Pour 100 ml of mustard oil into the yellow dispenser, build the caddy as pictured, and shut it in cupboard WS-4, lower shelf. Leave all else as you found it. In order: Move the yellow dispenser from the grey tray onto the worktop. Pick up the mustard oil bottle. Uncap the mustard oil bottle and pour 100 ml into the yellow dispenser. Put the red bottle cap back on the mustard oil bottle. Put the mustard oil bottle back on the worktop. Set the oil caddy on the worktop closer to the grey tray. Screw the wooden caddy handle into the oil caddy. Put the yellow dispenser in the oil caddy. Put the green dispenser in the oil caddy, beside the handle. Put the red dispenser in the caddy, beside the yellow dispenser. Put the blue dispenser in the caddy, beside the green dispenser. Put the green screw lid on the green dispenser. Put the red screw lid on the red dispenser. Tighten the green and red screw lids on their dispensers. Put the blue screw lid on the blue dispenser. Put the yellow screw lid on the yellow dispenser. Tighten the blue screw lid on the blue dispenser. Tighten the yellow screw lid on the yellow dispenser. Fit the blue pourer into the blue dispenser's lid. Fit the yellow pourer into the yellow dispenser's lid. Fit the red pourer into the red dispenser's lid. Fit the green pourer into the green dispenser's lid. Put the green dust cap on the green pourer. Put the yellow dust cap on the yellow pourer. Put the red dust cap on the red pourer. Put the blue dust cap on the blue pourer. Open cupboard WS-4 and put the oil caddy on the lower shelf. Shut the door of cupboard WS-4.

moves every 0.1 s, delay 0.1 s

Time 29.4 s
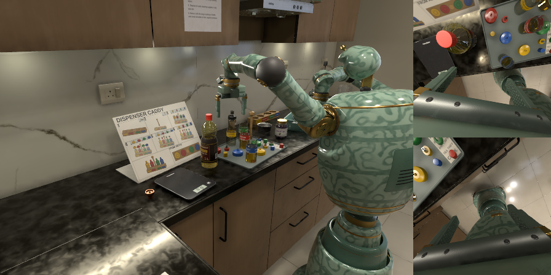C520 R635599552500600500594500534110e692541598 L529578531500600499594501534110e554522463

hold
R501498499 L500497499
R501493499e503488496 L501492499e504489500
R500486499e505478493 L501486499e505480500
R501480498e505473491 L501480498e505475500
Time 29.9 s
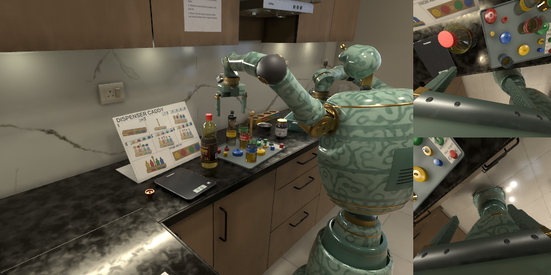C520 R635597552500600500594500534110e692539597 L529576531500600499594501534110e555521463

R501476498e506472491 L501476498501500500500e505474500
R500474500501500500500e507472491 L501474500e503476499
R500476500e506474492 L500476500e501478500
R500479500e505476494 L500480499e501477500
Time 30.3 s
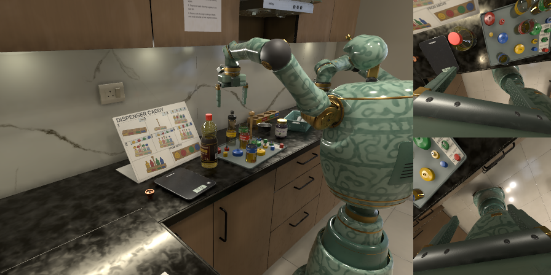C520 R636586552500600501594500535110e695527593 L529565530500600500594500534110e557509463

R500479500e505476494 L500479500e499479500
R500478500e505476494 L501478500e499480500
R500479500e505477494 L501479500e500479500
R501480499e504478495 L500479500e500479501
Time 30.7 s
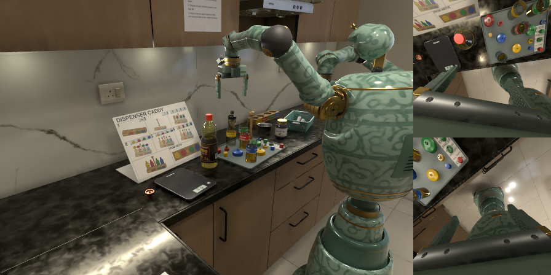C520 R635577552500600501594500534110e697516590 L529556530500600500594500534110e557500463

R501480500e504478495 L500480500e501478501
R500479500e504478495 L500480500e500479501
R500479500e504478495 L500479500e500479501
R500480500e504478495 L500480500e500479501
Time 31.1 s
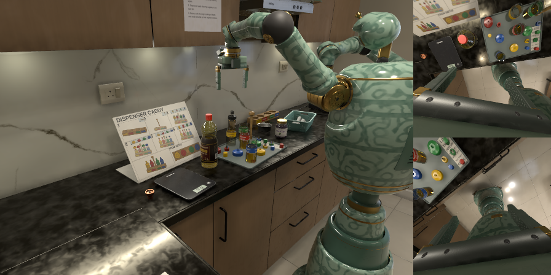C520 R636568552500600501594499535110e698506587 L529547530500600500594500534110e557490463

R500480500499500500500e504478495 L500480500e499480501
R500482500e503479496 L500482501500500500500e501479502
R500487500e501483498 L500487501e499480502
R500494501e501490499 Le498489501
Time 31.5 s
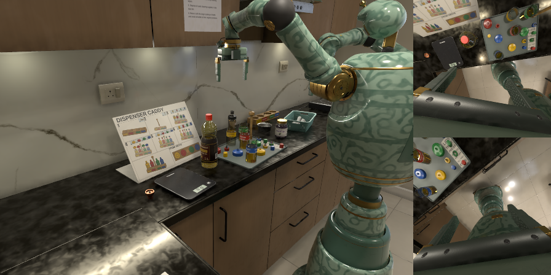C520 R636560552500600500594500535110e700497585 L529539531500600500594500534110e557481464

hold
hold
R500498500
hold
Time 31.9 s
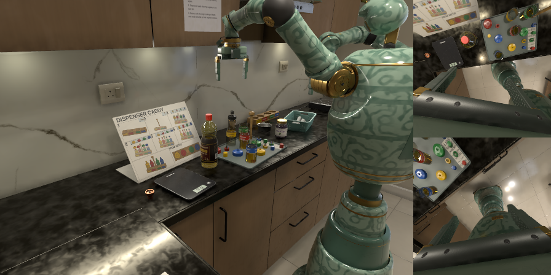C520 R635559553500600500594500535110e700494585 L529538531500600499594500534110e556478464

L501498499
R500499499
R499500497498501501500
R498500493494503502500e502504503
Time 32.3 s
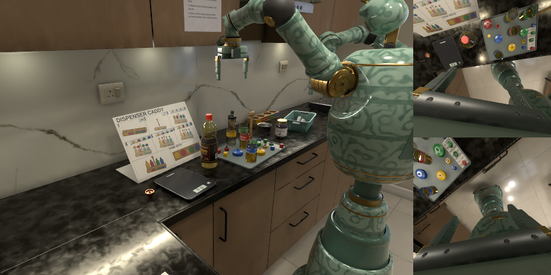C520 R635559552500600500594500534110e700494585 L529538531500600500594500534110e556478464

R498500489490505503500e504506505
R496499485486507503500e506509507
R494497481482509504500e506512508
R491493477478511504500e507515510
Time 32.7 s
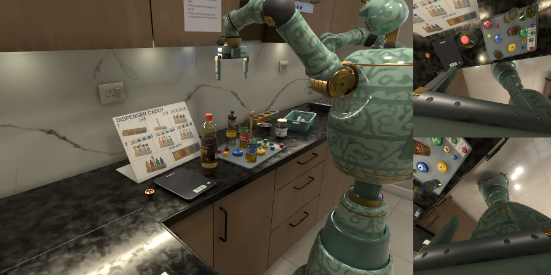C520 R633559546494598479597511523110e702498588 L529538531500600500594500534110e557478464

R489489476474514504500e510518512
R487484476471517504500e513521513
R483477478467520504500e514523513
R479470482463523503500e515526513
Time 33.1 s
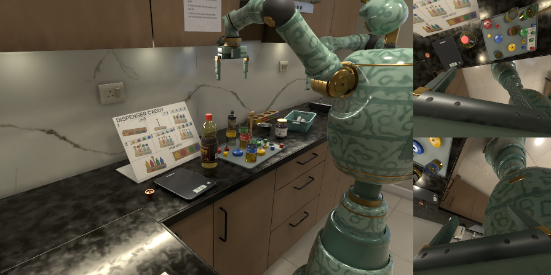C520 R628553536481584449598520496110e705504592 L529538531500600500594500534110e557478464

R476463490459526501500e517530513
R474458503456529499500e518532512
R472455518453532496500e520533510
R471456535449533494500e523537509
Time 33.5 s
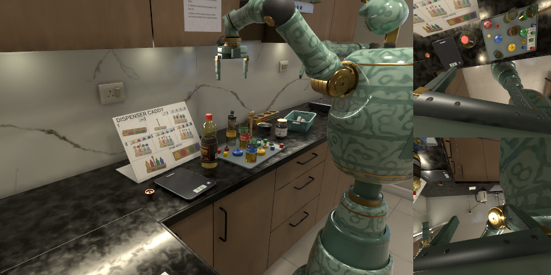C520 R617537534452542423586502448110e712516597 L529538531500600500594500534110e556478464

R472463554447534492500e524538507
R475474572445535489500e524537504
R481489587443536486500e525537501
R489508597441535484500e527537499
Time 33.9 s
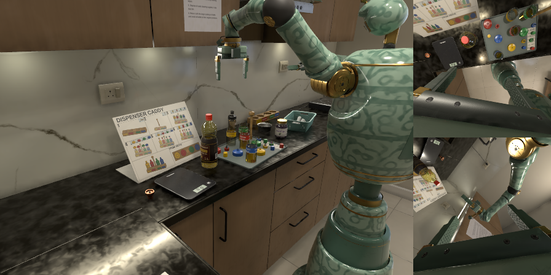C520 R606523560417495444548441435110e721530599 L529538531500600500594500534110e557478464

R500530601441534483500e527537496
R511552599441534482500e528534494
R523568593442534482500e527530492
R537576589446535481500e527525491
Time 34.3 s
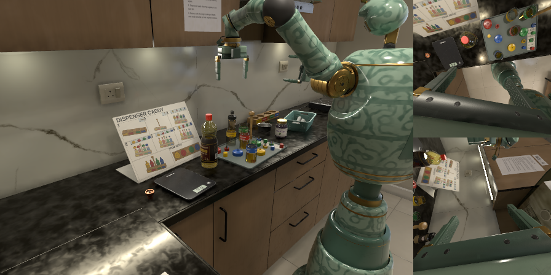C520 R607540603400494501506400498110e733545598 L529538531500600500594500534110e557478464

R551570587452536482500e527514491
R564563580457536483500e526505492
R572557568460536484500e525501493
R576553551462534485500e523499493
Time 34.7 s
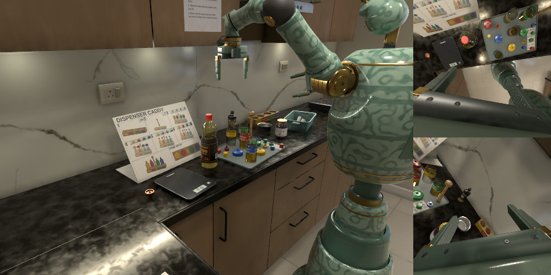C520 R631569638417535542500423564110e745551594 L529538531500600500594500534110e556478464

R577547534465530487500e522498493
R574540520468527488500e520497493
R568535509470524489500e518497493
R561527501473521491500e515497494
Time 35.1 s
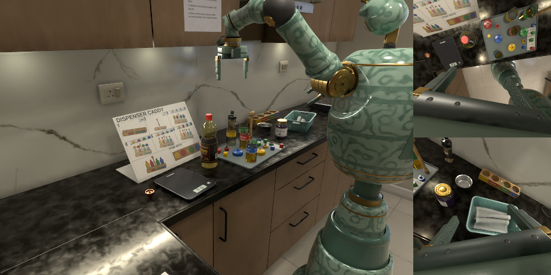C520 R667591651450575543527467590110e757551590 L529538531500600500594500534110e557478464

R554521495477517492500e514497494
R547516492480514493500e513497494
R538511491483512495500e511496495
R531507491486510496500e508498496
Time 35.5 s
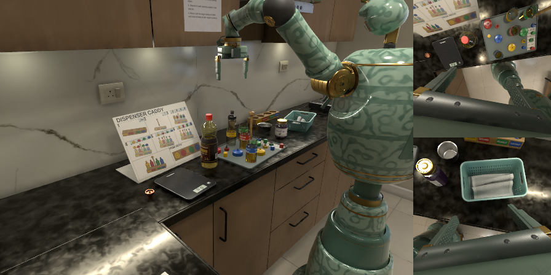C520 R686598649464589529544489589110e761550588 L529538531500600500594500534110e557478464

R523504492489507497500e506499497
R516503494493504497500
R509501497496503498500
R504500499
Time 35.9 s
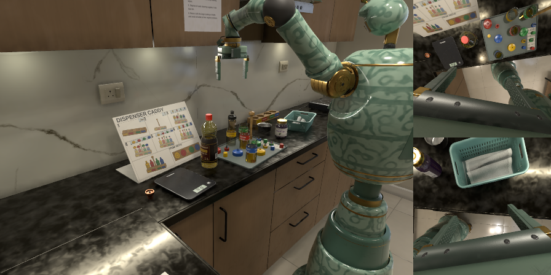C520 R695600646471594519552499585110e765549586 L529538531500600500594500534110e557478464

hold
hold
R500500499500499500460 L510507507504503500500e490513493
L521515515509505499500e483523486
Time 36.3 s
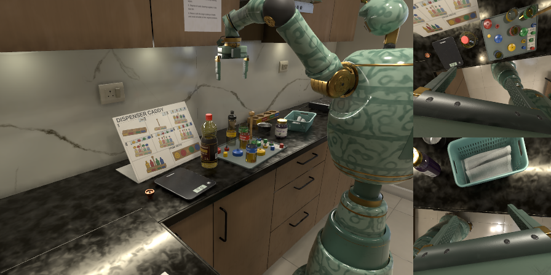C520 R696600646471594518553500585107e765549586 L530538531500600500594500533110e557478464

L531523523515508499500e481529484
L540528530519511499500e479534485
L545531533521512498500
L547532535522512498500
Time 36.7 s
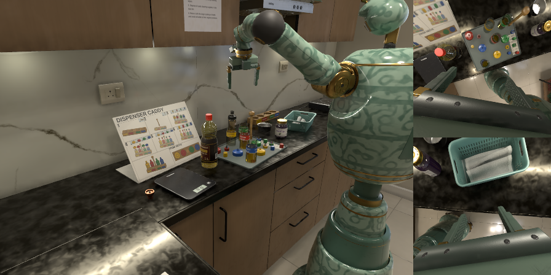C520 R696600645471594518553500585070e765549586 L547551544504596527598492516110e546494457

L548533535523512498500
R500499500 L548531535523513498500e478550507
L547530533522513498500e481548514
L544529532521511498500e487528519
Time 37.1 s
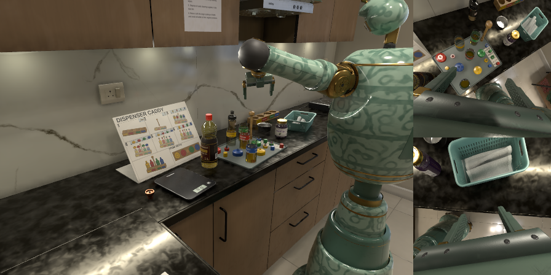C520 R696600645471594518553500585070e765549586 L565563558513584552599487497110e539509459

L540525528519510498500e493505523
L536521524517509498500
L533520521515509498500
L531520520514508499500
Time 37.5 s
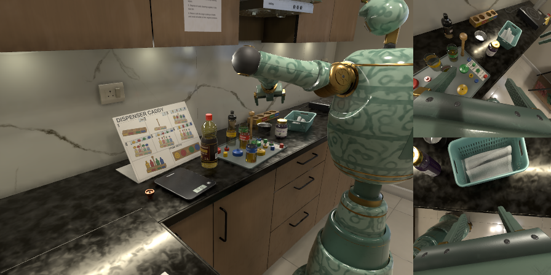C520 R696600646471594518553500585070e765549586 L584575570525566571597488477110e534516473

L531520520514508499500e494522534
L531520519514508498500e496527534
L529519518514508498500e498523535
L526517516512507499500e503505541
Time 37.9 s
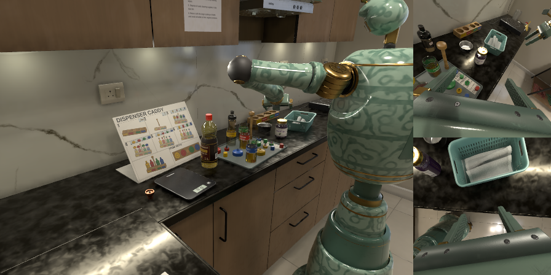C520 R696600646471594518553500585070e765549586 L596582578533552579594492466110e533523484

L524516515511506499500e510490552
L523515514511505499500e516487557
L523514513510506499500e522488558
L522513513509506499500e530486561
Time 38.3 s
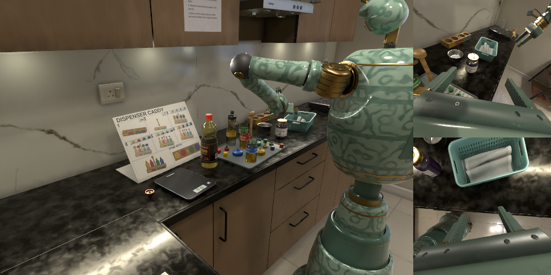C520 R696600646471594518553500585070e765549586 L607590585543536583589498455110e540520511

L516508509507504499500e528488548
Le515494522
L501500499
hold
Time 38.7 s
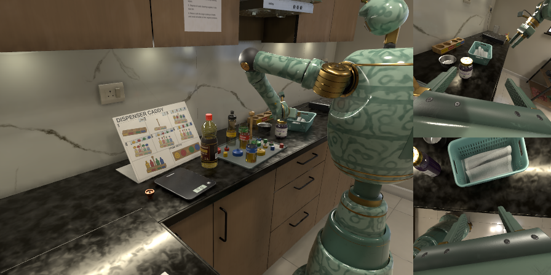C520 R696600646471594518553500585070e765549586 L612592588546530583587500451110e547517524

hold
hold
hold
B500504504
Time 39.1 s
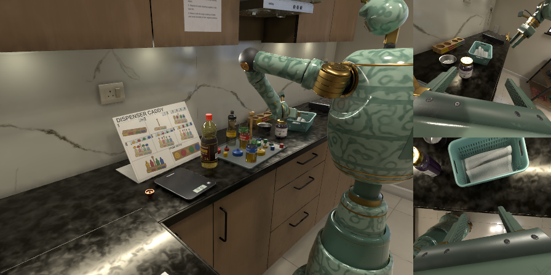C520 R696600646471594518553500585070e765549586 L612592588546530583587500452110e547517524

B499511510
B497519517
B496526524
B495532530
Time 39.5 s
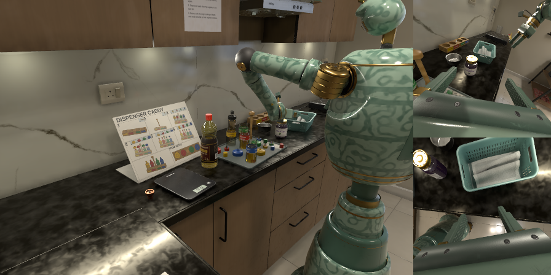C520 R685600644470594517549500587070e758549587 L603592583543530585589500455110e542517518

B495537535
B494542540
B493547544
B492550547
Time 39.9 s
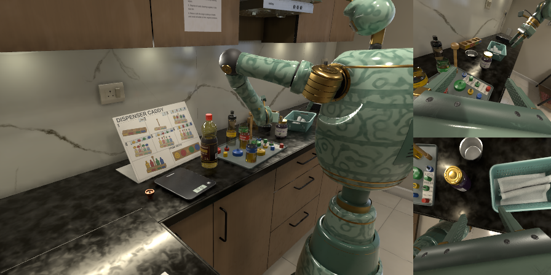C520 R652600636468594513539500592070e733549588 L578592566533530589594500465110e526517497

B491553550
B491554551
B491554551
B491554550
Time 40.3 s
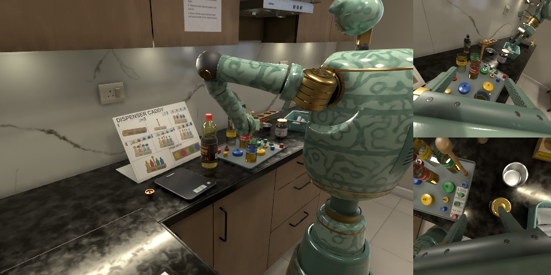C520 R610600619467594509525500597070e698549584 L547592539519530593598500480110e507517463

B491552548
B492549546
B493546544
B494541539
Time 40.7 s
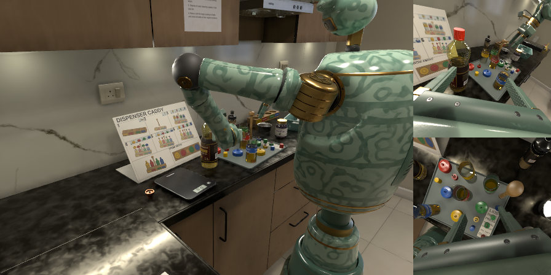C520 R572600597466594504510500599070e664549575 L521592508505530595600500495110e493517427

B495536534
B496531528
B497524522
B497517516
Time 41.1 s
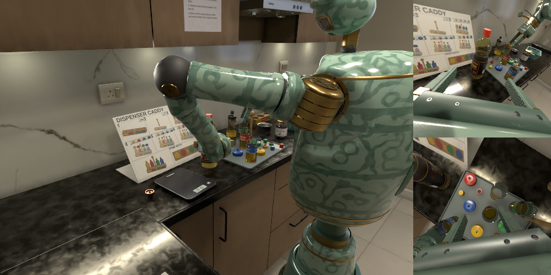C520 R549600579466594500501500600070e640549566 L507592486496530595600500504110e486517400

B498510510
hold
hold
hold
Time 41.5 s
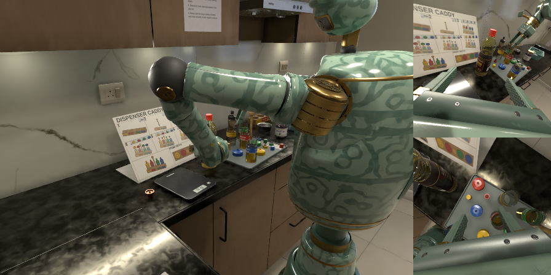C520 R543600575466594500498500600070e634549562 L504592480493530595600500507110e485517392

hold
hold
hold
hold
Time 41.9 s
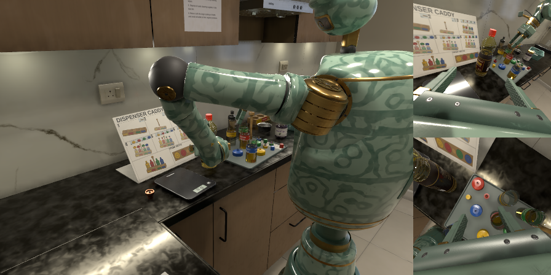C520 R543600575466594500498500600070e634549562 L504592480493530595600500507110e485517392

R497506512 L496498488500497500500e499503479
R492513524 L490496474500494500500e501510458
R487518534 L483494460500491500500e506509442
R485521541500501501500 L478492449500489500500e514502435
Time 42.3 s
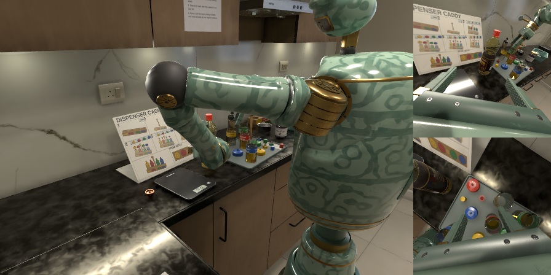C520 R541604582466594499498500600070e631551562 L501591473487530594599500513110e485519383

R487519537 L476491443500487500500e522497433
R491515527 L476492442500486501500e530499432
R495506514 L478491445501487501500e534497440
L481493449501489500500e530487460
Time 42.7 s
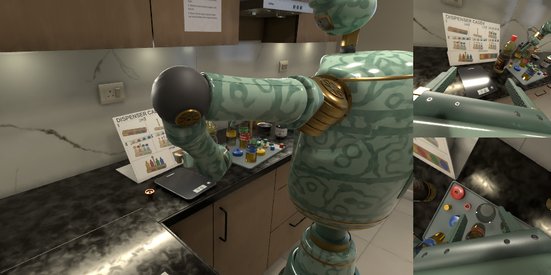C520 R537612596466594498499501600070e618553559 L491587448469530590595501532110e494519353

R500499501 L481493452500489500500e522473482
L478493450500487500500e520467489
L479493453500488500500e521473488
L484494462500491500500e518483489
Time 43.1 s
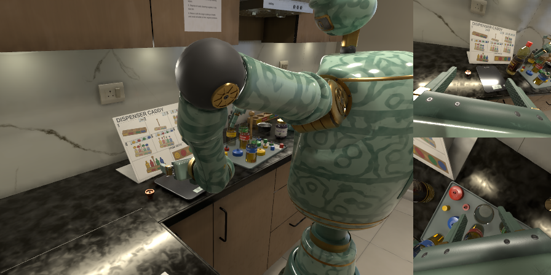C520 R536612596465594499499501600070e617554559 L481584425454530583587500549110e507507340

L490496476500494501500e511490493
L495498489e505496497
hold
hold
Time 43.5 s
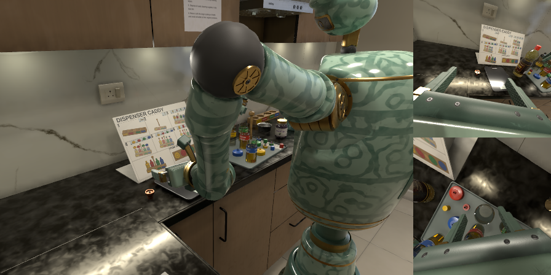C520 R536612596465594499499500600070e617554559 L479583419449530581585500553110e510504338

hold
hold
hold
R500510501
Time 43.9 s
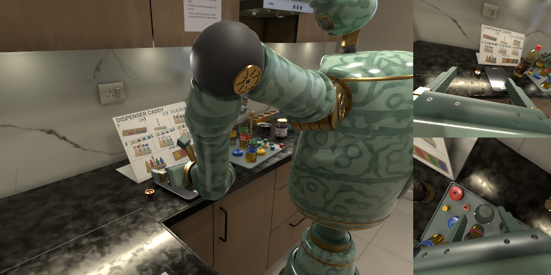C520 R536611596465594499499500600070e617554559 L479583419449530581585500553110e510504338

R499520502501501500500
R499525501
R500526500
R501524500
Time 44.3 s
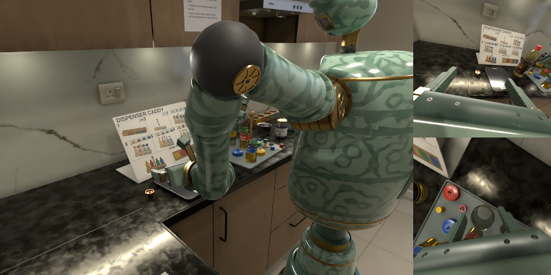C520 R536620597466594500500500600070e615557558 L479583419449530581585500553110e510504338

R501520500
R500511500
hold
hold
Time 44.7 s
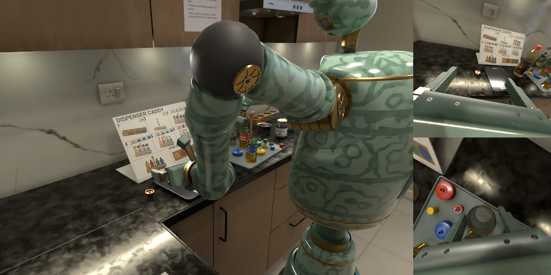C520 R536627597466594500499500600070e613560556 L479583419449530581585500553110e510504338

hold
hold
R501500500500500500480 L503503512500502500500e500515493
L507507526500504500500e498531488
L511511540500506499500e494548489
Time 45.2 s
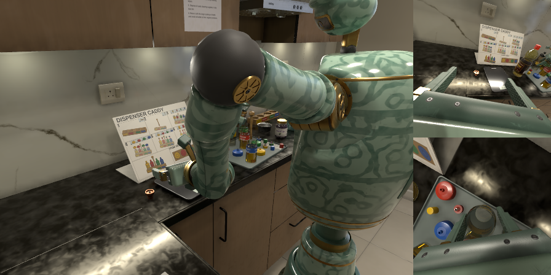C520 R536627597466594500499500600053e613560556 L480584423451529582586500552110e510507337

R500498500500500500495 L514514550500507499500e494567489
R500492500 L513514548500507500500
R500484498 L511511542500506500500e513585494
R501480493 L512510542500506500500e509577508
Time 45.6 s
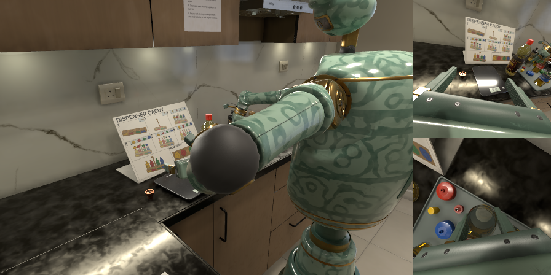C520 R536624596466594500500499600053e614559556 L485591444459530586590500543110e511544331

R501478479 L515511551501508500500
R502478463499499499500 L516515558500509500500
R503484450 L517516561499509500500
R503492442499498500500 L517517560499509500500
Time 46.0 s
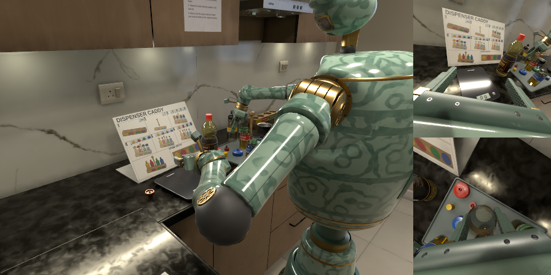C520 R536616585466594501499499600053e621557559 L491596465468529590594500533110e510566341

R504496438 L517517559500509499500
R504498438499499499500e509499501 L516517559500509499500
R503502438499499499500e502500500 L516517559499509500500
R503505439 L516518559499508500500
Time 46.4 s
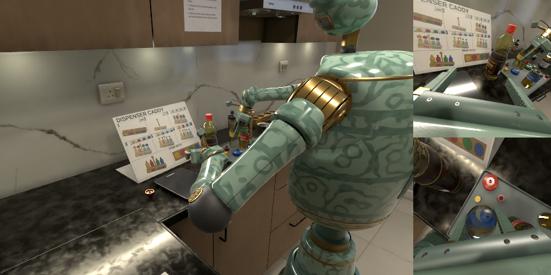C520 R538615556466594500498499600053e628557560 L499604495483529594598500518110e503582371

R503508439499499499500 L515517556499508500500
R503509440 L514515550499507500500
R503509442499498500500 L510512538499506500500
R503508448 L507508525
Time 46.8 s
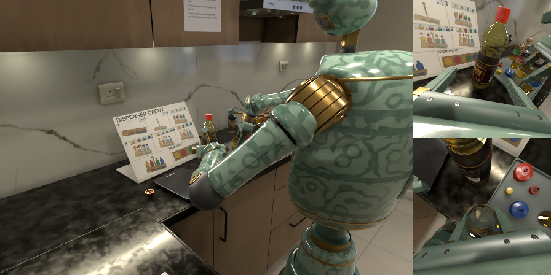C520 R539618533466594499497500600053e626560559 L505610515492529595600500509110e503584389

R502506460 L503504512500502500500
R502504474
R501501487
L500500499
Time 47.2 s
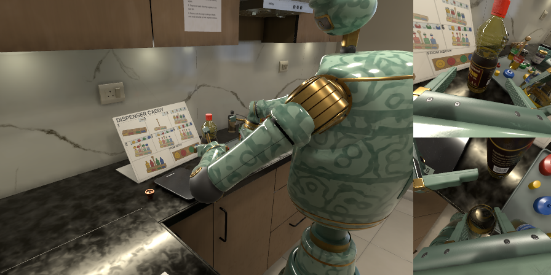C520 R539621518466594498496500600053e620564556 L506612520495529595600500506110e503584396

hold
hold
R500501500 L500500501500499500492
R500508500501500500500 L501501511
R501515499 L501502523
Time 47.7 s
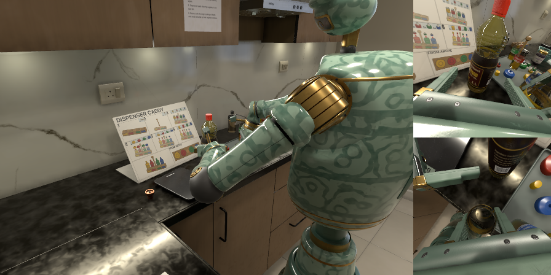C520 R539621518466594498496500600053e620565555 L506612521494529595600500506102e504585398

R501516500 L500505529499500499500
R501513500 L499509529
R501509500 L499510529
R501506499 L499511528
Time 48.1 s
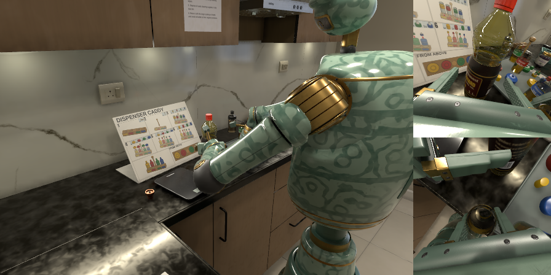C520 R539627518466594499496500600053e620568554 L506614532494530595600499506102e506584408

R500504500 L499510526
L498509521
L498505512
hold
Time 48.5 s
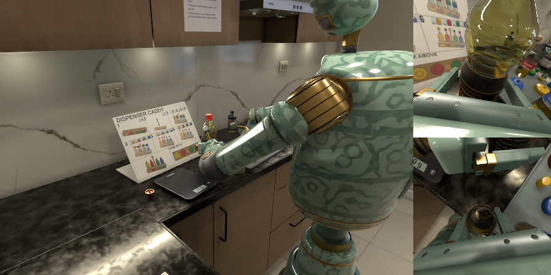C520 R539628517465594499496500600053e621568554 L505619544494530595600499506102e511583422

hold
hold
R500500500500500500500 L500501500
hold
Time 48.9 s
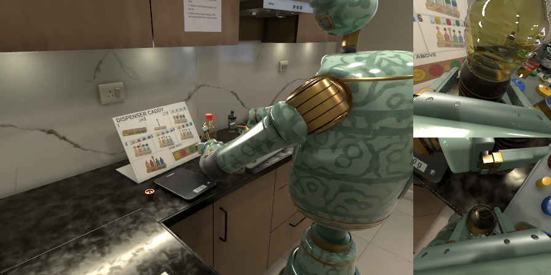C520 R539628517465594499496499600053e621568554 L505619544494530595600500506102e511583422

hold
hold
R500499500
hold
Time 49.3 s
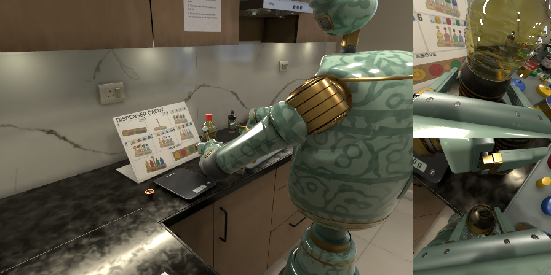C520 R539628517465594499496499600053e621568554 L505619544494530595600499506102e511583422

hold
hold
R501499499500500500519 L500499500500500500469
hold
R500500500
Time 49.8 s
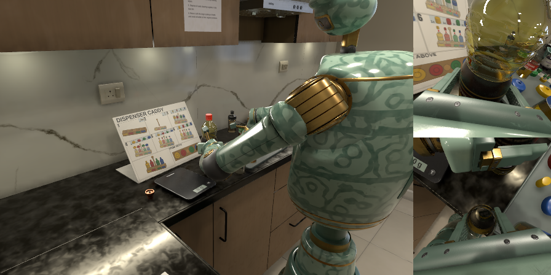C520 R539628517466594499496500600072e621568554 L505619544494530595600499506078e511583422

R500500500
hold
R500493500
R501483500 L500500499500500500494
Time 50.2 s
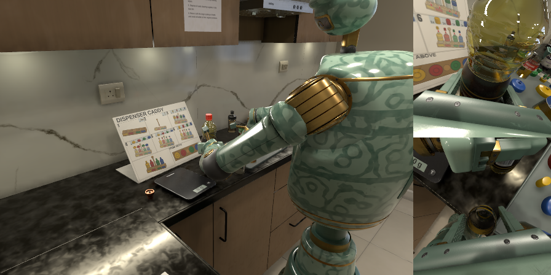C520 R539628517466594499496500600072e621568554 L505619544494530595600500506076e511583422

R499469498500502499500
R496455495500506498500
R491446490499512497500 L500495498500499500500
R485444486498520495500 L500487497
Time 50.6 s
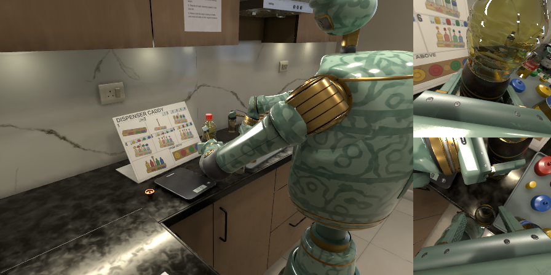C520 R537609516468595502506500600072e614559556 L505619544493531595600500507075e511583422

R482444482497524493500 L501482487501495500500
R481443481497525492500 L501486471501489500500
R482443480498525493500 L502490455501483500500
R483443480498526493500 L501490444501479501500e536541453
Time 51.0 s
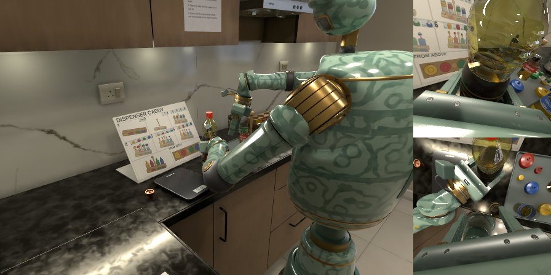C520 R530588510478597507537502593072e599544554 L505614535483531594598499518076e512588414

R481450479496528493500 L500492439501476501500e543537455
R478460477495531493500 L500493439501476501500
R475474474493535494500 L500493445501478500500
R472486471492538494500 L500494453501481500500
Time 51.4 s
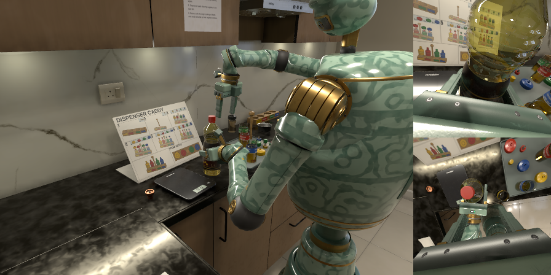C520 R520568501492599509574500567072e583520543 L505612509452530582586500550076e529604394

R475495474492533495500 L500497465501486500500
R481498481494524497500 L501501478500491500500
R489500490496514499500 L501502489
R496500496498506500500 L501500497501498500500
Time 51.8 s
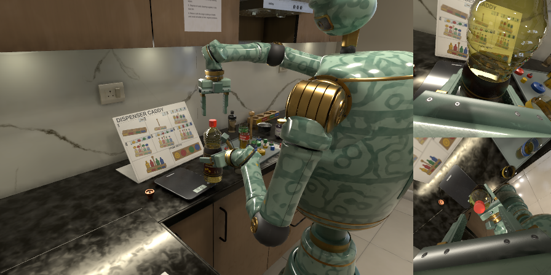C520 R510566491501600501596499528072e573513529 L505611496438531572576500565075e542608386

R500500499
L501498500500500500500
L501498499
hold
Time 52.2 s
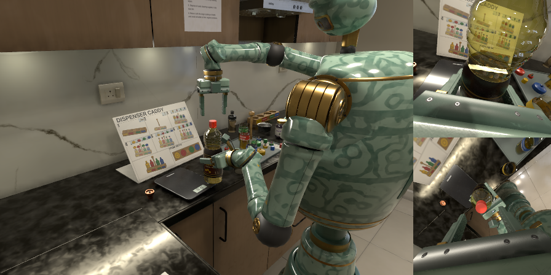C520 R509566491501600500597499526072e572512527 L505612496437530572575500566075e544609385

hold
hold
hold
R502499499
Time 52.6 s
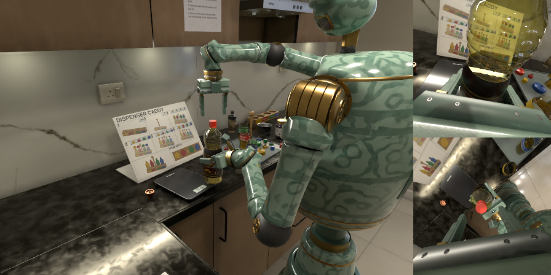C520 R509566491501600500597499526072e572513528 L505612496437530572575500566075e544609385

hold
hold
R500501500500500500472
R499511501500501501500e500510504
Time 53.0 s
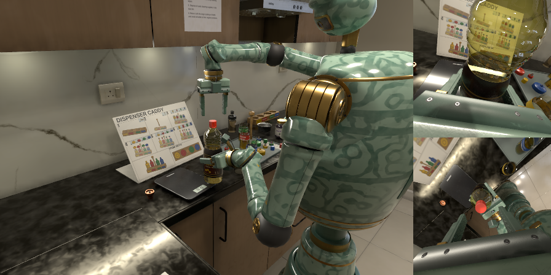C520 R510566491501600500597499526072e572512528 L505612496438530572575500566075e544609385

R499521502501503501500e499516505
R500524502
R500521500
R501512499
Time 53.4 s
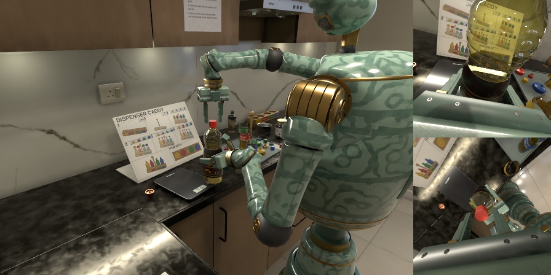C520 R509575492500600500597500523044e571518529 L505612496438530572575500566075e544609385

hold
R501499500
hold
hold
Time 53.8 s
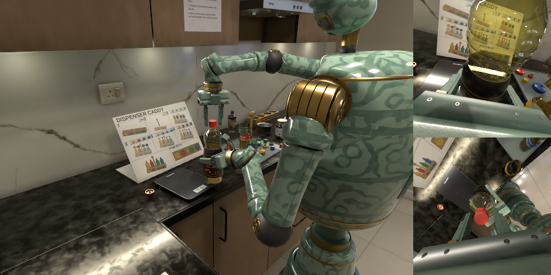C520 R509577491500600500597500523044e571520529 L505612496438530572575500566075e544609385

hold
R501499500500500500476
hold
hold
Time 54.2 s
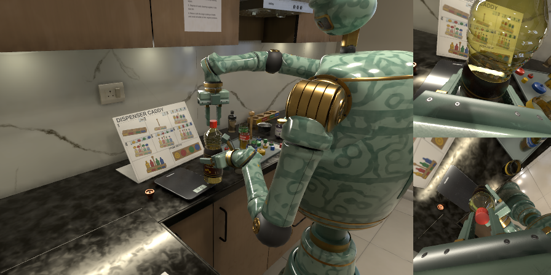C520 R509577492500600500597500523028e571520529 L505612496438530572576500566076e544609385

hold
R500500500500493500500
R501499500500480500490
R501499500500469501500
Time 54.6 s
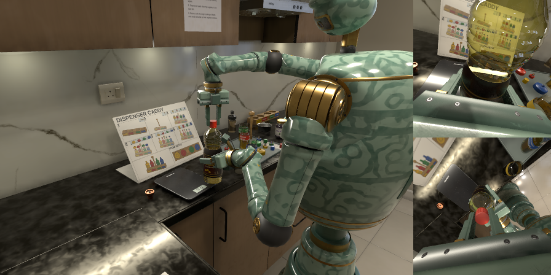C520 R509576492500600500594500535028e571521529 L505612496436530570574500567075e545609386

R501500500500465501500
R501500500501460500500
R501499499501453501500
R501499500500448501500e499520501
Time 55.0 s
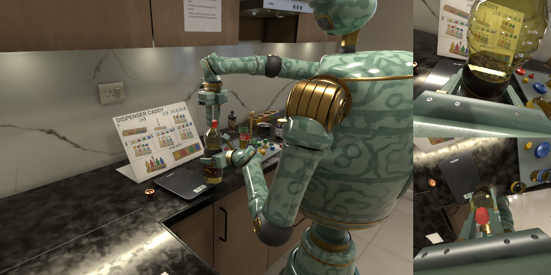C520 R509576492500600500565500576028e571524530 L505612496437530572575500566075e544609385

R501500500500447500500
R501500500500447500500
R501499500500447501500
R501500500500446501500e499520497
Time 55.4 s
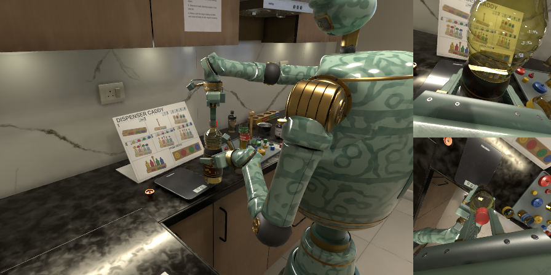C520 R509576491500600500490500600028e570532529 L505612496437531572575501566075e544609385

R501500500500446500500
R501500500500447500500
R502500500500447501500
R502500500500447501500
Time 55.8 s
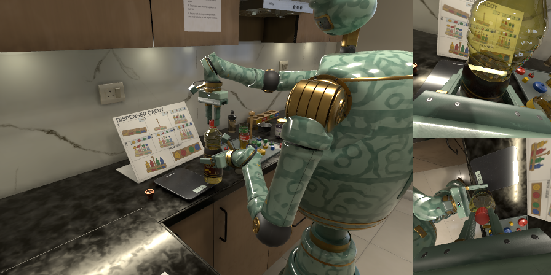C520 R509576491500600499421500561028e569539527 L505612496437531572575501566075e544609385

R501499500500447500500e500504498
R501499500501446500500e500498500
R501499500501446501500e500497501
R502500500500447501500e500499501
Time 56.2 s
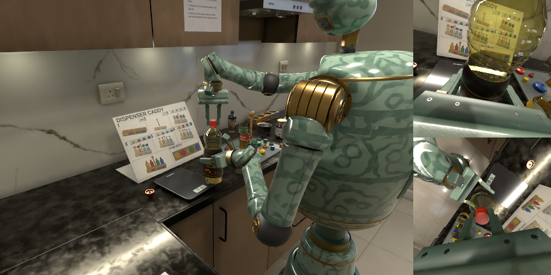C520 R509576491500600500403500475028e569542527 L505612496437531572575501566075e544609385

R502499500500447500500e501499501
R501499500501447500500e501500500
R501499500501447500500e500498500
R501500500500446500500e500497501
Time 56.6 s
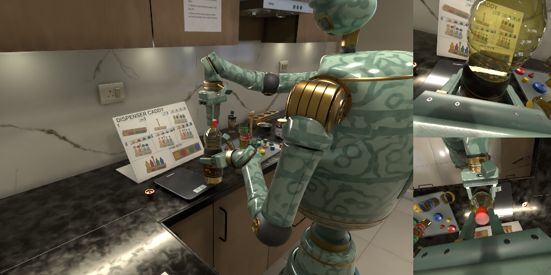C520 R509576491500600500451500413028e569542526 L505612496437531572575500566075e544609385

R501500500500447500500e501498501
R501499500501447501500e499499499
R501499500501447501500e500500500
R501500500500451500500e500500500
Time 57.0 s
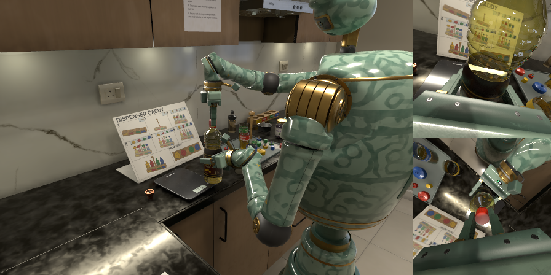C520 R509576491500600500520500402028e569542526 L505612496437530572575500566075e544609385

R501500500500460500500e500499500
R501498500500473500500
R502497499500488500500e500495501
R501496499
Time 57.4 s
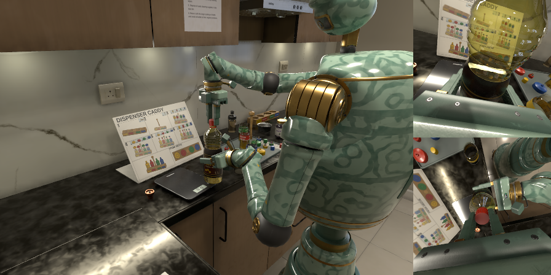C520 R509575492500600500566500425028e569542526 L505612496437530572575500566075e544608385

hold
hold
hold
R502487499
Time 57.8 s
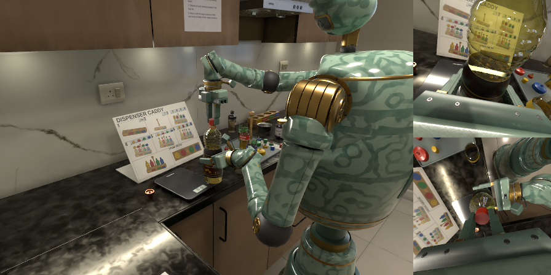C520 R509575492500600500566500425028e569540527 L505612496437530572575500566075e544608385

R504477500500503500500
R511482502499514497500
R520493504498526493500
R527501506496536491500
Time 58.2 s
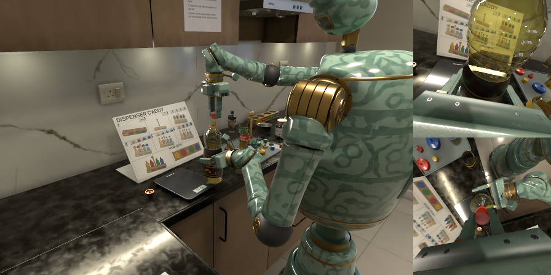C520 R512568492503600499554497416028e570534529 L505612495438530572575499566075e544608385

R532507506495543489500
R534510506495546488500
R533510506496546488500 L502498500500500501500
R532510506495545488500 L503495501498500503500
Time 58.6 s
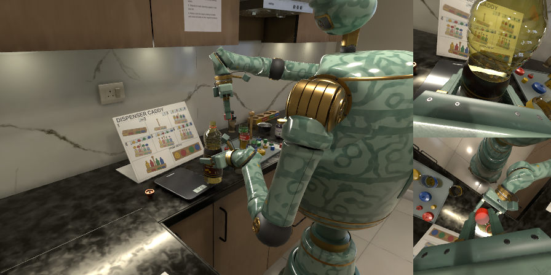C520 R526572495514598487492488401028e578528539 L505612496437530572575500566075e544608385

R532510506495545488500 L504492502496500504500e497501506
R532510506495546488500 L506492504495500506500
R531510506495546488500 L508495505493500509500
R529510506495545489500 L509495506491500511500
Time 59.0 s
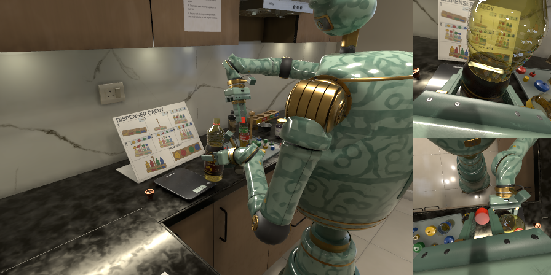C520 R541577498514594467423489437028e596528553 L507609497434530569575513565075e544609388

R527512506495544491500 L510495507490500512500
R523515508494543494500 L509496506488500513500
R519518509493541498500 L509497506487500514500
R514522510492539503500 L508498505486500515500e498499512
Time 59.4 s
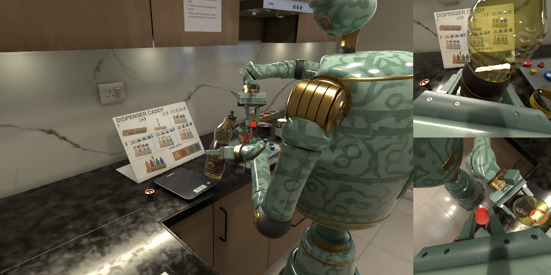C520 R550582501499590456401494491028e611531560 L511608500429528565571535561075e545609393

R509524511492537507500 L505499503486500516500
R506526512493536509500 L502502500486500517500
R505527513493536510500 L500504498485500517500
R505528515494536511500 L496505495485501517500
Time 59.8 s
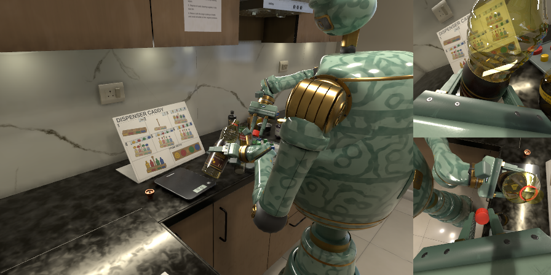C520 R554593506464583457413486547028e635540564 L512609501423523559558564551075e545609397

R506527516494536512500 L493506493485500517500
R506526515494534511500 L492506492486500515500
R507525515494533510500 L492506492488500514500
R508526516494534511500 L492508493489500513500e488497497
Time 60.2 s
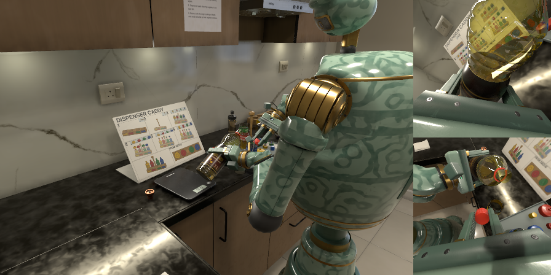C520 R557605512433571477451482585028e653549560 L509612498418516556540585534075e541608397

R508527518494535511500 L494508494489500513500e489497499
R509527519494536511500 L495505495490500512500
R510527519495537512500 L497503496491500510500
R511527518495536511500 L498499497493500507500
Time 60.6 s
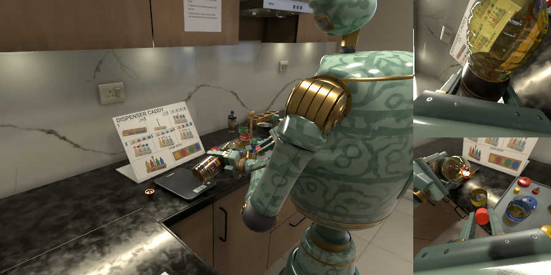C520 R561616519419558510504488599028e663562553 L506616496416508554523595520075e537607396

R511525517495534510500 L499494498495500506500
R509521514496527508500 L500494499497500504500
R507515510497520506500 L500496500
R504508506499512503500
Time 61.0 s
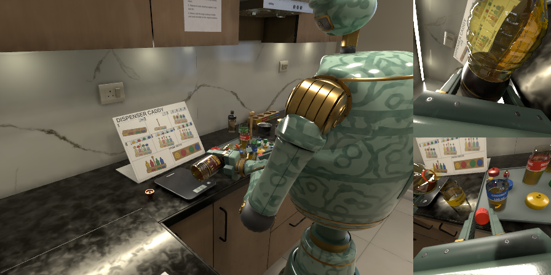C520 R565626525423548541547499588028e665578542 L506615495416506553515598514075e536606396

R502503502500504501500
hold
hold
hold
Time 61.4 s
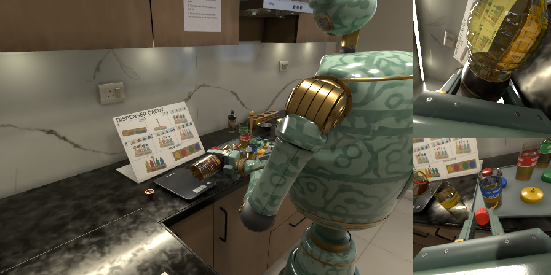C520 R566627526425547546553501585028e666582539 L506615496416506553515598514075e536606396

hold
hold
R499500500
L501498499
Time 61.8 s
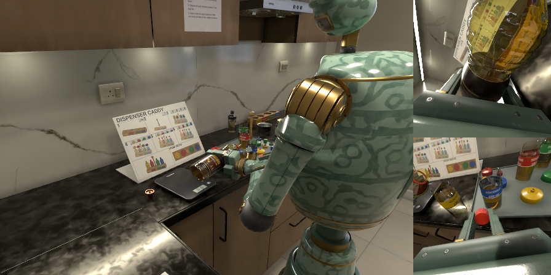C520 R566627526425547546552500585028e666582539 L506615496416506553516598514075e536606396

hold
hold
hold
hold
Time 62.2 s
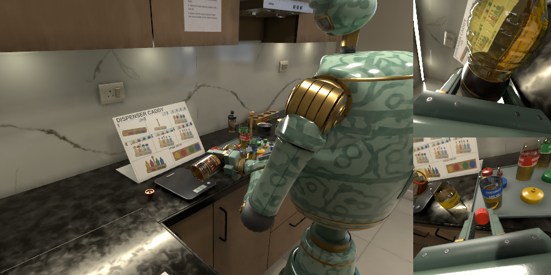C520 R565628526425547546552500585028e665582538 L506615495416506553516598514075e536606396

hold
hold
hold
hold
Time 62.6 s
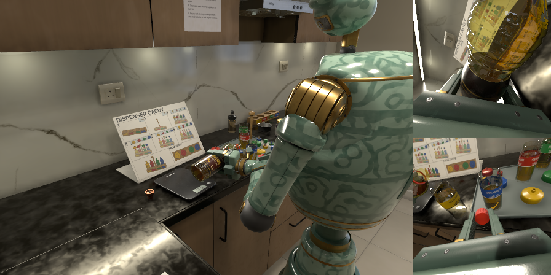C520 R565628526425547546552500585028e665582538 L506615495416506553516598514075e536606396

hold
hold
hold
hold
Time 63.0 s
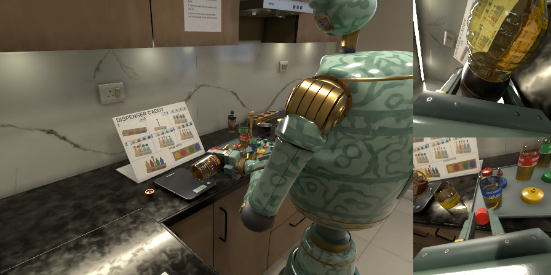C520 R565628526425547546552500585028e665582538 L506615495416506553516598514075e536606396

hold
hold
hold
hold
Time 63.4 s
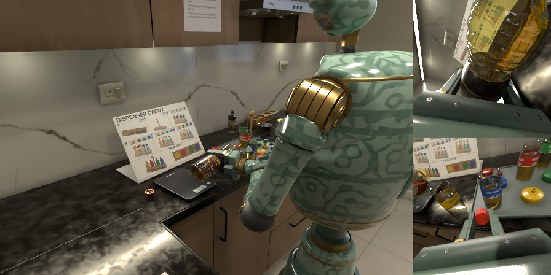C520 R565628526425547546552500585028e665582538 L506615495416506553516598514075e536606396

L500495500498500503500
L500491499496500505500
L500490499495500505500
L500492499496500505500
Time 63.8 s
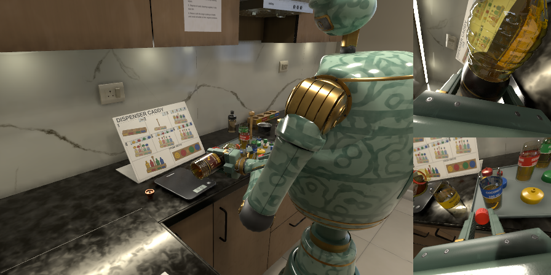C520 R565628526425547546552500585028e665582538 L506613495415504553511599510075e535606396

L500494500497500504500
L500495500498500503500
L501495500498500502500
hold
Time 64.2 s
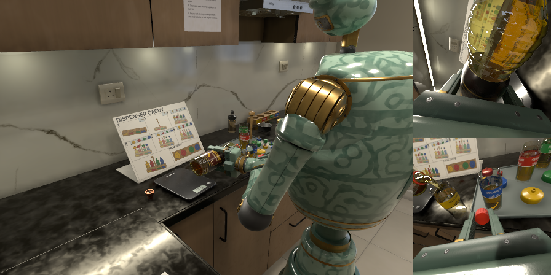C520 R565628526425547546552500585028e665582538 L506611495415502553506600506075e535606396

hold
L500498499
hold
hold
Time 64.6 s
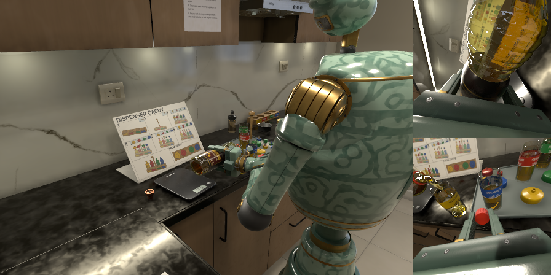C520 R565628526425547546552500585028e665582538 L506610495415502553505600505075e534606396

hold
hold
hold
hold
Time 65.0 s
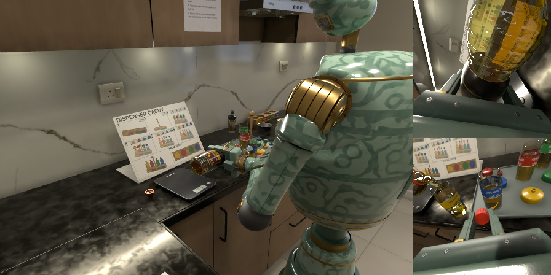C520 R565628526425547546552500585028e665582538 L506610495415502553505600505075e534606396

hold
hold
hold
hold
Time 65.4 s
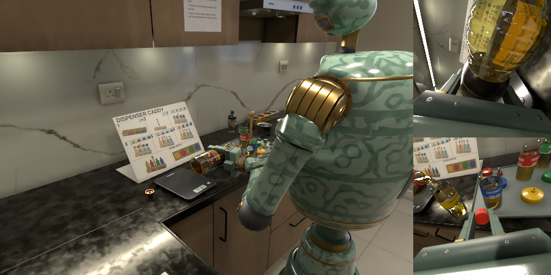C520 R565628526425547546552500585028e665582538 L506610495415502553505600505075e534606396

hold
hold
hold
L500501500502500499500
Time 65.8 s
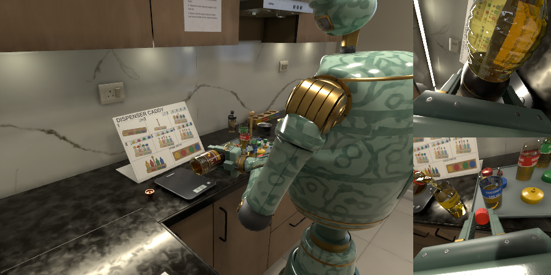C520 R565628526425547546552500585028e665582538 L506610495415502553505600505075e534606396

L501504500503500497500
hold
L501500499501500499500
hold
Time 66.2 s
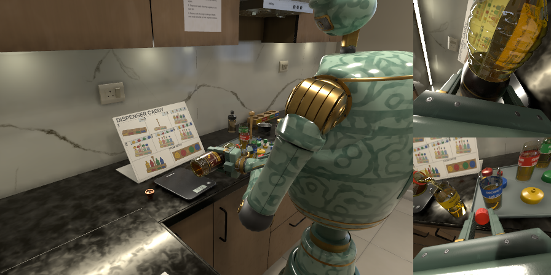C520 R565628526425547546552500585028e665582538 L506612495415503553508599508075e535606396

hold
L500498500
hold
hold
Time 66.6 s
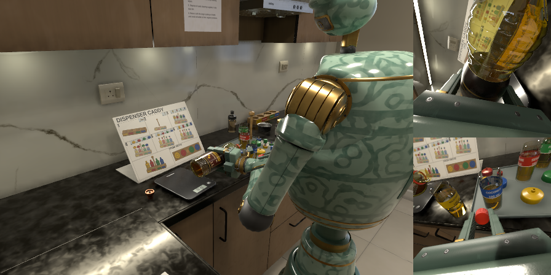C520 R565628526425547546552500585028e665582538 L506611495415503553509599508075e535606396

hold
hold
hold
hold
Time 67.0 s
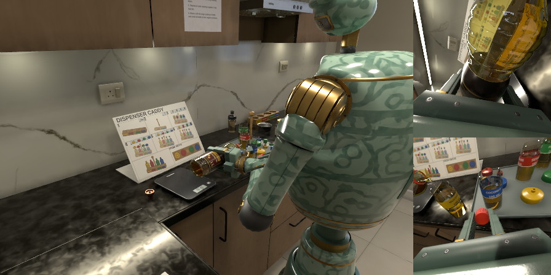C520 R565628526425547546552500585028e665582538 L506611495415503553509599508075e535606396

hold
hold
L500497500499500501500
L500496500498500502500
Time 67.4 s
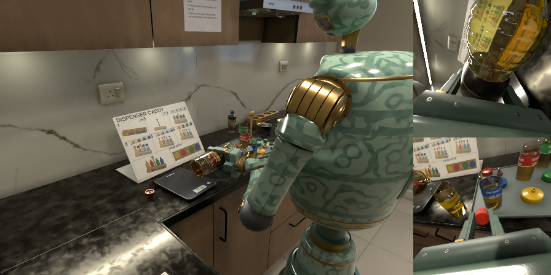C520 R565628526425547546552500585028e665582538 L506611495415503553508599508075e535606396

L500496499498500502500
hold
hold
hold
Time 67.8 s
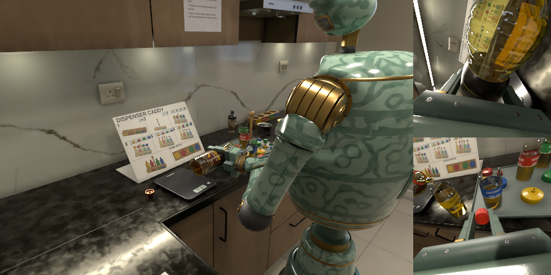C520 R565628526425547546552500585028e665582538 L506611495415503553507600506075e535606396

hold
hold
hold
hold
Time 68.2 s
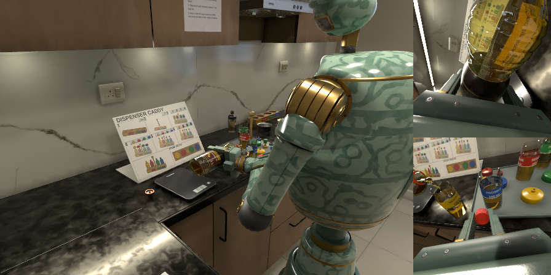C520 R565628526425547546552500585028e665582538 L506611495415503553506600506075e535606396

hold
hold
hold
hold
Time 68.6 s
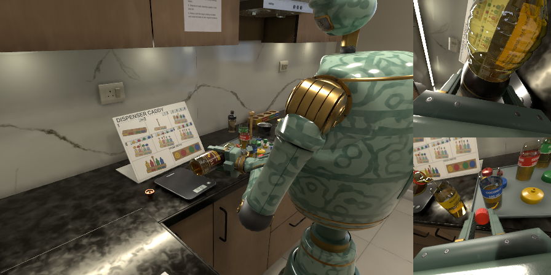C520 R565628526425547546552500585028e665582538 L506611495415503553506600506075e535606396

hold
hold
hold
hold
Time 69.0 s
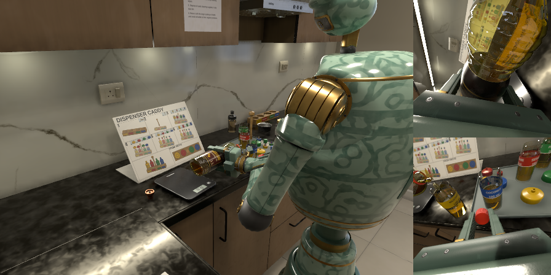C520 R565628526425547546552500585028e665582538 L506611495415503553506600506075e535606396

hold
hold
hold
hold
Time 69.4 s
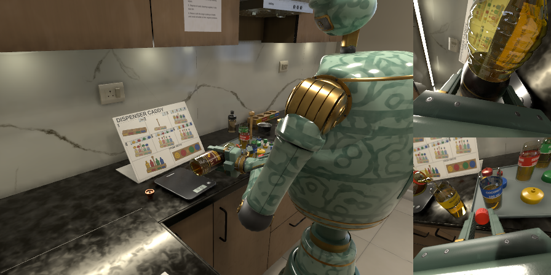C520 R565628526425547546552500585028e665582538 L506611495415503553506600506075e535606396

hold
hold
hold
hold
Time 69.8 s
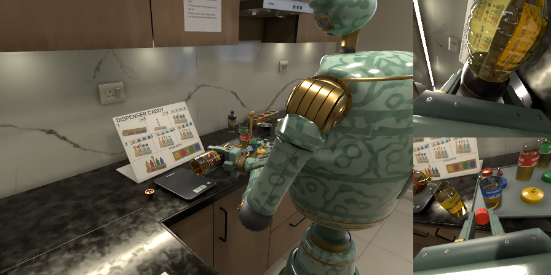C520 R565628526425547546552500585028e665582538 L506611495415503553506600506075e535606396

hold
hold
hold
hold
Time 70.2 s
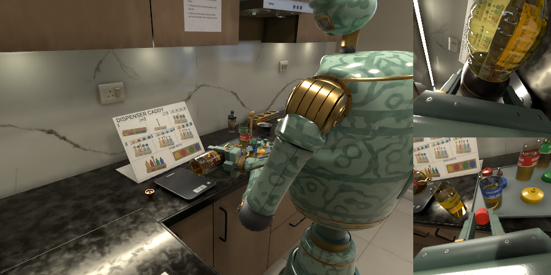C520 R565628526425547546552500585028e665582538 L506611495415503553506600506075e535606396

hold
hold
hold
L501499500501500500500
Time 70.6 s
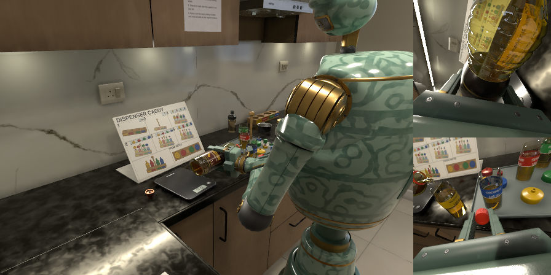C520 R565628526425547546552500585028e665582538 L506611495415503553507600506075e535606396

L501503500503500497500
L501508500505500494500
L501509500506500494500
L501507500505500495500
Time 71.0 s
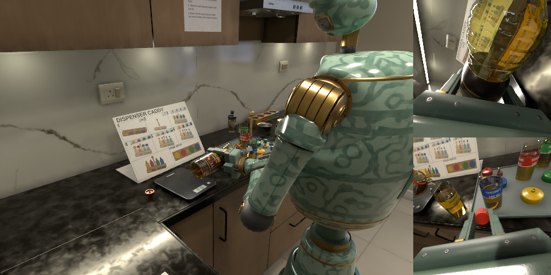C520 R565628526425547546552500585028e665582538 L506613495415505553512599511075e536606396

hold
hold
hold
hold
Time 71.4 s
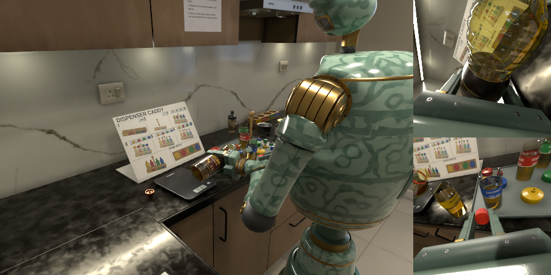C520 R565628526425547546552500585028e665582538 L506615495416506553516598514075e537607396

hold
hold
hold
hold
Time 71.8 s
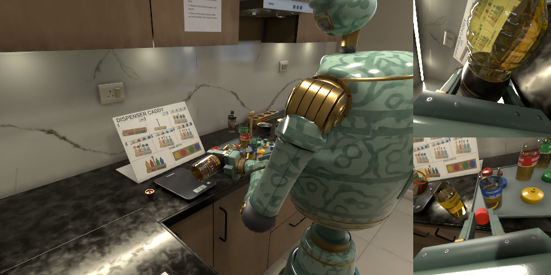C520 R565628526425547546552500585028e665582538 L506615496416506553516598514075e537607396

hold
hold
hold
hold
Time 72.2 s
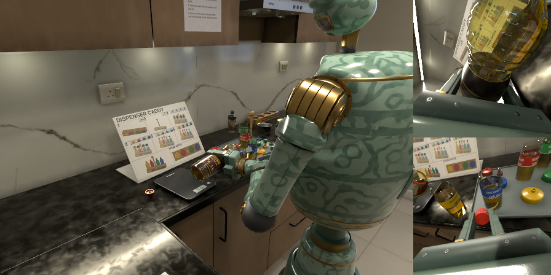C520 R565628526425547546552500585028e665582538 L506615496416506553516598514075e537607396

hold
hold
hold
hold
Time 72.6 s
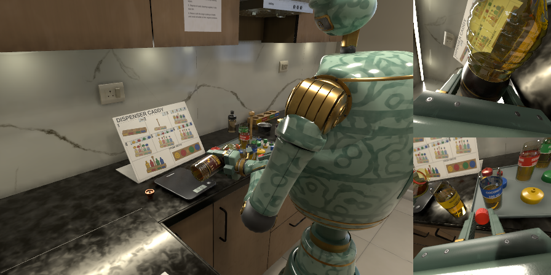C520 R565628526425547546552500585028e665582538 L506615496416506553516598514075e537607396

hold
hold
hold
hold
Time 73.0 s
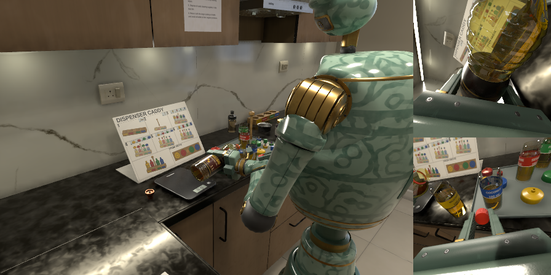C520 R565628526425547546552500585028e665582538 L506615495416506553516598514075e537607396

hold
hold
hold
hold
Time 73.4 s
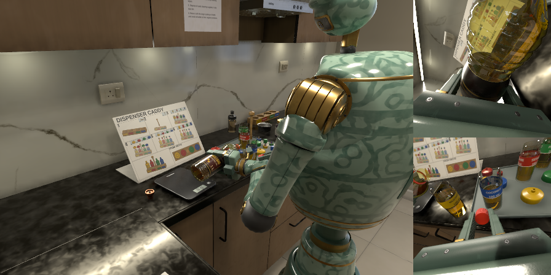C520 R565628526425547546552500585028e665582538 L506615495416506553516598514075e537607396

hold
L501499500500500500500
L501502500502499498500e499499502
R500498499500499500500 L501504500504499495500
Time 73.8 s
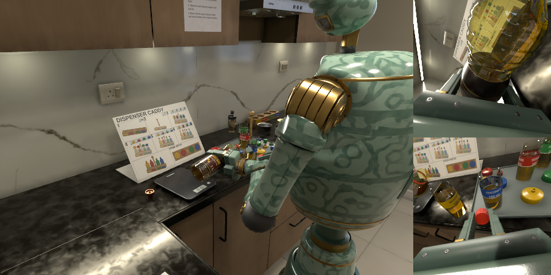C520 R565628526425547546552500585028e665582538 L506615496416506553516598515075e537607396

R497493496502493498500 L502501501506500493500
R494487492503484495500 L503496502507500492500
R491480487505474492500 L504491503509500491500
R489474483506467490500 L506490505510500489500
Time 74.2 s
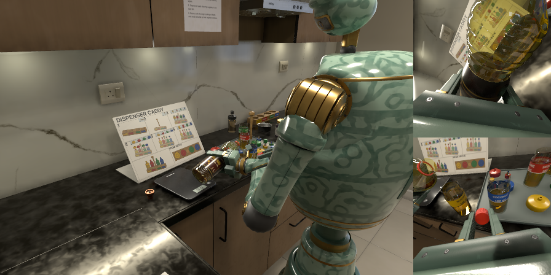C520 R563624524421550535537495593028e665578542 L507615496416511554528593524075e538607396

R489471481506464489500 L508489506511500487500
R489470480507462488500 L509489507512500486500
R490470481507462489500 L509490507513500486500
R491471481506464489500e478462520 L508491507513500486500e507501503
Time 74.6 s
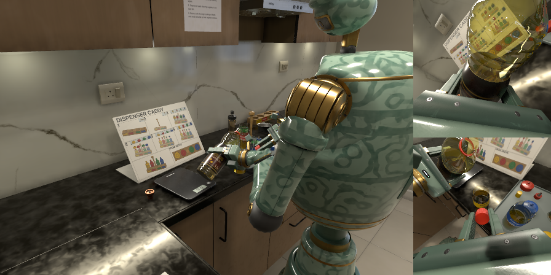C520 R558612516422562497483483597028e662561553 L510611499419519556546579540075e542608397

R493472482506466489500 L506492504513500486500e505501501
R493472483506466490500 L503493502513500486500e504502498
R493472483506465490500 L501495500513500486500e503502495
R494470483507463489500 L498496498514500485500
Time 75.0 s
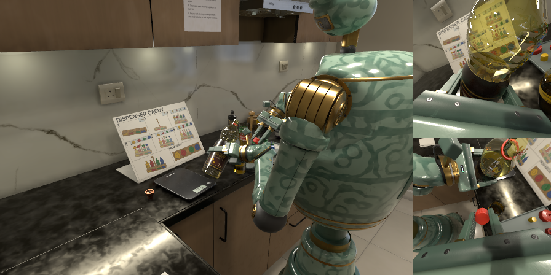C520 R555601509442575468435481573028e651547561 L512609501424525561562557554075e545609398

R495469483507461488500 L495498495514500485500
R495468483507460488500 L493499493513500485500
R493470484508459490500 L492500492513500486500
R490472486508459493500 L492500492512500488500
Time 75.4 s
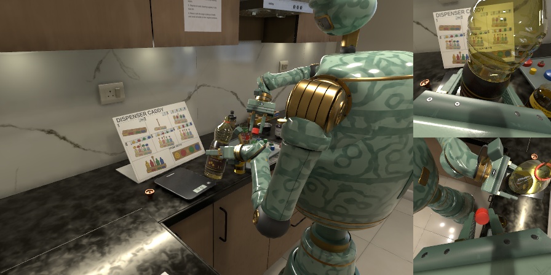C520 R553588503480586454403490523028e630537564 L510608499431529566573528563075e545609393

R486476488508458498500 L492502492510500489500e495499487
R481480490507456503500 L493501493508500490500e494498489
R476484491507454507500 L494503494507500492500e496498491
R472487492506453510500 L495504496506500494500e498499492
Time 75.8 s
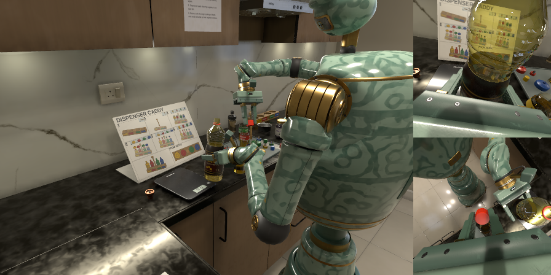C520 R544578499512592463414491450028e600528555 L506610496437530571576505565075e543608386

R470488492505452512500 L497504497503500496500e499500495
R469488492505452513500 Le500500498
R468489493504453513500 L501499499
R468489493504453513500 L501498499501500500500
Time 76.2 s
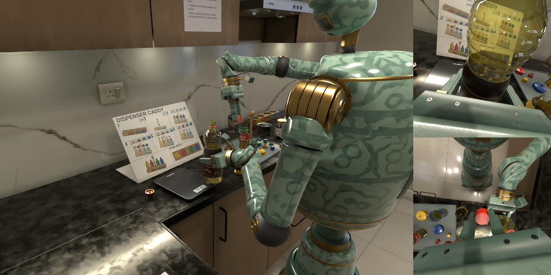C520 R529572496516597481472486405028e582527543 L505612496438531572576500565075e543608385

R467489493505452513500
R466489493505452513500
R469490493504456512500
R473493494504462511500
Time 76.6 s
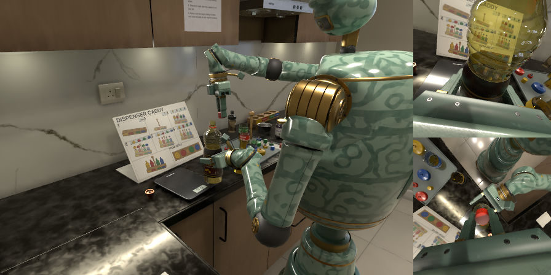C520 R516568493509599494536491407028e573528534 L505612495438530572576499565075e543608385

R480500497503472508500
R490510499502486505500
R497512500501496502500
R500506500500499501500
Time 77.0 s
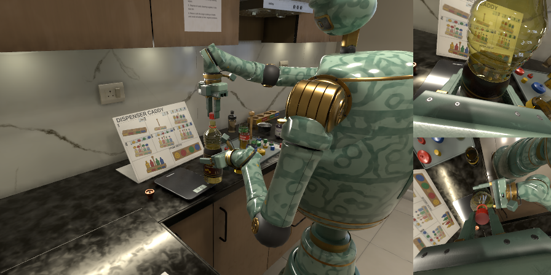C520 R509570491501600500566499425028e568534527 L505612495438530572576499565075e543608385

hold
hold
hold
hold
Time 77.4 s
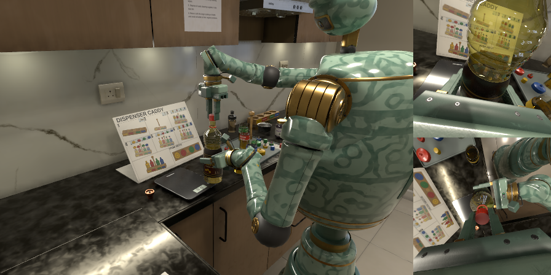C520 R509570491501600500566499425028e569535527 L505612496438530572576499565075e543608385

hold
R501499500
hold
hold
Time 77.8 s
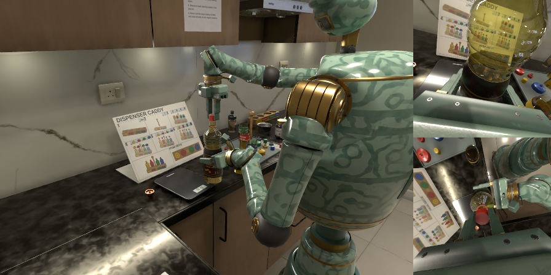C520 R509570492501600500566499425028e569535527 L505612496438530572576499565075e543608385

R501500500
R501502500
R500504500
R500505500
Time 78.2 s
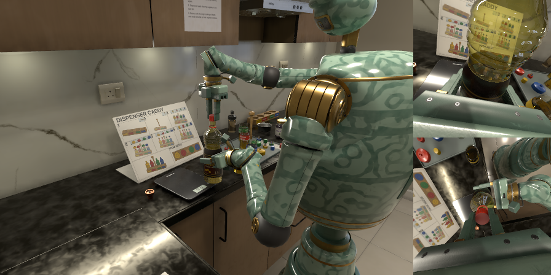C520 R509571492501600500566499425028e569536527 L505612496438530572576499565075e543608385

R500505500
R501499500 L501498499
hold
R501499499
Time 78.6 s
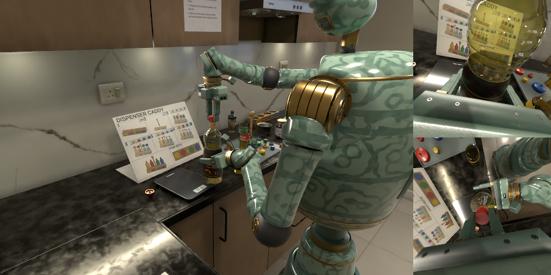C520 R509572492501600500566499425028e569537527 L505612495438530572576499565075e543608385

hold
hold
hold
hold
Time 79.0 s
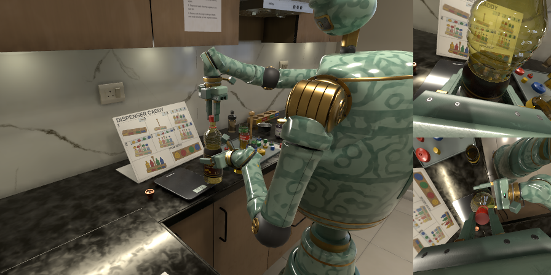C520 R509572492501600500566499425028e569536527 L505612495438530572576499565075e543608385

R501501500
R501504500
R500506500
R500507499
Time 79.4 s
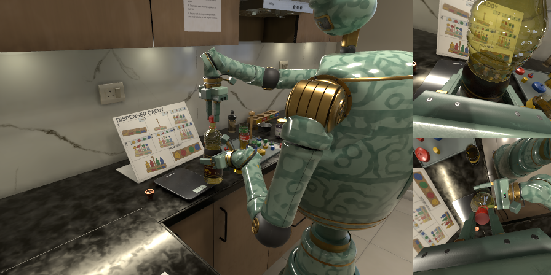C520 R509572492500600500566499425028e569537527 L505612495438531572576499565075e543608385

R501509499
R501499500 L501498499
hold
hold
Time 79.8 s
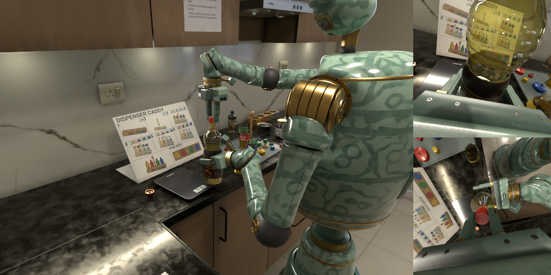C520 R509572492501600500566499425028e569537527 L505612495438530572576499565075e543608384

hold
hold
hold
R501495499
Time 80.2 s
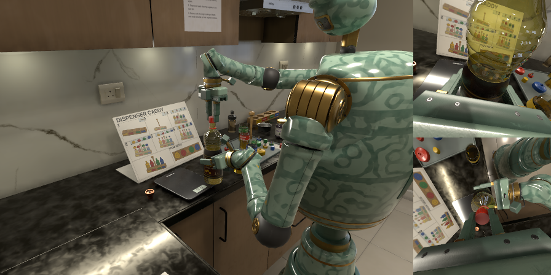C520 R509573492501600500566499425028e569537527 L505612495438530572576499565075e543608384

R502492499
R502494499
R501497500
hold
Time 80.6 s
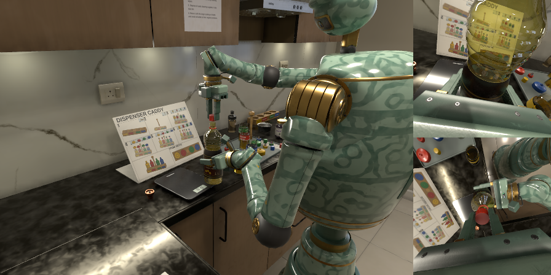C520 R509571492501600500566499425028e569535527 L505612495438530572576499565075e543608384

hold
hold
R500500498 L501498500
R500502497
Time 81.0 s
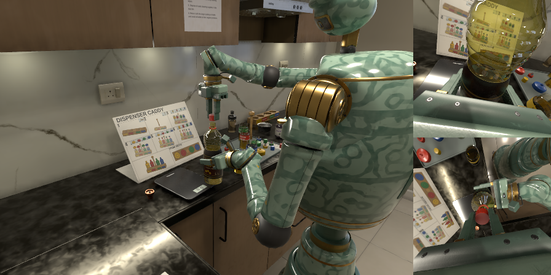C520 R509570492501600500566499425028e569535527 L505613495438530572576499565075e543608384

R499503496
R499504497
R500504499
R501505499
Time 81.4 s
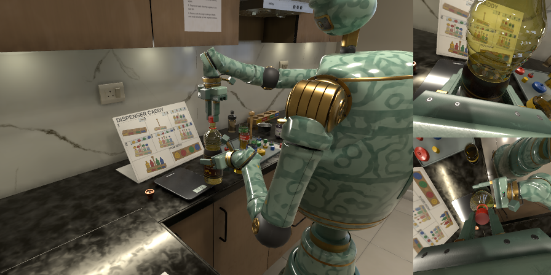C520 R508572491501600500566499425028e568536526 L505612495438530572576499565075e543608384

R501505500
R501505500
R501505500
R501505499
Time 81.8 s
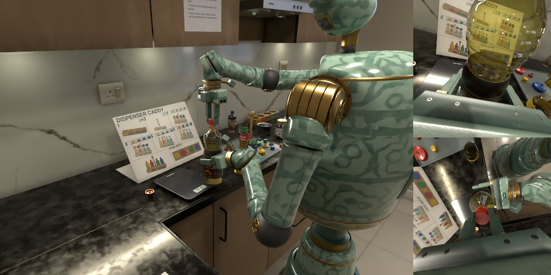C520 R509575491501600500566499425028e568538526 L505612495438530572576499565075e543608384

R501505499
R501504500
hold
hold
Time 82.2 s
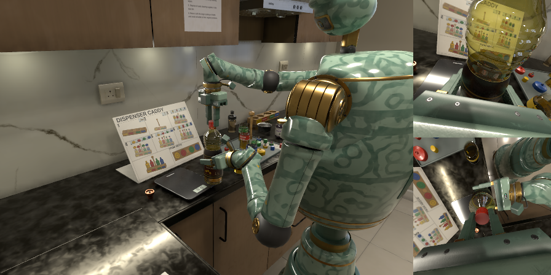C520 R509576491501600501566500425028e568540526 L505613495438531572576500565075e543608384

hold
hold
hold
hold
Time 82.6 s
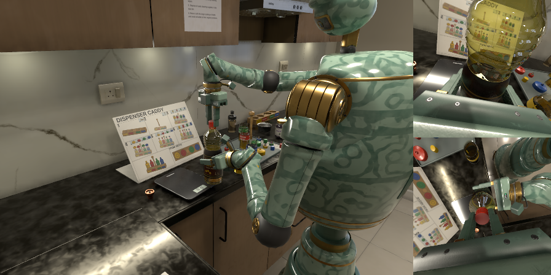C520 R509576491501600501566500425028e568540526 L505613495438531572576500565075e543608384

R500501499499514500500
R500501499499530500500
R501501499499543500500
R501502499499551500500
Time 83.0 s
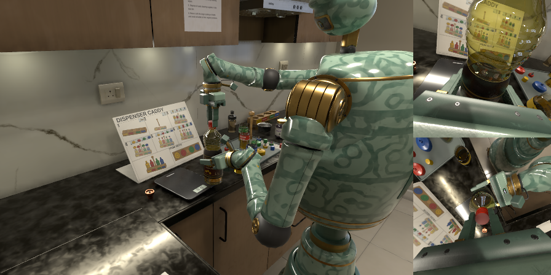C520 R509577491501600500541500409028e569538527 L505613495438531572576500565075e543608384

R500502498499555499500 L501497500501500500500
R500502498499556499500
R500502498499556500500
R501502499499556501500
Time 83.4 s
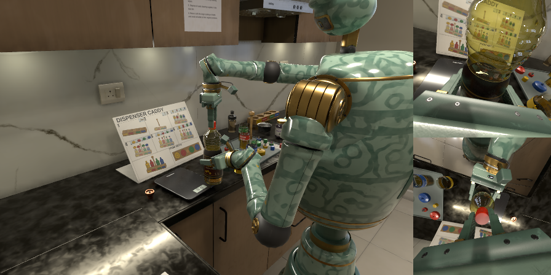C520 R509577491501600501461501408028e569530528 L505613495438532572576499565075e543608385

R501502499498556501500
R500502498498556500500 L501496499
R500502498499557500500
R500502498499556501500
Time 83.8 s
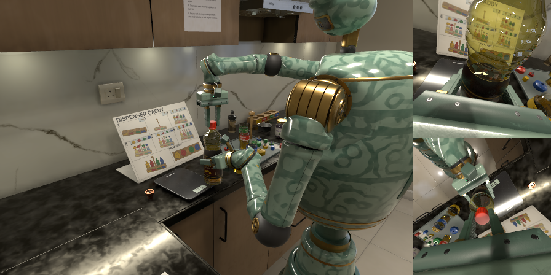C520 R509577491501600501405501467028e570523529 L505613495438532572576500565075e543608385

R500502499498556501500
R500502499498556501500
R500502499499557501500
R500502498499557501500
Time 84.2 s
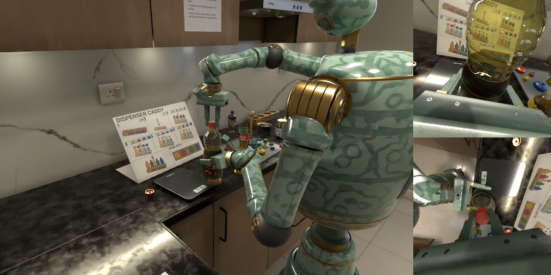C520 R509577491500600501413500549028e571515527 L505613495438531572576501565075e543608384

R500502498499556501500
R500502499499556501500
R500502499499556501500
R500502499499555501500
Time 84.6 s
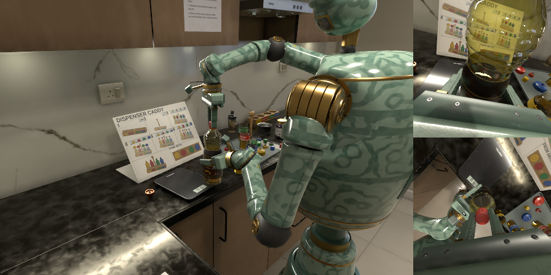C520 R509577491501600501479499598028e571507523 L505613495438531572576500565075e543608384

R500502498499547501500e501491495
R500502499499537502500
R500502499499526502500e500501502
R500502499499517501500e500506505
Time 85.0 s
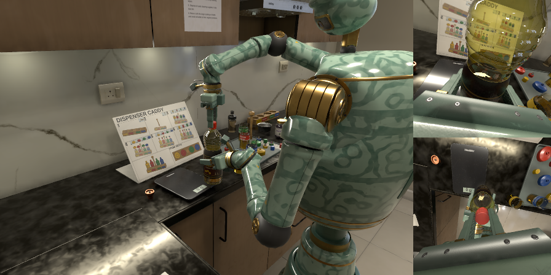C520 R509577491501600501541498591028e571502520 L505613495438530572576500565075e543608384

R500502499499514501500
R500502499499514501500
R500502498499515501500e501502503
R500502498499514502500e500505505
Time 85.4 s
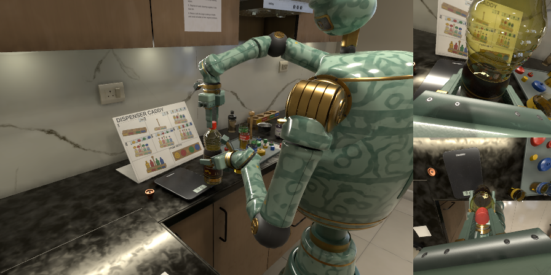C520 R509578491502600501559498581028e571503521 L505613495439531573577500564075e542608384

R500502499499511502500
R500502499499508501500
R501499499500499500500 L501498499500500500500
hold
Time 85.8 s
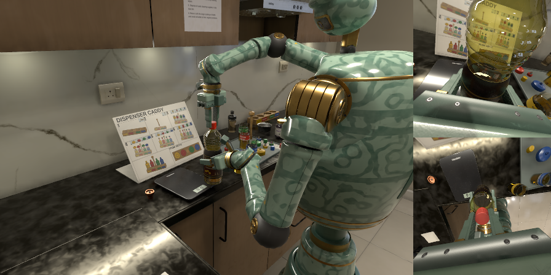C520 R509578491502600501567498574028e571504521 L505613495440530574577500564075e542608384

hold
hold
R500500500
hold
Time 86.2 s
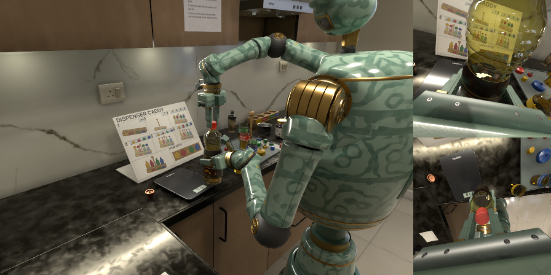C520 R509577491501600501566498575028e571504521 L505613495439530573577500564075e542608384

hold
hold
hold
hold
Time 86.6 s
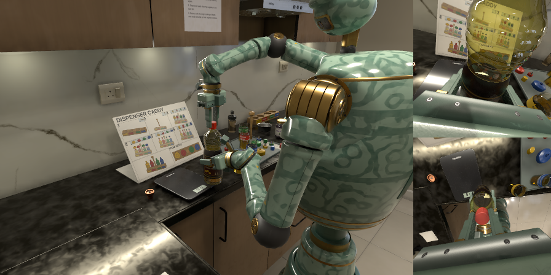C520 R509578491501600501566498575028e571504521 L505613495439531573577500564075e542608384

hold
hold
hold
R501500500500499501528
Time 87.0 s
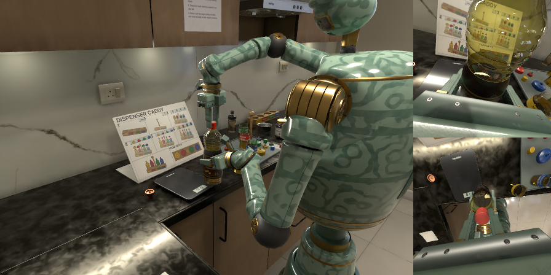C520 R509578491501600501566498575028e571504521 L505613495439531573577500564075e542608384

hold
R500499499500500500500
R500499499
R501494499
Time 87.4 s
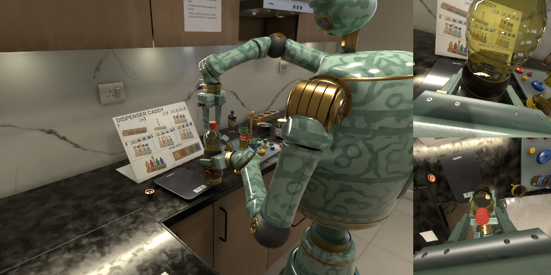C520 R509578491501600501565498576056e571504521 L505613495439530573577500564075e542608383

R501481500
R507474504500496500500
R519478514500487500500
R532490525500477501500 L501499500
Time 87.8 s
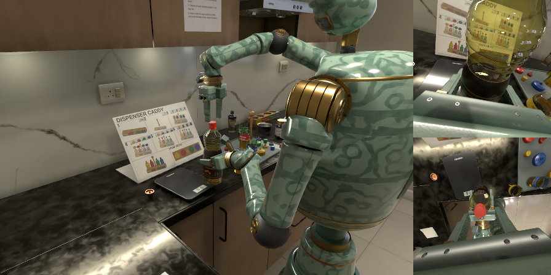C520 R511570492501600501562498579056e573501522 L505613495439530573577499564075e542608383

R542504535500469501500
R549513540500464500500 L501497503500501500500
R550516540500462499500 L500493508500503500500
R551517540500462499500 L500492518500506501500
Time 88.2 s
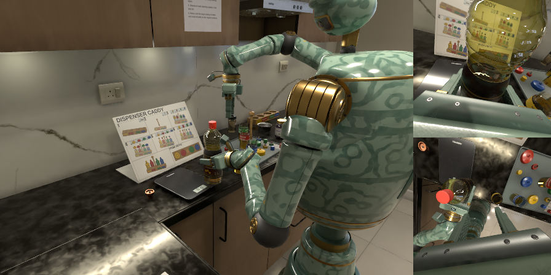C520 R529572507499600501518499598056e588502541 L505612496440531574578500563075e542608384

R551517541500463500500 L500495530501511501500
R550517540500463500500 L501497542501516500500
R548517538500464499500 L501498551500519500500
R542514533500469499500 L501499556500521500500
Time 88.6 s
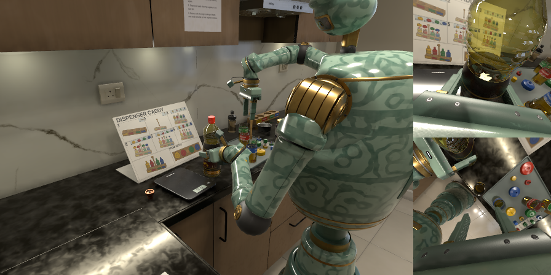C520 R551579524499600500463500593056e611514558 L505611512455530584588500547075e532605391

R532510525500477499500 L501502557500522500500
R520507516501485499500 L500504553500521500500
R509503506 L499504545500518500500
R503500501 L498505533499514500500
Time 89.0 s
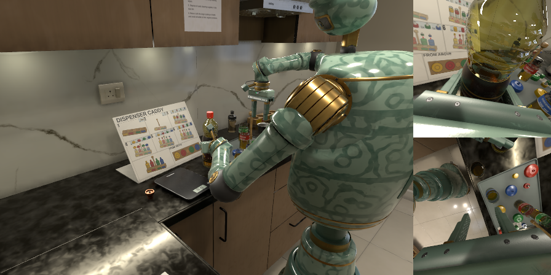C520 R563583534500600500437500578056e628522563 L506613536483529594598500518075e516593410

R501500499500500500500 L499508519499509500500
L499510509499504500500
R501499499 L501510503
L501507500
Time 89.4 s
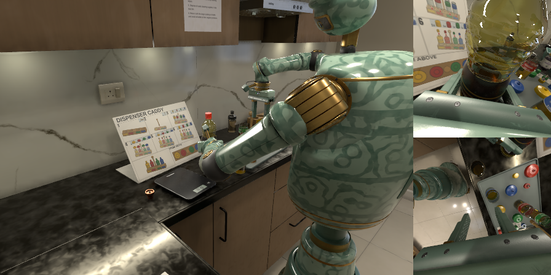C520 R563583534500600500437500577056e629522563 L505618544494530595600500506075e511583421

hold
L500500498
hold
hold
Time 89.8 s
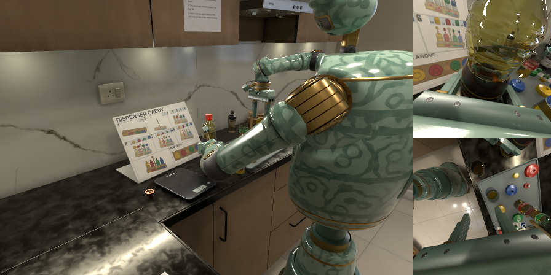C520 R563583534500600500437500578056e629522563 L505619544494530595600500506075e512584422

hold
hold
hold
hold
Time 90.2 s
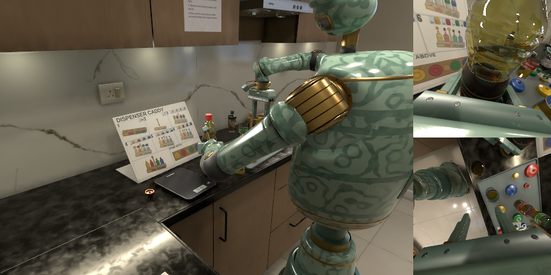C520 R563583534500600500437500578056e629522563 L505619544494530595600500506075e512584422

hold
hold
hold
hold
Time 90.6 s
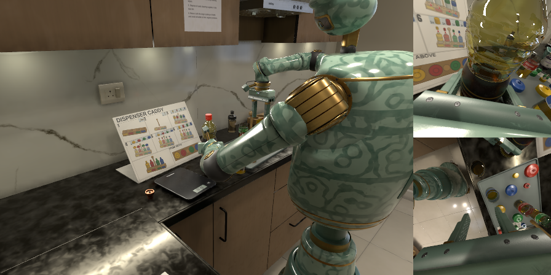C520 R563583534500600500437500578056e629522563 L505619544494530595600500506075e512584422

hold
hold
hold
hold
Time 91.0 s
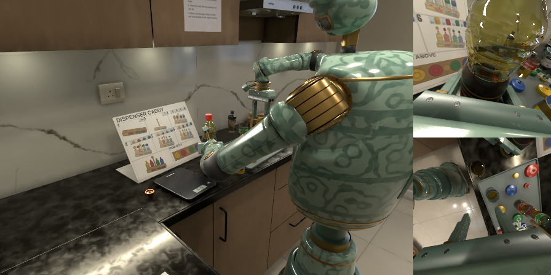C520 R563583534500600500437500577056e629522563 L505619544494530595600500506075e512584422

L500499499500500500500
hold
hold
hold
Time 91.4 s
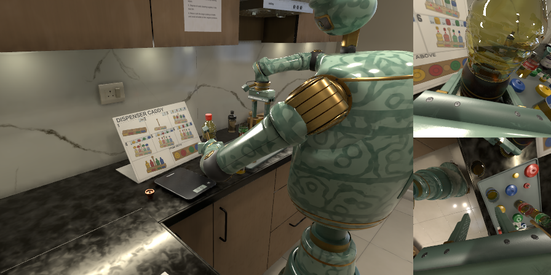C520 R563583534500600500437500577056e629522563 L505619544494530595600500506075e512584422

hold
hold
hold
hold
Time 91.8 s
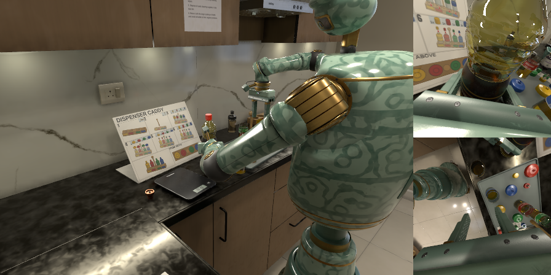C520 R563583534500600500437500577056e629522563 L505619544494530595600500506075e512584422

R502505507503493499518 L500499500500500500536
R503511515507485499500 L500499498
R505517523511477498500 L501496489
R506521530514471497500 L502492477
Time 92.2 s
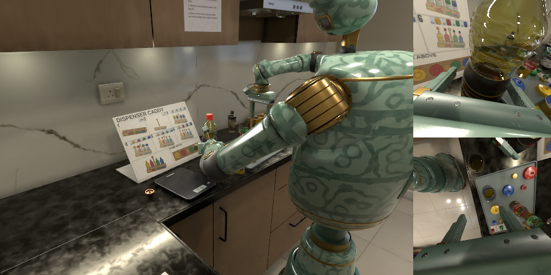C520 R564586538501600506425496567074e629523563 L505619543494530595600500506110e511584421

R506523534516467497500 L503487464
R506524536517465496500 L503481454499501500500
R506525537518464496500 L502479449493503501500
R506525537518464497500 L500479447486506503500
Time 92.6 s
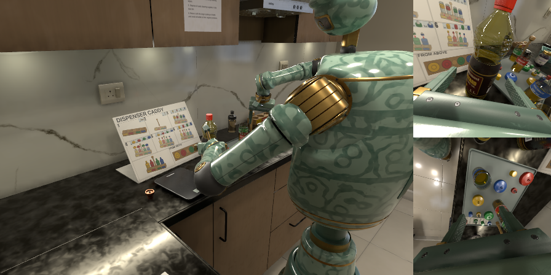C520 R566597553498596529402492520074e633531564 L506612526495532594600500506110e506585406

R505523534516466497500 L498480445478508504500
R504520530515469497500 L496482443473509504500
R503515523512476498500 L495482441471510505500
R502510516508484499500 L494481440471510505500
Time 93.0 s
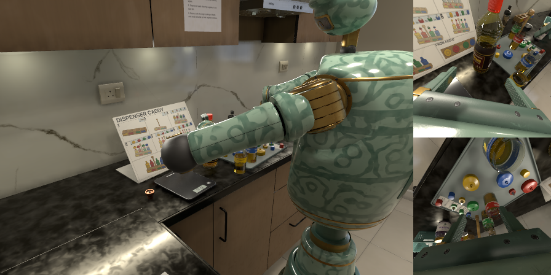C520 R569607568483587546405499467074e645540563 L504603499502565576599507491110e485551389

R501504508504492500500 L494479440471510505500
R500501502 L493478440470510504500
L493478439470510504500
L493478440471510505500
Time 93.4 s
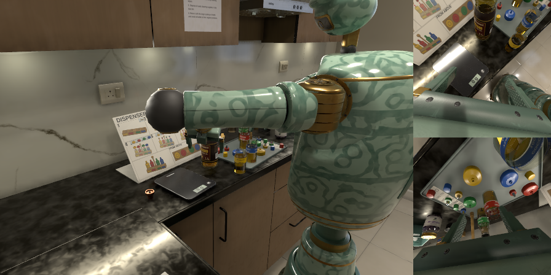C520 R569609570480585548408500461074e647541563 L501595476504588546597507477110e484532382

L494478442472510505500
L494479447474509504500
L494483460480506503500
L495488473486504502500
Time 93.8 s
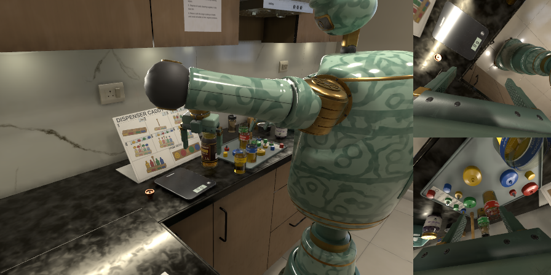C520 R569609570480585548408500461074e647541563 L498586452502599510592502462110e486518377

L498493485492502501500
L499497495496501501500
hold
hold
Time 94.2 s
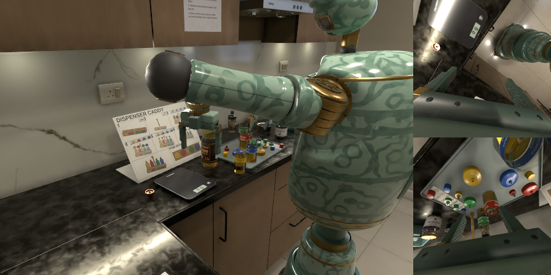C520 R569609570480585548408500461074e647541563 L497583447500600500591500459110e487514377

hold
hold
B500499500
B499497501
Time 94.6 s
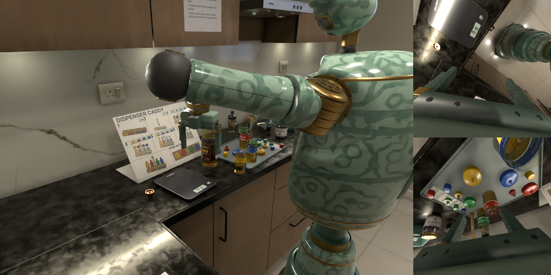C520 R569609570480585548408500461074e647541563 L497583447500600500591500459110e487514377

B498493502
B497489504
B496485505
B496482506
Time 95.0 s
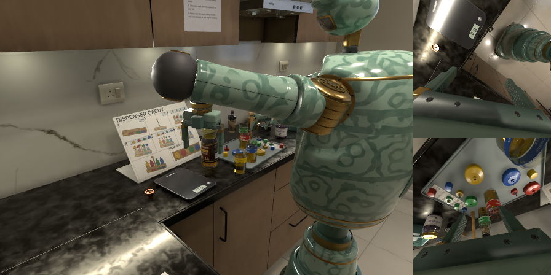C520 R570609572479585548408500460074e648541565 L500583448500600500592500460110e489514378

B495479507
B494476508
B493472509
B492469510
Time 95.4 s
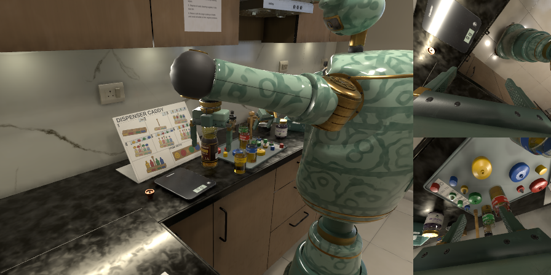C520 R575609577478585547409500458074e652541572 L507583452500600500593500462110e498514381

B491466511
B491463512
B491461513
B490459514
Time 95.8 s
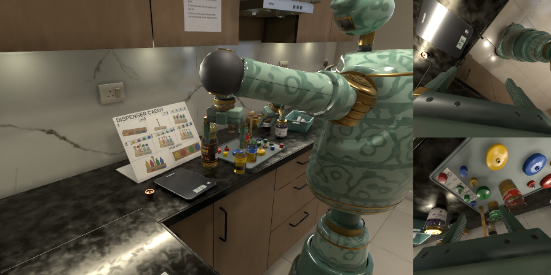C520 R582608586477585547411500455074e660541583 L519583459500600500594500465110e511514387

B489457515
B489454515
B489453515
B488452516
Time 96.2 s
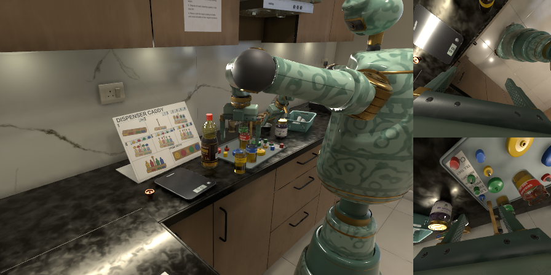C520 R591608598475585546413500451074e668541597 L533583467500600500595500470110e528514395

B488451517
B488450517
B487449516
B487448516
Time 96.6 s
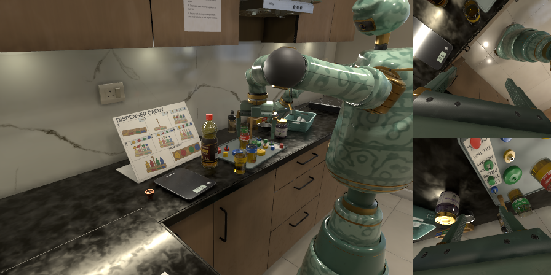C520 R601609613472585544416500446074e679541619 L551583479500600500597500475110e553514408

B488449517
B488449517
B488450517
B488451516
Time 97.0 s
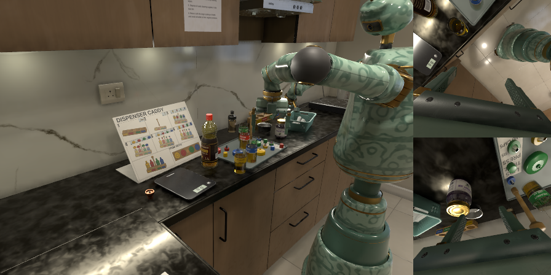C520 R608609625470585543418500442074e685541632 L565583490500600500598500479110e567514417

B488452516
B488452516
B489454515
B489456514
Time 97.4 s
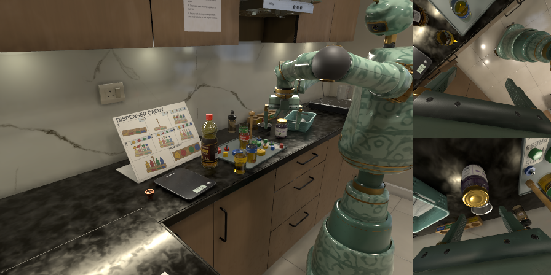C520 R616609639468585541421500438074e692541650 L579583501500600500599500484110e585514429

B490458514
B490460513
B491463512
B491466511
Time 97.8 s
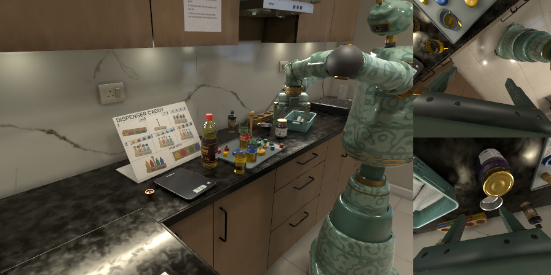C520 R622609651466585540424500435074e698541666 L590583512500600500599500488110e600514441

B492469511
B493472510
B494475508
B495478507
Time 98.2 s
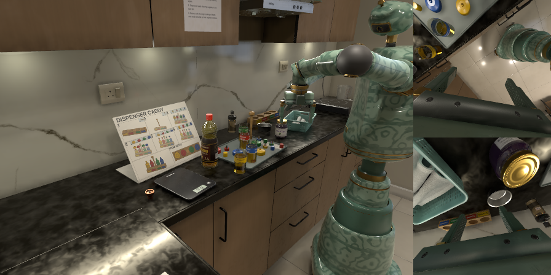C520 R626609660465585539426500433074e701541677 L599583520500600500600500492110e611514449

B495481506
B496485505
B497489504
B498492503
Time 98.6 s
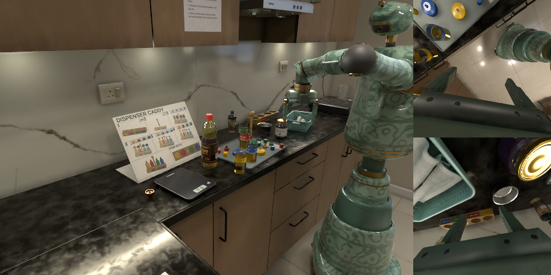C520 R628609665464585538427500431074e703541685 L603583525500600500600500493110e617514455

hold
hold
hold
R497502511
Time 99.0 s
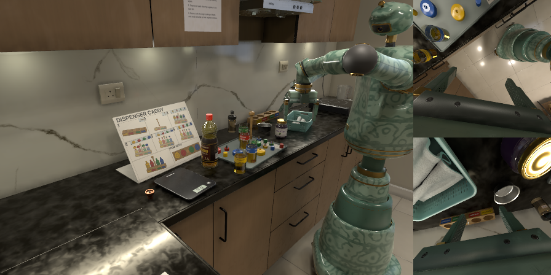C520 R628609666464585538427500431074e704541686 L604583526500600500600500494110e619514456

R494505525
R491509538
R488511548
R486512554500500501500
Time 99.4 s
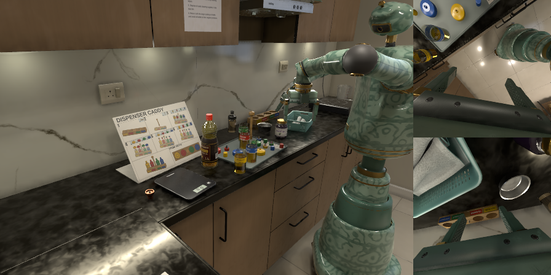C520 R625612679465586538427501431074e706541687 L604583526500600500600500494110e619514456

R485512556
R485513557
R485513558
R486512555500501501500
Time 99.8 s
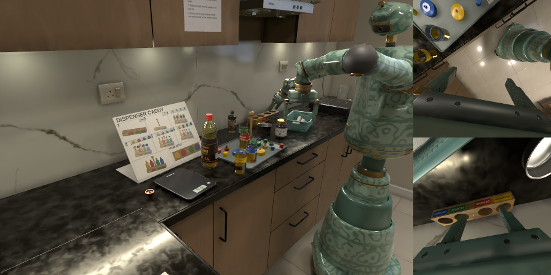C520 R619618703465586538427501431074e706543687 L604583526500600500600500494110e619514456

R487510550e481505494
R490508538501500501500e482504494
R493504526
R497502513
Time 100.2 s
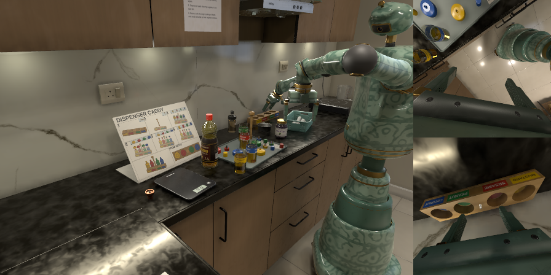C520 R614623723465586538427500432074e698545684 L604583526500600500600500494110e619514456

R499500504
hold
hold
hold
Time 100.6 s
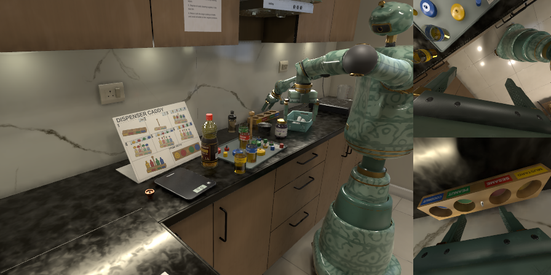C520 R613623725465585538427500432074e696546684 L604583526500600500600500494110e619514456

R496510502500499501500
R493520505500498501500
R494525504
R497526502
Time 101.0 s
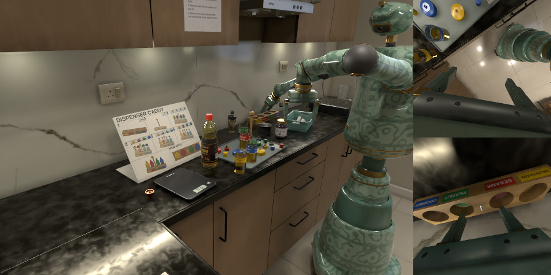C520 R612629726463585537428500430074e693549682 L604583526500600500600500494110e619514456

R500524500
R501520500
R500511500
R500504500
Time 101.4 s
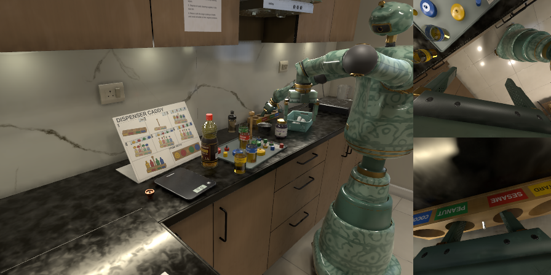C520 R611639726463585537428500430074e688556678 L604583526500600500600500494110e619514456

hold
hold
R501499500500500500460
R500499500500500500460
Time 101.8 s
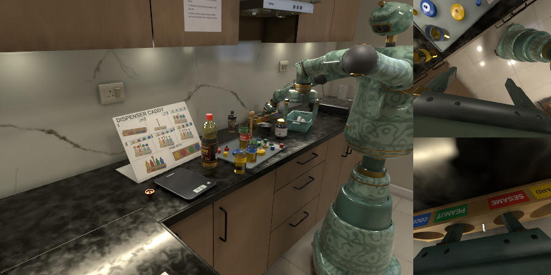C520 R611639726463585537428500430073e688556677 L604583526500600500600500494110e619514456

R500499500500500500460
R500499500500500500490
R501497500500500501490
R501486498500500501490
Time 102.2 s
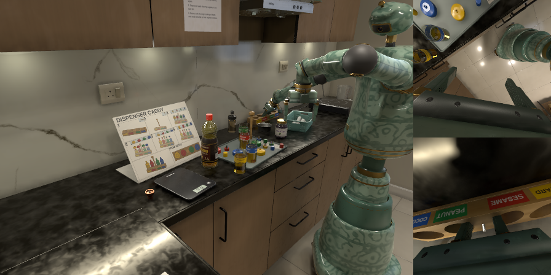C520 R611639726463585538429500430038e687556677 L604583526500600500600500494110e619514456

R503474495
R507466485
R511463474
R515463462499500499500
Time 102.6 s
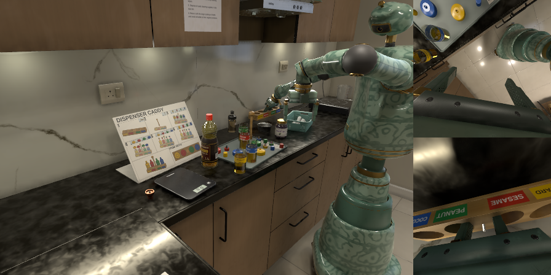C520 R614627720463585538428500430038e697548684 L604583526500600500600500494110e619514456

R518464454499501499500
R518465451
R518466450500501500500e519485505
R518471448e512488503
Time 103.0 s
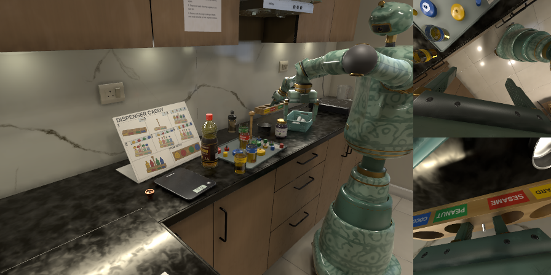C520 R620613702464585538427500432038e707542687 L604583526500600500600500494110e619514456

R517476447499501499500e507492502
R516484444499501499500e498496500
R515490442500501500500
R514495440500501500500
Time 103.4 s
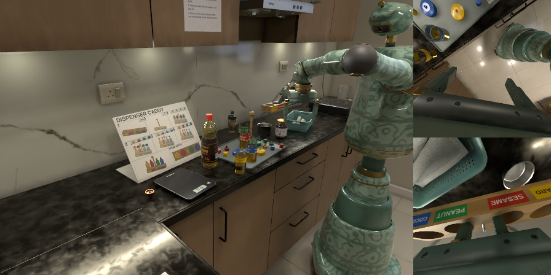C520 R628604676465585539425500433038e709538688 L604583526500600500600500494110e619514456

R514498438500501499500
R513499438
R513499438500501500500
R513499438
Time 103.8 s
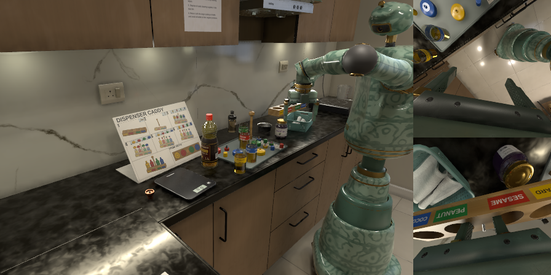C520 R633603653466585540424500435038e699539685 L604583526500600500600500494110e619514456

R513499437500501499500e444499474
R514499437e439494465
R514499439
R515504448500501500500
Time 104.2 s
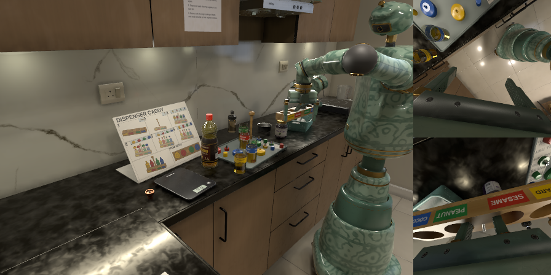C520 R638603626467585540423500436038e676539675 L604583526500600500600500494110e619514456

R515510461
R515519478
R515527494
R515533505
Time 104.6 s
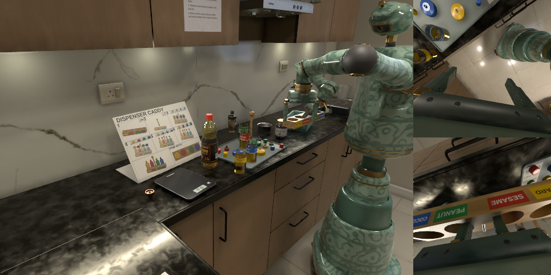C520 R644610612467585540422499437038e660540660 L604583525500600500600500494110e619514456

R516536510e515533508
R514535511e517531508
R509532509501500500500e514525505
R504529505
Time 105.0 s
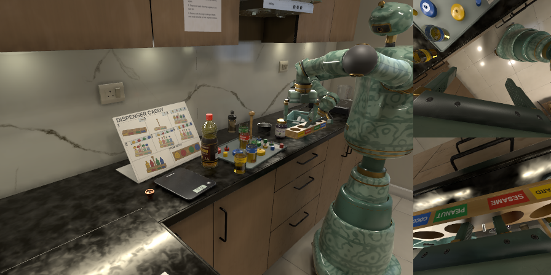C520 R650625616467585540422499437038e665553662 L604583526500600500600500494110e619514456

R501526502
R500519501
R500512500
R501508500
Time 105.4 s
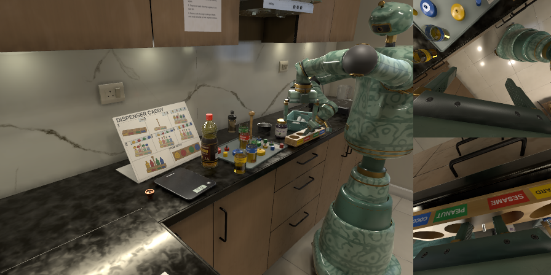C520 R650636617467585541422500437038e669561662 L604583526500600500600500494110e619514456

R501507500
R501504500
hold
hold
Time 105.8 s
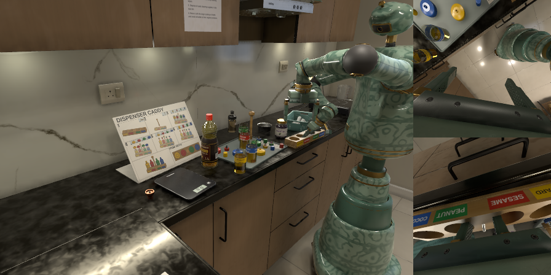C520 R650638617466585540422499437038e669563662 L604583526500600500600500494110e619514456

R500499500500500500500
hold
hold
hold
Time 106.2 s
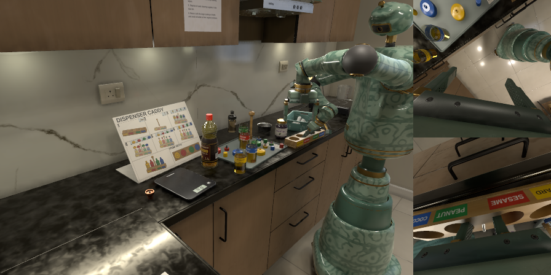C520 R650638617466585541422499437038e669563662 L604583526500600500600500494110e619514456

R500499500500500500530 L490502500500498500460
R500498500 L477504500500495500460
R501490500500500499500 L464507500500492500460
R501480500499501499500 L454509500500489500475
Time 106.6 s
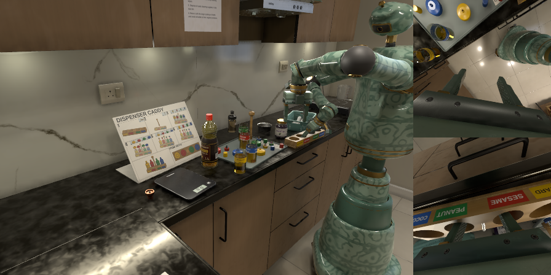C520 R650636617466585541422499437068e669562662 L595585526500600500600500501061e617516459

R501473501495506500500 L448510500500488500500
R501470503489513501500 L445510500500488501500
R501475504482522501500 L444511500500487501500
R500482505476528501500 L444511500501487501500
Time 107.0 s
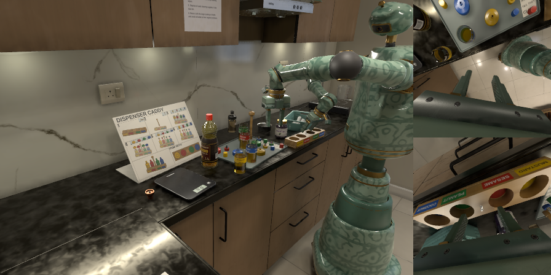C520 R651626618471589534414492449068e671556667 L574589526501600499599499517046e613519465

R499484506474530502500 L447510500501488501500
R498483506474530502500 L452509500500489501500
R498483505473531502500 L463507501500492502500
R498483505473531502500 L475505500500494502500
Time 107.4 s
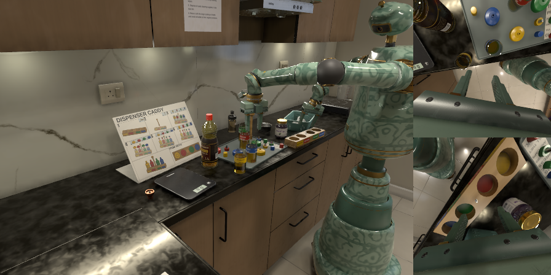C520 R650619621479597509402479498068e687549679 L552594526502600500594498533046e608525480

R497482505474530502500 L487502500
R496482505474530502500
R496482505475529502500
R497483505478526502500
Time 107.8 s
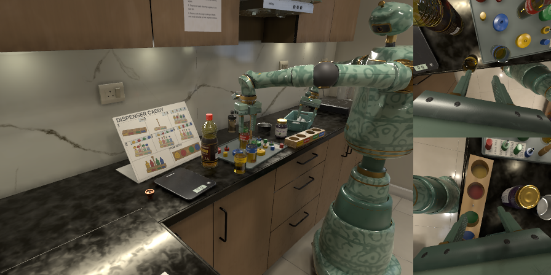C520 R648611623474595481415486550068e707545687 L548595526500600500593500537046e607528486

R497487504483520502500
R497491502488513501500
R499495501494506501500
R500498501498502501500
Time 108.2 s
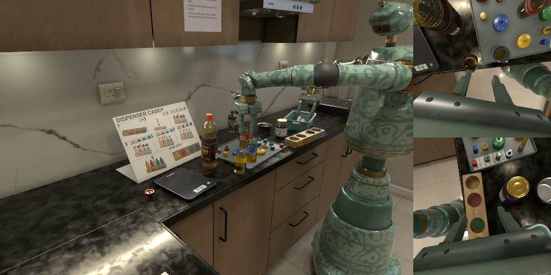C520 R647606625465588468431499573068e719541688 L548595526500600500593500537046e607528486

hold
hold
B500500499
R500500499 B500499493
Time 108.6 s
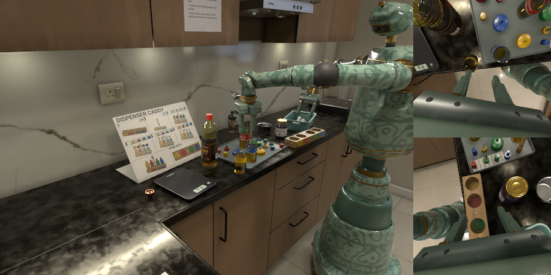C520 R647606625464588468432499573068e721541688 L548595526500600500593500537046e607528486

B499498481
B498498467
B497497454
L501499500 B496496444
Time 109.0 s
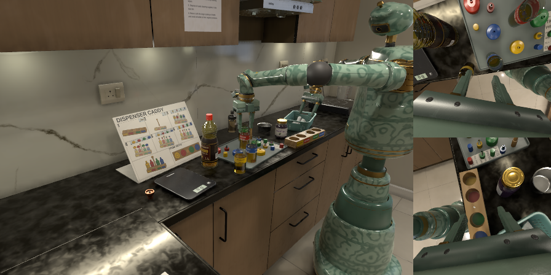C520 R654606630462588471437499578068e729541688 L547595539500600500595500530046e604528492

B495495435
B495494430
B495494427
R501500500 B495495427
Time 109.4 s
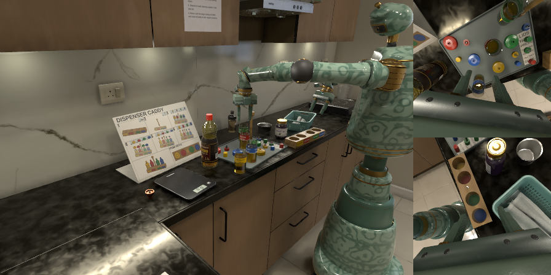C520 R677606643456588480457499590068e766541681 L552595579500600500600500507046e597528522

B496495430
B496495436
B496495444
B497496455
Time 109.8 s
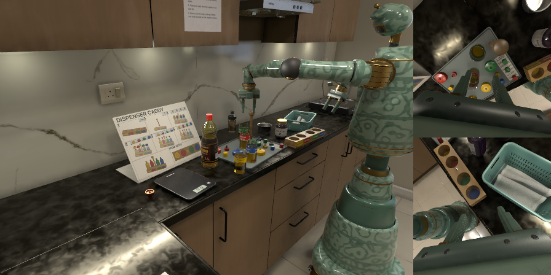C520 R696606649453588488474499596068e788541672 L562595608500600500599500489046e596528542

B498498467
B499499480
hold
hold
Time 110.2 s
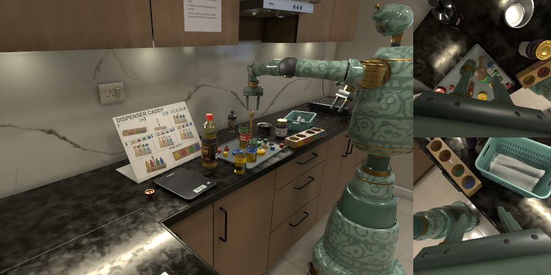C520 R706606651452588492482499598068e802541665 L569595622500600500598500481046e597528556

hold
hold
L501499500500491500500
L500499499500481500500
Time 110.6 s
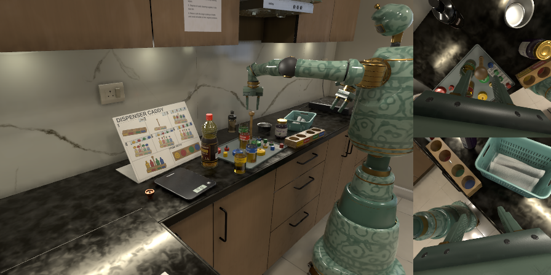C520 R706606651453588492482499598068e802541665 L569595621500600500598500483046e597528555

L500500499500472500500
L500500499500464499500
L501499500500458499500
L500499500499456500500e503492503
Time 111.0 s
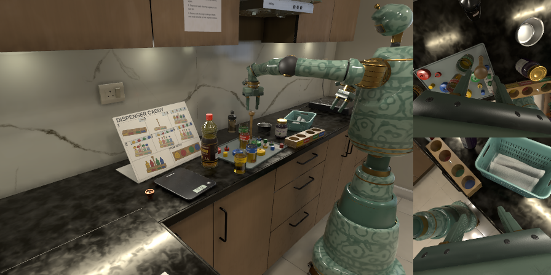C520 R706606651453588492482499598068e802541665 L569595621500600500593500538046e597527556

L500499500499455500500
L500499499500455499500
L500499499500458499500
L500499499500462500500e499501498
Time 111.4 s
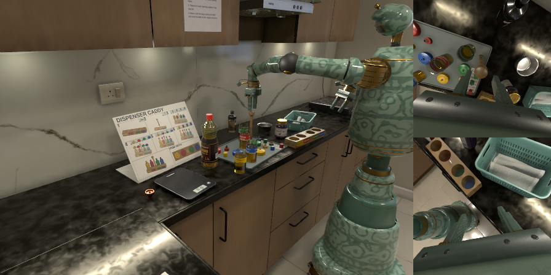C520 R706606651453588492482499598068e802541665 L568595621500600500556500583046e598524557

L501499500500471500500
L501500499500480499500
L500500500500490500500
L500499500500497500500
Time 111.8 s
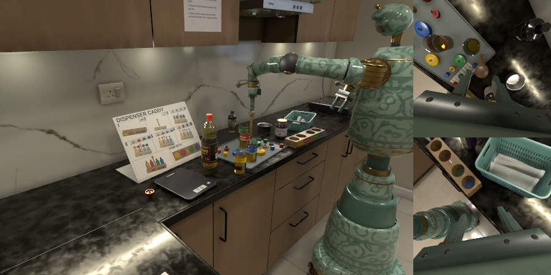C520 R706606651453588492482499598068e802541665 L569595621500600500520500598046e598524556

hold
hold
hold
L499510499
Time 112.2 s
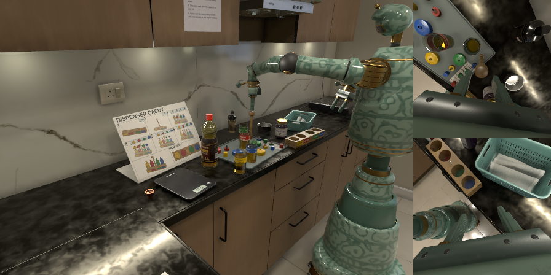C520 R706606651453588492482499598068e802541665 L569594621500600500519500598046e598524556

L497521498
L498527499
L499528500
L500526500
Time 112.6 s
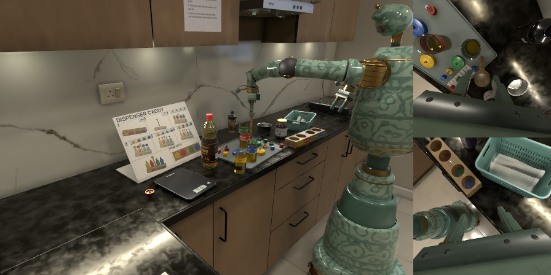C520 R706606651453588492482499598068e802541665 L568604621500600500519500598046e598529557

L500522499
L500512499
hold
hold
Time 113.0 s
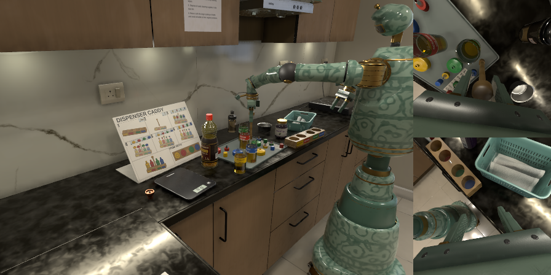C520 R706606651453588492482499598068e802541665 L568612621500600500519500598046e598535559

hold
L500500500500500501460
L500500500500500501460
L501499499500500500467
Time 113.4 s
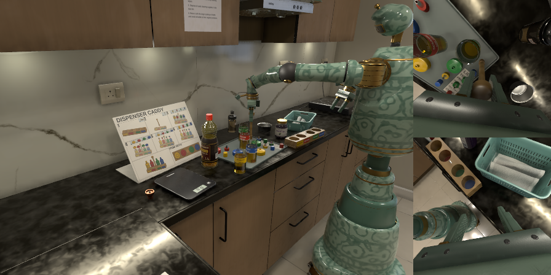C520 R706606651453588492482499598068e802541665 L568611621499600500519500598032e598534559

hold
L500493500
L500481500
L506470499
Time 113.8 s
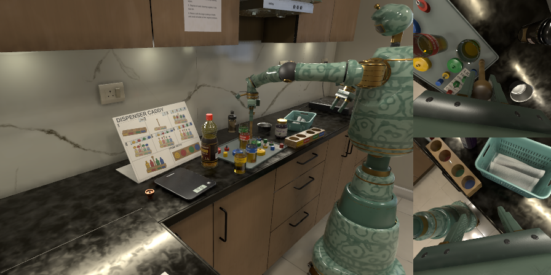C520 R706606651453588492482499598068e802541665 L568608621500600500519500598031e598532558

L516463498
L530462497
L545468496500499499500
L554473495499498499500
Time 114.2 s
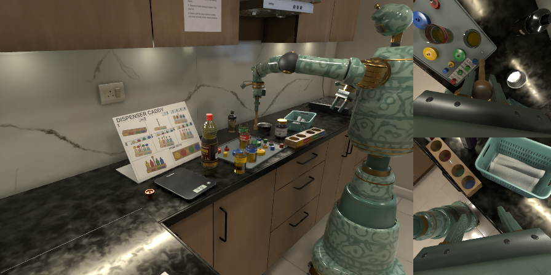C520 R706606651453588492482499598068e802541665 L577594620499600501519500598031e596523553

L557475495499498499500
L558476495e506471495
L559478495499499499500
L560484496499498499500
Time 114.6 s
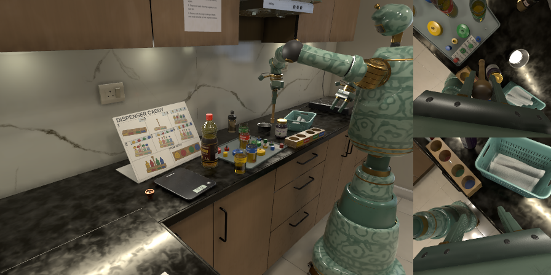C520 R706606651453588492482499598068e802541665 L601584618499600500516500599031e597511548

L561493496
L560506495500498499500
L557519495
L554526496499498500500
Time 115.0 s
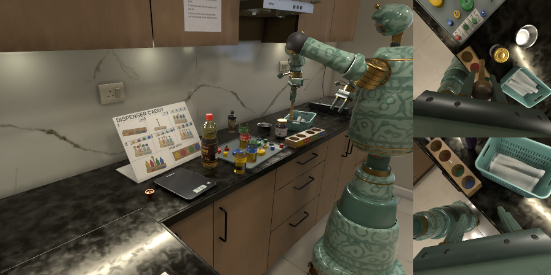C520 R706606651453588492482499598068e802541665 L627583616499600500513500599031e602502552

L551528496
L541526497500499499500
L526521498
L513513498
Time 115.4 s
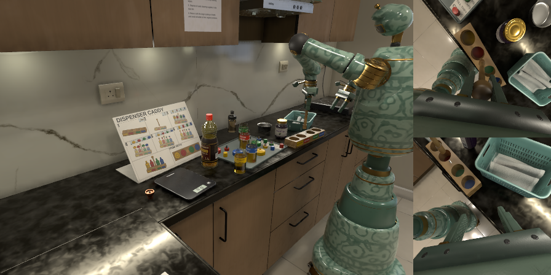C520 R706606651453588492482499598068e802541665 L646595615499600499512501599031e608504564

L505505499
L501501499
hold
hold
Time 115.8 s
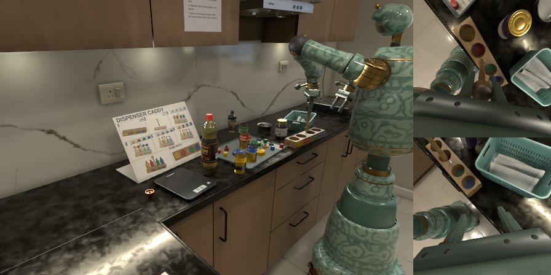C520 R706606651453588492482499598068e802541665 L648597614500600500512500599031e609505566

hold
L501502504
L502505508
L502507507
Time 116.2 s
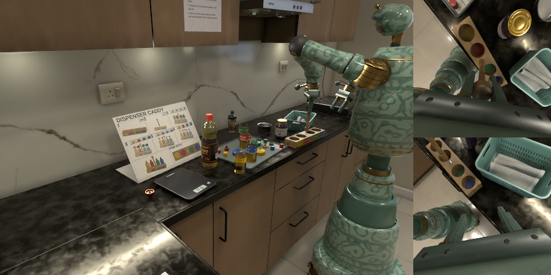C520 R706606650453588492482499598068e802541665 L649598615500600500512500599031e609506567

L501507504
L500507501
L500506500
L500504500
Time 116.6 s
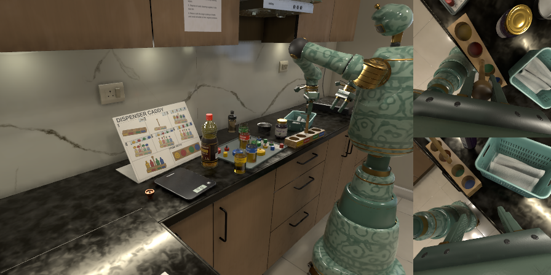C520 R706606651453588492482499598068e802541665 L649601617500600500512500599031e610508569

hold
hold
L500501500500508500500
L500502500500519500500
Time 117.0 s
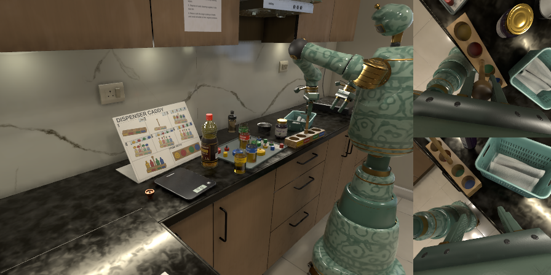C520 R706606650453588492482499598068e802541665 L649602617500600500516500599031e610510569

L500502500500533500500
L500502500500546500500
L499502499500553500500
L499502499501556500500
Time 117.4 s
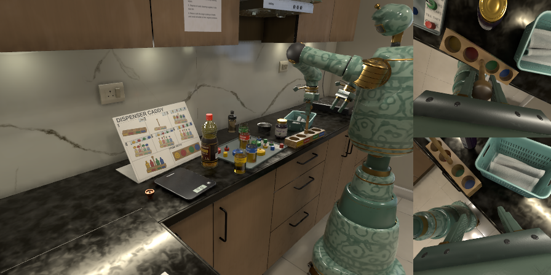C520 R706606651453588492482499598068e802541665 L649602617500600500571500570031e607515568

L499502499501558500500
L499502499501558500500
L499502499501558500500
L500502499501558500500
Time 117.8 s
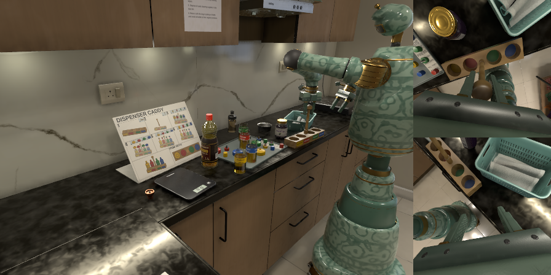C520 R706606651453588492482499598068e802541665 L649602617499600500600501491031e604523566

L499502499501558500500
L499502500501558500500
L499502500501558500500
L499502500501558500500
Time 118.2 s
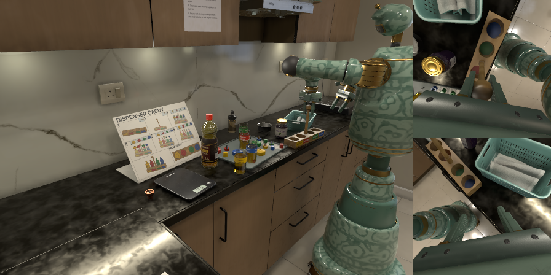C520 R706606650453588492482499598068e802541665 L649602617500600500566500425031e602528565

L499502500501558500500
L498502500501558500500
L498503500501558500500
L499503501502558500500
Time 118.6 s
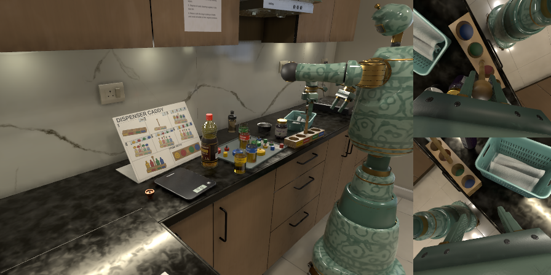C520 R706606650453588492482499598068e802541665 L649602617500600499484499401031e602535564

L499503501502558500500
L499503501502558499500
L499503501502558499500
L500503501502558499500
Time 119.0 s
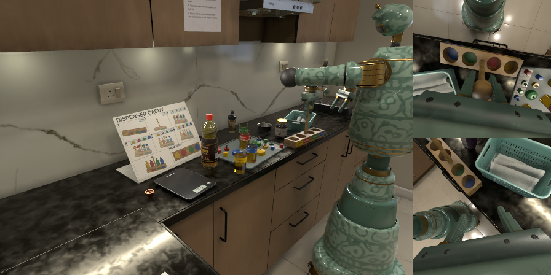C520 R706606650453588492482499598068e802541665 L649602617500600499414499448031e602541563

L500503501501558499500
L500503501501557499500e502522496
L501503501501556499500
L501503501501551499500
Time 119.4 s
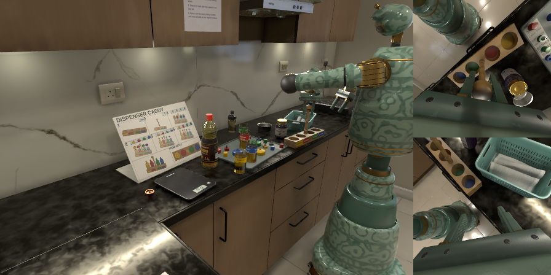C520 R706606650453588492482499598068e802541665 L649602617499600500405500531031e602548562

L501501501500539499500
L501500501500526500500
L501499501500513500500
hold
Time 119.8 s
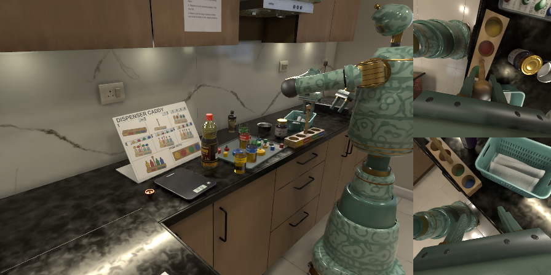C520 R706606651453588492482499598068e802541665 L649602617500600500433500574031e603553562

L501499500500501500500
hold
L500499499500498500511
L500499499500485500500
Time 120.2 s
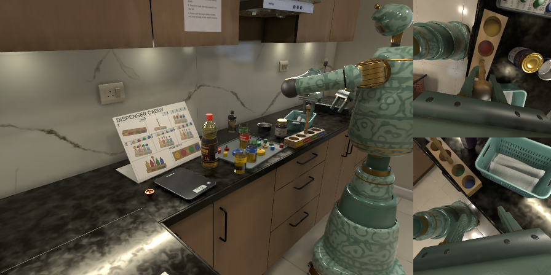C520 R706606651453588492482499598068e802541665 L649602617500600500433500575034e603553562

L500499500500471499500
L501500500499457499500
L500500500499447500500
L500500499499443500500
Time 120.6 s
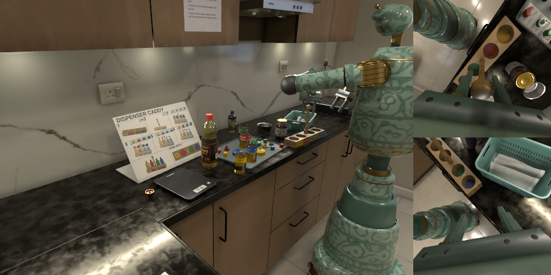C520 R706606651453588492482499598068e802541665 L649602617500600500405501532042e602549562

L500499499500442500500e498488501
L500499500500442500500
L500500500499442500500
L501499500499442500500
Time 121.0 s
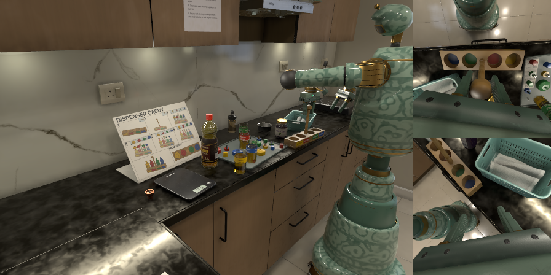C520 R706606650453588492482499598068e802541665 L649602617500600500415500448042e601543562

L501499499500442500500
L500499499500443500500
L500500500499443499500
L501500500499442499500
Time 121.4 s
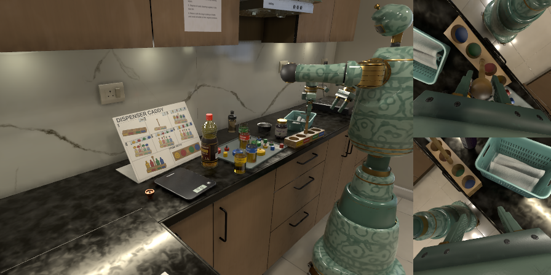C520 R706606651453588492482499598068e802541665 L649602617500600500485500401042e601536564

L501499500499442500500
L500499500500443500500
L500499499500442500500
L500500499499442500500e503488503
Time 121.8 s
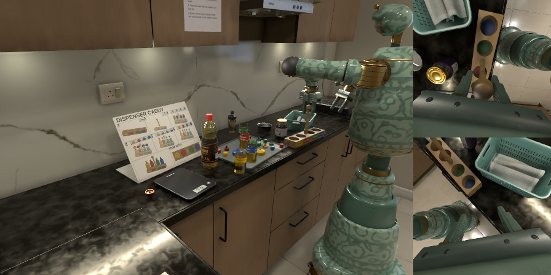C520 R706606651453588492482499598068e802541665 L649602617500600501575501434042e603526565

L500500500499443500500
L501500500499442500500
L501499500500442500500
L500499499500443500500
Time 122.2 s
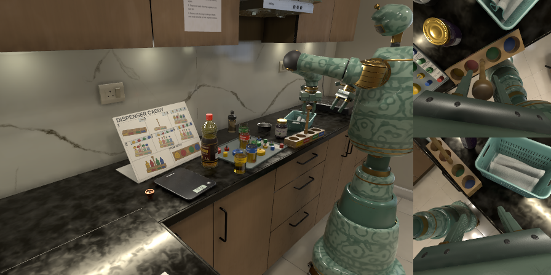C520 R706606651453588492482499598068e802541665 L649602617499600500600501504042e604522567

L500499499500442499500
L500500500500442499500
L501500500499444500500
L501499500499453500500
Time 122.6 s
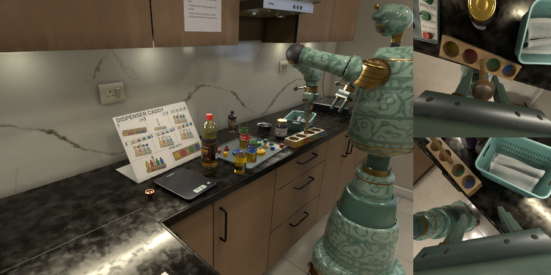C520 R706606651453588492482499598068e802541665 L649602617500600500552501585042e608512569

L500499500500464500500
L500499499500479500500
hold
hold
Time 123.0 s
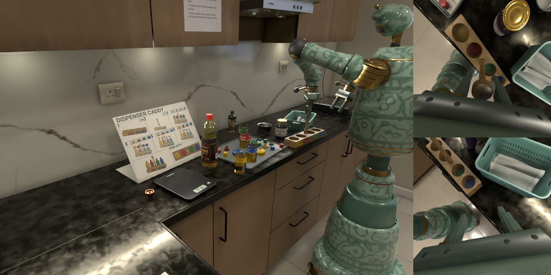C520 R706606651453588492482499598068e802541665 L649602617500600499520501598042e610509569

L500500500
hold
hold
L500501500500508500460
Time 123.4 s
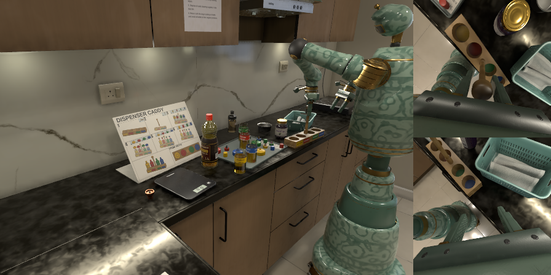C520 R706606651453588492482499598068e802541665 L649602617500600499520501598042e610509569

L500503500500519500460
L500502499501533500460
L500501499501545500500
L500500499500552500500
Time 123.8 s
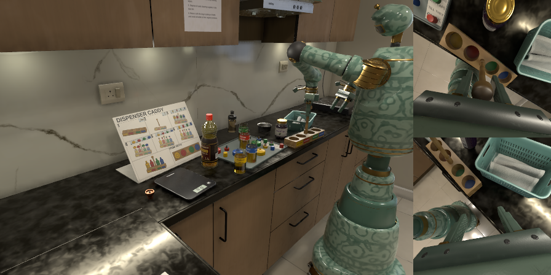C520 R706606651453588492482499598068e802541665 L649603617500600500555500584036e608512569

L500500500500555500490
L500500500501556500490
L500500500501556500490
L500500499501556500500
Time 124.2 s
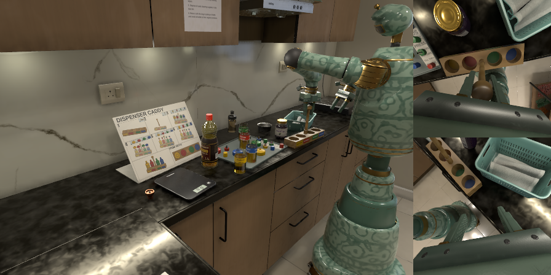C520 R706606651453588492482499598068e802541665 L649603617500600500599500516032e605520567

L500500500501556500500
L500500500501556500500
L500500500501556500500
L500500500501556500500
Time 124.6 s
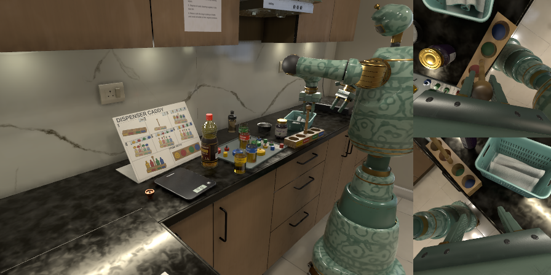C520 R706606651453588492482499598068e802541665 L649603617499600500570500428032e603528565

L500500500501557500500
L500500500501557500500
L500500500501556499500
L500500500501556499500
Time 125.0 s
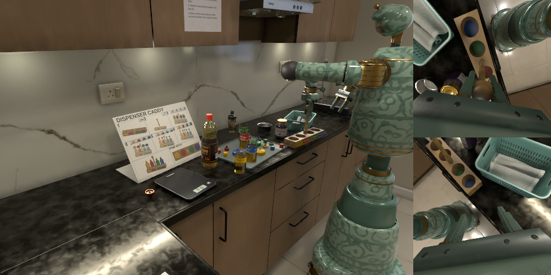C520 R706606651453588492482499598068e802541665 L649603617500600499491499400032e602535564

L501500500502556499500
L501500500502556499500
L501500500502556499500
L501500500502557499500
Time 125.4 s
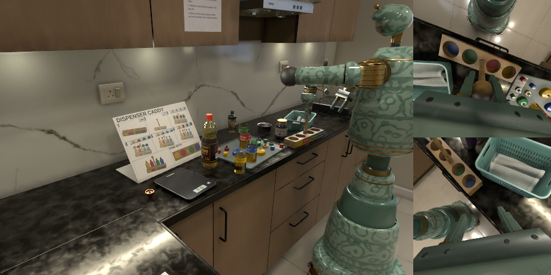C520 R706606651453588492482499598068e802541665 L649603617499600499426499433032e602539564

L502500500501556499500
L502500500501556498500
L501500500501556498500
L501500499501554498500
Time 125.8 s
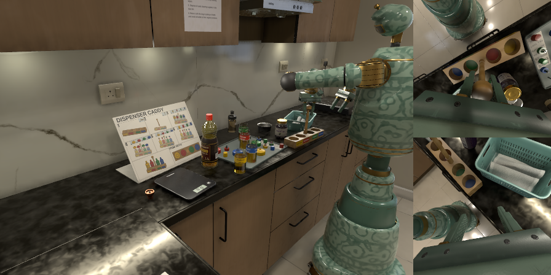C520 R706606651453588492482499598068e802541665 L649603617499600499401499512032e602545563

L501500499501550498500
L501498499500538498500
L501497499500525499500e502508498
L500497500500512499500
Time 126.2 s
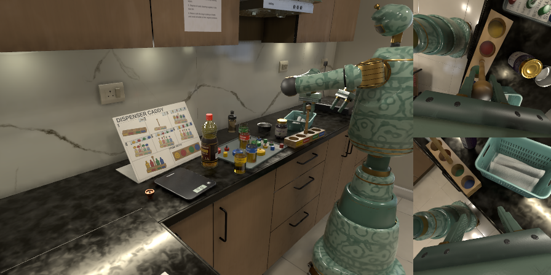C520 R706606651453588492482499598068e802541665 L649603617500600500429500570032e603551562

hold
L500499500500500500500
hold
hold
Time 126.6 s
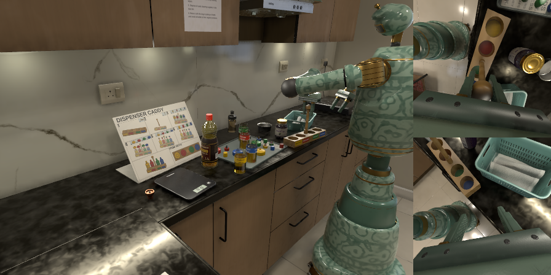C520 R706606651453588492482499598068e802541665 L649603617500600500433501575032e603552561

L501498499
L501498499500498500510
L500498500500486501500
L500497500500471501500
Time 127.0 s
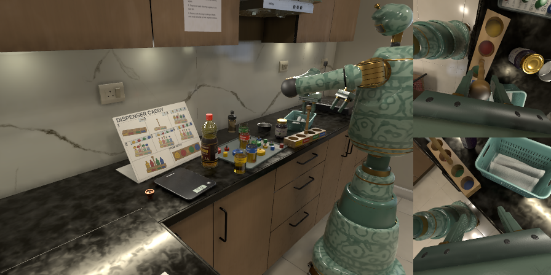C520 R706606651453588492482499598068e802541665 L649602617500600500430500572042e603552561

L500498499500456500500
L500500499500446500500
L500500500499443500500
L501499500499442500500
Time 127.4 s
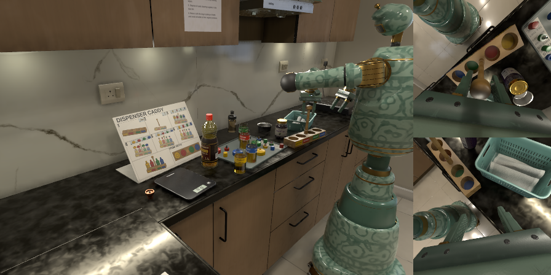C520 R706606651453588492482499598068e802541665 L649602617499600500401499511042e602546562

L501499500500442500500
L500499499500442500500e499489501
L500500499499442500500
L501500499499442500500
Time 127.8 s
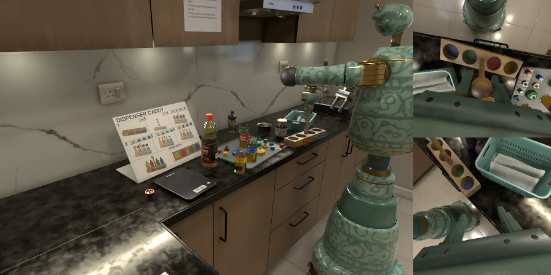C520 R706606650453588492482499598068e802541665 L649602617500600500429499430042e601540563

L500499500499443500500
L500499500500443500500
L500500500500442500500
L501500499499442499500
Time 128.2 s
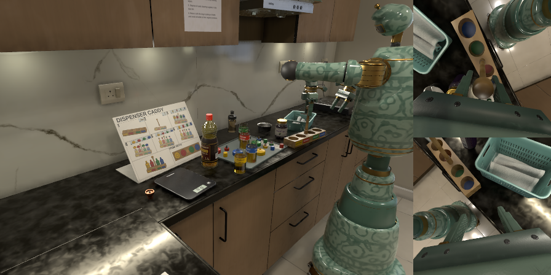C520 R706606651453588492482499598068e802541665 L649602617500600500508500400042e602533564

L501499500499442499500
L500499500500442500500
L500499500499442500500
L500499500499442500500
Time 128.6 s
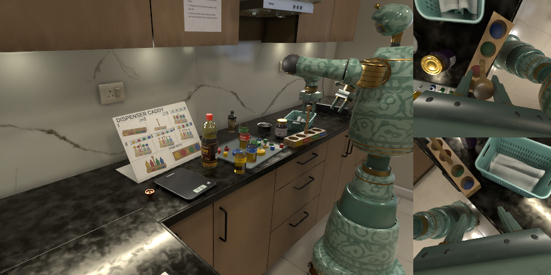C520 R706606651453588492482499598068e802541665 L649602617501600500588499453042e603524566

L500499500499442500500
L501500499500443500500
L501500499500442500500
L500499500500442499500
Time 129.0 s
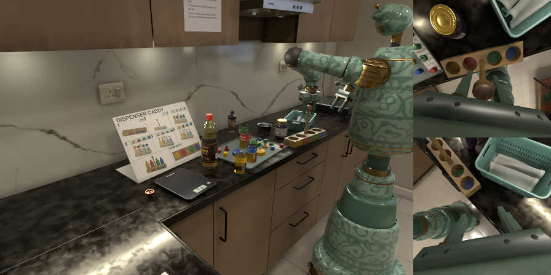C520 R706606651453588492482499598068e802541665 L649602617500600500593500538042e606516567

L500499500499442499500
L500499500499444500500
L500499500500452500500
L501500500500463500500
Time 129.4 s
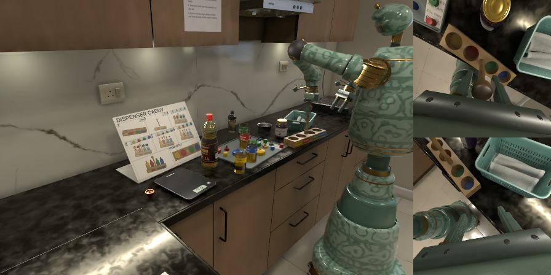C520 R706606651453588492482499598068e802541665 L649602617500600501543500590042e609510569

L501500499500479500500
hold
hold
hold
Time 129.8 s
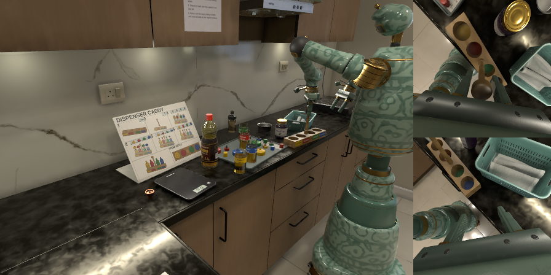C520 R706606651453588492482499598068e802541665 L649602617500600501517499598042e611507570

L500501500500509500460
L500503500500519500460
L500502499500533500465
L500502499500545500500
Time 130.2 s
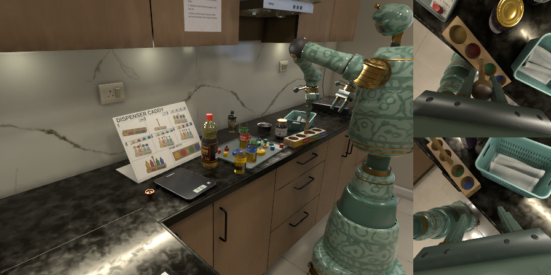C520 R706606650453588492482499598068e802541665 L649602617500600501537499593032e610508569

L499502499500552500500
L499502499500556500500
L498502499501557500500
L498502499501557500500
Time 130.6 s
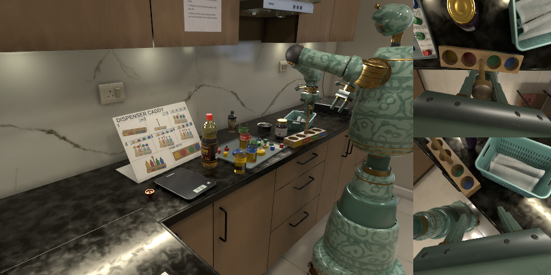C520 R706606651453588492482499598068e802541665 L649602617501600500592499539032e606515568

L498502499501557500500
L498502499501557500500
L498502499501557500500
L498502500501558500500
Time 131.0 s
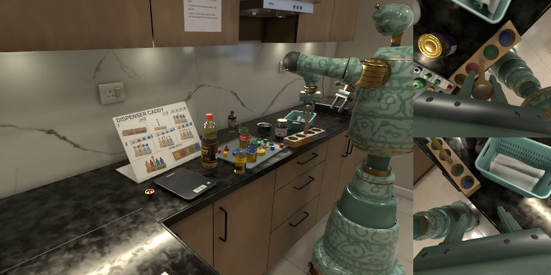C520 R706606651453588492482499598068e802541665 L649602617501600500590499456032e604523566

L498502500501557500500
L498502501501557500500
L499502501501557500500
L499502501502557500500
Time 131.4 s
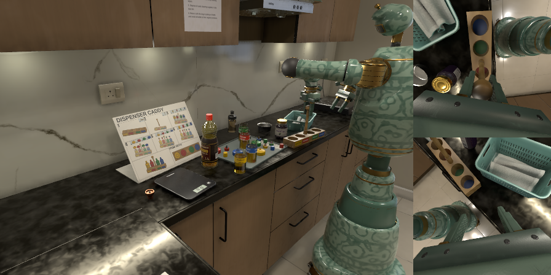C520 R706606650453588492482499598068e802541665 L649602617500600498525498403032e602530565

L499502501502557500500
L499502502502557500500
L499502502502558499500
L500502502502557499500
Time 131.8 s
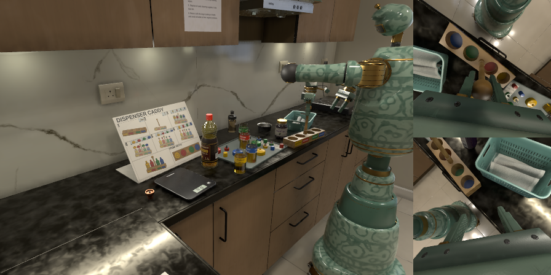C520 R706606650453588492482499598068e802541665 L648602617499600498443498418032e602536564

L501502502502557499500
L501503502502557499500
L501502502502557498500
L502502501501557498500
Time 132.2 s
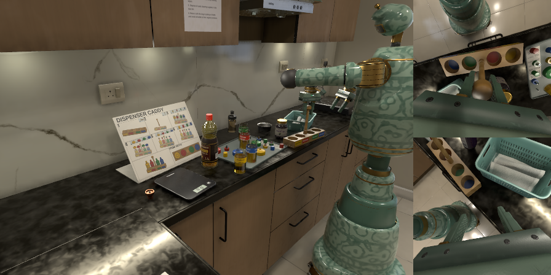C520 R706606650453588492482499598068e802541665 L648602617498600499401498489032e602542563

L502503501501555499500
L502502500501551499500
L502501500500539499500
L502499501500525499500
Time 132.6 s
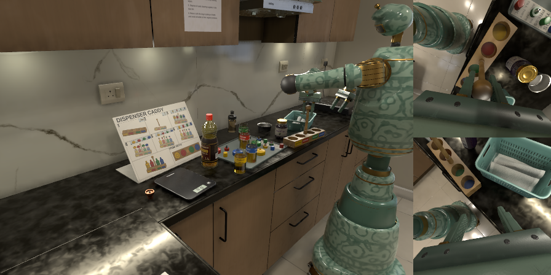C520 R706606650453588492482499598068e802541665 L649603617499600501421499562032e602548562

L501499501500513499500
L501499500
hold
hold
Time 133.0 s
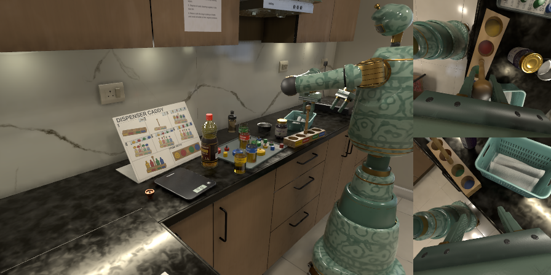C520 R706606651453588492482499598068e802541665 L649602618499600500433499574032e603550562

L500499499499485499510
L500499499499469499500e499495500
L501499499499456499500
L501500499500447499500
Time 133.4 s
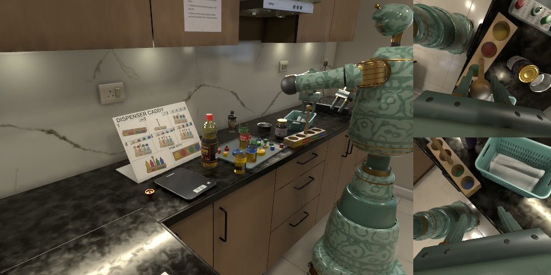C520 R706606651453588492482499598068e802541665 L649602617500600500409500541042e602548562

L500500499500443500500
L500499500499442500500
L500499500499442500500
L500500500500442500500
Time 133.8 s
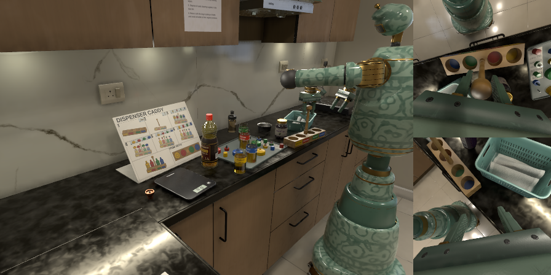C520 R706606651453588492482499598068e802541665 L649602617500600500406500466042e602543563

L500500499500442500500
L500499499499442499500
L501499500499443499500
L501500500499442500500
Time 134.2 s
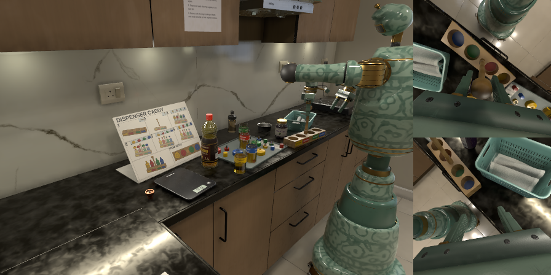C520 R706606650453588492482499598068e802541665 L649602617500600500466500406042e601536563

L500500500499442500500
L500499500500442500500
L500499500500442500500e502486502
L500499499499443500500
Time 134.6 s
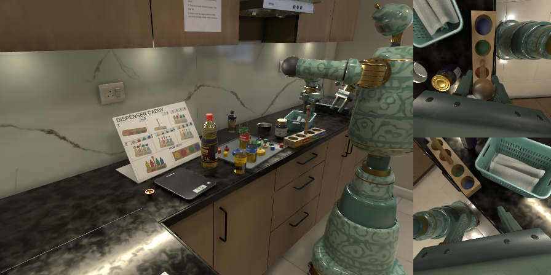C520 R706606651453588492482499598068e802541665 L649602617500600501551501414042e602528565

L501500499499443500500
L501500500499442500500
L500499500499442500500
L500499499500442500500
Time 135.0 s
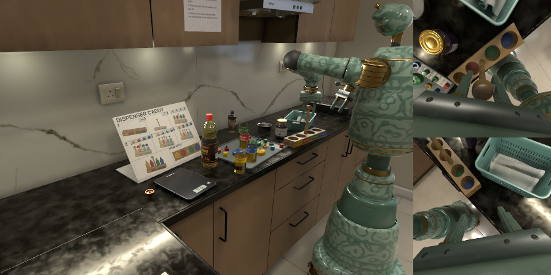C520 R706606651453588492482499598068e802541665 L649602617499600500600501495042e605520567

L500500499500442500500
L500500500500442499500
L501499500500442499500
L500499499499444500500
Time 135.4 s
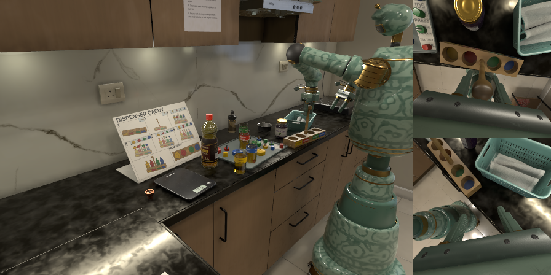C520 R706606651453588492482499598068e802541665 L649603617500600500575500566042e607514568

L500500499499452500500
L500500500500463500500
L500499500500480500500
L501499500500494500500
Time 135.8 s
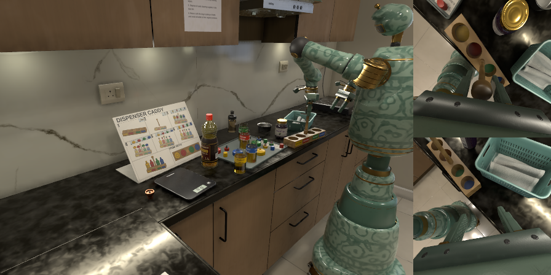C520 R706606651453588492482499598068e802541665 L649602617500600500519500598042e611507570

hold
hold
L500501499500509500460
L500503499500519500460
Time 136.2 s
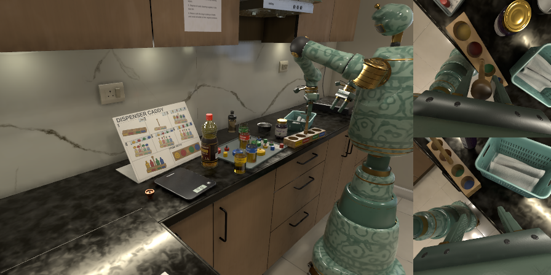C520 R706606651453588492482499598068e802541665 L649602617500600500519500598040e612507570

L500503499500532500468
L500503499500545500500
L499503499500553500500
L499503499500556500500
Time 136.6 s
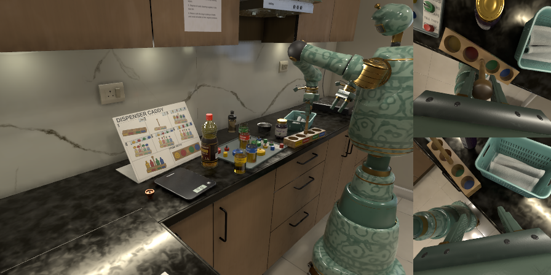C520 R706606651453588492482499598068e802541665 L649603617499600500567500574031e609511569

L499503499500557500500
L499503499500557500500
L499503499501557500500
L499503499501557500500
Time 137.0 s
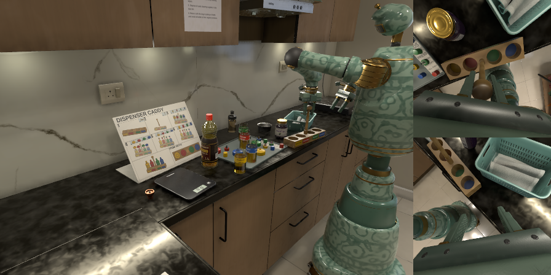C520 R706606651453588492482499598068e802541665 L649603617500600500600500498031e605519567

L499503499501557500500
L499503499501557500500
L499503499501557500500
L498503499501557500500
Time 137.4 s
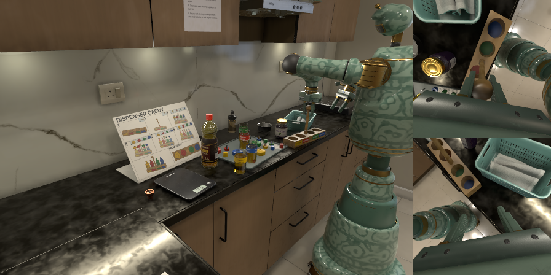C520 R706606651453588492482499598068e802541665 L649603617500600500555500417031e603528565

L498503500501557500500
L498503500501557500500
L498503500501557500500
L499503500501557500500
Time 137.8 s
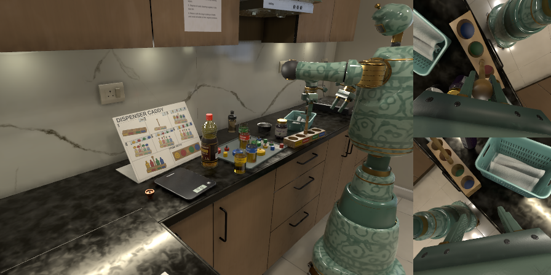C520 R706606650453588492482499598068e802541665 L649603617500600499473499404031e602534564

L499503500502557499500
L499503500501557499500
L499503501501557499500
L499503500502557499500
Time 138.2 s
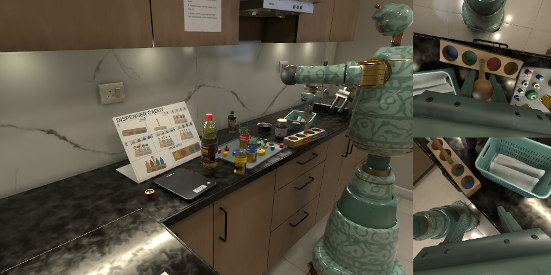C520 R706606650453588492482499598068e802541665 L649603617499600499415499448031e602539564

L499503500501557499500
L499503501501556499500
L500503500501554498500
L500503500501551499500
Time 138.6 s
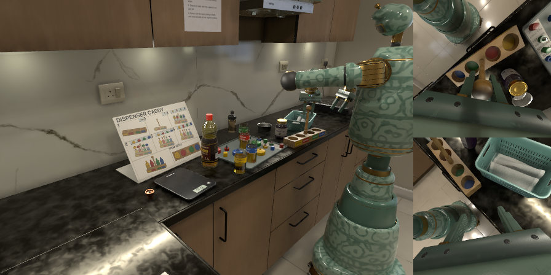C520 R706606650453588492482499598068e802541665 L649603617499600500404499529031e602545563

L500501500500539499500
L500500500500525499500
L500499500500513499500
hold
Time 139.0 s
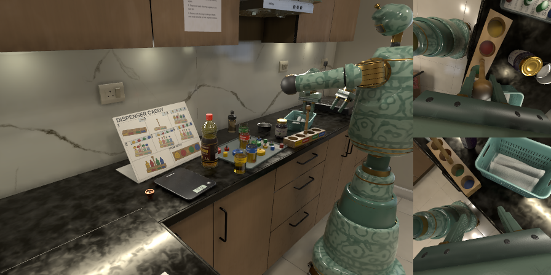C520 R706606651453588492482499598068e802541665 L649603617500600500430500572031e602549562

hold
hold
L500500499500485500511e499501499
L501500499500469500500
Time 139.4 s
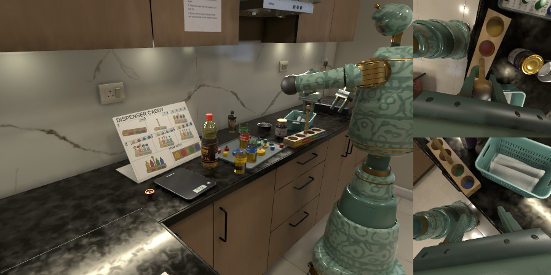C520 R706606651453588492482499598068e802541665 L649603617500600500425500566037e602549562

L501499500500456499500
L500499500500447500500
L500500499500443500500
L500500499500442500500
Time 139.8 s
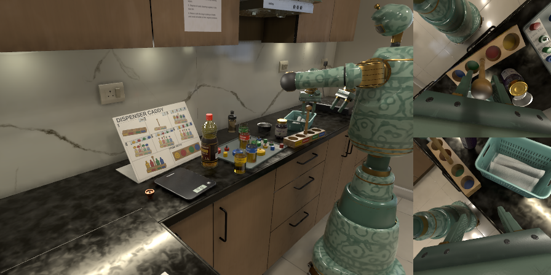C520 R706606651453588492482499598068e802541665 L649603617500600500400500508042e602545562

L500499500500442500500
L500499500499442500500
L500500500499442499500
L500500500500442500500
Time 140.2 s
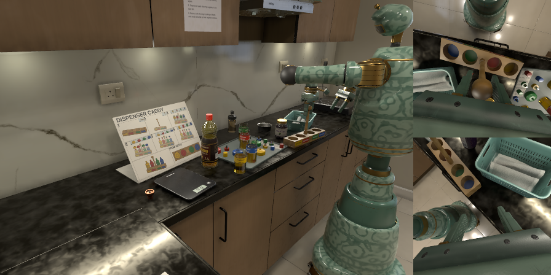C520 R706606651453588492482499598068e802541665 L649603617500600500431500428042e601538563

L501499500500442500500
L501499499499442500500
L500499499499442500500
L500500500499442500500
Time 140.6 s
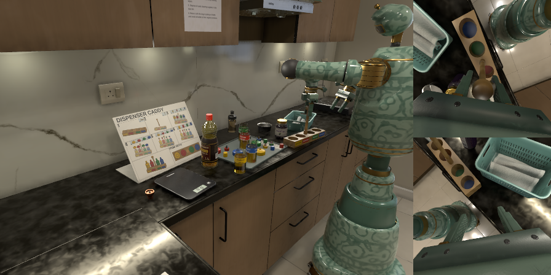C520 R706606651453588492482499598068e802541665 L649603617499600500511500401042e602531565

L500500500500443499500e503489503
L500499500500443500500
L500499499499442500500
L501499499499442499500
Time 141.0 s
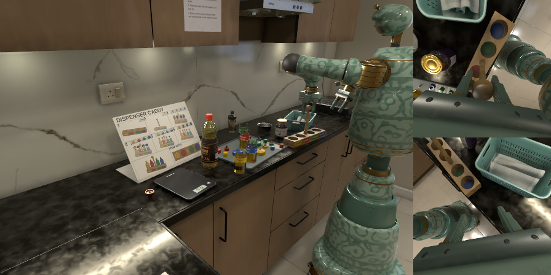C520 R706606651453588492482499598068e802541665 L649603617499600500589500455042e604523567

L501500499500442499500
L501500500500442500500
L500499500499442500500
L500499500499442500500
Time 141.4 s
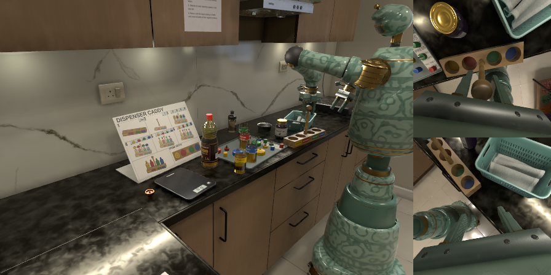C520 R706606651453588492482499598068e802541665 L649603617500600500596500530042e606517568

L501500500499442500500
L500500500500444500500
L500499499500452500500
L501499499500463499500
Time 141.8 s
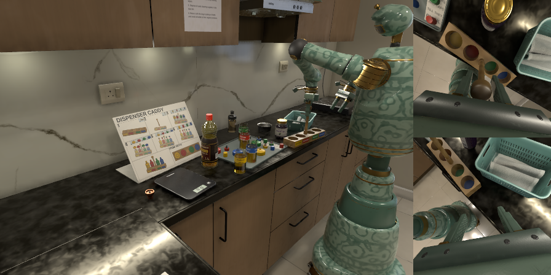C520 R706606651453588492482499598068e802541665 L649603617500600500533500594042e611508570

L501500500500479499500
hold
hold
L500499499
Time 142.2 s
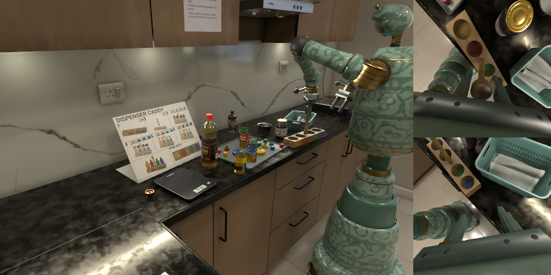C520 R706606651453588492482499598068e802541665 L649603617501600500515500599042e612506570

L500499499500502501460
L500501500500508501460
L500503500500517500467
L500504500500530500500
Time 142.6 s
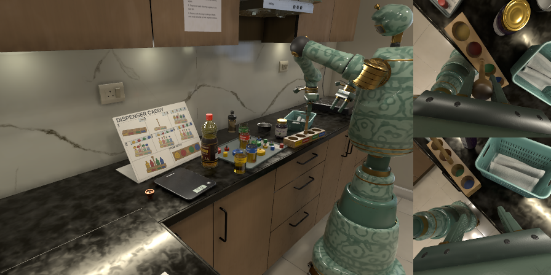C520 R706606650453588492482499598068e802541665 L649603617500600500528500596031e611507570

L500504500500542500500
L500505500500549500500
L500506500500552500500
L499507500500553500500
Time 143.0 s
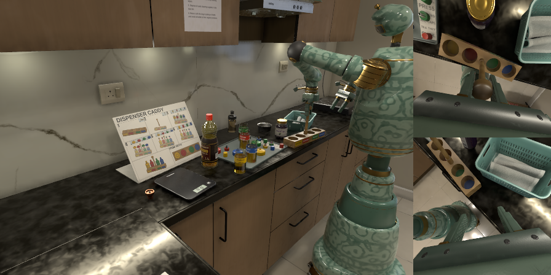C520 R706606650453588492482499598068e802541665 L649603617500600500577500564031e609512569

L499508500500553500500
L499509501501553500500
L499509501501553500500
L499509500500553500500
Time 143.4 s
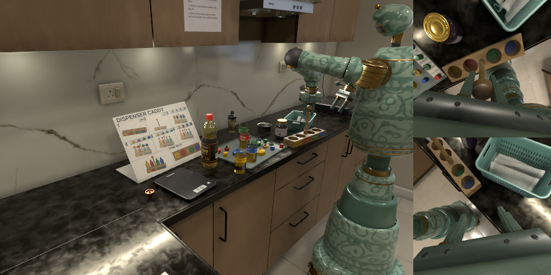C520 R706606650453588492482499598068e802541665 L649603617500600500600500490031e605519567

L499509500500553500500
L499509500500553500500
L499509500500553500500
L499509501501551501500
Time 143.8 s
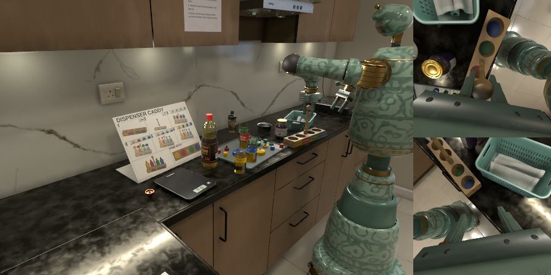C520 R706606650453588492482499598068e802541665 L649603617500600500554500416031e603527565

L499509501501547501500
L499509501501536500500
L499509500501525500500
L499509500501521500500
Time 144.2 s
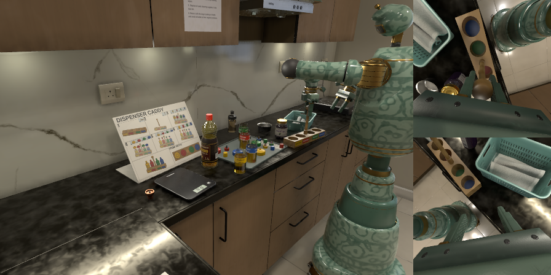C520 R706606650453588492482499598068e802541665 L649603617500600500506500400031e602531565

L499509501501521500500
L499509500501521500500
L499509500501521500500
L500509500501521500500
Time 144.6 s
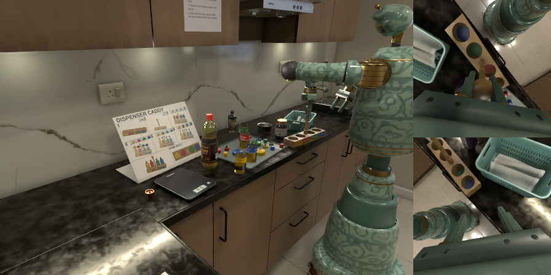C520 R706606650453588492482499598068e802541665 L649603617500600500475500403031e602533564

L499509500501521500500
L499509500501521500500
L500509500501521500500
L500509500501521500500
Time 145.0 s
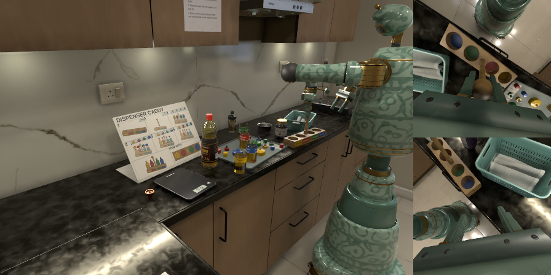C520 R706606650453588492482499598068e802541665 L649603617499600500443500418031e602536564

L499509500501521500500
L499509500501521500500
L500509500500521500500
L500509500500521499500
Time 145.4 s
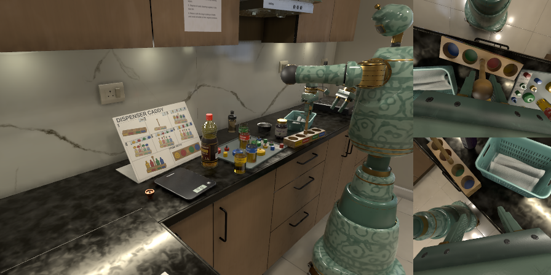C520 R706606650453588492482499598068e802541665 L649603617499600500423499436031e601538564

L499509500501521499500
L499508500500521499500
L499508500500521499500
L499508500500521499500
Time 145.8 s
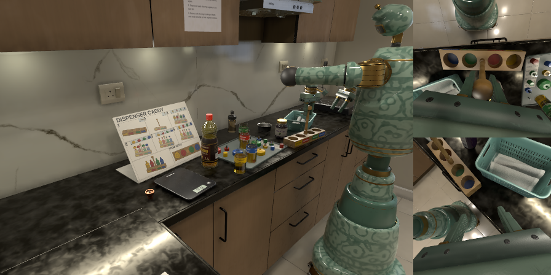C520 R706606650452588492482499598068e802541665 L649603617499600500407499463031e601540563

L499508500500521499500
L499508500500522499500
L499508500500522499500
L499500500500500500500
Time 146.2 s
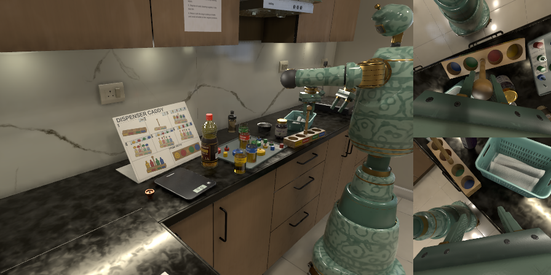C520 R706606650453588492482499598068e802541665 L649603617500600501400500491032e601542563

hold
hold
hold
hold
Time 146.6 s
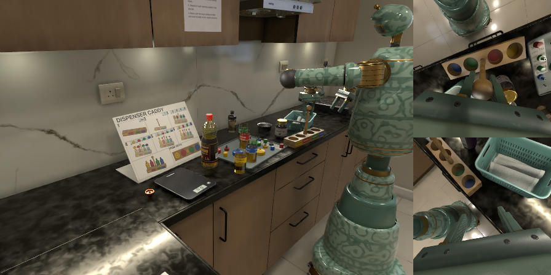C520 R706606651453588492482499598068e802541665 L649603618500600501401500488032e601542563

L500500500500500500514
hold
hold
L501492499
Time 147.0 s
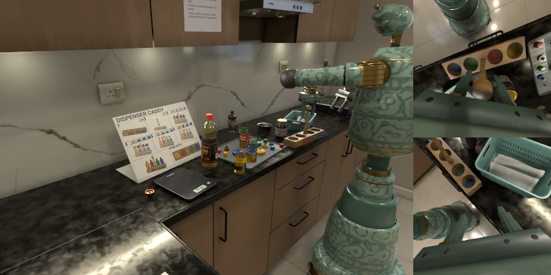C520 R706606651453588492482499598068e802541665 L649603618500600501401500488046e601542563

L501480499
L499467498
L497457496500499500500
L487464487499496500500
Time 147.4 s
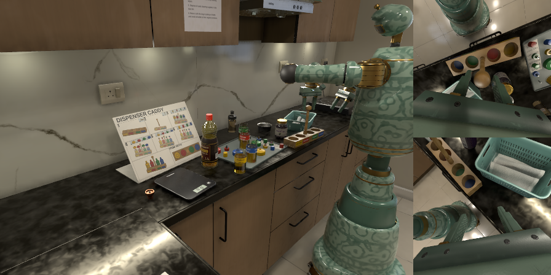C520 R706606651453588492482499598068e802541665 L648593617500600501401500488046e601536563

L473483474499493500500
L461498464500490500500
L456507460500488500500
L456511458499487500500
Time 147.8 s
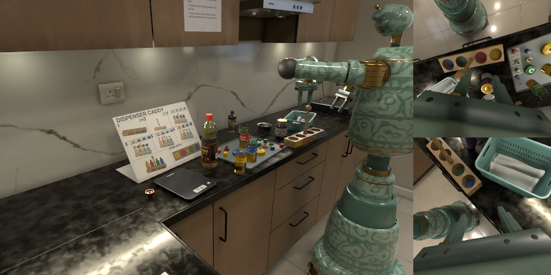C520 R706606651453588492482499598068e802541665 L635586606500600501403500476046e594529549

L456512458499488500500
L456512458499488500500
L456512458499487500500
L455512458499487500500
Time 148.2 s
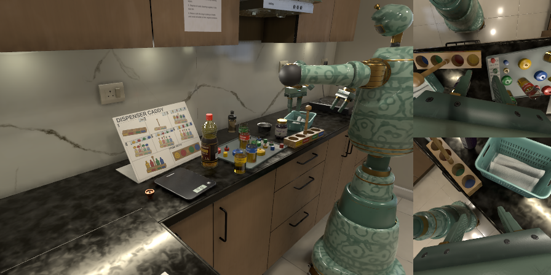C520 R706606651453588492482499598068e802541665 L616591588500600501409501458046e589533523

L455512458499488501500
L455512458500488501500
L455512458500487500500
L456512458499487500500
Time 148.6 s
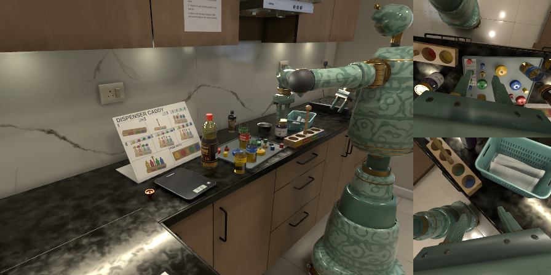C520 R706606651453588492482499598068e802541665 L596596569500600501419501441046e592535499

L456512458499488501500
L455511459500488501500
L456511459500488501500
L456511459500488501500
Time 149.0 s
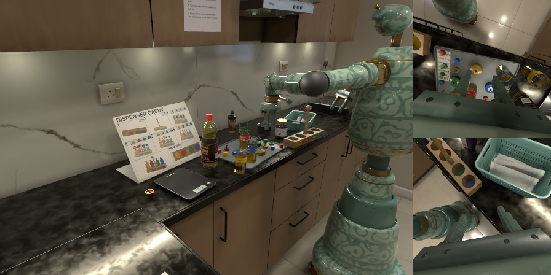C520 R706606651453588492482499598068e802541665 L577601551501600500432501427046e598535484

L456511459500488500500
L455511459500487500500
L455511459499487501500
L457511460499488501500
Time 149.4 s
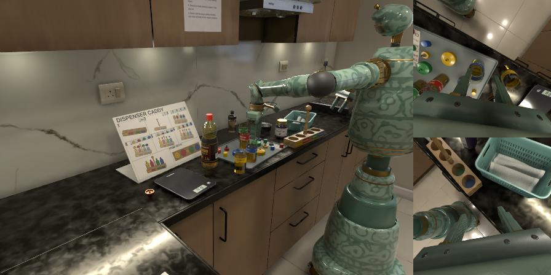C520 R706606650453588492482499598068e802541665 L554607531501600500449500414046e601535478

L460510463500489501500
L466508470500491501500
L475506478500493501500
L486504488500496501500
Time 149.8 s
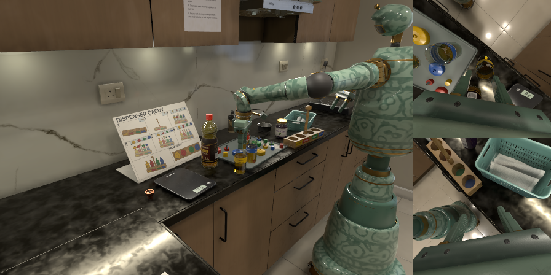C520 R706606650453588492482499598068e802541665 L541610518501600500460500408046e600536480

hold
hold
hold
hold
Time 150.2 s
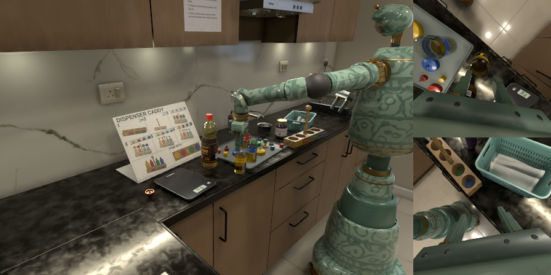C520 R706606650453588492482499598068e802541665 L539611516500600500462500407046e600537482

hold
hold
L500499500500500500524
hold
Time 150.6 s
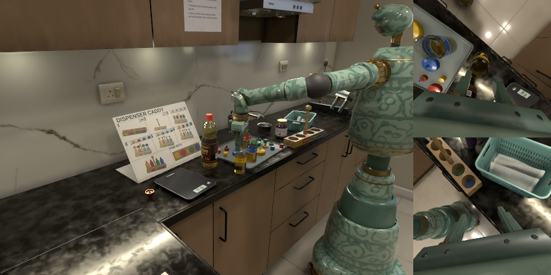C520 R706606650453588492482499598068e802541665 L538611516500600500462500407061e600537482

hold
hold
L501502500
L504508503
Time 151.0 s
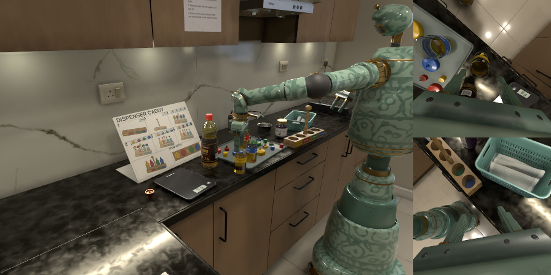C520 R706606650453588492482499598068e802541665 L538611516500600500462500407070e599537482

L507515505
L505523503
L502528500
L500526499
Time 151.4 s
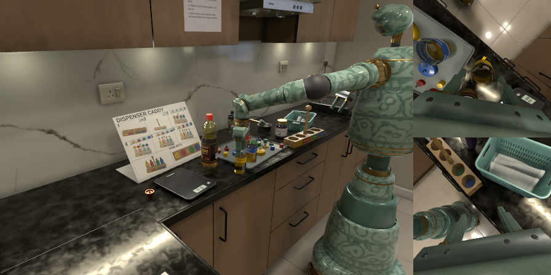C520 R706606650453588492482499598068e802541665 L540619517500600500462500407070e599538483

L500520500
L500511500
hold
hold
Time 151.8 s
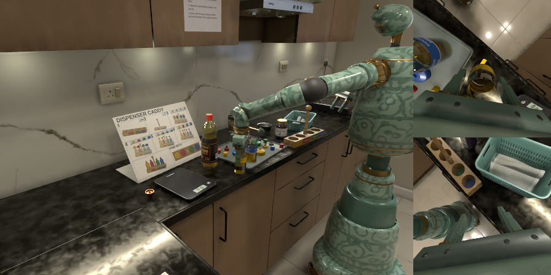C520 R706606650453588492482499598068e802541665 L540627517500600500462500407070e598541485

L500499499500500500480
hold
hold
L501492500
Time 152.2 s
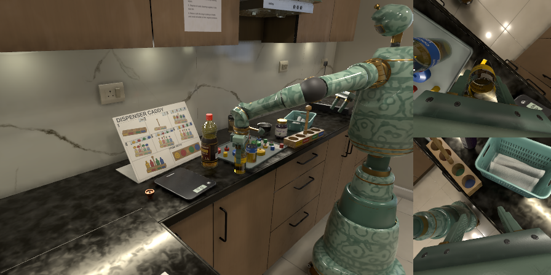C520 R706606651453588492482499598068e802541665 L540627517500600500462500407053e598541485

L501480501500499500495
L506466505500497500500
L513454511500494499500
L518449517500491499500
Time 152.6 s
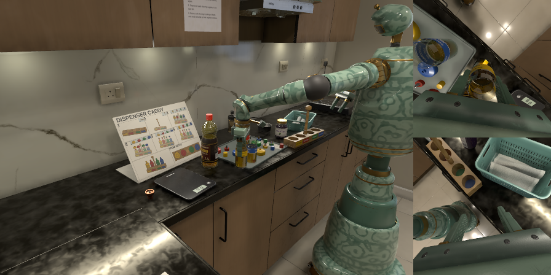C520 R706606650453588492482499598068e802541665 L543613520500600500467500406053e600537481

L521448521500489499500
L527456525500487499500
L533470531500484499500
L539484537500480499500
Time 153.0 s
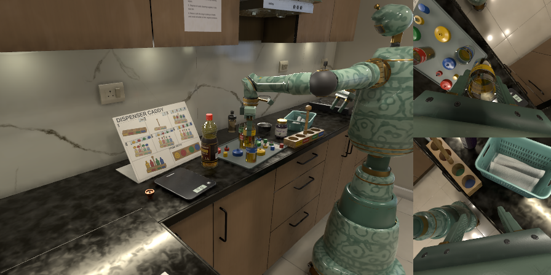C520 R706606650453588492482499598068e802541665 L552596529500600500483500401053e602534477

L543494541500478499500
L544502543500477499500
L545507544501477499500
L545510543501478499500
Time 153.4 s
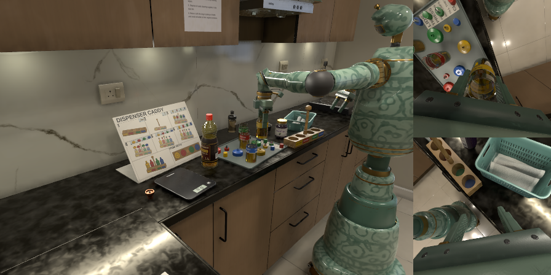C520 R706606650453588492482499598068e802541665 L570595546500600500516500401053e601534480

L545513542500478499500e486506526
L545514542500477499500e485505531
L544513542500477499500
L543514541500478499500
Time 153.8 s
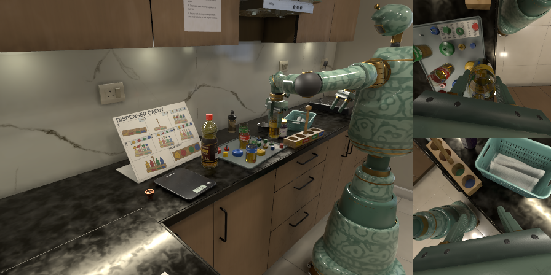C520 R706606650453588492482499598068e802541665 L590601565500600500548500412053e595537491

L543514541500478499500
L544513541500477499500
L544513541500477499500
L542513540500478500500
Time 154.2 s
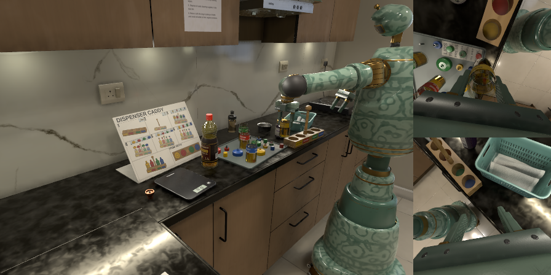C520 R706606651453588492482499598068e802541665 L611608585500600500578500437053e590543517

L539512538500480500500
L531512529501484499500
L520512518501489499500
L509508508
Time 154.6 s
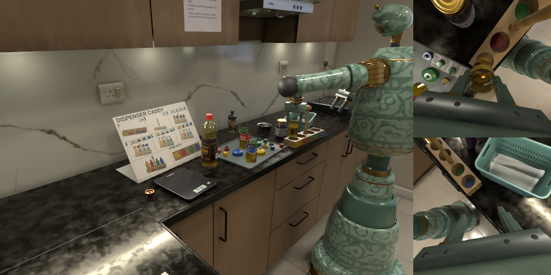C520 R706606651453588492482499598068e802541665 L624614597500600500590500456053e591546532

L502503502500498500500
hold
hold
L500499500
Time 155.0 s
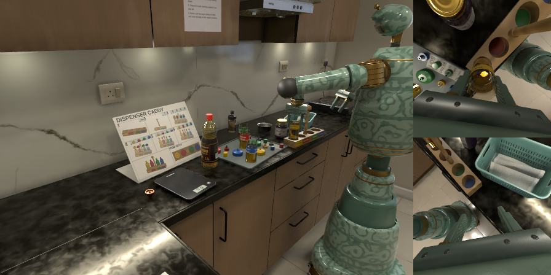C520 R706606651453588492482499598068e802541665 L625615598500600500591500459053e591548535

L501503501
L501507501
L501509500
L500509500
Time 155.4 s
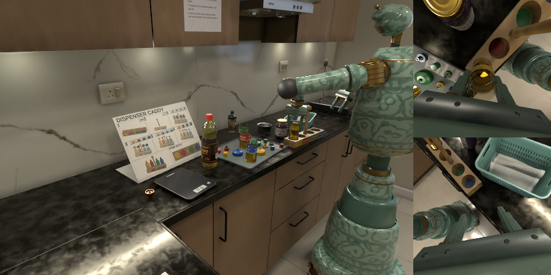C520 R706606651453588492482499598068e802541665 L626618599500600500591500459053e592550536

L500505500
hold
hold
L500507499
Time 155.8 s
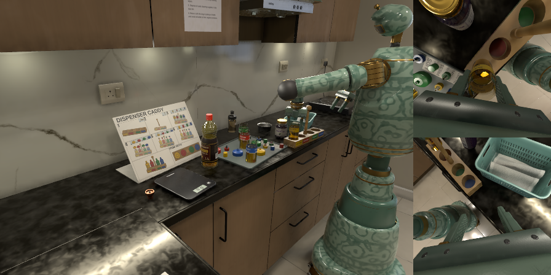C520 R706606651453588492482499598068e802541665 L625620599500600500591500459053e592551536

L500515499
L501515499
L500510499
L500506499
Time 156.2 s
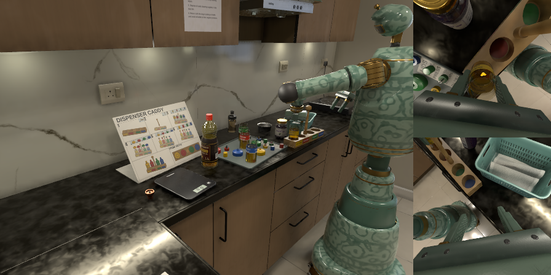C520 R706606650453588492482499598068e802541665 L626625599500600501591500459053e593553536

hold
hold
hold
L500503499500500500517
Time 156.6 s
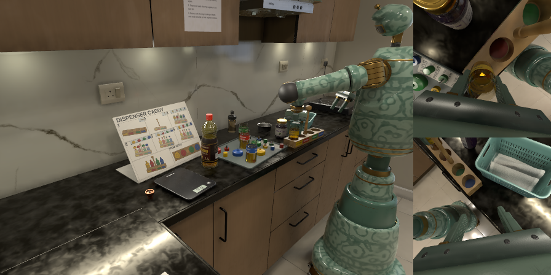C520 R706606650453588492482499598068e802541665 L626625599500600501591501459053e593554536

L500498499
L501487499
L500474500
L495466501501500499500
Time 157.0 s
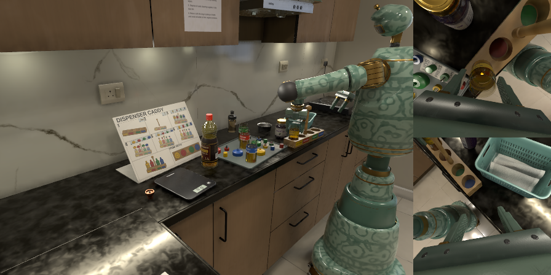C520 R706606651453588492482499598068e802541665 L626621599500600501591501459070e593552536

L486463502502500499500
L470474506505500498500
L455488509507500496500
L445498510509499496500
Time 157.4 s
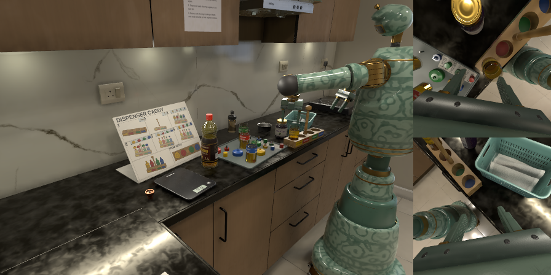C520 R706606651453588492482499598068e802541665 L616609601502600506591500459070e590545531

L441501511510499496500
L440502512511499496500
L441502512511499497500
L440502511511498497500
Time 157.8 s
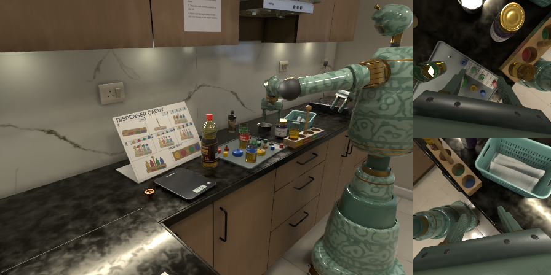C520 R706606651453588492482499598068e802541665 L588609607510597522592500460070e590548523

L440502511510498497500
L443502511510499497500
L448501511509499497500
L460501508507499498500
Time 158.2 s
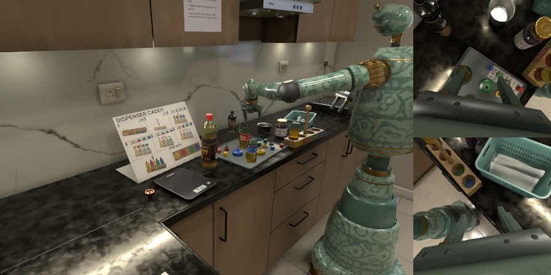C520 R706606651453588492482499598068e802541665 L566610611515593534592500461070e591551527

L473501506505499499500
L487501503503499500500
hold
L500500500
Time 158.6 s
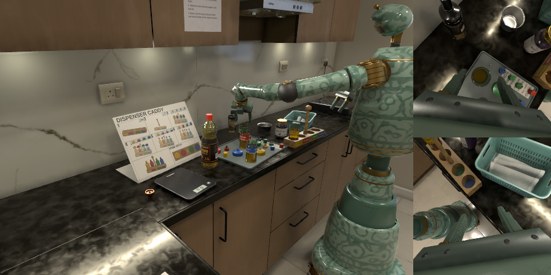C520 R706606651453588492482499598068e802541665 L556610613517590540593500462070e592552535

hold
hold
L502509502
L503519504
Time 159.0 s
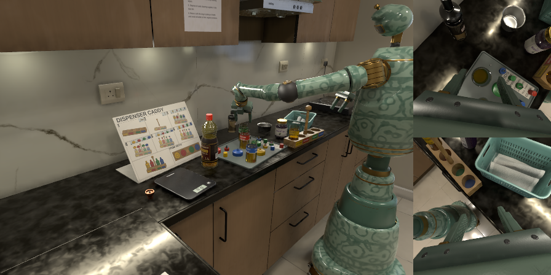C520 R706606651453588492482499598068e802541665 L556612614516590540593500462070e593553536

L502525503
L501527501
L501525500
L501520499
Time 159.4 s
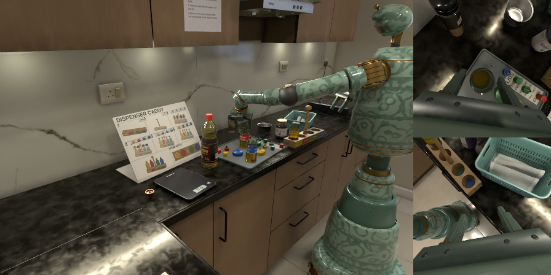C520 R706606651453588492482499598068e802541665 L557622615517590540593500462070e595557539

L500511499
hold
L500500500
hold
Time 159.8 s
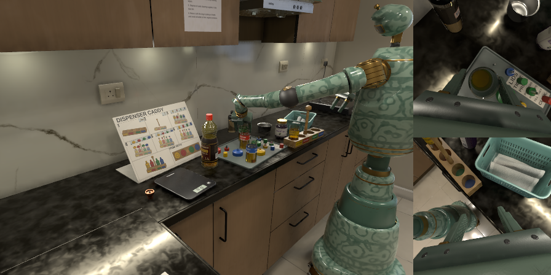C520 R706606651453588492482499598068e802541665 L557626614516590540593500462070e596559541

L500499500500500500480
hold
hold
L500499500500500500496
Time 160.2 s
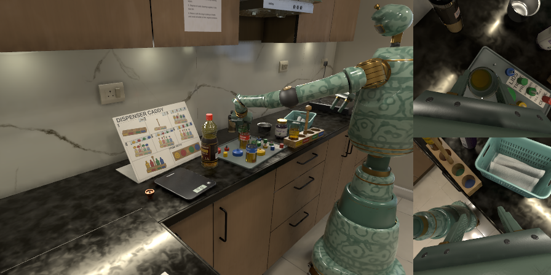C520 R706606651453588492482499598068e802541665 L557626614516590540593500462053e596559541

L501497500
L502487500500501500500e495491494
L506475500500505501500
L524469503498519503500
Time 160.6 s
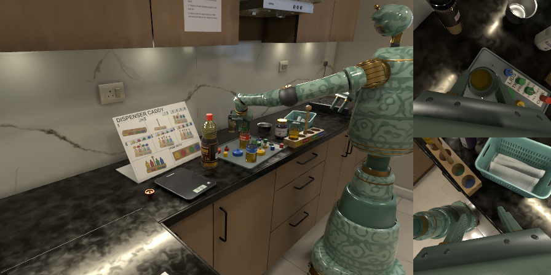C520 R706606651453588492482499598068e802541665 L557622615517590540592500461053e595558540

L542467507496533505500
L553468509494541507500
L557470509494546507500
L558471509495548507500
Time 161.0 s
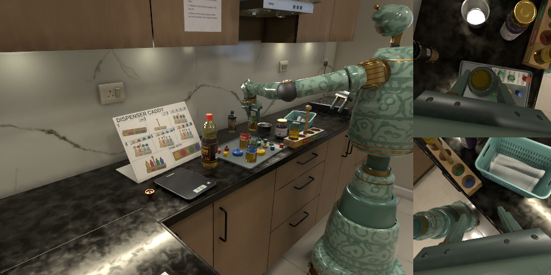C520 R706606651453588492482499598068e802541665 L575609617525594523562503421053e593552539

L558471510495548506500e505484525
L559471511497548504500e507484528
L559473511499549502500e509487530
L559483511500550501500
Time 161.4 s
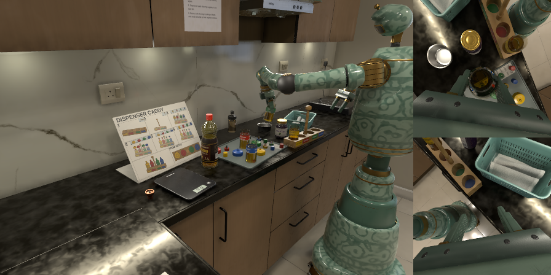C520 R706606651453588492482499598068e802541665 L600597622525597499494500400053e595546549

L559492512500550500500
L560498512499550499500
L559501511498549498500
L557507511496548497500
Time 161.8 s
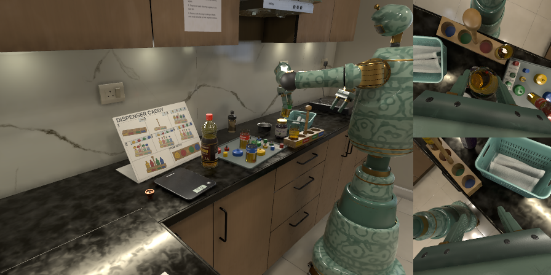C520 R706606651453588492482499598068e802541665 L626594627517597481427499432053e602545564

L554514510493547496500
L552524507492545497500
L550532504493543499500e547516533
L540534498494536500500e539518521
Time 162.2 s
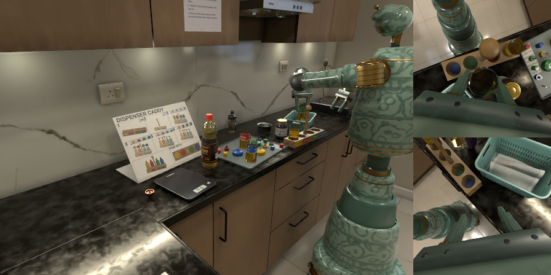C520 R706606651453588492482499598068e802541665 L652605630498592461400500504053e625551585

L528531491495527500500e525517510
L511521483498514500500e502510498
L498511478500504500500e485504490
L495503484500500499500
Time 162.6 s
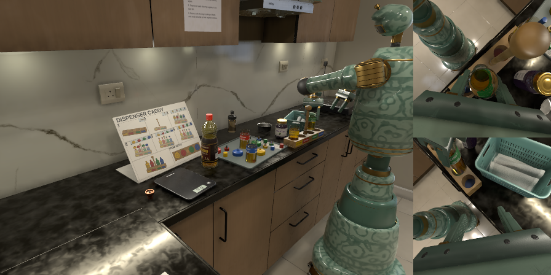C520 R706606651453588492482499598068e802541665 L659614626487590459405500530053e631555587

L498500494
hold
hold
hold
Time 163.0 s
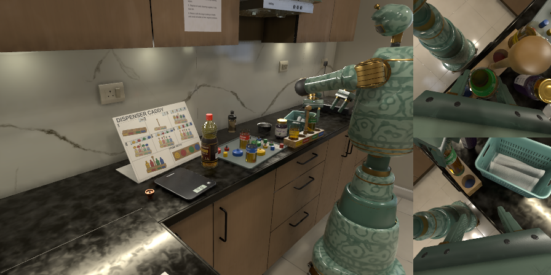C520 R706606651453588492482499598068e802541665 L658615623488590458404501530053e627556584

hold
hold
L498503500
L497508500
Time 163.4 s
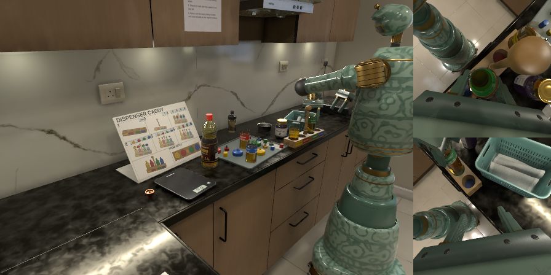C520 R706606651453588492482499598068e802541665 L657616623488590459404500530053e627556584

L498510499
L500509499
L500505500
hold
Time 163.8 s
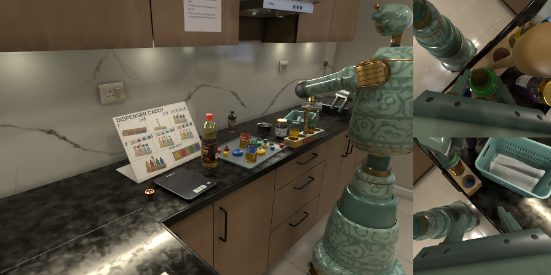C520 R706606651453588492482499598068e802541665 L657619623488590458404501529053e628559584

hold
hold
L501506499
L501514499
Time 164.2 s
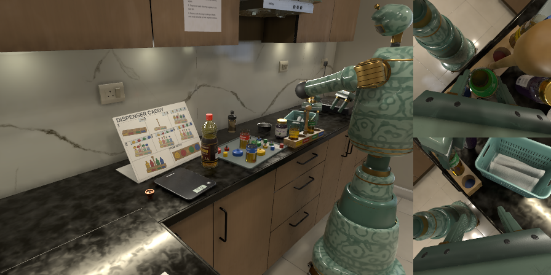C520 R706606651453588492482499598068e802541665 L657620623488590459404500529053e628559583

L500514500
L500510500
hold
hold
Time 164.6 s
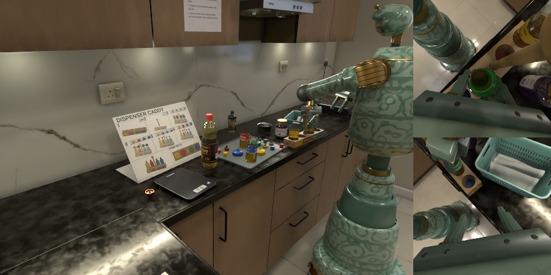C520 R706606651453588492482499598068e802541665 L657625623487590458404500529053e630563583

L500503499
hold
L500503499500500500517
L500501499
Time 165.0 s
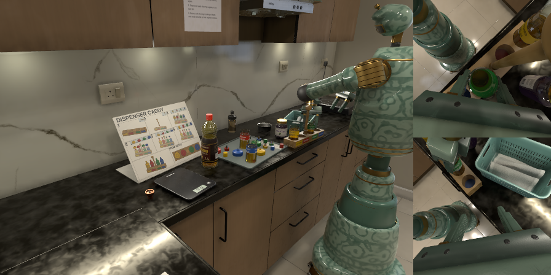C520 R706606650453588492482499598068e802541665 L657625623487590458404500529055e630563583

L501496500
L501483500
L500471500
L495463506503495499500
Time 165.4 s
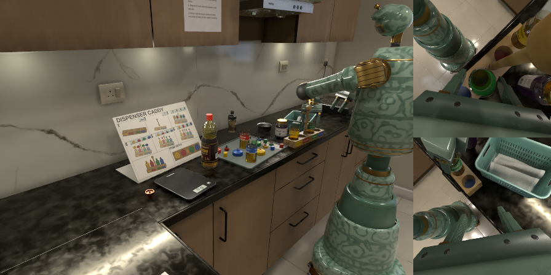C520 R706606651453588492482499598068e802541665 L657621623487590458404500529070e629561584

L489462513506488499500
L477475518511477500500
L465491517516467501500
L455496497519461502500
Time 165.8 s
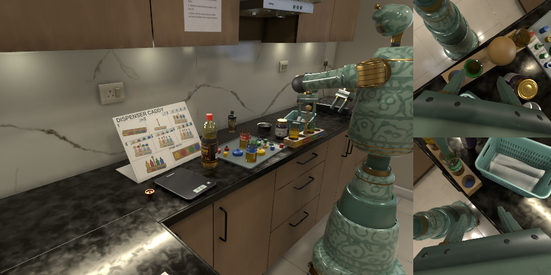C520 R706606651452588492482499598068e802541665 L650608629497595469400498504070e622551582

L450495476519460504500
L447493467516460506500
L445494467512460506500
L443497469506460503500e475498445
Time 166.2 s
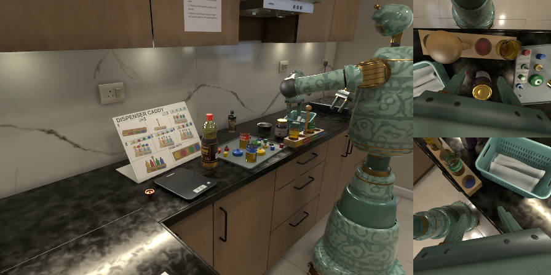C520 R706606650453588492482499598068e802541665 L627606620501600496416499445070e601552559

L441501470501460501500
L440503471499460500500
L441503471499460499500
L442504471500460495500
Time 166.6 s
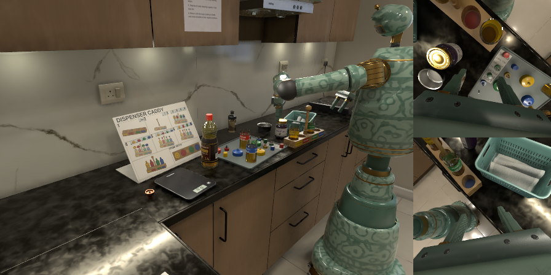C520 R706606651453588492482499598068e802541665 L601606607501600500464500407070e592550537

L443504472502460491500
L444504473504460486500
L445504475506461482500
L446504476507462482500
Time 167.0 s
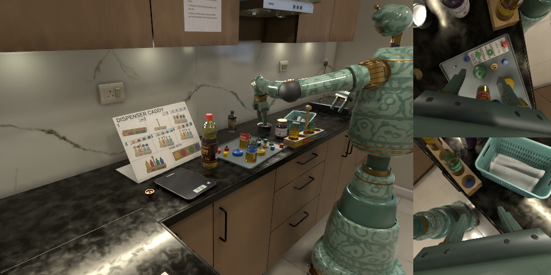C520 R706606651453588492482499598068e802541665 L576608595516598508525504403070e590549523

L449503478507465483500
L460502483506472487500
L474502489504481491500
L487501495502491495500
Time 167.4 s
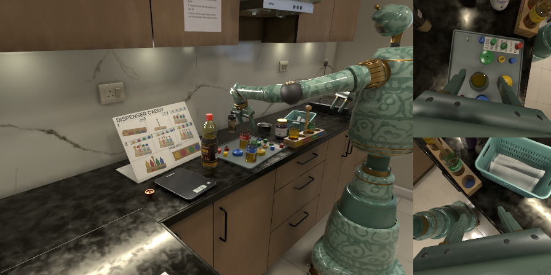C520 R706606650453588492482499598068e802541665 L557610587530591529568501426070e591550520

hold
L500500500500500501500
hold
hold
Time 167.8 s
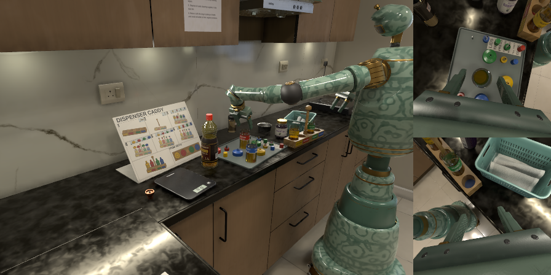C520 R706606651453588492482499598068e802541665 L554610586531590531571500430070e591551520

L501499500
hold
L501501500
L503509499
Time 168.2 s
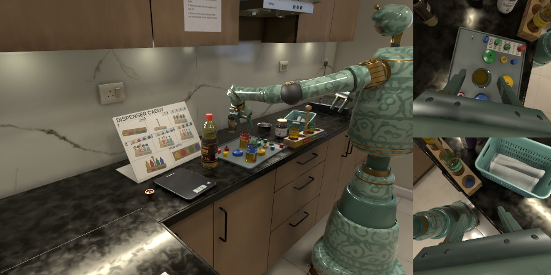C520 R706606651453588492482499598068e802541665 L555610586531590531571500430070e591551520

L504519499
L503525500
L501527500
L501524500
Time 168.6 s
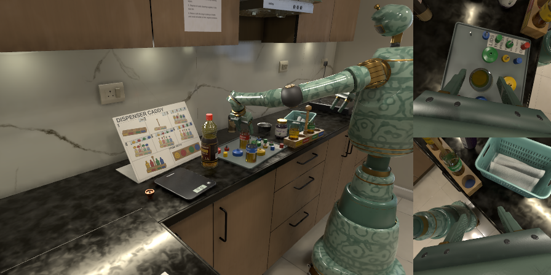C520 R706606650453588492482499598068e802541665 L556619586531590531571500430070e592554521

L500520500
L500511500
hold
hold
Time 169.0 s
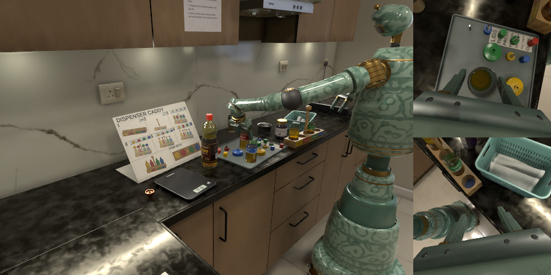C520 R706606651453588492482499598068e802541665 L556626586531590531571500430070e593558524

L500499499499500500480
L500500500
hold
L501500500500500501495
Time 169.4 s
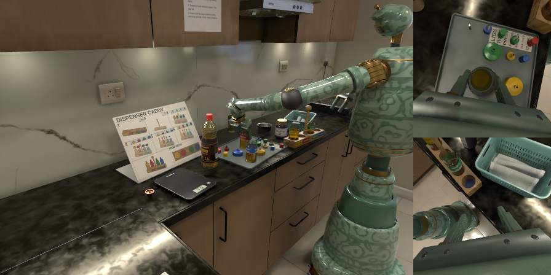C520 R706606651453588492482499598068e802541665 L556626586531590530571499430053e593558524

L501498500
L501489500
L504477501
L519471506501499500500e496484478
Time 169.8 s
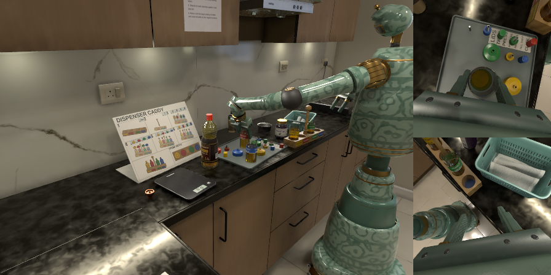C520 R706606651453588492482499598068e802541665 L557621586530590530571500430053e592556521

L535470510500498499500
L546471513500498499500
L552473515500498499500
L555474516500498499500
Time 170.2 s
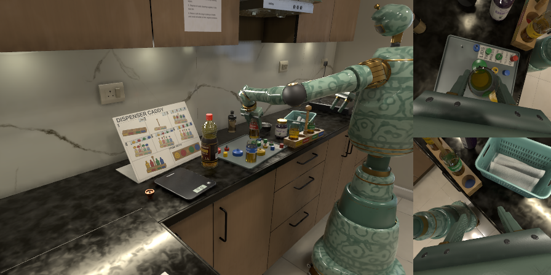C520 R706606650453588492482499598068e802541665 L572611591529591531573500432053e591551512

L555475516500498499500
L555475516500497499500
L555475517500497499500
L555477517500498499500
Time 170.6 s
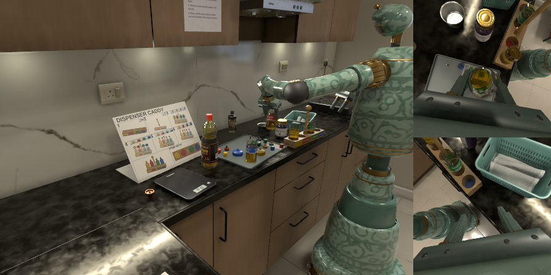C520 R706606650453588492482499598068e802541665 L598599598527591533577500436053e591547509

L556481517500498499500
L557489517500498499500
L557498517500498499500
L552509516500498499500e500507528
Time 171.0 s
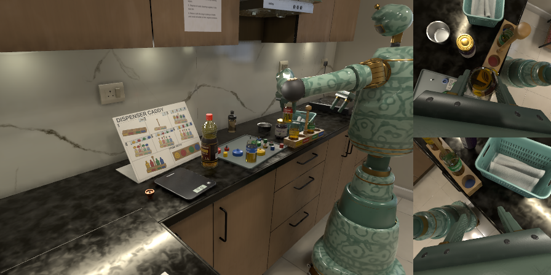C520 R706606651453588492482499598068e802541665 L623594606526590533579500438053e590547517

L545519514500498500500
L532531510500498500500
L521541505
L513548499499499498500
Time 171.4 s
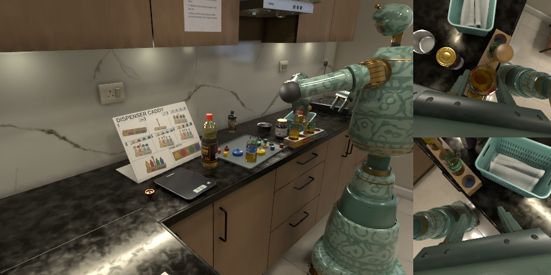C520 R706606651452588492482499598068e802541665 L639606611525591534580501440052e592554527

L504533501
L500515499
L498505497
hold
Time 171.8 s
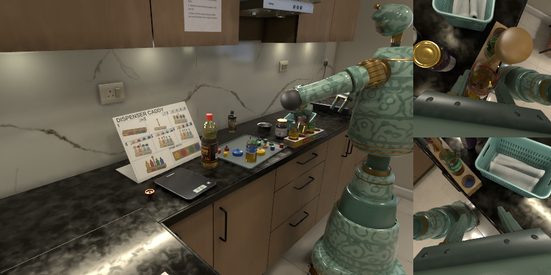C520 R706606651453588492482499598068e802541665 L641614611526590535581500441052e594559527

hold
hold
hold
hold
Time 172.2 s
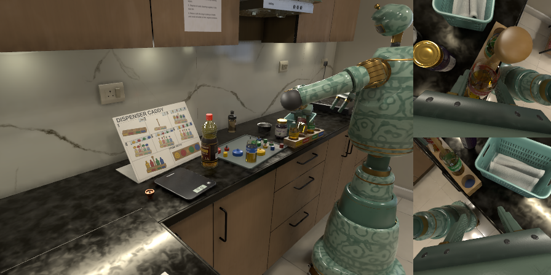C520 R706606651453588492482499598068e802541665 L641614611526590536581500441052e594559527

hold
hold
hold
L498507499
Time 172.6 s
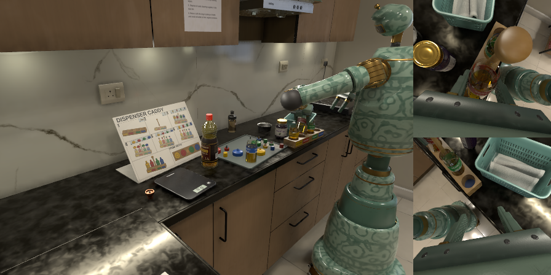C520 R706606651453588492482499598068e802541665 L641614611526590536581500441052e594559527

L499513500
L499514500
L499515498
L499511498
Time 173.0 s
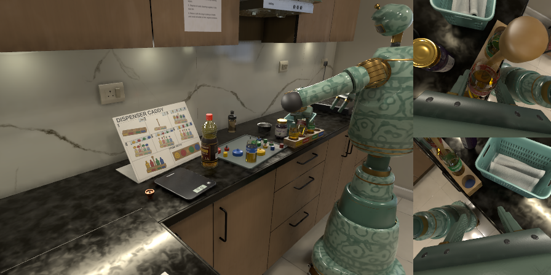C520 R706606650453588492482499598068e802541665 L641618612527589536581500441052e594561527

hold
L498503498
hold
hold
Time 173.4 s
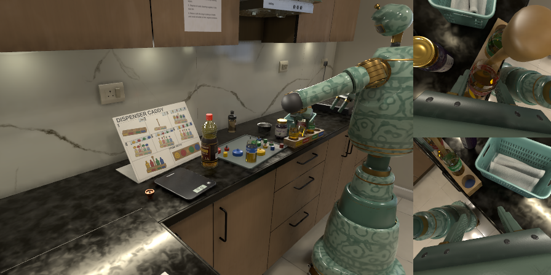C520 R706606651453588492482499598068e802541665 L641619612527589536581500441052e595563527

L497503498
hold
hold
L496503497
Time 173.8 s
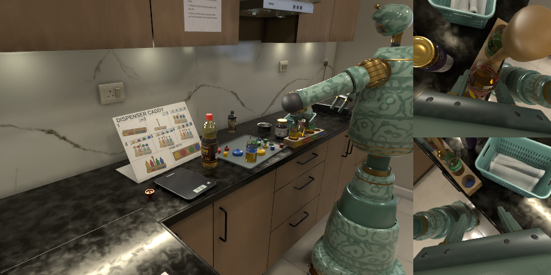C520 R706606651453588492482499598068e802541665 L641619612527589536581500441052e595562527

L495503497
hold
hold
hold
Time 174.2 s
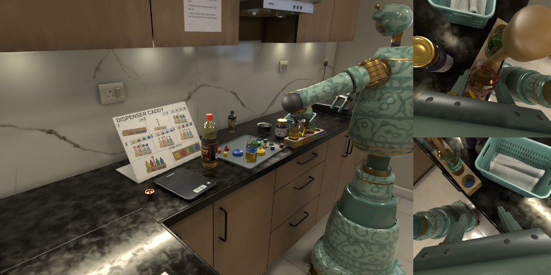C520 R706606651453588492482499598068e802541665 L641619612527589536581500441052e595562527

L494503496
hold
hold
hold
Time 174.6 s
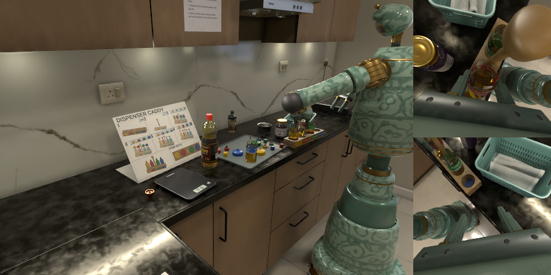C520 R706606651453588492482499598068e802541665 L641620611527589536581500441052e595562526

L495503498
hold
hold
L496500499501500500500
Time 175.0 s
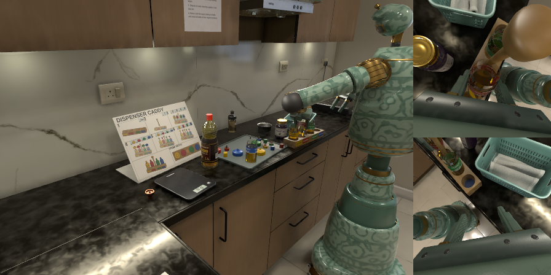C520 R706606651453588492482499598068e802541665 L641620611527589536581499441052e595562527

L497498499503500499500
L498497499504500498500
L499496499505500497500
L500496499506500496500
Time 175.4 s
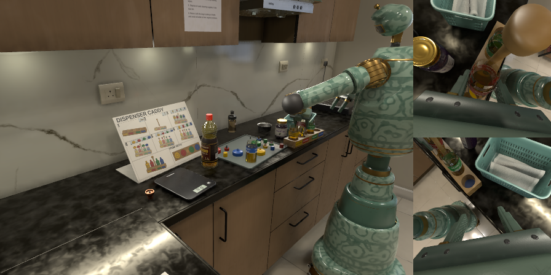C520 R706606650453588492482499598068e802541665 L640619611530586540581500441052e595563524

L500497500507500495500
L500498500507500495500
L499497499507500495500
L499497499507500495500
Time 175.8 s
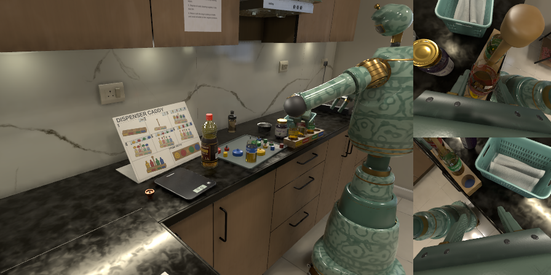C520 R706606651453588492482499598068e802541665 L641618612536579549581500441052e595564518

L500498499507500495500
L500498500506500495500
L499497500506499496500
hold
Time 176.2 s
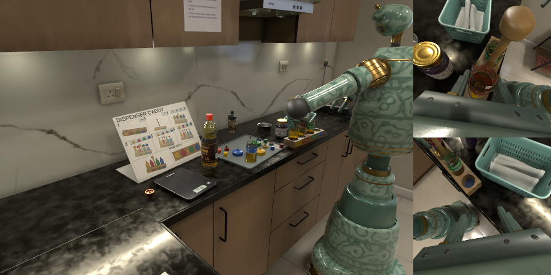C520 R706606651453588492482499598068e802541665 L640617612542570557581500441052e596565512

L500499499501500499500
hold
hold
L502499500502500500500
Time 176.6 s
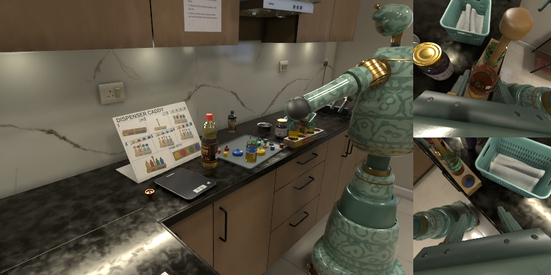C520 R706606651453588492482499598068e802541665 L640617611543569558581499441052e596565511

L503500501503500499500
L502502500503500498500
L501503500503500498500
L500504499
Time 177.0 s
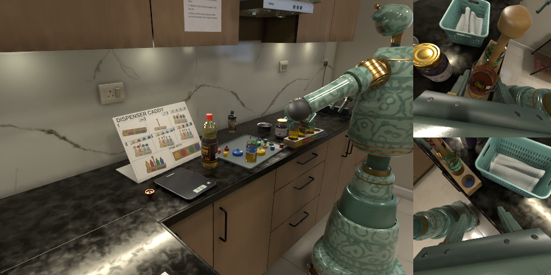C520 R706606651453588492482499598068e802541665 L641618612544566561581500441052e597567510

L500505499502500499500
L500505499
hold
hold
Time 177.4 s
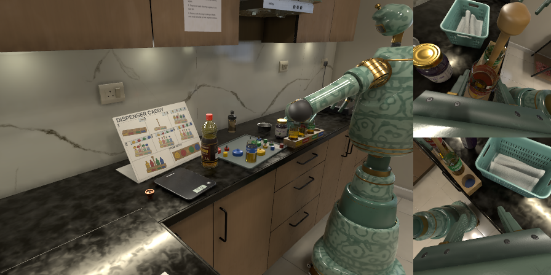C520 R706606650452588492482499598068e802541665 L641618612544564562581501441052e598567509

L501502499
L501500499500500499500
L501502500
L502505500500500499500
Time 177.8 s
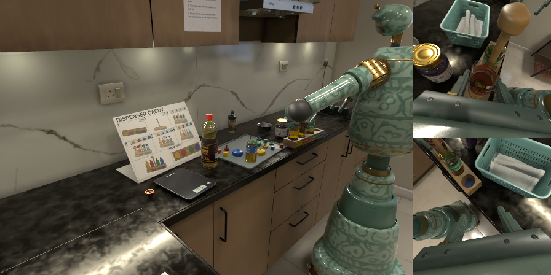C520 R706606651453588492482499598068e802541665 L641618612545564562581501441052e598567509

L502506500
hold
hold
hold
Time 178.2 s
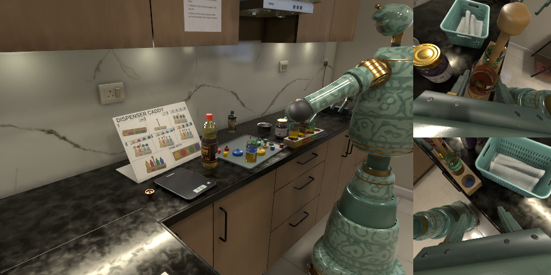C520 R706606650453588492482499598068e802541665 L641618612545564563581501441052e598567509

L501502499
L501500499
L502498500
L502497501
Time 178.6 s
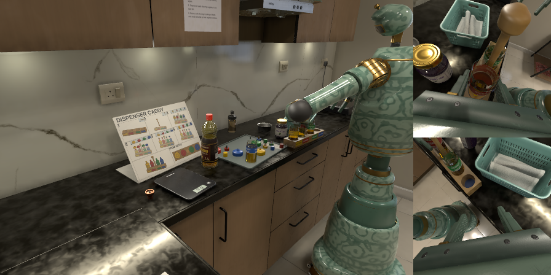C520 R706606651453588492482499598068e802541665 L641618612545564562581501441052e598567509

L502499501
L501502501
L500504500
L500504499
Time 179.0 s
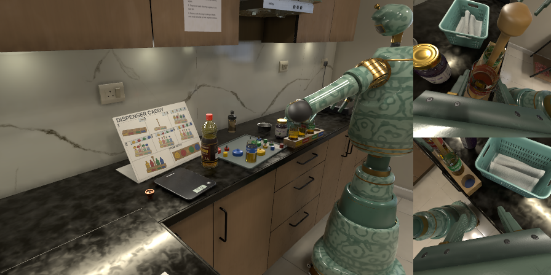C520 R706606651453588492482499598068e802541665 L642619612545564562581500441052e598567510

hold
hold
hold
L500500499498500501509
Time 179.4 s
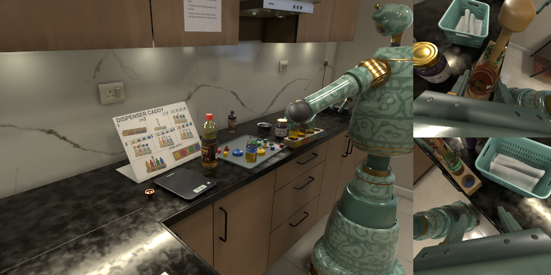C520 R706606651453588492482499598068e802541665 L642620612545564562581500441052e598568510

L499501499496500503500
L499502498495501504500
L498502497494501504500
L498503497494500504500
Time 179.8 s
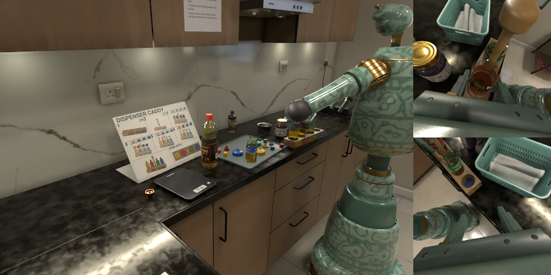C520 R706606651453588492482499598068e802541665 L642620612543569558580500440052e598567512

L498505497494500504500
L498506496494500504500
L497507495494500504500
L497508495493500504500
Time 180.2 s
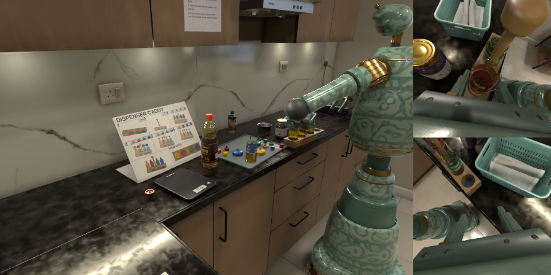C520 R706606651453588492482499598068e802541665 L642621612539576553580500440052e597567515

L498508496493500505500
L498509496493500505500
L498508496493500504500
L497508496493499504500
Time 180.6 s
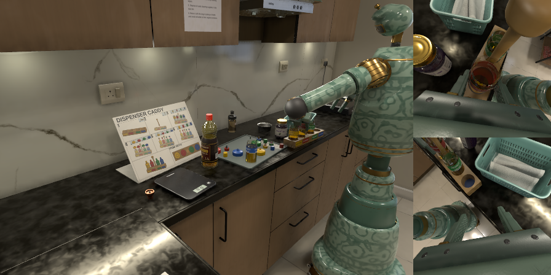C520 R706606651453588492482499598068e802541665 L641623611534582546580500440052e596566519

L498509496494499504500
L498510497494500504500
L499511497495501503500
L499509498497500502500
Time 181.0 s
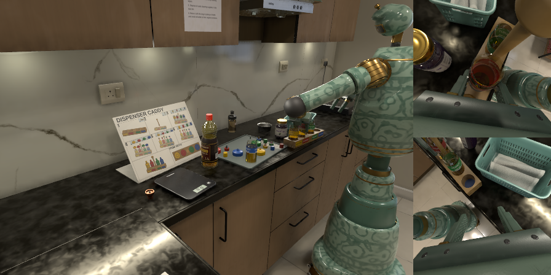C520 R706606650453588492482499598068e802541665 L641625611530586541581500441052e596566522

L500507498498500502500
L500505498
hold
hold
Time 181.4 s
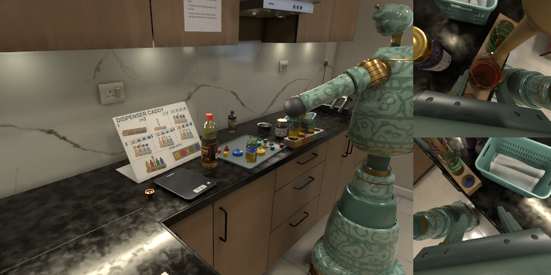C520 R706606650453588492482499598068e802541665 L641626611529587540581500441052e596566523

L500502499500500500511
L500501500
L500499501
hold
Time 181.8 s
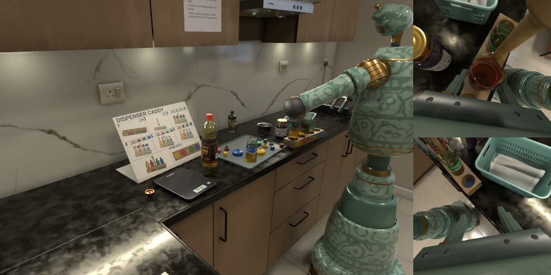C520 R706606651453588492482499598068e802541665 L640626611529587540581500441063e596566523

L502496501498501501500
L503494503496501502500
L504493504495500503500
L504493504495500504500
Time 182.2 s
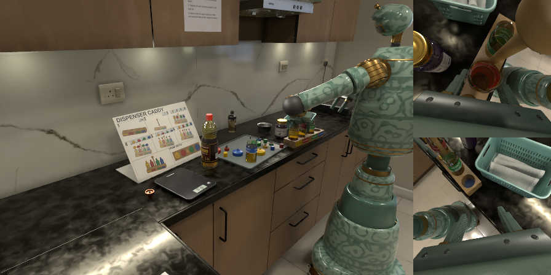C520 R706606651453588492482499598068e802541665 L641624612527589536580499441063e596566526

L504493503495500504500
L503493502496500503500
L502495502498500502500
hold
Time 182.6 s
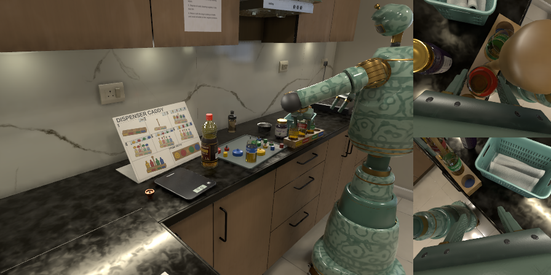C520 R706606651453588492482499598068e802541665 L643621613522593530581500441063e596563533

L500500500
hold
hold
hold
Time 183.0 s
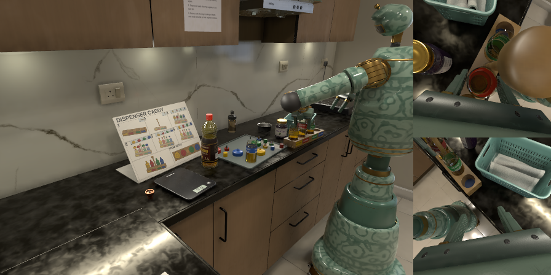C520 R706606650453588492482499598068e802541665 L643621613522593530581500441063e596563534

L499500500500500500486
L499500501
hold
L500499500500500499500
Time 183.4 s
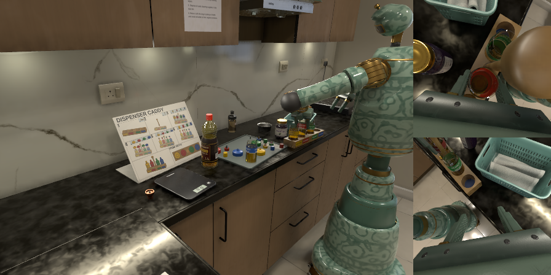C520 R706606650453588492482499598068e802541665 L642621614522593530581500441052e596563534

L500499499502500498500
L499499498505500497496
L498498497506500496500
L498498496506500496500
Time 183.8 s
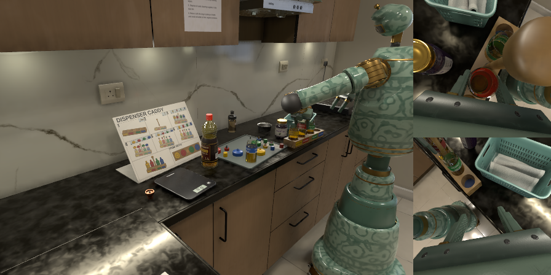C520 R706606651453588492482499598068e802541665 L642621613526590534581500441052e596564531

L498498497506500496500
L499498497506500496500
L499498497505500496500
L498498497505500496500
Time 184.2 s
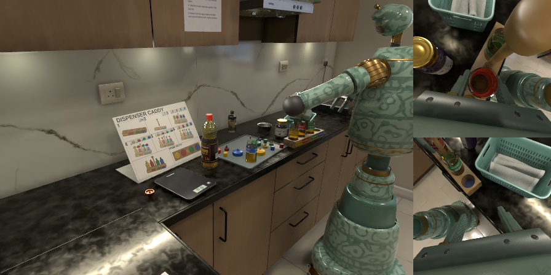C520 R706606651453588492482499598068e802541665 L641621612532585543580500441052e596565522

L498500497504499497500
L499502498503499498500
hold
hold
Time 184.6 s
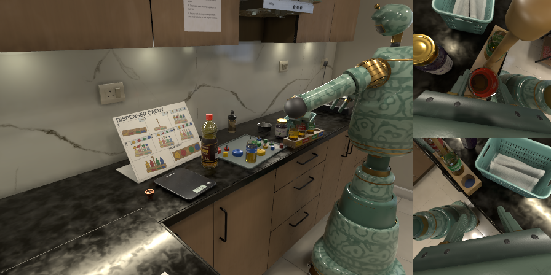C520 R706606651453588492482499598068e802541665 L641621611535581547581499441052e596566519

hold
L500504500
L500509500500501501500
L500510499
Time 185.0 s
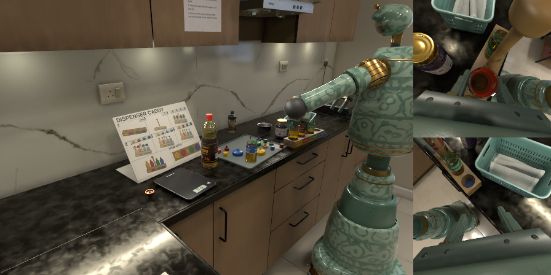C520 R706606651453588492482499598068e802541665 L641623611534582547581500441052e596566519

L500507499
hold
L499501499
hold
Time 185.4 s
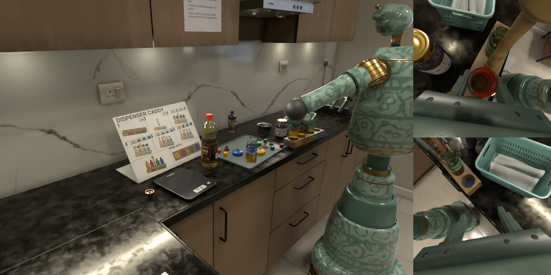C520 R706606651453588492482499598068e802541665 L641625611534582546580500440052e597568519

hold
L499500500500500500518
L500497500
L501486500
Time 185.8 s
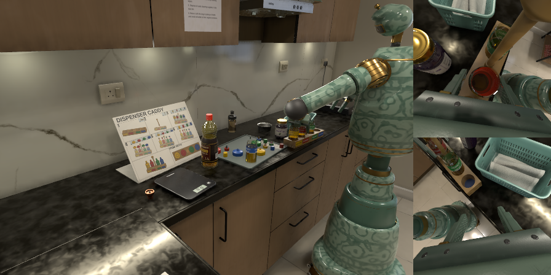C520 R706606651453588492482499598068e802541665 L641625611534582546580500440070e597568519

L500474499
L495465494499502501500
L487462488498505502500
L473475476495509504500
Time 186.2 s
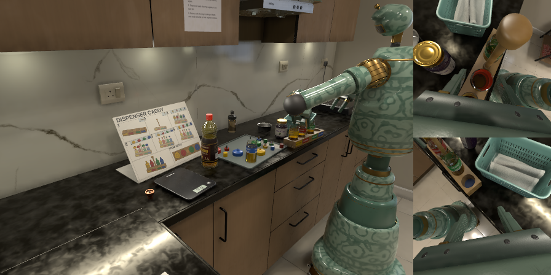C520 R706606651453588492482499598068e802541665 L638611609534583544578501438070e594560517

L460490465493513506500
L453498459493516507500
L451501457494517509500
L449502457495516510500
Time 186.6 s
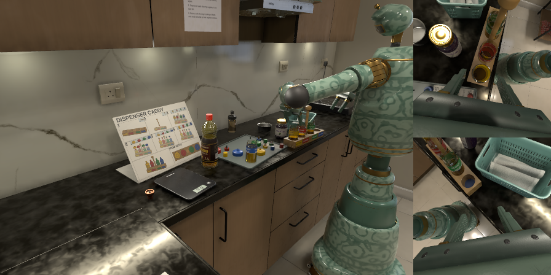C520 R706606650453588492482499598068e802541665 L621609595534589531565501424070e592552508

L448502457495516510500
L448502457495516510500
L448502457495516511500
L448502457496516511500
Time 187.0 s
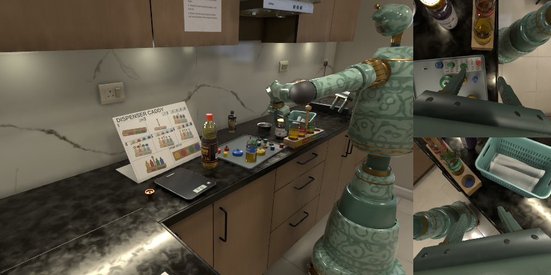C520 R706606650453588492482499598068e802541665 L599609577526595518545504411070e594546497

L448502456496516511500
L447502456495516511500
L447502457495516511500
L450502459495515511500
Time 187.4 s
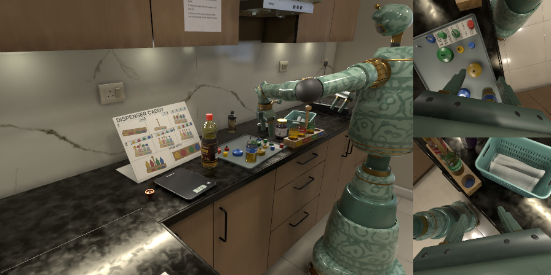C520 R706606650453588492482499598068e802541665 L576610558513599507521504402070e596542489

L454501462496514510500
L463501470497511508500
L474501479497508506500
L486500489
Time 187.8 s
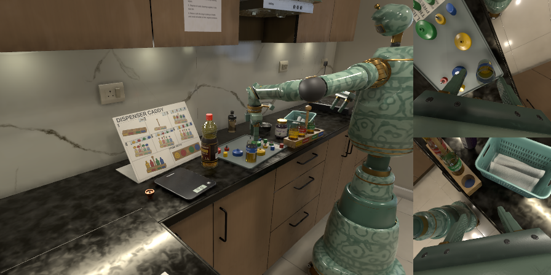C520 R706606650453588492482499598068e802541665 L558610544502600501503501400070e598541486

hold
L500500499500500501500
hold
hold
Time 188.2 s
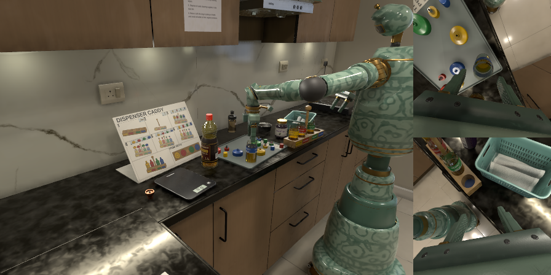C520 R706606651453588492482499598068e802541665 L556610542500600500500500400070e598540485

hold
hold
L502509499
L504519498
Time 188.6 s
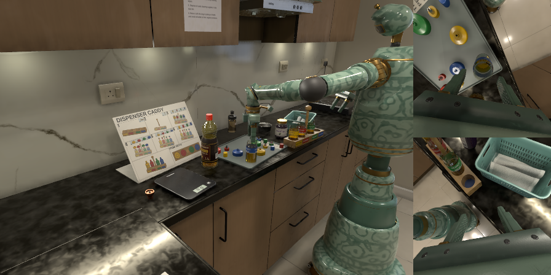C520 R706606651453588492482499598068e802541665 L556612542500600500500500400070e598541485

L503525498
L501527499
L500525500
L500520500501500500500e497503506
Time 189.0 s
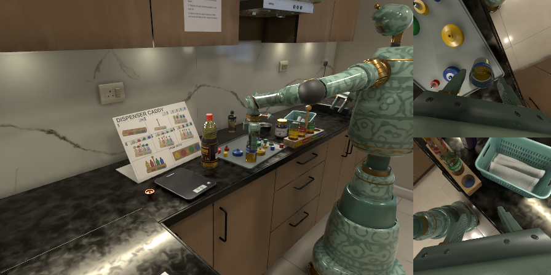C520 R706606650453588492482499598068e802541665 L557623542500600500500500400070e598544487

L501511500e498500503
hold
hold
hold
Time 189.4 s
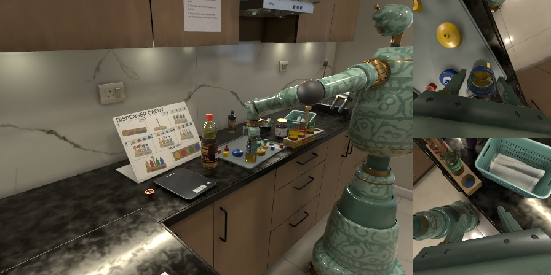C520 R706606651453588492482499598068e802541665 L557626542500600500500500400070e597544488

L500500499500500500479
hold
L500499500
hold
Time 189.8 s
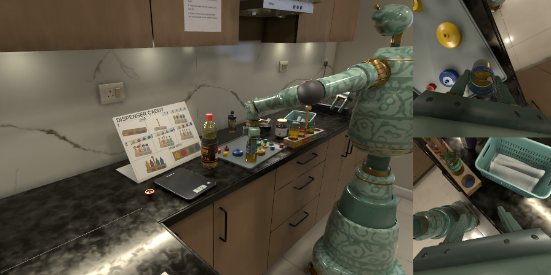C520 R706606651453588492482499598068e802541665 L557626542500600500500500400054e597544488

L500497500
L501487501500500500494
L505475505
L518470517
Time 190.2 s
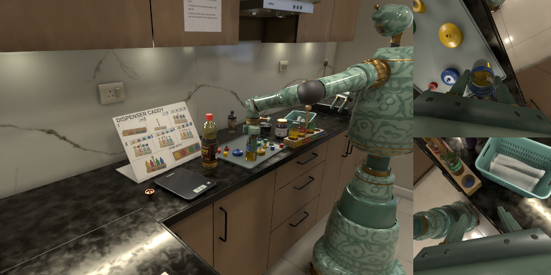C520 R706606650453588492482499598068e802541665 L557623542500600500500500400054e597543487

L530469530
L538470539500501500500
L542472543500501499500
L543474545500501499500
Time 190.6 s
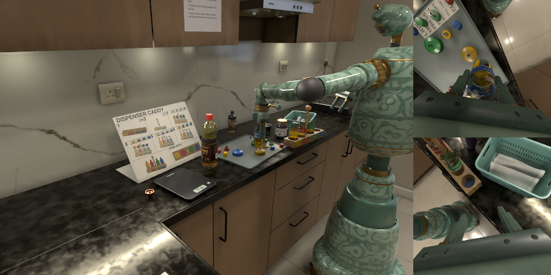C520 R706606651453588492482499598068e802541665 L571610556499600500500500400054e597541488

L543474545
L544473544500501499500
L544473544
L543474544500501500500e490495547
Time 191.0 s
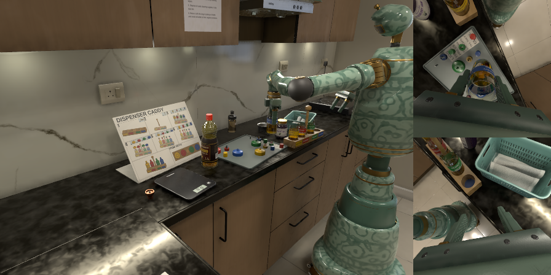C520 R706606650453588492482499598068e802541665 L589598575500600500499500400054e592543500

L543474544500501500500e492489550
L543473543500501499500
L543473543500501499500
L542473543500501500500
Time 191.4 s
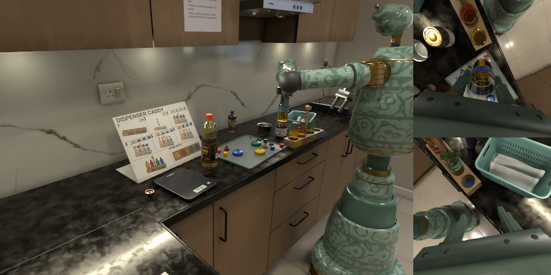C520 R706606651453588492482499598068e802541665 L608587594500600500498500400054e589539522

L543473544500501500500
L542473543
L542474543501501499500
L543478544
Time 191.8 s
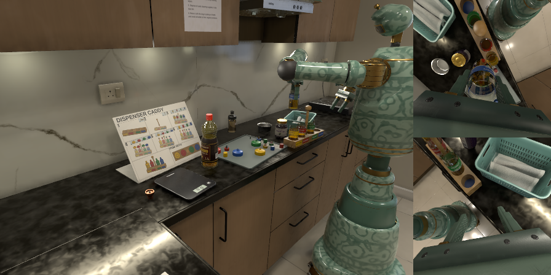C520 R706606651453588492482499598068e802541665 L627576613500600499496499400054e593530547

L544485543500501500500
L544504537
L544523529501501500500
L546535517e523527530
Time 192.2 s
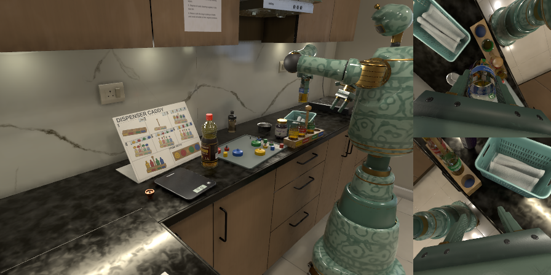C520 R706606651453588492482499598068e802541665 L646574631499600499495499400054e605524569

L548541508
L550543504
L546543503500501499500
L529550502
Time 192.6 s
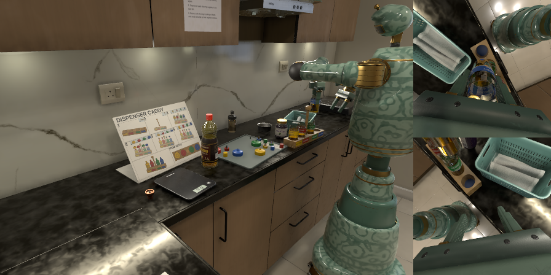C520 R706606651453588492482499598068e802541665 L667592635499600499494499400054e616536581

L510555500501500499500
L500546498
L498532498
L499517499
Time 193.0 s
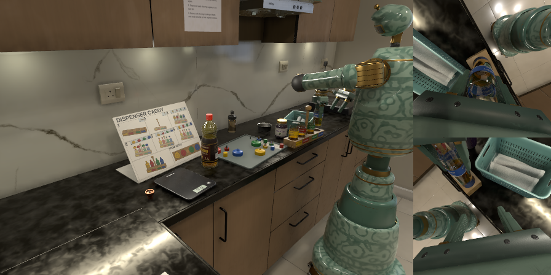C520 R706606651453588492482499598068e802541665 L672612635500600500494500400054e622550583

hold
hold
hold
hold
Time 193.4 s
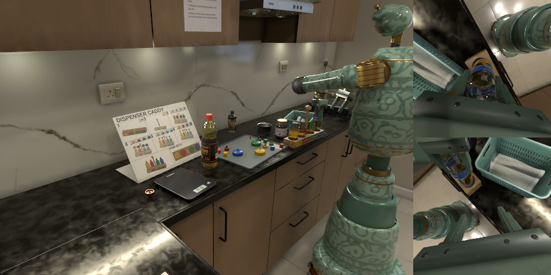C520 R706606651453588492482499598068e802541665 L672615635500600500494500400054e622553582

hold
L499503501
L498508502
L498510501
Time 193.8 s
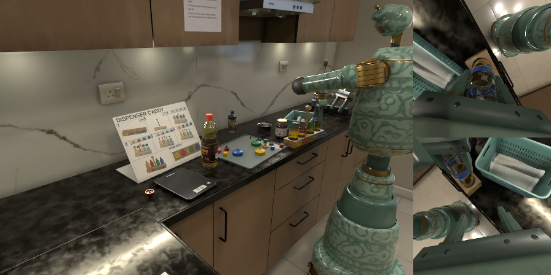C520 R706606651453588492482499598068e802541665 L671617635500600500494500400054e623555582

L499509500
L500505500
hold
hold
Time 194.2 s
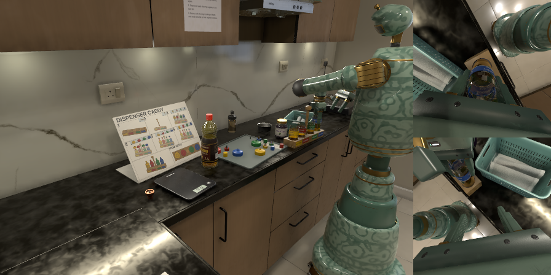C520 R706606651453588492482499598068e802541665 L671620635500600500494500400054e623556582

hold
L500507499
L500514499
L501514499
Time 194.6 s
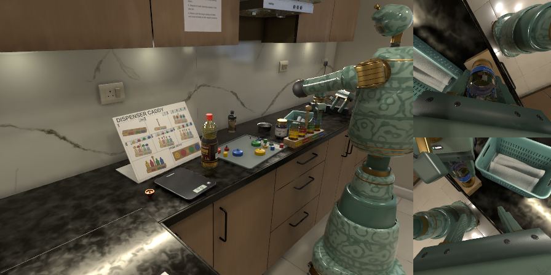C520 R706606651453588492482499598068e802541665 L671623635500600500494500400054e624559581

L500510500
L500505500
hold
hold
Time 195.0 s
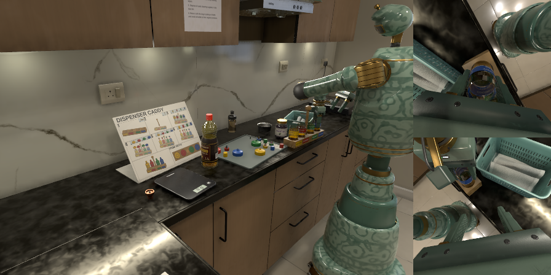C520 R706606650453588492482499598068e802541665 L671626635500600500494500400054e624560581

L500501499500500500516
hold
hold
hold
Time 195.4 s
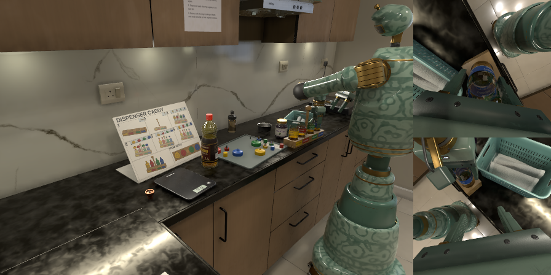C520 R706606651453588492482499598068e802541665 L671626635500600500494500400070e624560581

L500497500
L500487500
L500475500
L495464501500502499500
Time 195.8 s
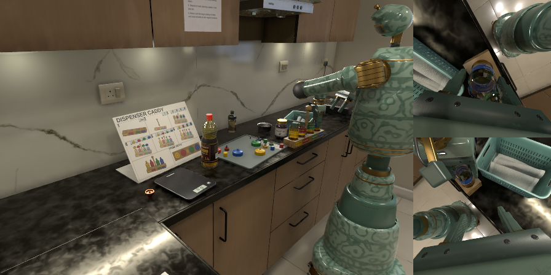C520 R706606651453588492482499598068e802541665 L671622635500600500494500400070e624559581

L487459504500506498500
L470470511500514497500
L454485516499522496500
L446493508498525495500
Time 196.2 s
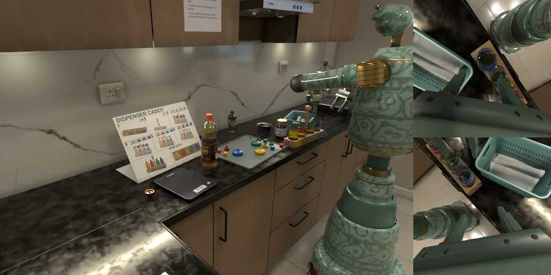C520 R706606650453588492482499598068e802541665 L662608639503600500479500402070e619550580

L446496494498526495500
L449499477498526495500
L451502465498526495500
L450503461497526496500
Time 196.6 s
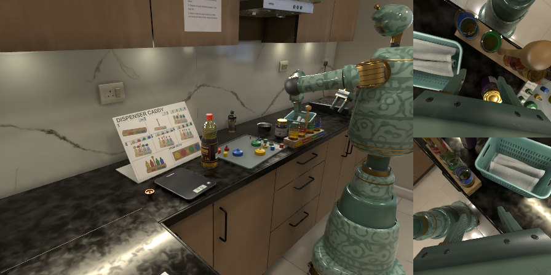C520 R706606651453588492482499598068e802541665 L636607632511599492439501421070e607553567

L449505462496526497500
L448505465496526497500
L447506467496526497500
L447511468495525498500e494509480
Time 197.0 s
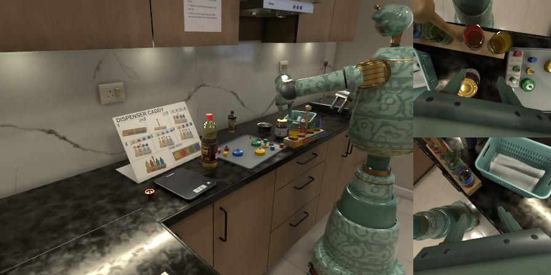C520 R706606651453588492482499598068e802541665 L613610617511598482413501450070e600555554

L447517470495524499500
L449524471495523499500
L451529472495523500500
L453530474496522501500
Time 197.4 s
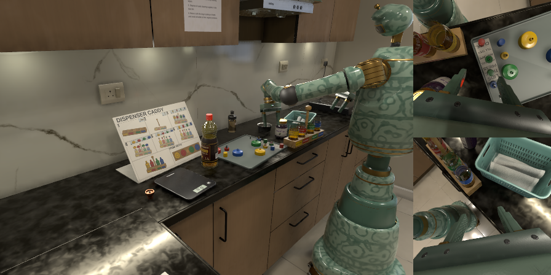C520 R706606651453588492482499598068e802541665 L593618605507596472402501479070e599559549

L457528477496520501500
L467522482497516501500
L478515488498511501500
L488507494499505501500
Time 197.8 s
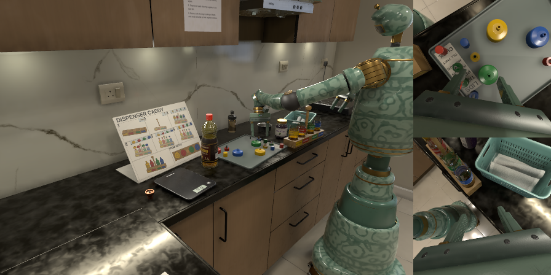C520 R706606651453588492482499598068e802541665 L575629596498594466400501508070e601566547

hold
hold
hold
hold
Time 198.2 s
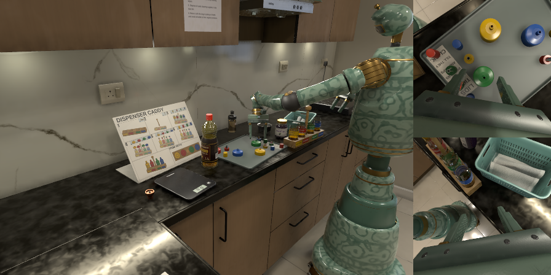C520 R706606651453588492482499598068e802541665 L574629595497594465400500509070e601566547

L497510500500501500495
L494520501
L496523501501500501500
L499520501501500501500
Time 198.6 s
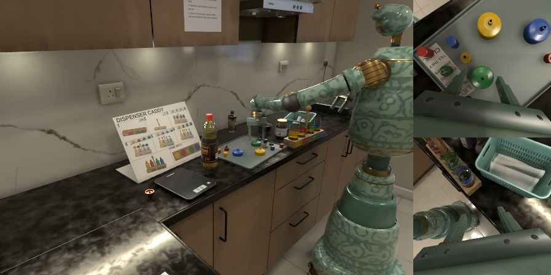C520 R706606651453588492482499598068e802541665 L573635595497594465400501509065e603567550

L500512500
hold
hold
L500500500500500500460
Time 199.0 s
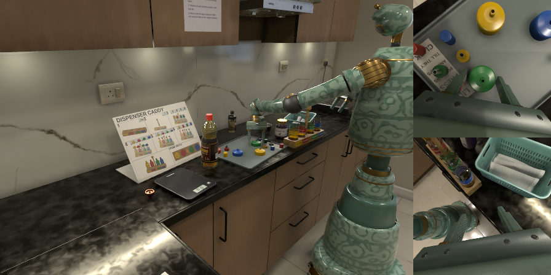C520 R706606651453588492482499598068e802541665 L572639595497594466400500510065e605569551

L500500499500500500460
L500500500500500500460
L500500500500500500490
L501498500500500500490
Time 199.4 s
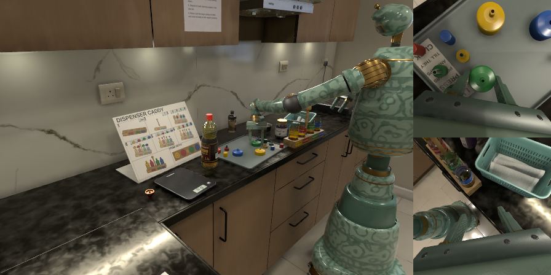C520 R706606651453588492482499598068e802541665 L572640595497594466400500509054e605569551

L501488500500500500490
L504476502
L518469508499502500500
L533466515497504500500
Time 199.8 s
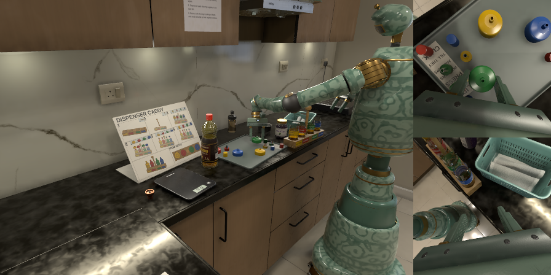C520 R706606651453588492482499598068e802541665 L574633596496594466400500510054e603568549

L542466519496505500500
L547467522496506500500
L548467523495506500500
L549468524495506500500e503468531
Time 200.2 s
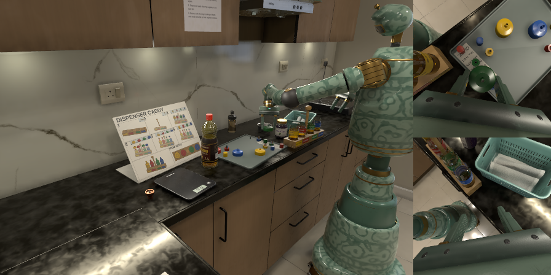C520 R706606651453588492482499598068e802541665 L593618605492592462402499518054e602563552

L550471524496506500500e506465533
L551475525496506500500e514467537
L552483527495506501500e524472541
L553490531495506501500
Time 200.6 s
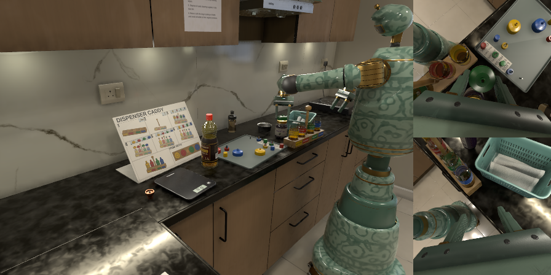C520 R706606651453588492482499598068e802541665 L614607616487590457404500528054e605550566

L551495535496507501500
L549498536497507501500
L549500528497507501500
L548501517497507502500
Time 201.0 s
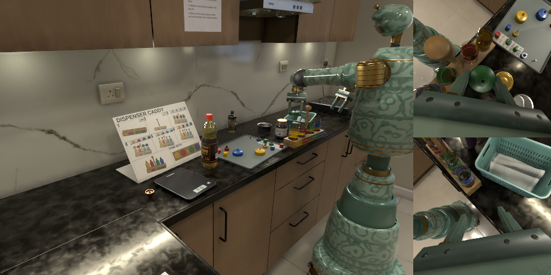C520 R706606651453588492482499598068e802541665 L636605630481586453407500537054e624545586

L546501498497507502500
L541502481497506501500
L529506479497504501500
L516508485
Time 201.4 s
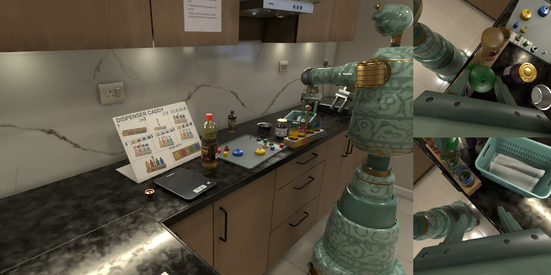C520 R706606651453588492482499598068e802541665 L655606628474583451411499546054e636544592

L507505493
hold
L500500499
hold
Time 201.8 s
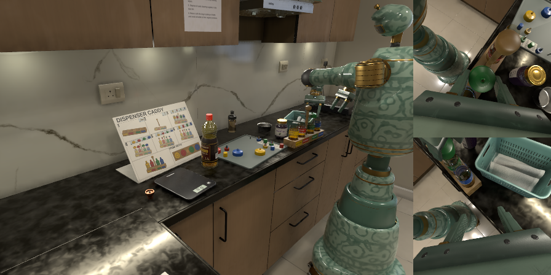C520 R706606651453588492482499598068e802541665 L658608626473583450412500547054e637545592

hold
hold
L499503500499501500500
L498506499
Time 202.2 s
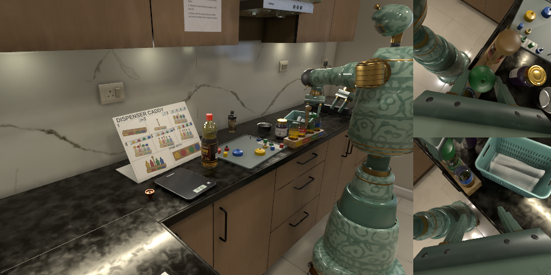C520 R706606651453588492482499598068e802541665 L658609626473582450412500547054e637546592

L499506499
L499505499
L500503499
L500501499
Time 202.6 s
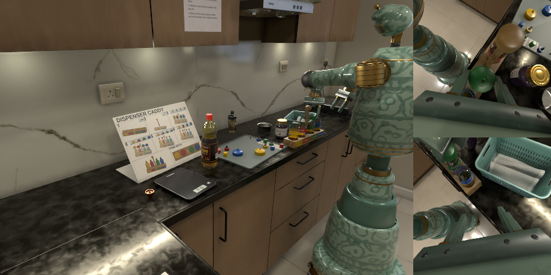C520 R706606651453588492482499598068e802541665 L657611625473582450412500547054e637548592

L499500498
L498500497
L498500496502500499500
L499501497504500497500
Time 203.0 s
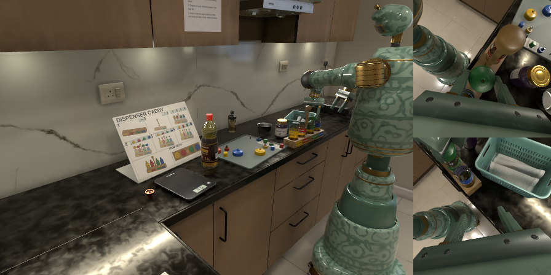C520 R706606651453588492482499598068e802541665 L657611624473583450412500548054e636548592

L499502497507500496500
L499502498510500495500
L499502499510503494500
L499502499508507495500
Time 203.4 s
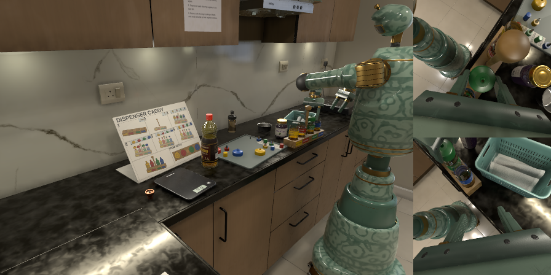C520 R706606651453588492482499598068e802541665 L657613624480590463413501549054e627552586

L500501499506510497500
L500501499504511498500
L500501500502512499500
L500502500501512499500
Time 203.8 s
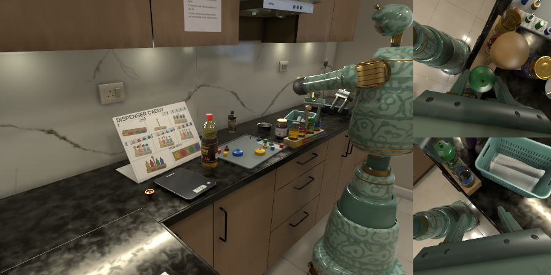C520 R706606651453588492482499598068e802541665 L656613624478593472421500561054e624554583

L500505500501514499500
L500507501500515500500
L500505500500518500500
L500504500500520500500
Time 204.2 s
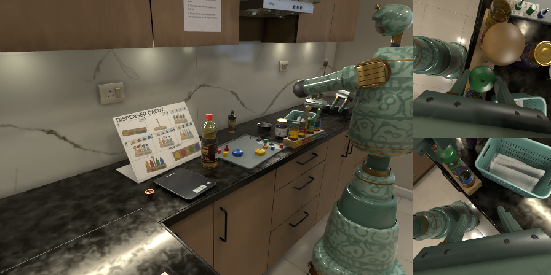C520 R706606650453588492482499598068e802541665 L657614624473594479439500579054e624558581

L500502500500516500500
L500500500500511500500
hold
hold
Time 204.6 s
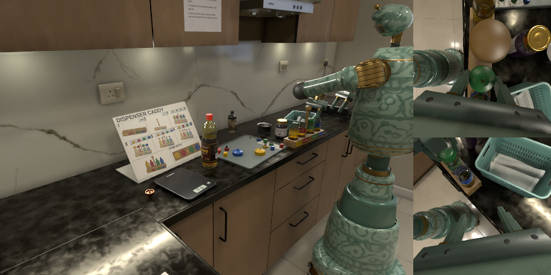C520 R706606651453588492482499598068e802541665 L657614624469594484454500589054e624560581

L500499499500500500510
hold
hold
hold
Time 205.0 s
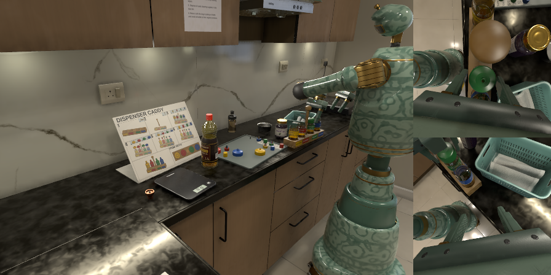C520 R706606651453588492482499598068e802541665 L657614624469594484454500589064e624560581

L500498500
L500487501500499500500e499493502
L498475503500496499500
L490469513502482498500
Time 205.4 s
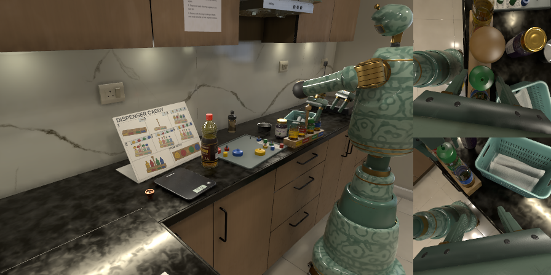C520 R706606651453588492482499598068e802541665 L657610625470594483453500588064e623558581

L481466521503467497500
L476465517504458496500
L472465506506454496500
L468467489507452497500
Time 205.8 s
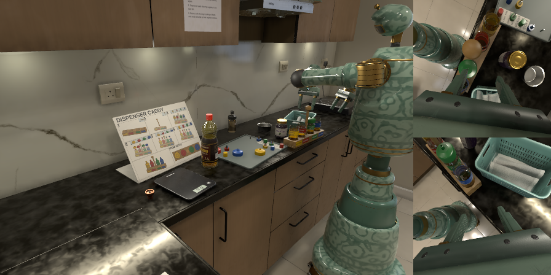C520 R706606651453588492482499598068e802541665 L648596631485596477415499553064e620545583

L466471476507452498500
L464486471507452499500
L462501472506451500500
L459511476505451501500
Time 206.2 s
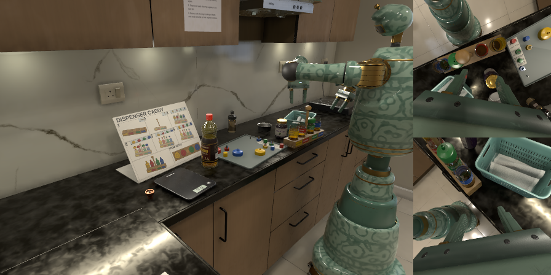C520 R706606650453588492482499598068e802541665 L632587622502599484402500482064e604534567

L457515479505451503500
L456517480503450502500
L455517481501450500500
L454517481500450499500
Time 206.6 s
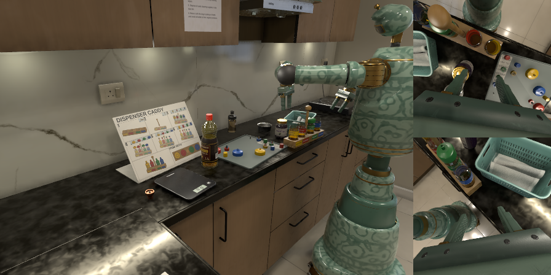C520 R706606650453588492482499598068e802541665 L613594613508600495441501419064e593536547

L454516481500450498500
L454516481500450497500
L454516481500450497500
L454516481500449498500
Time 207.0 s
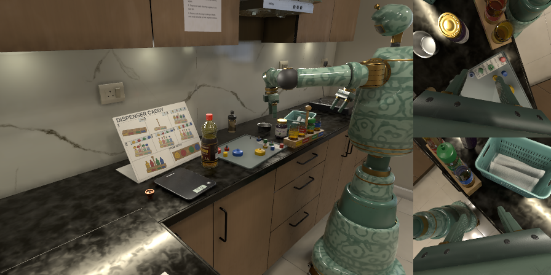C520 R706606650453588492482499598068e802541665 L590602604513599505524502403064e589538529

L453517480500450498500
L453516481501450498500
L453516482503451499500
L453516482506452501500
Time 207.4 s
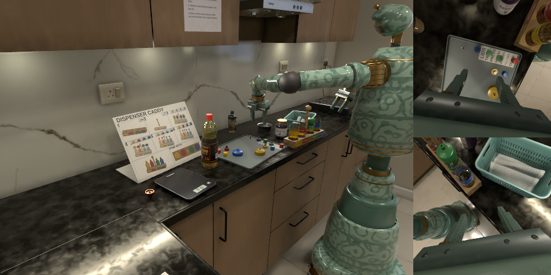C520 R706606651453588492482499598068e802541665 L572609596509599513580501439064e589540522

L454516483509453503500
L454515484510455505500
L454515483511456505500
L454515483511455506500e502503489
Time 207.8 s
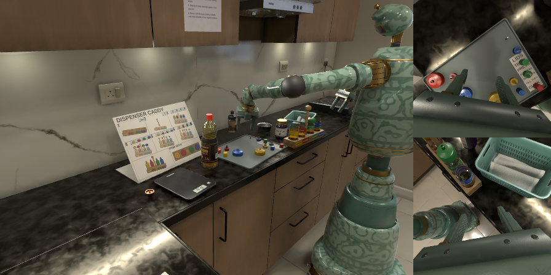C520 R706606650453588492482499598068e802541665 L551616589490596526599509506064e590543514

L453514482511455506500e501503496
L454514482511456506500e501506502
L455515481511456506500
L457515481511457506500
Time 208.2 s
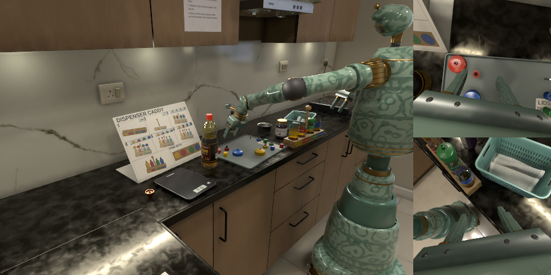C520 R706606650453588492482499598068e802541665 L531623581463589526572510569064e590545512

L460514482510460505500
L469511486508468504500
L479507491505478503500
L490503496502489502500
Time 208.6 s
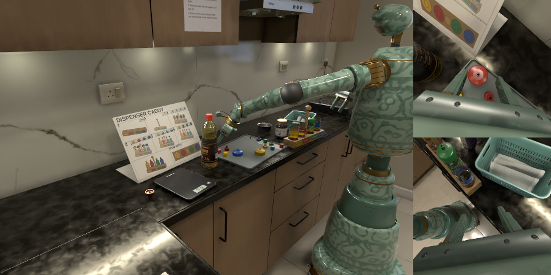C520 R706606651453588492482499598068e802541665 L515628573447584513525501597064e591551519

hold
L500499500500500501500
hold
hold
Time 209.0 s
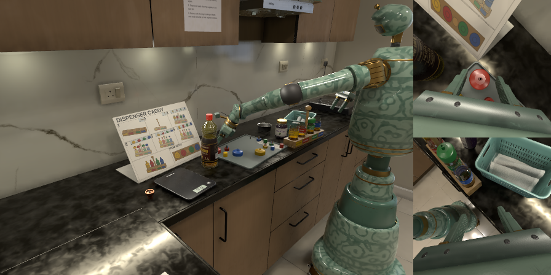C520 R706606650453588492482499598068e802541665 L513628573445583511519500598064e591552522

hold
L500510500
L500520500
L500524500
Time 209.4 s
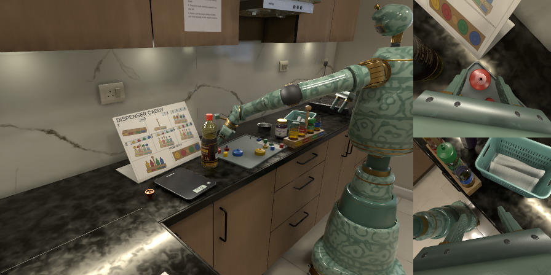C520 R706606650453588492482499598068e802541665 L513632573445583511519500598064e591553522

L500521499
L500512499
hold
L501499500501499500500
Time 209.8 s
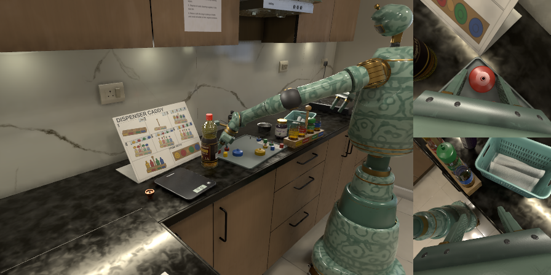C520 R706606651453588492482499598068e802541665 L513639572445583511519500598064e593559527

hold
L500500500500500500500
hold
hold
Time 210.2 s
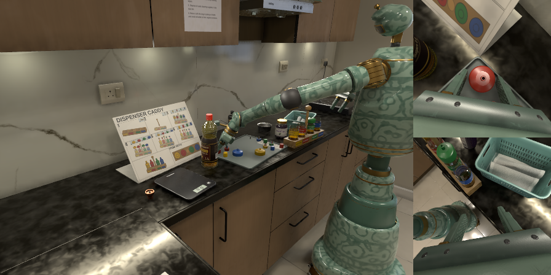C520 R706606651453588492482499598068e802541665 L513639573445583511519500598064e593559527

R500500500500500500497 L500499500500500500460
L500499500500500500460
L500499500500500500460
L501499500500500500490
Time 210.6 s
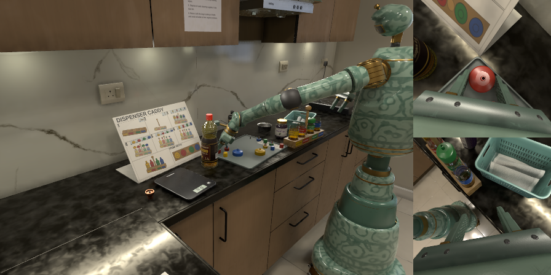C520 R706606651453588492482499598065e802541665 L513639573445583511519500598054e593559527

L501497500500500500490
L501488500500501500490
L505478501500502500500e494482483
R501499499 L522473506500509501500e493476468
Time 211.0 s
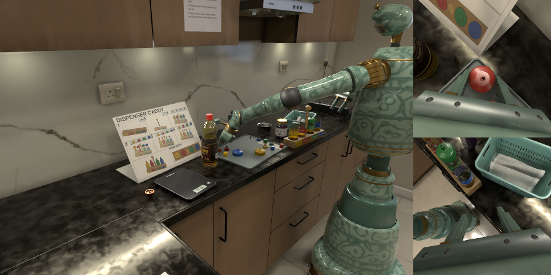C520 R706606651453588492482499598065e802541665 L513635573445583511520500598054e593557526

R499499499500499500500 L540474513501517502500e497477457
R489498495500491501500 L553478517502522502500e501482457
R477498490499481501500 L559484519503525502500e504488462
R463497485498471501500 L561486521504526502500e506491466
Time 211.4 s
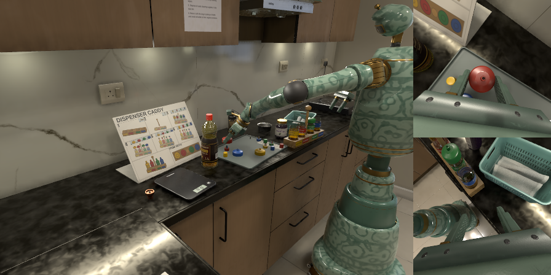C520 R702606649453587487473499596065e800542666 L532625579447580527544499590054e591548510

R452496480498462501500 L562487521504527502500e506493473
R448496478498458502500 L564487521503527501500e505493479
R448495478497457503500 L564487520503527501500e504494485
R449495478497456503500 L564486520504527502500
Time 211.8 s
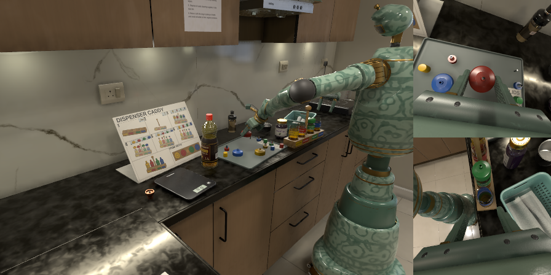C520 R682605641467586460425502566065e775546675 L559619587460577549575497566054e593544497

R449494477497457503500 L565486520504526502500
R455497475498462502500 L565486519504526502500
R464500473498469502500 L565486519504527501500
R480503473499482502500 L566486518504527501500
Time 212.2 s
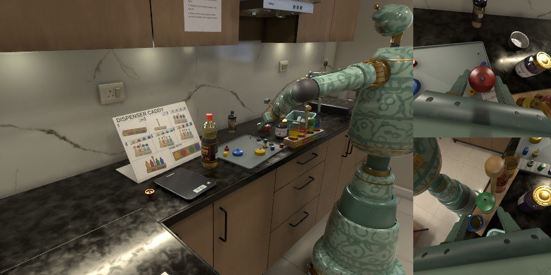C520 R661604631495583444401501510065e739550673 L587613596480573565595497532054e595543493

R494506476500494501500 L567485518504527502500
R501504486 L567485518504527502500e494497516
L566487518503526502500
L562492517503525501500
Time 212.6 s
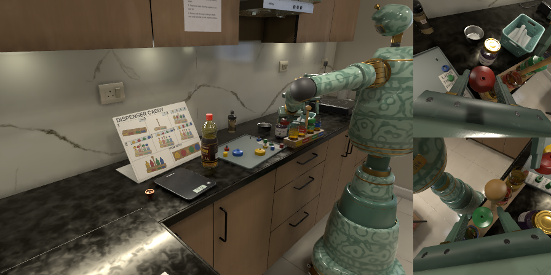C520 R658605623501582443400500499065e728552669 L615607603506569572600499493054e593543497

R500501500 L558497514503524500500
L542502509503517499500
L524507505502510499500
L511506502
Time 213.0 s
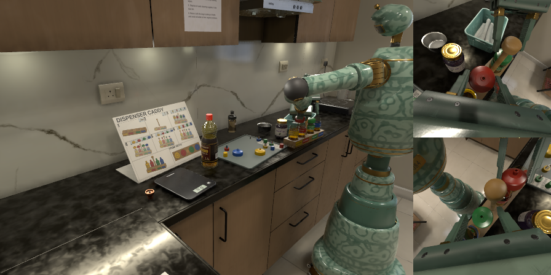C520 R658605623500582443400500499065e728552669 L637607608528566570593500462054e591545510

L503502501500501500500
hold
R501499500
hold
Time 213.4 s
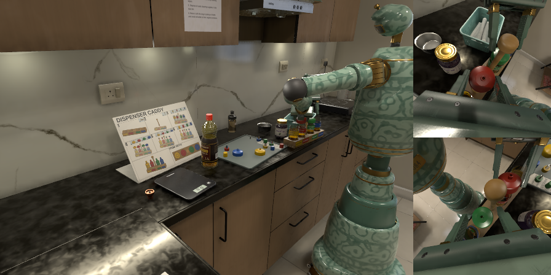C520 R658605623500582443400500500065e728552669 L638608609529566569592500462054e591546510

hold
R502509500 L503503500
R503519500501500500500 L505506500
R503522500 L504506501
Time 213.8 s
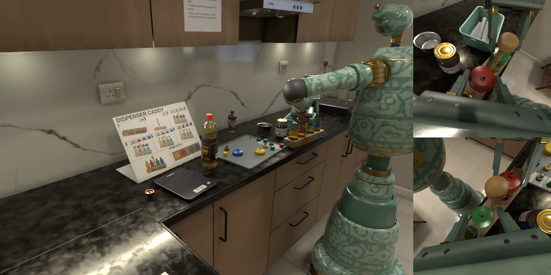C520 R658609623500583444400500500065e729554668 L639609609529566569592500462054e591547511

R501520499 L501505500
R500512499 L500504500
hold
L501500501
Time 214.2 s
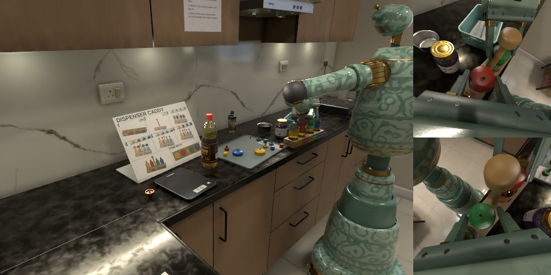C520 R659615623500583444400500499065e729558667 L639611609529566569592500462054e591548511

L502500503
L502501503498500501500
L502501503496500502500
L502501503492500504500
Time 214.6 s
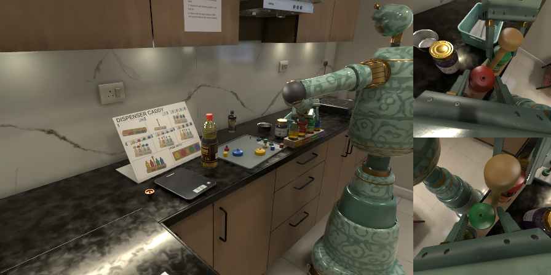C520 R659615623500583444400500499065e729558667 L640611610528568568592500462054e591549513

L501502502489499505500
L501503501489496504500
L501502500491492503500
L501501500493488502500
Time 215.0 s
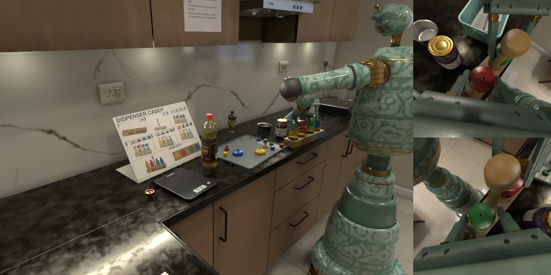C520 R659615623500583444400500499065e729558667 L640612611521578558594500466054e590546521

L500501500495485501500
L500502500497484500500
L500502500499484500500
L500503498499486500500e502507508
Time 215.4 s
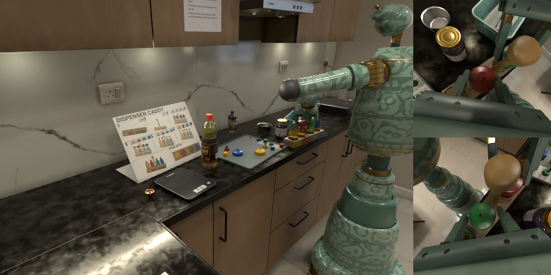C520 R659615623500583444400500499065e729558667 L640613611507582556599500488054e590549526

L500502498500490500500
L500501499500495500500
L500501499500498500500
hold
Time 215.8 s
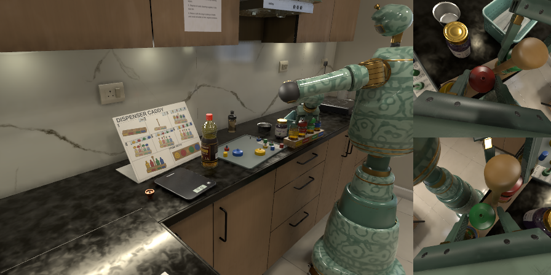C520 R659615623500583444400500499065e729558667 L640614610500582557600500501054e591551528

hold
R501500500500500500460
R501500500499501500460 L500501500500501500500
R500501500499506500460 L501503500500507500500
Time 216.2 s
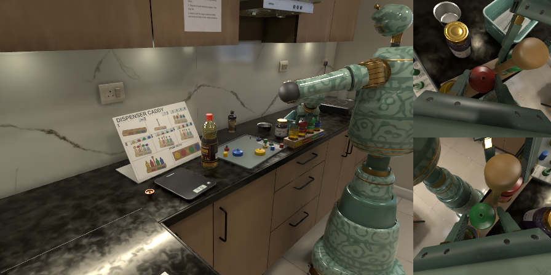C520 R659615623500583444400500500065e729558667 L640614610500582557600500501054e591551528

R500503499500514500500 L501504501500514500500
R500503499500525500500 L501505500500525500500
R500503500500534500490 L502505500500535501500e495475498
R500503500499536499490 L502505500500536501500e496469508
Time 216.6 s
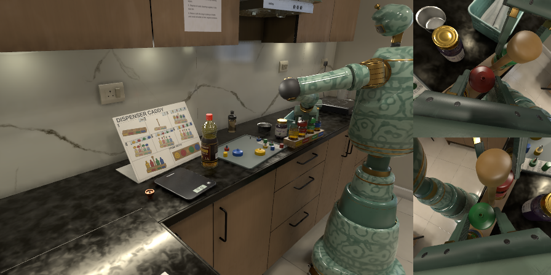C520 R658615623484583446404499528053e735559669 L640614610516583554596500473054e590548526

R500503501499534499490 L501505500500534500500
R500504501500533499500 L500505500501533501500e500487513
R501504500500534499500 L499505501501534501500e501509508
R501505500500535498500 L499505501501536501500e503519512
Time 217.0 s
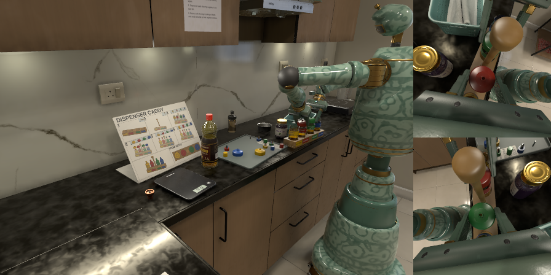C520 R658615623459582461431499572053e746558672 L641614610541583539570499428054e589536530

R501506500499538498500 L500504500502539501500
R501506500499542498500 L500504500502542501500
R501506500499542498500 L500504501502542500500
R501506500498539498500 L499504501502539500500
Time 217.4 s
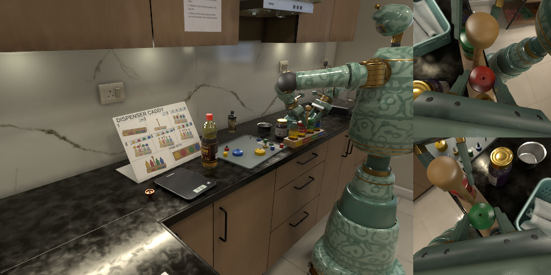C520 R658615624443582492483498599053e748562671 L641614609556583508516498401054e591542538

R501504499498530499500 L499502501503530500500e509502527
R502502498499520499500 L499501502503520500500
R502502498498511499500 L499500502503510500500
hold
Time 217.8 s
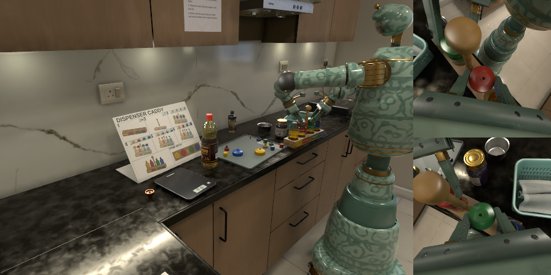C520 R658614624444581514524499597053e742571666 L640614609555582485476498403054e595544551

hold
L500500500500500500500
hold
hold
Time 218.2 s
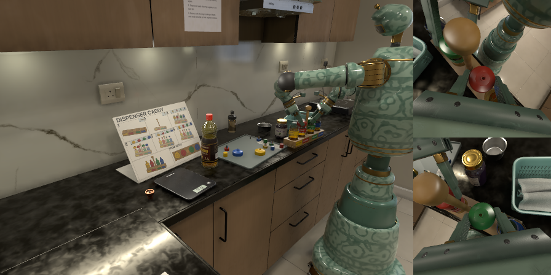C520 R658615624444581514524499597053e742571666 L640614609555582485476498403054e595544551

hold
R501501499499500498510 L500499501502500501510
R501500500499498498509 L500499502504499501508
R500500500499488499500 L500500502503489501500
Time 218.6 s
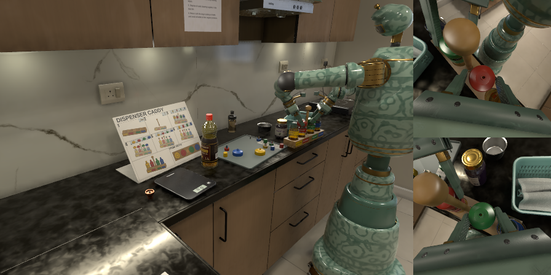C520 R658615624445582514524499597063e742570666 L640614609555583486476500403063e595544551

R500500500499477500500 L500500500501477500500
R500500499500466500500 L500500500500465500500
R500499498500458500500 L500500501500458500500
R500498498499455500500 L499500501500456500500e492489467
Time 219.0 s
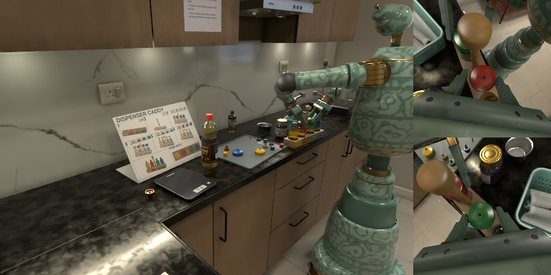C520 R658615624445583491484499599062e747565670 L640614610554583510516501401062e592543541

R499498499499456500500 L499500501500456500500
R499498499500459501500 L499500501500459500500
R500499499500462501500 L500499500500463499500e499499487
R501499498500463501500 L501499500500465499500e501519484
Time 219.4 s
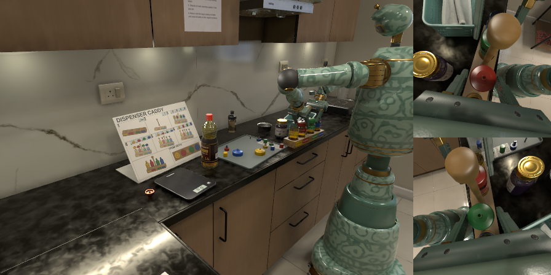C520 R658615624464583457423500564062e744555673 L640614610535583543576502435062e589539528

R501499497500462501500 L500500501500463500500e504537485
R502499497500462500500 L497501501500461500500e507539492
R502499498500465500500 L496500501500464500500
R501499499500471501500 L497499501500470500500
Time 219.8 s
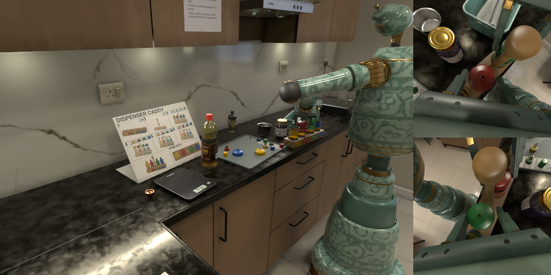C520 R659615623489582445402500520062e736556671 L640614610511583554598501479062e591550524

R501500499500484500500 L499500501500483500500
R501500499500495500500
L501500500500499500500
hold
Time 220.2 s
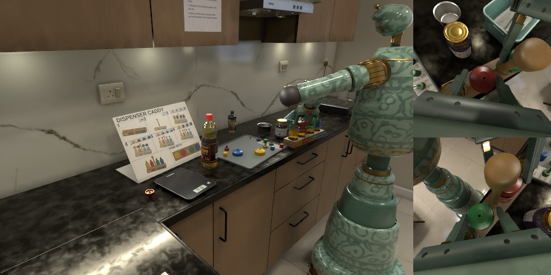C520 R659615623500582443400500499062e728556668 L639614611499583555600502500062e592555527

hold
R500500500501501500460 L500500499501500499460
R500501500501502499460 L500500498501501499460
R500503500501507499490 L500501499501506499460
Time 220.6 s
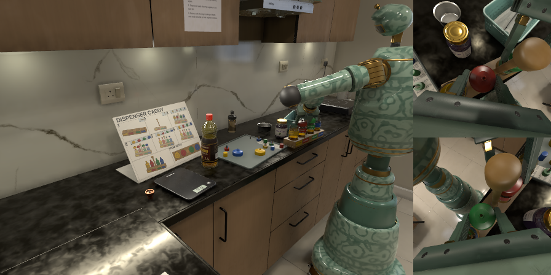C520 R659615623500583444400500500053e729556668 L639614611499583556600501500053e592556527

R500504500500514500490 L501503500501513499490
R500505501500525500490 L502504500500525500490
R499505502500534499500 L502504500499535500490
R499505502500537498500 L501504500500537499500e495473506
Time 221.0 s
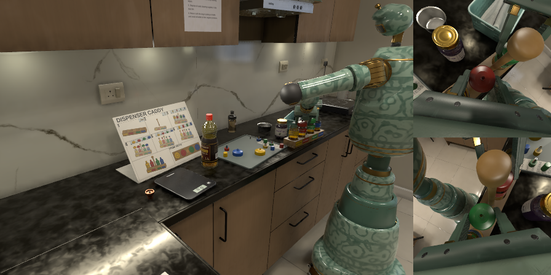C520 R658615623484582446404499528053e735556670 L640614610515583554596501472053e591552523

R500505503500538498500 L501504499500536499500
R500506503500538498500 L501504499500537500500
R501506503500538498500 L500504499500538501500
R501506503500540497500 L500504499500540501500
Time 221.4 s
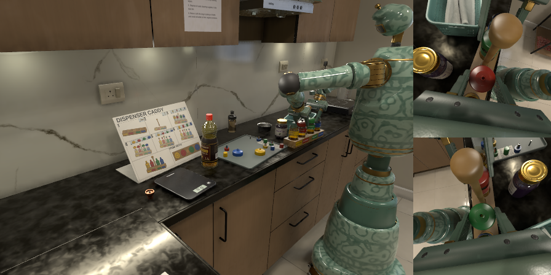C520 R658615623457582463434499575053e745555673 L640615610542582538566500425053e590542527

R501507503499542497500 L501504499500542501500
R501507503499543497500 L501504498500543501500
R501507503499542498500 L501503498500542501500
R501506502498536498500 L500502498500536500500
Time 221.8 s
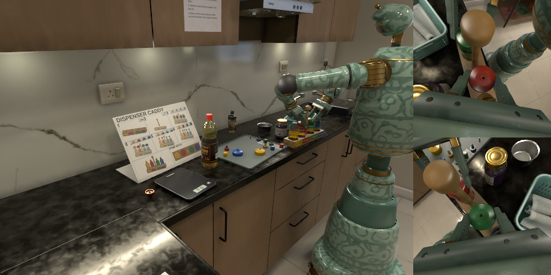C520 R658615624443582496491499600053e747560672 L641615609556582505509500400053e592545538

R501504502498526498500 L500500499500525500500
R502502501499515499500 L500499499500515500500
R502502500499507499500 L500499499500507500500
L500499500
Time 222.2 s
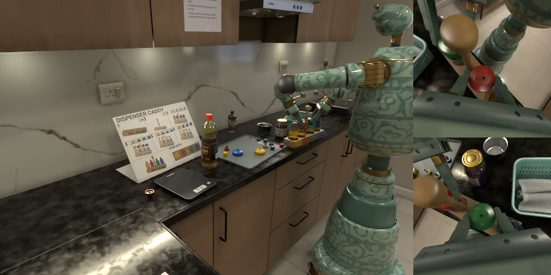C520 R658614625444582513523500597053e741567668 L640615609555582487477500403053e595547549

hold
hold
R501501500499500499510 L500499500500500501510
R501500500499498499509 L501499500500498501500
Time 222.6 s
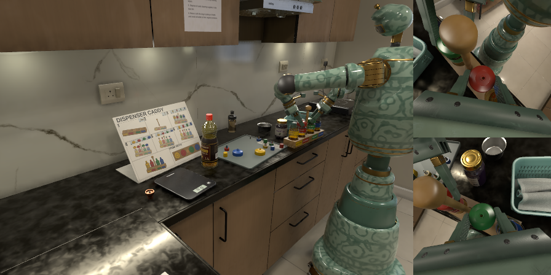C520 R658614625445582514524500597062e741567668 L640615609555583486476500403062e595546549

R500500500500489499500 L501499500500489500500e495495489
R499500499500477499500 L500499500500477500500
R499501498500465499500 L500500500500465500500
R500500499500458500500 L501500501500458500500
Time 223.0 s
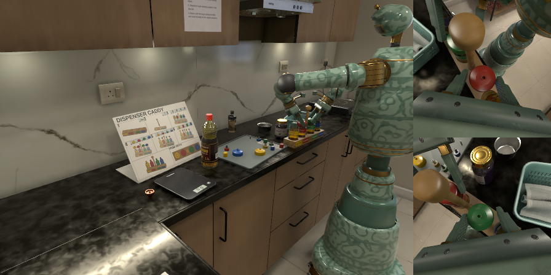C520 R658615625444583500500500600062e744564670 L640614609556583500500500400063e593545544

R500499499500456501500 L500500501500457500500
R500498499500457501500 L499499501500458500500
R499499499500460501500 L499499501500460500500
R499499498500463501500 L500499501500463499500
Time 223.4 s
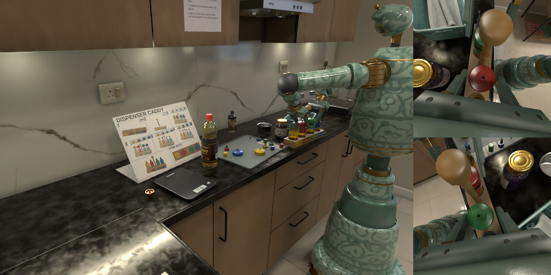C520 R658615624456583466440500580062e747555674 L640615609544583534561500420063e590543530

R501500498500464500500 L501500501500465499500e501509489
R502500498500462500500 L500501501499463500500e504528488
R502500497500461501500 L498501501500461500500e508540490
R501500497500465501500 L496500501500463500500
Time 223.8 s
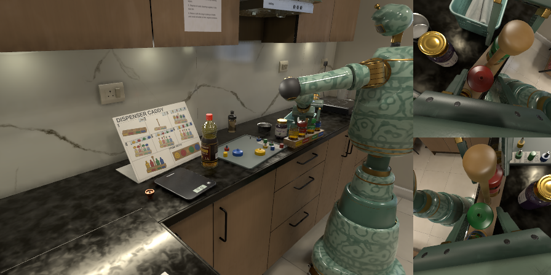C520 R658615624481583447406501535062e739554672 L641615610520583551593500464063e590547524

R501500498501471501500 L497499501500469500500
R501500499501483501500 L499499502501482500500
R501500500501494500500
L500500500500499500500
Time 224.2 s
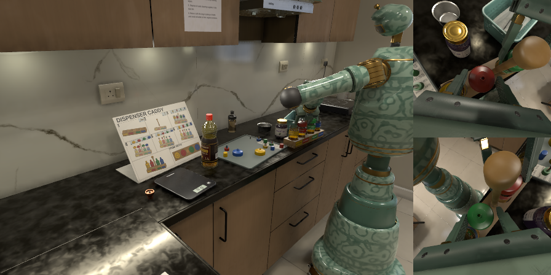C520 R659615623500582443400500500062e729555668 L640614611500583556600500500063e593557525

hold
R500500500500501500460 L500500499500500500460
R500500500500500500460 L500501499500500500460
R500500499500501500460 L501502499500500500460
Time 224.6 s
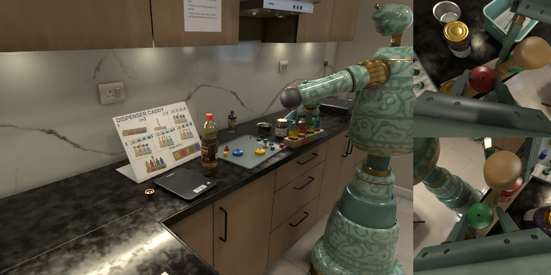C520 R659615623500583444400500500054e728554668 L639614610500583556600500500054e593557525

R500502499500506500490 L501504500500505500490
R500504499500513500490 L501506500500513500490
R499504500500524500490 L501507500499524500490
R498504501500534500500e528498511 L501507499499534500500
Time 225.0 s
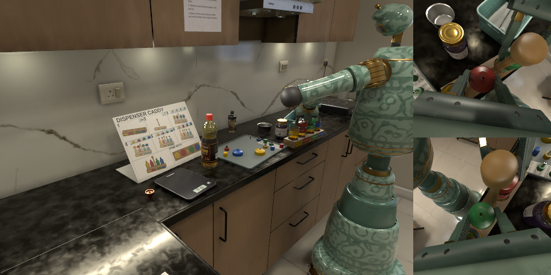C520 R659615623492583445401500514054e731555669 L640614610507582556599500487054e592556524

R498504502499538500500e528495511 L501507499499539500500
R498504503499540499500e524495508 L501507499499540500500
R498504503500541499500 L500507499500540501500
R499505503500541499500e514504502 L500507499500540501500
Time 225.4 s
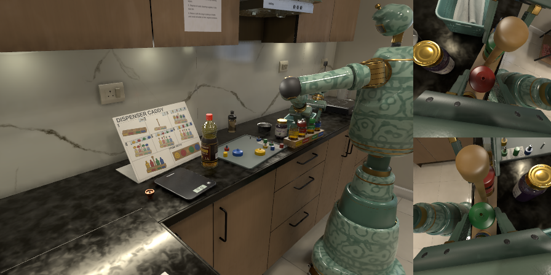C520 R658615623463583458425500566054e742553673 L640615610537583542575500434054e590546524

R500505503499541499500e512521496 L500506498500542501500
R500505503499543498500e506530492 L500506498501543501500
R499505504499543498500 L500506498501543501500
R499504504499542499500 L500506498501541501500
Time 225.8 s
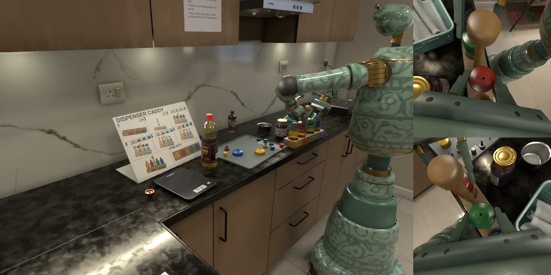C520 R658615624445582488478499598054e747559672 L641615609555582512522499403054e591546534

R500503503500534499500 L499505499501534501500
R500501502500524500500 L499503499501524500500
R500500502500514500500 L499502500501514500500
L499502500
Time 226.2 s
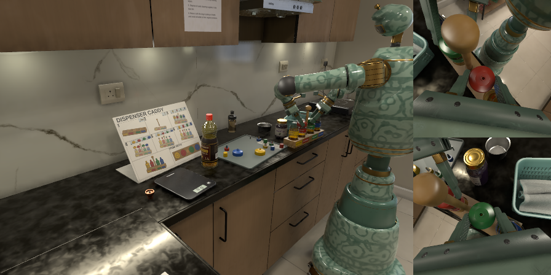C520 R658615625445582513523500597054e741568667 L640615609555582486477499403054e595548548

hold
hold
hold
hold
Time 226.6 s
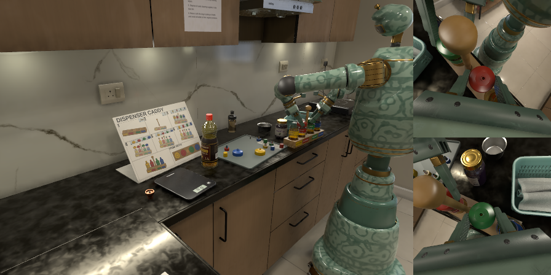C520 R658615625445582514524500597054e741568667 L640615608555582486476499403054e595548549

hold
hold
R501501501500501499510 L500501500501500501510
R501501501500499498508 L500501500501498501508
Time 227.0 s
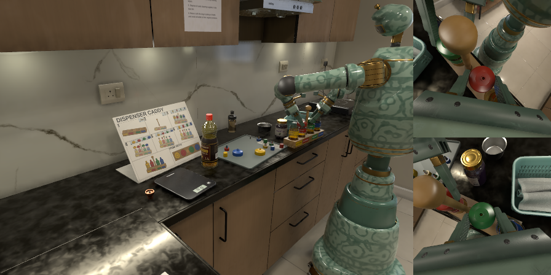C520 R658615625445582514524500597055e741568667 L640615608555582486476499403054e595548549

R500500500500488499500 L500500500501489500500e495496487
R499500499500476500500 L501499500501477500500
R499500498501465500500 L501499501500465500500
R500500498501458500500 L500500501500458500500
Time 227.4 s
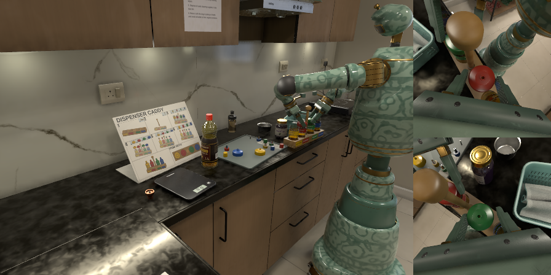C520 R658615625444583500500500600062e744565669 L641615609556583500501500400062e593547543

R499499499500455500500 L499500501500456500500
R499499499500456500500 L499500501500456500500
R499498499500459501500 L500500502500458500500
R500499499500461501500 L500500501500461499500
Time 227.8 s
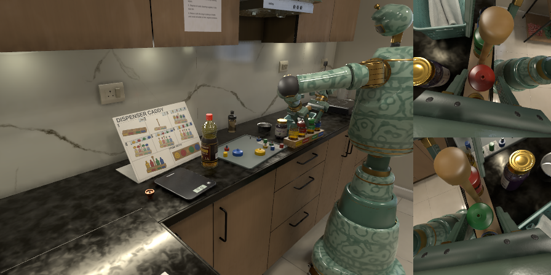C520 R658616624457584466439500579062e746555673 L640615609543583535562500422062e590545528

R501499498500460501500 L500500501500462499500e502516485
R501499497500459501500 L499500502499460500500e506532488
R501500497500461501500 L496500502500460500500
R502500498501466501500 L496500502501465500500
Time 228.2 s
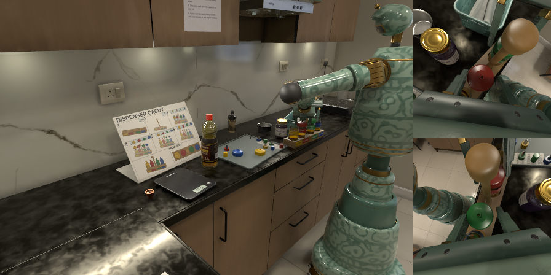C520 R658616623487583445403500523062e734555670 L640615610513583554597500476062e592554522

R502500498501475500500 L498500501500474500500
R501500499500487500500 L499500501500486500500
R500500500
hold
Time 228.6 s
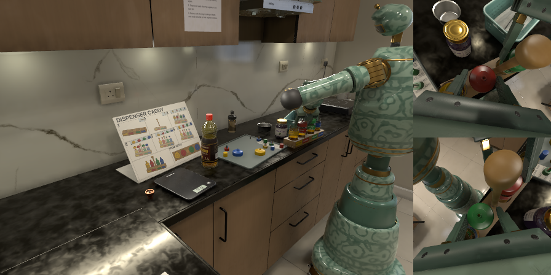C520 R659616623500583444400500499062e728555668 L639615610500583556600500501062e593558525

hold
hold
R500500500501500500460 L500499500500500500460
R501500499501501500460 L501499500500502500460
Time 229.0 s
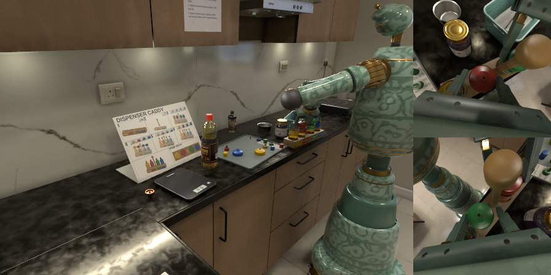C520 R659616623500583444400500500059e728555668 L639615610499583556600500501062e593559525

R500502499500507500490 L501501500501507500460
R500503499500514500490 L501503501501514500490
R500504500500525500490 L501504500500525500490
R499504502500535499500e528498511 L501504500500535500490
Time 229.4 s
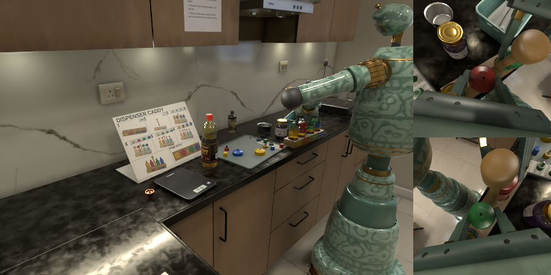C520 R659616623491583445401499515054e731555669 L640615610508583556599501485054e593557523

R499504502499539499500e527495510 L502504499500539500500e493474504
R499504503500540499500e523494508 L501503499500539500500
R499504503500541499500e517497505 L500503499500539500500
R499504503500541499500e512503502 L500503499500540500500
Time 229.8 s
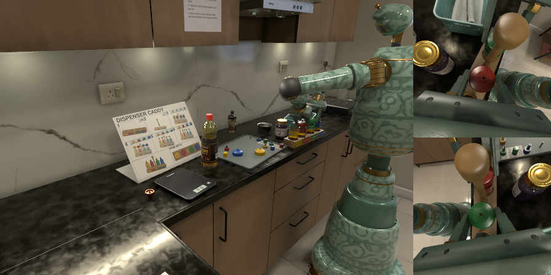C520 R658616623462583459426499567054e743553673 L640615610538583542574500433054e590546524

R500504503499542498500e507512498 L501503499500542501500
R500505503499543498500 L501503498501543501500
R500504503499542499500 L501503498501543500500
R500504503500541499500 L501503498501541500500
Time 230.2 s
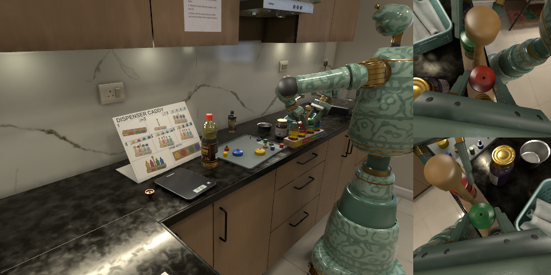C520 R658615624445583489480499598054e746557673 L641615609555582511520500402054e591547535

R499502502500534499500 L501501498501533500500
R500500502500523500500 L500499499501522500500
R501500501500513500500 L500498499500512500500
L500498500500505500500
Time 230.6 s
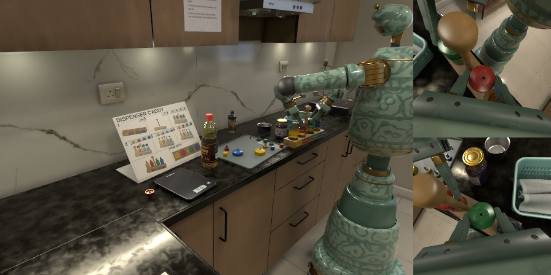C520 R658615625445583513522500597054e740565668 L640615608555582487478500402054e595548547

hold
R501499500
R501499500499500499510 L500499500500500500510
R501500500499500500508 L501499500500500500509
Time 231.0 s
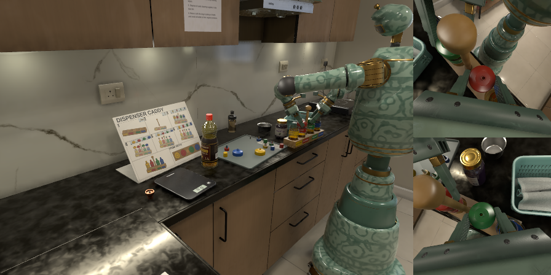C520 R658615625446583514525500597057e739566668 L640615609555582486475500403055e595548549

R501500499500499500500 L501499499500499500500
R500500499500491500500 L500500499500491500500
R499500499500480500500 L500500500500480500500e493497481
R500500499500469500500 L501500501500469500500
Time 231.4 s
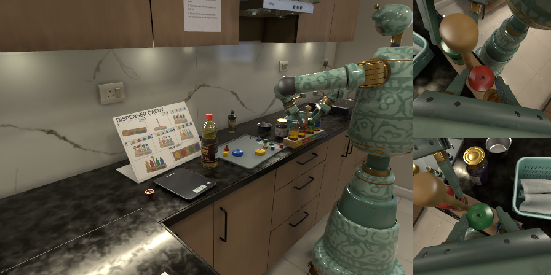C520 R658615625445583508515500599062e741565669 L640615609556582491485500401063e595548547

R500500499500459500500 L501500501500460500500
R499499498500456500500e505468512 L500499501500457500500
R499499498500458500500 L499500501500458500500
R500498499500461501500 L499500502500460500500
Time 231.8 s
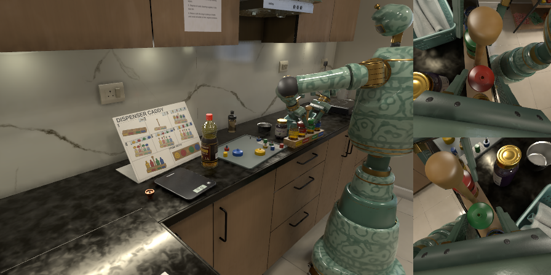C520 R658616624450584476457500590062e746555673 L641615609550583524543500410063e591546533

R500498499500462501500 L500500501500461500500
R501499499500461500500 L501500501500462499500e501507487
R501499497500459500500 L500500501500461499500e505526486
R502500496500459501500 L497500501499459500500e507534491
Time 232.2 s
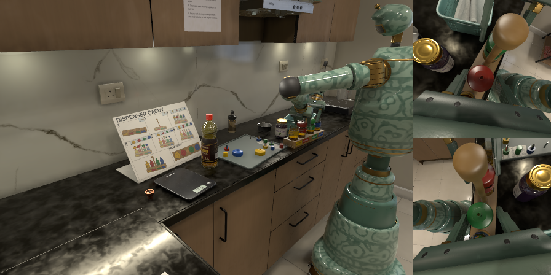C520 R658616624472583452414501551062e741550674 L641615610529583548586500449063e590546524

R502500497500463501500 L496500501500462500500
R503500498500469500500 L497499502500468500500
R502499499500481500500 L498500501500480500500
R501500499
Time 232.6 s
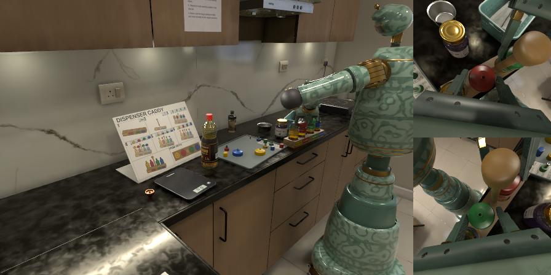C520 R659616623500583444400500500062e728552668 L639615610500583556600500500063e593559524

R501500499500499500500 L501500500
hold
R500500500500500500460 L500500500500500500460
R500500501500501500460 L500500500500500500460
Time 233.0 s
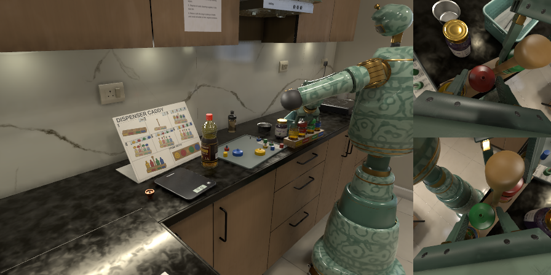C520 R659616623501583444400500499062e728553668 L640615610500583556600500500063e593559525

R500501500500501500490 L500501499500500500490
R499505500500506500490 L500504501500505500490
R499509499500512500490e509502503 L501509502500512500490
R499510500500522500500e518502507 L501511502500522500500
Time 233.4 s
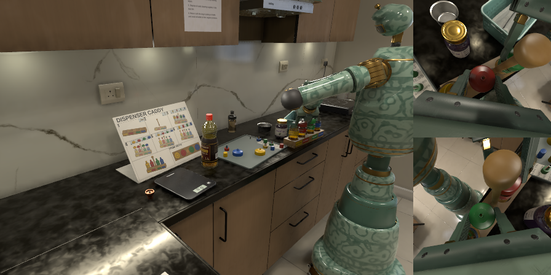C520 R659616623497583444400500505052e728553669 L640615610503583556600500495054e593559524

R498510501500533500500e526501510 L502511501500532500500
R497510502499538499500 L502511500499538500500
R497510503500539499500 L502511500499539500500
R497510504500539499500 L502511499500539500500
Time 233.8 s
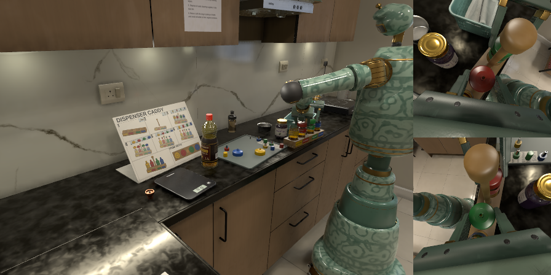C520 R658616623471583452414500552052e738551673 L640615610529582549586500449054e591550523

R497510504500540499500e513506502 L502510499500540501500
R498511504500540498500e512522497 L501510498500541501500
R498510505500540499500e508529494 L502510498500541501500
R498510506499535499500 L501510498501535501500
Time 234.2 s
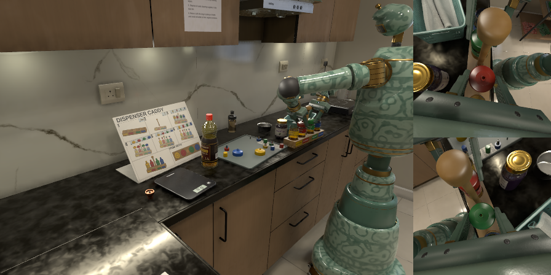C520 R658616623448582476457499590052e745552674 L641615609552582524543499410054e591547530

R499510505499525499500 L501509498501526501500
R499509504499516499500 L501510498501516501500
R499510504500509499500
hold
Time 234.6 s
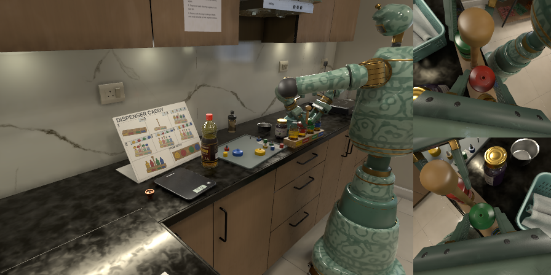C520 R657615624443582492486500599052e745559672 L641615609557582508514500401054e592549538

hold
R498512504499506499500 L501511499500506501500
R498513504499510499500 L502513499500510501500
R499514505499516499500 L501514498500515501500
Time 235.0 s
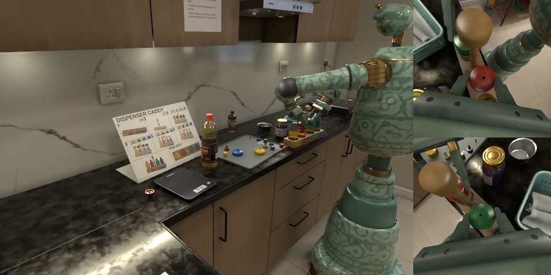C520 R657615624443582495490499599052e745560672 L641615609557582506511500401054e592549539

R499515506499521499500 L501514498501520501500
R499515506499523499500 L501515497501523501500
R500515506499521498500 L501515497501521501500
R500515506499515499500 L501514497501514501500
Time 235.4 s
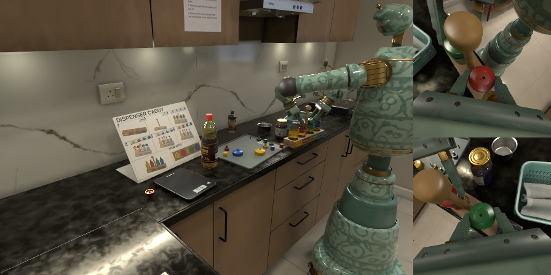C520 R657615624443582509515499599052e742564669 L641615609557582491485500401054e594549545

L501515498501508501500
hold
hold
R500508503499503498510 L500507499501503501510
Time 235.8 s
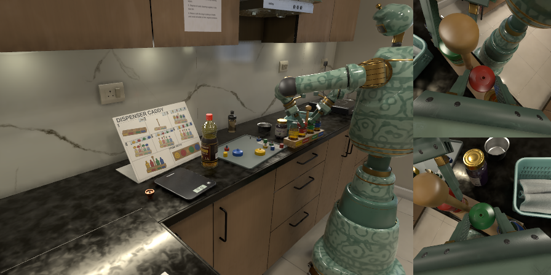C520 R657615624444582513522500598052e740566668 L641615609556582487478500402054e596549548

R501500501 L500500499501503501509
R500485500 L500485501e498489501
R506476499501500499500 L495476500e497483500
R519480507500497495500 L478482499501500501500
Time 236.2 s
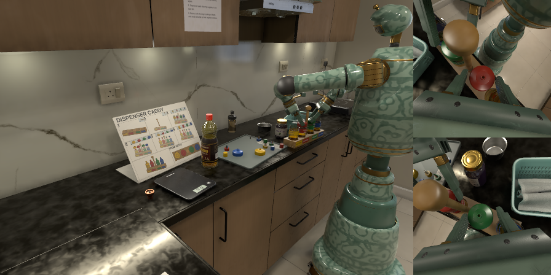C520 R658612625445583513524500597062e740566668 L640612609555582486476500403063e595548548

R532488518500494490500 L459493498501500503500
R544495525500492487500 L449504488501500506500
R552499528499490485500 L447511477501499509500
R555500528499489484500 L447513471502499510500
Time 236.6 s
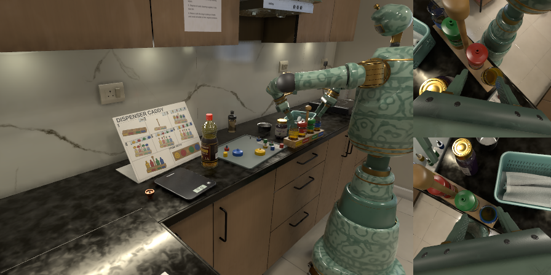C520 R673608633458590509514497599062e750556674 L622611605550586488477500403063e593544543

R555500529499489484500 L446514470502499511500e494497470
R555501530499489483500 L445515471502499511500e496497471
R554501530500489483500 L446514472502499511500e497499474
R552500529500490485500 L447514471502499511500e498500477
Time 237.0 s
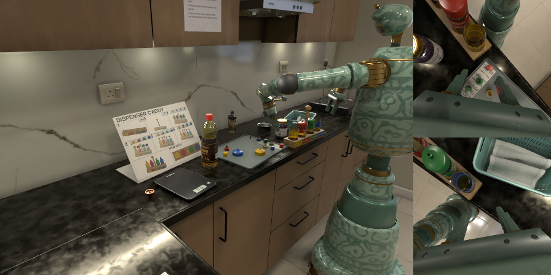C520 R697608646479598502496497600062e771546676 L598616593536593492478500402063e590543530

R548500526500491486500 L446513471502499511500
R537500520500493488500 L446513471502499511500
R526500514500495492500 L446514471502498510500
R514500508500497495500 L445514471502499511500
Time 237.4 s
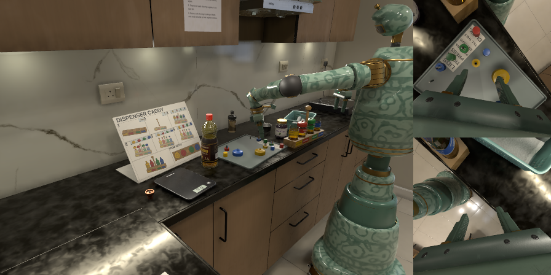C520 R715607656497600500484499599062e785541673 L574622580521598495480500402063e590544521

L446513472502499511500
L448512473503499511500
L452512475502499510500
L463509481501499508500e501503501
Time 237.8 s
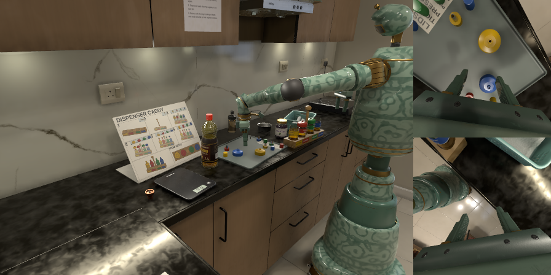C520 R717607657500600500482500598062e787540672 L551628568507600499481500402063e590547516

L476506488501499505500e501501502
L488502495501499503500
L496501499
hold
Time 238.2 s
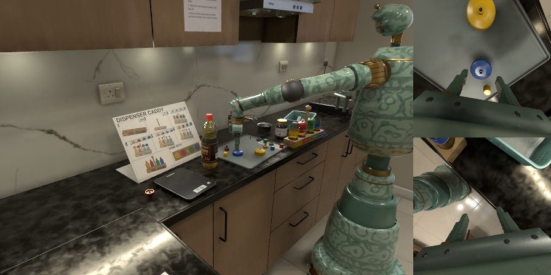C520 R717607657500600500482500598062e787540672 L542630563501600500482500402063e590548517

hold
hold
hold
L503510501500501500503
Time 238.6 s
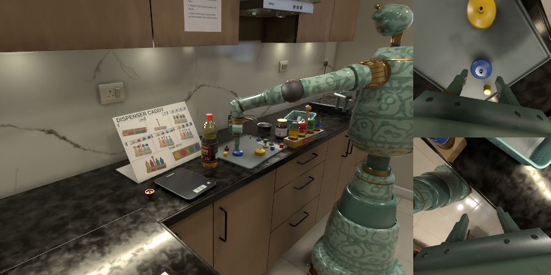C520 R717607657500600500482500598062e787540672 L542630563500600500483500402063e590548517

L506521502
L505525502
L502522501
L500513500
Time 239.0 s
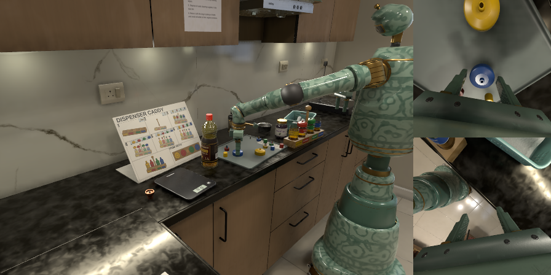C520 R717608657500600500482500598062e787540672 L543639564501600500482500402066e591553520

L500504500
hold
hold
L500500499500500501460
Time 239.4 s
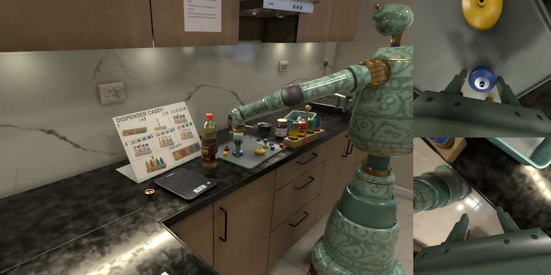C520 R717608657500600500482500598062e787540672 L543640564500600500482500402066e592554520

L500500499500500500460
L501500500500500500460
L500500500500500500490
L501493501500499500490
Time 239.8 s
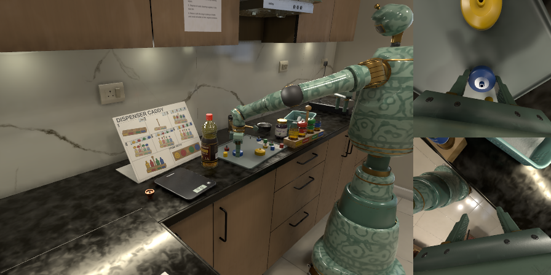C520 R717608657500600500482500598062e787540672 L543640564500600500482500402054e592554520

L502482502500499500490
L512475508501496499500
L529475520501491498500
L542479531500486497500e498484496
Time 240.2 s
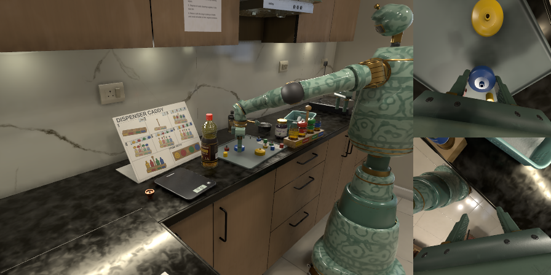C520 R717607657500600501482500598062e787540672 L549632568500600501489501401054e591549515

L549482536500483496500e497486504
L552483538501482496500e497489509
L553483539501482496500
L553483539501482496500
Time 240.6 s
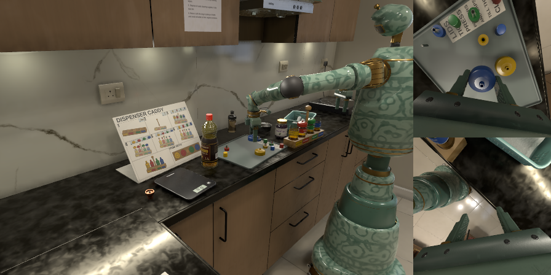C520 R717608657500600500482500598062e787541672 L568625582503600502512502401054e590544517

L553484539501482496500
L553484539501482496500
L553484538501482496500
L552484537501483496500e502490532
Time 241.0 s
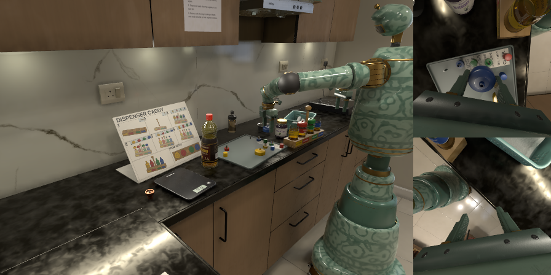C520 R717608657500600500482500598062e787540672 L591618599507600505539502408054e589542525

L551483538501483496500
L551483538501482496500
L551484538501482497500
L551483539501482497500
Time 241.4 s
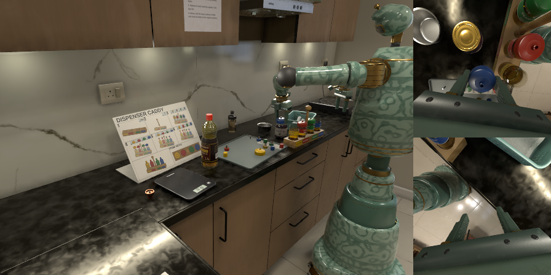C520 R717608657500600500482500598062e787541672 L614611616510599509562501422054e591537540

L551483539501482497500
L550485539502482497500
L550489540503482498500
L552494531503481498500e524490537
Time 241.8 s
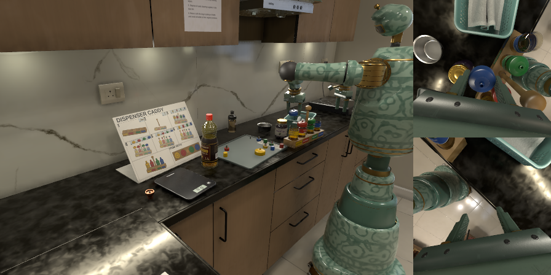C520 R717608657500600501482500598062e787541672 L639604635510598515583500444054e602532564

L555499515503481498500
L556503499503482498500
L555506488503483499500
L546509486502486499500
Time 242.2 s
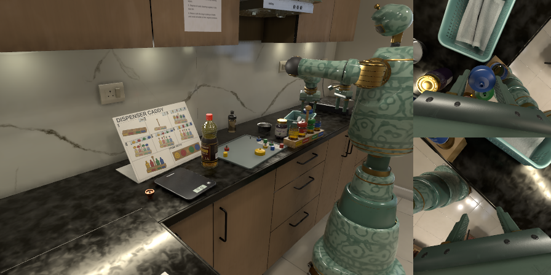C520 R717608657500600500482500598062e787541672 L660605638507597521594501466054e609529574

L530512491501491499500
L515511495501495499500
hold
L500500499
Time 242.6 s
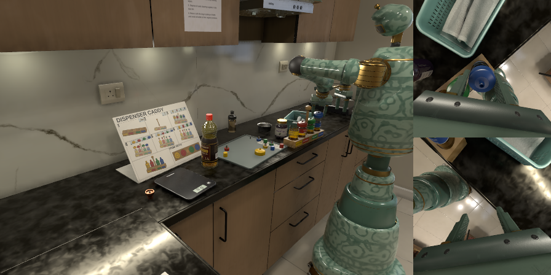C520 R717608657500600500482500598062e787541672 L672609634505597524597500477054e615529580

hold
hold
hold
hold
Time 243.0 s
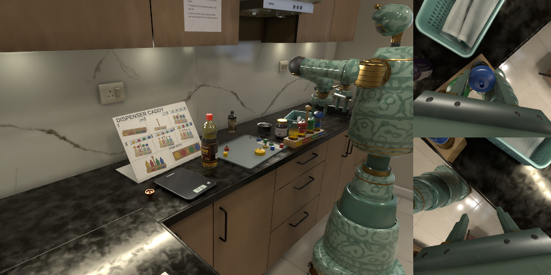C520 R717608657500600500482500598062e787541672 L671609634505597524597500477054e615529580

L499500500
hold
hold
hold
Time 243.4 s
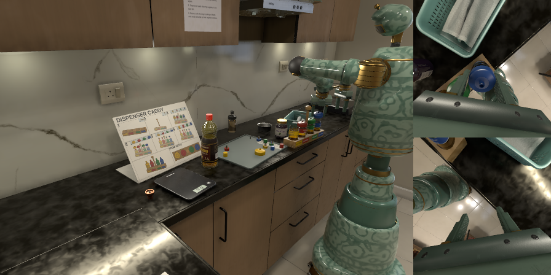C520 R717608657500600500482500598062e787541672 L671609634505597524597500477054e615529580

L499502500
L498505500500500499500
L498506500
L500505500
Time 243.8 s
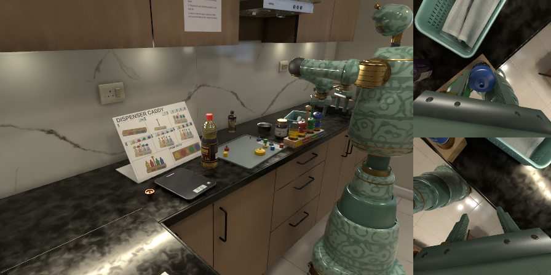C520 R717608657500600500482500598062e787541672 L671611635506597524597500477054e615530579

L501503500
L501501501
L500500502
L500500502
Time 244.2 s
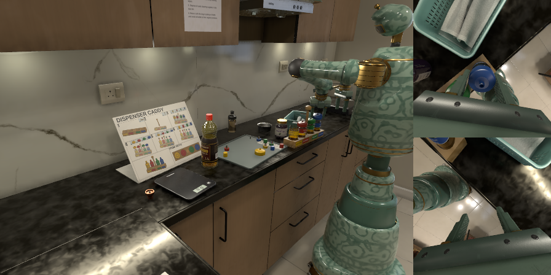C520 R717608657500600500482500598062e787541672 L671612635506597524597499477054e615532580

L501500503498500501500
L501501503496500501500
L501502502492500502500
L501502501488501503500
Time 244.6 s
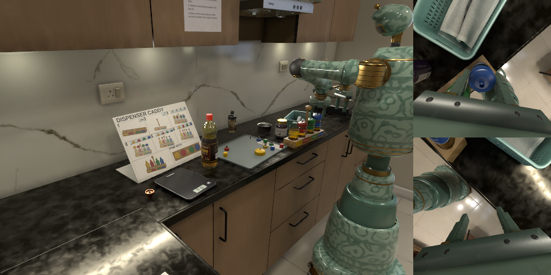C520 R717608657500600500482500598062e787541672 L671613636504598517597500477054e618532582

L501502501489504503500
L501502500492507502500
L500501500494509502500
L500501500496511501500
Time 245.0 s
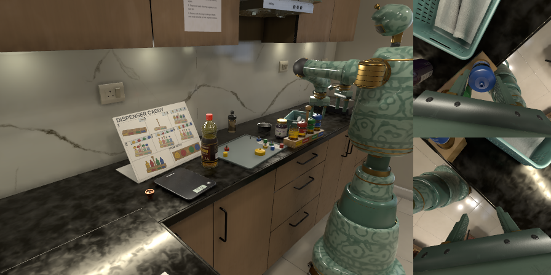C520 R717608657500600500482500598062e787541672 L671614637501600503595500468054e623532586

L500501499498512501500
L500502499499512501500
L500505498499513501500
L500507498500515500500
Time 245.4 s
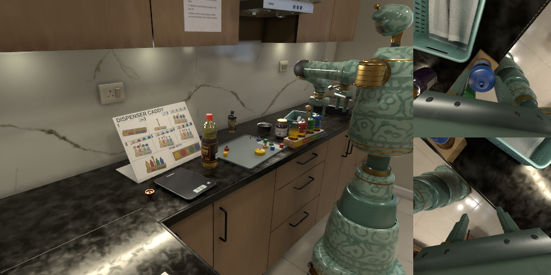C520 R717608657500600500482500598062e787541672 L671615636500600500588500453054e624534587

L500505499500518500500
L500504499500520499500
L500501499500517499500
L499499499500511499500
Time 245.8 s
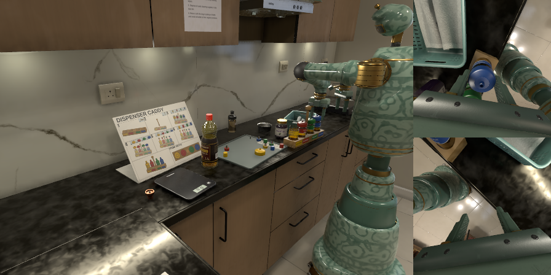C520 R717608657500600500482500598062e787540672 L671615636500600500573500431054e624536587

L500499500500505499500
hold
hold
L501499499501500500500
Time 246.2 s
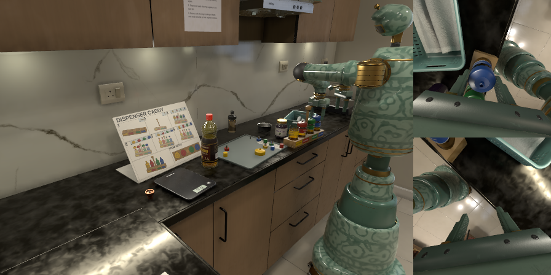C520 R717608657500600500482500598062e787541672 L671615636500600499568499426054e624537586

hold
L500499500
L500499500500500500510
hold
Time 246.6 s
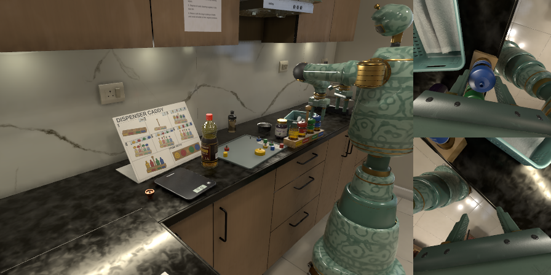C520 R717608657500600500482500598062e787541672 L671615636500600500568500426060e623537586

L500497499
L499488499
L496476497
L485467489500498500500
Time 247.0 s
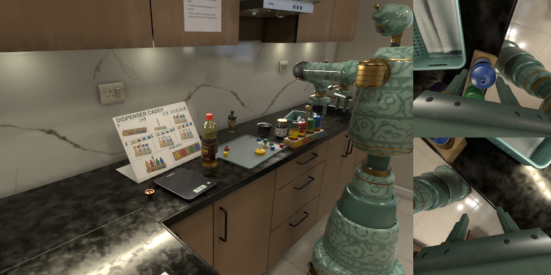C520 R717608657500600500482500598062e787541672 L671611636500600500568500426064e623535586

L473463480500497500500
L465462474499496500500
L461463471499495500500
L459465469499494500500
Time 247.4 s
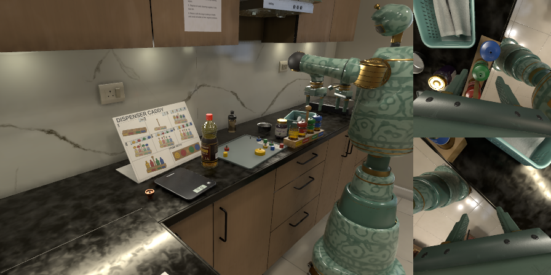C520 R717608657500600500482500598062e787541672 L658595627500600500571500430064e613524577

L457472468499494500500
L455490466499494500500
L453509465499494500500
L453521466499494500500
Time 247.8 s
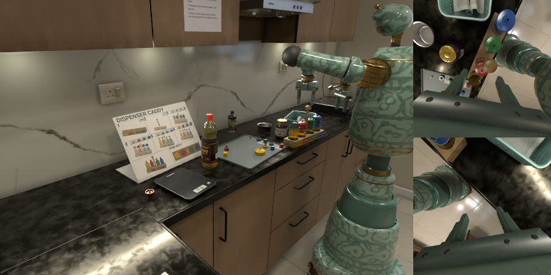C520 R717608657500600500482500598062e787541672 L637589611501600500578499437064e597518552

L454527467499494501500
L455529467500494501500
L456529467500494500500
L455529467500494500500
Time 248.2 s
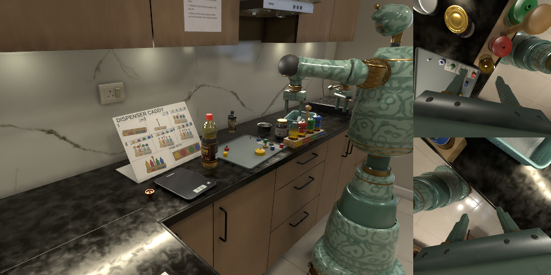C520 R717608657500600500482500598062e787541672 L617601597501600500583499445064e590527532

L455529468500493501500
L455529468499493501500
L455529467499494501500
L455529467500494501500e503510470
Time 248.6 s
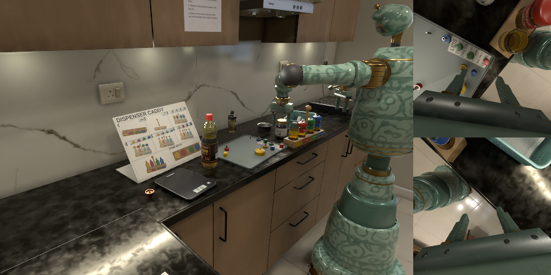C520 R717608657500600500482500598062e787541672 L597614583501600499588499453064e589535515

L456528468501494501500
L458527469500495500500
L461525472500495500500
L469519479500496501500
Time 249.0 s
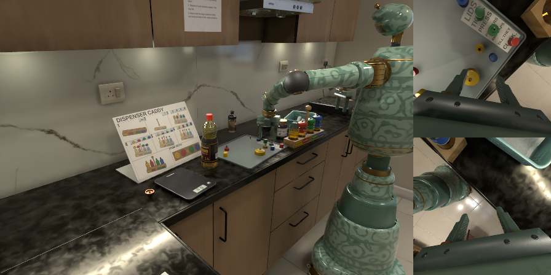C520 R717608657500600500482500598062e787540672 L580625571501600499591499460064e590538507

L480512485500497501500
L490506492
hold
hold
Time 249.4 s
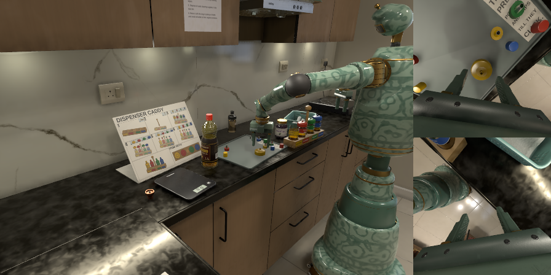C520 R717608657500600500482500598062e787540672 L572630565501600500593499463064e591540505

hold
hold
hold
hold
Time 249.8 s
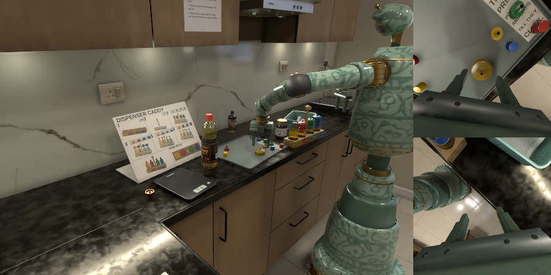C520 R717608657500600500482500598062e787540672 L573630565501600500593499463064e591540505

hold
L501499501
hold
hold
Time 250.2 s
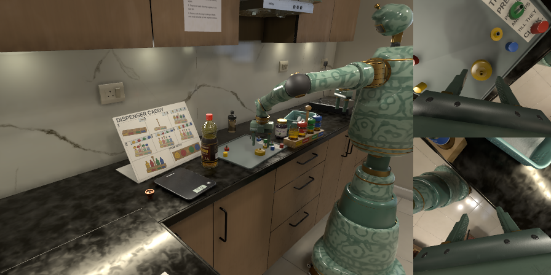C520 R717608657500600500482500598062e787540672 L573630566501600500593499463064e591540505

hold
L500511500
L500522501501499501500
L500525501
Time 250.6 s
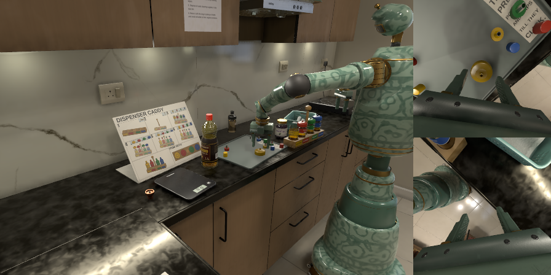C520 R717608657500600500482500598062e787540672 L573633566500600500593500463064e591541506

L500521501
L500513500
hold
hold
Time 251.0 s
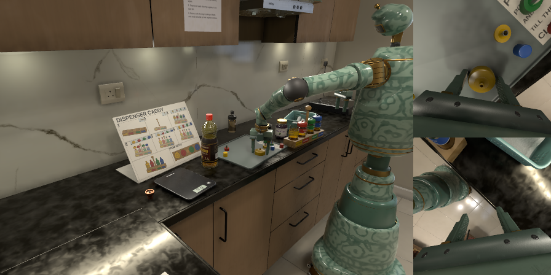C520 R717608657500600500482500598062e787540672 L573641566500600500593500464064e591545509

hold
R500500500500500500503 L500499500500500500460
L500499500500500500460
L500500500500500500460
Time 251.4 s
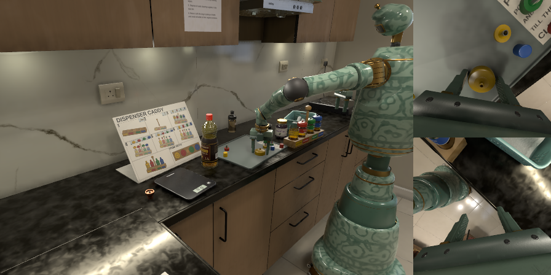C520 R717608657500600500482500598065e787540672 L573640566500600500593500464055e591545508

L500500499500500500490
L501493500500500500490
L502482500500499500490
L511473506501494500500e499486493
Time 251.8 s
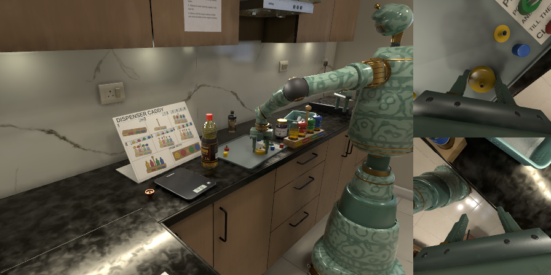C520 R717608657500600500482500598065e787540672 L573638566500600500593500464054e591545508

L525469515503486500500e499485495
R498499498500495500500 L537468523505478499500
R492499496500485500500 L544468527506474499500
R486499492500473500500 L547470528506473499500
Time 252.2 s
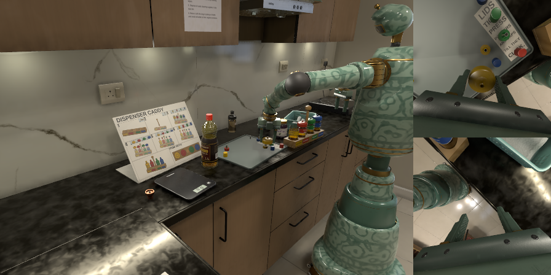C520 R716607656500600500476500597065e786541672 L585625574499600506599502488054e591539505

R480498489500461500500 L547470529506472499500
R476497488500454500500 L548471529506471499500
R474497487500451501500 L548473529506471500500e496488532
R473497486500450501500 L547479529506471501500e497489542
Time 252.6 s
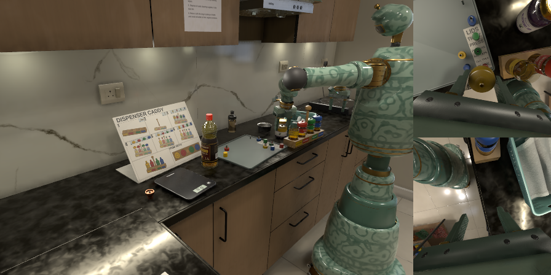C520 R707607652500600500425500566065e777543675 L606612586494599514595502531054e589535511

R474497486500450500500 L546488528505472501500e500490552
R474498487500449500500 L538496523505476501500e503496548
R474499487500450501500 L525503514504484502500e504502534
R474499486500450501500 L513506507502492501500e503503520
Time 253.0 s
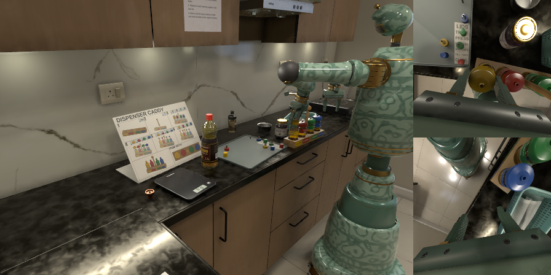C520 R694606646500600500401500486065e759547676 L624608598484597518576501565054e590531534

R474500486500450500500e469507497 L504504502501497500500
R473501486500450501500
R473501486500449501500 L500499499
R475501487500450501500
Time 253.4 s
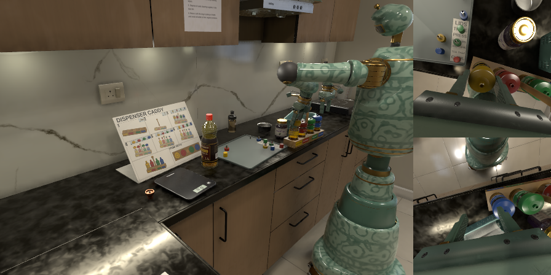C520 R683606640501600500431500427065e749550675 L625609598483597519574500567054e590532536

R476501487500453501500
R480501489500460501500
R485501492500470501500
R491501495500482501500
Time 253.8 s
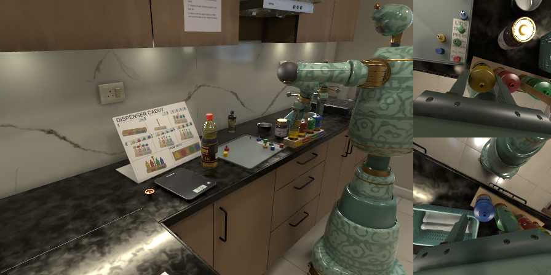C520 R673607636501600500490500400065e737554671 L625609598483597519574500567054e590532536

R497500498500493500500
hold
hold
hold
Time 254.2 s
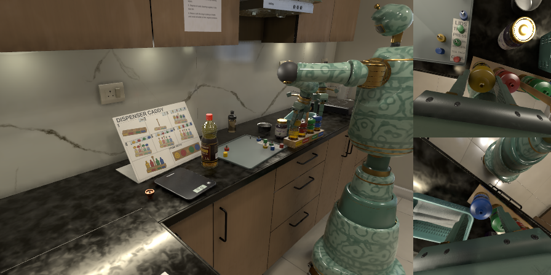C520 R672607635501600500501500400065e735556670 L625609598483597519574500567054e590532536

hold
R500499499
hold
hold
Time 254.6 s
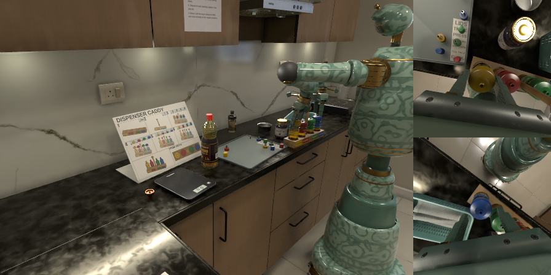C520 R672607635501600500501500400065e735555670 L625609598483597519574500567054e590532536

R501499500
hold
hold
R502509501501499501500 L501503500
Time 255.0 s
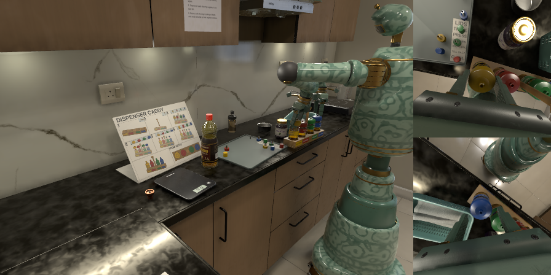C520 R672607635501600500501500400065e735555670 L625609598483597519574500567054e590532536

R503518502 L501505499499499500500
R503521502 L501506499
R501519501 L501505500
R500511500 L500503500
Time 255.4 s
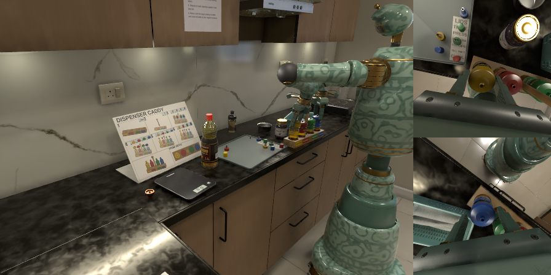C520 R673614635500600500502500400065e737560669 L625612598483597518574501568054e590533537

R500503499 L500501500
L499500501
L498500502
L498500503499500499500
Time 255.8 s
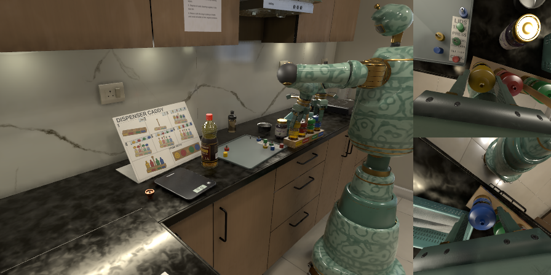C520 R673616635500600501502501400065e737562669 L625612599483597518574501567054e590533537

L498501503497500497500
L499502502494500494500
L499502501491500492500
L500502501492496492500
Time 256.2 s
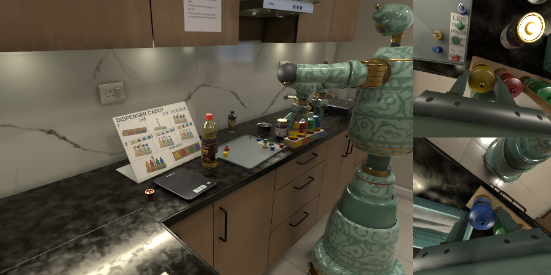C520 R673616635500600501502501400065e737562669 L624613600491599509574501568054e591533539

L500501500494491493500
L500501499496488495500
L500501500497485497500
L500501500498484498500
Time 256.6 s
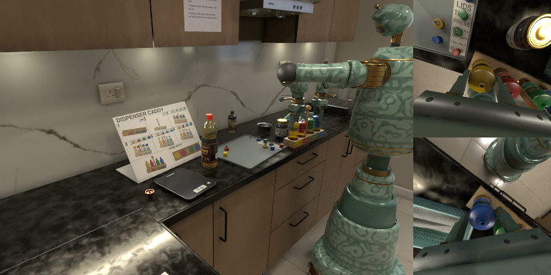C520 R673616635500600501502501400065e737562669 L624614600498600501563500577054e591533540

L501501499499484499500
L501502499500487499500
L502503498500490500500
L501502498500494500500
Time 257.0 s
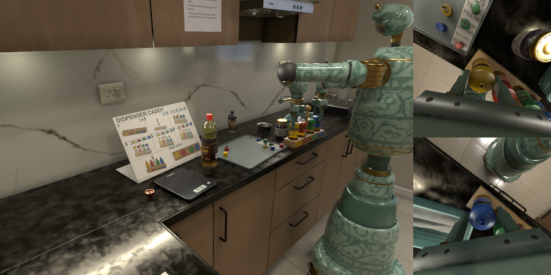C520 R673616635500600501502501400065e737562669 L624615599500600500545501589054e591532541

hold
hold
hold
R500500500499500500460 L501500500
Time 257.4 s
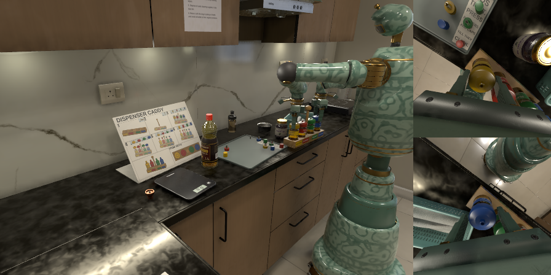C520 R673616635500600501502501400065e737562669 L624615599499600500542501591054e591532541

R500501500499502500460 L501501500500502500500
R501503500500509500460 L501503500500508500500
R501505500500518500490e501503499 L501505500500517499500
R500505500500533500490e501502500 L500505500500532499500
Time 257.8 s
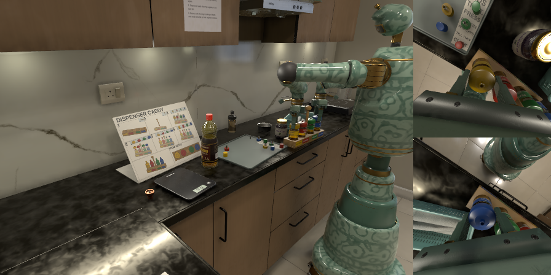C520 R673616635499600500492500400054e737562669 L625615599499600500549501587054e591533542

R500505500499546499490 L500505500500544499500
R500505501499553499500 L500505500500551499500
R501505501500556499500 L500505500500554500500
R501505501500557500500 L500505500500555500500
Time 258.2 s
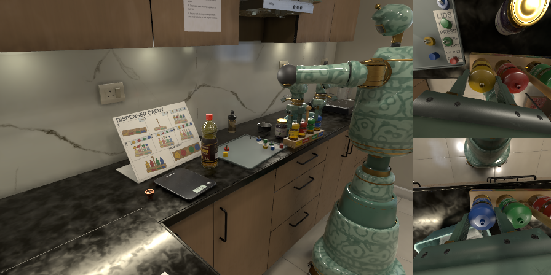C520 R673616635499600500430500428054e737560669 L625615599499600500593501538054e591535541

R501505501500558499500e500496501 L500505500500555500500
R501505501499558499500 L500505500500556500500
R501505501500557499500 L499505499500556501500
R501505501500558499500 L499505499500555501500
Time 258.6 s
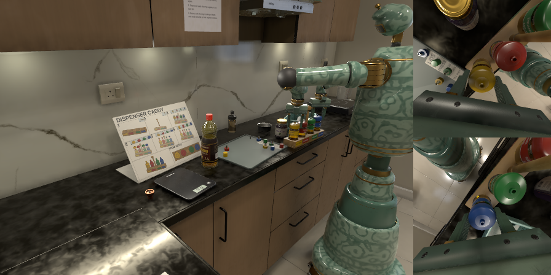C520 R673616635499600500400499506054e736556670 L626615599500600501590500457054e591538539

R501505501499558499500 L499505500500555501500
R501505501499557499500 L498505500500555501500
R501505500499557499500e498496501 L498505500501555501500
R501505500499558498500e498496501 L498505500501556501500
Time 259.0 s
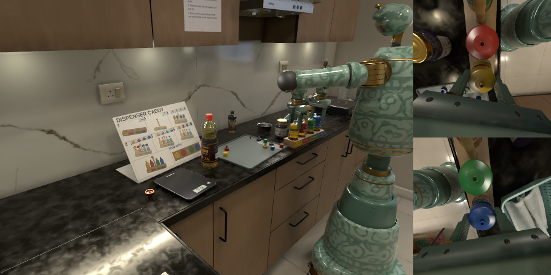C520 R672616635499600501448499586054e735551671 L626616599501600500520500402054e591542538

R501505500499558498500e497495500 L498505500501556501500
R502505500499558499500e498496500 L497505501502555501500
R502505500499557499500 L497506501502555501500
R502505500499555499500 L497506501502556501500
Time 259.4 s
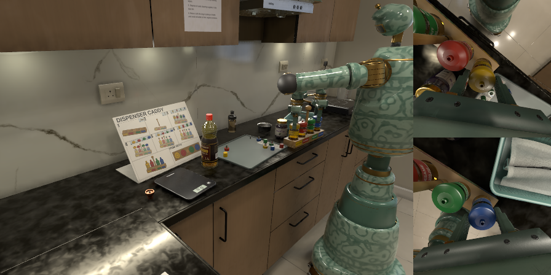C520 R672617635499600501522499598054e734549672 L626616599501600499449500414054e591544537

R501505499499551499500 L497506501502555500500
R501503499499539499500 L497505502503553500500
R501500499499526499500 L498505502503549500500
R501500499499513499500 L498503502502537500500
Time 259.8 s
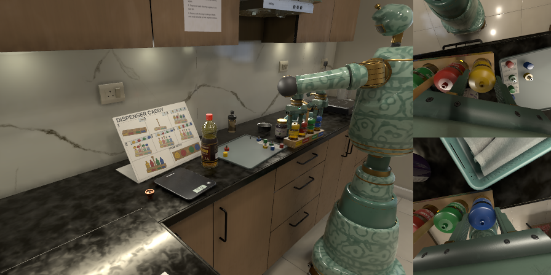C520 R673617636500600501577499564054e733545672 L625616598501600498403500477054e592547537

R500500500499504500500 L499501502502524500500
L499500502503513500500
hold
hold
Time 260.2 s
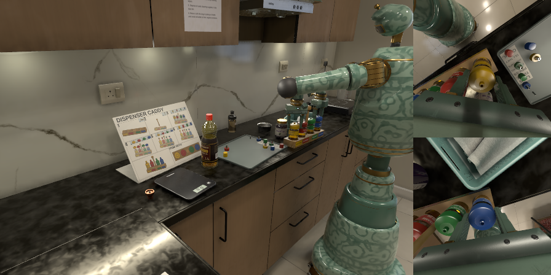C520 R673617635501600500581499558054e733545672 L625616599501600499400501508054e592548536

hold
R500500500499500501510 L499500501502500500510
R500500500499497501509 L499500502502498501508
R500500500500486501500 L500501501502486501500
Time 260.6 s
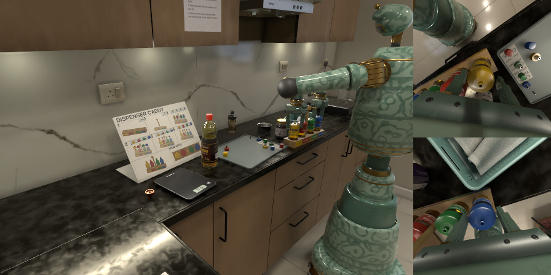C520 R673617636500600500581500559063e733545672 L625616599500600500400500508064e592548536

R500500499500473501500 L502500500501472500500e499494501
R500500499500461500500 L502499500500458500500
R500499500500452500500 L501499501500449500500
R500499500500448501500 L501500501500445499500
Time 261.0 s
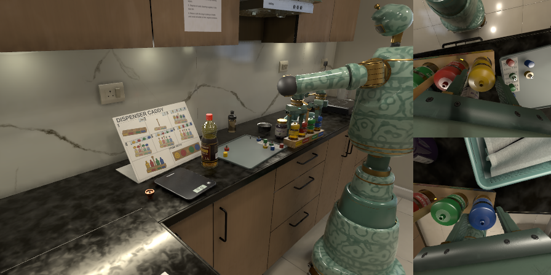C520 R673617635500600499546501589063e734547672 L625616599499600501409500459062e591546536

R501500500501447501500 L500500500499444499500
R501500500501447500500 L500500500499443500500
R500500500500447500500e501511498 L500500501499444500500
R500500500500447500500 L501500501499444500500
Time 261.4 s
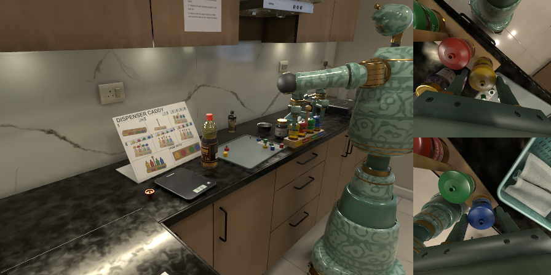C520 R673616635500600500468501595063e734550672 L625616600499600500470500404062e591544538

R500500500500447501500 L501499501500443500500
R500500499500447501500 L500499500500444500500
R501500499501448500500 L500500500499444500500
R501500499501447500500 L500500500499443499500
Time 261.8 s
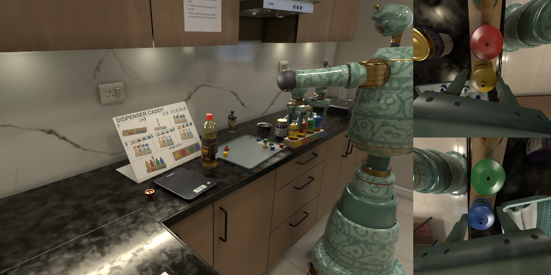C520 R673617635501600499409501542063e735554671 L625616600499600500553500415062e591541539

R500499500500447501500 L499499500500444500500
R500500500500447501500 L499500500500444500500
R501500500500447500500e502511496 L500500499500444499500
R501500499500447500500 L500499499499444499500
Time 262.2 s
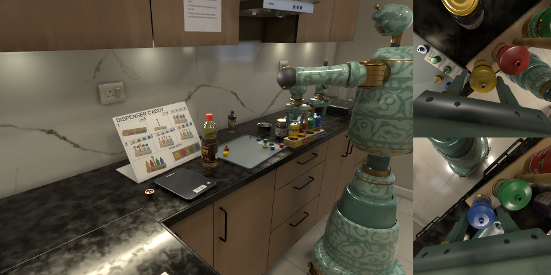C520 R673617635500600500407500464063e736557670 L625616600500600499599500484062e591538541

R500499500500448501500 L500499499499444500500
R500500500500447501500 L500500499499444500500
R501500500501449501500 L500500499500445500500
R501500500501456501500 L501500499500453500500
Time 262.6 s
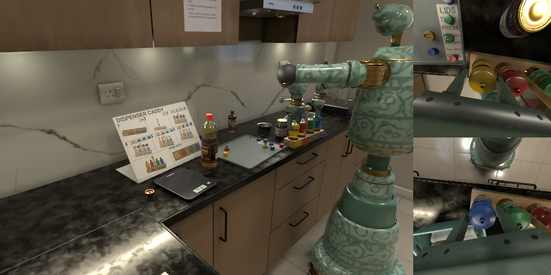C520 R673617635500600500461500408063e737561669 L625616600501600499577500564062e591534541

R500499500500466500500 L501499499500465500500
R500500500500481500500 L501499500500480500500
R500500499 L500500500
hold
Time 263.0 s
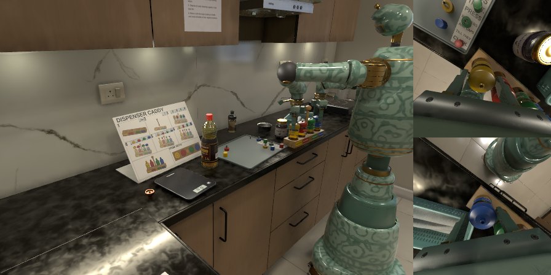C520 R673617635500600501502501400063e737563668 L625616600500600500542500591062e592532542

hold
hold
hold
R501500500500500500460 L500499499500500500460
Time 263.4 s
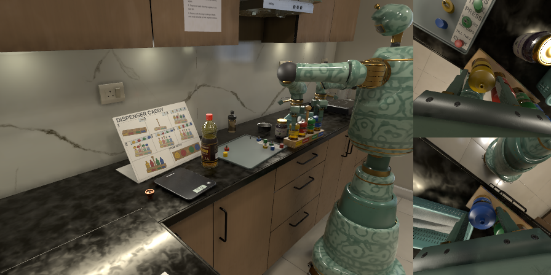C520 R673617635500600501501501400063e737563668 L625616599500600500542500591062e592533542

R501500500499502500460 L500499498500501500460
R501502500499509500460 L501501498501508500490
R501505500500518499490e500503499 L501504499501518500490
R501505500500533499490e499501500 L500504500500532500490
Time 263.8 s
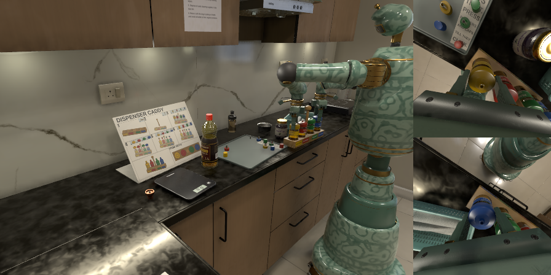C520 R673617635499600500492500400053e738563668 L625616599501600500550499587054e591533541

R501505500499547499490e500498501 L500504500500544500500
R501506500499554499500 L500504499500552501500
R501506500499557499500 L500505499501555501500
R501507500499559500500 L499505499500556500500
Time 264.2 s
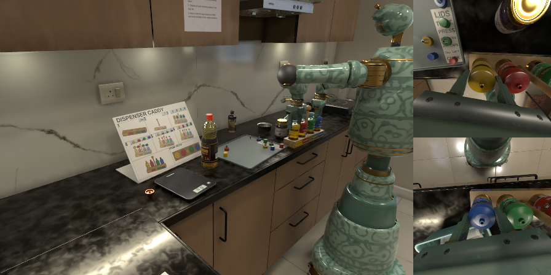C520 R673617635500600501430500429053e737561669 L625616599500600500593500536054e591535541

R501508500499559500500 L499506499500556500500
R500510500499559500500 L499507499500556501500
R500511500499559500500e501502500 L498508499501556501500
R500512500499559500500e501503500 L498509499500556501500
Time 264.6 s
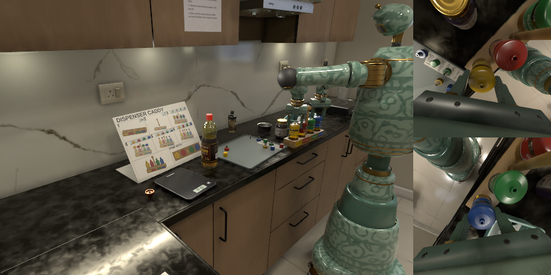C520 R673617635500600501400500509053e736557670 L626616599500600500589500455054e591538540

R500512500499559500500e502502500 L498510499500556501500
R500512500499559500500 L497511499500557501500
R500512500499559500500 L497512499501556500500
R500512501499559500500 L497512499501556500500
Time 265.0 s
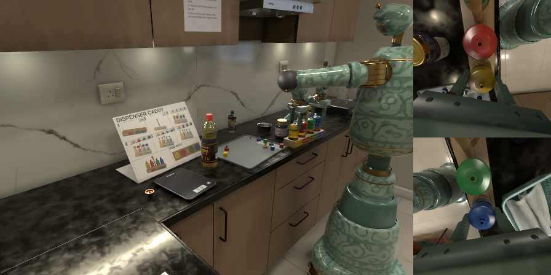C520 R673617635500600500444500583053e735554671 L626616599499600499526500403054e591541539

R500512501500558500500 L497512500501556500500e500509497
R500512501500556500500 L497512500501556500500
R500512501500552500500 L497512500501556500500
R500512501500540500500e501505499 L497512501501554500500
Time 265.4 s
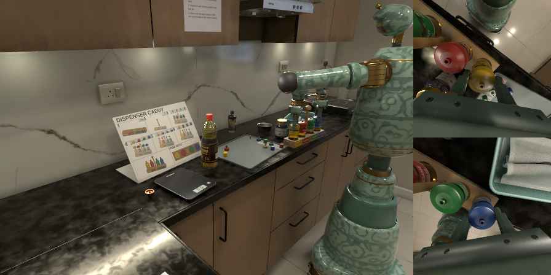C520 R673617635500600500524500597053e734551672 L626617598499600500446499416054e591543538

R499512501500527500500 L498512502501550499500
R499512502500515500500 L499511501500539499500
L500511501500526498500
R499512502 L501512502500514498500
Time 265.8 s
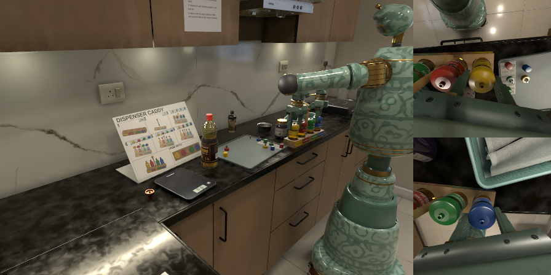C520 R673617635500600500554500584053e734550672 L625617598498600500407498464054e591545537

L501511502500507498500
hold
hold
R499514502500505500500 L501513502500506498500
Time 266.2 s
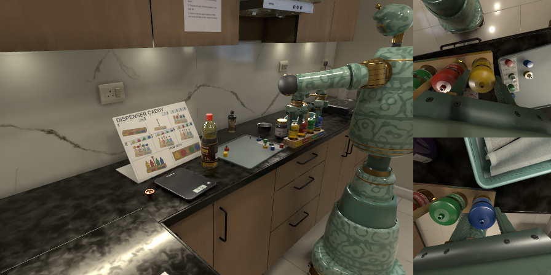C520 R673617635500600500554500584053e734550672 L625617598498600500404498471054e591545537

R499515502500509500500 L501515502500510498500
R499515502500515500500 L501516502500515498500
R499516502500520500500 L501516502500520498500
R499516502500522500500 L501516502500522498500
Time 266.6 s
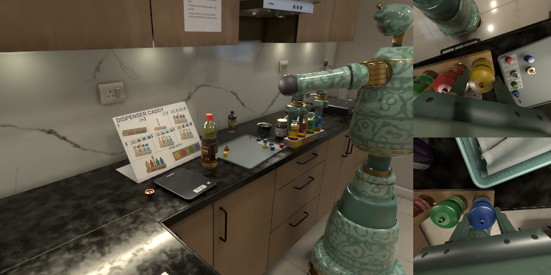C520 R673617635500600500565500576053e734550672 L625617598498600500401498484054e591546537

R499516502500521500500 L501516502500521498500
R499516503500514500500 L500516501500514499500
hold
R500516503499503499500 L500516501
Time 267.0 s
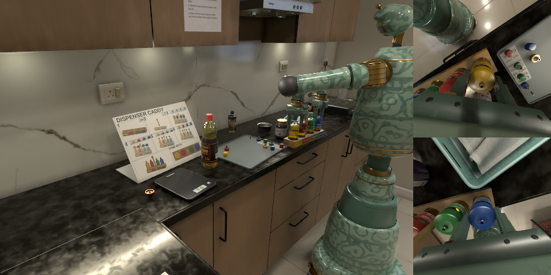C520 R673617635499600501580500560053e734549672 L625617598499600501400498506054e591546536

hold
hold
R500508501500502499510 L500508500500502498510
R500500500 L500499500500502498509
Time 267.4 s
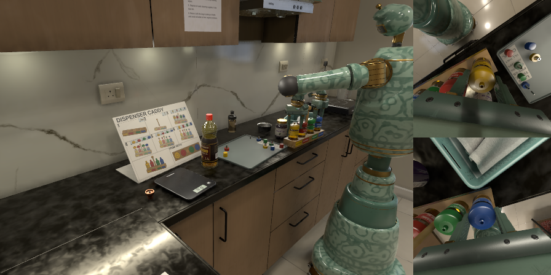C520 R673617635499600501580500559053e734549672 L625617598499600501400499507054e591547536

R500486499500501500500 L500487500500501499500
R503474500500498502500 L500474499500496500500
R509474507501489508500 L496475497498481500500
R513477516503478513500 L489480498496467499500
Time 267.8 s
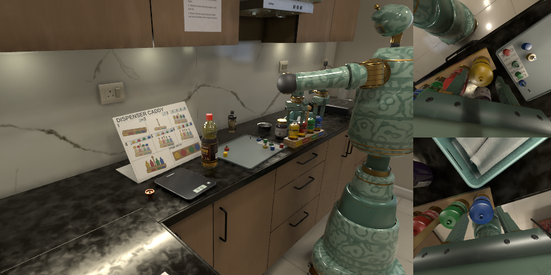C520 R674611635497600501579501562063e734545673 L624610598500600500400500501063e591543536

R517481522504470517500 L484487500495457498500
R520483523505467519500 L483493499495452498500
R522484523505465521500 L484499498495451497500
R522484523505465521500 L483505499496451496500
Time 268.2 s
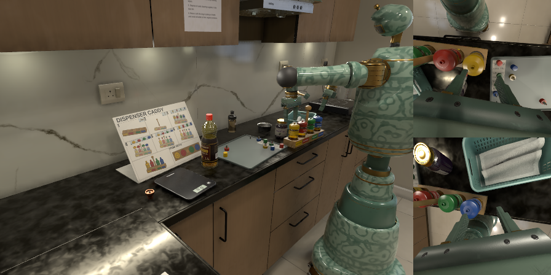C520 R681602644471596499542513590063e758545677 L617605598505600495421500439063e590537534

R521484522505466520500 L483512500497453495500e499499492
R520484520505467519500 L484517500498455495500
R520484519505468519500 L484519501499455495500
R520484518505469519500 L483520501501453494500
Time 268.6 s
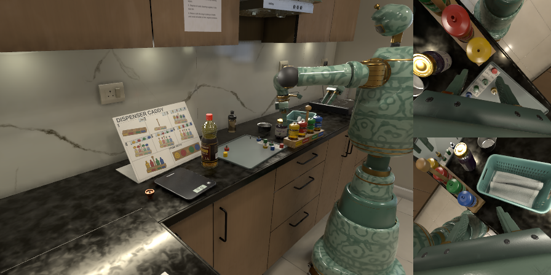C520 R691595653448584484488511599063e789545671 L610611598515599498480501402063e589536531

R516486515504475516500 L482521502502452494500
R511490511503482511500 L481522502502452495500
R506495505502489506500 L481521502502454495500
L482519501502457495500e501506488
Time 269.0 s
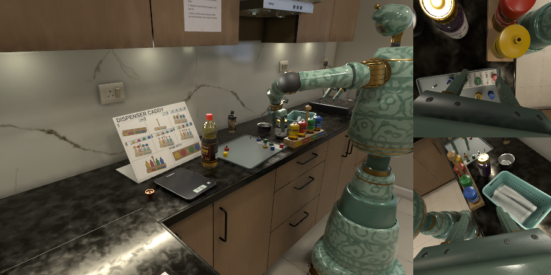C520 R697590659440573469455501589063e801542665 L602620599519597514551502414063e589541524

R500501500 L486515501502465496500e500502492
L490511501502475497500e500502495
L495506500501486498500e500502497
L498501500e500500499
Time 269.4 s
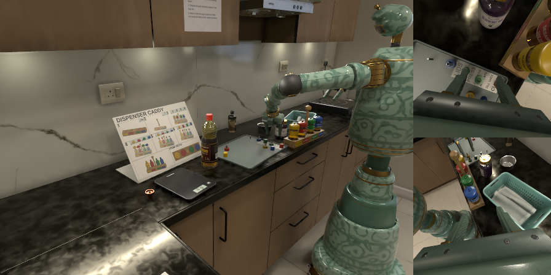C520 R697590660440573468454500589063e802542665 L597626599516596525585500447063e589543520

Le500500501
hold
hold
hold
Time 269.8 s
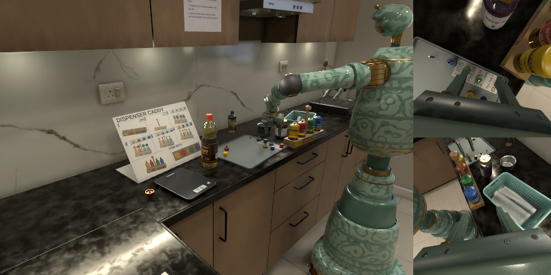C520 R697590660440573468454500589063e802542665 L597626599516596525586500448063e589543520

B500501499
B499506494
L500500499 B497513486
B496521477
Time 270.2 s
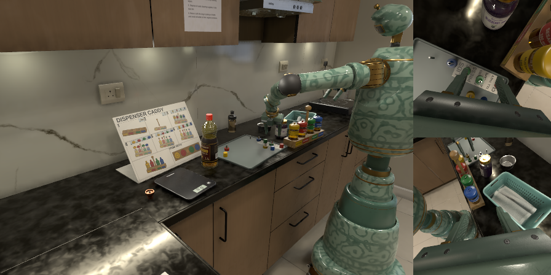C520 R698590659439573469455500589063e802542663 L596626600516596525585500447063e588543520

B495528470
B495534464
B494540458
B493544453
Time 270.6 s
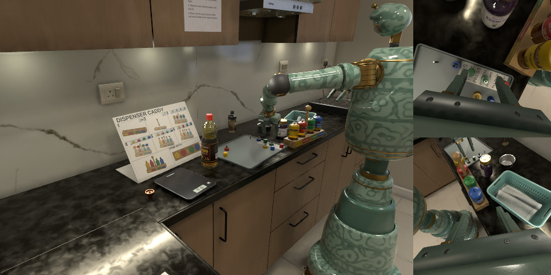C520 R700590649436573476465500594063e804542640 L592626602519596523578500438063e575543524

B493547449
B493549447
B493550446
B493550447
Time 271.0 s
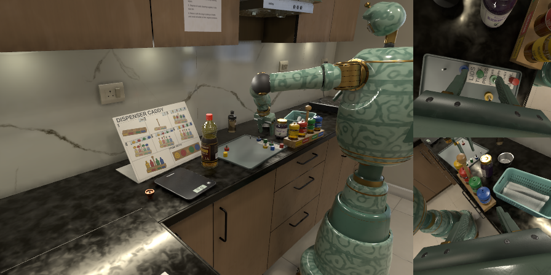C520 R701590637433573485479500598063e803542618 L588626605522596520569500427063e562543530

B493548449
B493545452
B493540457
R501500500 B494535463
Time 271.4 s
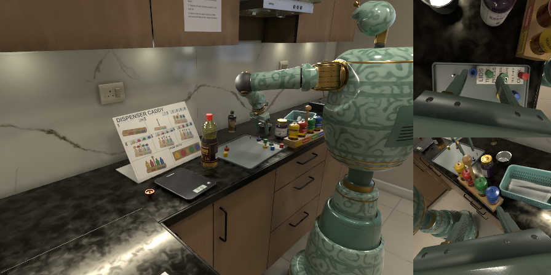C520 R699590623432573496494500600063e798542589 L583626610524596516557500418063e546543539

B495529469
B497522476
B498515484
B499507492
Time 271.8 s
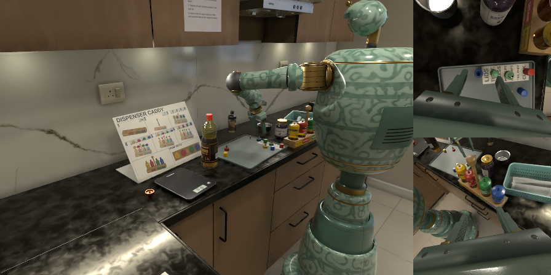C520 R698590616432573502503500600063e791542569 L580626613526596514549500413063e535543547

hold
hold
hold
hold
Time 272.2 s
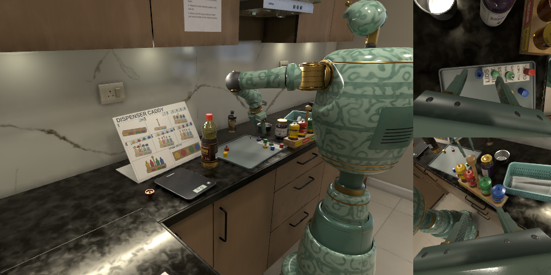C520 R698590616432573502503500600063e791542569 L581626613526596514549500413063e535543548

L498507497500500500474
L497513495
L498510497501499500500
hold
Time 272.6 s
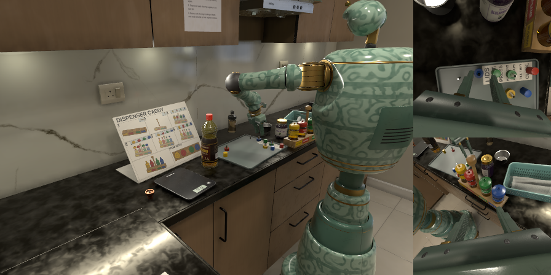C520 R698590616432573502503500600063e791542569 L580630612526596515549500413037e535544547

L500500499500500500500
hold
hold
L500508503
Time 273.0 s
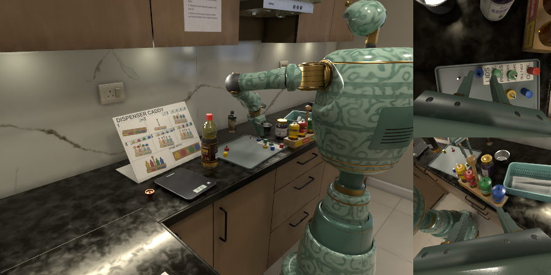C520 R698590616432573502503500600063e791542569 L580630612526596515549500413037e535544547

L500517506
L500522505
L500521502
L500512500
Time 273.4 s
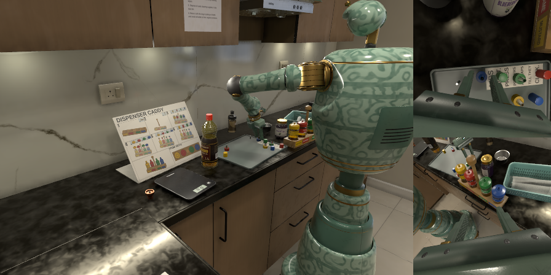C520 R698590616432573502503500600063e791542569 L580638613526596514549500413037e537548549

L500503499
L500500499
hold
R500500500500500500540 L500500500500500500463
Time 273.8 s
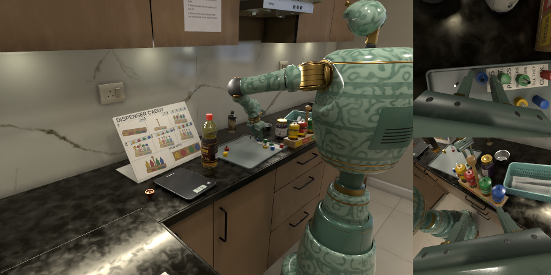C520 R698590615432573502503500600063e791542569 L580640613526596515549500413037e538550550

R500500500500500500540
R500499499500500500531
R500499499
L500497500
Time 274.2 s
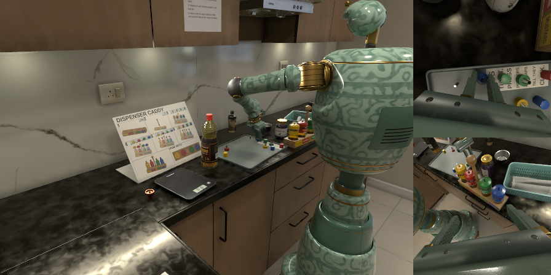C520 R698590615432573502503500600106e791542569 L580640613526596514549500413023e538550550

L501486500
L505473501
L518462505500502500500
L532456509499504500500e506479516
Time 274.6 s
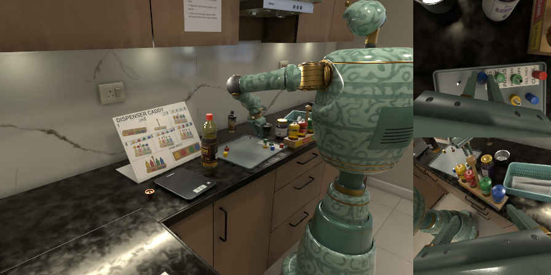C520 R698590615432573502503500600106e791542569 L583629615526595515548500412023e537545550

L541454512499505500500e510477521
L545455513500506500500e515479525
L549463514500506500500e520483528
L554472515500506500500e528487534
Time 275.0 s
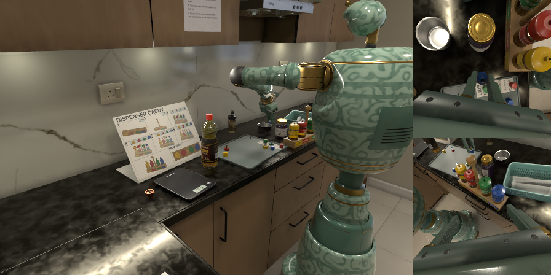C520 R698590615432573502503500600106e791542569 L603611620527596512541500409023e544536561

L559483517500507499500e536493537
L562490519500508499500
L563493519500508500500
L563494518500507500500
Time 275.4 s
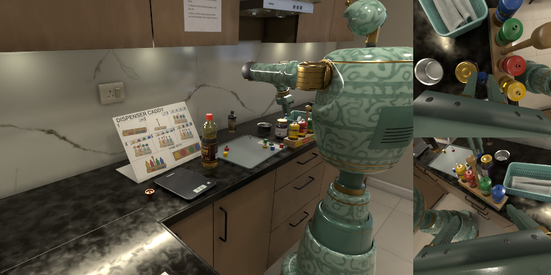C520 R698590616432573502503500600106e791541569 L626606627528596509532500405023e556534573

L564495516501507499500
L564496513501507499500
L562497509501507500500e555502518
L558498506501507500500e554502513
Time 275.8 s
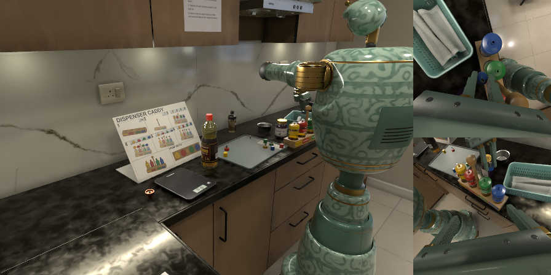C520 R698590616432573502503500600106e791542569 L657604634529596505520499402023e586536587

L542502504501505499500
L525505502
L510505500
L501501500500500500500
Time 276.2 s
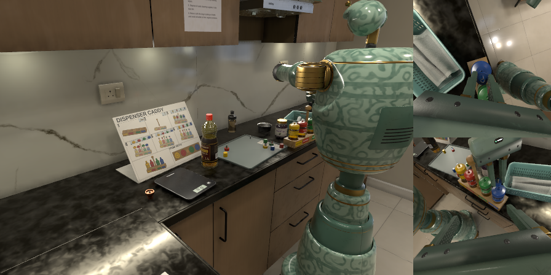C520 R698590616432573502503500600106e791542569 L670605635529596504515500401023e598538588

L499500500
hold
hold
hold
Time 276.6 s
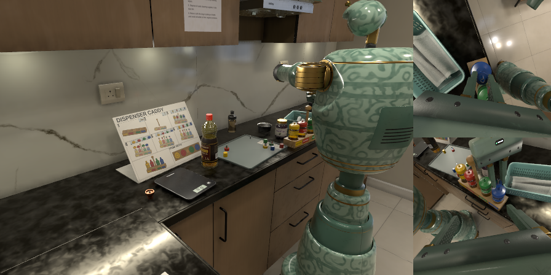C520 R698590616432573502503500600106e791542569 L670605635529596504515500401023e599538588

hold
hold
L499500500
hold
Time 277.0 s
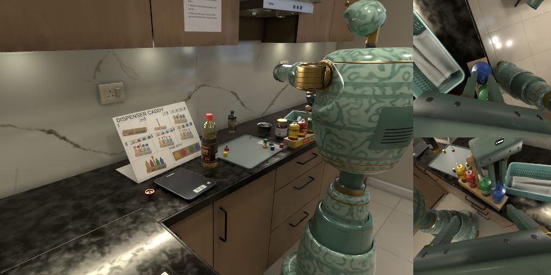C520 R698590616432573502503500600106e791542569 L670605635529596504515500401023e599538588

hold
hold
L504503500
L507507501
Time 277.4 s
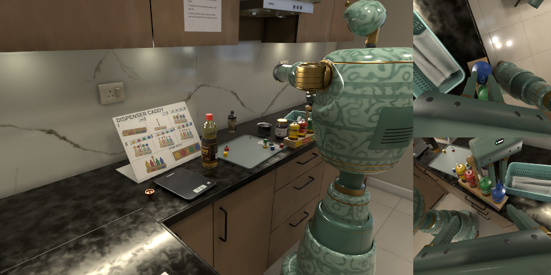C520 R698590615432573502503500600106e791542569 L671606635529596504515500401023e599539588

L505509501
L502509500
L500505500
hold
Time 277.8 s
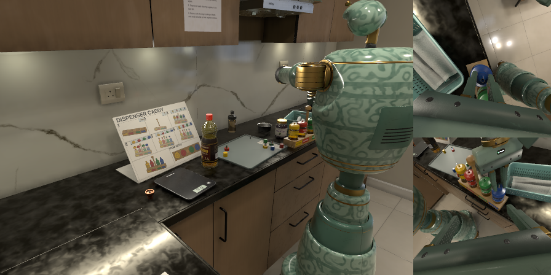C520 R698590615432573502503500600106e791542569 L672609635529596504515500401023e601541588

hold
hold
L500504499
L500508499
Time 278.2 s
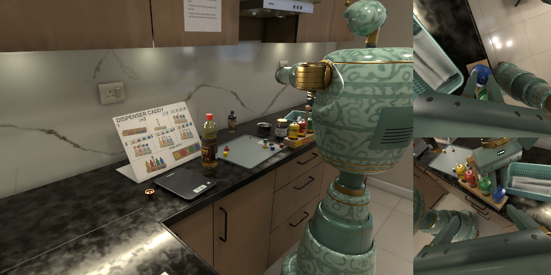C520 R698590615432573502503500600106e791542569 L672609635529596504515500401023e601541588

L500510500
L500513500500500501500
L500514500
L500515500
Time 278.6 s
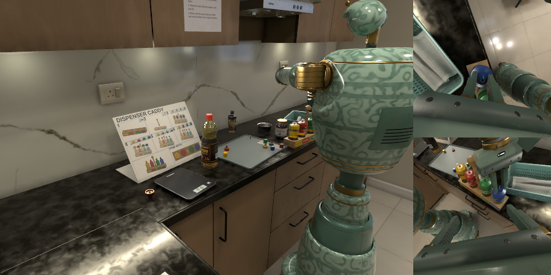C520 R698590615432573502503500600106e791542569 L672610635530595505515501401023e602542588

hold
hold
L500507500499500501514
L499499499
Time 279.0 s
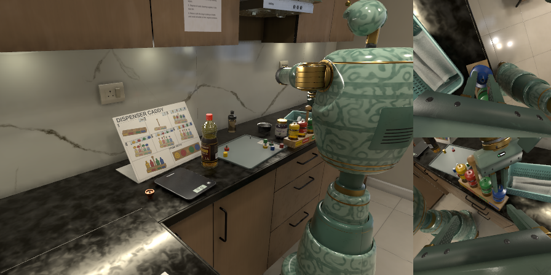C520 R698590615432573502503500600106e791542569 L672610635529595505515500401024e602542588

L498487498
L493473495500501500500
L481462487500502501500e474470499
L468457481500503503500
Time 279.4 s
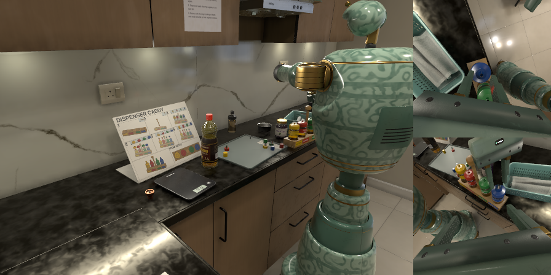C520 R698590616432573502503500600106e791542569 L670602634528596504514500401037e599538588

L459458477500503504500
L455464474499503504500
L450482470499504505500
L446501468499504506500
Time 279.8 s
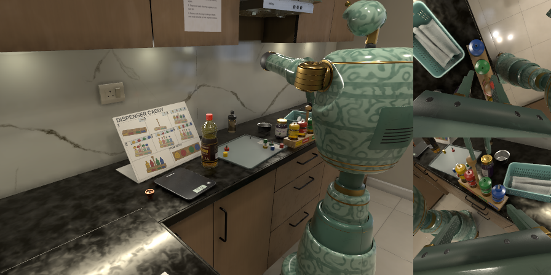C520 R698590615432573502503500600106e791542569 L649586622522597504509502400037e575522583

L447519469498504506500e457501479
L449532471499504505500e461511479
L450538472499504505500e464515478
L450539471499504506500e466517476
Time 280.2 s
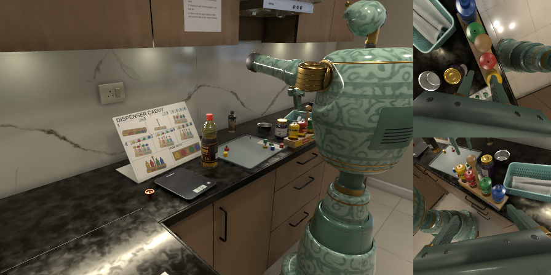C520 R698590615432573502503500600106e791542569 L629596611516599502504501400037e561524576

L451538471499504505500
L452537472500503505500
L452537473500503506500
L452537472500504506500
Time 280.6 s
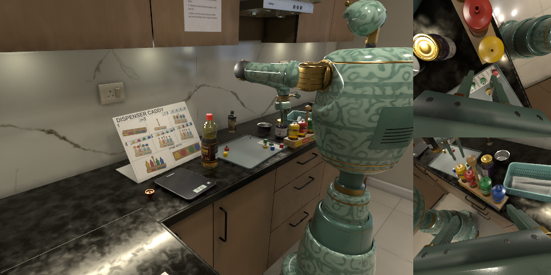C520 R698590615432573502503500600106e791542569 L607612599509600501499501400037e546532564

L453536473500504505500
L456534475500503504500
L466526480499502504500
L477517487500501503500
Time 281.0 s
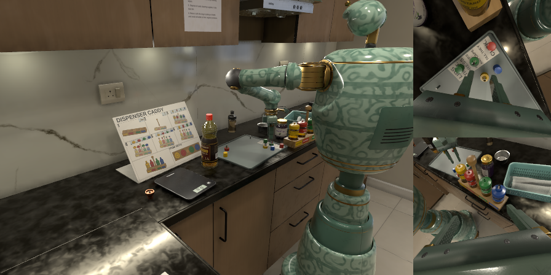C520 R698590615432573502503500600106e791542569 L588628588502600500493501400037e536540549

L488509494500501502500
hold
hold
hold
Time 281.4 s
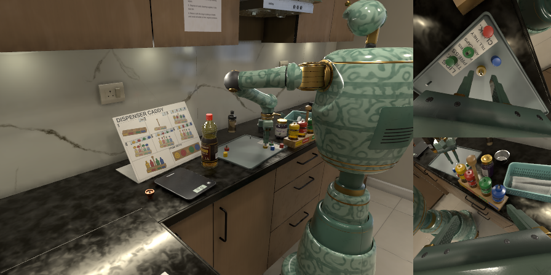C520 R698590615432573502503500600106e791542569 L583631586500600500492500400037e534542545

hold
hold
L501499500
hold
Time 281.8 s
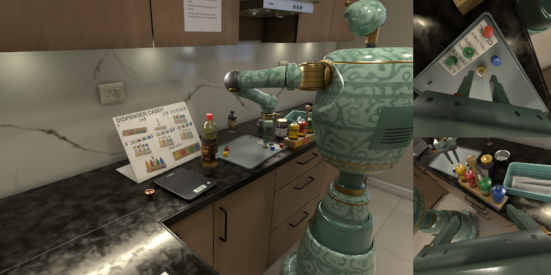C520 R698590615432573502503500600106e791542569 L583631586500600500492500400037e534542545

hold
hold
L501510501
L501519502500499500500
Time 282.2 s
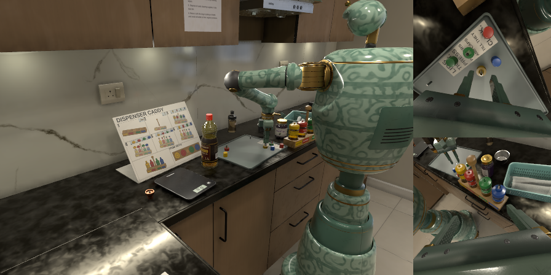C520 R698590615432573502503500600106e791542569 L584632586500600500492500400037e534543546

L501522501
L500519500
L500511500
hold
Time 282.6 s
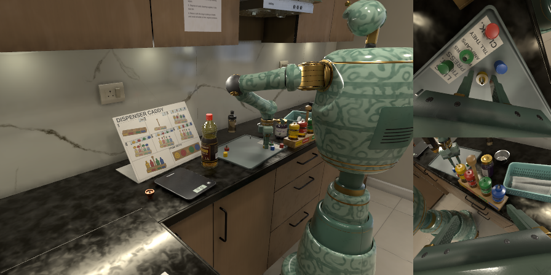C520 R698590616432573502503500600106e791542569 L584640586500600500493500400037e536546547

hold
hold
L500500499500500500463
hold
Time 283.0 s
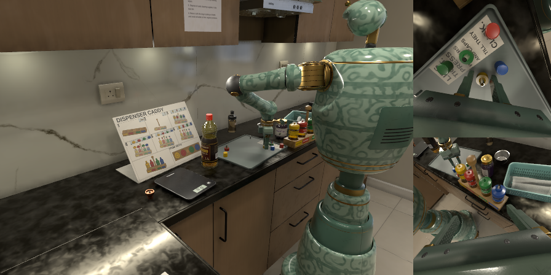C520 R698590615432573502503500600106e791542569 L584640586500600500493500400036e536547548

hold
hold
L500493500
L501482500500499500500
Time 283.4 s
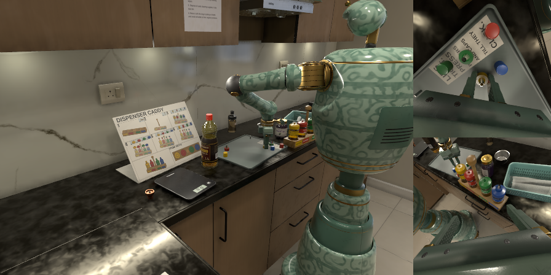C520 R698590616432573502503500600106e791542569 L584639586500600500493500400025e536546547

L509471503500493500500e499483504
L523464507500484499500
L535461510499477500500
L541460512499472500500
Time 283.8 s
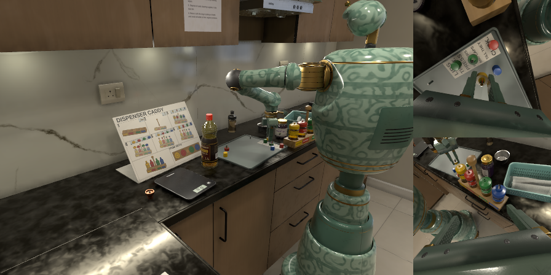C520 R698590615432573502503500600106e791542569 L590627588501600501510501400025e536541550

L544460513499469500500
L545461513499468500500
L546467513500467499500
L547475513500466499500
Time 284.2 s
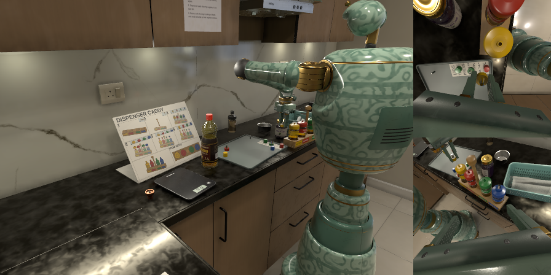C520 R698590615432573502503500600106e791542569 L610610594500600500553501415025e547531564

L540486511499471500500
L526498508499481500500
L513503504500491499500
L504502501501497499500
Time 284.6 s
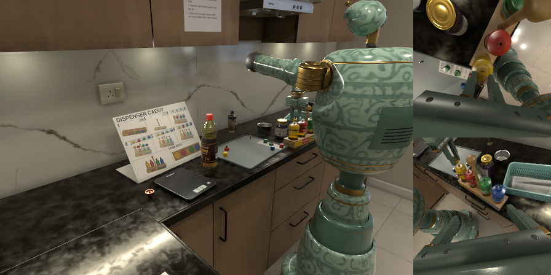C520 R698590616432573502503500600106e791542569 L625606599499600500580500440025e561524575

hold
hold
hold
hold
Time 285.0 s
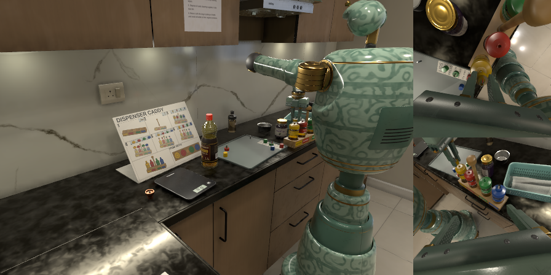C520 R698590615432573502503500600106e791542569 L625606599500600501581500441025e562524576

L499500499
hold
hold
L500500499
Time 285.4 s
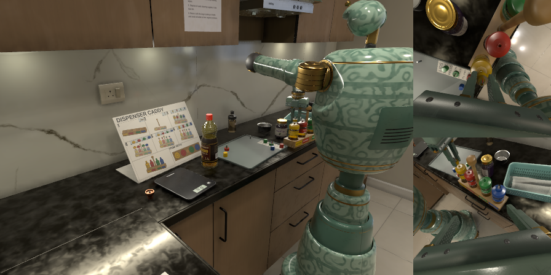C520 R698590615432573502503500600106e791542569 L625606599500600501581500441025e561524576

L499500499
hold
hold
hold
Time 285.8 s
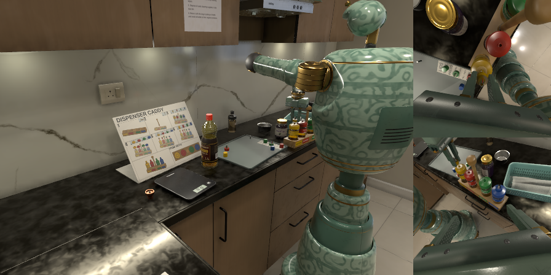C520 R698590615432573502503500600106e791542569 L625606598500600501581500441025e561524576

L500504502
L500508505
L500508504
L500507501
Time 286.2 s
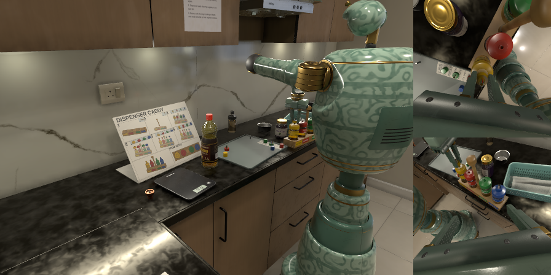C520 R698590615432573502503500600106e791542569 L625608600500600500581500441025e562526576

L500505499
hold
hold
hold
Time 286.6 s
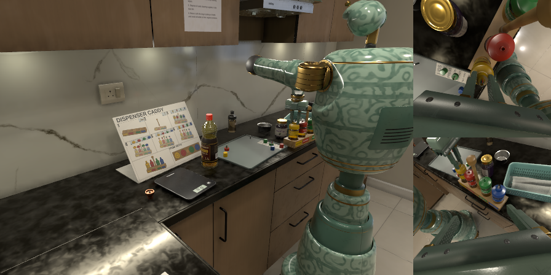C520 R698590616432573502503500600106e791542569 L625610600500600500581500441025e562527576

hold
hold
L500499500
hold
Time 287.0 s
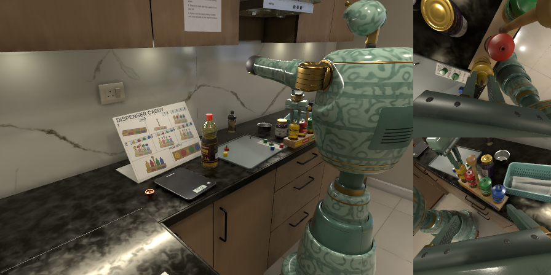C520 R698590616432573502503500600106e791542569 L625610600500600501581500441025e562527576

L500499500
hold
hold
L500504500
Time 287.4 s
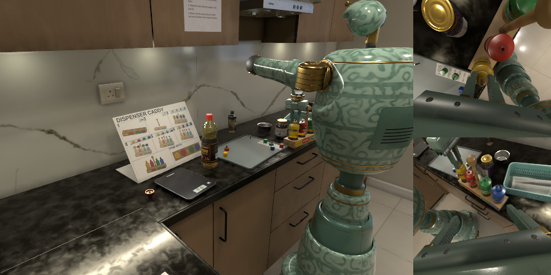C520 R698590615432573502503500600106e791542569 L625610600500600501581500441025e562527576

L500508500
L499510499
L499513499
L499514500
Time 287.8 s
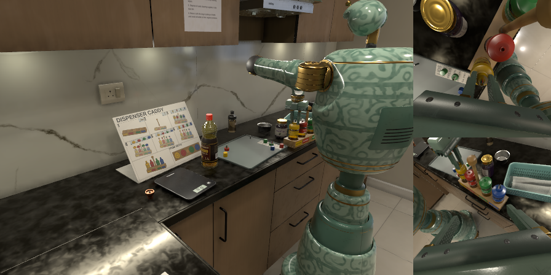C520 R698590615432573502503500600106e791542569 L625610600500600501581501441025e562528577

L499515500
hold
hold
L499508500499500500513
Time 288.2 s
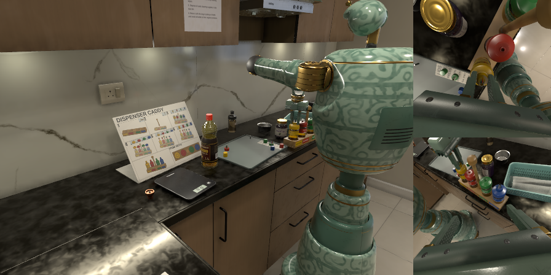C520 R698590615432573502503500600106e791542569 L625610600500600501581501441025e562528577

L499499500
L497488499500499499500
L492478498501499499500
L473479493502500499500
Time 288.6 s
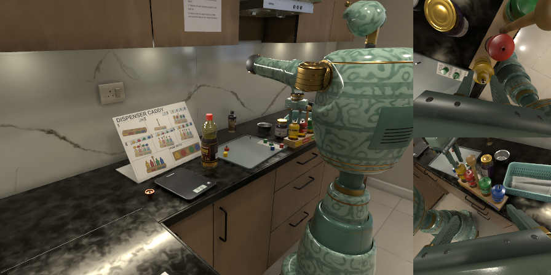C520 R698590616432573502503500600106e791542569 L624607600500600500581500442038e562526576

L455486489503500498500
L444501487503499498500
L440514486502498498500
L440520486502498498500
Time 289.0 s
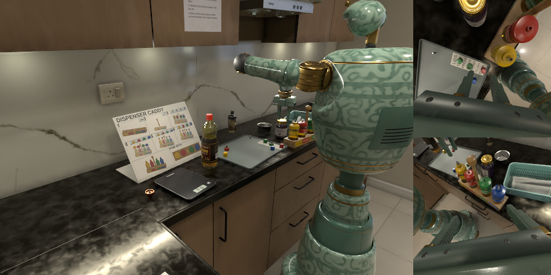C520 R698590615432573502503500600106e791542569 L604604595503600504582500442038e546524562

L441521486503499499500
L441521486503499499500
L441520486503499499500
L440520487503499499500
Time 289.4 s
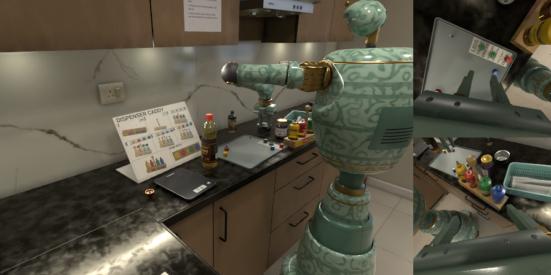C520 R698590615432573502503500600106e791542569 L578613590506600508583500444038e530532538

L441520487503499499500
L440520487503499499500
L441520486504499499500
L443520487504498498500
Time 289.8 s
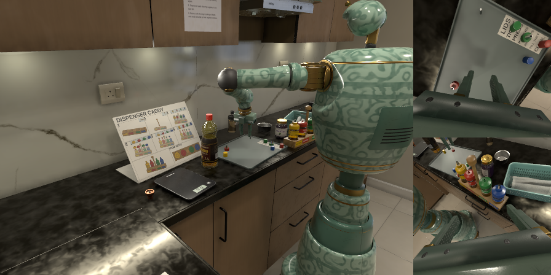C520 R698590615432573502503500600106e791542569 L552623584508599512584500445038e526536517

L446518488
L458514491502500500500
L472509494502500500500
L486504497
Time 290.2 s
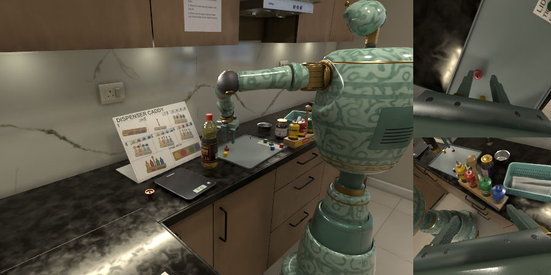C520 R698590615432573502503500600106e791542569 L531630579511598516584500446038e525537509

hold
hold
hold
hold
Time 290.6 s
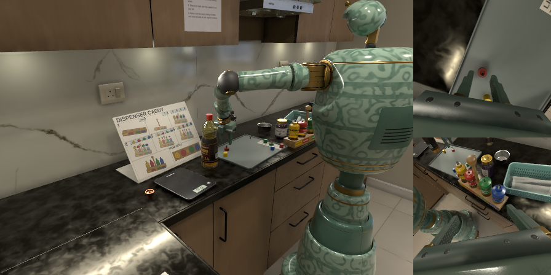C520 R698590615432573502503500600106e791542569 L529631579510598517584500446038e525538508

hold
L501500500
hold
L501500500
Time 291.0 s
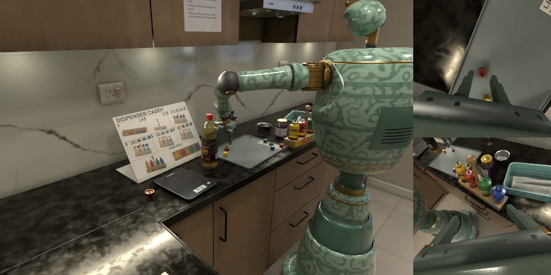C520 R698590615432573502503500600106e791542569 L529631579510598517584500446038e525538508

hold
hold
hold
hold
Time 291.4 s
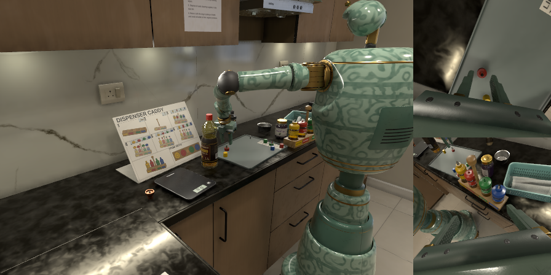C520 R698590615432573502503500600106e791542569 L529631579510598516584500446038e525538509

hold
L501509500
L502519501e500502512
L501522501e500502515
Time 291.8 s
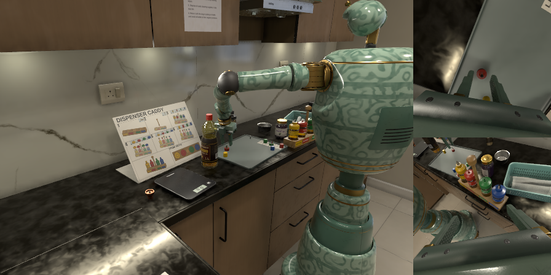C520 R698590615432573502503500600106e791542569 L530633579511598516584500446038e525538509

L500519501
L500511499
hold
hold
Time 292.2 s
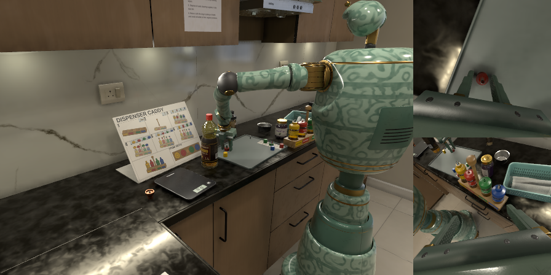C520 R698590616432573502503500600106e791542569 L530640579510598516584500446038e525539515

hold
L500500500500500500463
hold
hold
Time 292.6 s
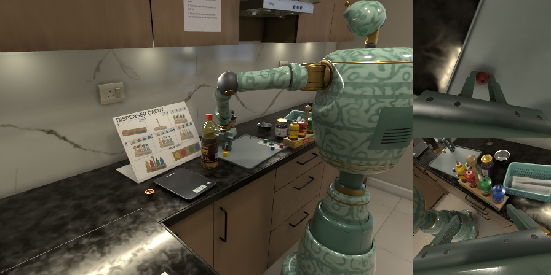C520 R698590616432573502503500600106e791542569 L530640579510598516584500446025e525539515

hold
L500498500
L501488500
L505478501
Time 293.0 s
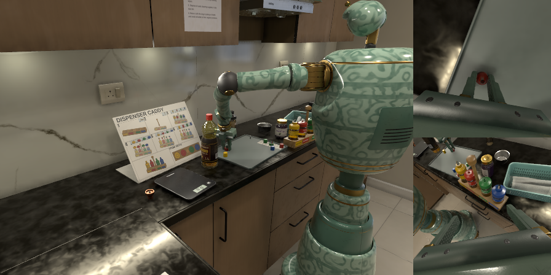C520 R698590616432573502503500600106e791542569 L530639579510598516584500446025e525539515

L520474505500499499500
L536474510500498499500
L547476514500498500500
L553478516
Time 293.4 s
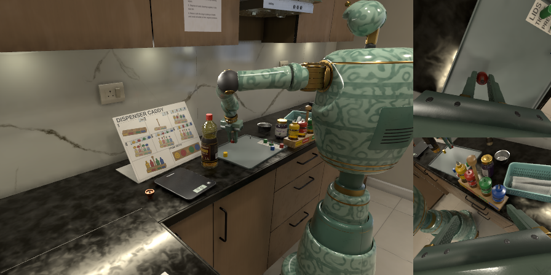C520 R698590615432573502503500600106e791542569 L543627583510598517586500448025e525537512

L556479516500498499500
L556479515e503495530
L556479515499498500500e505492538
L555479515499498500500e508491542
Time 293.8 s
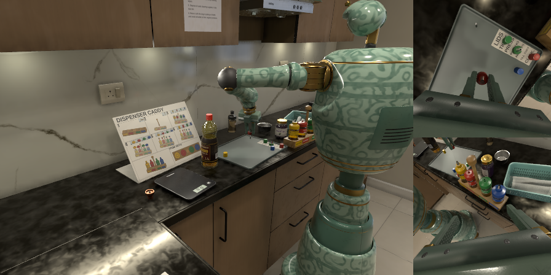C520 R698590615432573502503500600106e791542569 L565619589510598518587500450025e526536520

L555479516500498499500e511492543
L555479516500498499500e515489546
L555479515500498499500
L555479515500498499500
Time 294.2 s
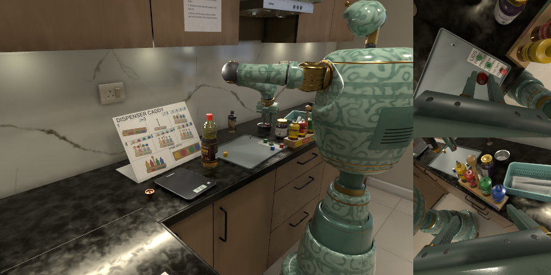C520 R698590615432573502503500600106e791542569 L589610596509598518588500453025e531531540

L555479516500498500500
L555480516500498500500
L556483516500498499500
L555489515500498499500
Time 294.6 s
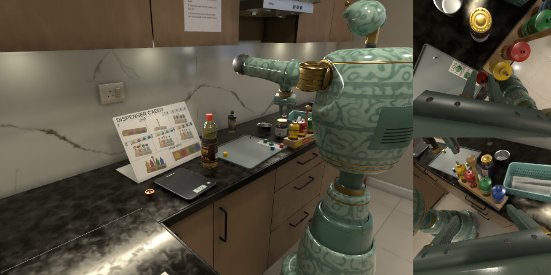C520 R698590616432573502503500600106e791542569 L613601603508598518590501456025e545525561

L553500515500498499500
L548511514500498499500
L534515510
L519514505
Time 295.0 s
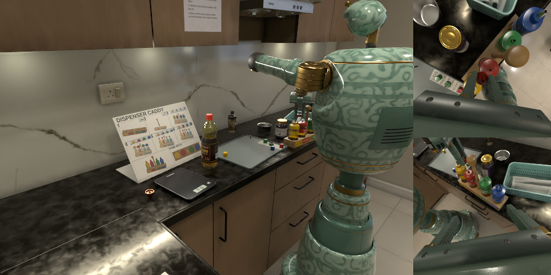C520 R698590616432573502503500600106e791542569 L635602609508598518591500459025e564524577

L506509502
hold
L499500500
hold
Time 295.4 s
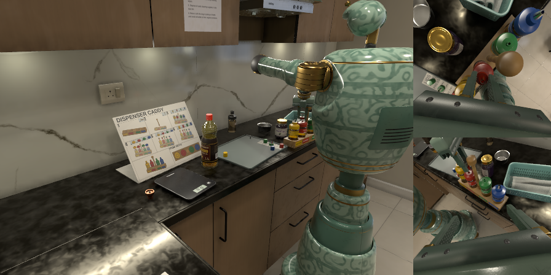C520 R698590615432573502503500600106e791542569 L638606610509598518591500459025e569527580

hold
hold
hold
L499499499
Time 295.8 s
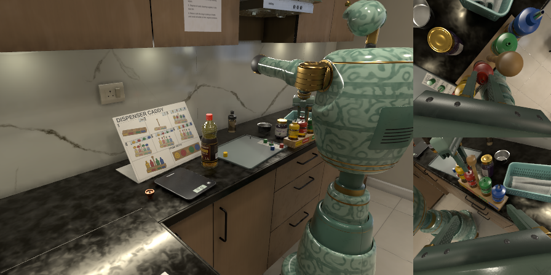C520 R698590615432573502503500600106e791542569 L638606610509598518591500459025e569527580

hold
hold
hold
L502504500
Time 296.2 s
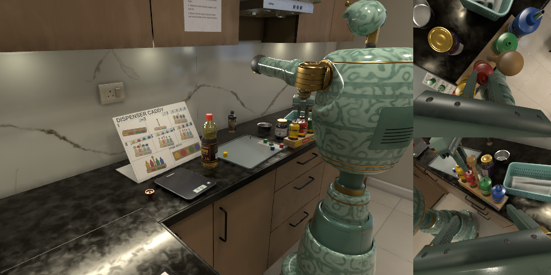C520 R698590615432573502503500600106e791542569 L638606610509598518591500459025e568527580

L504508499
L503508499
L501507499
L500504499
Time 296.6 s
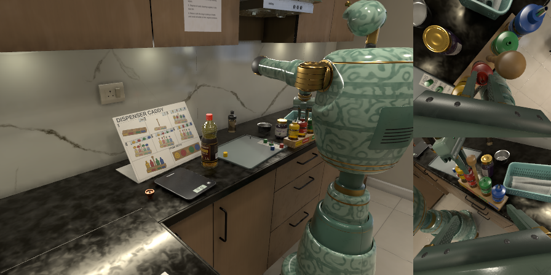C520 R698590616432573502503500600106e791542569 L639608610509598518591500458025e570529581

hold
L500500500
hold
hold
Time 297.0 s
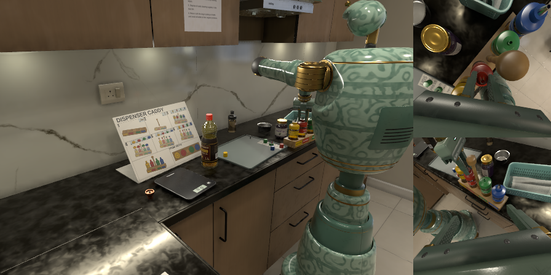C520 R698590616432573502503500600106e791542569 L639609610509598518591500459025e570529581

hold
L500504500
L500508500
L499510500500499501500
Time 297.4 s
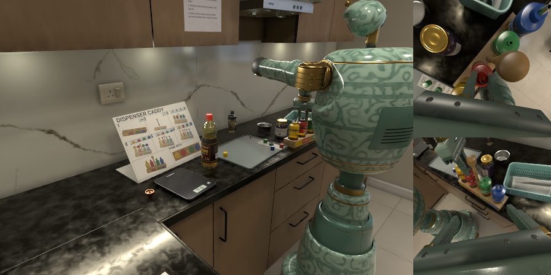C520 R698590615432573502503500600106e791542569 L640610610509598519591500459025e570530581

L499513500
L499514500
L499515500
hold
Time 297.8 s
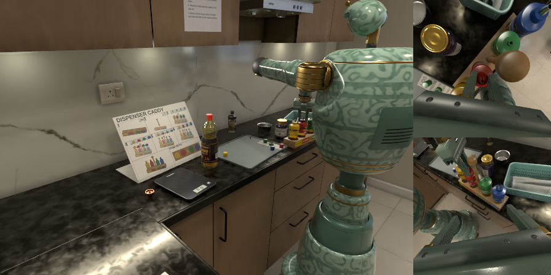C520 R698590615432573502503500600106e791542569 L640610610508598519591501459025e570530581

hold
L499507500499500500512
L499500499
L499489499499502500500
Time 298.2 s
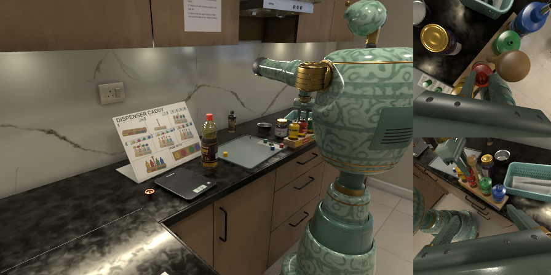C520 R698590615432573502503500600106e791542569 L640610610508598519591501459037e570530581

L495480498500507499500
L483480494500521499500
L471485490501536500500
L464489488501544500500
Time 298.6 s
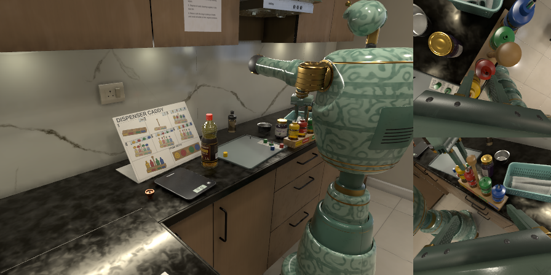C520 R698590615432573502503500600106e791542569 L633603608513598515575500433037e560527575

L462493487501547500500
L463506487501548501500
L463520487500548501500
L462534487500548501500
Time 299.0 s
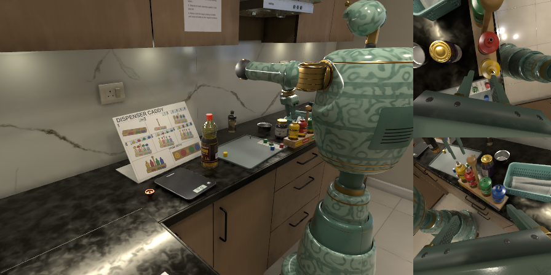C520 R698590615432573502503500600106e791542569 L618603603520598505521501402037e548531566

L462544488501547500500
L463547488501545500500e491524485
L466543489501541501500e495520489
L474533491501532501500
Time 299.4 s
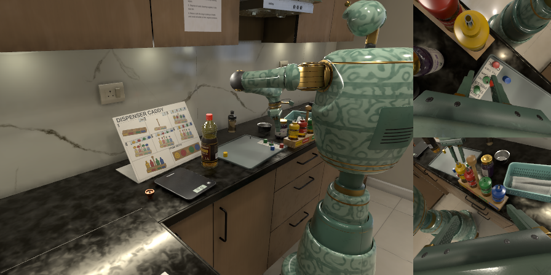C520 R698590615432573502503500600106e791542569 L602622598518598491454500411037e541543557

L482523494501522501500
L491511497501512500500
hold
L500499500500500501500
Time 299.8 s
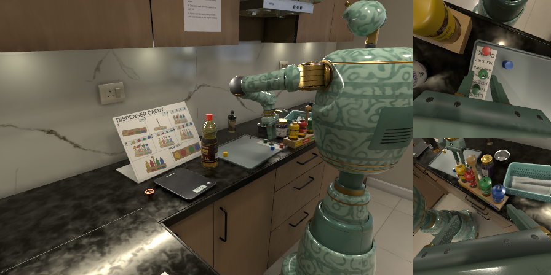C520 R698590615432573502503500600106e791542569 L595631596515598487431501428037e541549554

hold
L500500500
hold
L500501499
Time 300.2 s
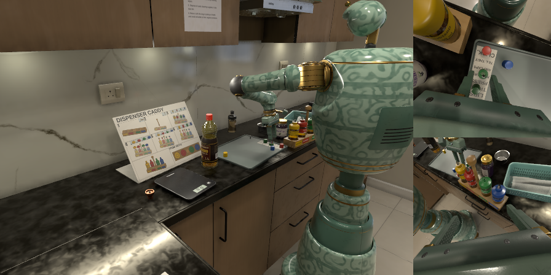C520 R698590616432573502503500600106e791542569 L595630596514598487431500428037e541549555

L499509498
L497518497
L498522498500500499500
L500520499
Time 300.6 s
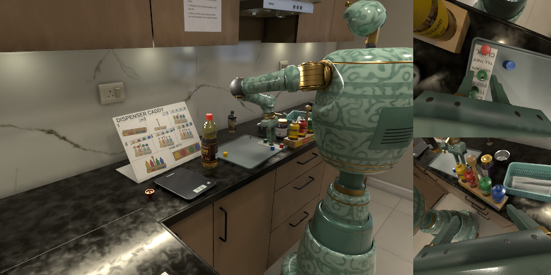C520 R698590615432573502503500600106e791542569 L594636595514598486431500428037e541551554

L500512500500500500500
hold
hold
hold
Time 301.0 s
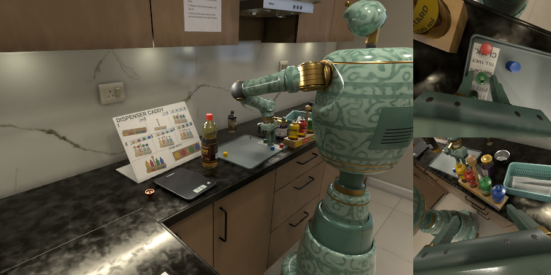C520 R698590615432573502503500600106e791542569 L594640595515598486431500428037e542554554

L500500500500500500463
hold
hold
hold
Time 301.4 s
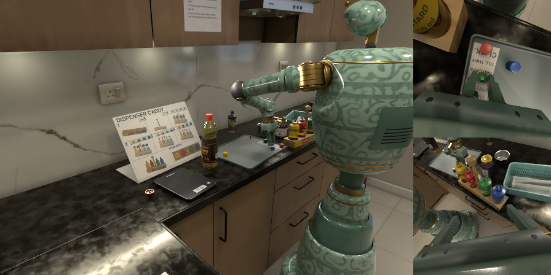C520 R698590615432573502503500600106e791542569 L594640595515598486431500428024e542554555

L500498500
L501488500500501500500
L504476502500503500500
L515467510500510500500
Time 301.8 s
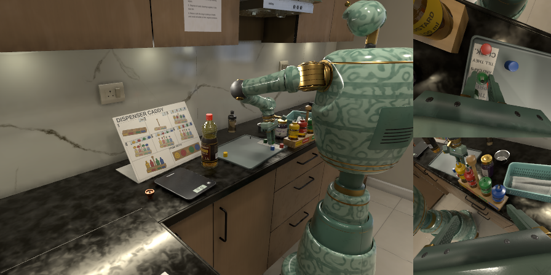C520 R698590616432573502503500600106e791542569 L594637595514598486430500428024e542553554

L526462518500518500500
L534461524500523500500
L538461528500526500500
L539461529500527500500e539480538
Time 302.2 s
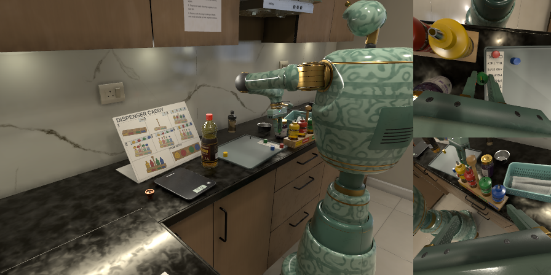C520 R698590616432573502503500600106e791542569 L609618605509598482410500455024e552545568

L539462528500527500500e541479534
L539462528500526500500
L539462528501526500500
L540462529501527500500
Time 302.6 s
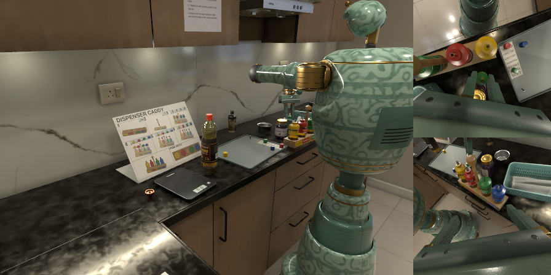C520 R698590616432573502503500600106e791542569 L626601618501598480400500495024e572536582

L540467529501527500500
L541487527501528500500
L543509522501530499500
L543522505501529499500
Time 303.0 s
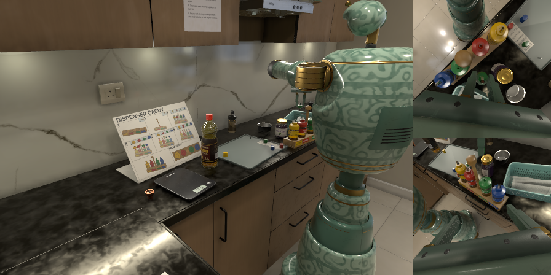C520 R698590615432573502503500600106e791542569 L642594629493598480405500532024e591534588

L540526489501526500500
L528523486501518500500
L516518490501510500500
L507510495500504499500
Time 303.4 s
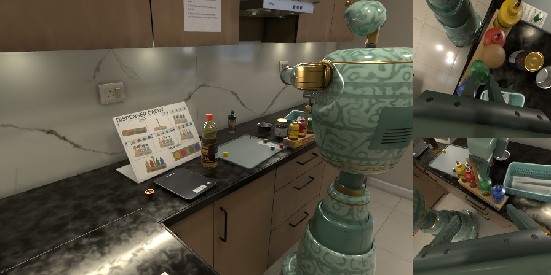C520 R698590615432573502503500600106e791542569 L657605625487598484422500563024e609543588

hold
L499500500500500500500
hold
L500500499
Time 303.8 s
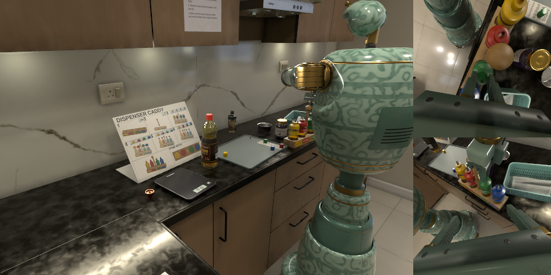C520 R698590616432573502503500600106e791542569 L658606625487598484423500563024e609544588

hold
hold
L497503499
L495507498e494501500
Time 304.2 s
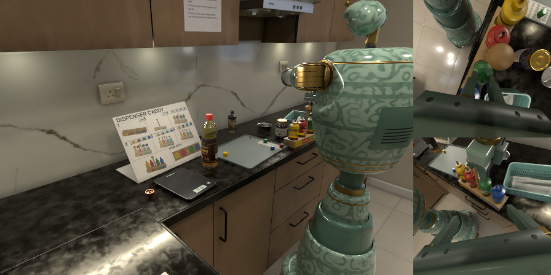C520 R698590615432573502503500600106e791542569 L657606625487598484423500563024e609544588

L496509498
L499507499
L500504499
hold
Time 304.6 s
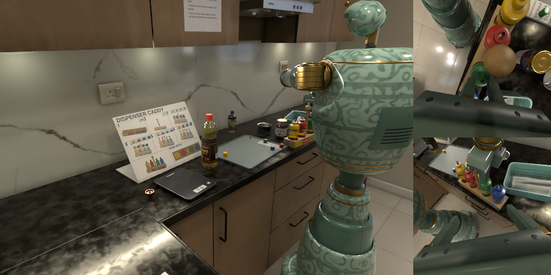C520 R698590615432573502503500600106e791542569 L656609624487598484423500563024e608545588

hold
hold
L500504499
L500508499
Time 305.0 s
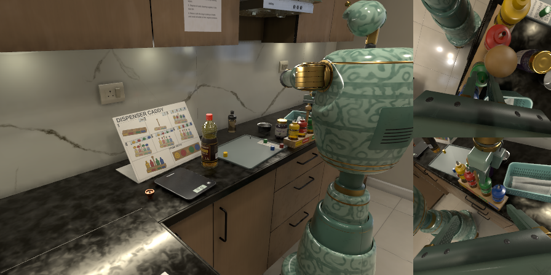C520 R698590615432573502503500600106e791542569 L656610624487598484423500563024e608546587

L499510499
L499513499
L499514499
hold
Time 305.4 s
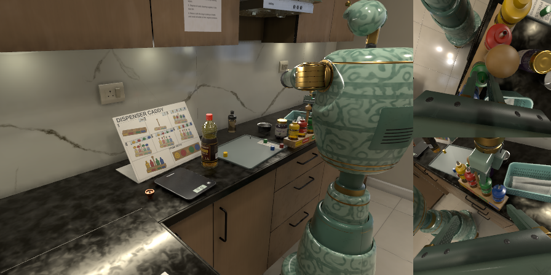C520 R698590615432573502503500600106e791542569 L657610624487598484423500563024e609546587

L499514499
hold
hold
L499507499500500499513
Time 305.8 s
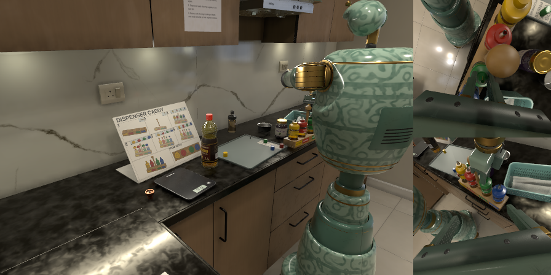C520 R698590615432573502503500600106e791542569 L657610624487598484423500563024e609546587

L500499500
L499487500
L496473499
L489458495501500499500
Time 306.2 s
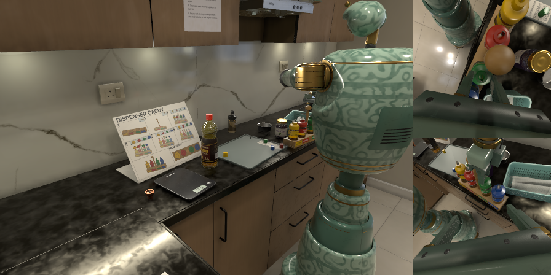C520 R698590616432573502503500600106e791542569 L656604624488598484423500563037e606543588

L480450493
L468456491502500499500e458468497
L458470488503500498500e449476493
L450491485502499498500
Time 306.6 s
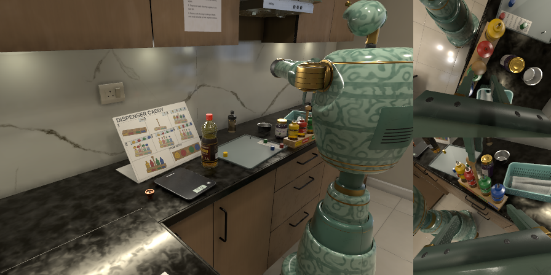C520 R698590616432573502503500600106e791542569 L646588621489599488423499563037e594533588

L448512483502499498500
L450530485503500498500
L453540486503500497500
L455544486502499497500
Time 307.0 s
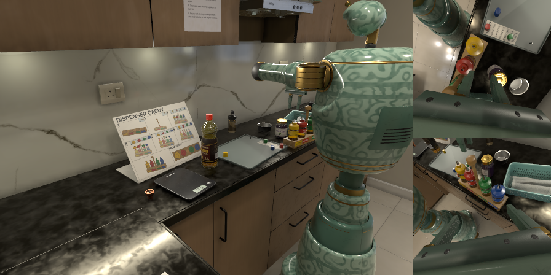C520 R698590616432573502503500600106e791542569 L622598614494600493422500563037e565539578

L456544486502499498500
L456544487503499498500
L456543487503500498500
L457541487503500499500
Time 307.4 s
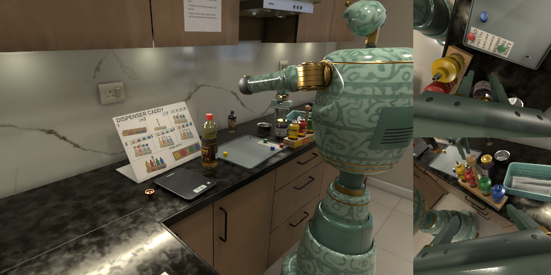C520 R698590616432573502503500600106e791542569 L605615609498600496421501562037e553550567

L461538488503499499500
L469530491502499499500
L479520494502500499500
L490509497
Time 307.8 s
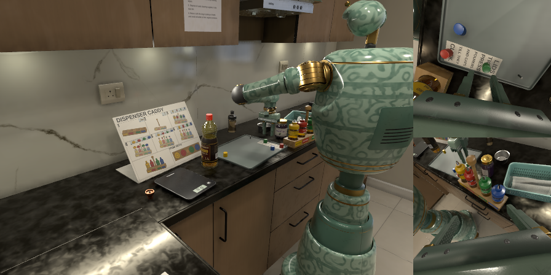C520 R698590615432573502503500600106e791542569 L589630605500600499421500562037e543558553

hold
L500500500
hold
hold
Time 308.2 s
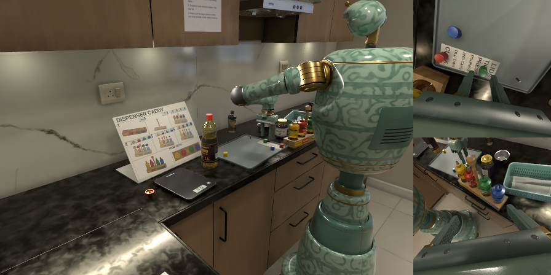C520 R698590615432573502503500600106e791542569 L588631605500600500421500562037e542559551

L500499499
L500501499500500500496
L498509500
L497518500
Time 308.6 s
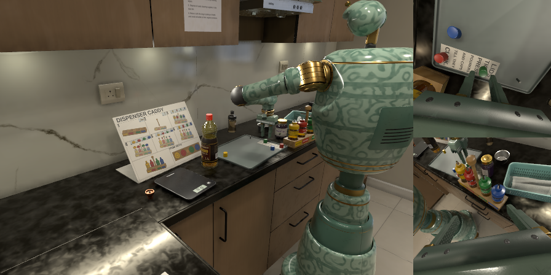C520 R698590615432573502503500600106e791542569 L588632604500600500421500562033e542559551

L498521499
L500519500
L500511500
hold
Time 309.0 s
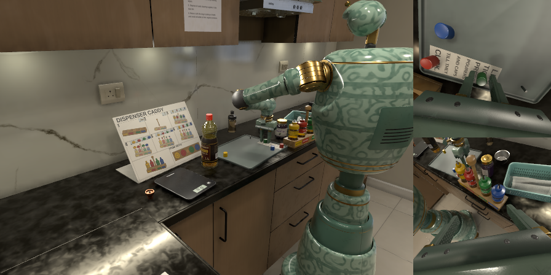C520 R698590615432573502503500600106e791542569 L587640604500600500421500562033e544563550

L500500499
hold
hold
hold
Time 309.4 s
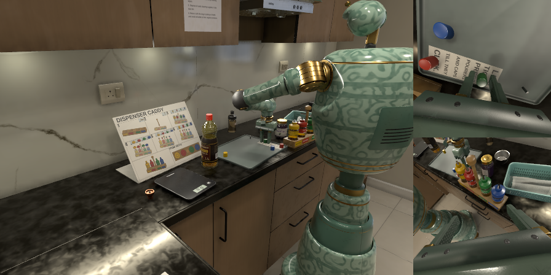C520 R698590615432573502503500600106e791542569 L587641604500600500421500562033e544564550

L500499500500500500467
hold
hold
hold
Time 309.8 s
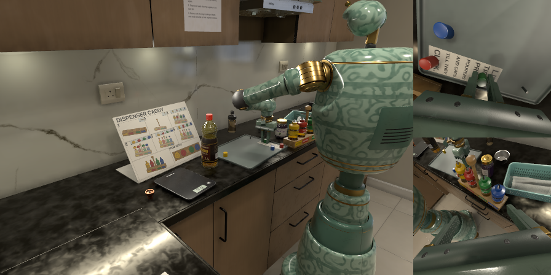C520 R698590615432573502503500600106e791542569 L587640604500600500421500562021e544564550

L500494500
L501483500
L508472503500499500500
L519465509
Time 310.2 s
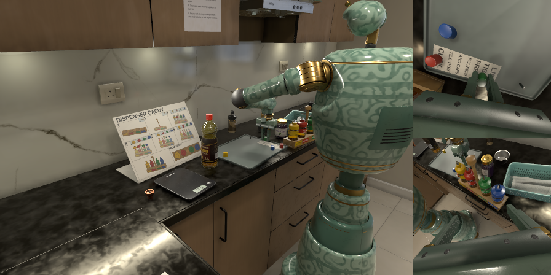C520 R698590615432573502503500600106e791542569 L588634605500600500421500561021e543561551

L530461514499498500500
L536460518499497500500
L539461520500497500500
L540463520500497499500
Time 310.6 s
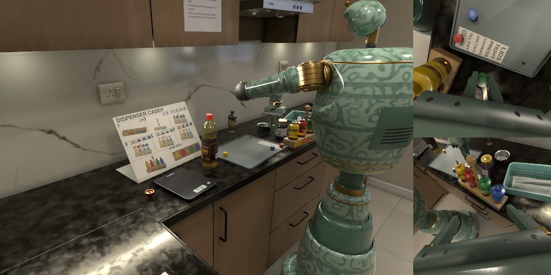C520 R698590616432573502503500600106e791542569 L601619611500600500419500559021e548556560

L543468521500497499500
L547475523500497500500
L549482525500497500500
L551486526500496500500
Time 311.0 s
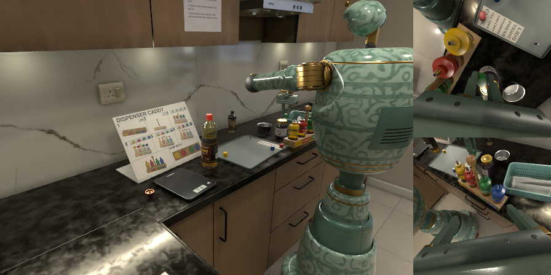C520 R698590615432573502503500600106e791542569 L620606621500600499416500555021e562549574

L552488523501496500500
L551488518501497499500
L549490507501497499500
L546492491501496500500
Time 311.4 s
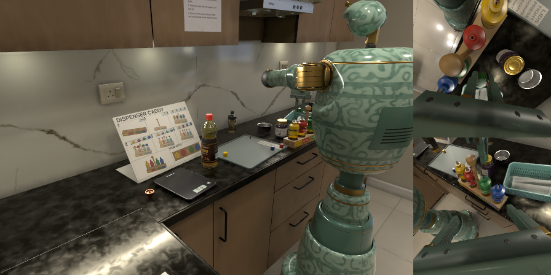C520 R698590616432573502503500600106e791542569 L643601630500600499413501550021e583545585

L536496484501497500500
L522501487e512496502
L510504493500499499500
L503503497
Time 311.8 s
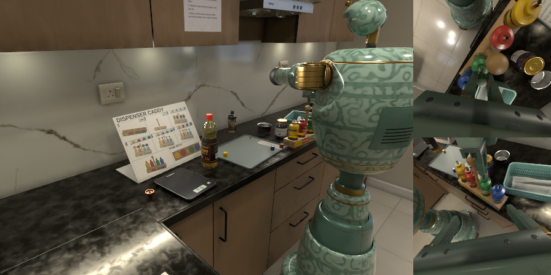C520 R698590615432573502503500600106e791542569 L657600625500600501412500547021e594542587

L500501499499500500500
hold
hold
hold
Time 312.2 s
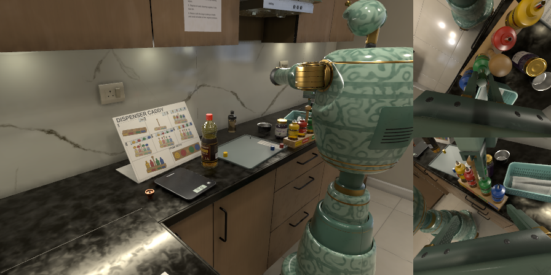C520 R698590615432573502503500600106e791542569 L657600625500600500412500547021e595542587

L499504499
L498508498
L499509498
L500508499
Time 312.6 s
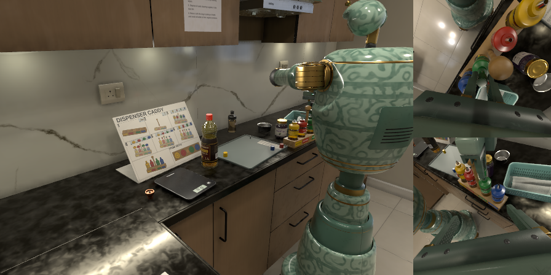C520 R698590616432573502503500600106e791542569 L656603624500600500412500547021e594544587

L500508500
L500507500
hold
hold
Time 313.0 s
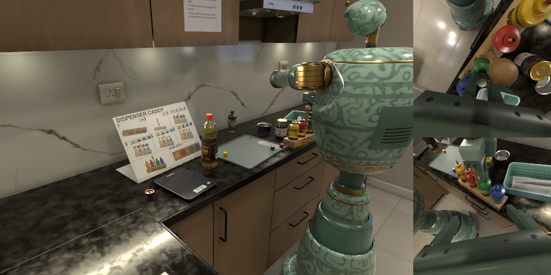C520 R698590616432573502503500600106e791542569 L657606624500600500412500547021e595546587

hold
L500504499
L500508499
L500509500
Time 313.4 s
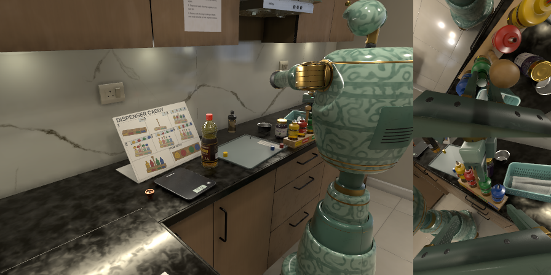C520 R698590615432573502503500600106e791542569 L657607624500600500412500547021e595547587

L499511500
L499512499500499500500
L499513500
hold
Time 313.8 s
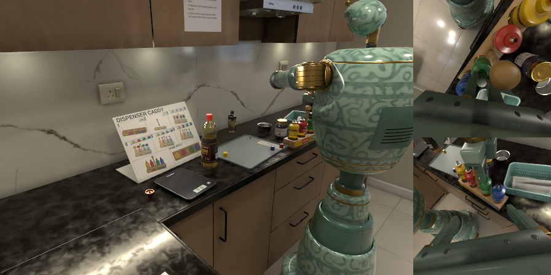C520 R698590615432573502503500600106e791542569 L657607624500600501411500546021e595547587

hold
hold
L499506499499500500512
L499499499
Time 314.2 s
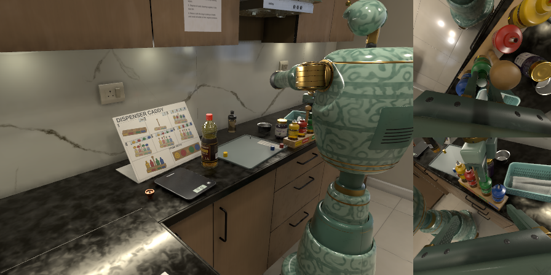C520 R698590615432573502503500600106e791542569 L657607624500600501411500546021e595547587

L499486499
L498469497
L490458493
L479453489
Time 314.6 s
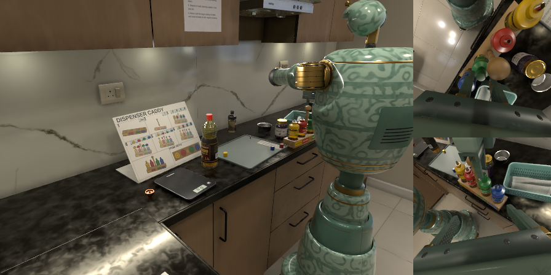C520 R698590615432573502503500600106e791542569 L656599623500600500411500546033e593543587

L463464482498500501500
L451481475497500502500
L445497471496500502500
L443509470496500502500
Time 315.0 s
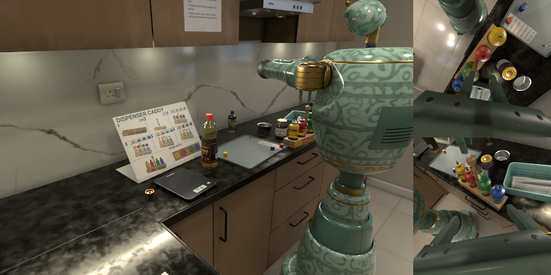C520 R698590616432573502503500600106e791542569 L639586615499600499411500546033e577533584

L443518471496500503500
L443522471496500503500
L443524470495499502500
L443524470495499502500
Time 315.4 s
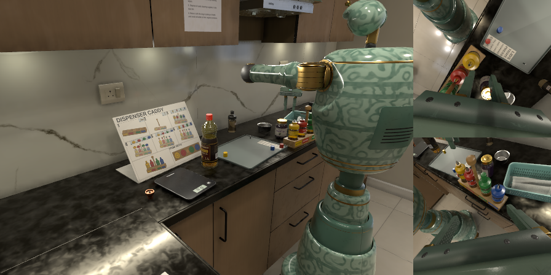C520 R698590616432573502503500600106e791542569 L614594603496600494411500546033e556536572

L443523471496500502500
L443523471496500502500
L443524470496500503500
L444524470496500503500
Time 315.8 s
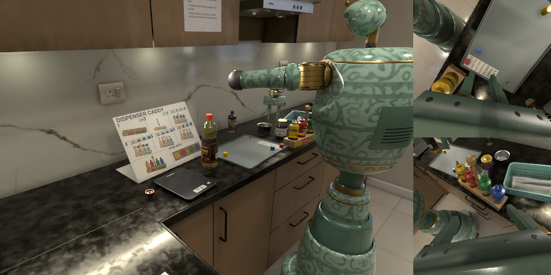C520 R698590615432573502503500600106e791542569 L589604590494599487411500545033e539542553

L444523471497500502500
L444523472497500502500
L444522472496500502500
L444522472496500502500
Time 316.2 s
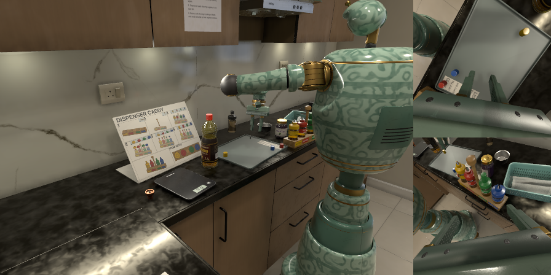C520 R698590615432573502503500600106e791542569 L564614578491598482411500545033e529544532

L445522472497500503500
L445522471497500503500
L446521473497500502500
L450520475497500502500
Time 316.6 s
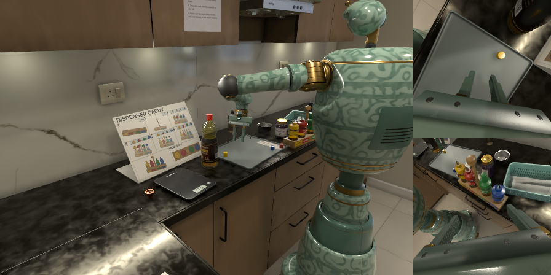C520 R698590615432573502503500600106e791542569 L540624566489597477411500545033e526543516

L461516480
L474510487499500501500
L487504493
hold
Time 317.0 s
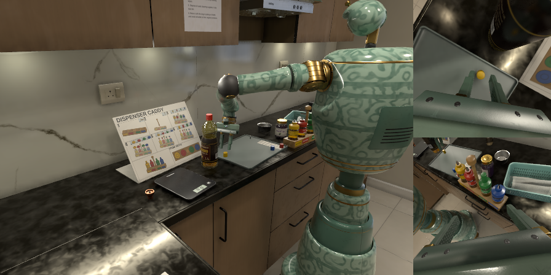C520 R698590615432573502503500600106e791542569 L525630558487596474411500545033e526541510

hold
hold
hold
hold
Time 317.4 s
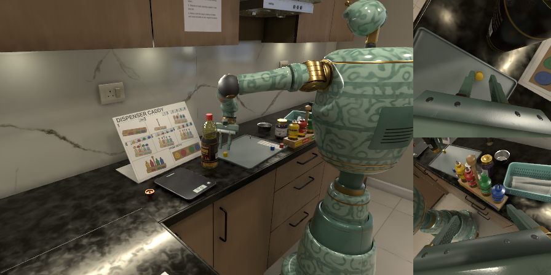C520 R698590615432573502503500600106e791542569 L524630558487596474411500545033e526541510

hold
L501500501
hold
L501500500
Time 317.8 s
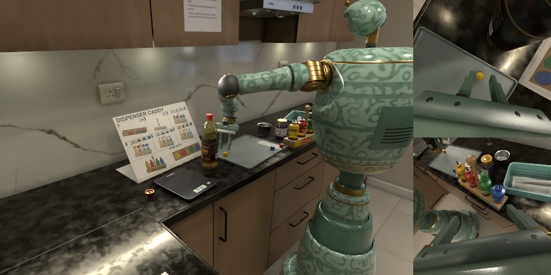C520 R698590615432573502503500600106e791542569 L525630558487596474411500545033e526541510

hold
hold
L502509499
L503518498499500501500
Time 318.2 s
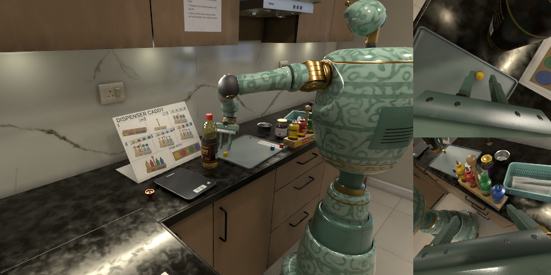C520 R698590615432573502503500600106e791542569 L525631558487596474411500545033e526541510

L502521499
L501518500
L500510499
L500503499
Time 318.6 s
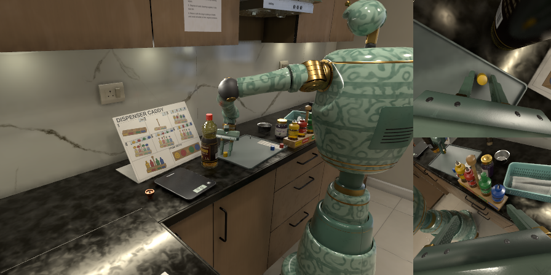C520 R698590616432573502503500600106e791542569 L526639558486595473411500545033e526545513

hold
hold
L500500500500500500467
hold
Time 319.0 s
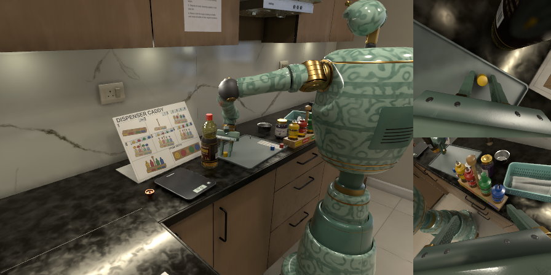C520 R698590615432573502503500600106e791542569 L526640558486595473411500545033e526545513

hold
hold
L501493500
L502482501
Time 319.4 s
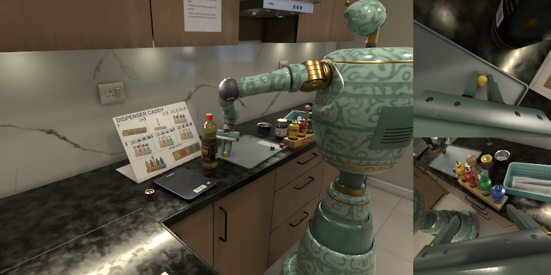C520 R698590615432573502503500600106e791542569 L526639558486595473411500545021e526546513

L512475505500496500500
L529474511500489499500
L544476517500485499500e500497516
L552479521499482500500e502502526
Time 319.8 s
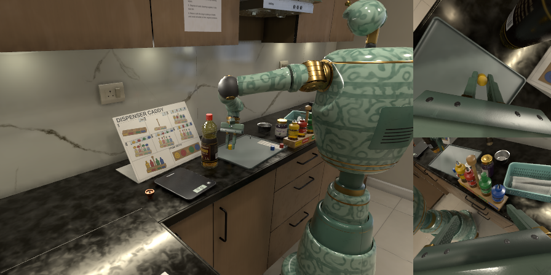C520 R698590615432573502503500600106e791542569 L534629561490596473406500535021e526543513

L555480523499481500500e504505531
L557481523499481499500
L557480523500480499500
L556480523500480499500
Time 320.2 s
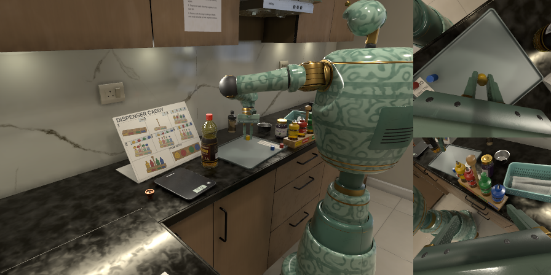C520 R698590615432573502503500600106e791542569 L559621571497596470400500508021e527544525

L557480523500480499500
L556480523500481500500
L556480523500481500500
L556481523500480499500
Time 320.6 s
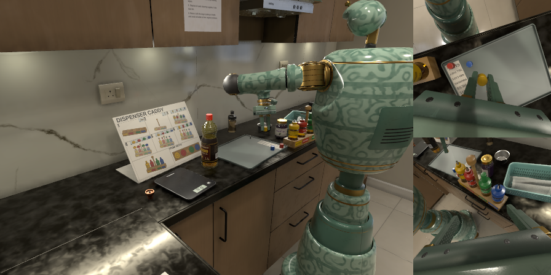C520 R698590615432573502503500600106e791542569 L583612581506596472402499479021e533545541

L556481523500480499500e522491539
L556480524500480499500
L554480523500481499500
L552481522500482499500
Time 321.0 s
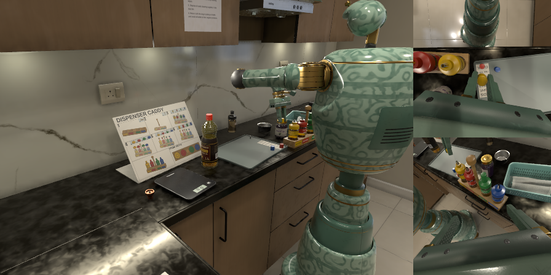C520 R698590616432573502503500600106e791542569 L608603592514596474413500451021e543541559

L542487518500485500500
L527497512500490500500
L513502506500494499500
L504502502
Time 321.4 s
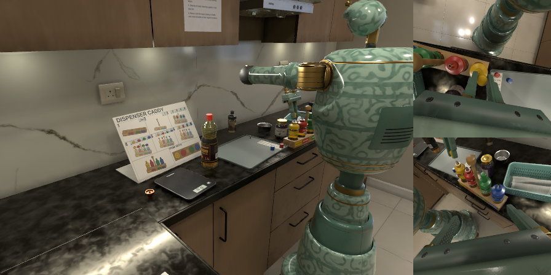C520 R698590616432573502503500600106e791542569 L624600598518596477424499435021e553538570

hold
hold
hold
hold
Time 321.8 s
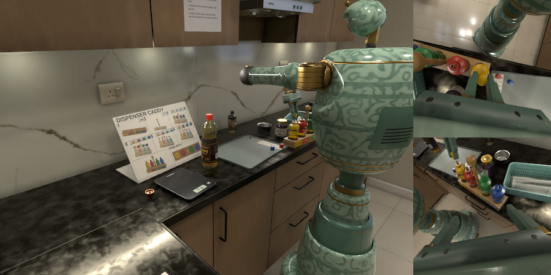C520 R698590616432573502503500600106e791542569 L624600599519595477425500434021e554539571

hold
L499500499
hold
hold
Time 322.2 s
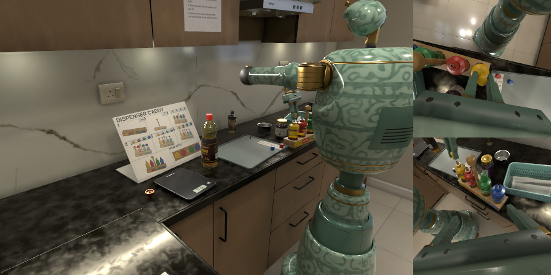C520 R698590615432573502503500600106e791542569 L624600598519595477425500434021e554539570

hold
L500504499
L501508498
L501509499
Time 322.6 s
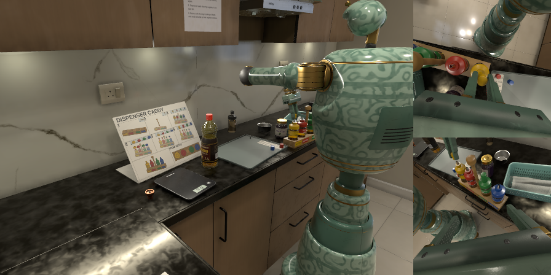C520 R698590615432573502503500600106e791542569 L624601598519595477425500434021e554540570

L501508500
L500507500
L500506499
L500504499
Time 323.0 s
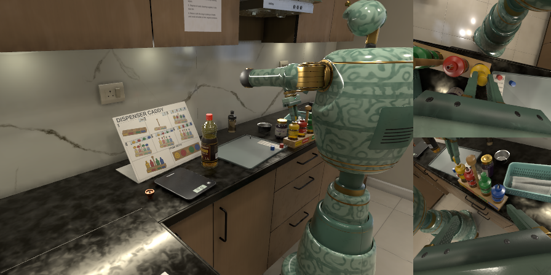C520 R698590616432573502503500600106e791542569 L624605598519595477424500434021e554542570

hold
hold
hold
L500504500
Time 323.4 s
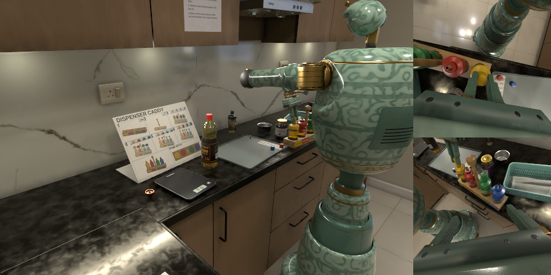C520 R698590616432573502503500600106e791542569 L625606598519595477425500434021e554543570

L500508499
L501508499
L500511498
L499512498
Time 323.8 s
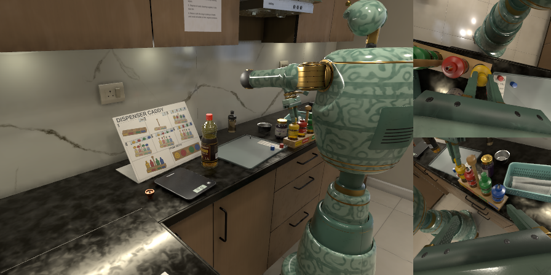C520 R698590615432573502503500600106e791542569 L625607598520595478425500434021e555543570

L499512498
hold
hold
L499506499500500501512
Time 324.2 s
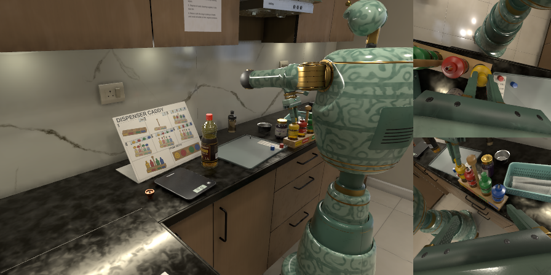C520 R698590615432573502503500600106e791542569 L625607598520596478425500434021e555544570

L500499500
L500489499
L498480498500497500500
L490479493500487500500
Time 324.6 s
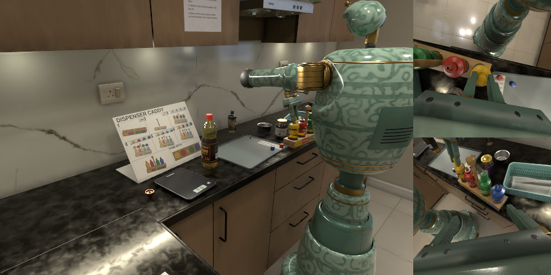C520 R698590616432573502503500600106e791542569 L625604598519596478425500434033e555542571

L483486487500476500500
L478502484500469500500
L476517484499467499500
L479534485499471499500
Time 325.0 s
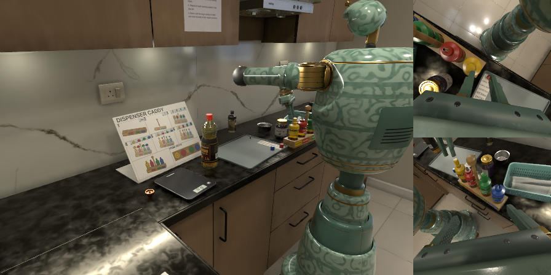C520 R698590615432573502503500600106e791542569 L616603592527596489461500408033e542540558

L482547488500476500500
L485549490500479501500
L486545491500482500500
L489535493500486500500
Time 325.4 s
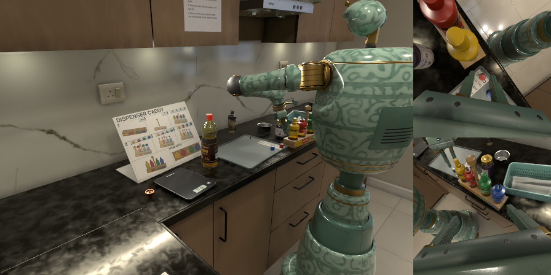C520 R698590616432573502503500600106e791542569 L609621588529596497490500401033e537547549

L492524495500490500500
L497512497
hold
L500500500
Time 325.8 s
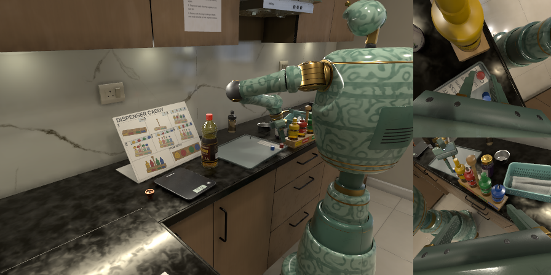C520 R698590615432573502503500600106e791542569 L607630586530595500502500400033e536553545

hold
hold
hold
hold
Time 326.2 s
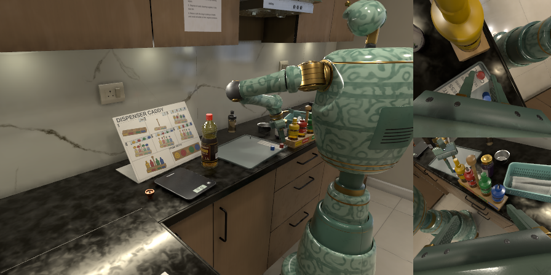C520 R698590615432573502503500600106e791542569 L607630586530595500502500400033e536553545

hold
L501499500
hold
hold
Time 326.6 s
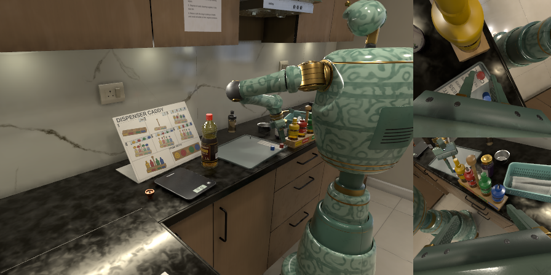C520 R698590615432573502503500600106e791542569 L607630586530595500501500400033e536553545

hold
L500509500500499500500e502502503
L500519500
L500521501
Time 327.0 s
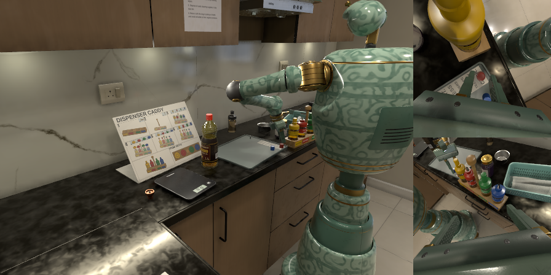C520 R698590615432573502503500600106e791542569 L607632586530596500502500400033e536553545

L500518500
L500511500
hold
hold
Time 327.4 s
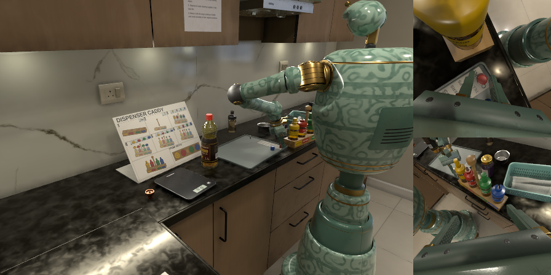C520 R698590615432573502503500600106e791542569 L607639586530595500502500400033e538557546

hold
L500501500501499500467
hold
hold
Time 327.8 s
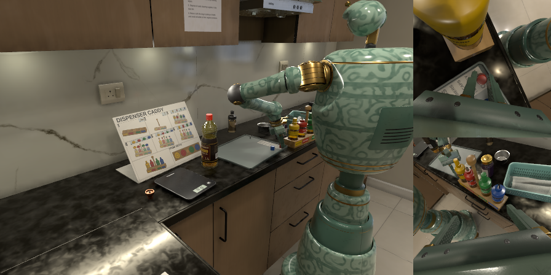C520 R698590615432573502503500600106e791542569 L607639586530595501503500400021e538557546

R500500500
L500493500
L501481501
L504466503500499500500
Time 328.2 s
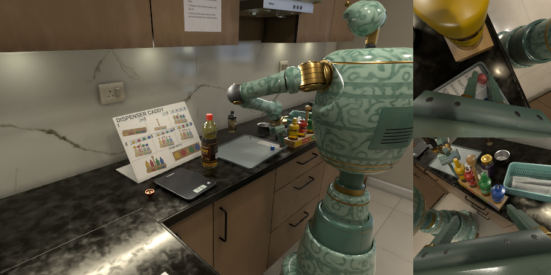C520 R698590616432573502503500600106e791542569 L607636586530595501503500400021e537556546

L509452506499498500500
L514444509499496500500
L517440511500496500500
L519442513500495500500
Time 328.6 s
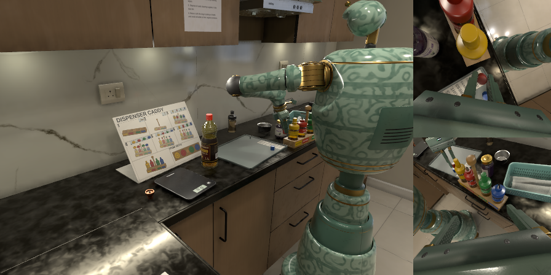C520 R698590615432573502503500600106e791542569 L611615590529596503508500400021e536548548

L522446516499494500500
L530457522499492500500e520471532
L540473529500488500500e530479539
L544488533500487500500
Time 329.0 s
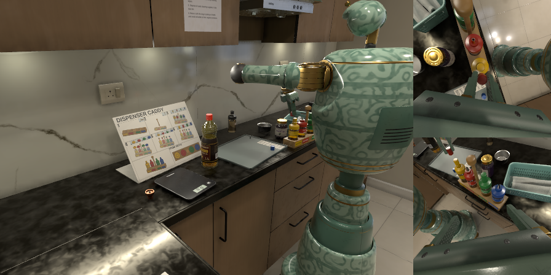C520 R698590615432573502503500600106e791542569 L623594598528596506519500402021e542535559

L542498531500488499500
L530508522500491499500
L514518510
L502518502
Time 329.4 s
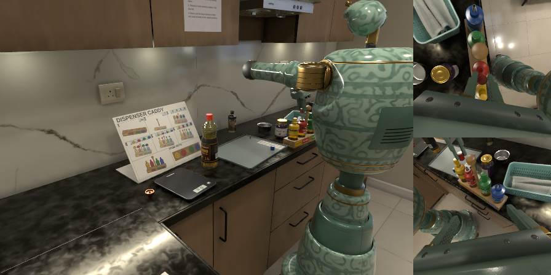C520 R698590616432573502503500600106e791542569 L638595609527596509534499406021e557533573

L499510499
hold
hold
hold
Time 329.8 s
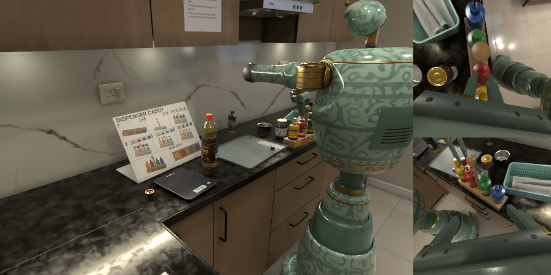C520 R698590615432573502503500600106e791542569 L638599609528596509534499406021e558536574

L499500500
hold
L502502500
L505505501
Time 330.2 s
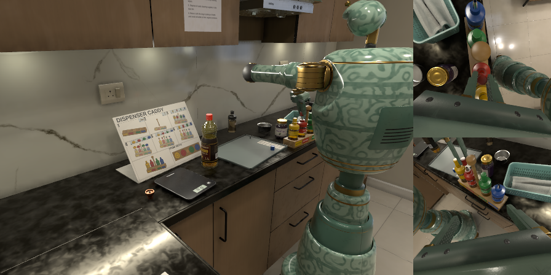C520 R698590615432573502503500600106e791542569 L638599609528596509534499406021e558536574

L505507501
L503508501
L501508500
L500508499
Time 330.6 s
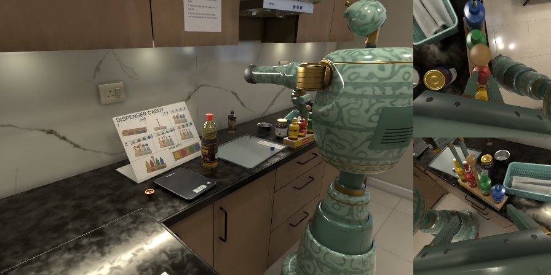C520 R698590616432573502503500600106e791542569 L640603610528596509534499406021e560538575

L500506499
L500502500
hold
hold
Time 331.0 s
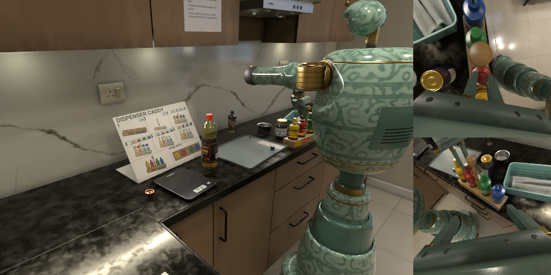C520 R698590616432573502503500600106e791542569 L640605610528596509534499406021e560540575

L500503500
L501507500
L501509500
L501512500500499500500
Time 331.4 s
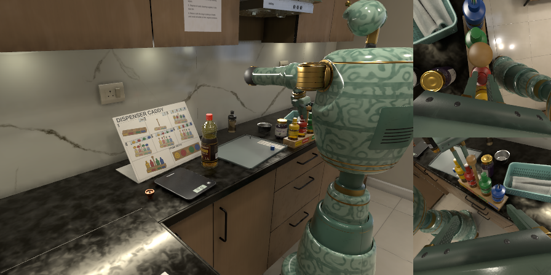C520 R698590615432573502503500600106e791542569 L640605610528595510534500406021e560540575

L500513500
L500514500
hold
hold
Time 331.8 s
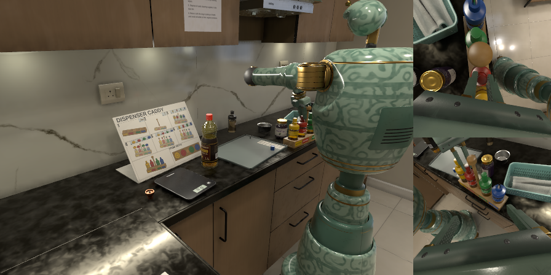C520 R698590615432573502503500600106e791542569 L640605610528595511534500406021e560541575

L500507500499500501512
L499499499
L500486499
L495476496
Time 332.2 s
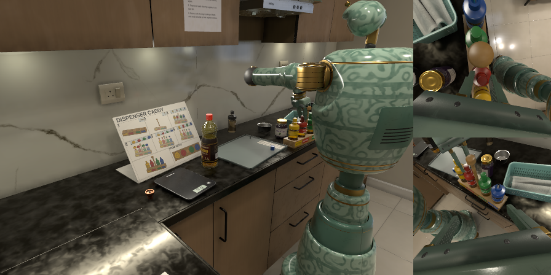C520 R698590616432573502503501600106e791542569 L640605610528596510534500406033e560541575

L481480486
L466489477500501500500
L456499471500501499500
L452509468500501499500
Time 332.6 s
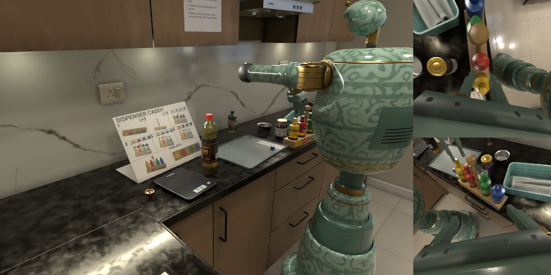C520 R698590616432573502503500600106e791542569 L630598603528595510534500406033e552536569

L455524469500501500500
L460536472500501501500
L462542474
L462543475
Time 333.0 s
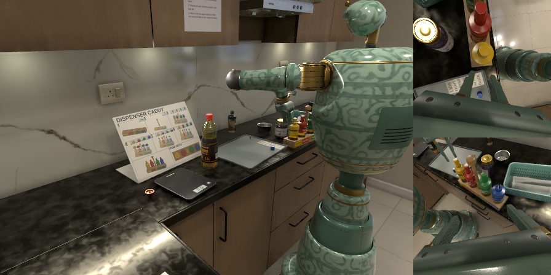C520 R698590615432573502503500600106e791542569 L611610591529595510533500405033e536541550

L463540476
L466536477500501501500
L474529482
L483520488
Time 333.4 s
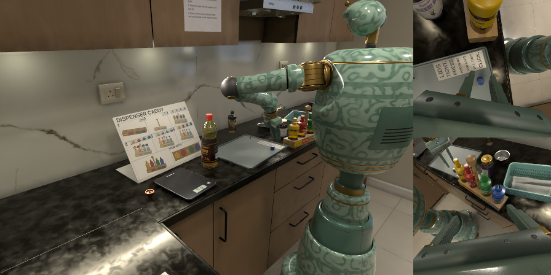C520 R698590615432573502503500600106e791542569 L594628580528595510532500405033e529547530

L491510494
hold
hold
hold
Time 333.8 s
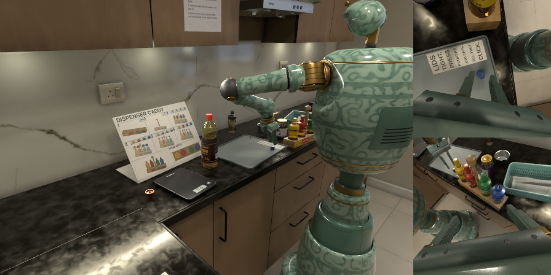C520 R698590615432573502503500600106e791542569 L592631578528596509532500405033e529548528

L499509500
L497519500
L498522500
L499519500
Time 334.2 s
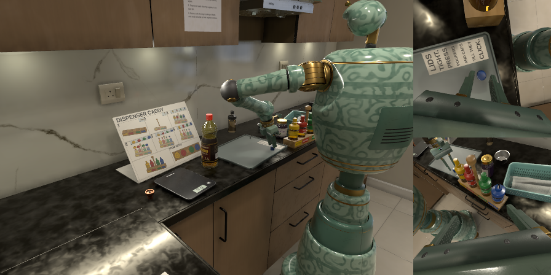C520 R698590615432573502503500600106e791542569 L591637578528596509532500405033e530550529

L500511500
L500503500e501500503
Le500497502
hold
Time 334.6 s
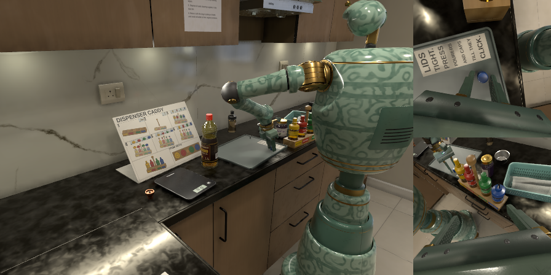C520 R698590615432573502503500600106e791542569 L591640578528596509531500405033e530551530

hold
hold
hold
L500500500500501500467
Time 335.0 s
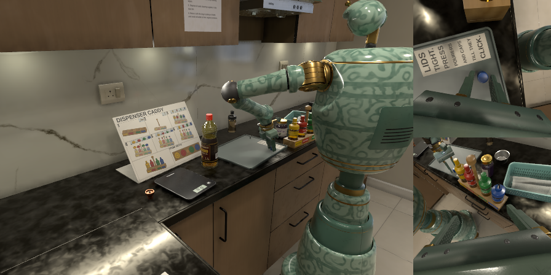C520 R698590615432573502503500600106e791542569 L591640578528596509532500405033e530551530

hold
hold
hold
L500493500
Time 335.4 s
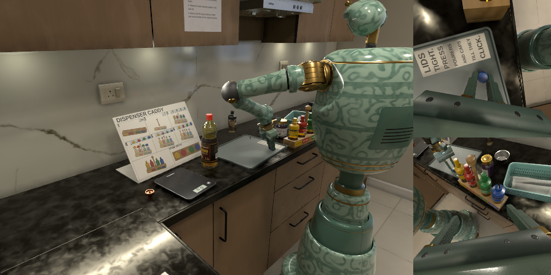C520 R698590615432573502503500600106e791542569 L591640578528596509531500405021e530551531

L501481501
L509470509
L521463522
L529461532499501500500
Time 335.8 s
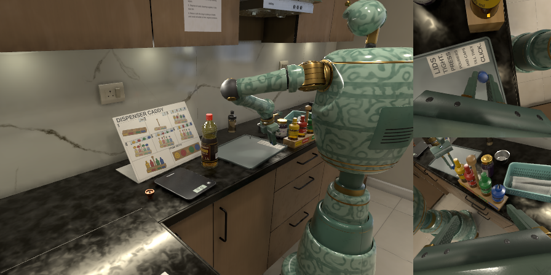C520 R698590615432573502503500600106e791542569 L594630581528596509531500405021e529548531

L533461538
L535461539500501499500
L536461539501502499500
L537465541e528482546
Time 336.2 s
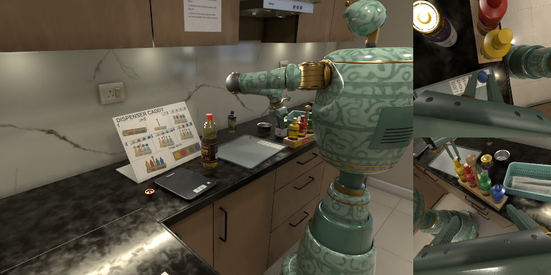C520 R698590616432573502503500600106e791542569 L609613598529595508530500404021e536544548

L538472543500501500500
L540479546500501500500
L542487548
L543492548501501500500
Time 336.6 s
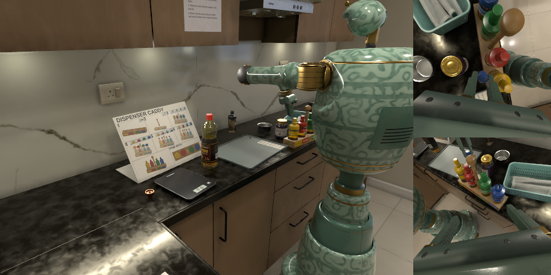C520 R698590616432573502503500600106e791542569 L626602618528596507528499404021e551538568

L544494547501502500500
L548494539
L553495524501501499500
L557496510
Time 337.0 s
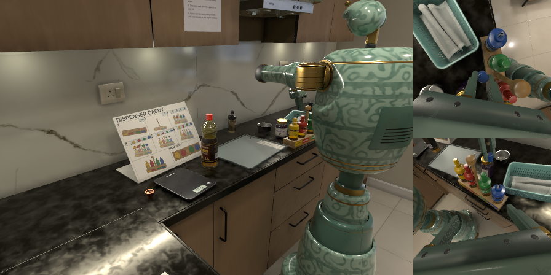C520 R698590616432573502503500600106e791542569 L650599636529596506525499403021e580538585

L559496500501501500500
L550500496
L533505497
L516507498
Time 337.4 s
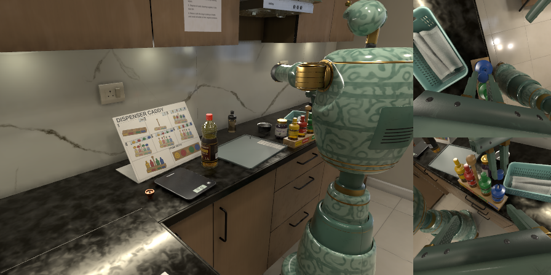C520 R698590615432573502503500600106e791542569 L670598636528596506524499403021e596538588

hold
hold
hold
hold
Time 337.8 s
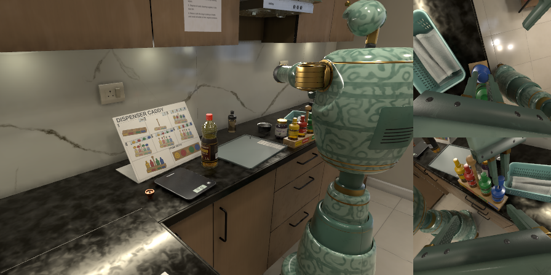C520 R698590615432573502503500600106e791542569 L672600636529596507524500403021e599539588

L501503500
L501506500
L500508499
L500508499
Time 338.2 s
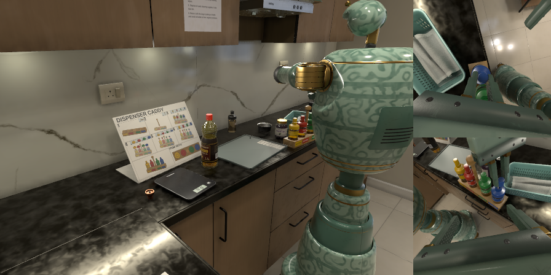C520 R698590616432573502503500600106e791542569 L672602636529596507524500403021e600540588

L500505500
hold
hold
L500505500e500499500
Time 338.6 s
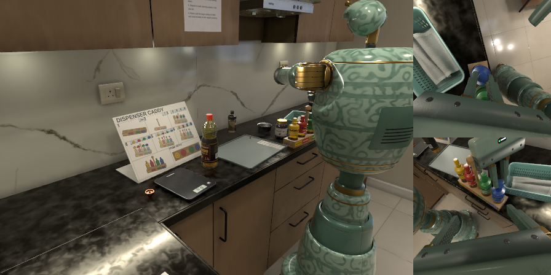C520 R698590615432573502503500600106e791542569 L672603636529596507524500403021e600542588

L500510500
L501513500
L501516500
L501518500
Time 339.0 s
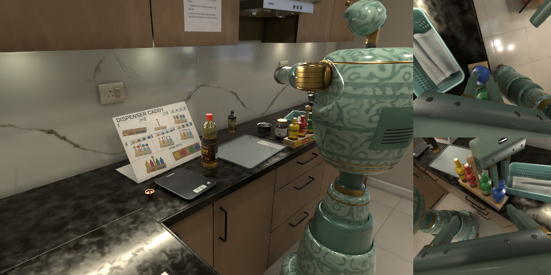C520 R698590615432573502503500600106e791542569 L673603636529595508524500403021e600541588

L501519500
hold
hold
hold
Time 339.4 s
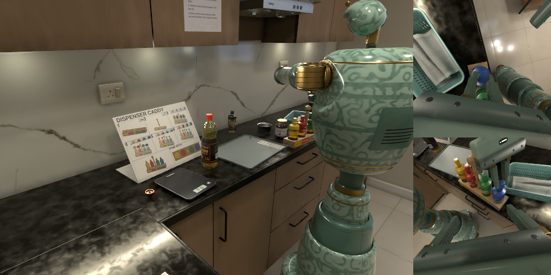C520 R698590615432573502503500600106e791542569 L673604636530595508524500403021e600541588

hold
L499517500
hold
hold
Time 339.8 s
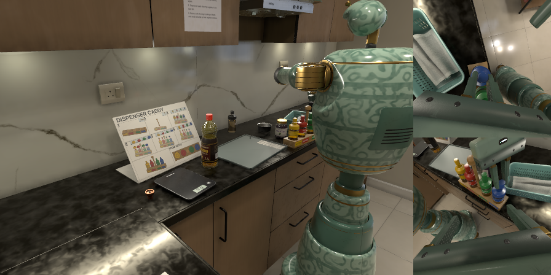C520 R698590615432573502503500600106e791542569 L673604636530595508524500403021e600541588

hold
hold
hold
hold
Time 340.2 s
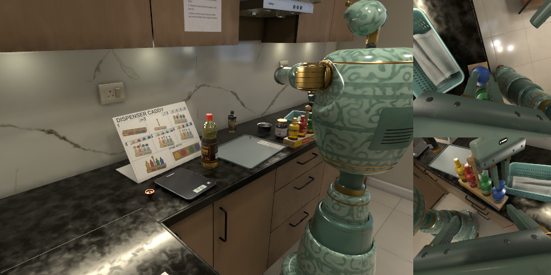C520 R698590615432573502503500600106e791542569 L673604636530595508524500403021e600541588

hold
L499518500
hold
hold
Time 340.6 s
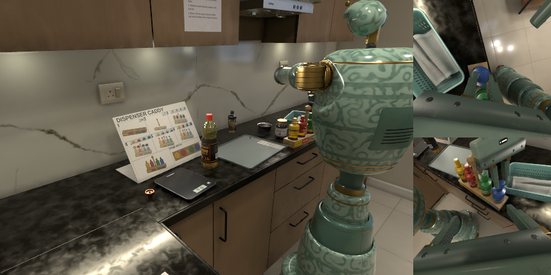C520 R698590615432573502503500600106e791542569 L673604636530595508524500403021e600541588

hold
L499517500
hold
hold
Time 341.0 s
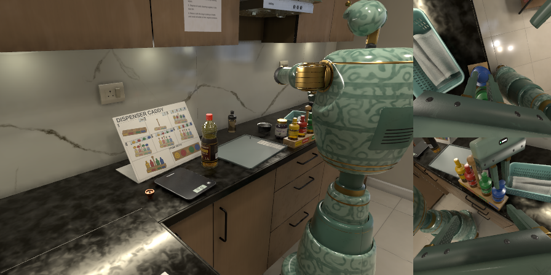C520 R698590615432573502503500600106e791542569 L673604636530595508524500403021e600541588

L499518499
hold
hold
hold
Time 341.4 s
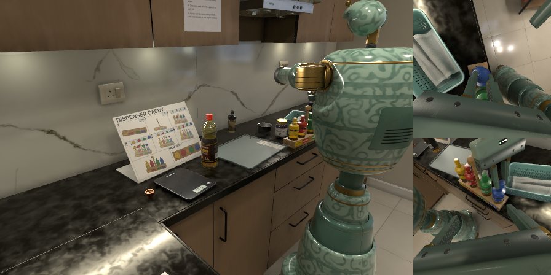C520 R698590615432573502503500600106e791542569 L673604636530595508524500403021e600541588

hold
L499504501500500501500
L498506500499501501500
L497504499499501501500
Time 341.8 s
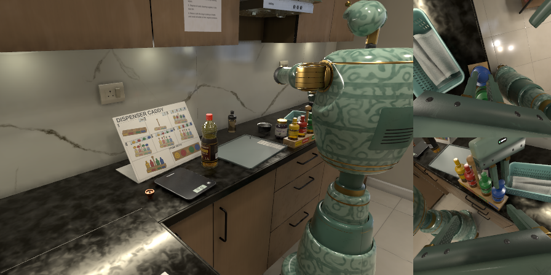C520 R698590615432573502503500600106e791542569 L673604636530595508524500403021e600541588

L495500498
L494499498
L493499498
L495499498
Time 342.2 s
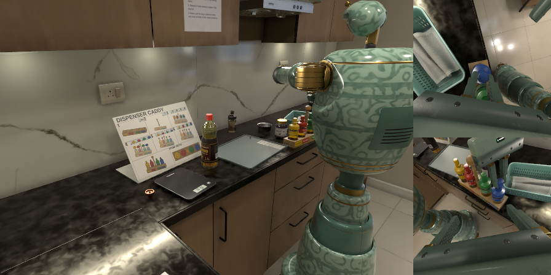C520 R698590616432573502503500600106e791542569 L671603635529595507524500403021e598541588

hold
hold
hold
hold
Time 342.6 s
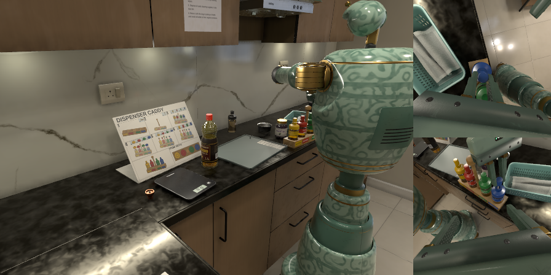C520 R698590616432573502503500600106e791542569 L670603635529595507524500403021e597541588

hold
L499500499
hold
hold
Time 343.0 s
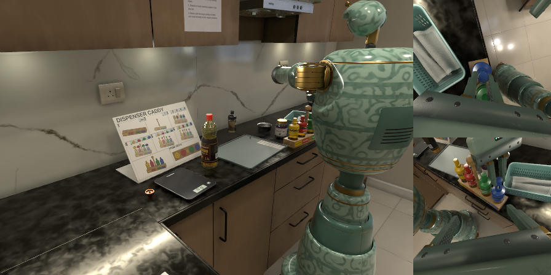C520 R698590615432573502503500600106e791542569 L670603635529595507524500403021e597541588

hold
L502503499
L503505499
L502508499
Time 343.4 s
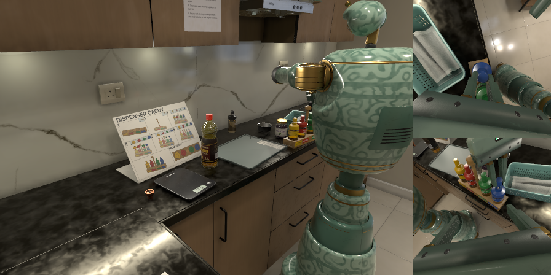C520 R698590615432573502503500600106e791542569 L670603635529595507524500403021e597541588

L501511499
L500512499
hold
L500512499499500502500
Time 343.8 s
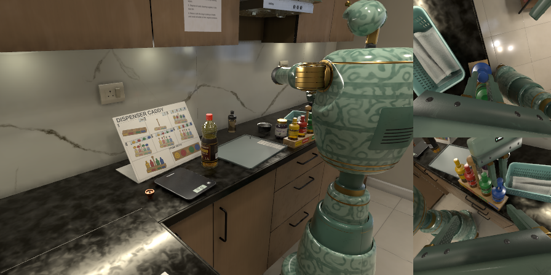C520 R698590615432573502503500600106e791542569 L671603635531595508524500403021e597541588

hold
L500511499
L500505499
L500500499
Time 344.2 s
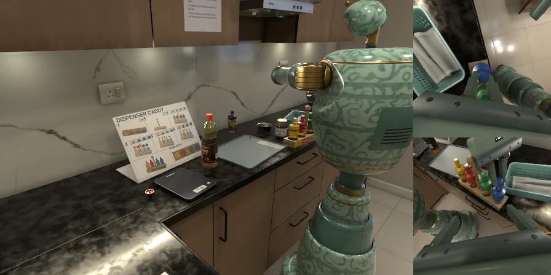C520 R698590615432573502503500600106e791542569 L671603635530595508524500403021e596541588

L502498499
L502498499
L501501499
L500505500
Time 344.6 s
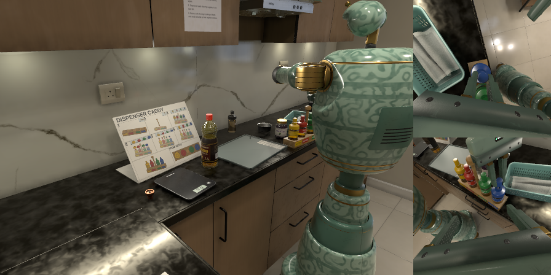C520 R698590615432573502503500600106e791542569 L671603635529595507524500403021e597541588

L500508500
L500508500
L500505500
hold
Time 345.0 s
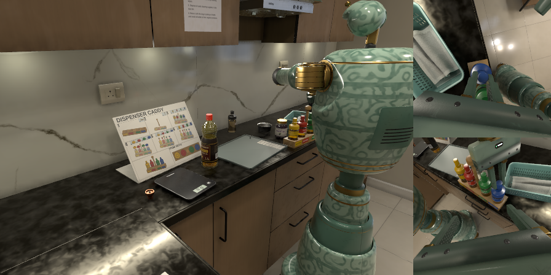C520 R698590616432573502503500600106e791542569 L671606635529595507524500403021e598543588

hold
hold
L500503499
L500507499
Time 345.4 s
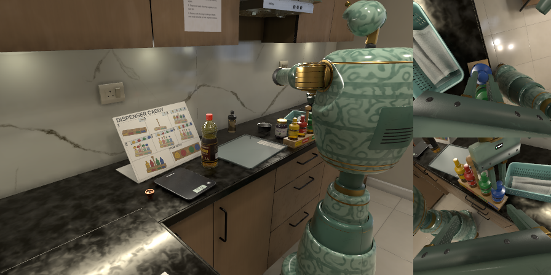C520 R698590616432573502503500600106e791542569 L671607635529595507524500403021e598543588

L501510499
L501512500
L500513500
L499514499
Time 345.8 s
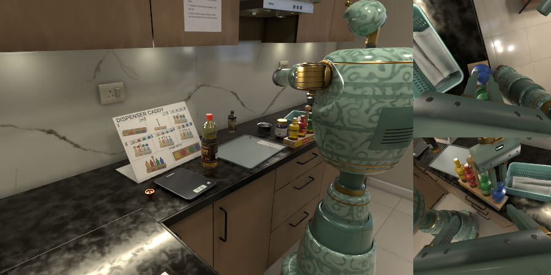C520 R698590615432573502503500600106e791542569 L672607635531595508524501403021e598544588

hold
hold
R500500502500500500460 L499507499498501503524
R500500501500500500460 L499499499
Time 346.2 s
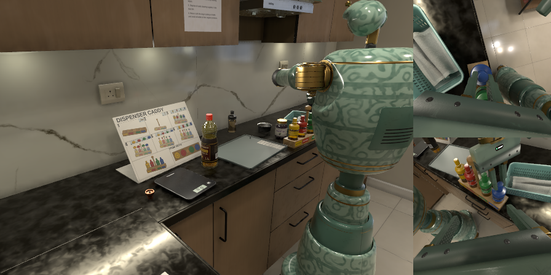C520 R698590615432573502503500600103e791542569 L672607635531595508524501403021e598544587

R500500501500500500474 L500488499
L498472497
R500499498 L489464489e483473500
L478460483
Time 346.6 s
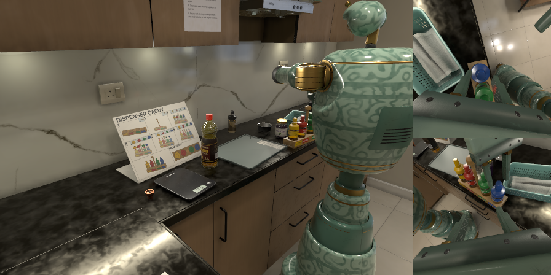C520 R698590616432573502503500600062e791542569 L671600634529595507523500403045e597541588

L468462476
L464466470
L475473470500501495500
L492482474501503488500
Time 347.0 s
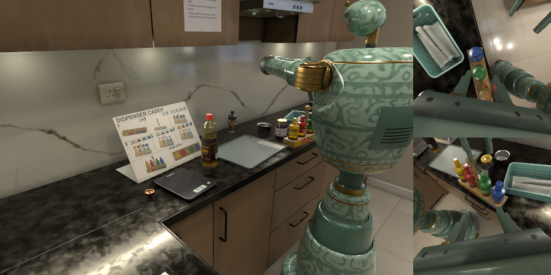C520 R698590615432573502503500600062e791542569 L658584624530595508524501403045e580528585

L515494480502506479500
L533501485504507472500
L537499489506505469500
L534492491508503469500
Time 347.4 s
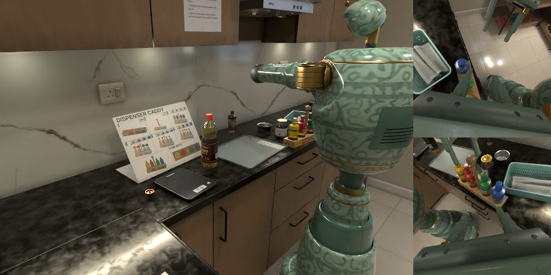C520 R698590615432573502503500600062e791542568 L666582615560579508515498401045e568538580

L528485492510501469500
L521480493512499468500
L512475495514497469500
R499500500500499499500 L504472497514495470500
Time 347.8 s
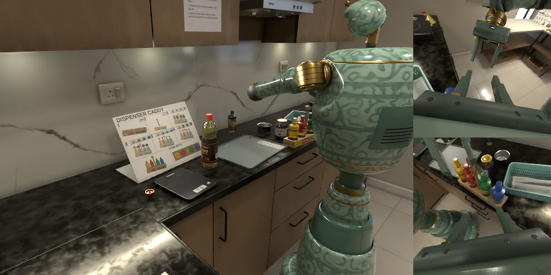C520 R698590615432573502503500600062e791542569 L678573612591537518516509402045e563564570

R497500499503494495500 L496469497515492471500
R493501499507489491500 L489468498515489472500
R489501499512482485500 L480467497516487473500
R486501498515476480500 L472468496516485473500
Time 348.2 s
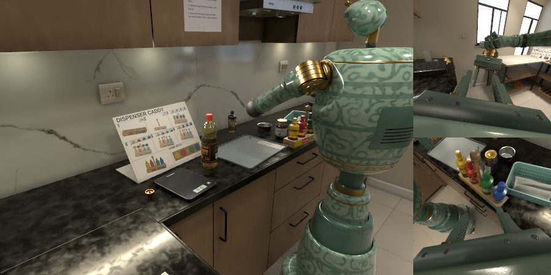C520 R696590615439579500491493599062e789542572 L675561611595498532532518407045e562577560

R484500499516474478500 L464469494516483475500
R485499500517473477500 L458470492516481476500e490516468
R486499501518472476500 L452472488516480477500e491515465
R486498502518472476500 L447474484515478478500e496518460
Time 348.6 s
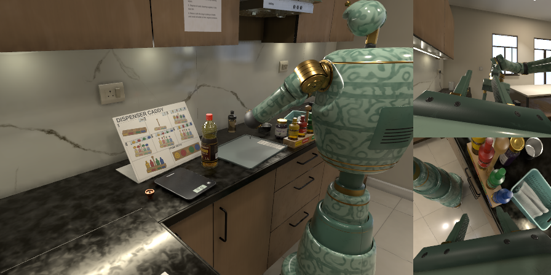C520 R690590616469595503448480583062e777543588 L659548608576457549561521424045e558586545

R485497502517472477500 L443477479514477479500e499519456
R485497502517473477500 L440480476514476480500
R485497503518473478500 L441484473512477482500
R484496505519473481500 L446488472510478484500
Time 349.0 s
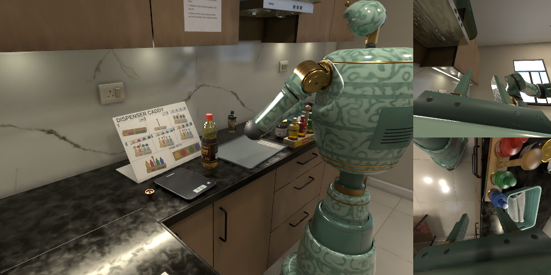C520 R682589618501597525410490543062e754537604 L631538598536426557589510456045e556594522

R481495505520475489500 L458492477508483488500
R479496505522476498500 L472495483505488492500
R478497505523477505500 L486497491503493495500
R476497505522477509500
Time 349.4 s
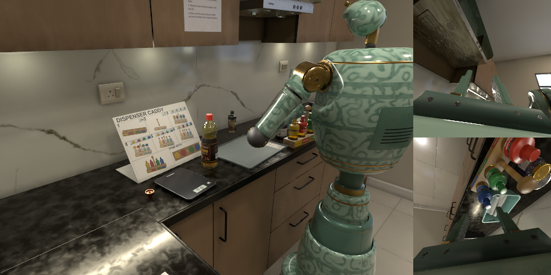C520 R673587620493583555401489504062e747541607 L618535591515419556597501474045e558597512

R475497504522476510500
R475497503523476510500e518527488
R475497502523476510500e520519487
R475497501523476511500e521515486
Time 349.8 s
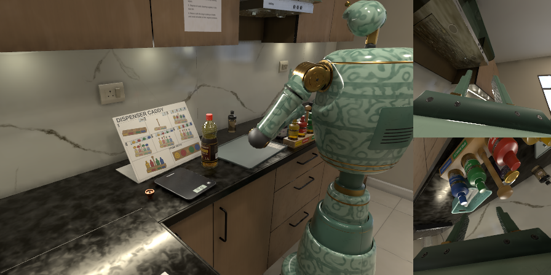C520 R663586621464562569407481468062e752550603 L618535591515418556597500475045e558597512

R476498500523476511500e520511487
R476499499523476511500 Le497498502
R476499499523476510500
R477500497522476510500
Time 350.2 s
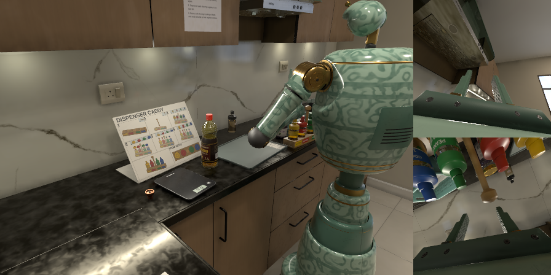C520 R652584621432529567428486432062e759555598 L618535591515418556597500475045e558597513

R483501497519479508500
R489502497515483506500
R495502498508490503500
R499502499
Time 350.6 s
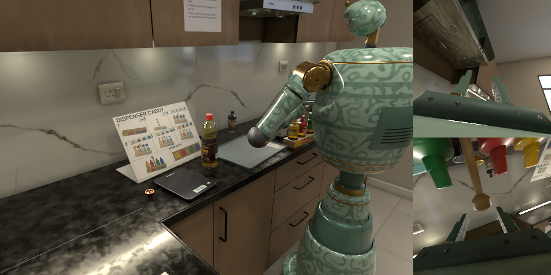C520 R644585620413506549451500413062e762560595 L618535591514418556597500475045e558596513

hold
hold
hold
hold
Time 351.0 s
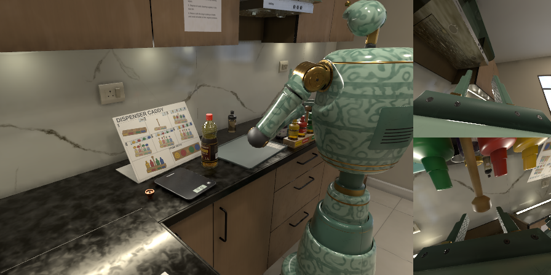C520 R644585620413506548452500412062e762560595 L618535591514418556597500475045e558596513

R496504501502500504500
R493508501504500508500
R491512500505500508500
R492513500504500508500
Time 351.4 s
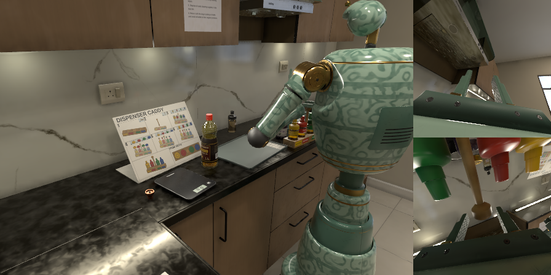C520 R642588620412496548452500412062e759568592 L618535591514418556597500475045e558596513

R494513500503500505500e490515497
R497512500501500502500
R499507500
R500502500
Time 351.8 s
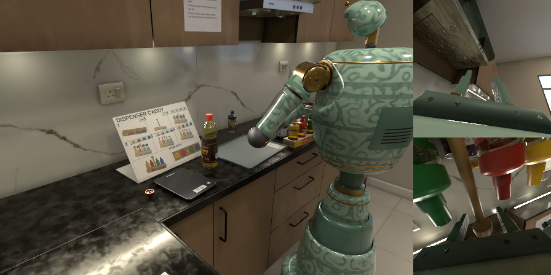C520 R640593620413490548452500412062e756572591 L618535591514418556597500475045e558597513

hold
hold
hold
R500500500500500500460 L500500500500500500529
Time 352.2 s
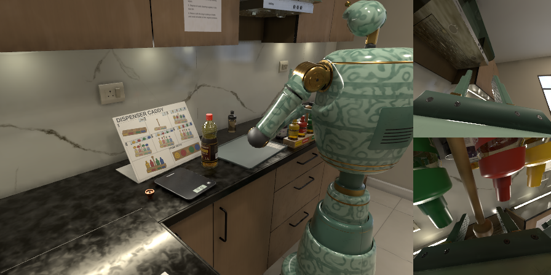C520 R640593620413490548452500412062e756573591 L618535591514418556597500475045e558597513

R500500500500500500460
R500499499500500500460
R500499500500500500490
R500499500500500500490
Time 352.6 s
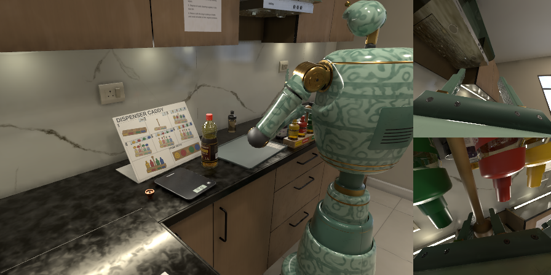C520 R640593620413490548452500412031e756573591 L618535591514418556597500475074e558597513

R500499500500500500490
R500498500 L502499500500501500500
R501493499 L510498505500507500500
R502487499 L520497510500514500500
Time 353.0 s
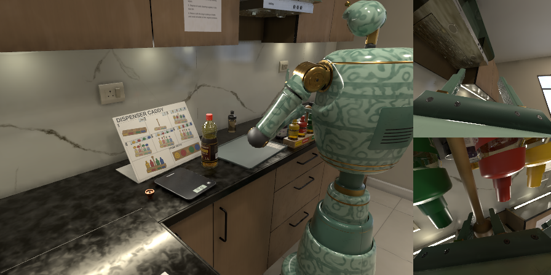C520 R640593620413490548452500412031e756573591 L619535591515418555596500473074e558597513

R508478498500501500500 L533495516500522500500
R517475497501503501500 L543494521500529500500
R534480499501510501500 L549493524500533501500
R550487503501517501500e532495479 L551493524500535501500
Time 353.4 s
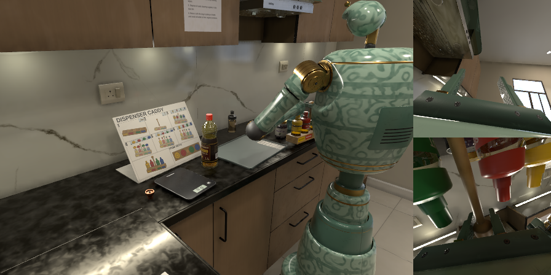C520 R646586619415491551448500414031e761569591 L634533599534418546580499440074e558594529

R560494504500521500500e533495474 L549494522500533501500
R563496504500523501500e532496472 L544494520500530501500
R561496504501523501500e527496472 L533495515500524501500
R556496503501521501500e523495475 L521497509500516501500
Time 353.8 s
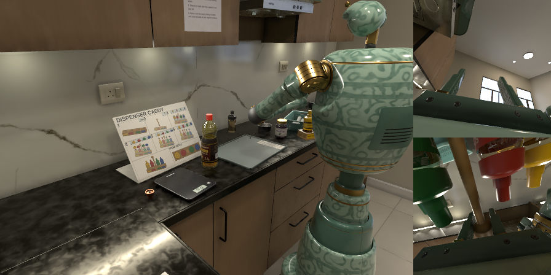C520 R675584622439491578421500438031e778567576 L656531610552418524541500409074e565581559

R543495502501516501500e516495482 L510498503500508500500
R529497501500511501500e510497488 L503499500
R514496500500506501500e504498494
Re501499499
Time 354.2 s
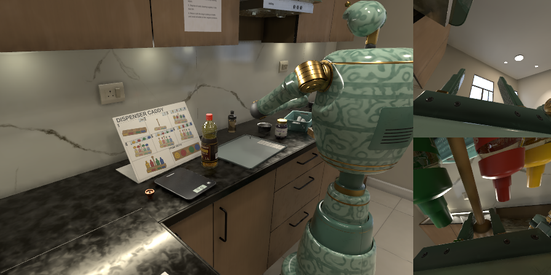C520 R689584622453491588412500453031e783565571 L658530611554418520535500406074e567579562

hold
hold
R500497500
hold
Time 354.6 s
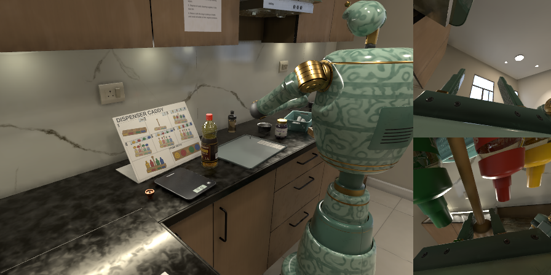C520 R689584622454490588411500454031e783565571 L658530611554418520535500406074e567579562

R500497499 L500499498
hold
hold
R500495499e501501494 L500496498
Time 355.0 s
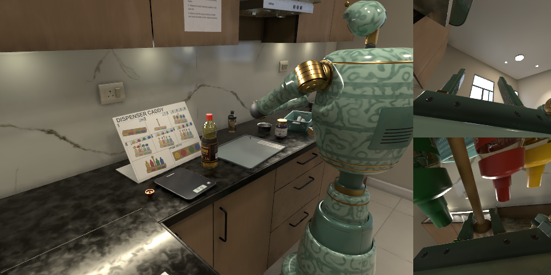C520 R689584622454490588411500454031e783565571 L658530611554418520535500406074e567579562

R500488499e503501485 L500489497e506502492
R500479498e503497480 L500481497e510502486
R500473497e502493479 L499477497e511496487
R500472498e501492480 L499476498e510492489
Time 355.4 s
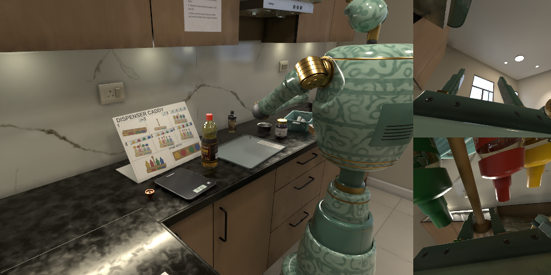C520 R689578622454490588411500454031e784565565 L658524610554418520535500406074e569579559

R500477500e500494481 L499480499e510492490
R499484500e498496481 L499486500e510492490
Re497502483 Le508498492
R500496499499500500500 L500499499
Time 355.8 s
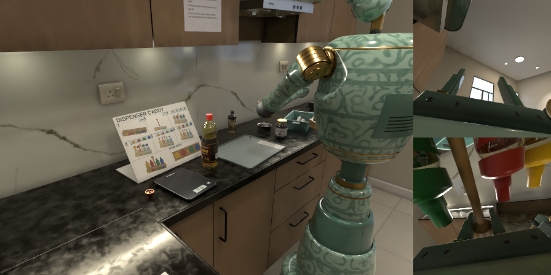C520 R689570622454490588411500454031e783563555 L658517610554418520535500406074e574576553

hold
hold
hold
hold
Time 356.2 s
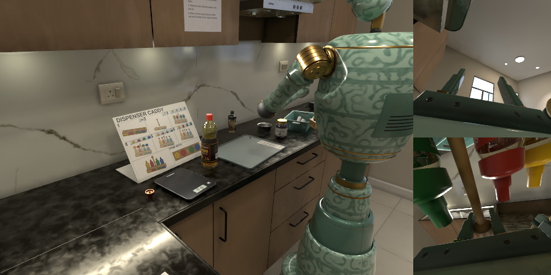C520 R689571623454490588411500454031e783563554 L658517611554418520535500406074e574576553

hold
R500497499
hold
B499502502
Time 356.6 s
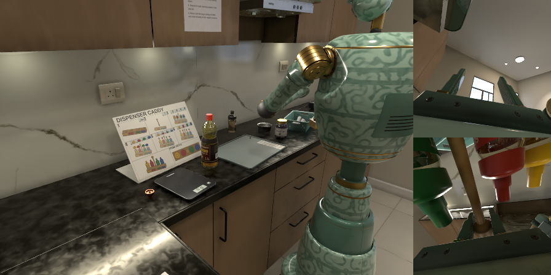C520 R689570623454491588411500454031e783563554 L658517611554418520535500406074e574576553

B497508509
B494517519
B490526530
B486533538
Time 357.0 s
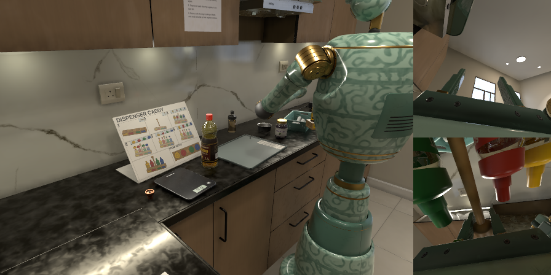C520 R681571621450491586413500450031e779563556 L651517608553418522539500408074e570576549

B484538544
B483540547
B483541548
B483540546
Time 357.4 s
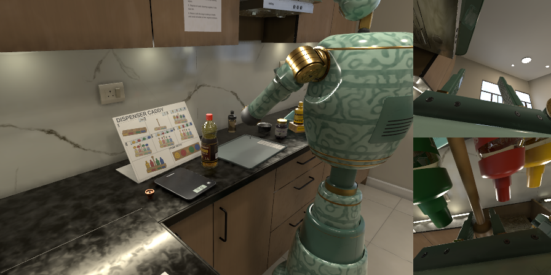C520 R646570610438490578422500437031e752563561 L618517592549418530552500415074e547576520

B485536542
B488530535
B491522526
B495513515
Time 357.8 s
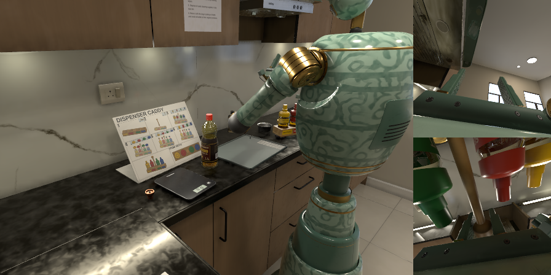C520 R624570599430490571429500430031e736564562 L598517579545418535561500421074e536576502

B498506507
B499508509
B499518519
B499529531
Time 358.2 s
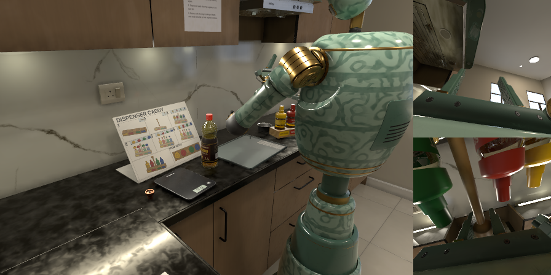C520 R619571597428491568431500427031e730563562 L594517576545418537563500423074e532576495

B497538541
B496544547
B496547550
B496547551
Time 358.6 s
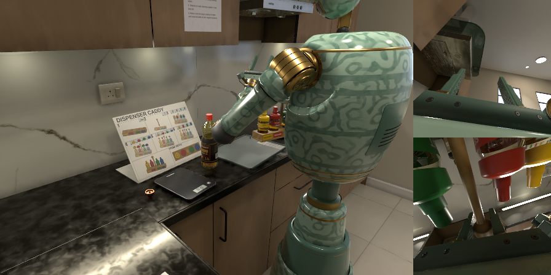C520 R589570584419490558441500419031e707563564 L566517559539418542573500432074e519576474

B496544548
B497539543
B498531534
B499521522
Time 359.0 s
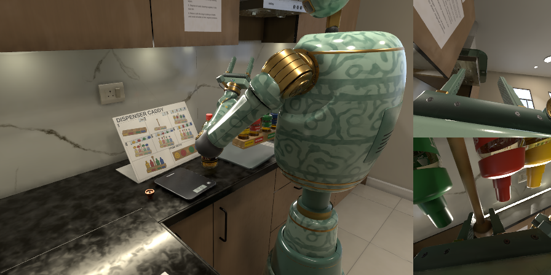C520 R560570565412490547453500412031e679564563 L541517538533418547582500442074e506576447

B499510510
hold
hold
hold
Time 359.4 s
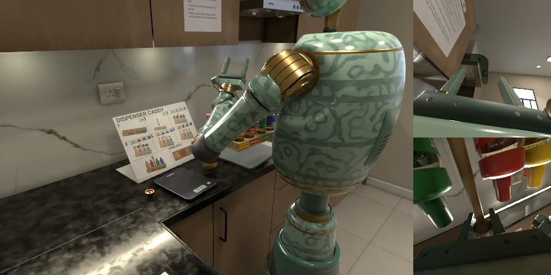C520 R555571562411491544456500410031e671563562 L537517534532418548583500445074e502576438

hold
hold
hold
hold
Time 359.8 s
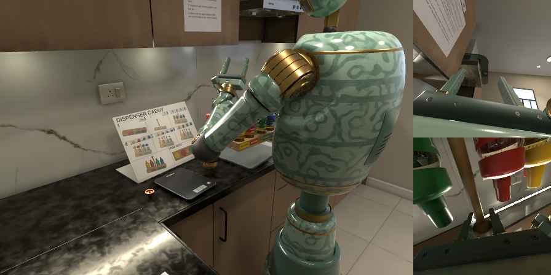C520 R555570561411490544456500410031e671563562 L537517534532418548583500445074e503576438

L498497511499500501460
L493494524498501502500
L489492538496502503500
L487490549495502503500
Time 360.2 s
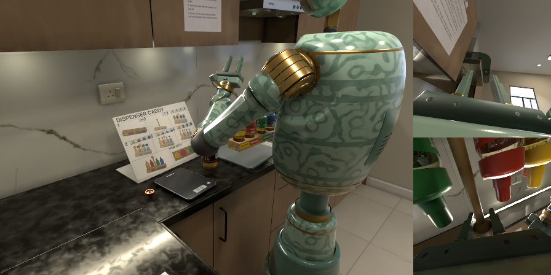C520 R555570561411491544456500410031e671563562 L535516541534420549583500444034e502573443

L485491556494502503500
L485495558494502504500
L485499556494502504500
L486501552493502504500
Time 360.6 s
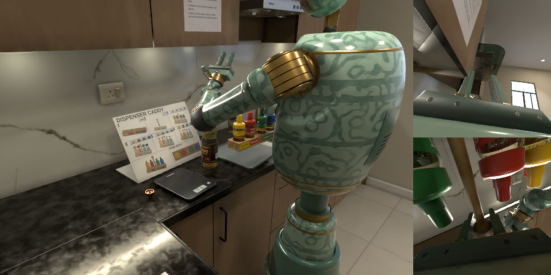C520 R555570562411491544456500410031e671563562 L529513566540426554580501441034e501559461

L490501541494501503500
L493501527496500502500
L497501513498500501500
L499500503
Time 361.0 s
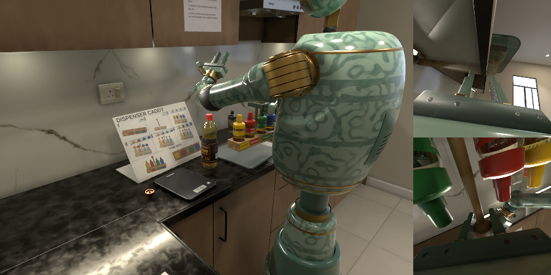C520 R555571562411490544456500410031e671563562 L525514582545431557579500439034e508546477

hold
hold
hold
L502488499
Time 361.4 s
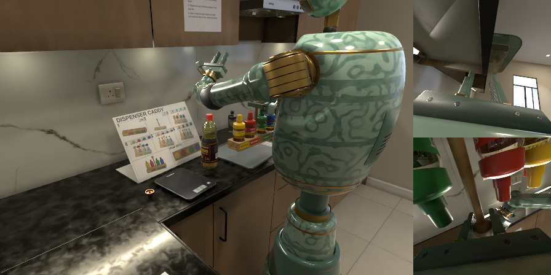C520 R555570562411491544456500410031e671563562 L524514582545432558579500439034e510545479

L503477500
L502473499
L502476498
L504483494500501500500
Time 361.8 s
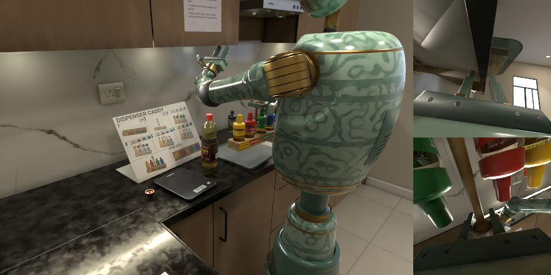C520 R555570562411490544456500410031e671563562 L525505583545432558579500439034e508542478

L508492490500503500500
L511497486500505500500
L514498482500506500500
L521498471501510500500
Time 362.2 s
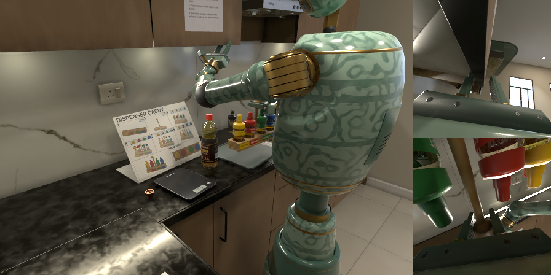C520 R555571562411491544456500410031e671563562 L529502578548432555575499434034e503543474

L528498460501514501500e481506478
L531498449501517500500e478506473
L532499441501519500500
L529499436501521500500
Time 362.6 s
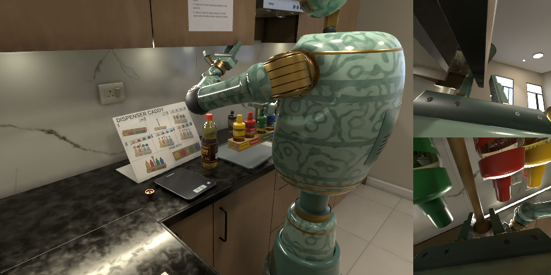C520 R555571562411491544456500410031e671563562 L540502561558431544560499420034e497546467

L525499435502521500500
L520499434502521499500
L515499433501521499500
L510499431502521498500
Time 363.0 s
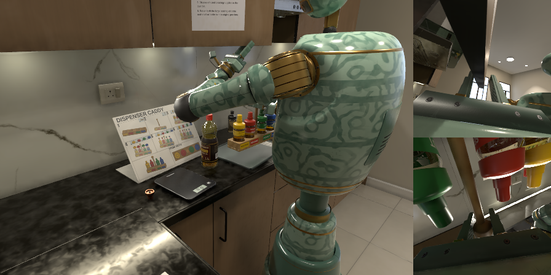C520 R555571562411491544456500410031e671563562 L550502529568430522530499405034e487548449

L505499431502521498500
L499500432501521498500
L494500432501521498500e489494464
L488499432502521497500e491494463
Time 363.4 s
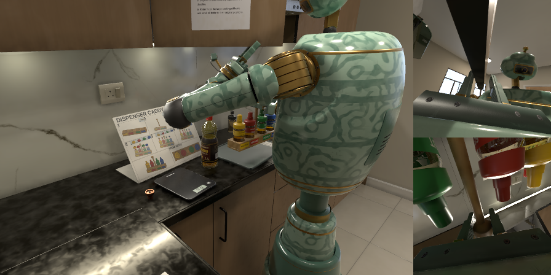C520 R555570562411491544456500410031e671563562 L550502503568427503504499400034e483548438

L483499433501521497500
L478499435501521497500
R499495500 L474499437501521496500
R496486506 L469500440500521496500
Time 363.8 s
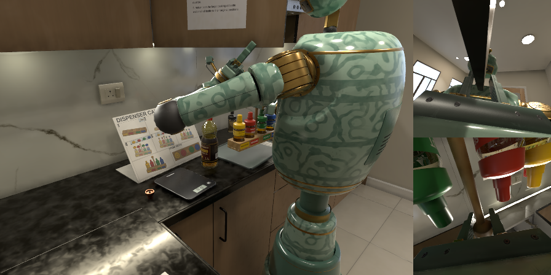C520 R555570562411491544456500410031e671563562 L542501475562424483473499404034e480546420

R492475513 L464499443500521496500
R487462521 L461499447499520496500
R484453526 L462500454499519496500e506491465
R484444525501500501500 L469500465500515497500
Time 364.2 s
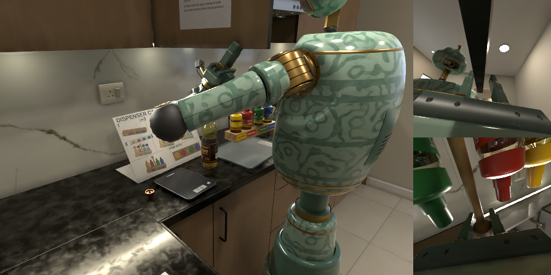C520 R550559569411491544456500410031e669560566 L526501452551420469446499416034e481544400

R485441519 L478499476500511498500
R486438511 L488499487
R485437503
R482440493
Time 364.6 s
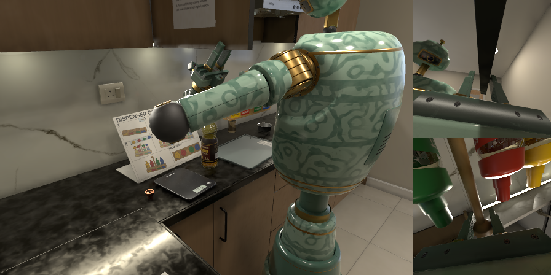C520 R544535577411491544456501410031e662551574 L518501443544418464436499423034e483541392

R477445483
R471451473500500502500
R467455466
R465458462
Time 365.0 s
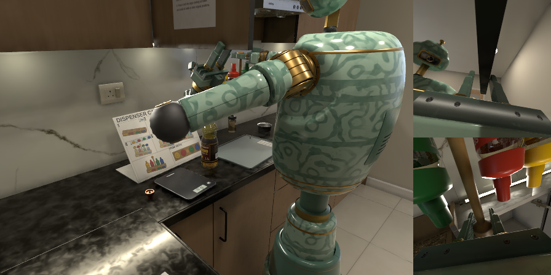C520 R532514569411491545455501411031e641548580 L518501444544418463436500423034e483541392

R465458460
R466458461
R468457463
R474456469
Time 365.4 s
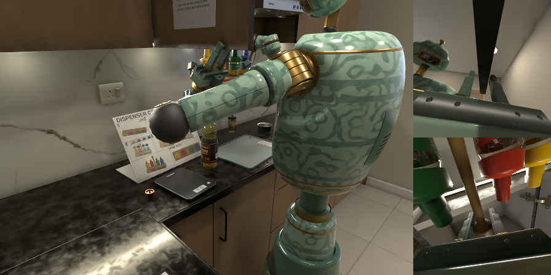C520 R516497553411490545455500411031e607543576 L518501443544418463436500423034e483541392

R483455477
R492460488
R499469496
R502483499
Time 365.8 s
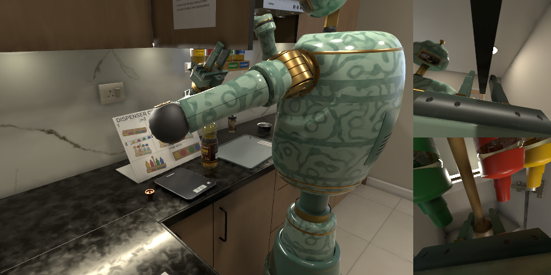C520 R509480545411490545455500411031e589531569 L518501443544418463436500423034e483541392

R502493500
hold
R501497499
hold
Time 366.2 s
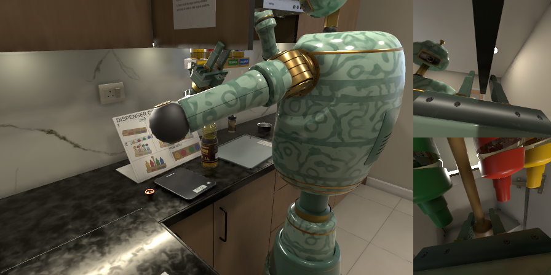C520 R509478545411489545455500411031e588528568 L518501443544418463436500423034e483541392

hold
hold
hold
L502500499
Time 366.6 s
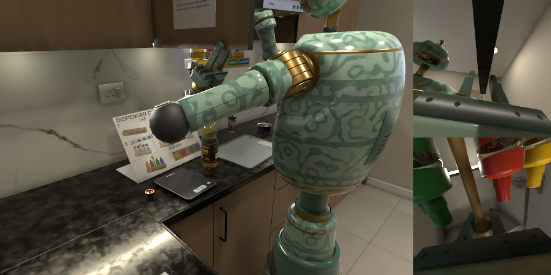C520 R509478545411490545455500411031e588528568 L518501443544418463436500423034e483541392

hold
hold
hold
R501484499
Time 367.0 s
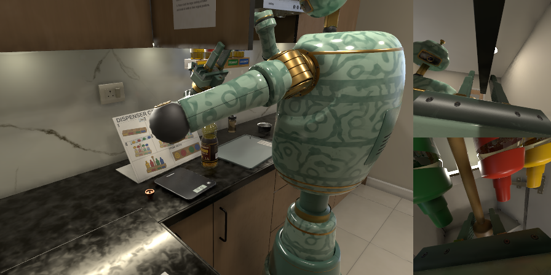C520 R509478545411490545455500411031e588528568 L518501443544418463436500423034e483541392

R501469499
R501453499
R501442499
R501436500
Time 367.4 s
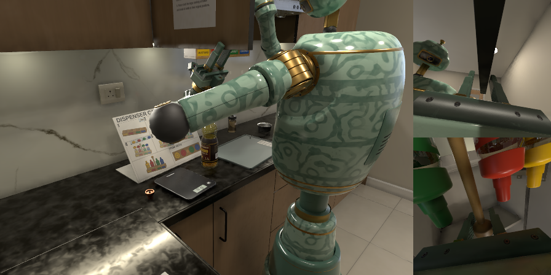C520 R509464546411490545455500411031e586520567 L518501443544418463436500423034e483541392

R500438501
R495449507
R488464515
R480480525
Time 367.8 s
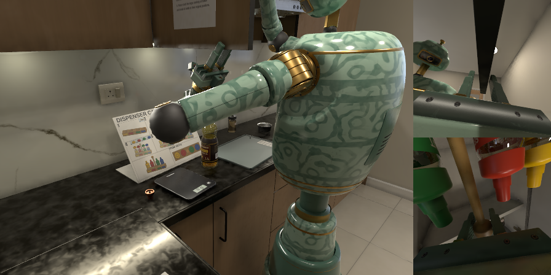C520 R506441548411490545455500411031e584501562 L518501443544418463436500423034e483541392

R475491532500499500500
R472497536
R471499536500500500500
R471499535
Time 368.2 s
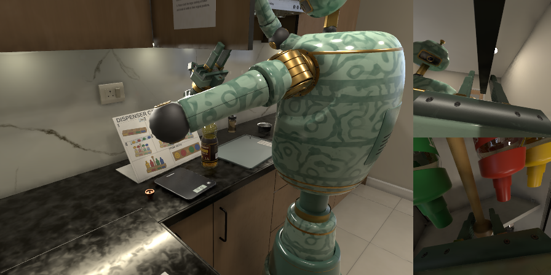C520 R494438563411489545455500411031e585498562 L518501444544418463436500423034e483541392

R473500532
R479503525
R487505517
R495508507
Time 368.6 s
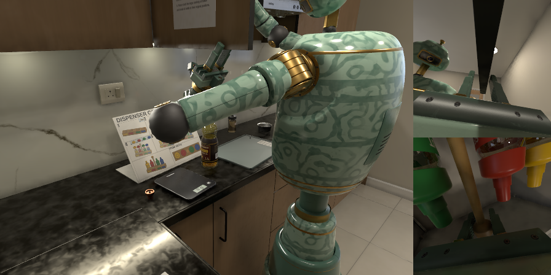C520 R483440576411489545455500411031e583496559 L518501444544418463436500423034e483541392

R501510500
R502509498
R502506498
hold
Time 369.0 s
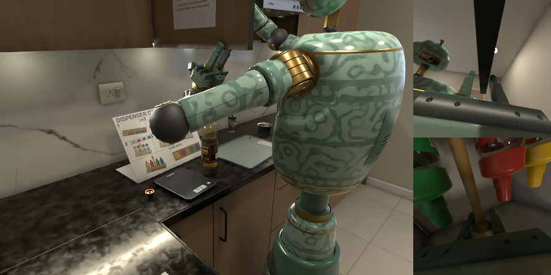C520 R482445577411490545455500411031e583499561 L518501443544418463436500423034e483541392

R502498499
hold
hold
R502499499
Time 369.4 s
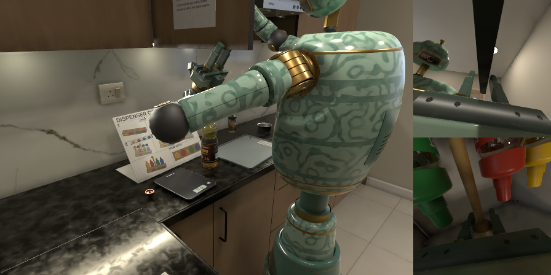C520 R482445577411490544455501411031e583500561 L518501443544418463436500423034e483541392

R502501499
R502503500
R502497500
hold
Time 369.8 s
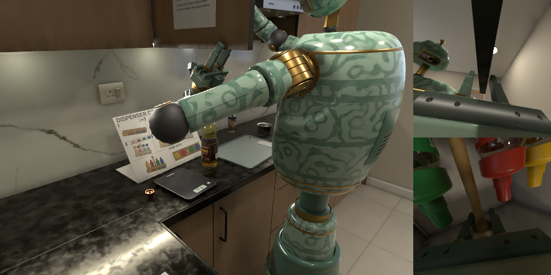C520 R482446577411490544455501411031e583500561 L518501443544418463436500423034e483541392

hold
R503497499
hold
hold
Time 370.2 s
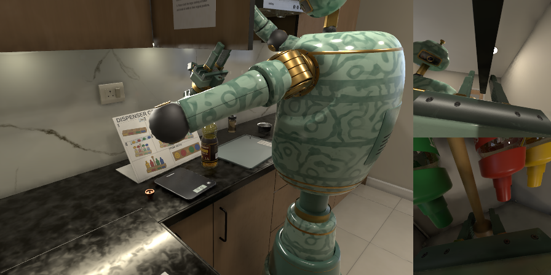C520 R482446577411490544455501411031e583500561 L518501443544418463436500423034e483541392

hold
R503498500498501501500
R503499500
hold
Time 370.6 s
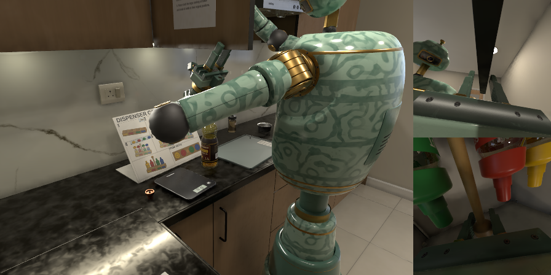C520 R482446577411490545455501411031e583500561 L518501443544418463436500423034e483541392

hold
hold
R502497500500500500500
hold
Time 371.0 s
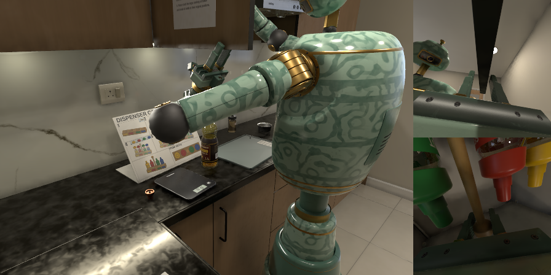C520 R481446577411491545455501411031e583500561 L518501443544418463436500423034e483541392

hold
hold
R502497499
hold
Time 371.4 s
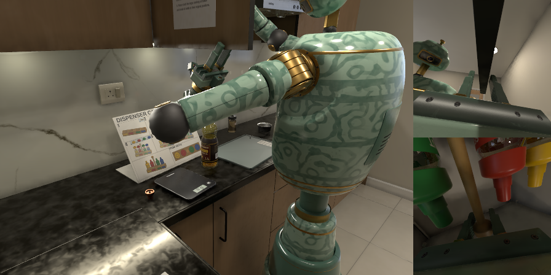C520 R481446577411490545455501411031e583500561 L518501443544418463436500423034e483541392

hold
hold
hold
R502499499500500500540
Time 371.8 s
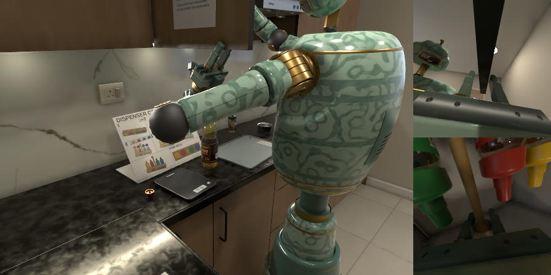C520 R481446577411491545455501411031e583500561 L518501443544418463436500423034e483541392

R502499499500500500540
R502499499500500500540
R501501500500500500518
hold
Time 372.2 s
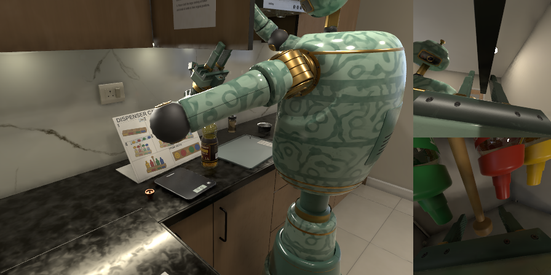C520 R482445577411490545455501411071e583500561 L518501443544418463436500423034e483541392

R499501500
R506501496499500501500
R519501491498500501500
R529501487
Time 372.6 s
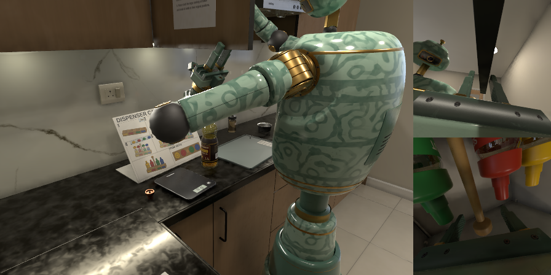C520 R484446576411490545455500411080e583501562 L518501443544418463436500423034e483541392

R535501483
R539503478
R542507473
R543510470
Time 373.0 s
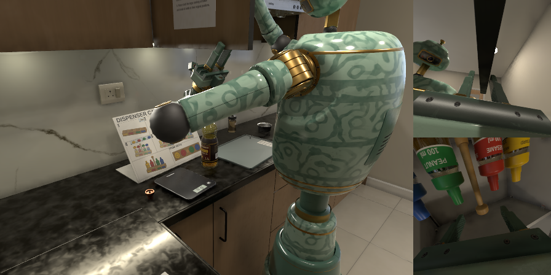C520 R500447567411489545455499411080e589505568 L518501443544418463436500423034e483541392

R544512469e507511506
R538512472
R528508479
R516505487500500499500
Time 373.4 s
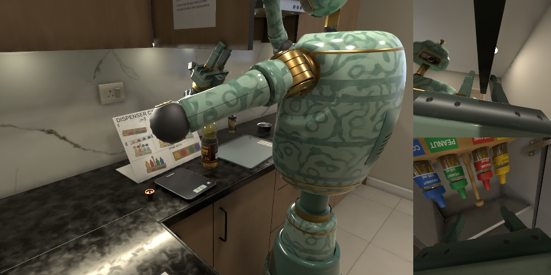C520 R517452555411489545455498411080e593510571 L518501443544418463436500423034e483541392

R507502494
hold
hold
R504512503500499500500 L510500510501496501500
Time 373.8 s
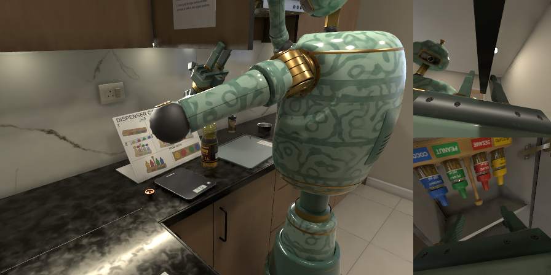C520 R520453553411490545455499411080e593510572 L518501443544418463436500423034e483541392

R509526506500497500500 L520500521501491502500
R514540513500496500500 L531500536501486503500
R518550517500495500500e534548517 L538499546502482503500
R519557517500494500500e543554514 L539500553501480504500
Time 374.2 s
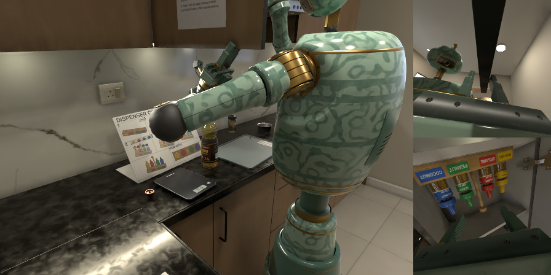C520 R525469557409489540460499408080e604525578 L530501457553421470452501413034e480544404

R519559516500494500500e553553510 L537500557500479504500
R520558515500494500500e561549505 L533500560501479504500
R521557516500494500500e568544498 L529501562500479504500
R523556519500495500500e574535492 L523500564499479504500
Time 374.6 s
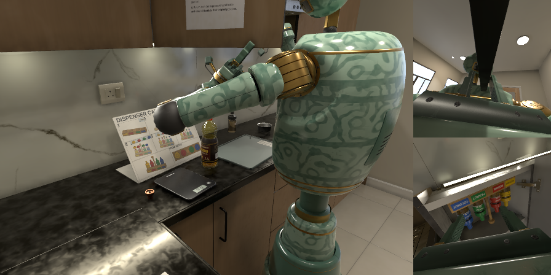C520 R533492563406489532468499405080e622543581 L543501479563424484476501403034e480546419

R525555521500495500500e578525486 L518500566499478504500
R526554521500495500500 L513501567499478503500
R527553522500496500500 L508501568499479503500
R529552523500496500500 L501500568499479503500
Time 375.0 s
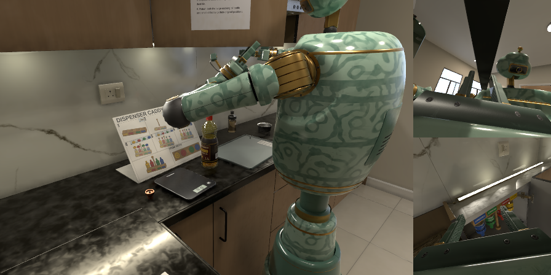C520 R544516572404489525475499403080e656554574 L551502508569427504507501400034e482548437

R531551523499496500500 L496500568499478502500
R530548522499496500500 L490500568498478501500
R528545522500497500500 L485500567498478501500
R522536518500498500500 L479500565498479501500
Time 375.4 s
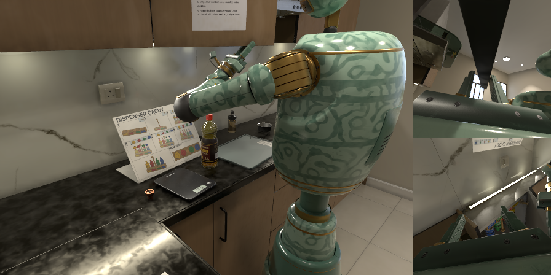C520 R558537581402490519481499402080e680553562 L549502537567430526537501407034e489548453

R515525513499498500500 L475500563498479501500
R507513507 L472500558499480500500
L471500551499482500500
L472500544499484500500
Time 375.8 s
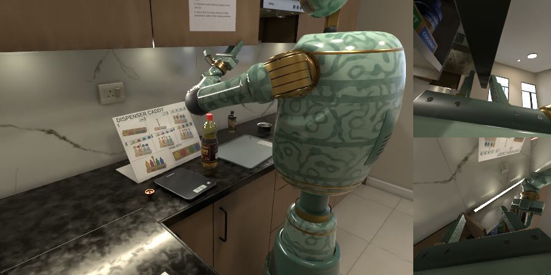C520 R563546586402490516484499401080e686554556 L539502563557431544562501421034e496546466

L473500538499486500500
L477500529499489500500
L483500520499492499500
L488500513499494499500
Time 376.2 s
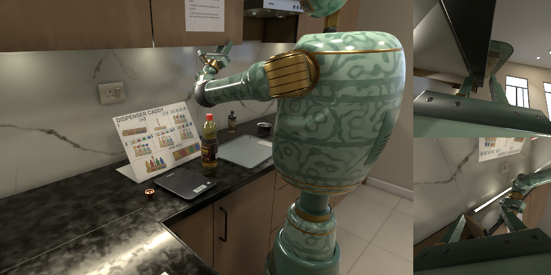C520 R563547586402490517483499401080e686554556 L528502579549432554575501433034e504542475

L490500510500495500500
L490499509500496500500
L491499509500496500500
L495500505
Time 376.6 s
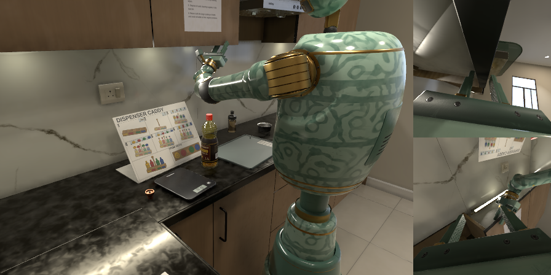C520 R563546586402490517483499401080e686554556 L524502583545432558579500438034e508539479

hold
hold
hold
hold
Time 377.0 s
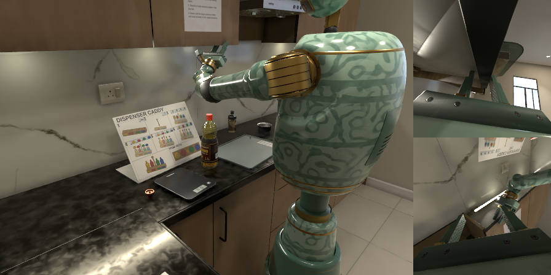C520 R563546586402490517483499401080e686554556 L524502584545432558579501439035e509539480

hold
R499500501
R499501502
R499501502
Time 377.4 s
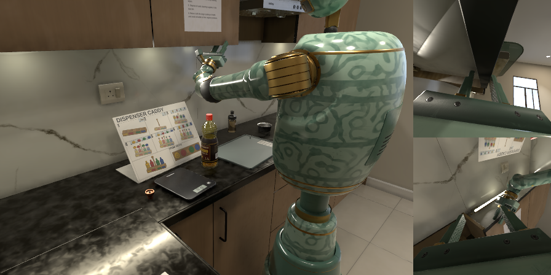C520 R563546586402490517483499401080e686554556 L524502584545432558579501439035e509539480

R499500501
hold
hold
L500509499499499499518
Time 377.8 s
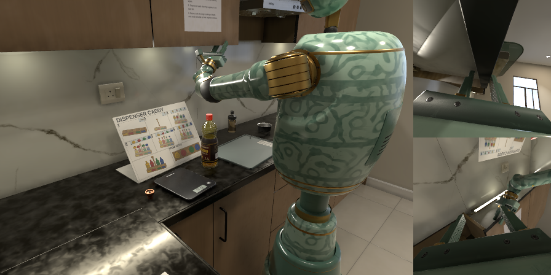C520 R563546586402490517483499401080e686554557 L524502584545432558579501439035e509539480

L502519497
L504529494
L505533489501499500500e499519491
L511524474503498498500e489528477
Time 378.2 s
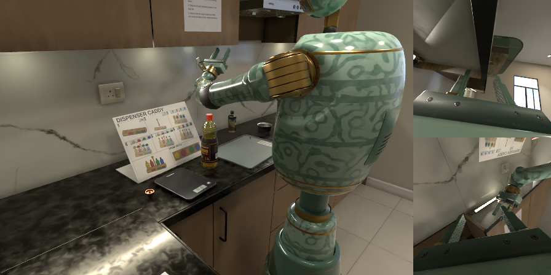C520 R563547586402490517484499401080e686554557 L525512582544432559580500440053e508544478

L518511458505498497500e484539462
L522503446506497496500e487544455
L524500440507497496500e495544455
L525500440508497496500e503541457
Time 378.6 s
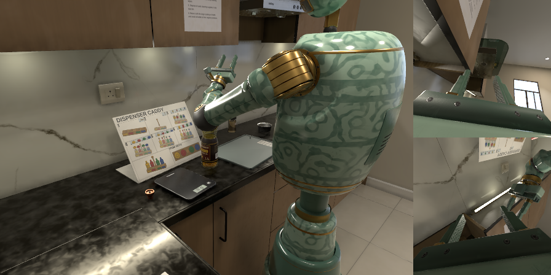C520 R563547586402490516484499401080e686554556 L533517563538426555582499443053e503560464

L524500444507497496500
L519499455506498497500
L513499468505499498500
L507499483
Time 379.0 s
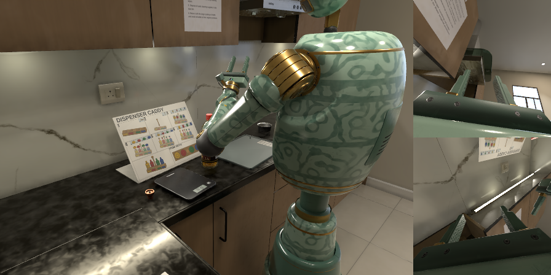C520 R563546586402490516484499401080e686554557 L542517541531419550585500447053e506575447

hold
L500499499501500500500
hold
hold
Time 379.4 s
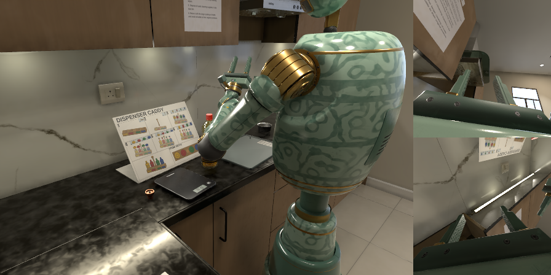C520 R563547586402490517483499401080e686554557 L543517539530418549585500447053e507578444

hold
hold
L500500501
hold
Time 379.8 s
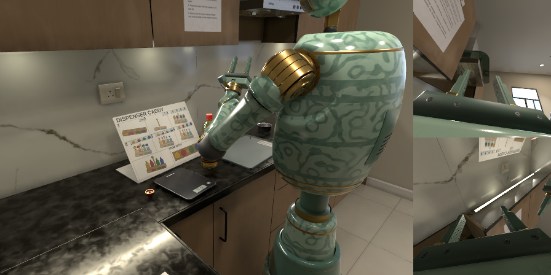C520 R563546586402490517483499401080e686554557 L543516539530418549585500447053e507578444

L500500500
hold
hold
hold
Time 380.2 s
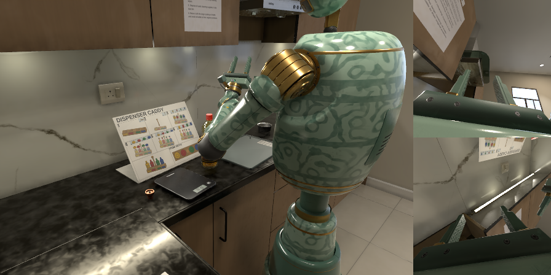C520 R563546586402490517483499401080e686554557 L543517539530418549585500447053e507578444

L500500500
hold
hold
hold
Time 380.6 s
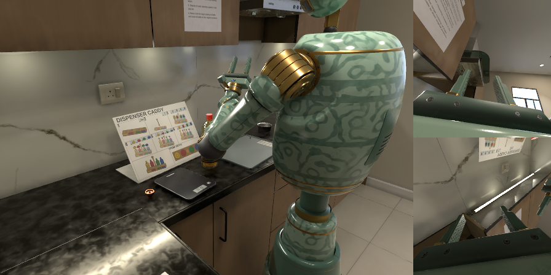C520 R563546586402490517483499401080e686554557 L543517539530418549585500447053e507577444

hold
hold
hold
hold
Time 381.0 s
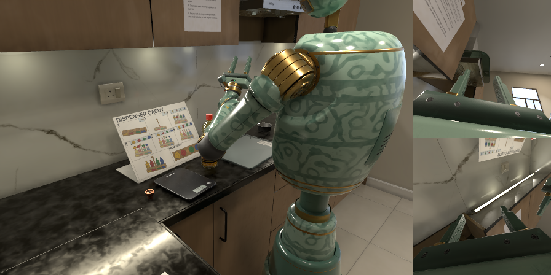C520 R563546586402490517483499401080e686554557 L543517539530418549585500447053e507577444

hold
hold
hold
hold
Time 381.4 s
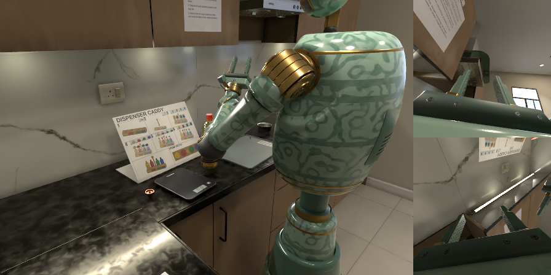C520 R563546586402490517483499401080e686554557 L543517539530418549585500447053e507577444

done
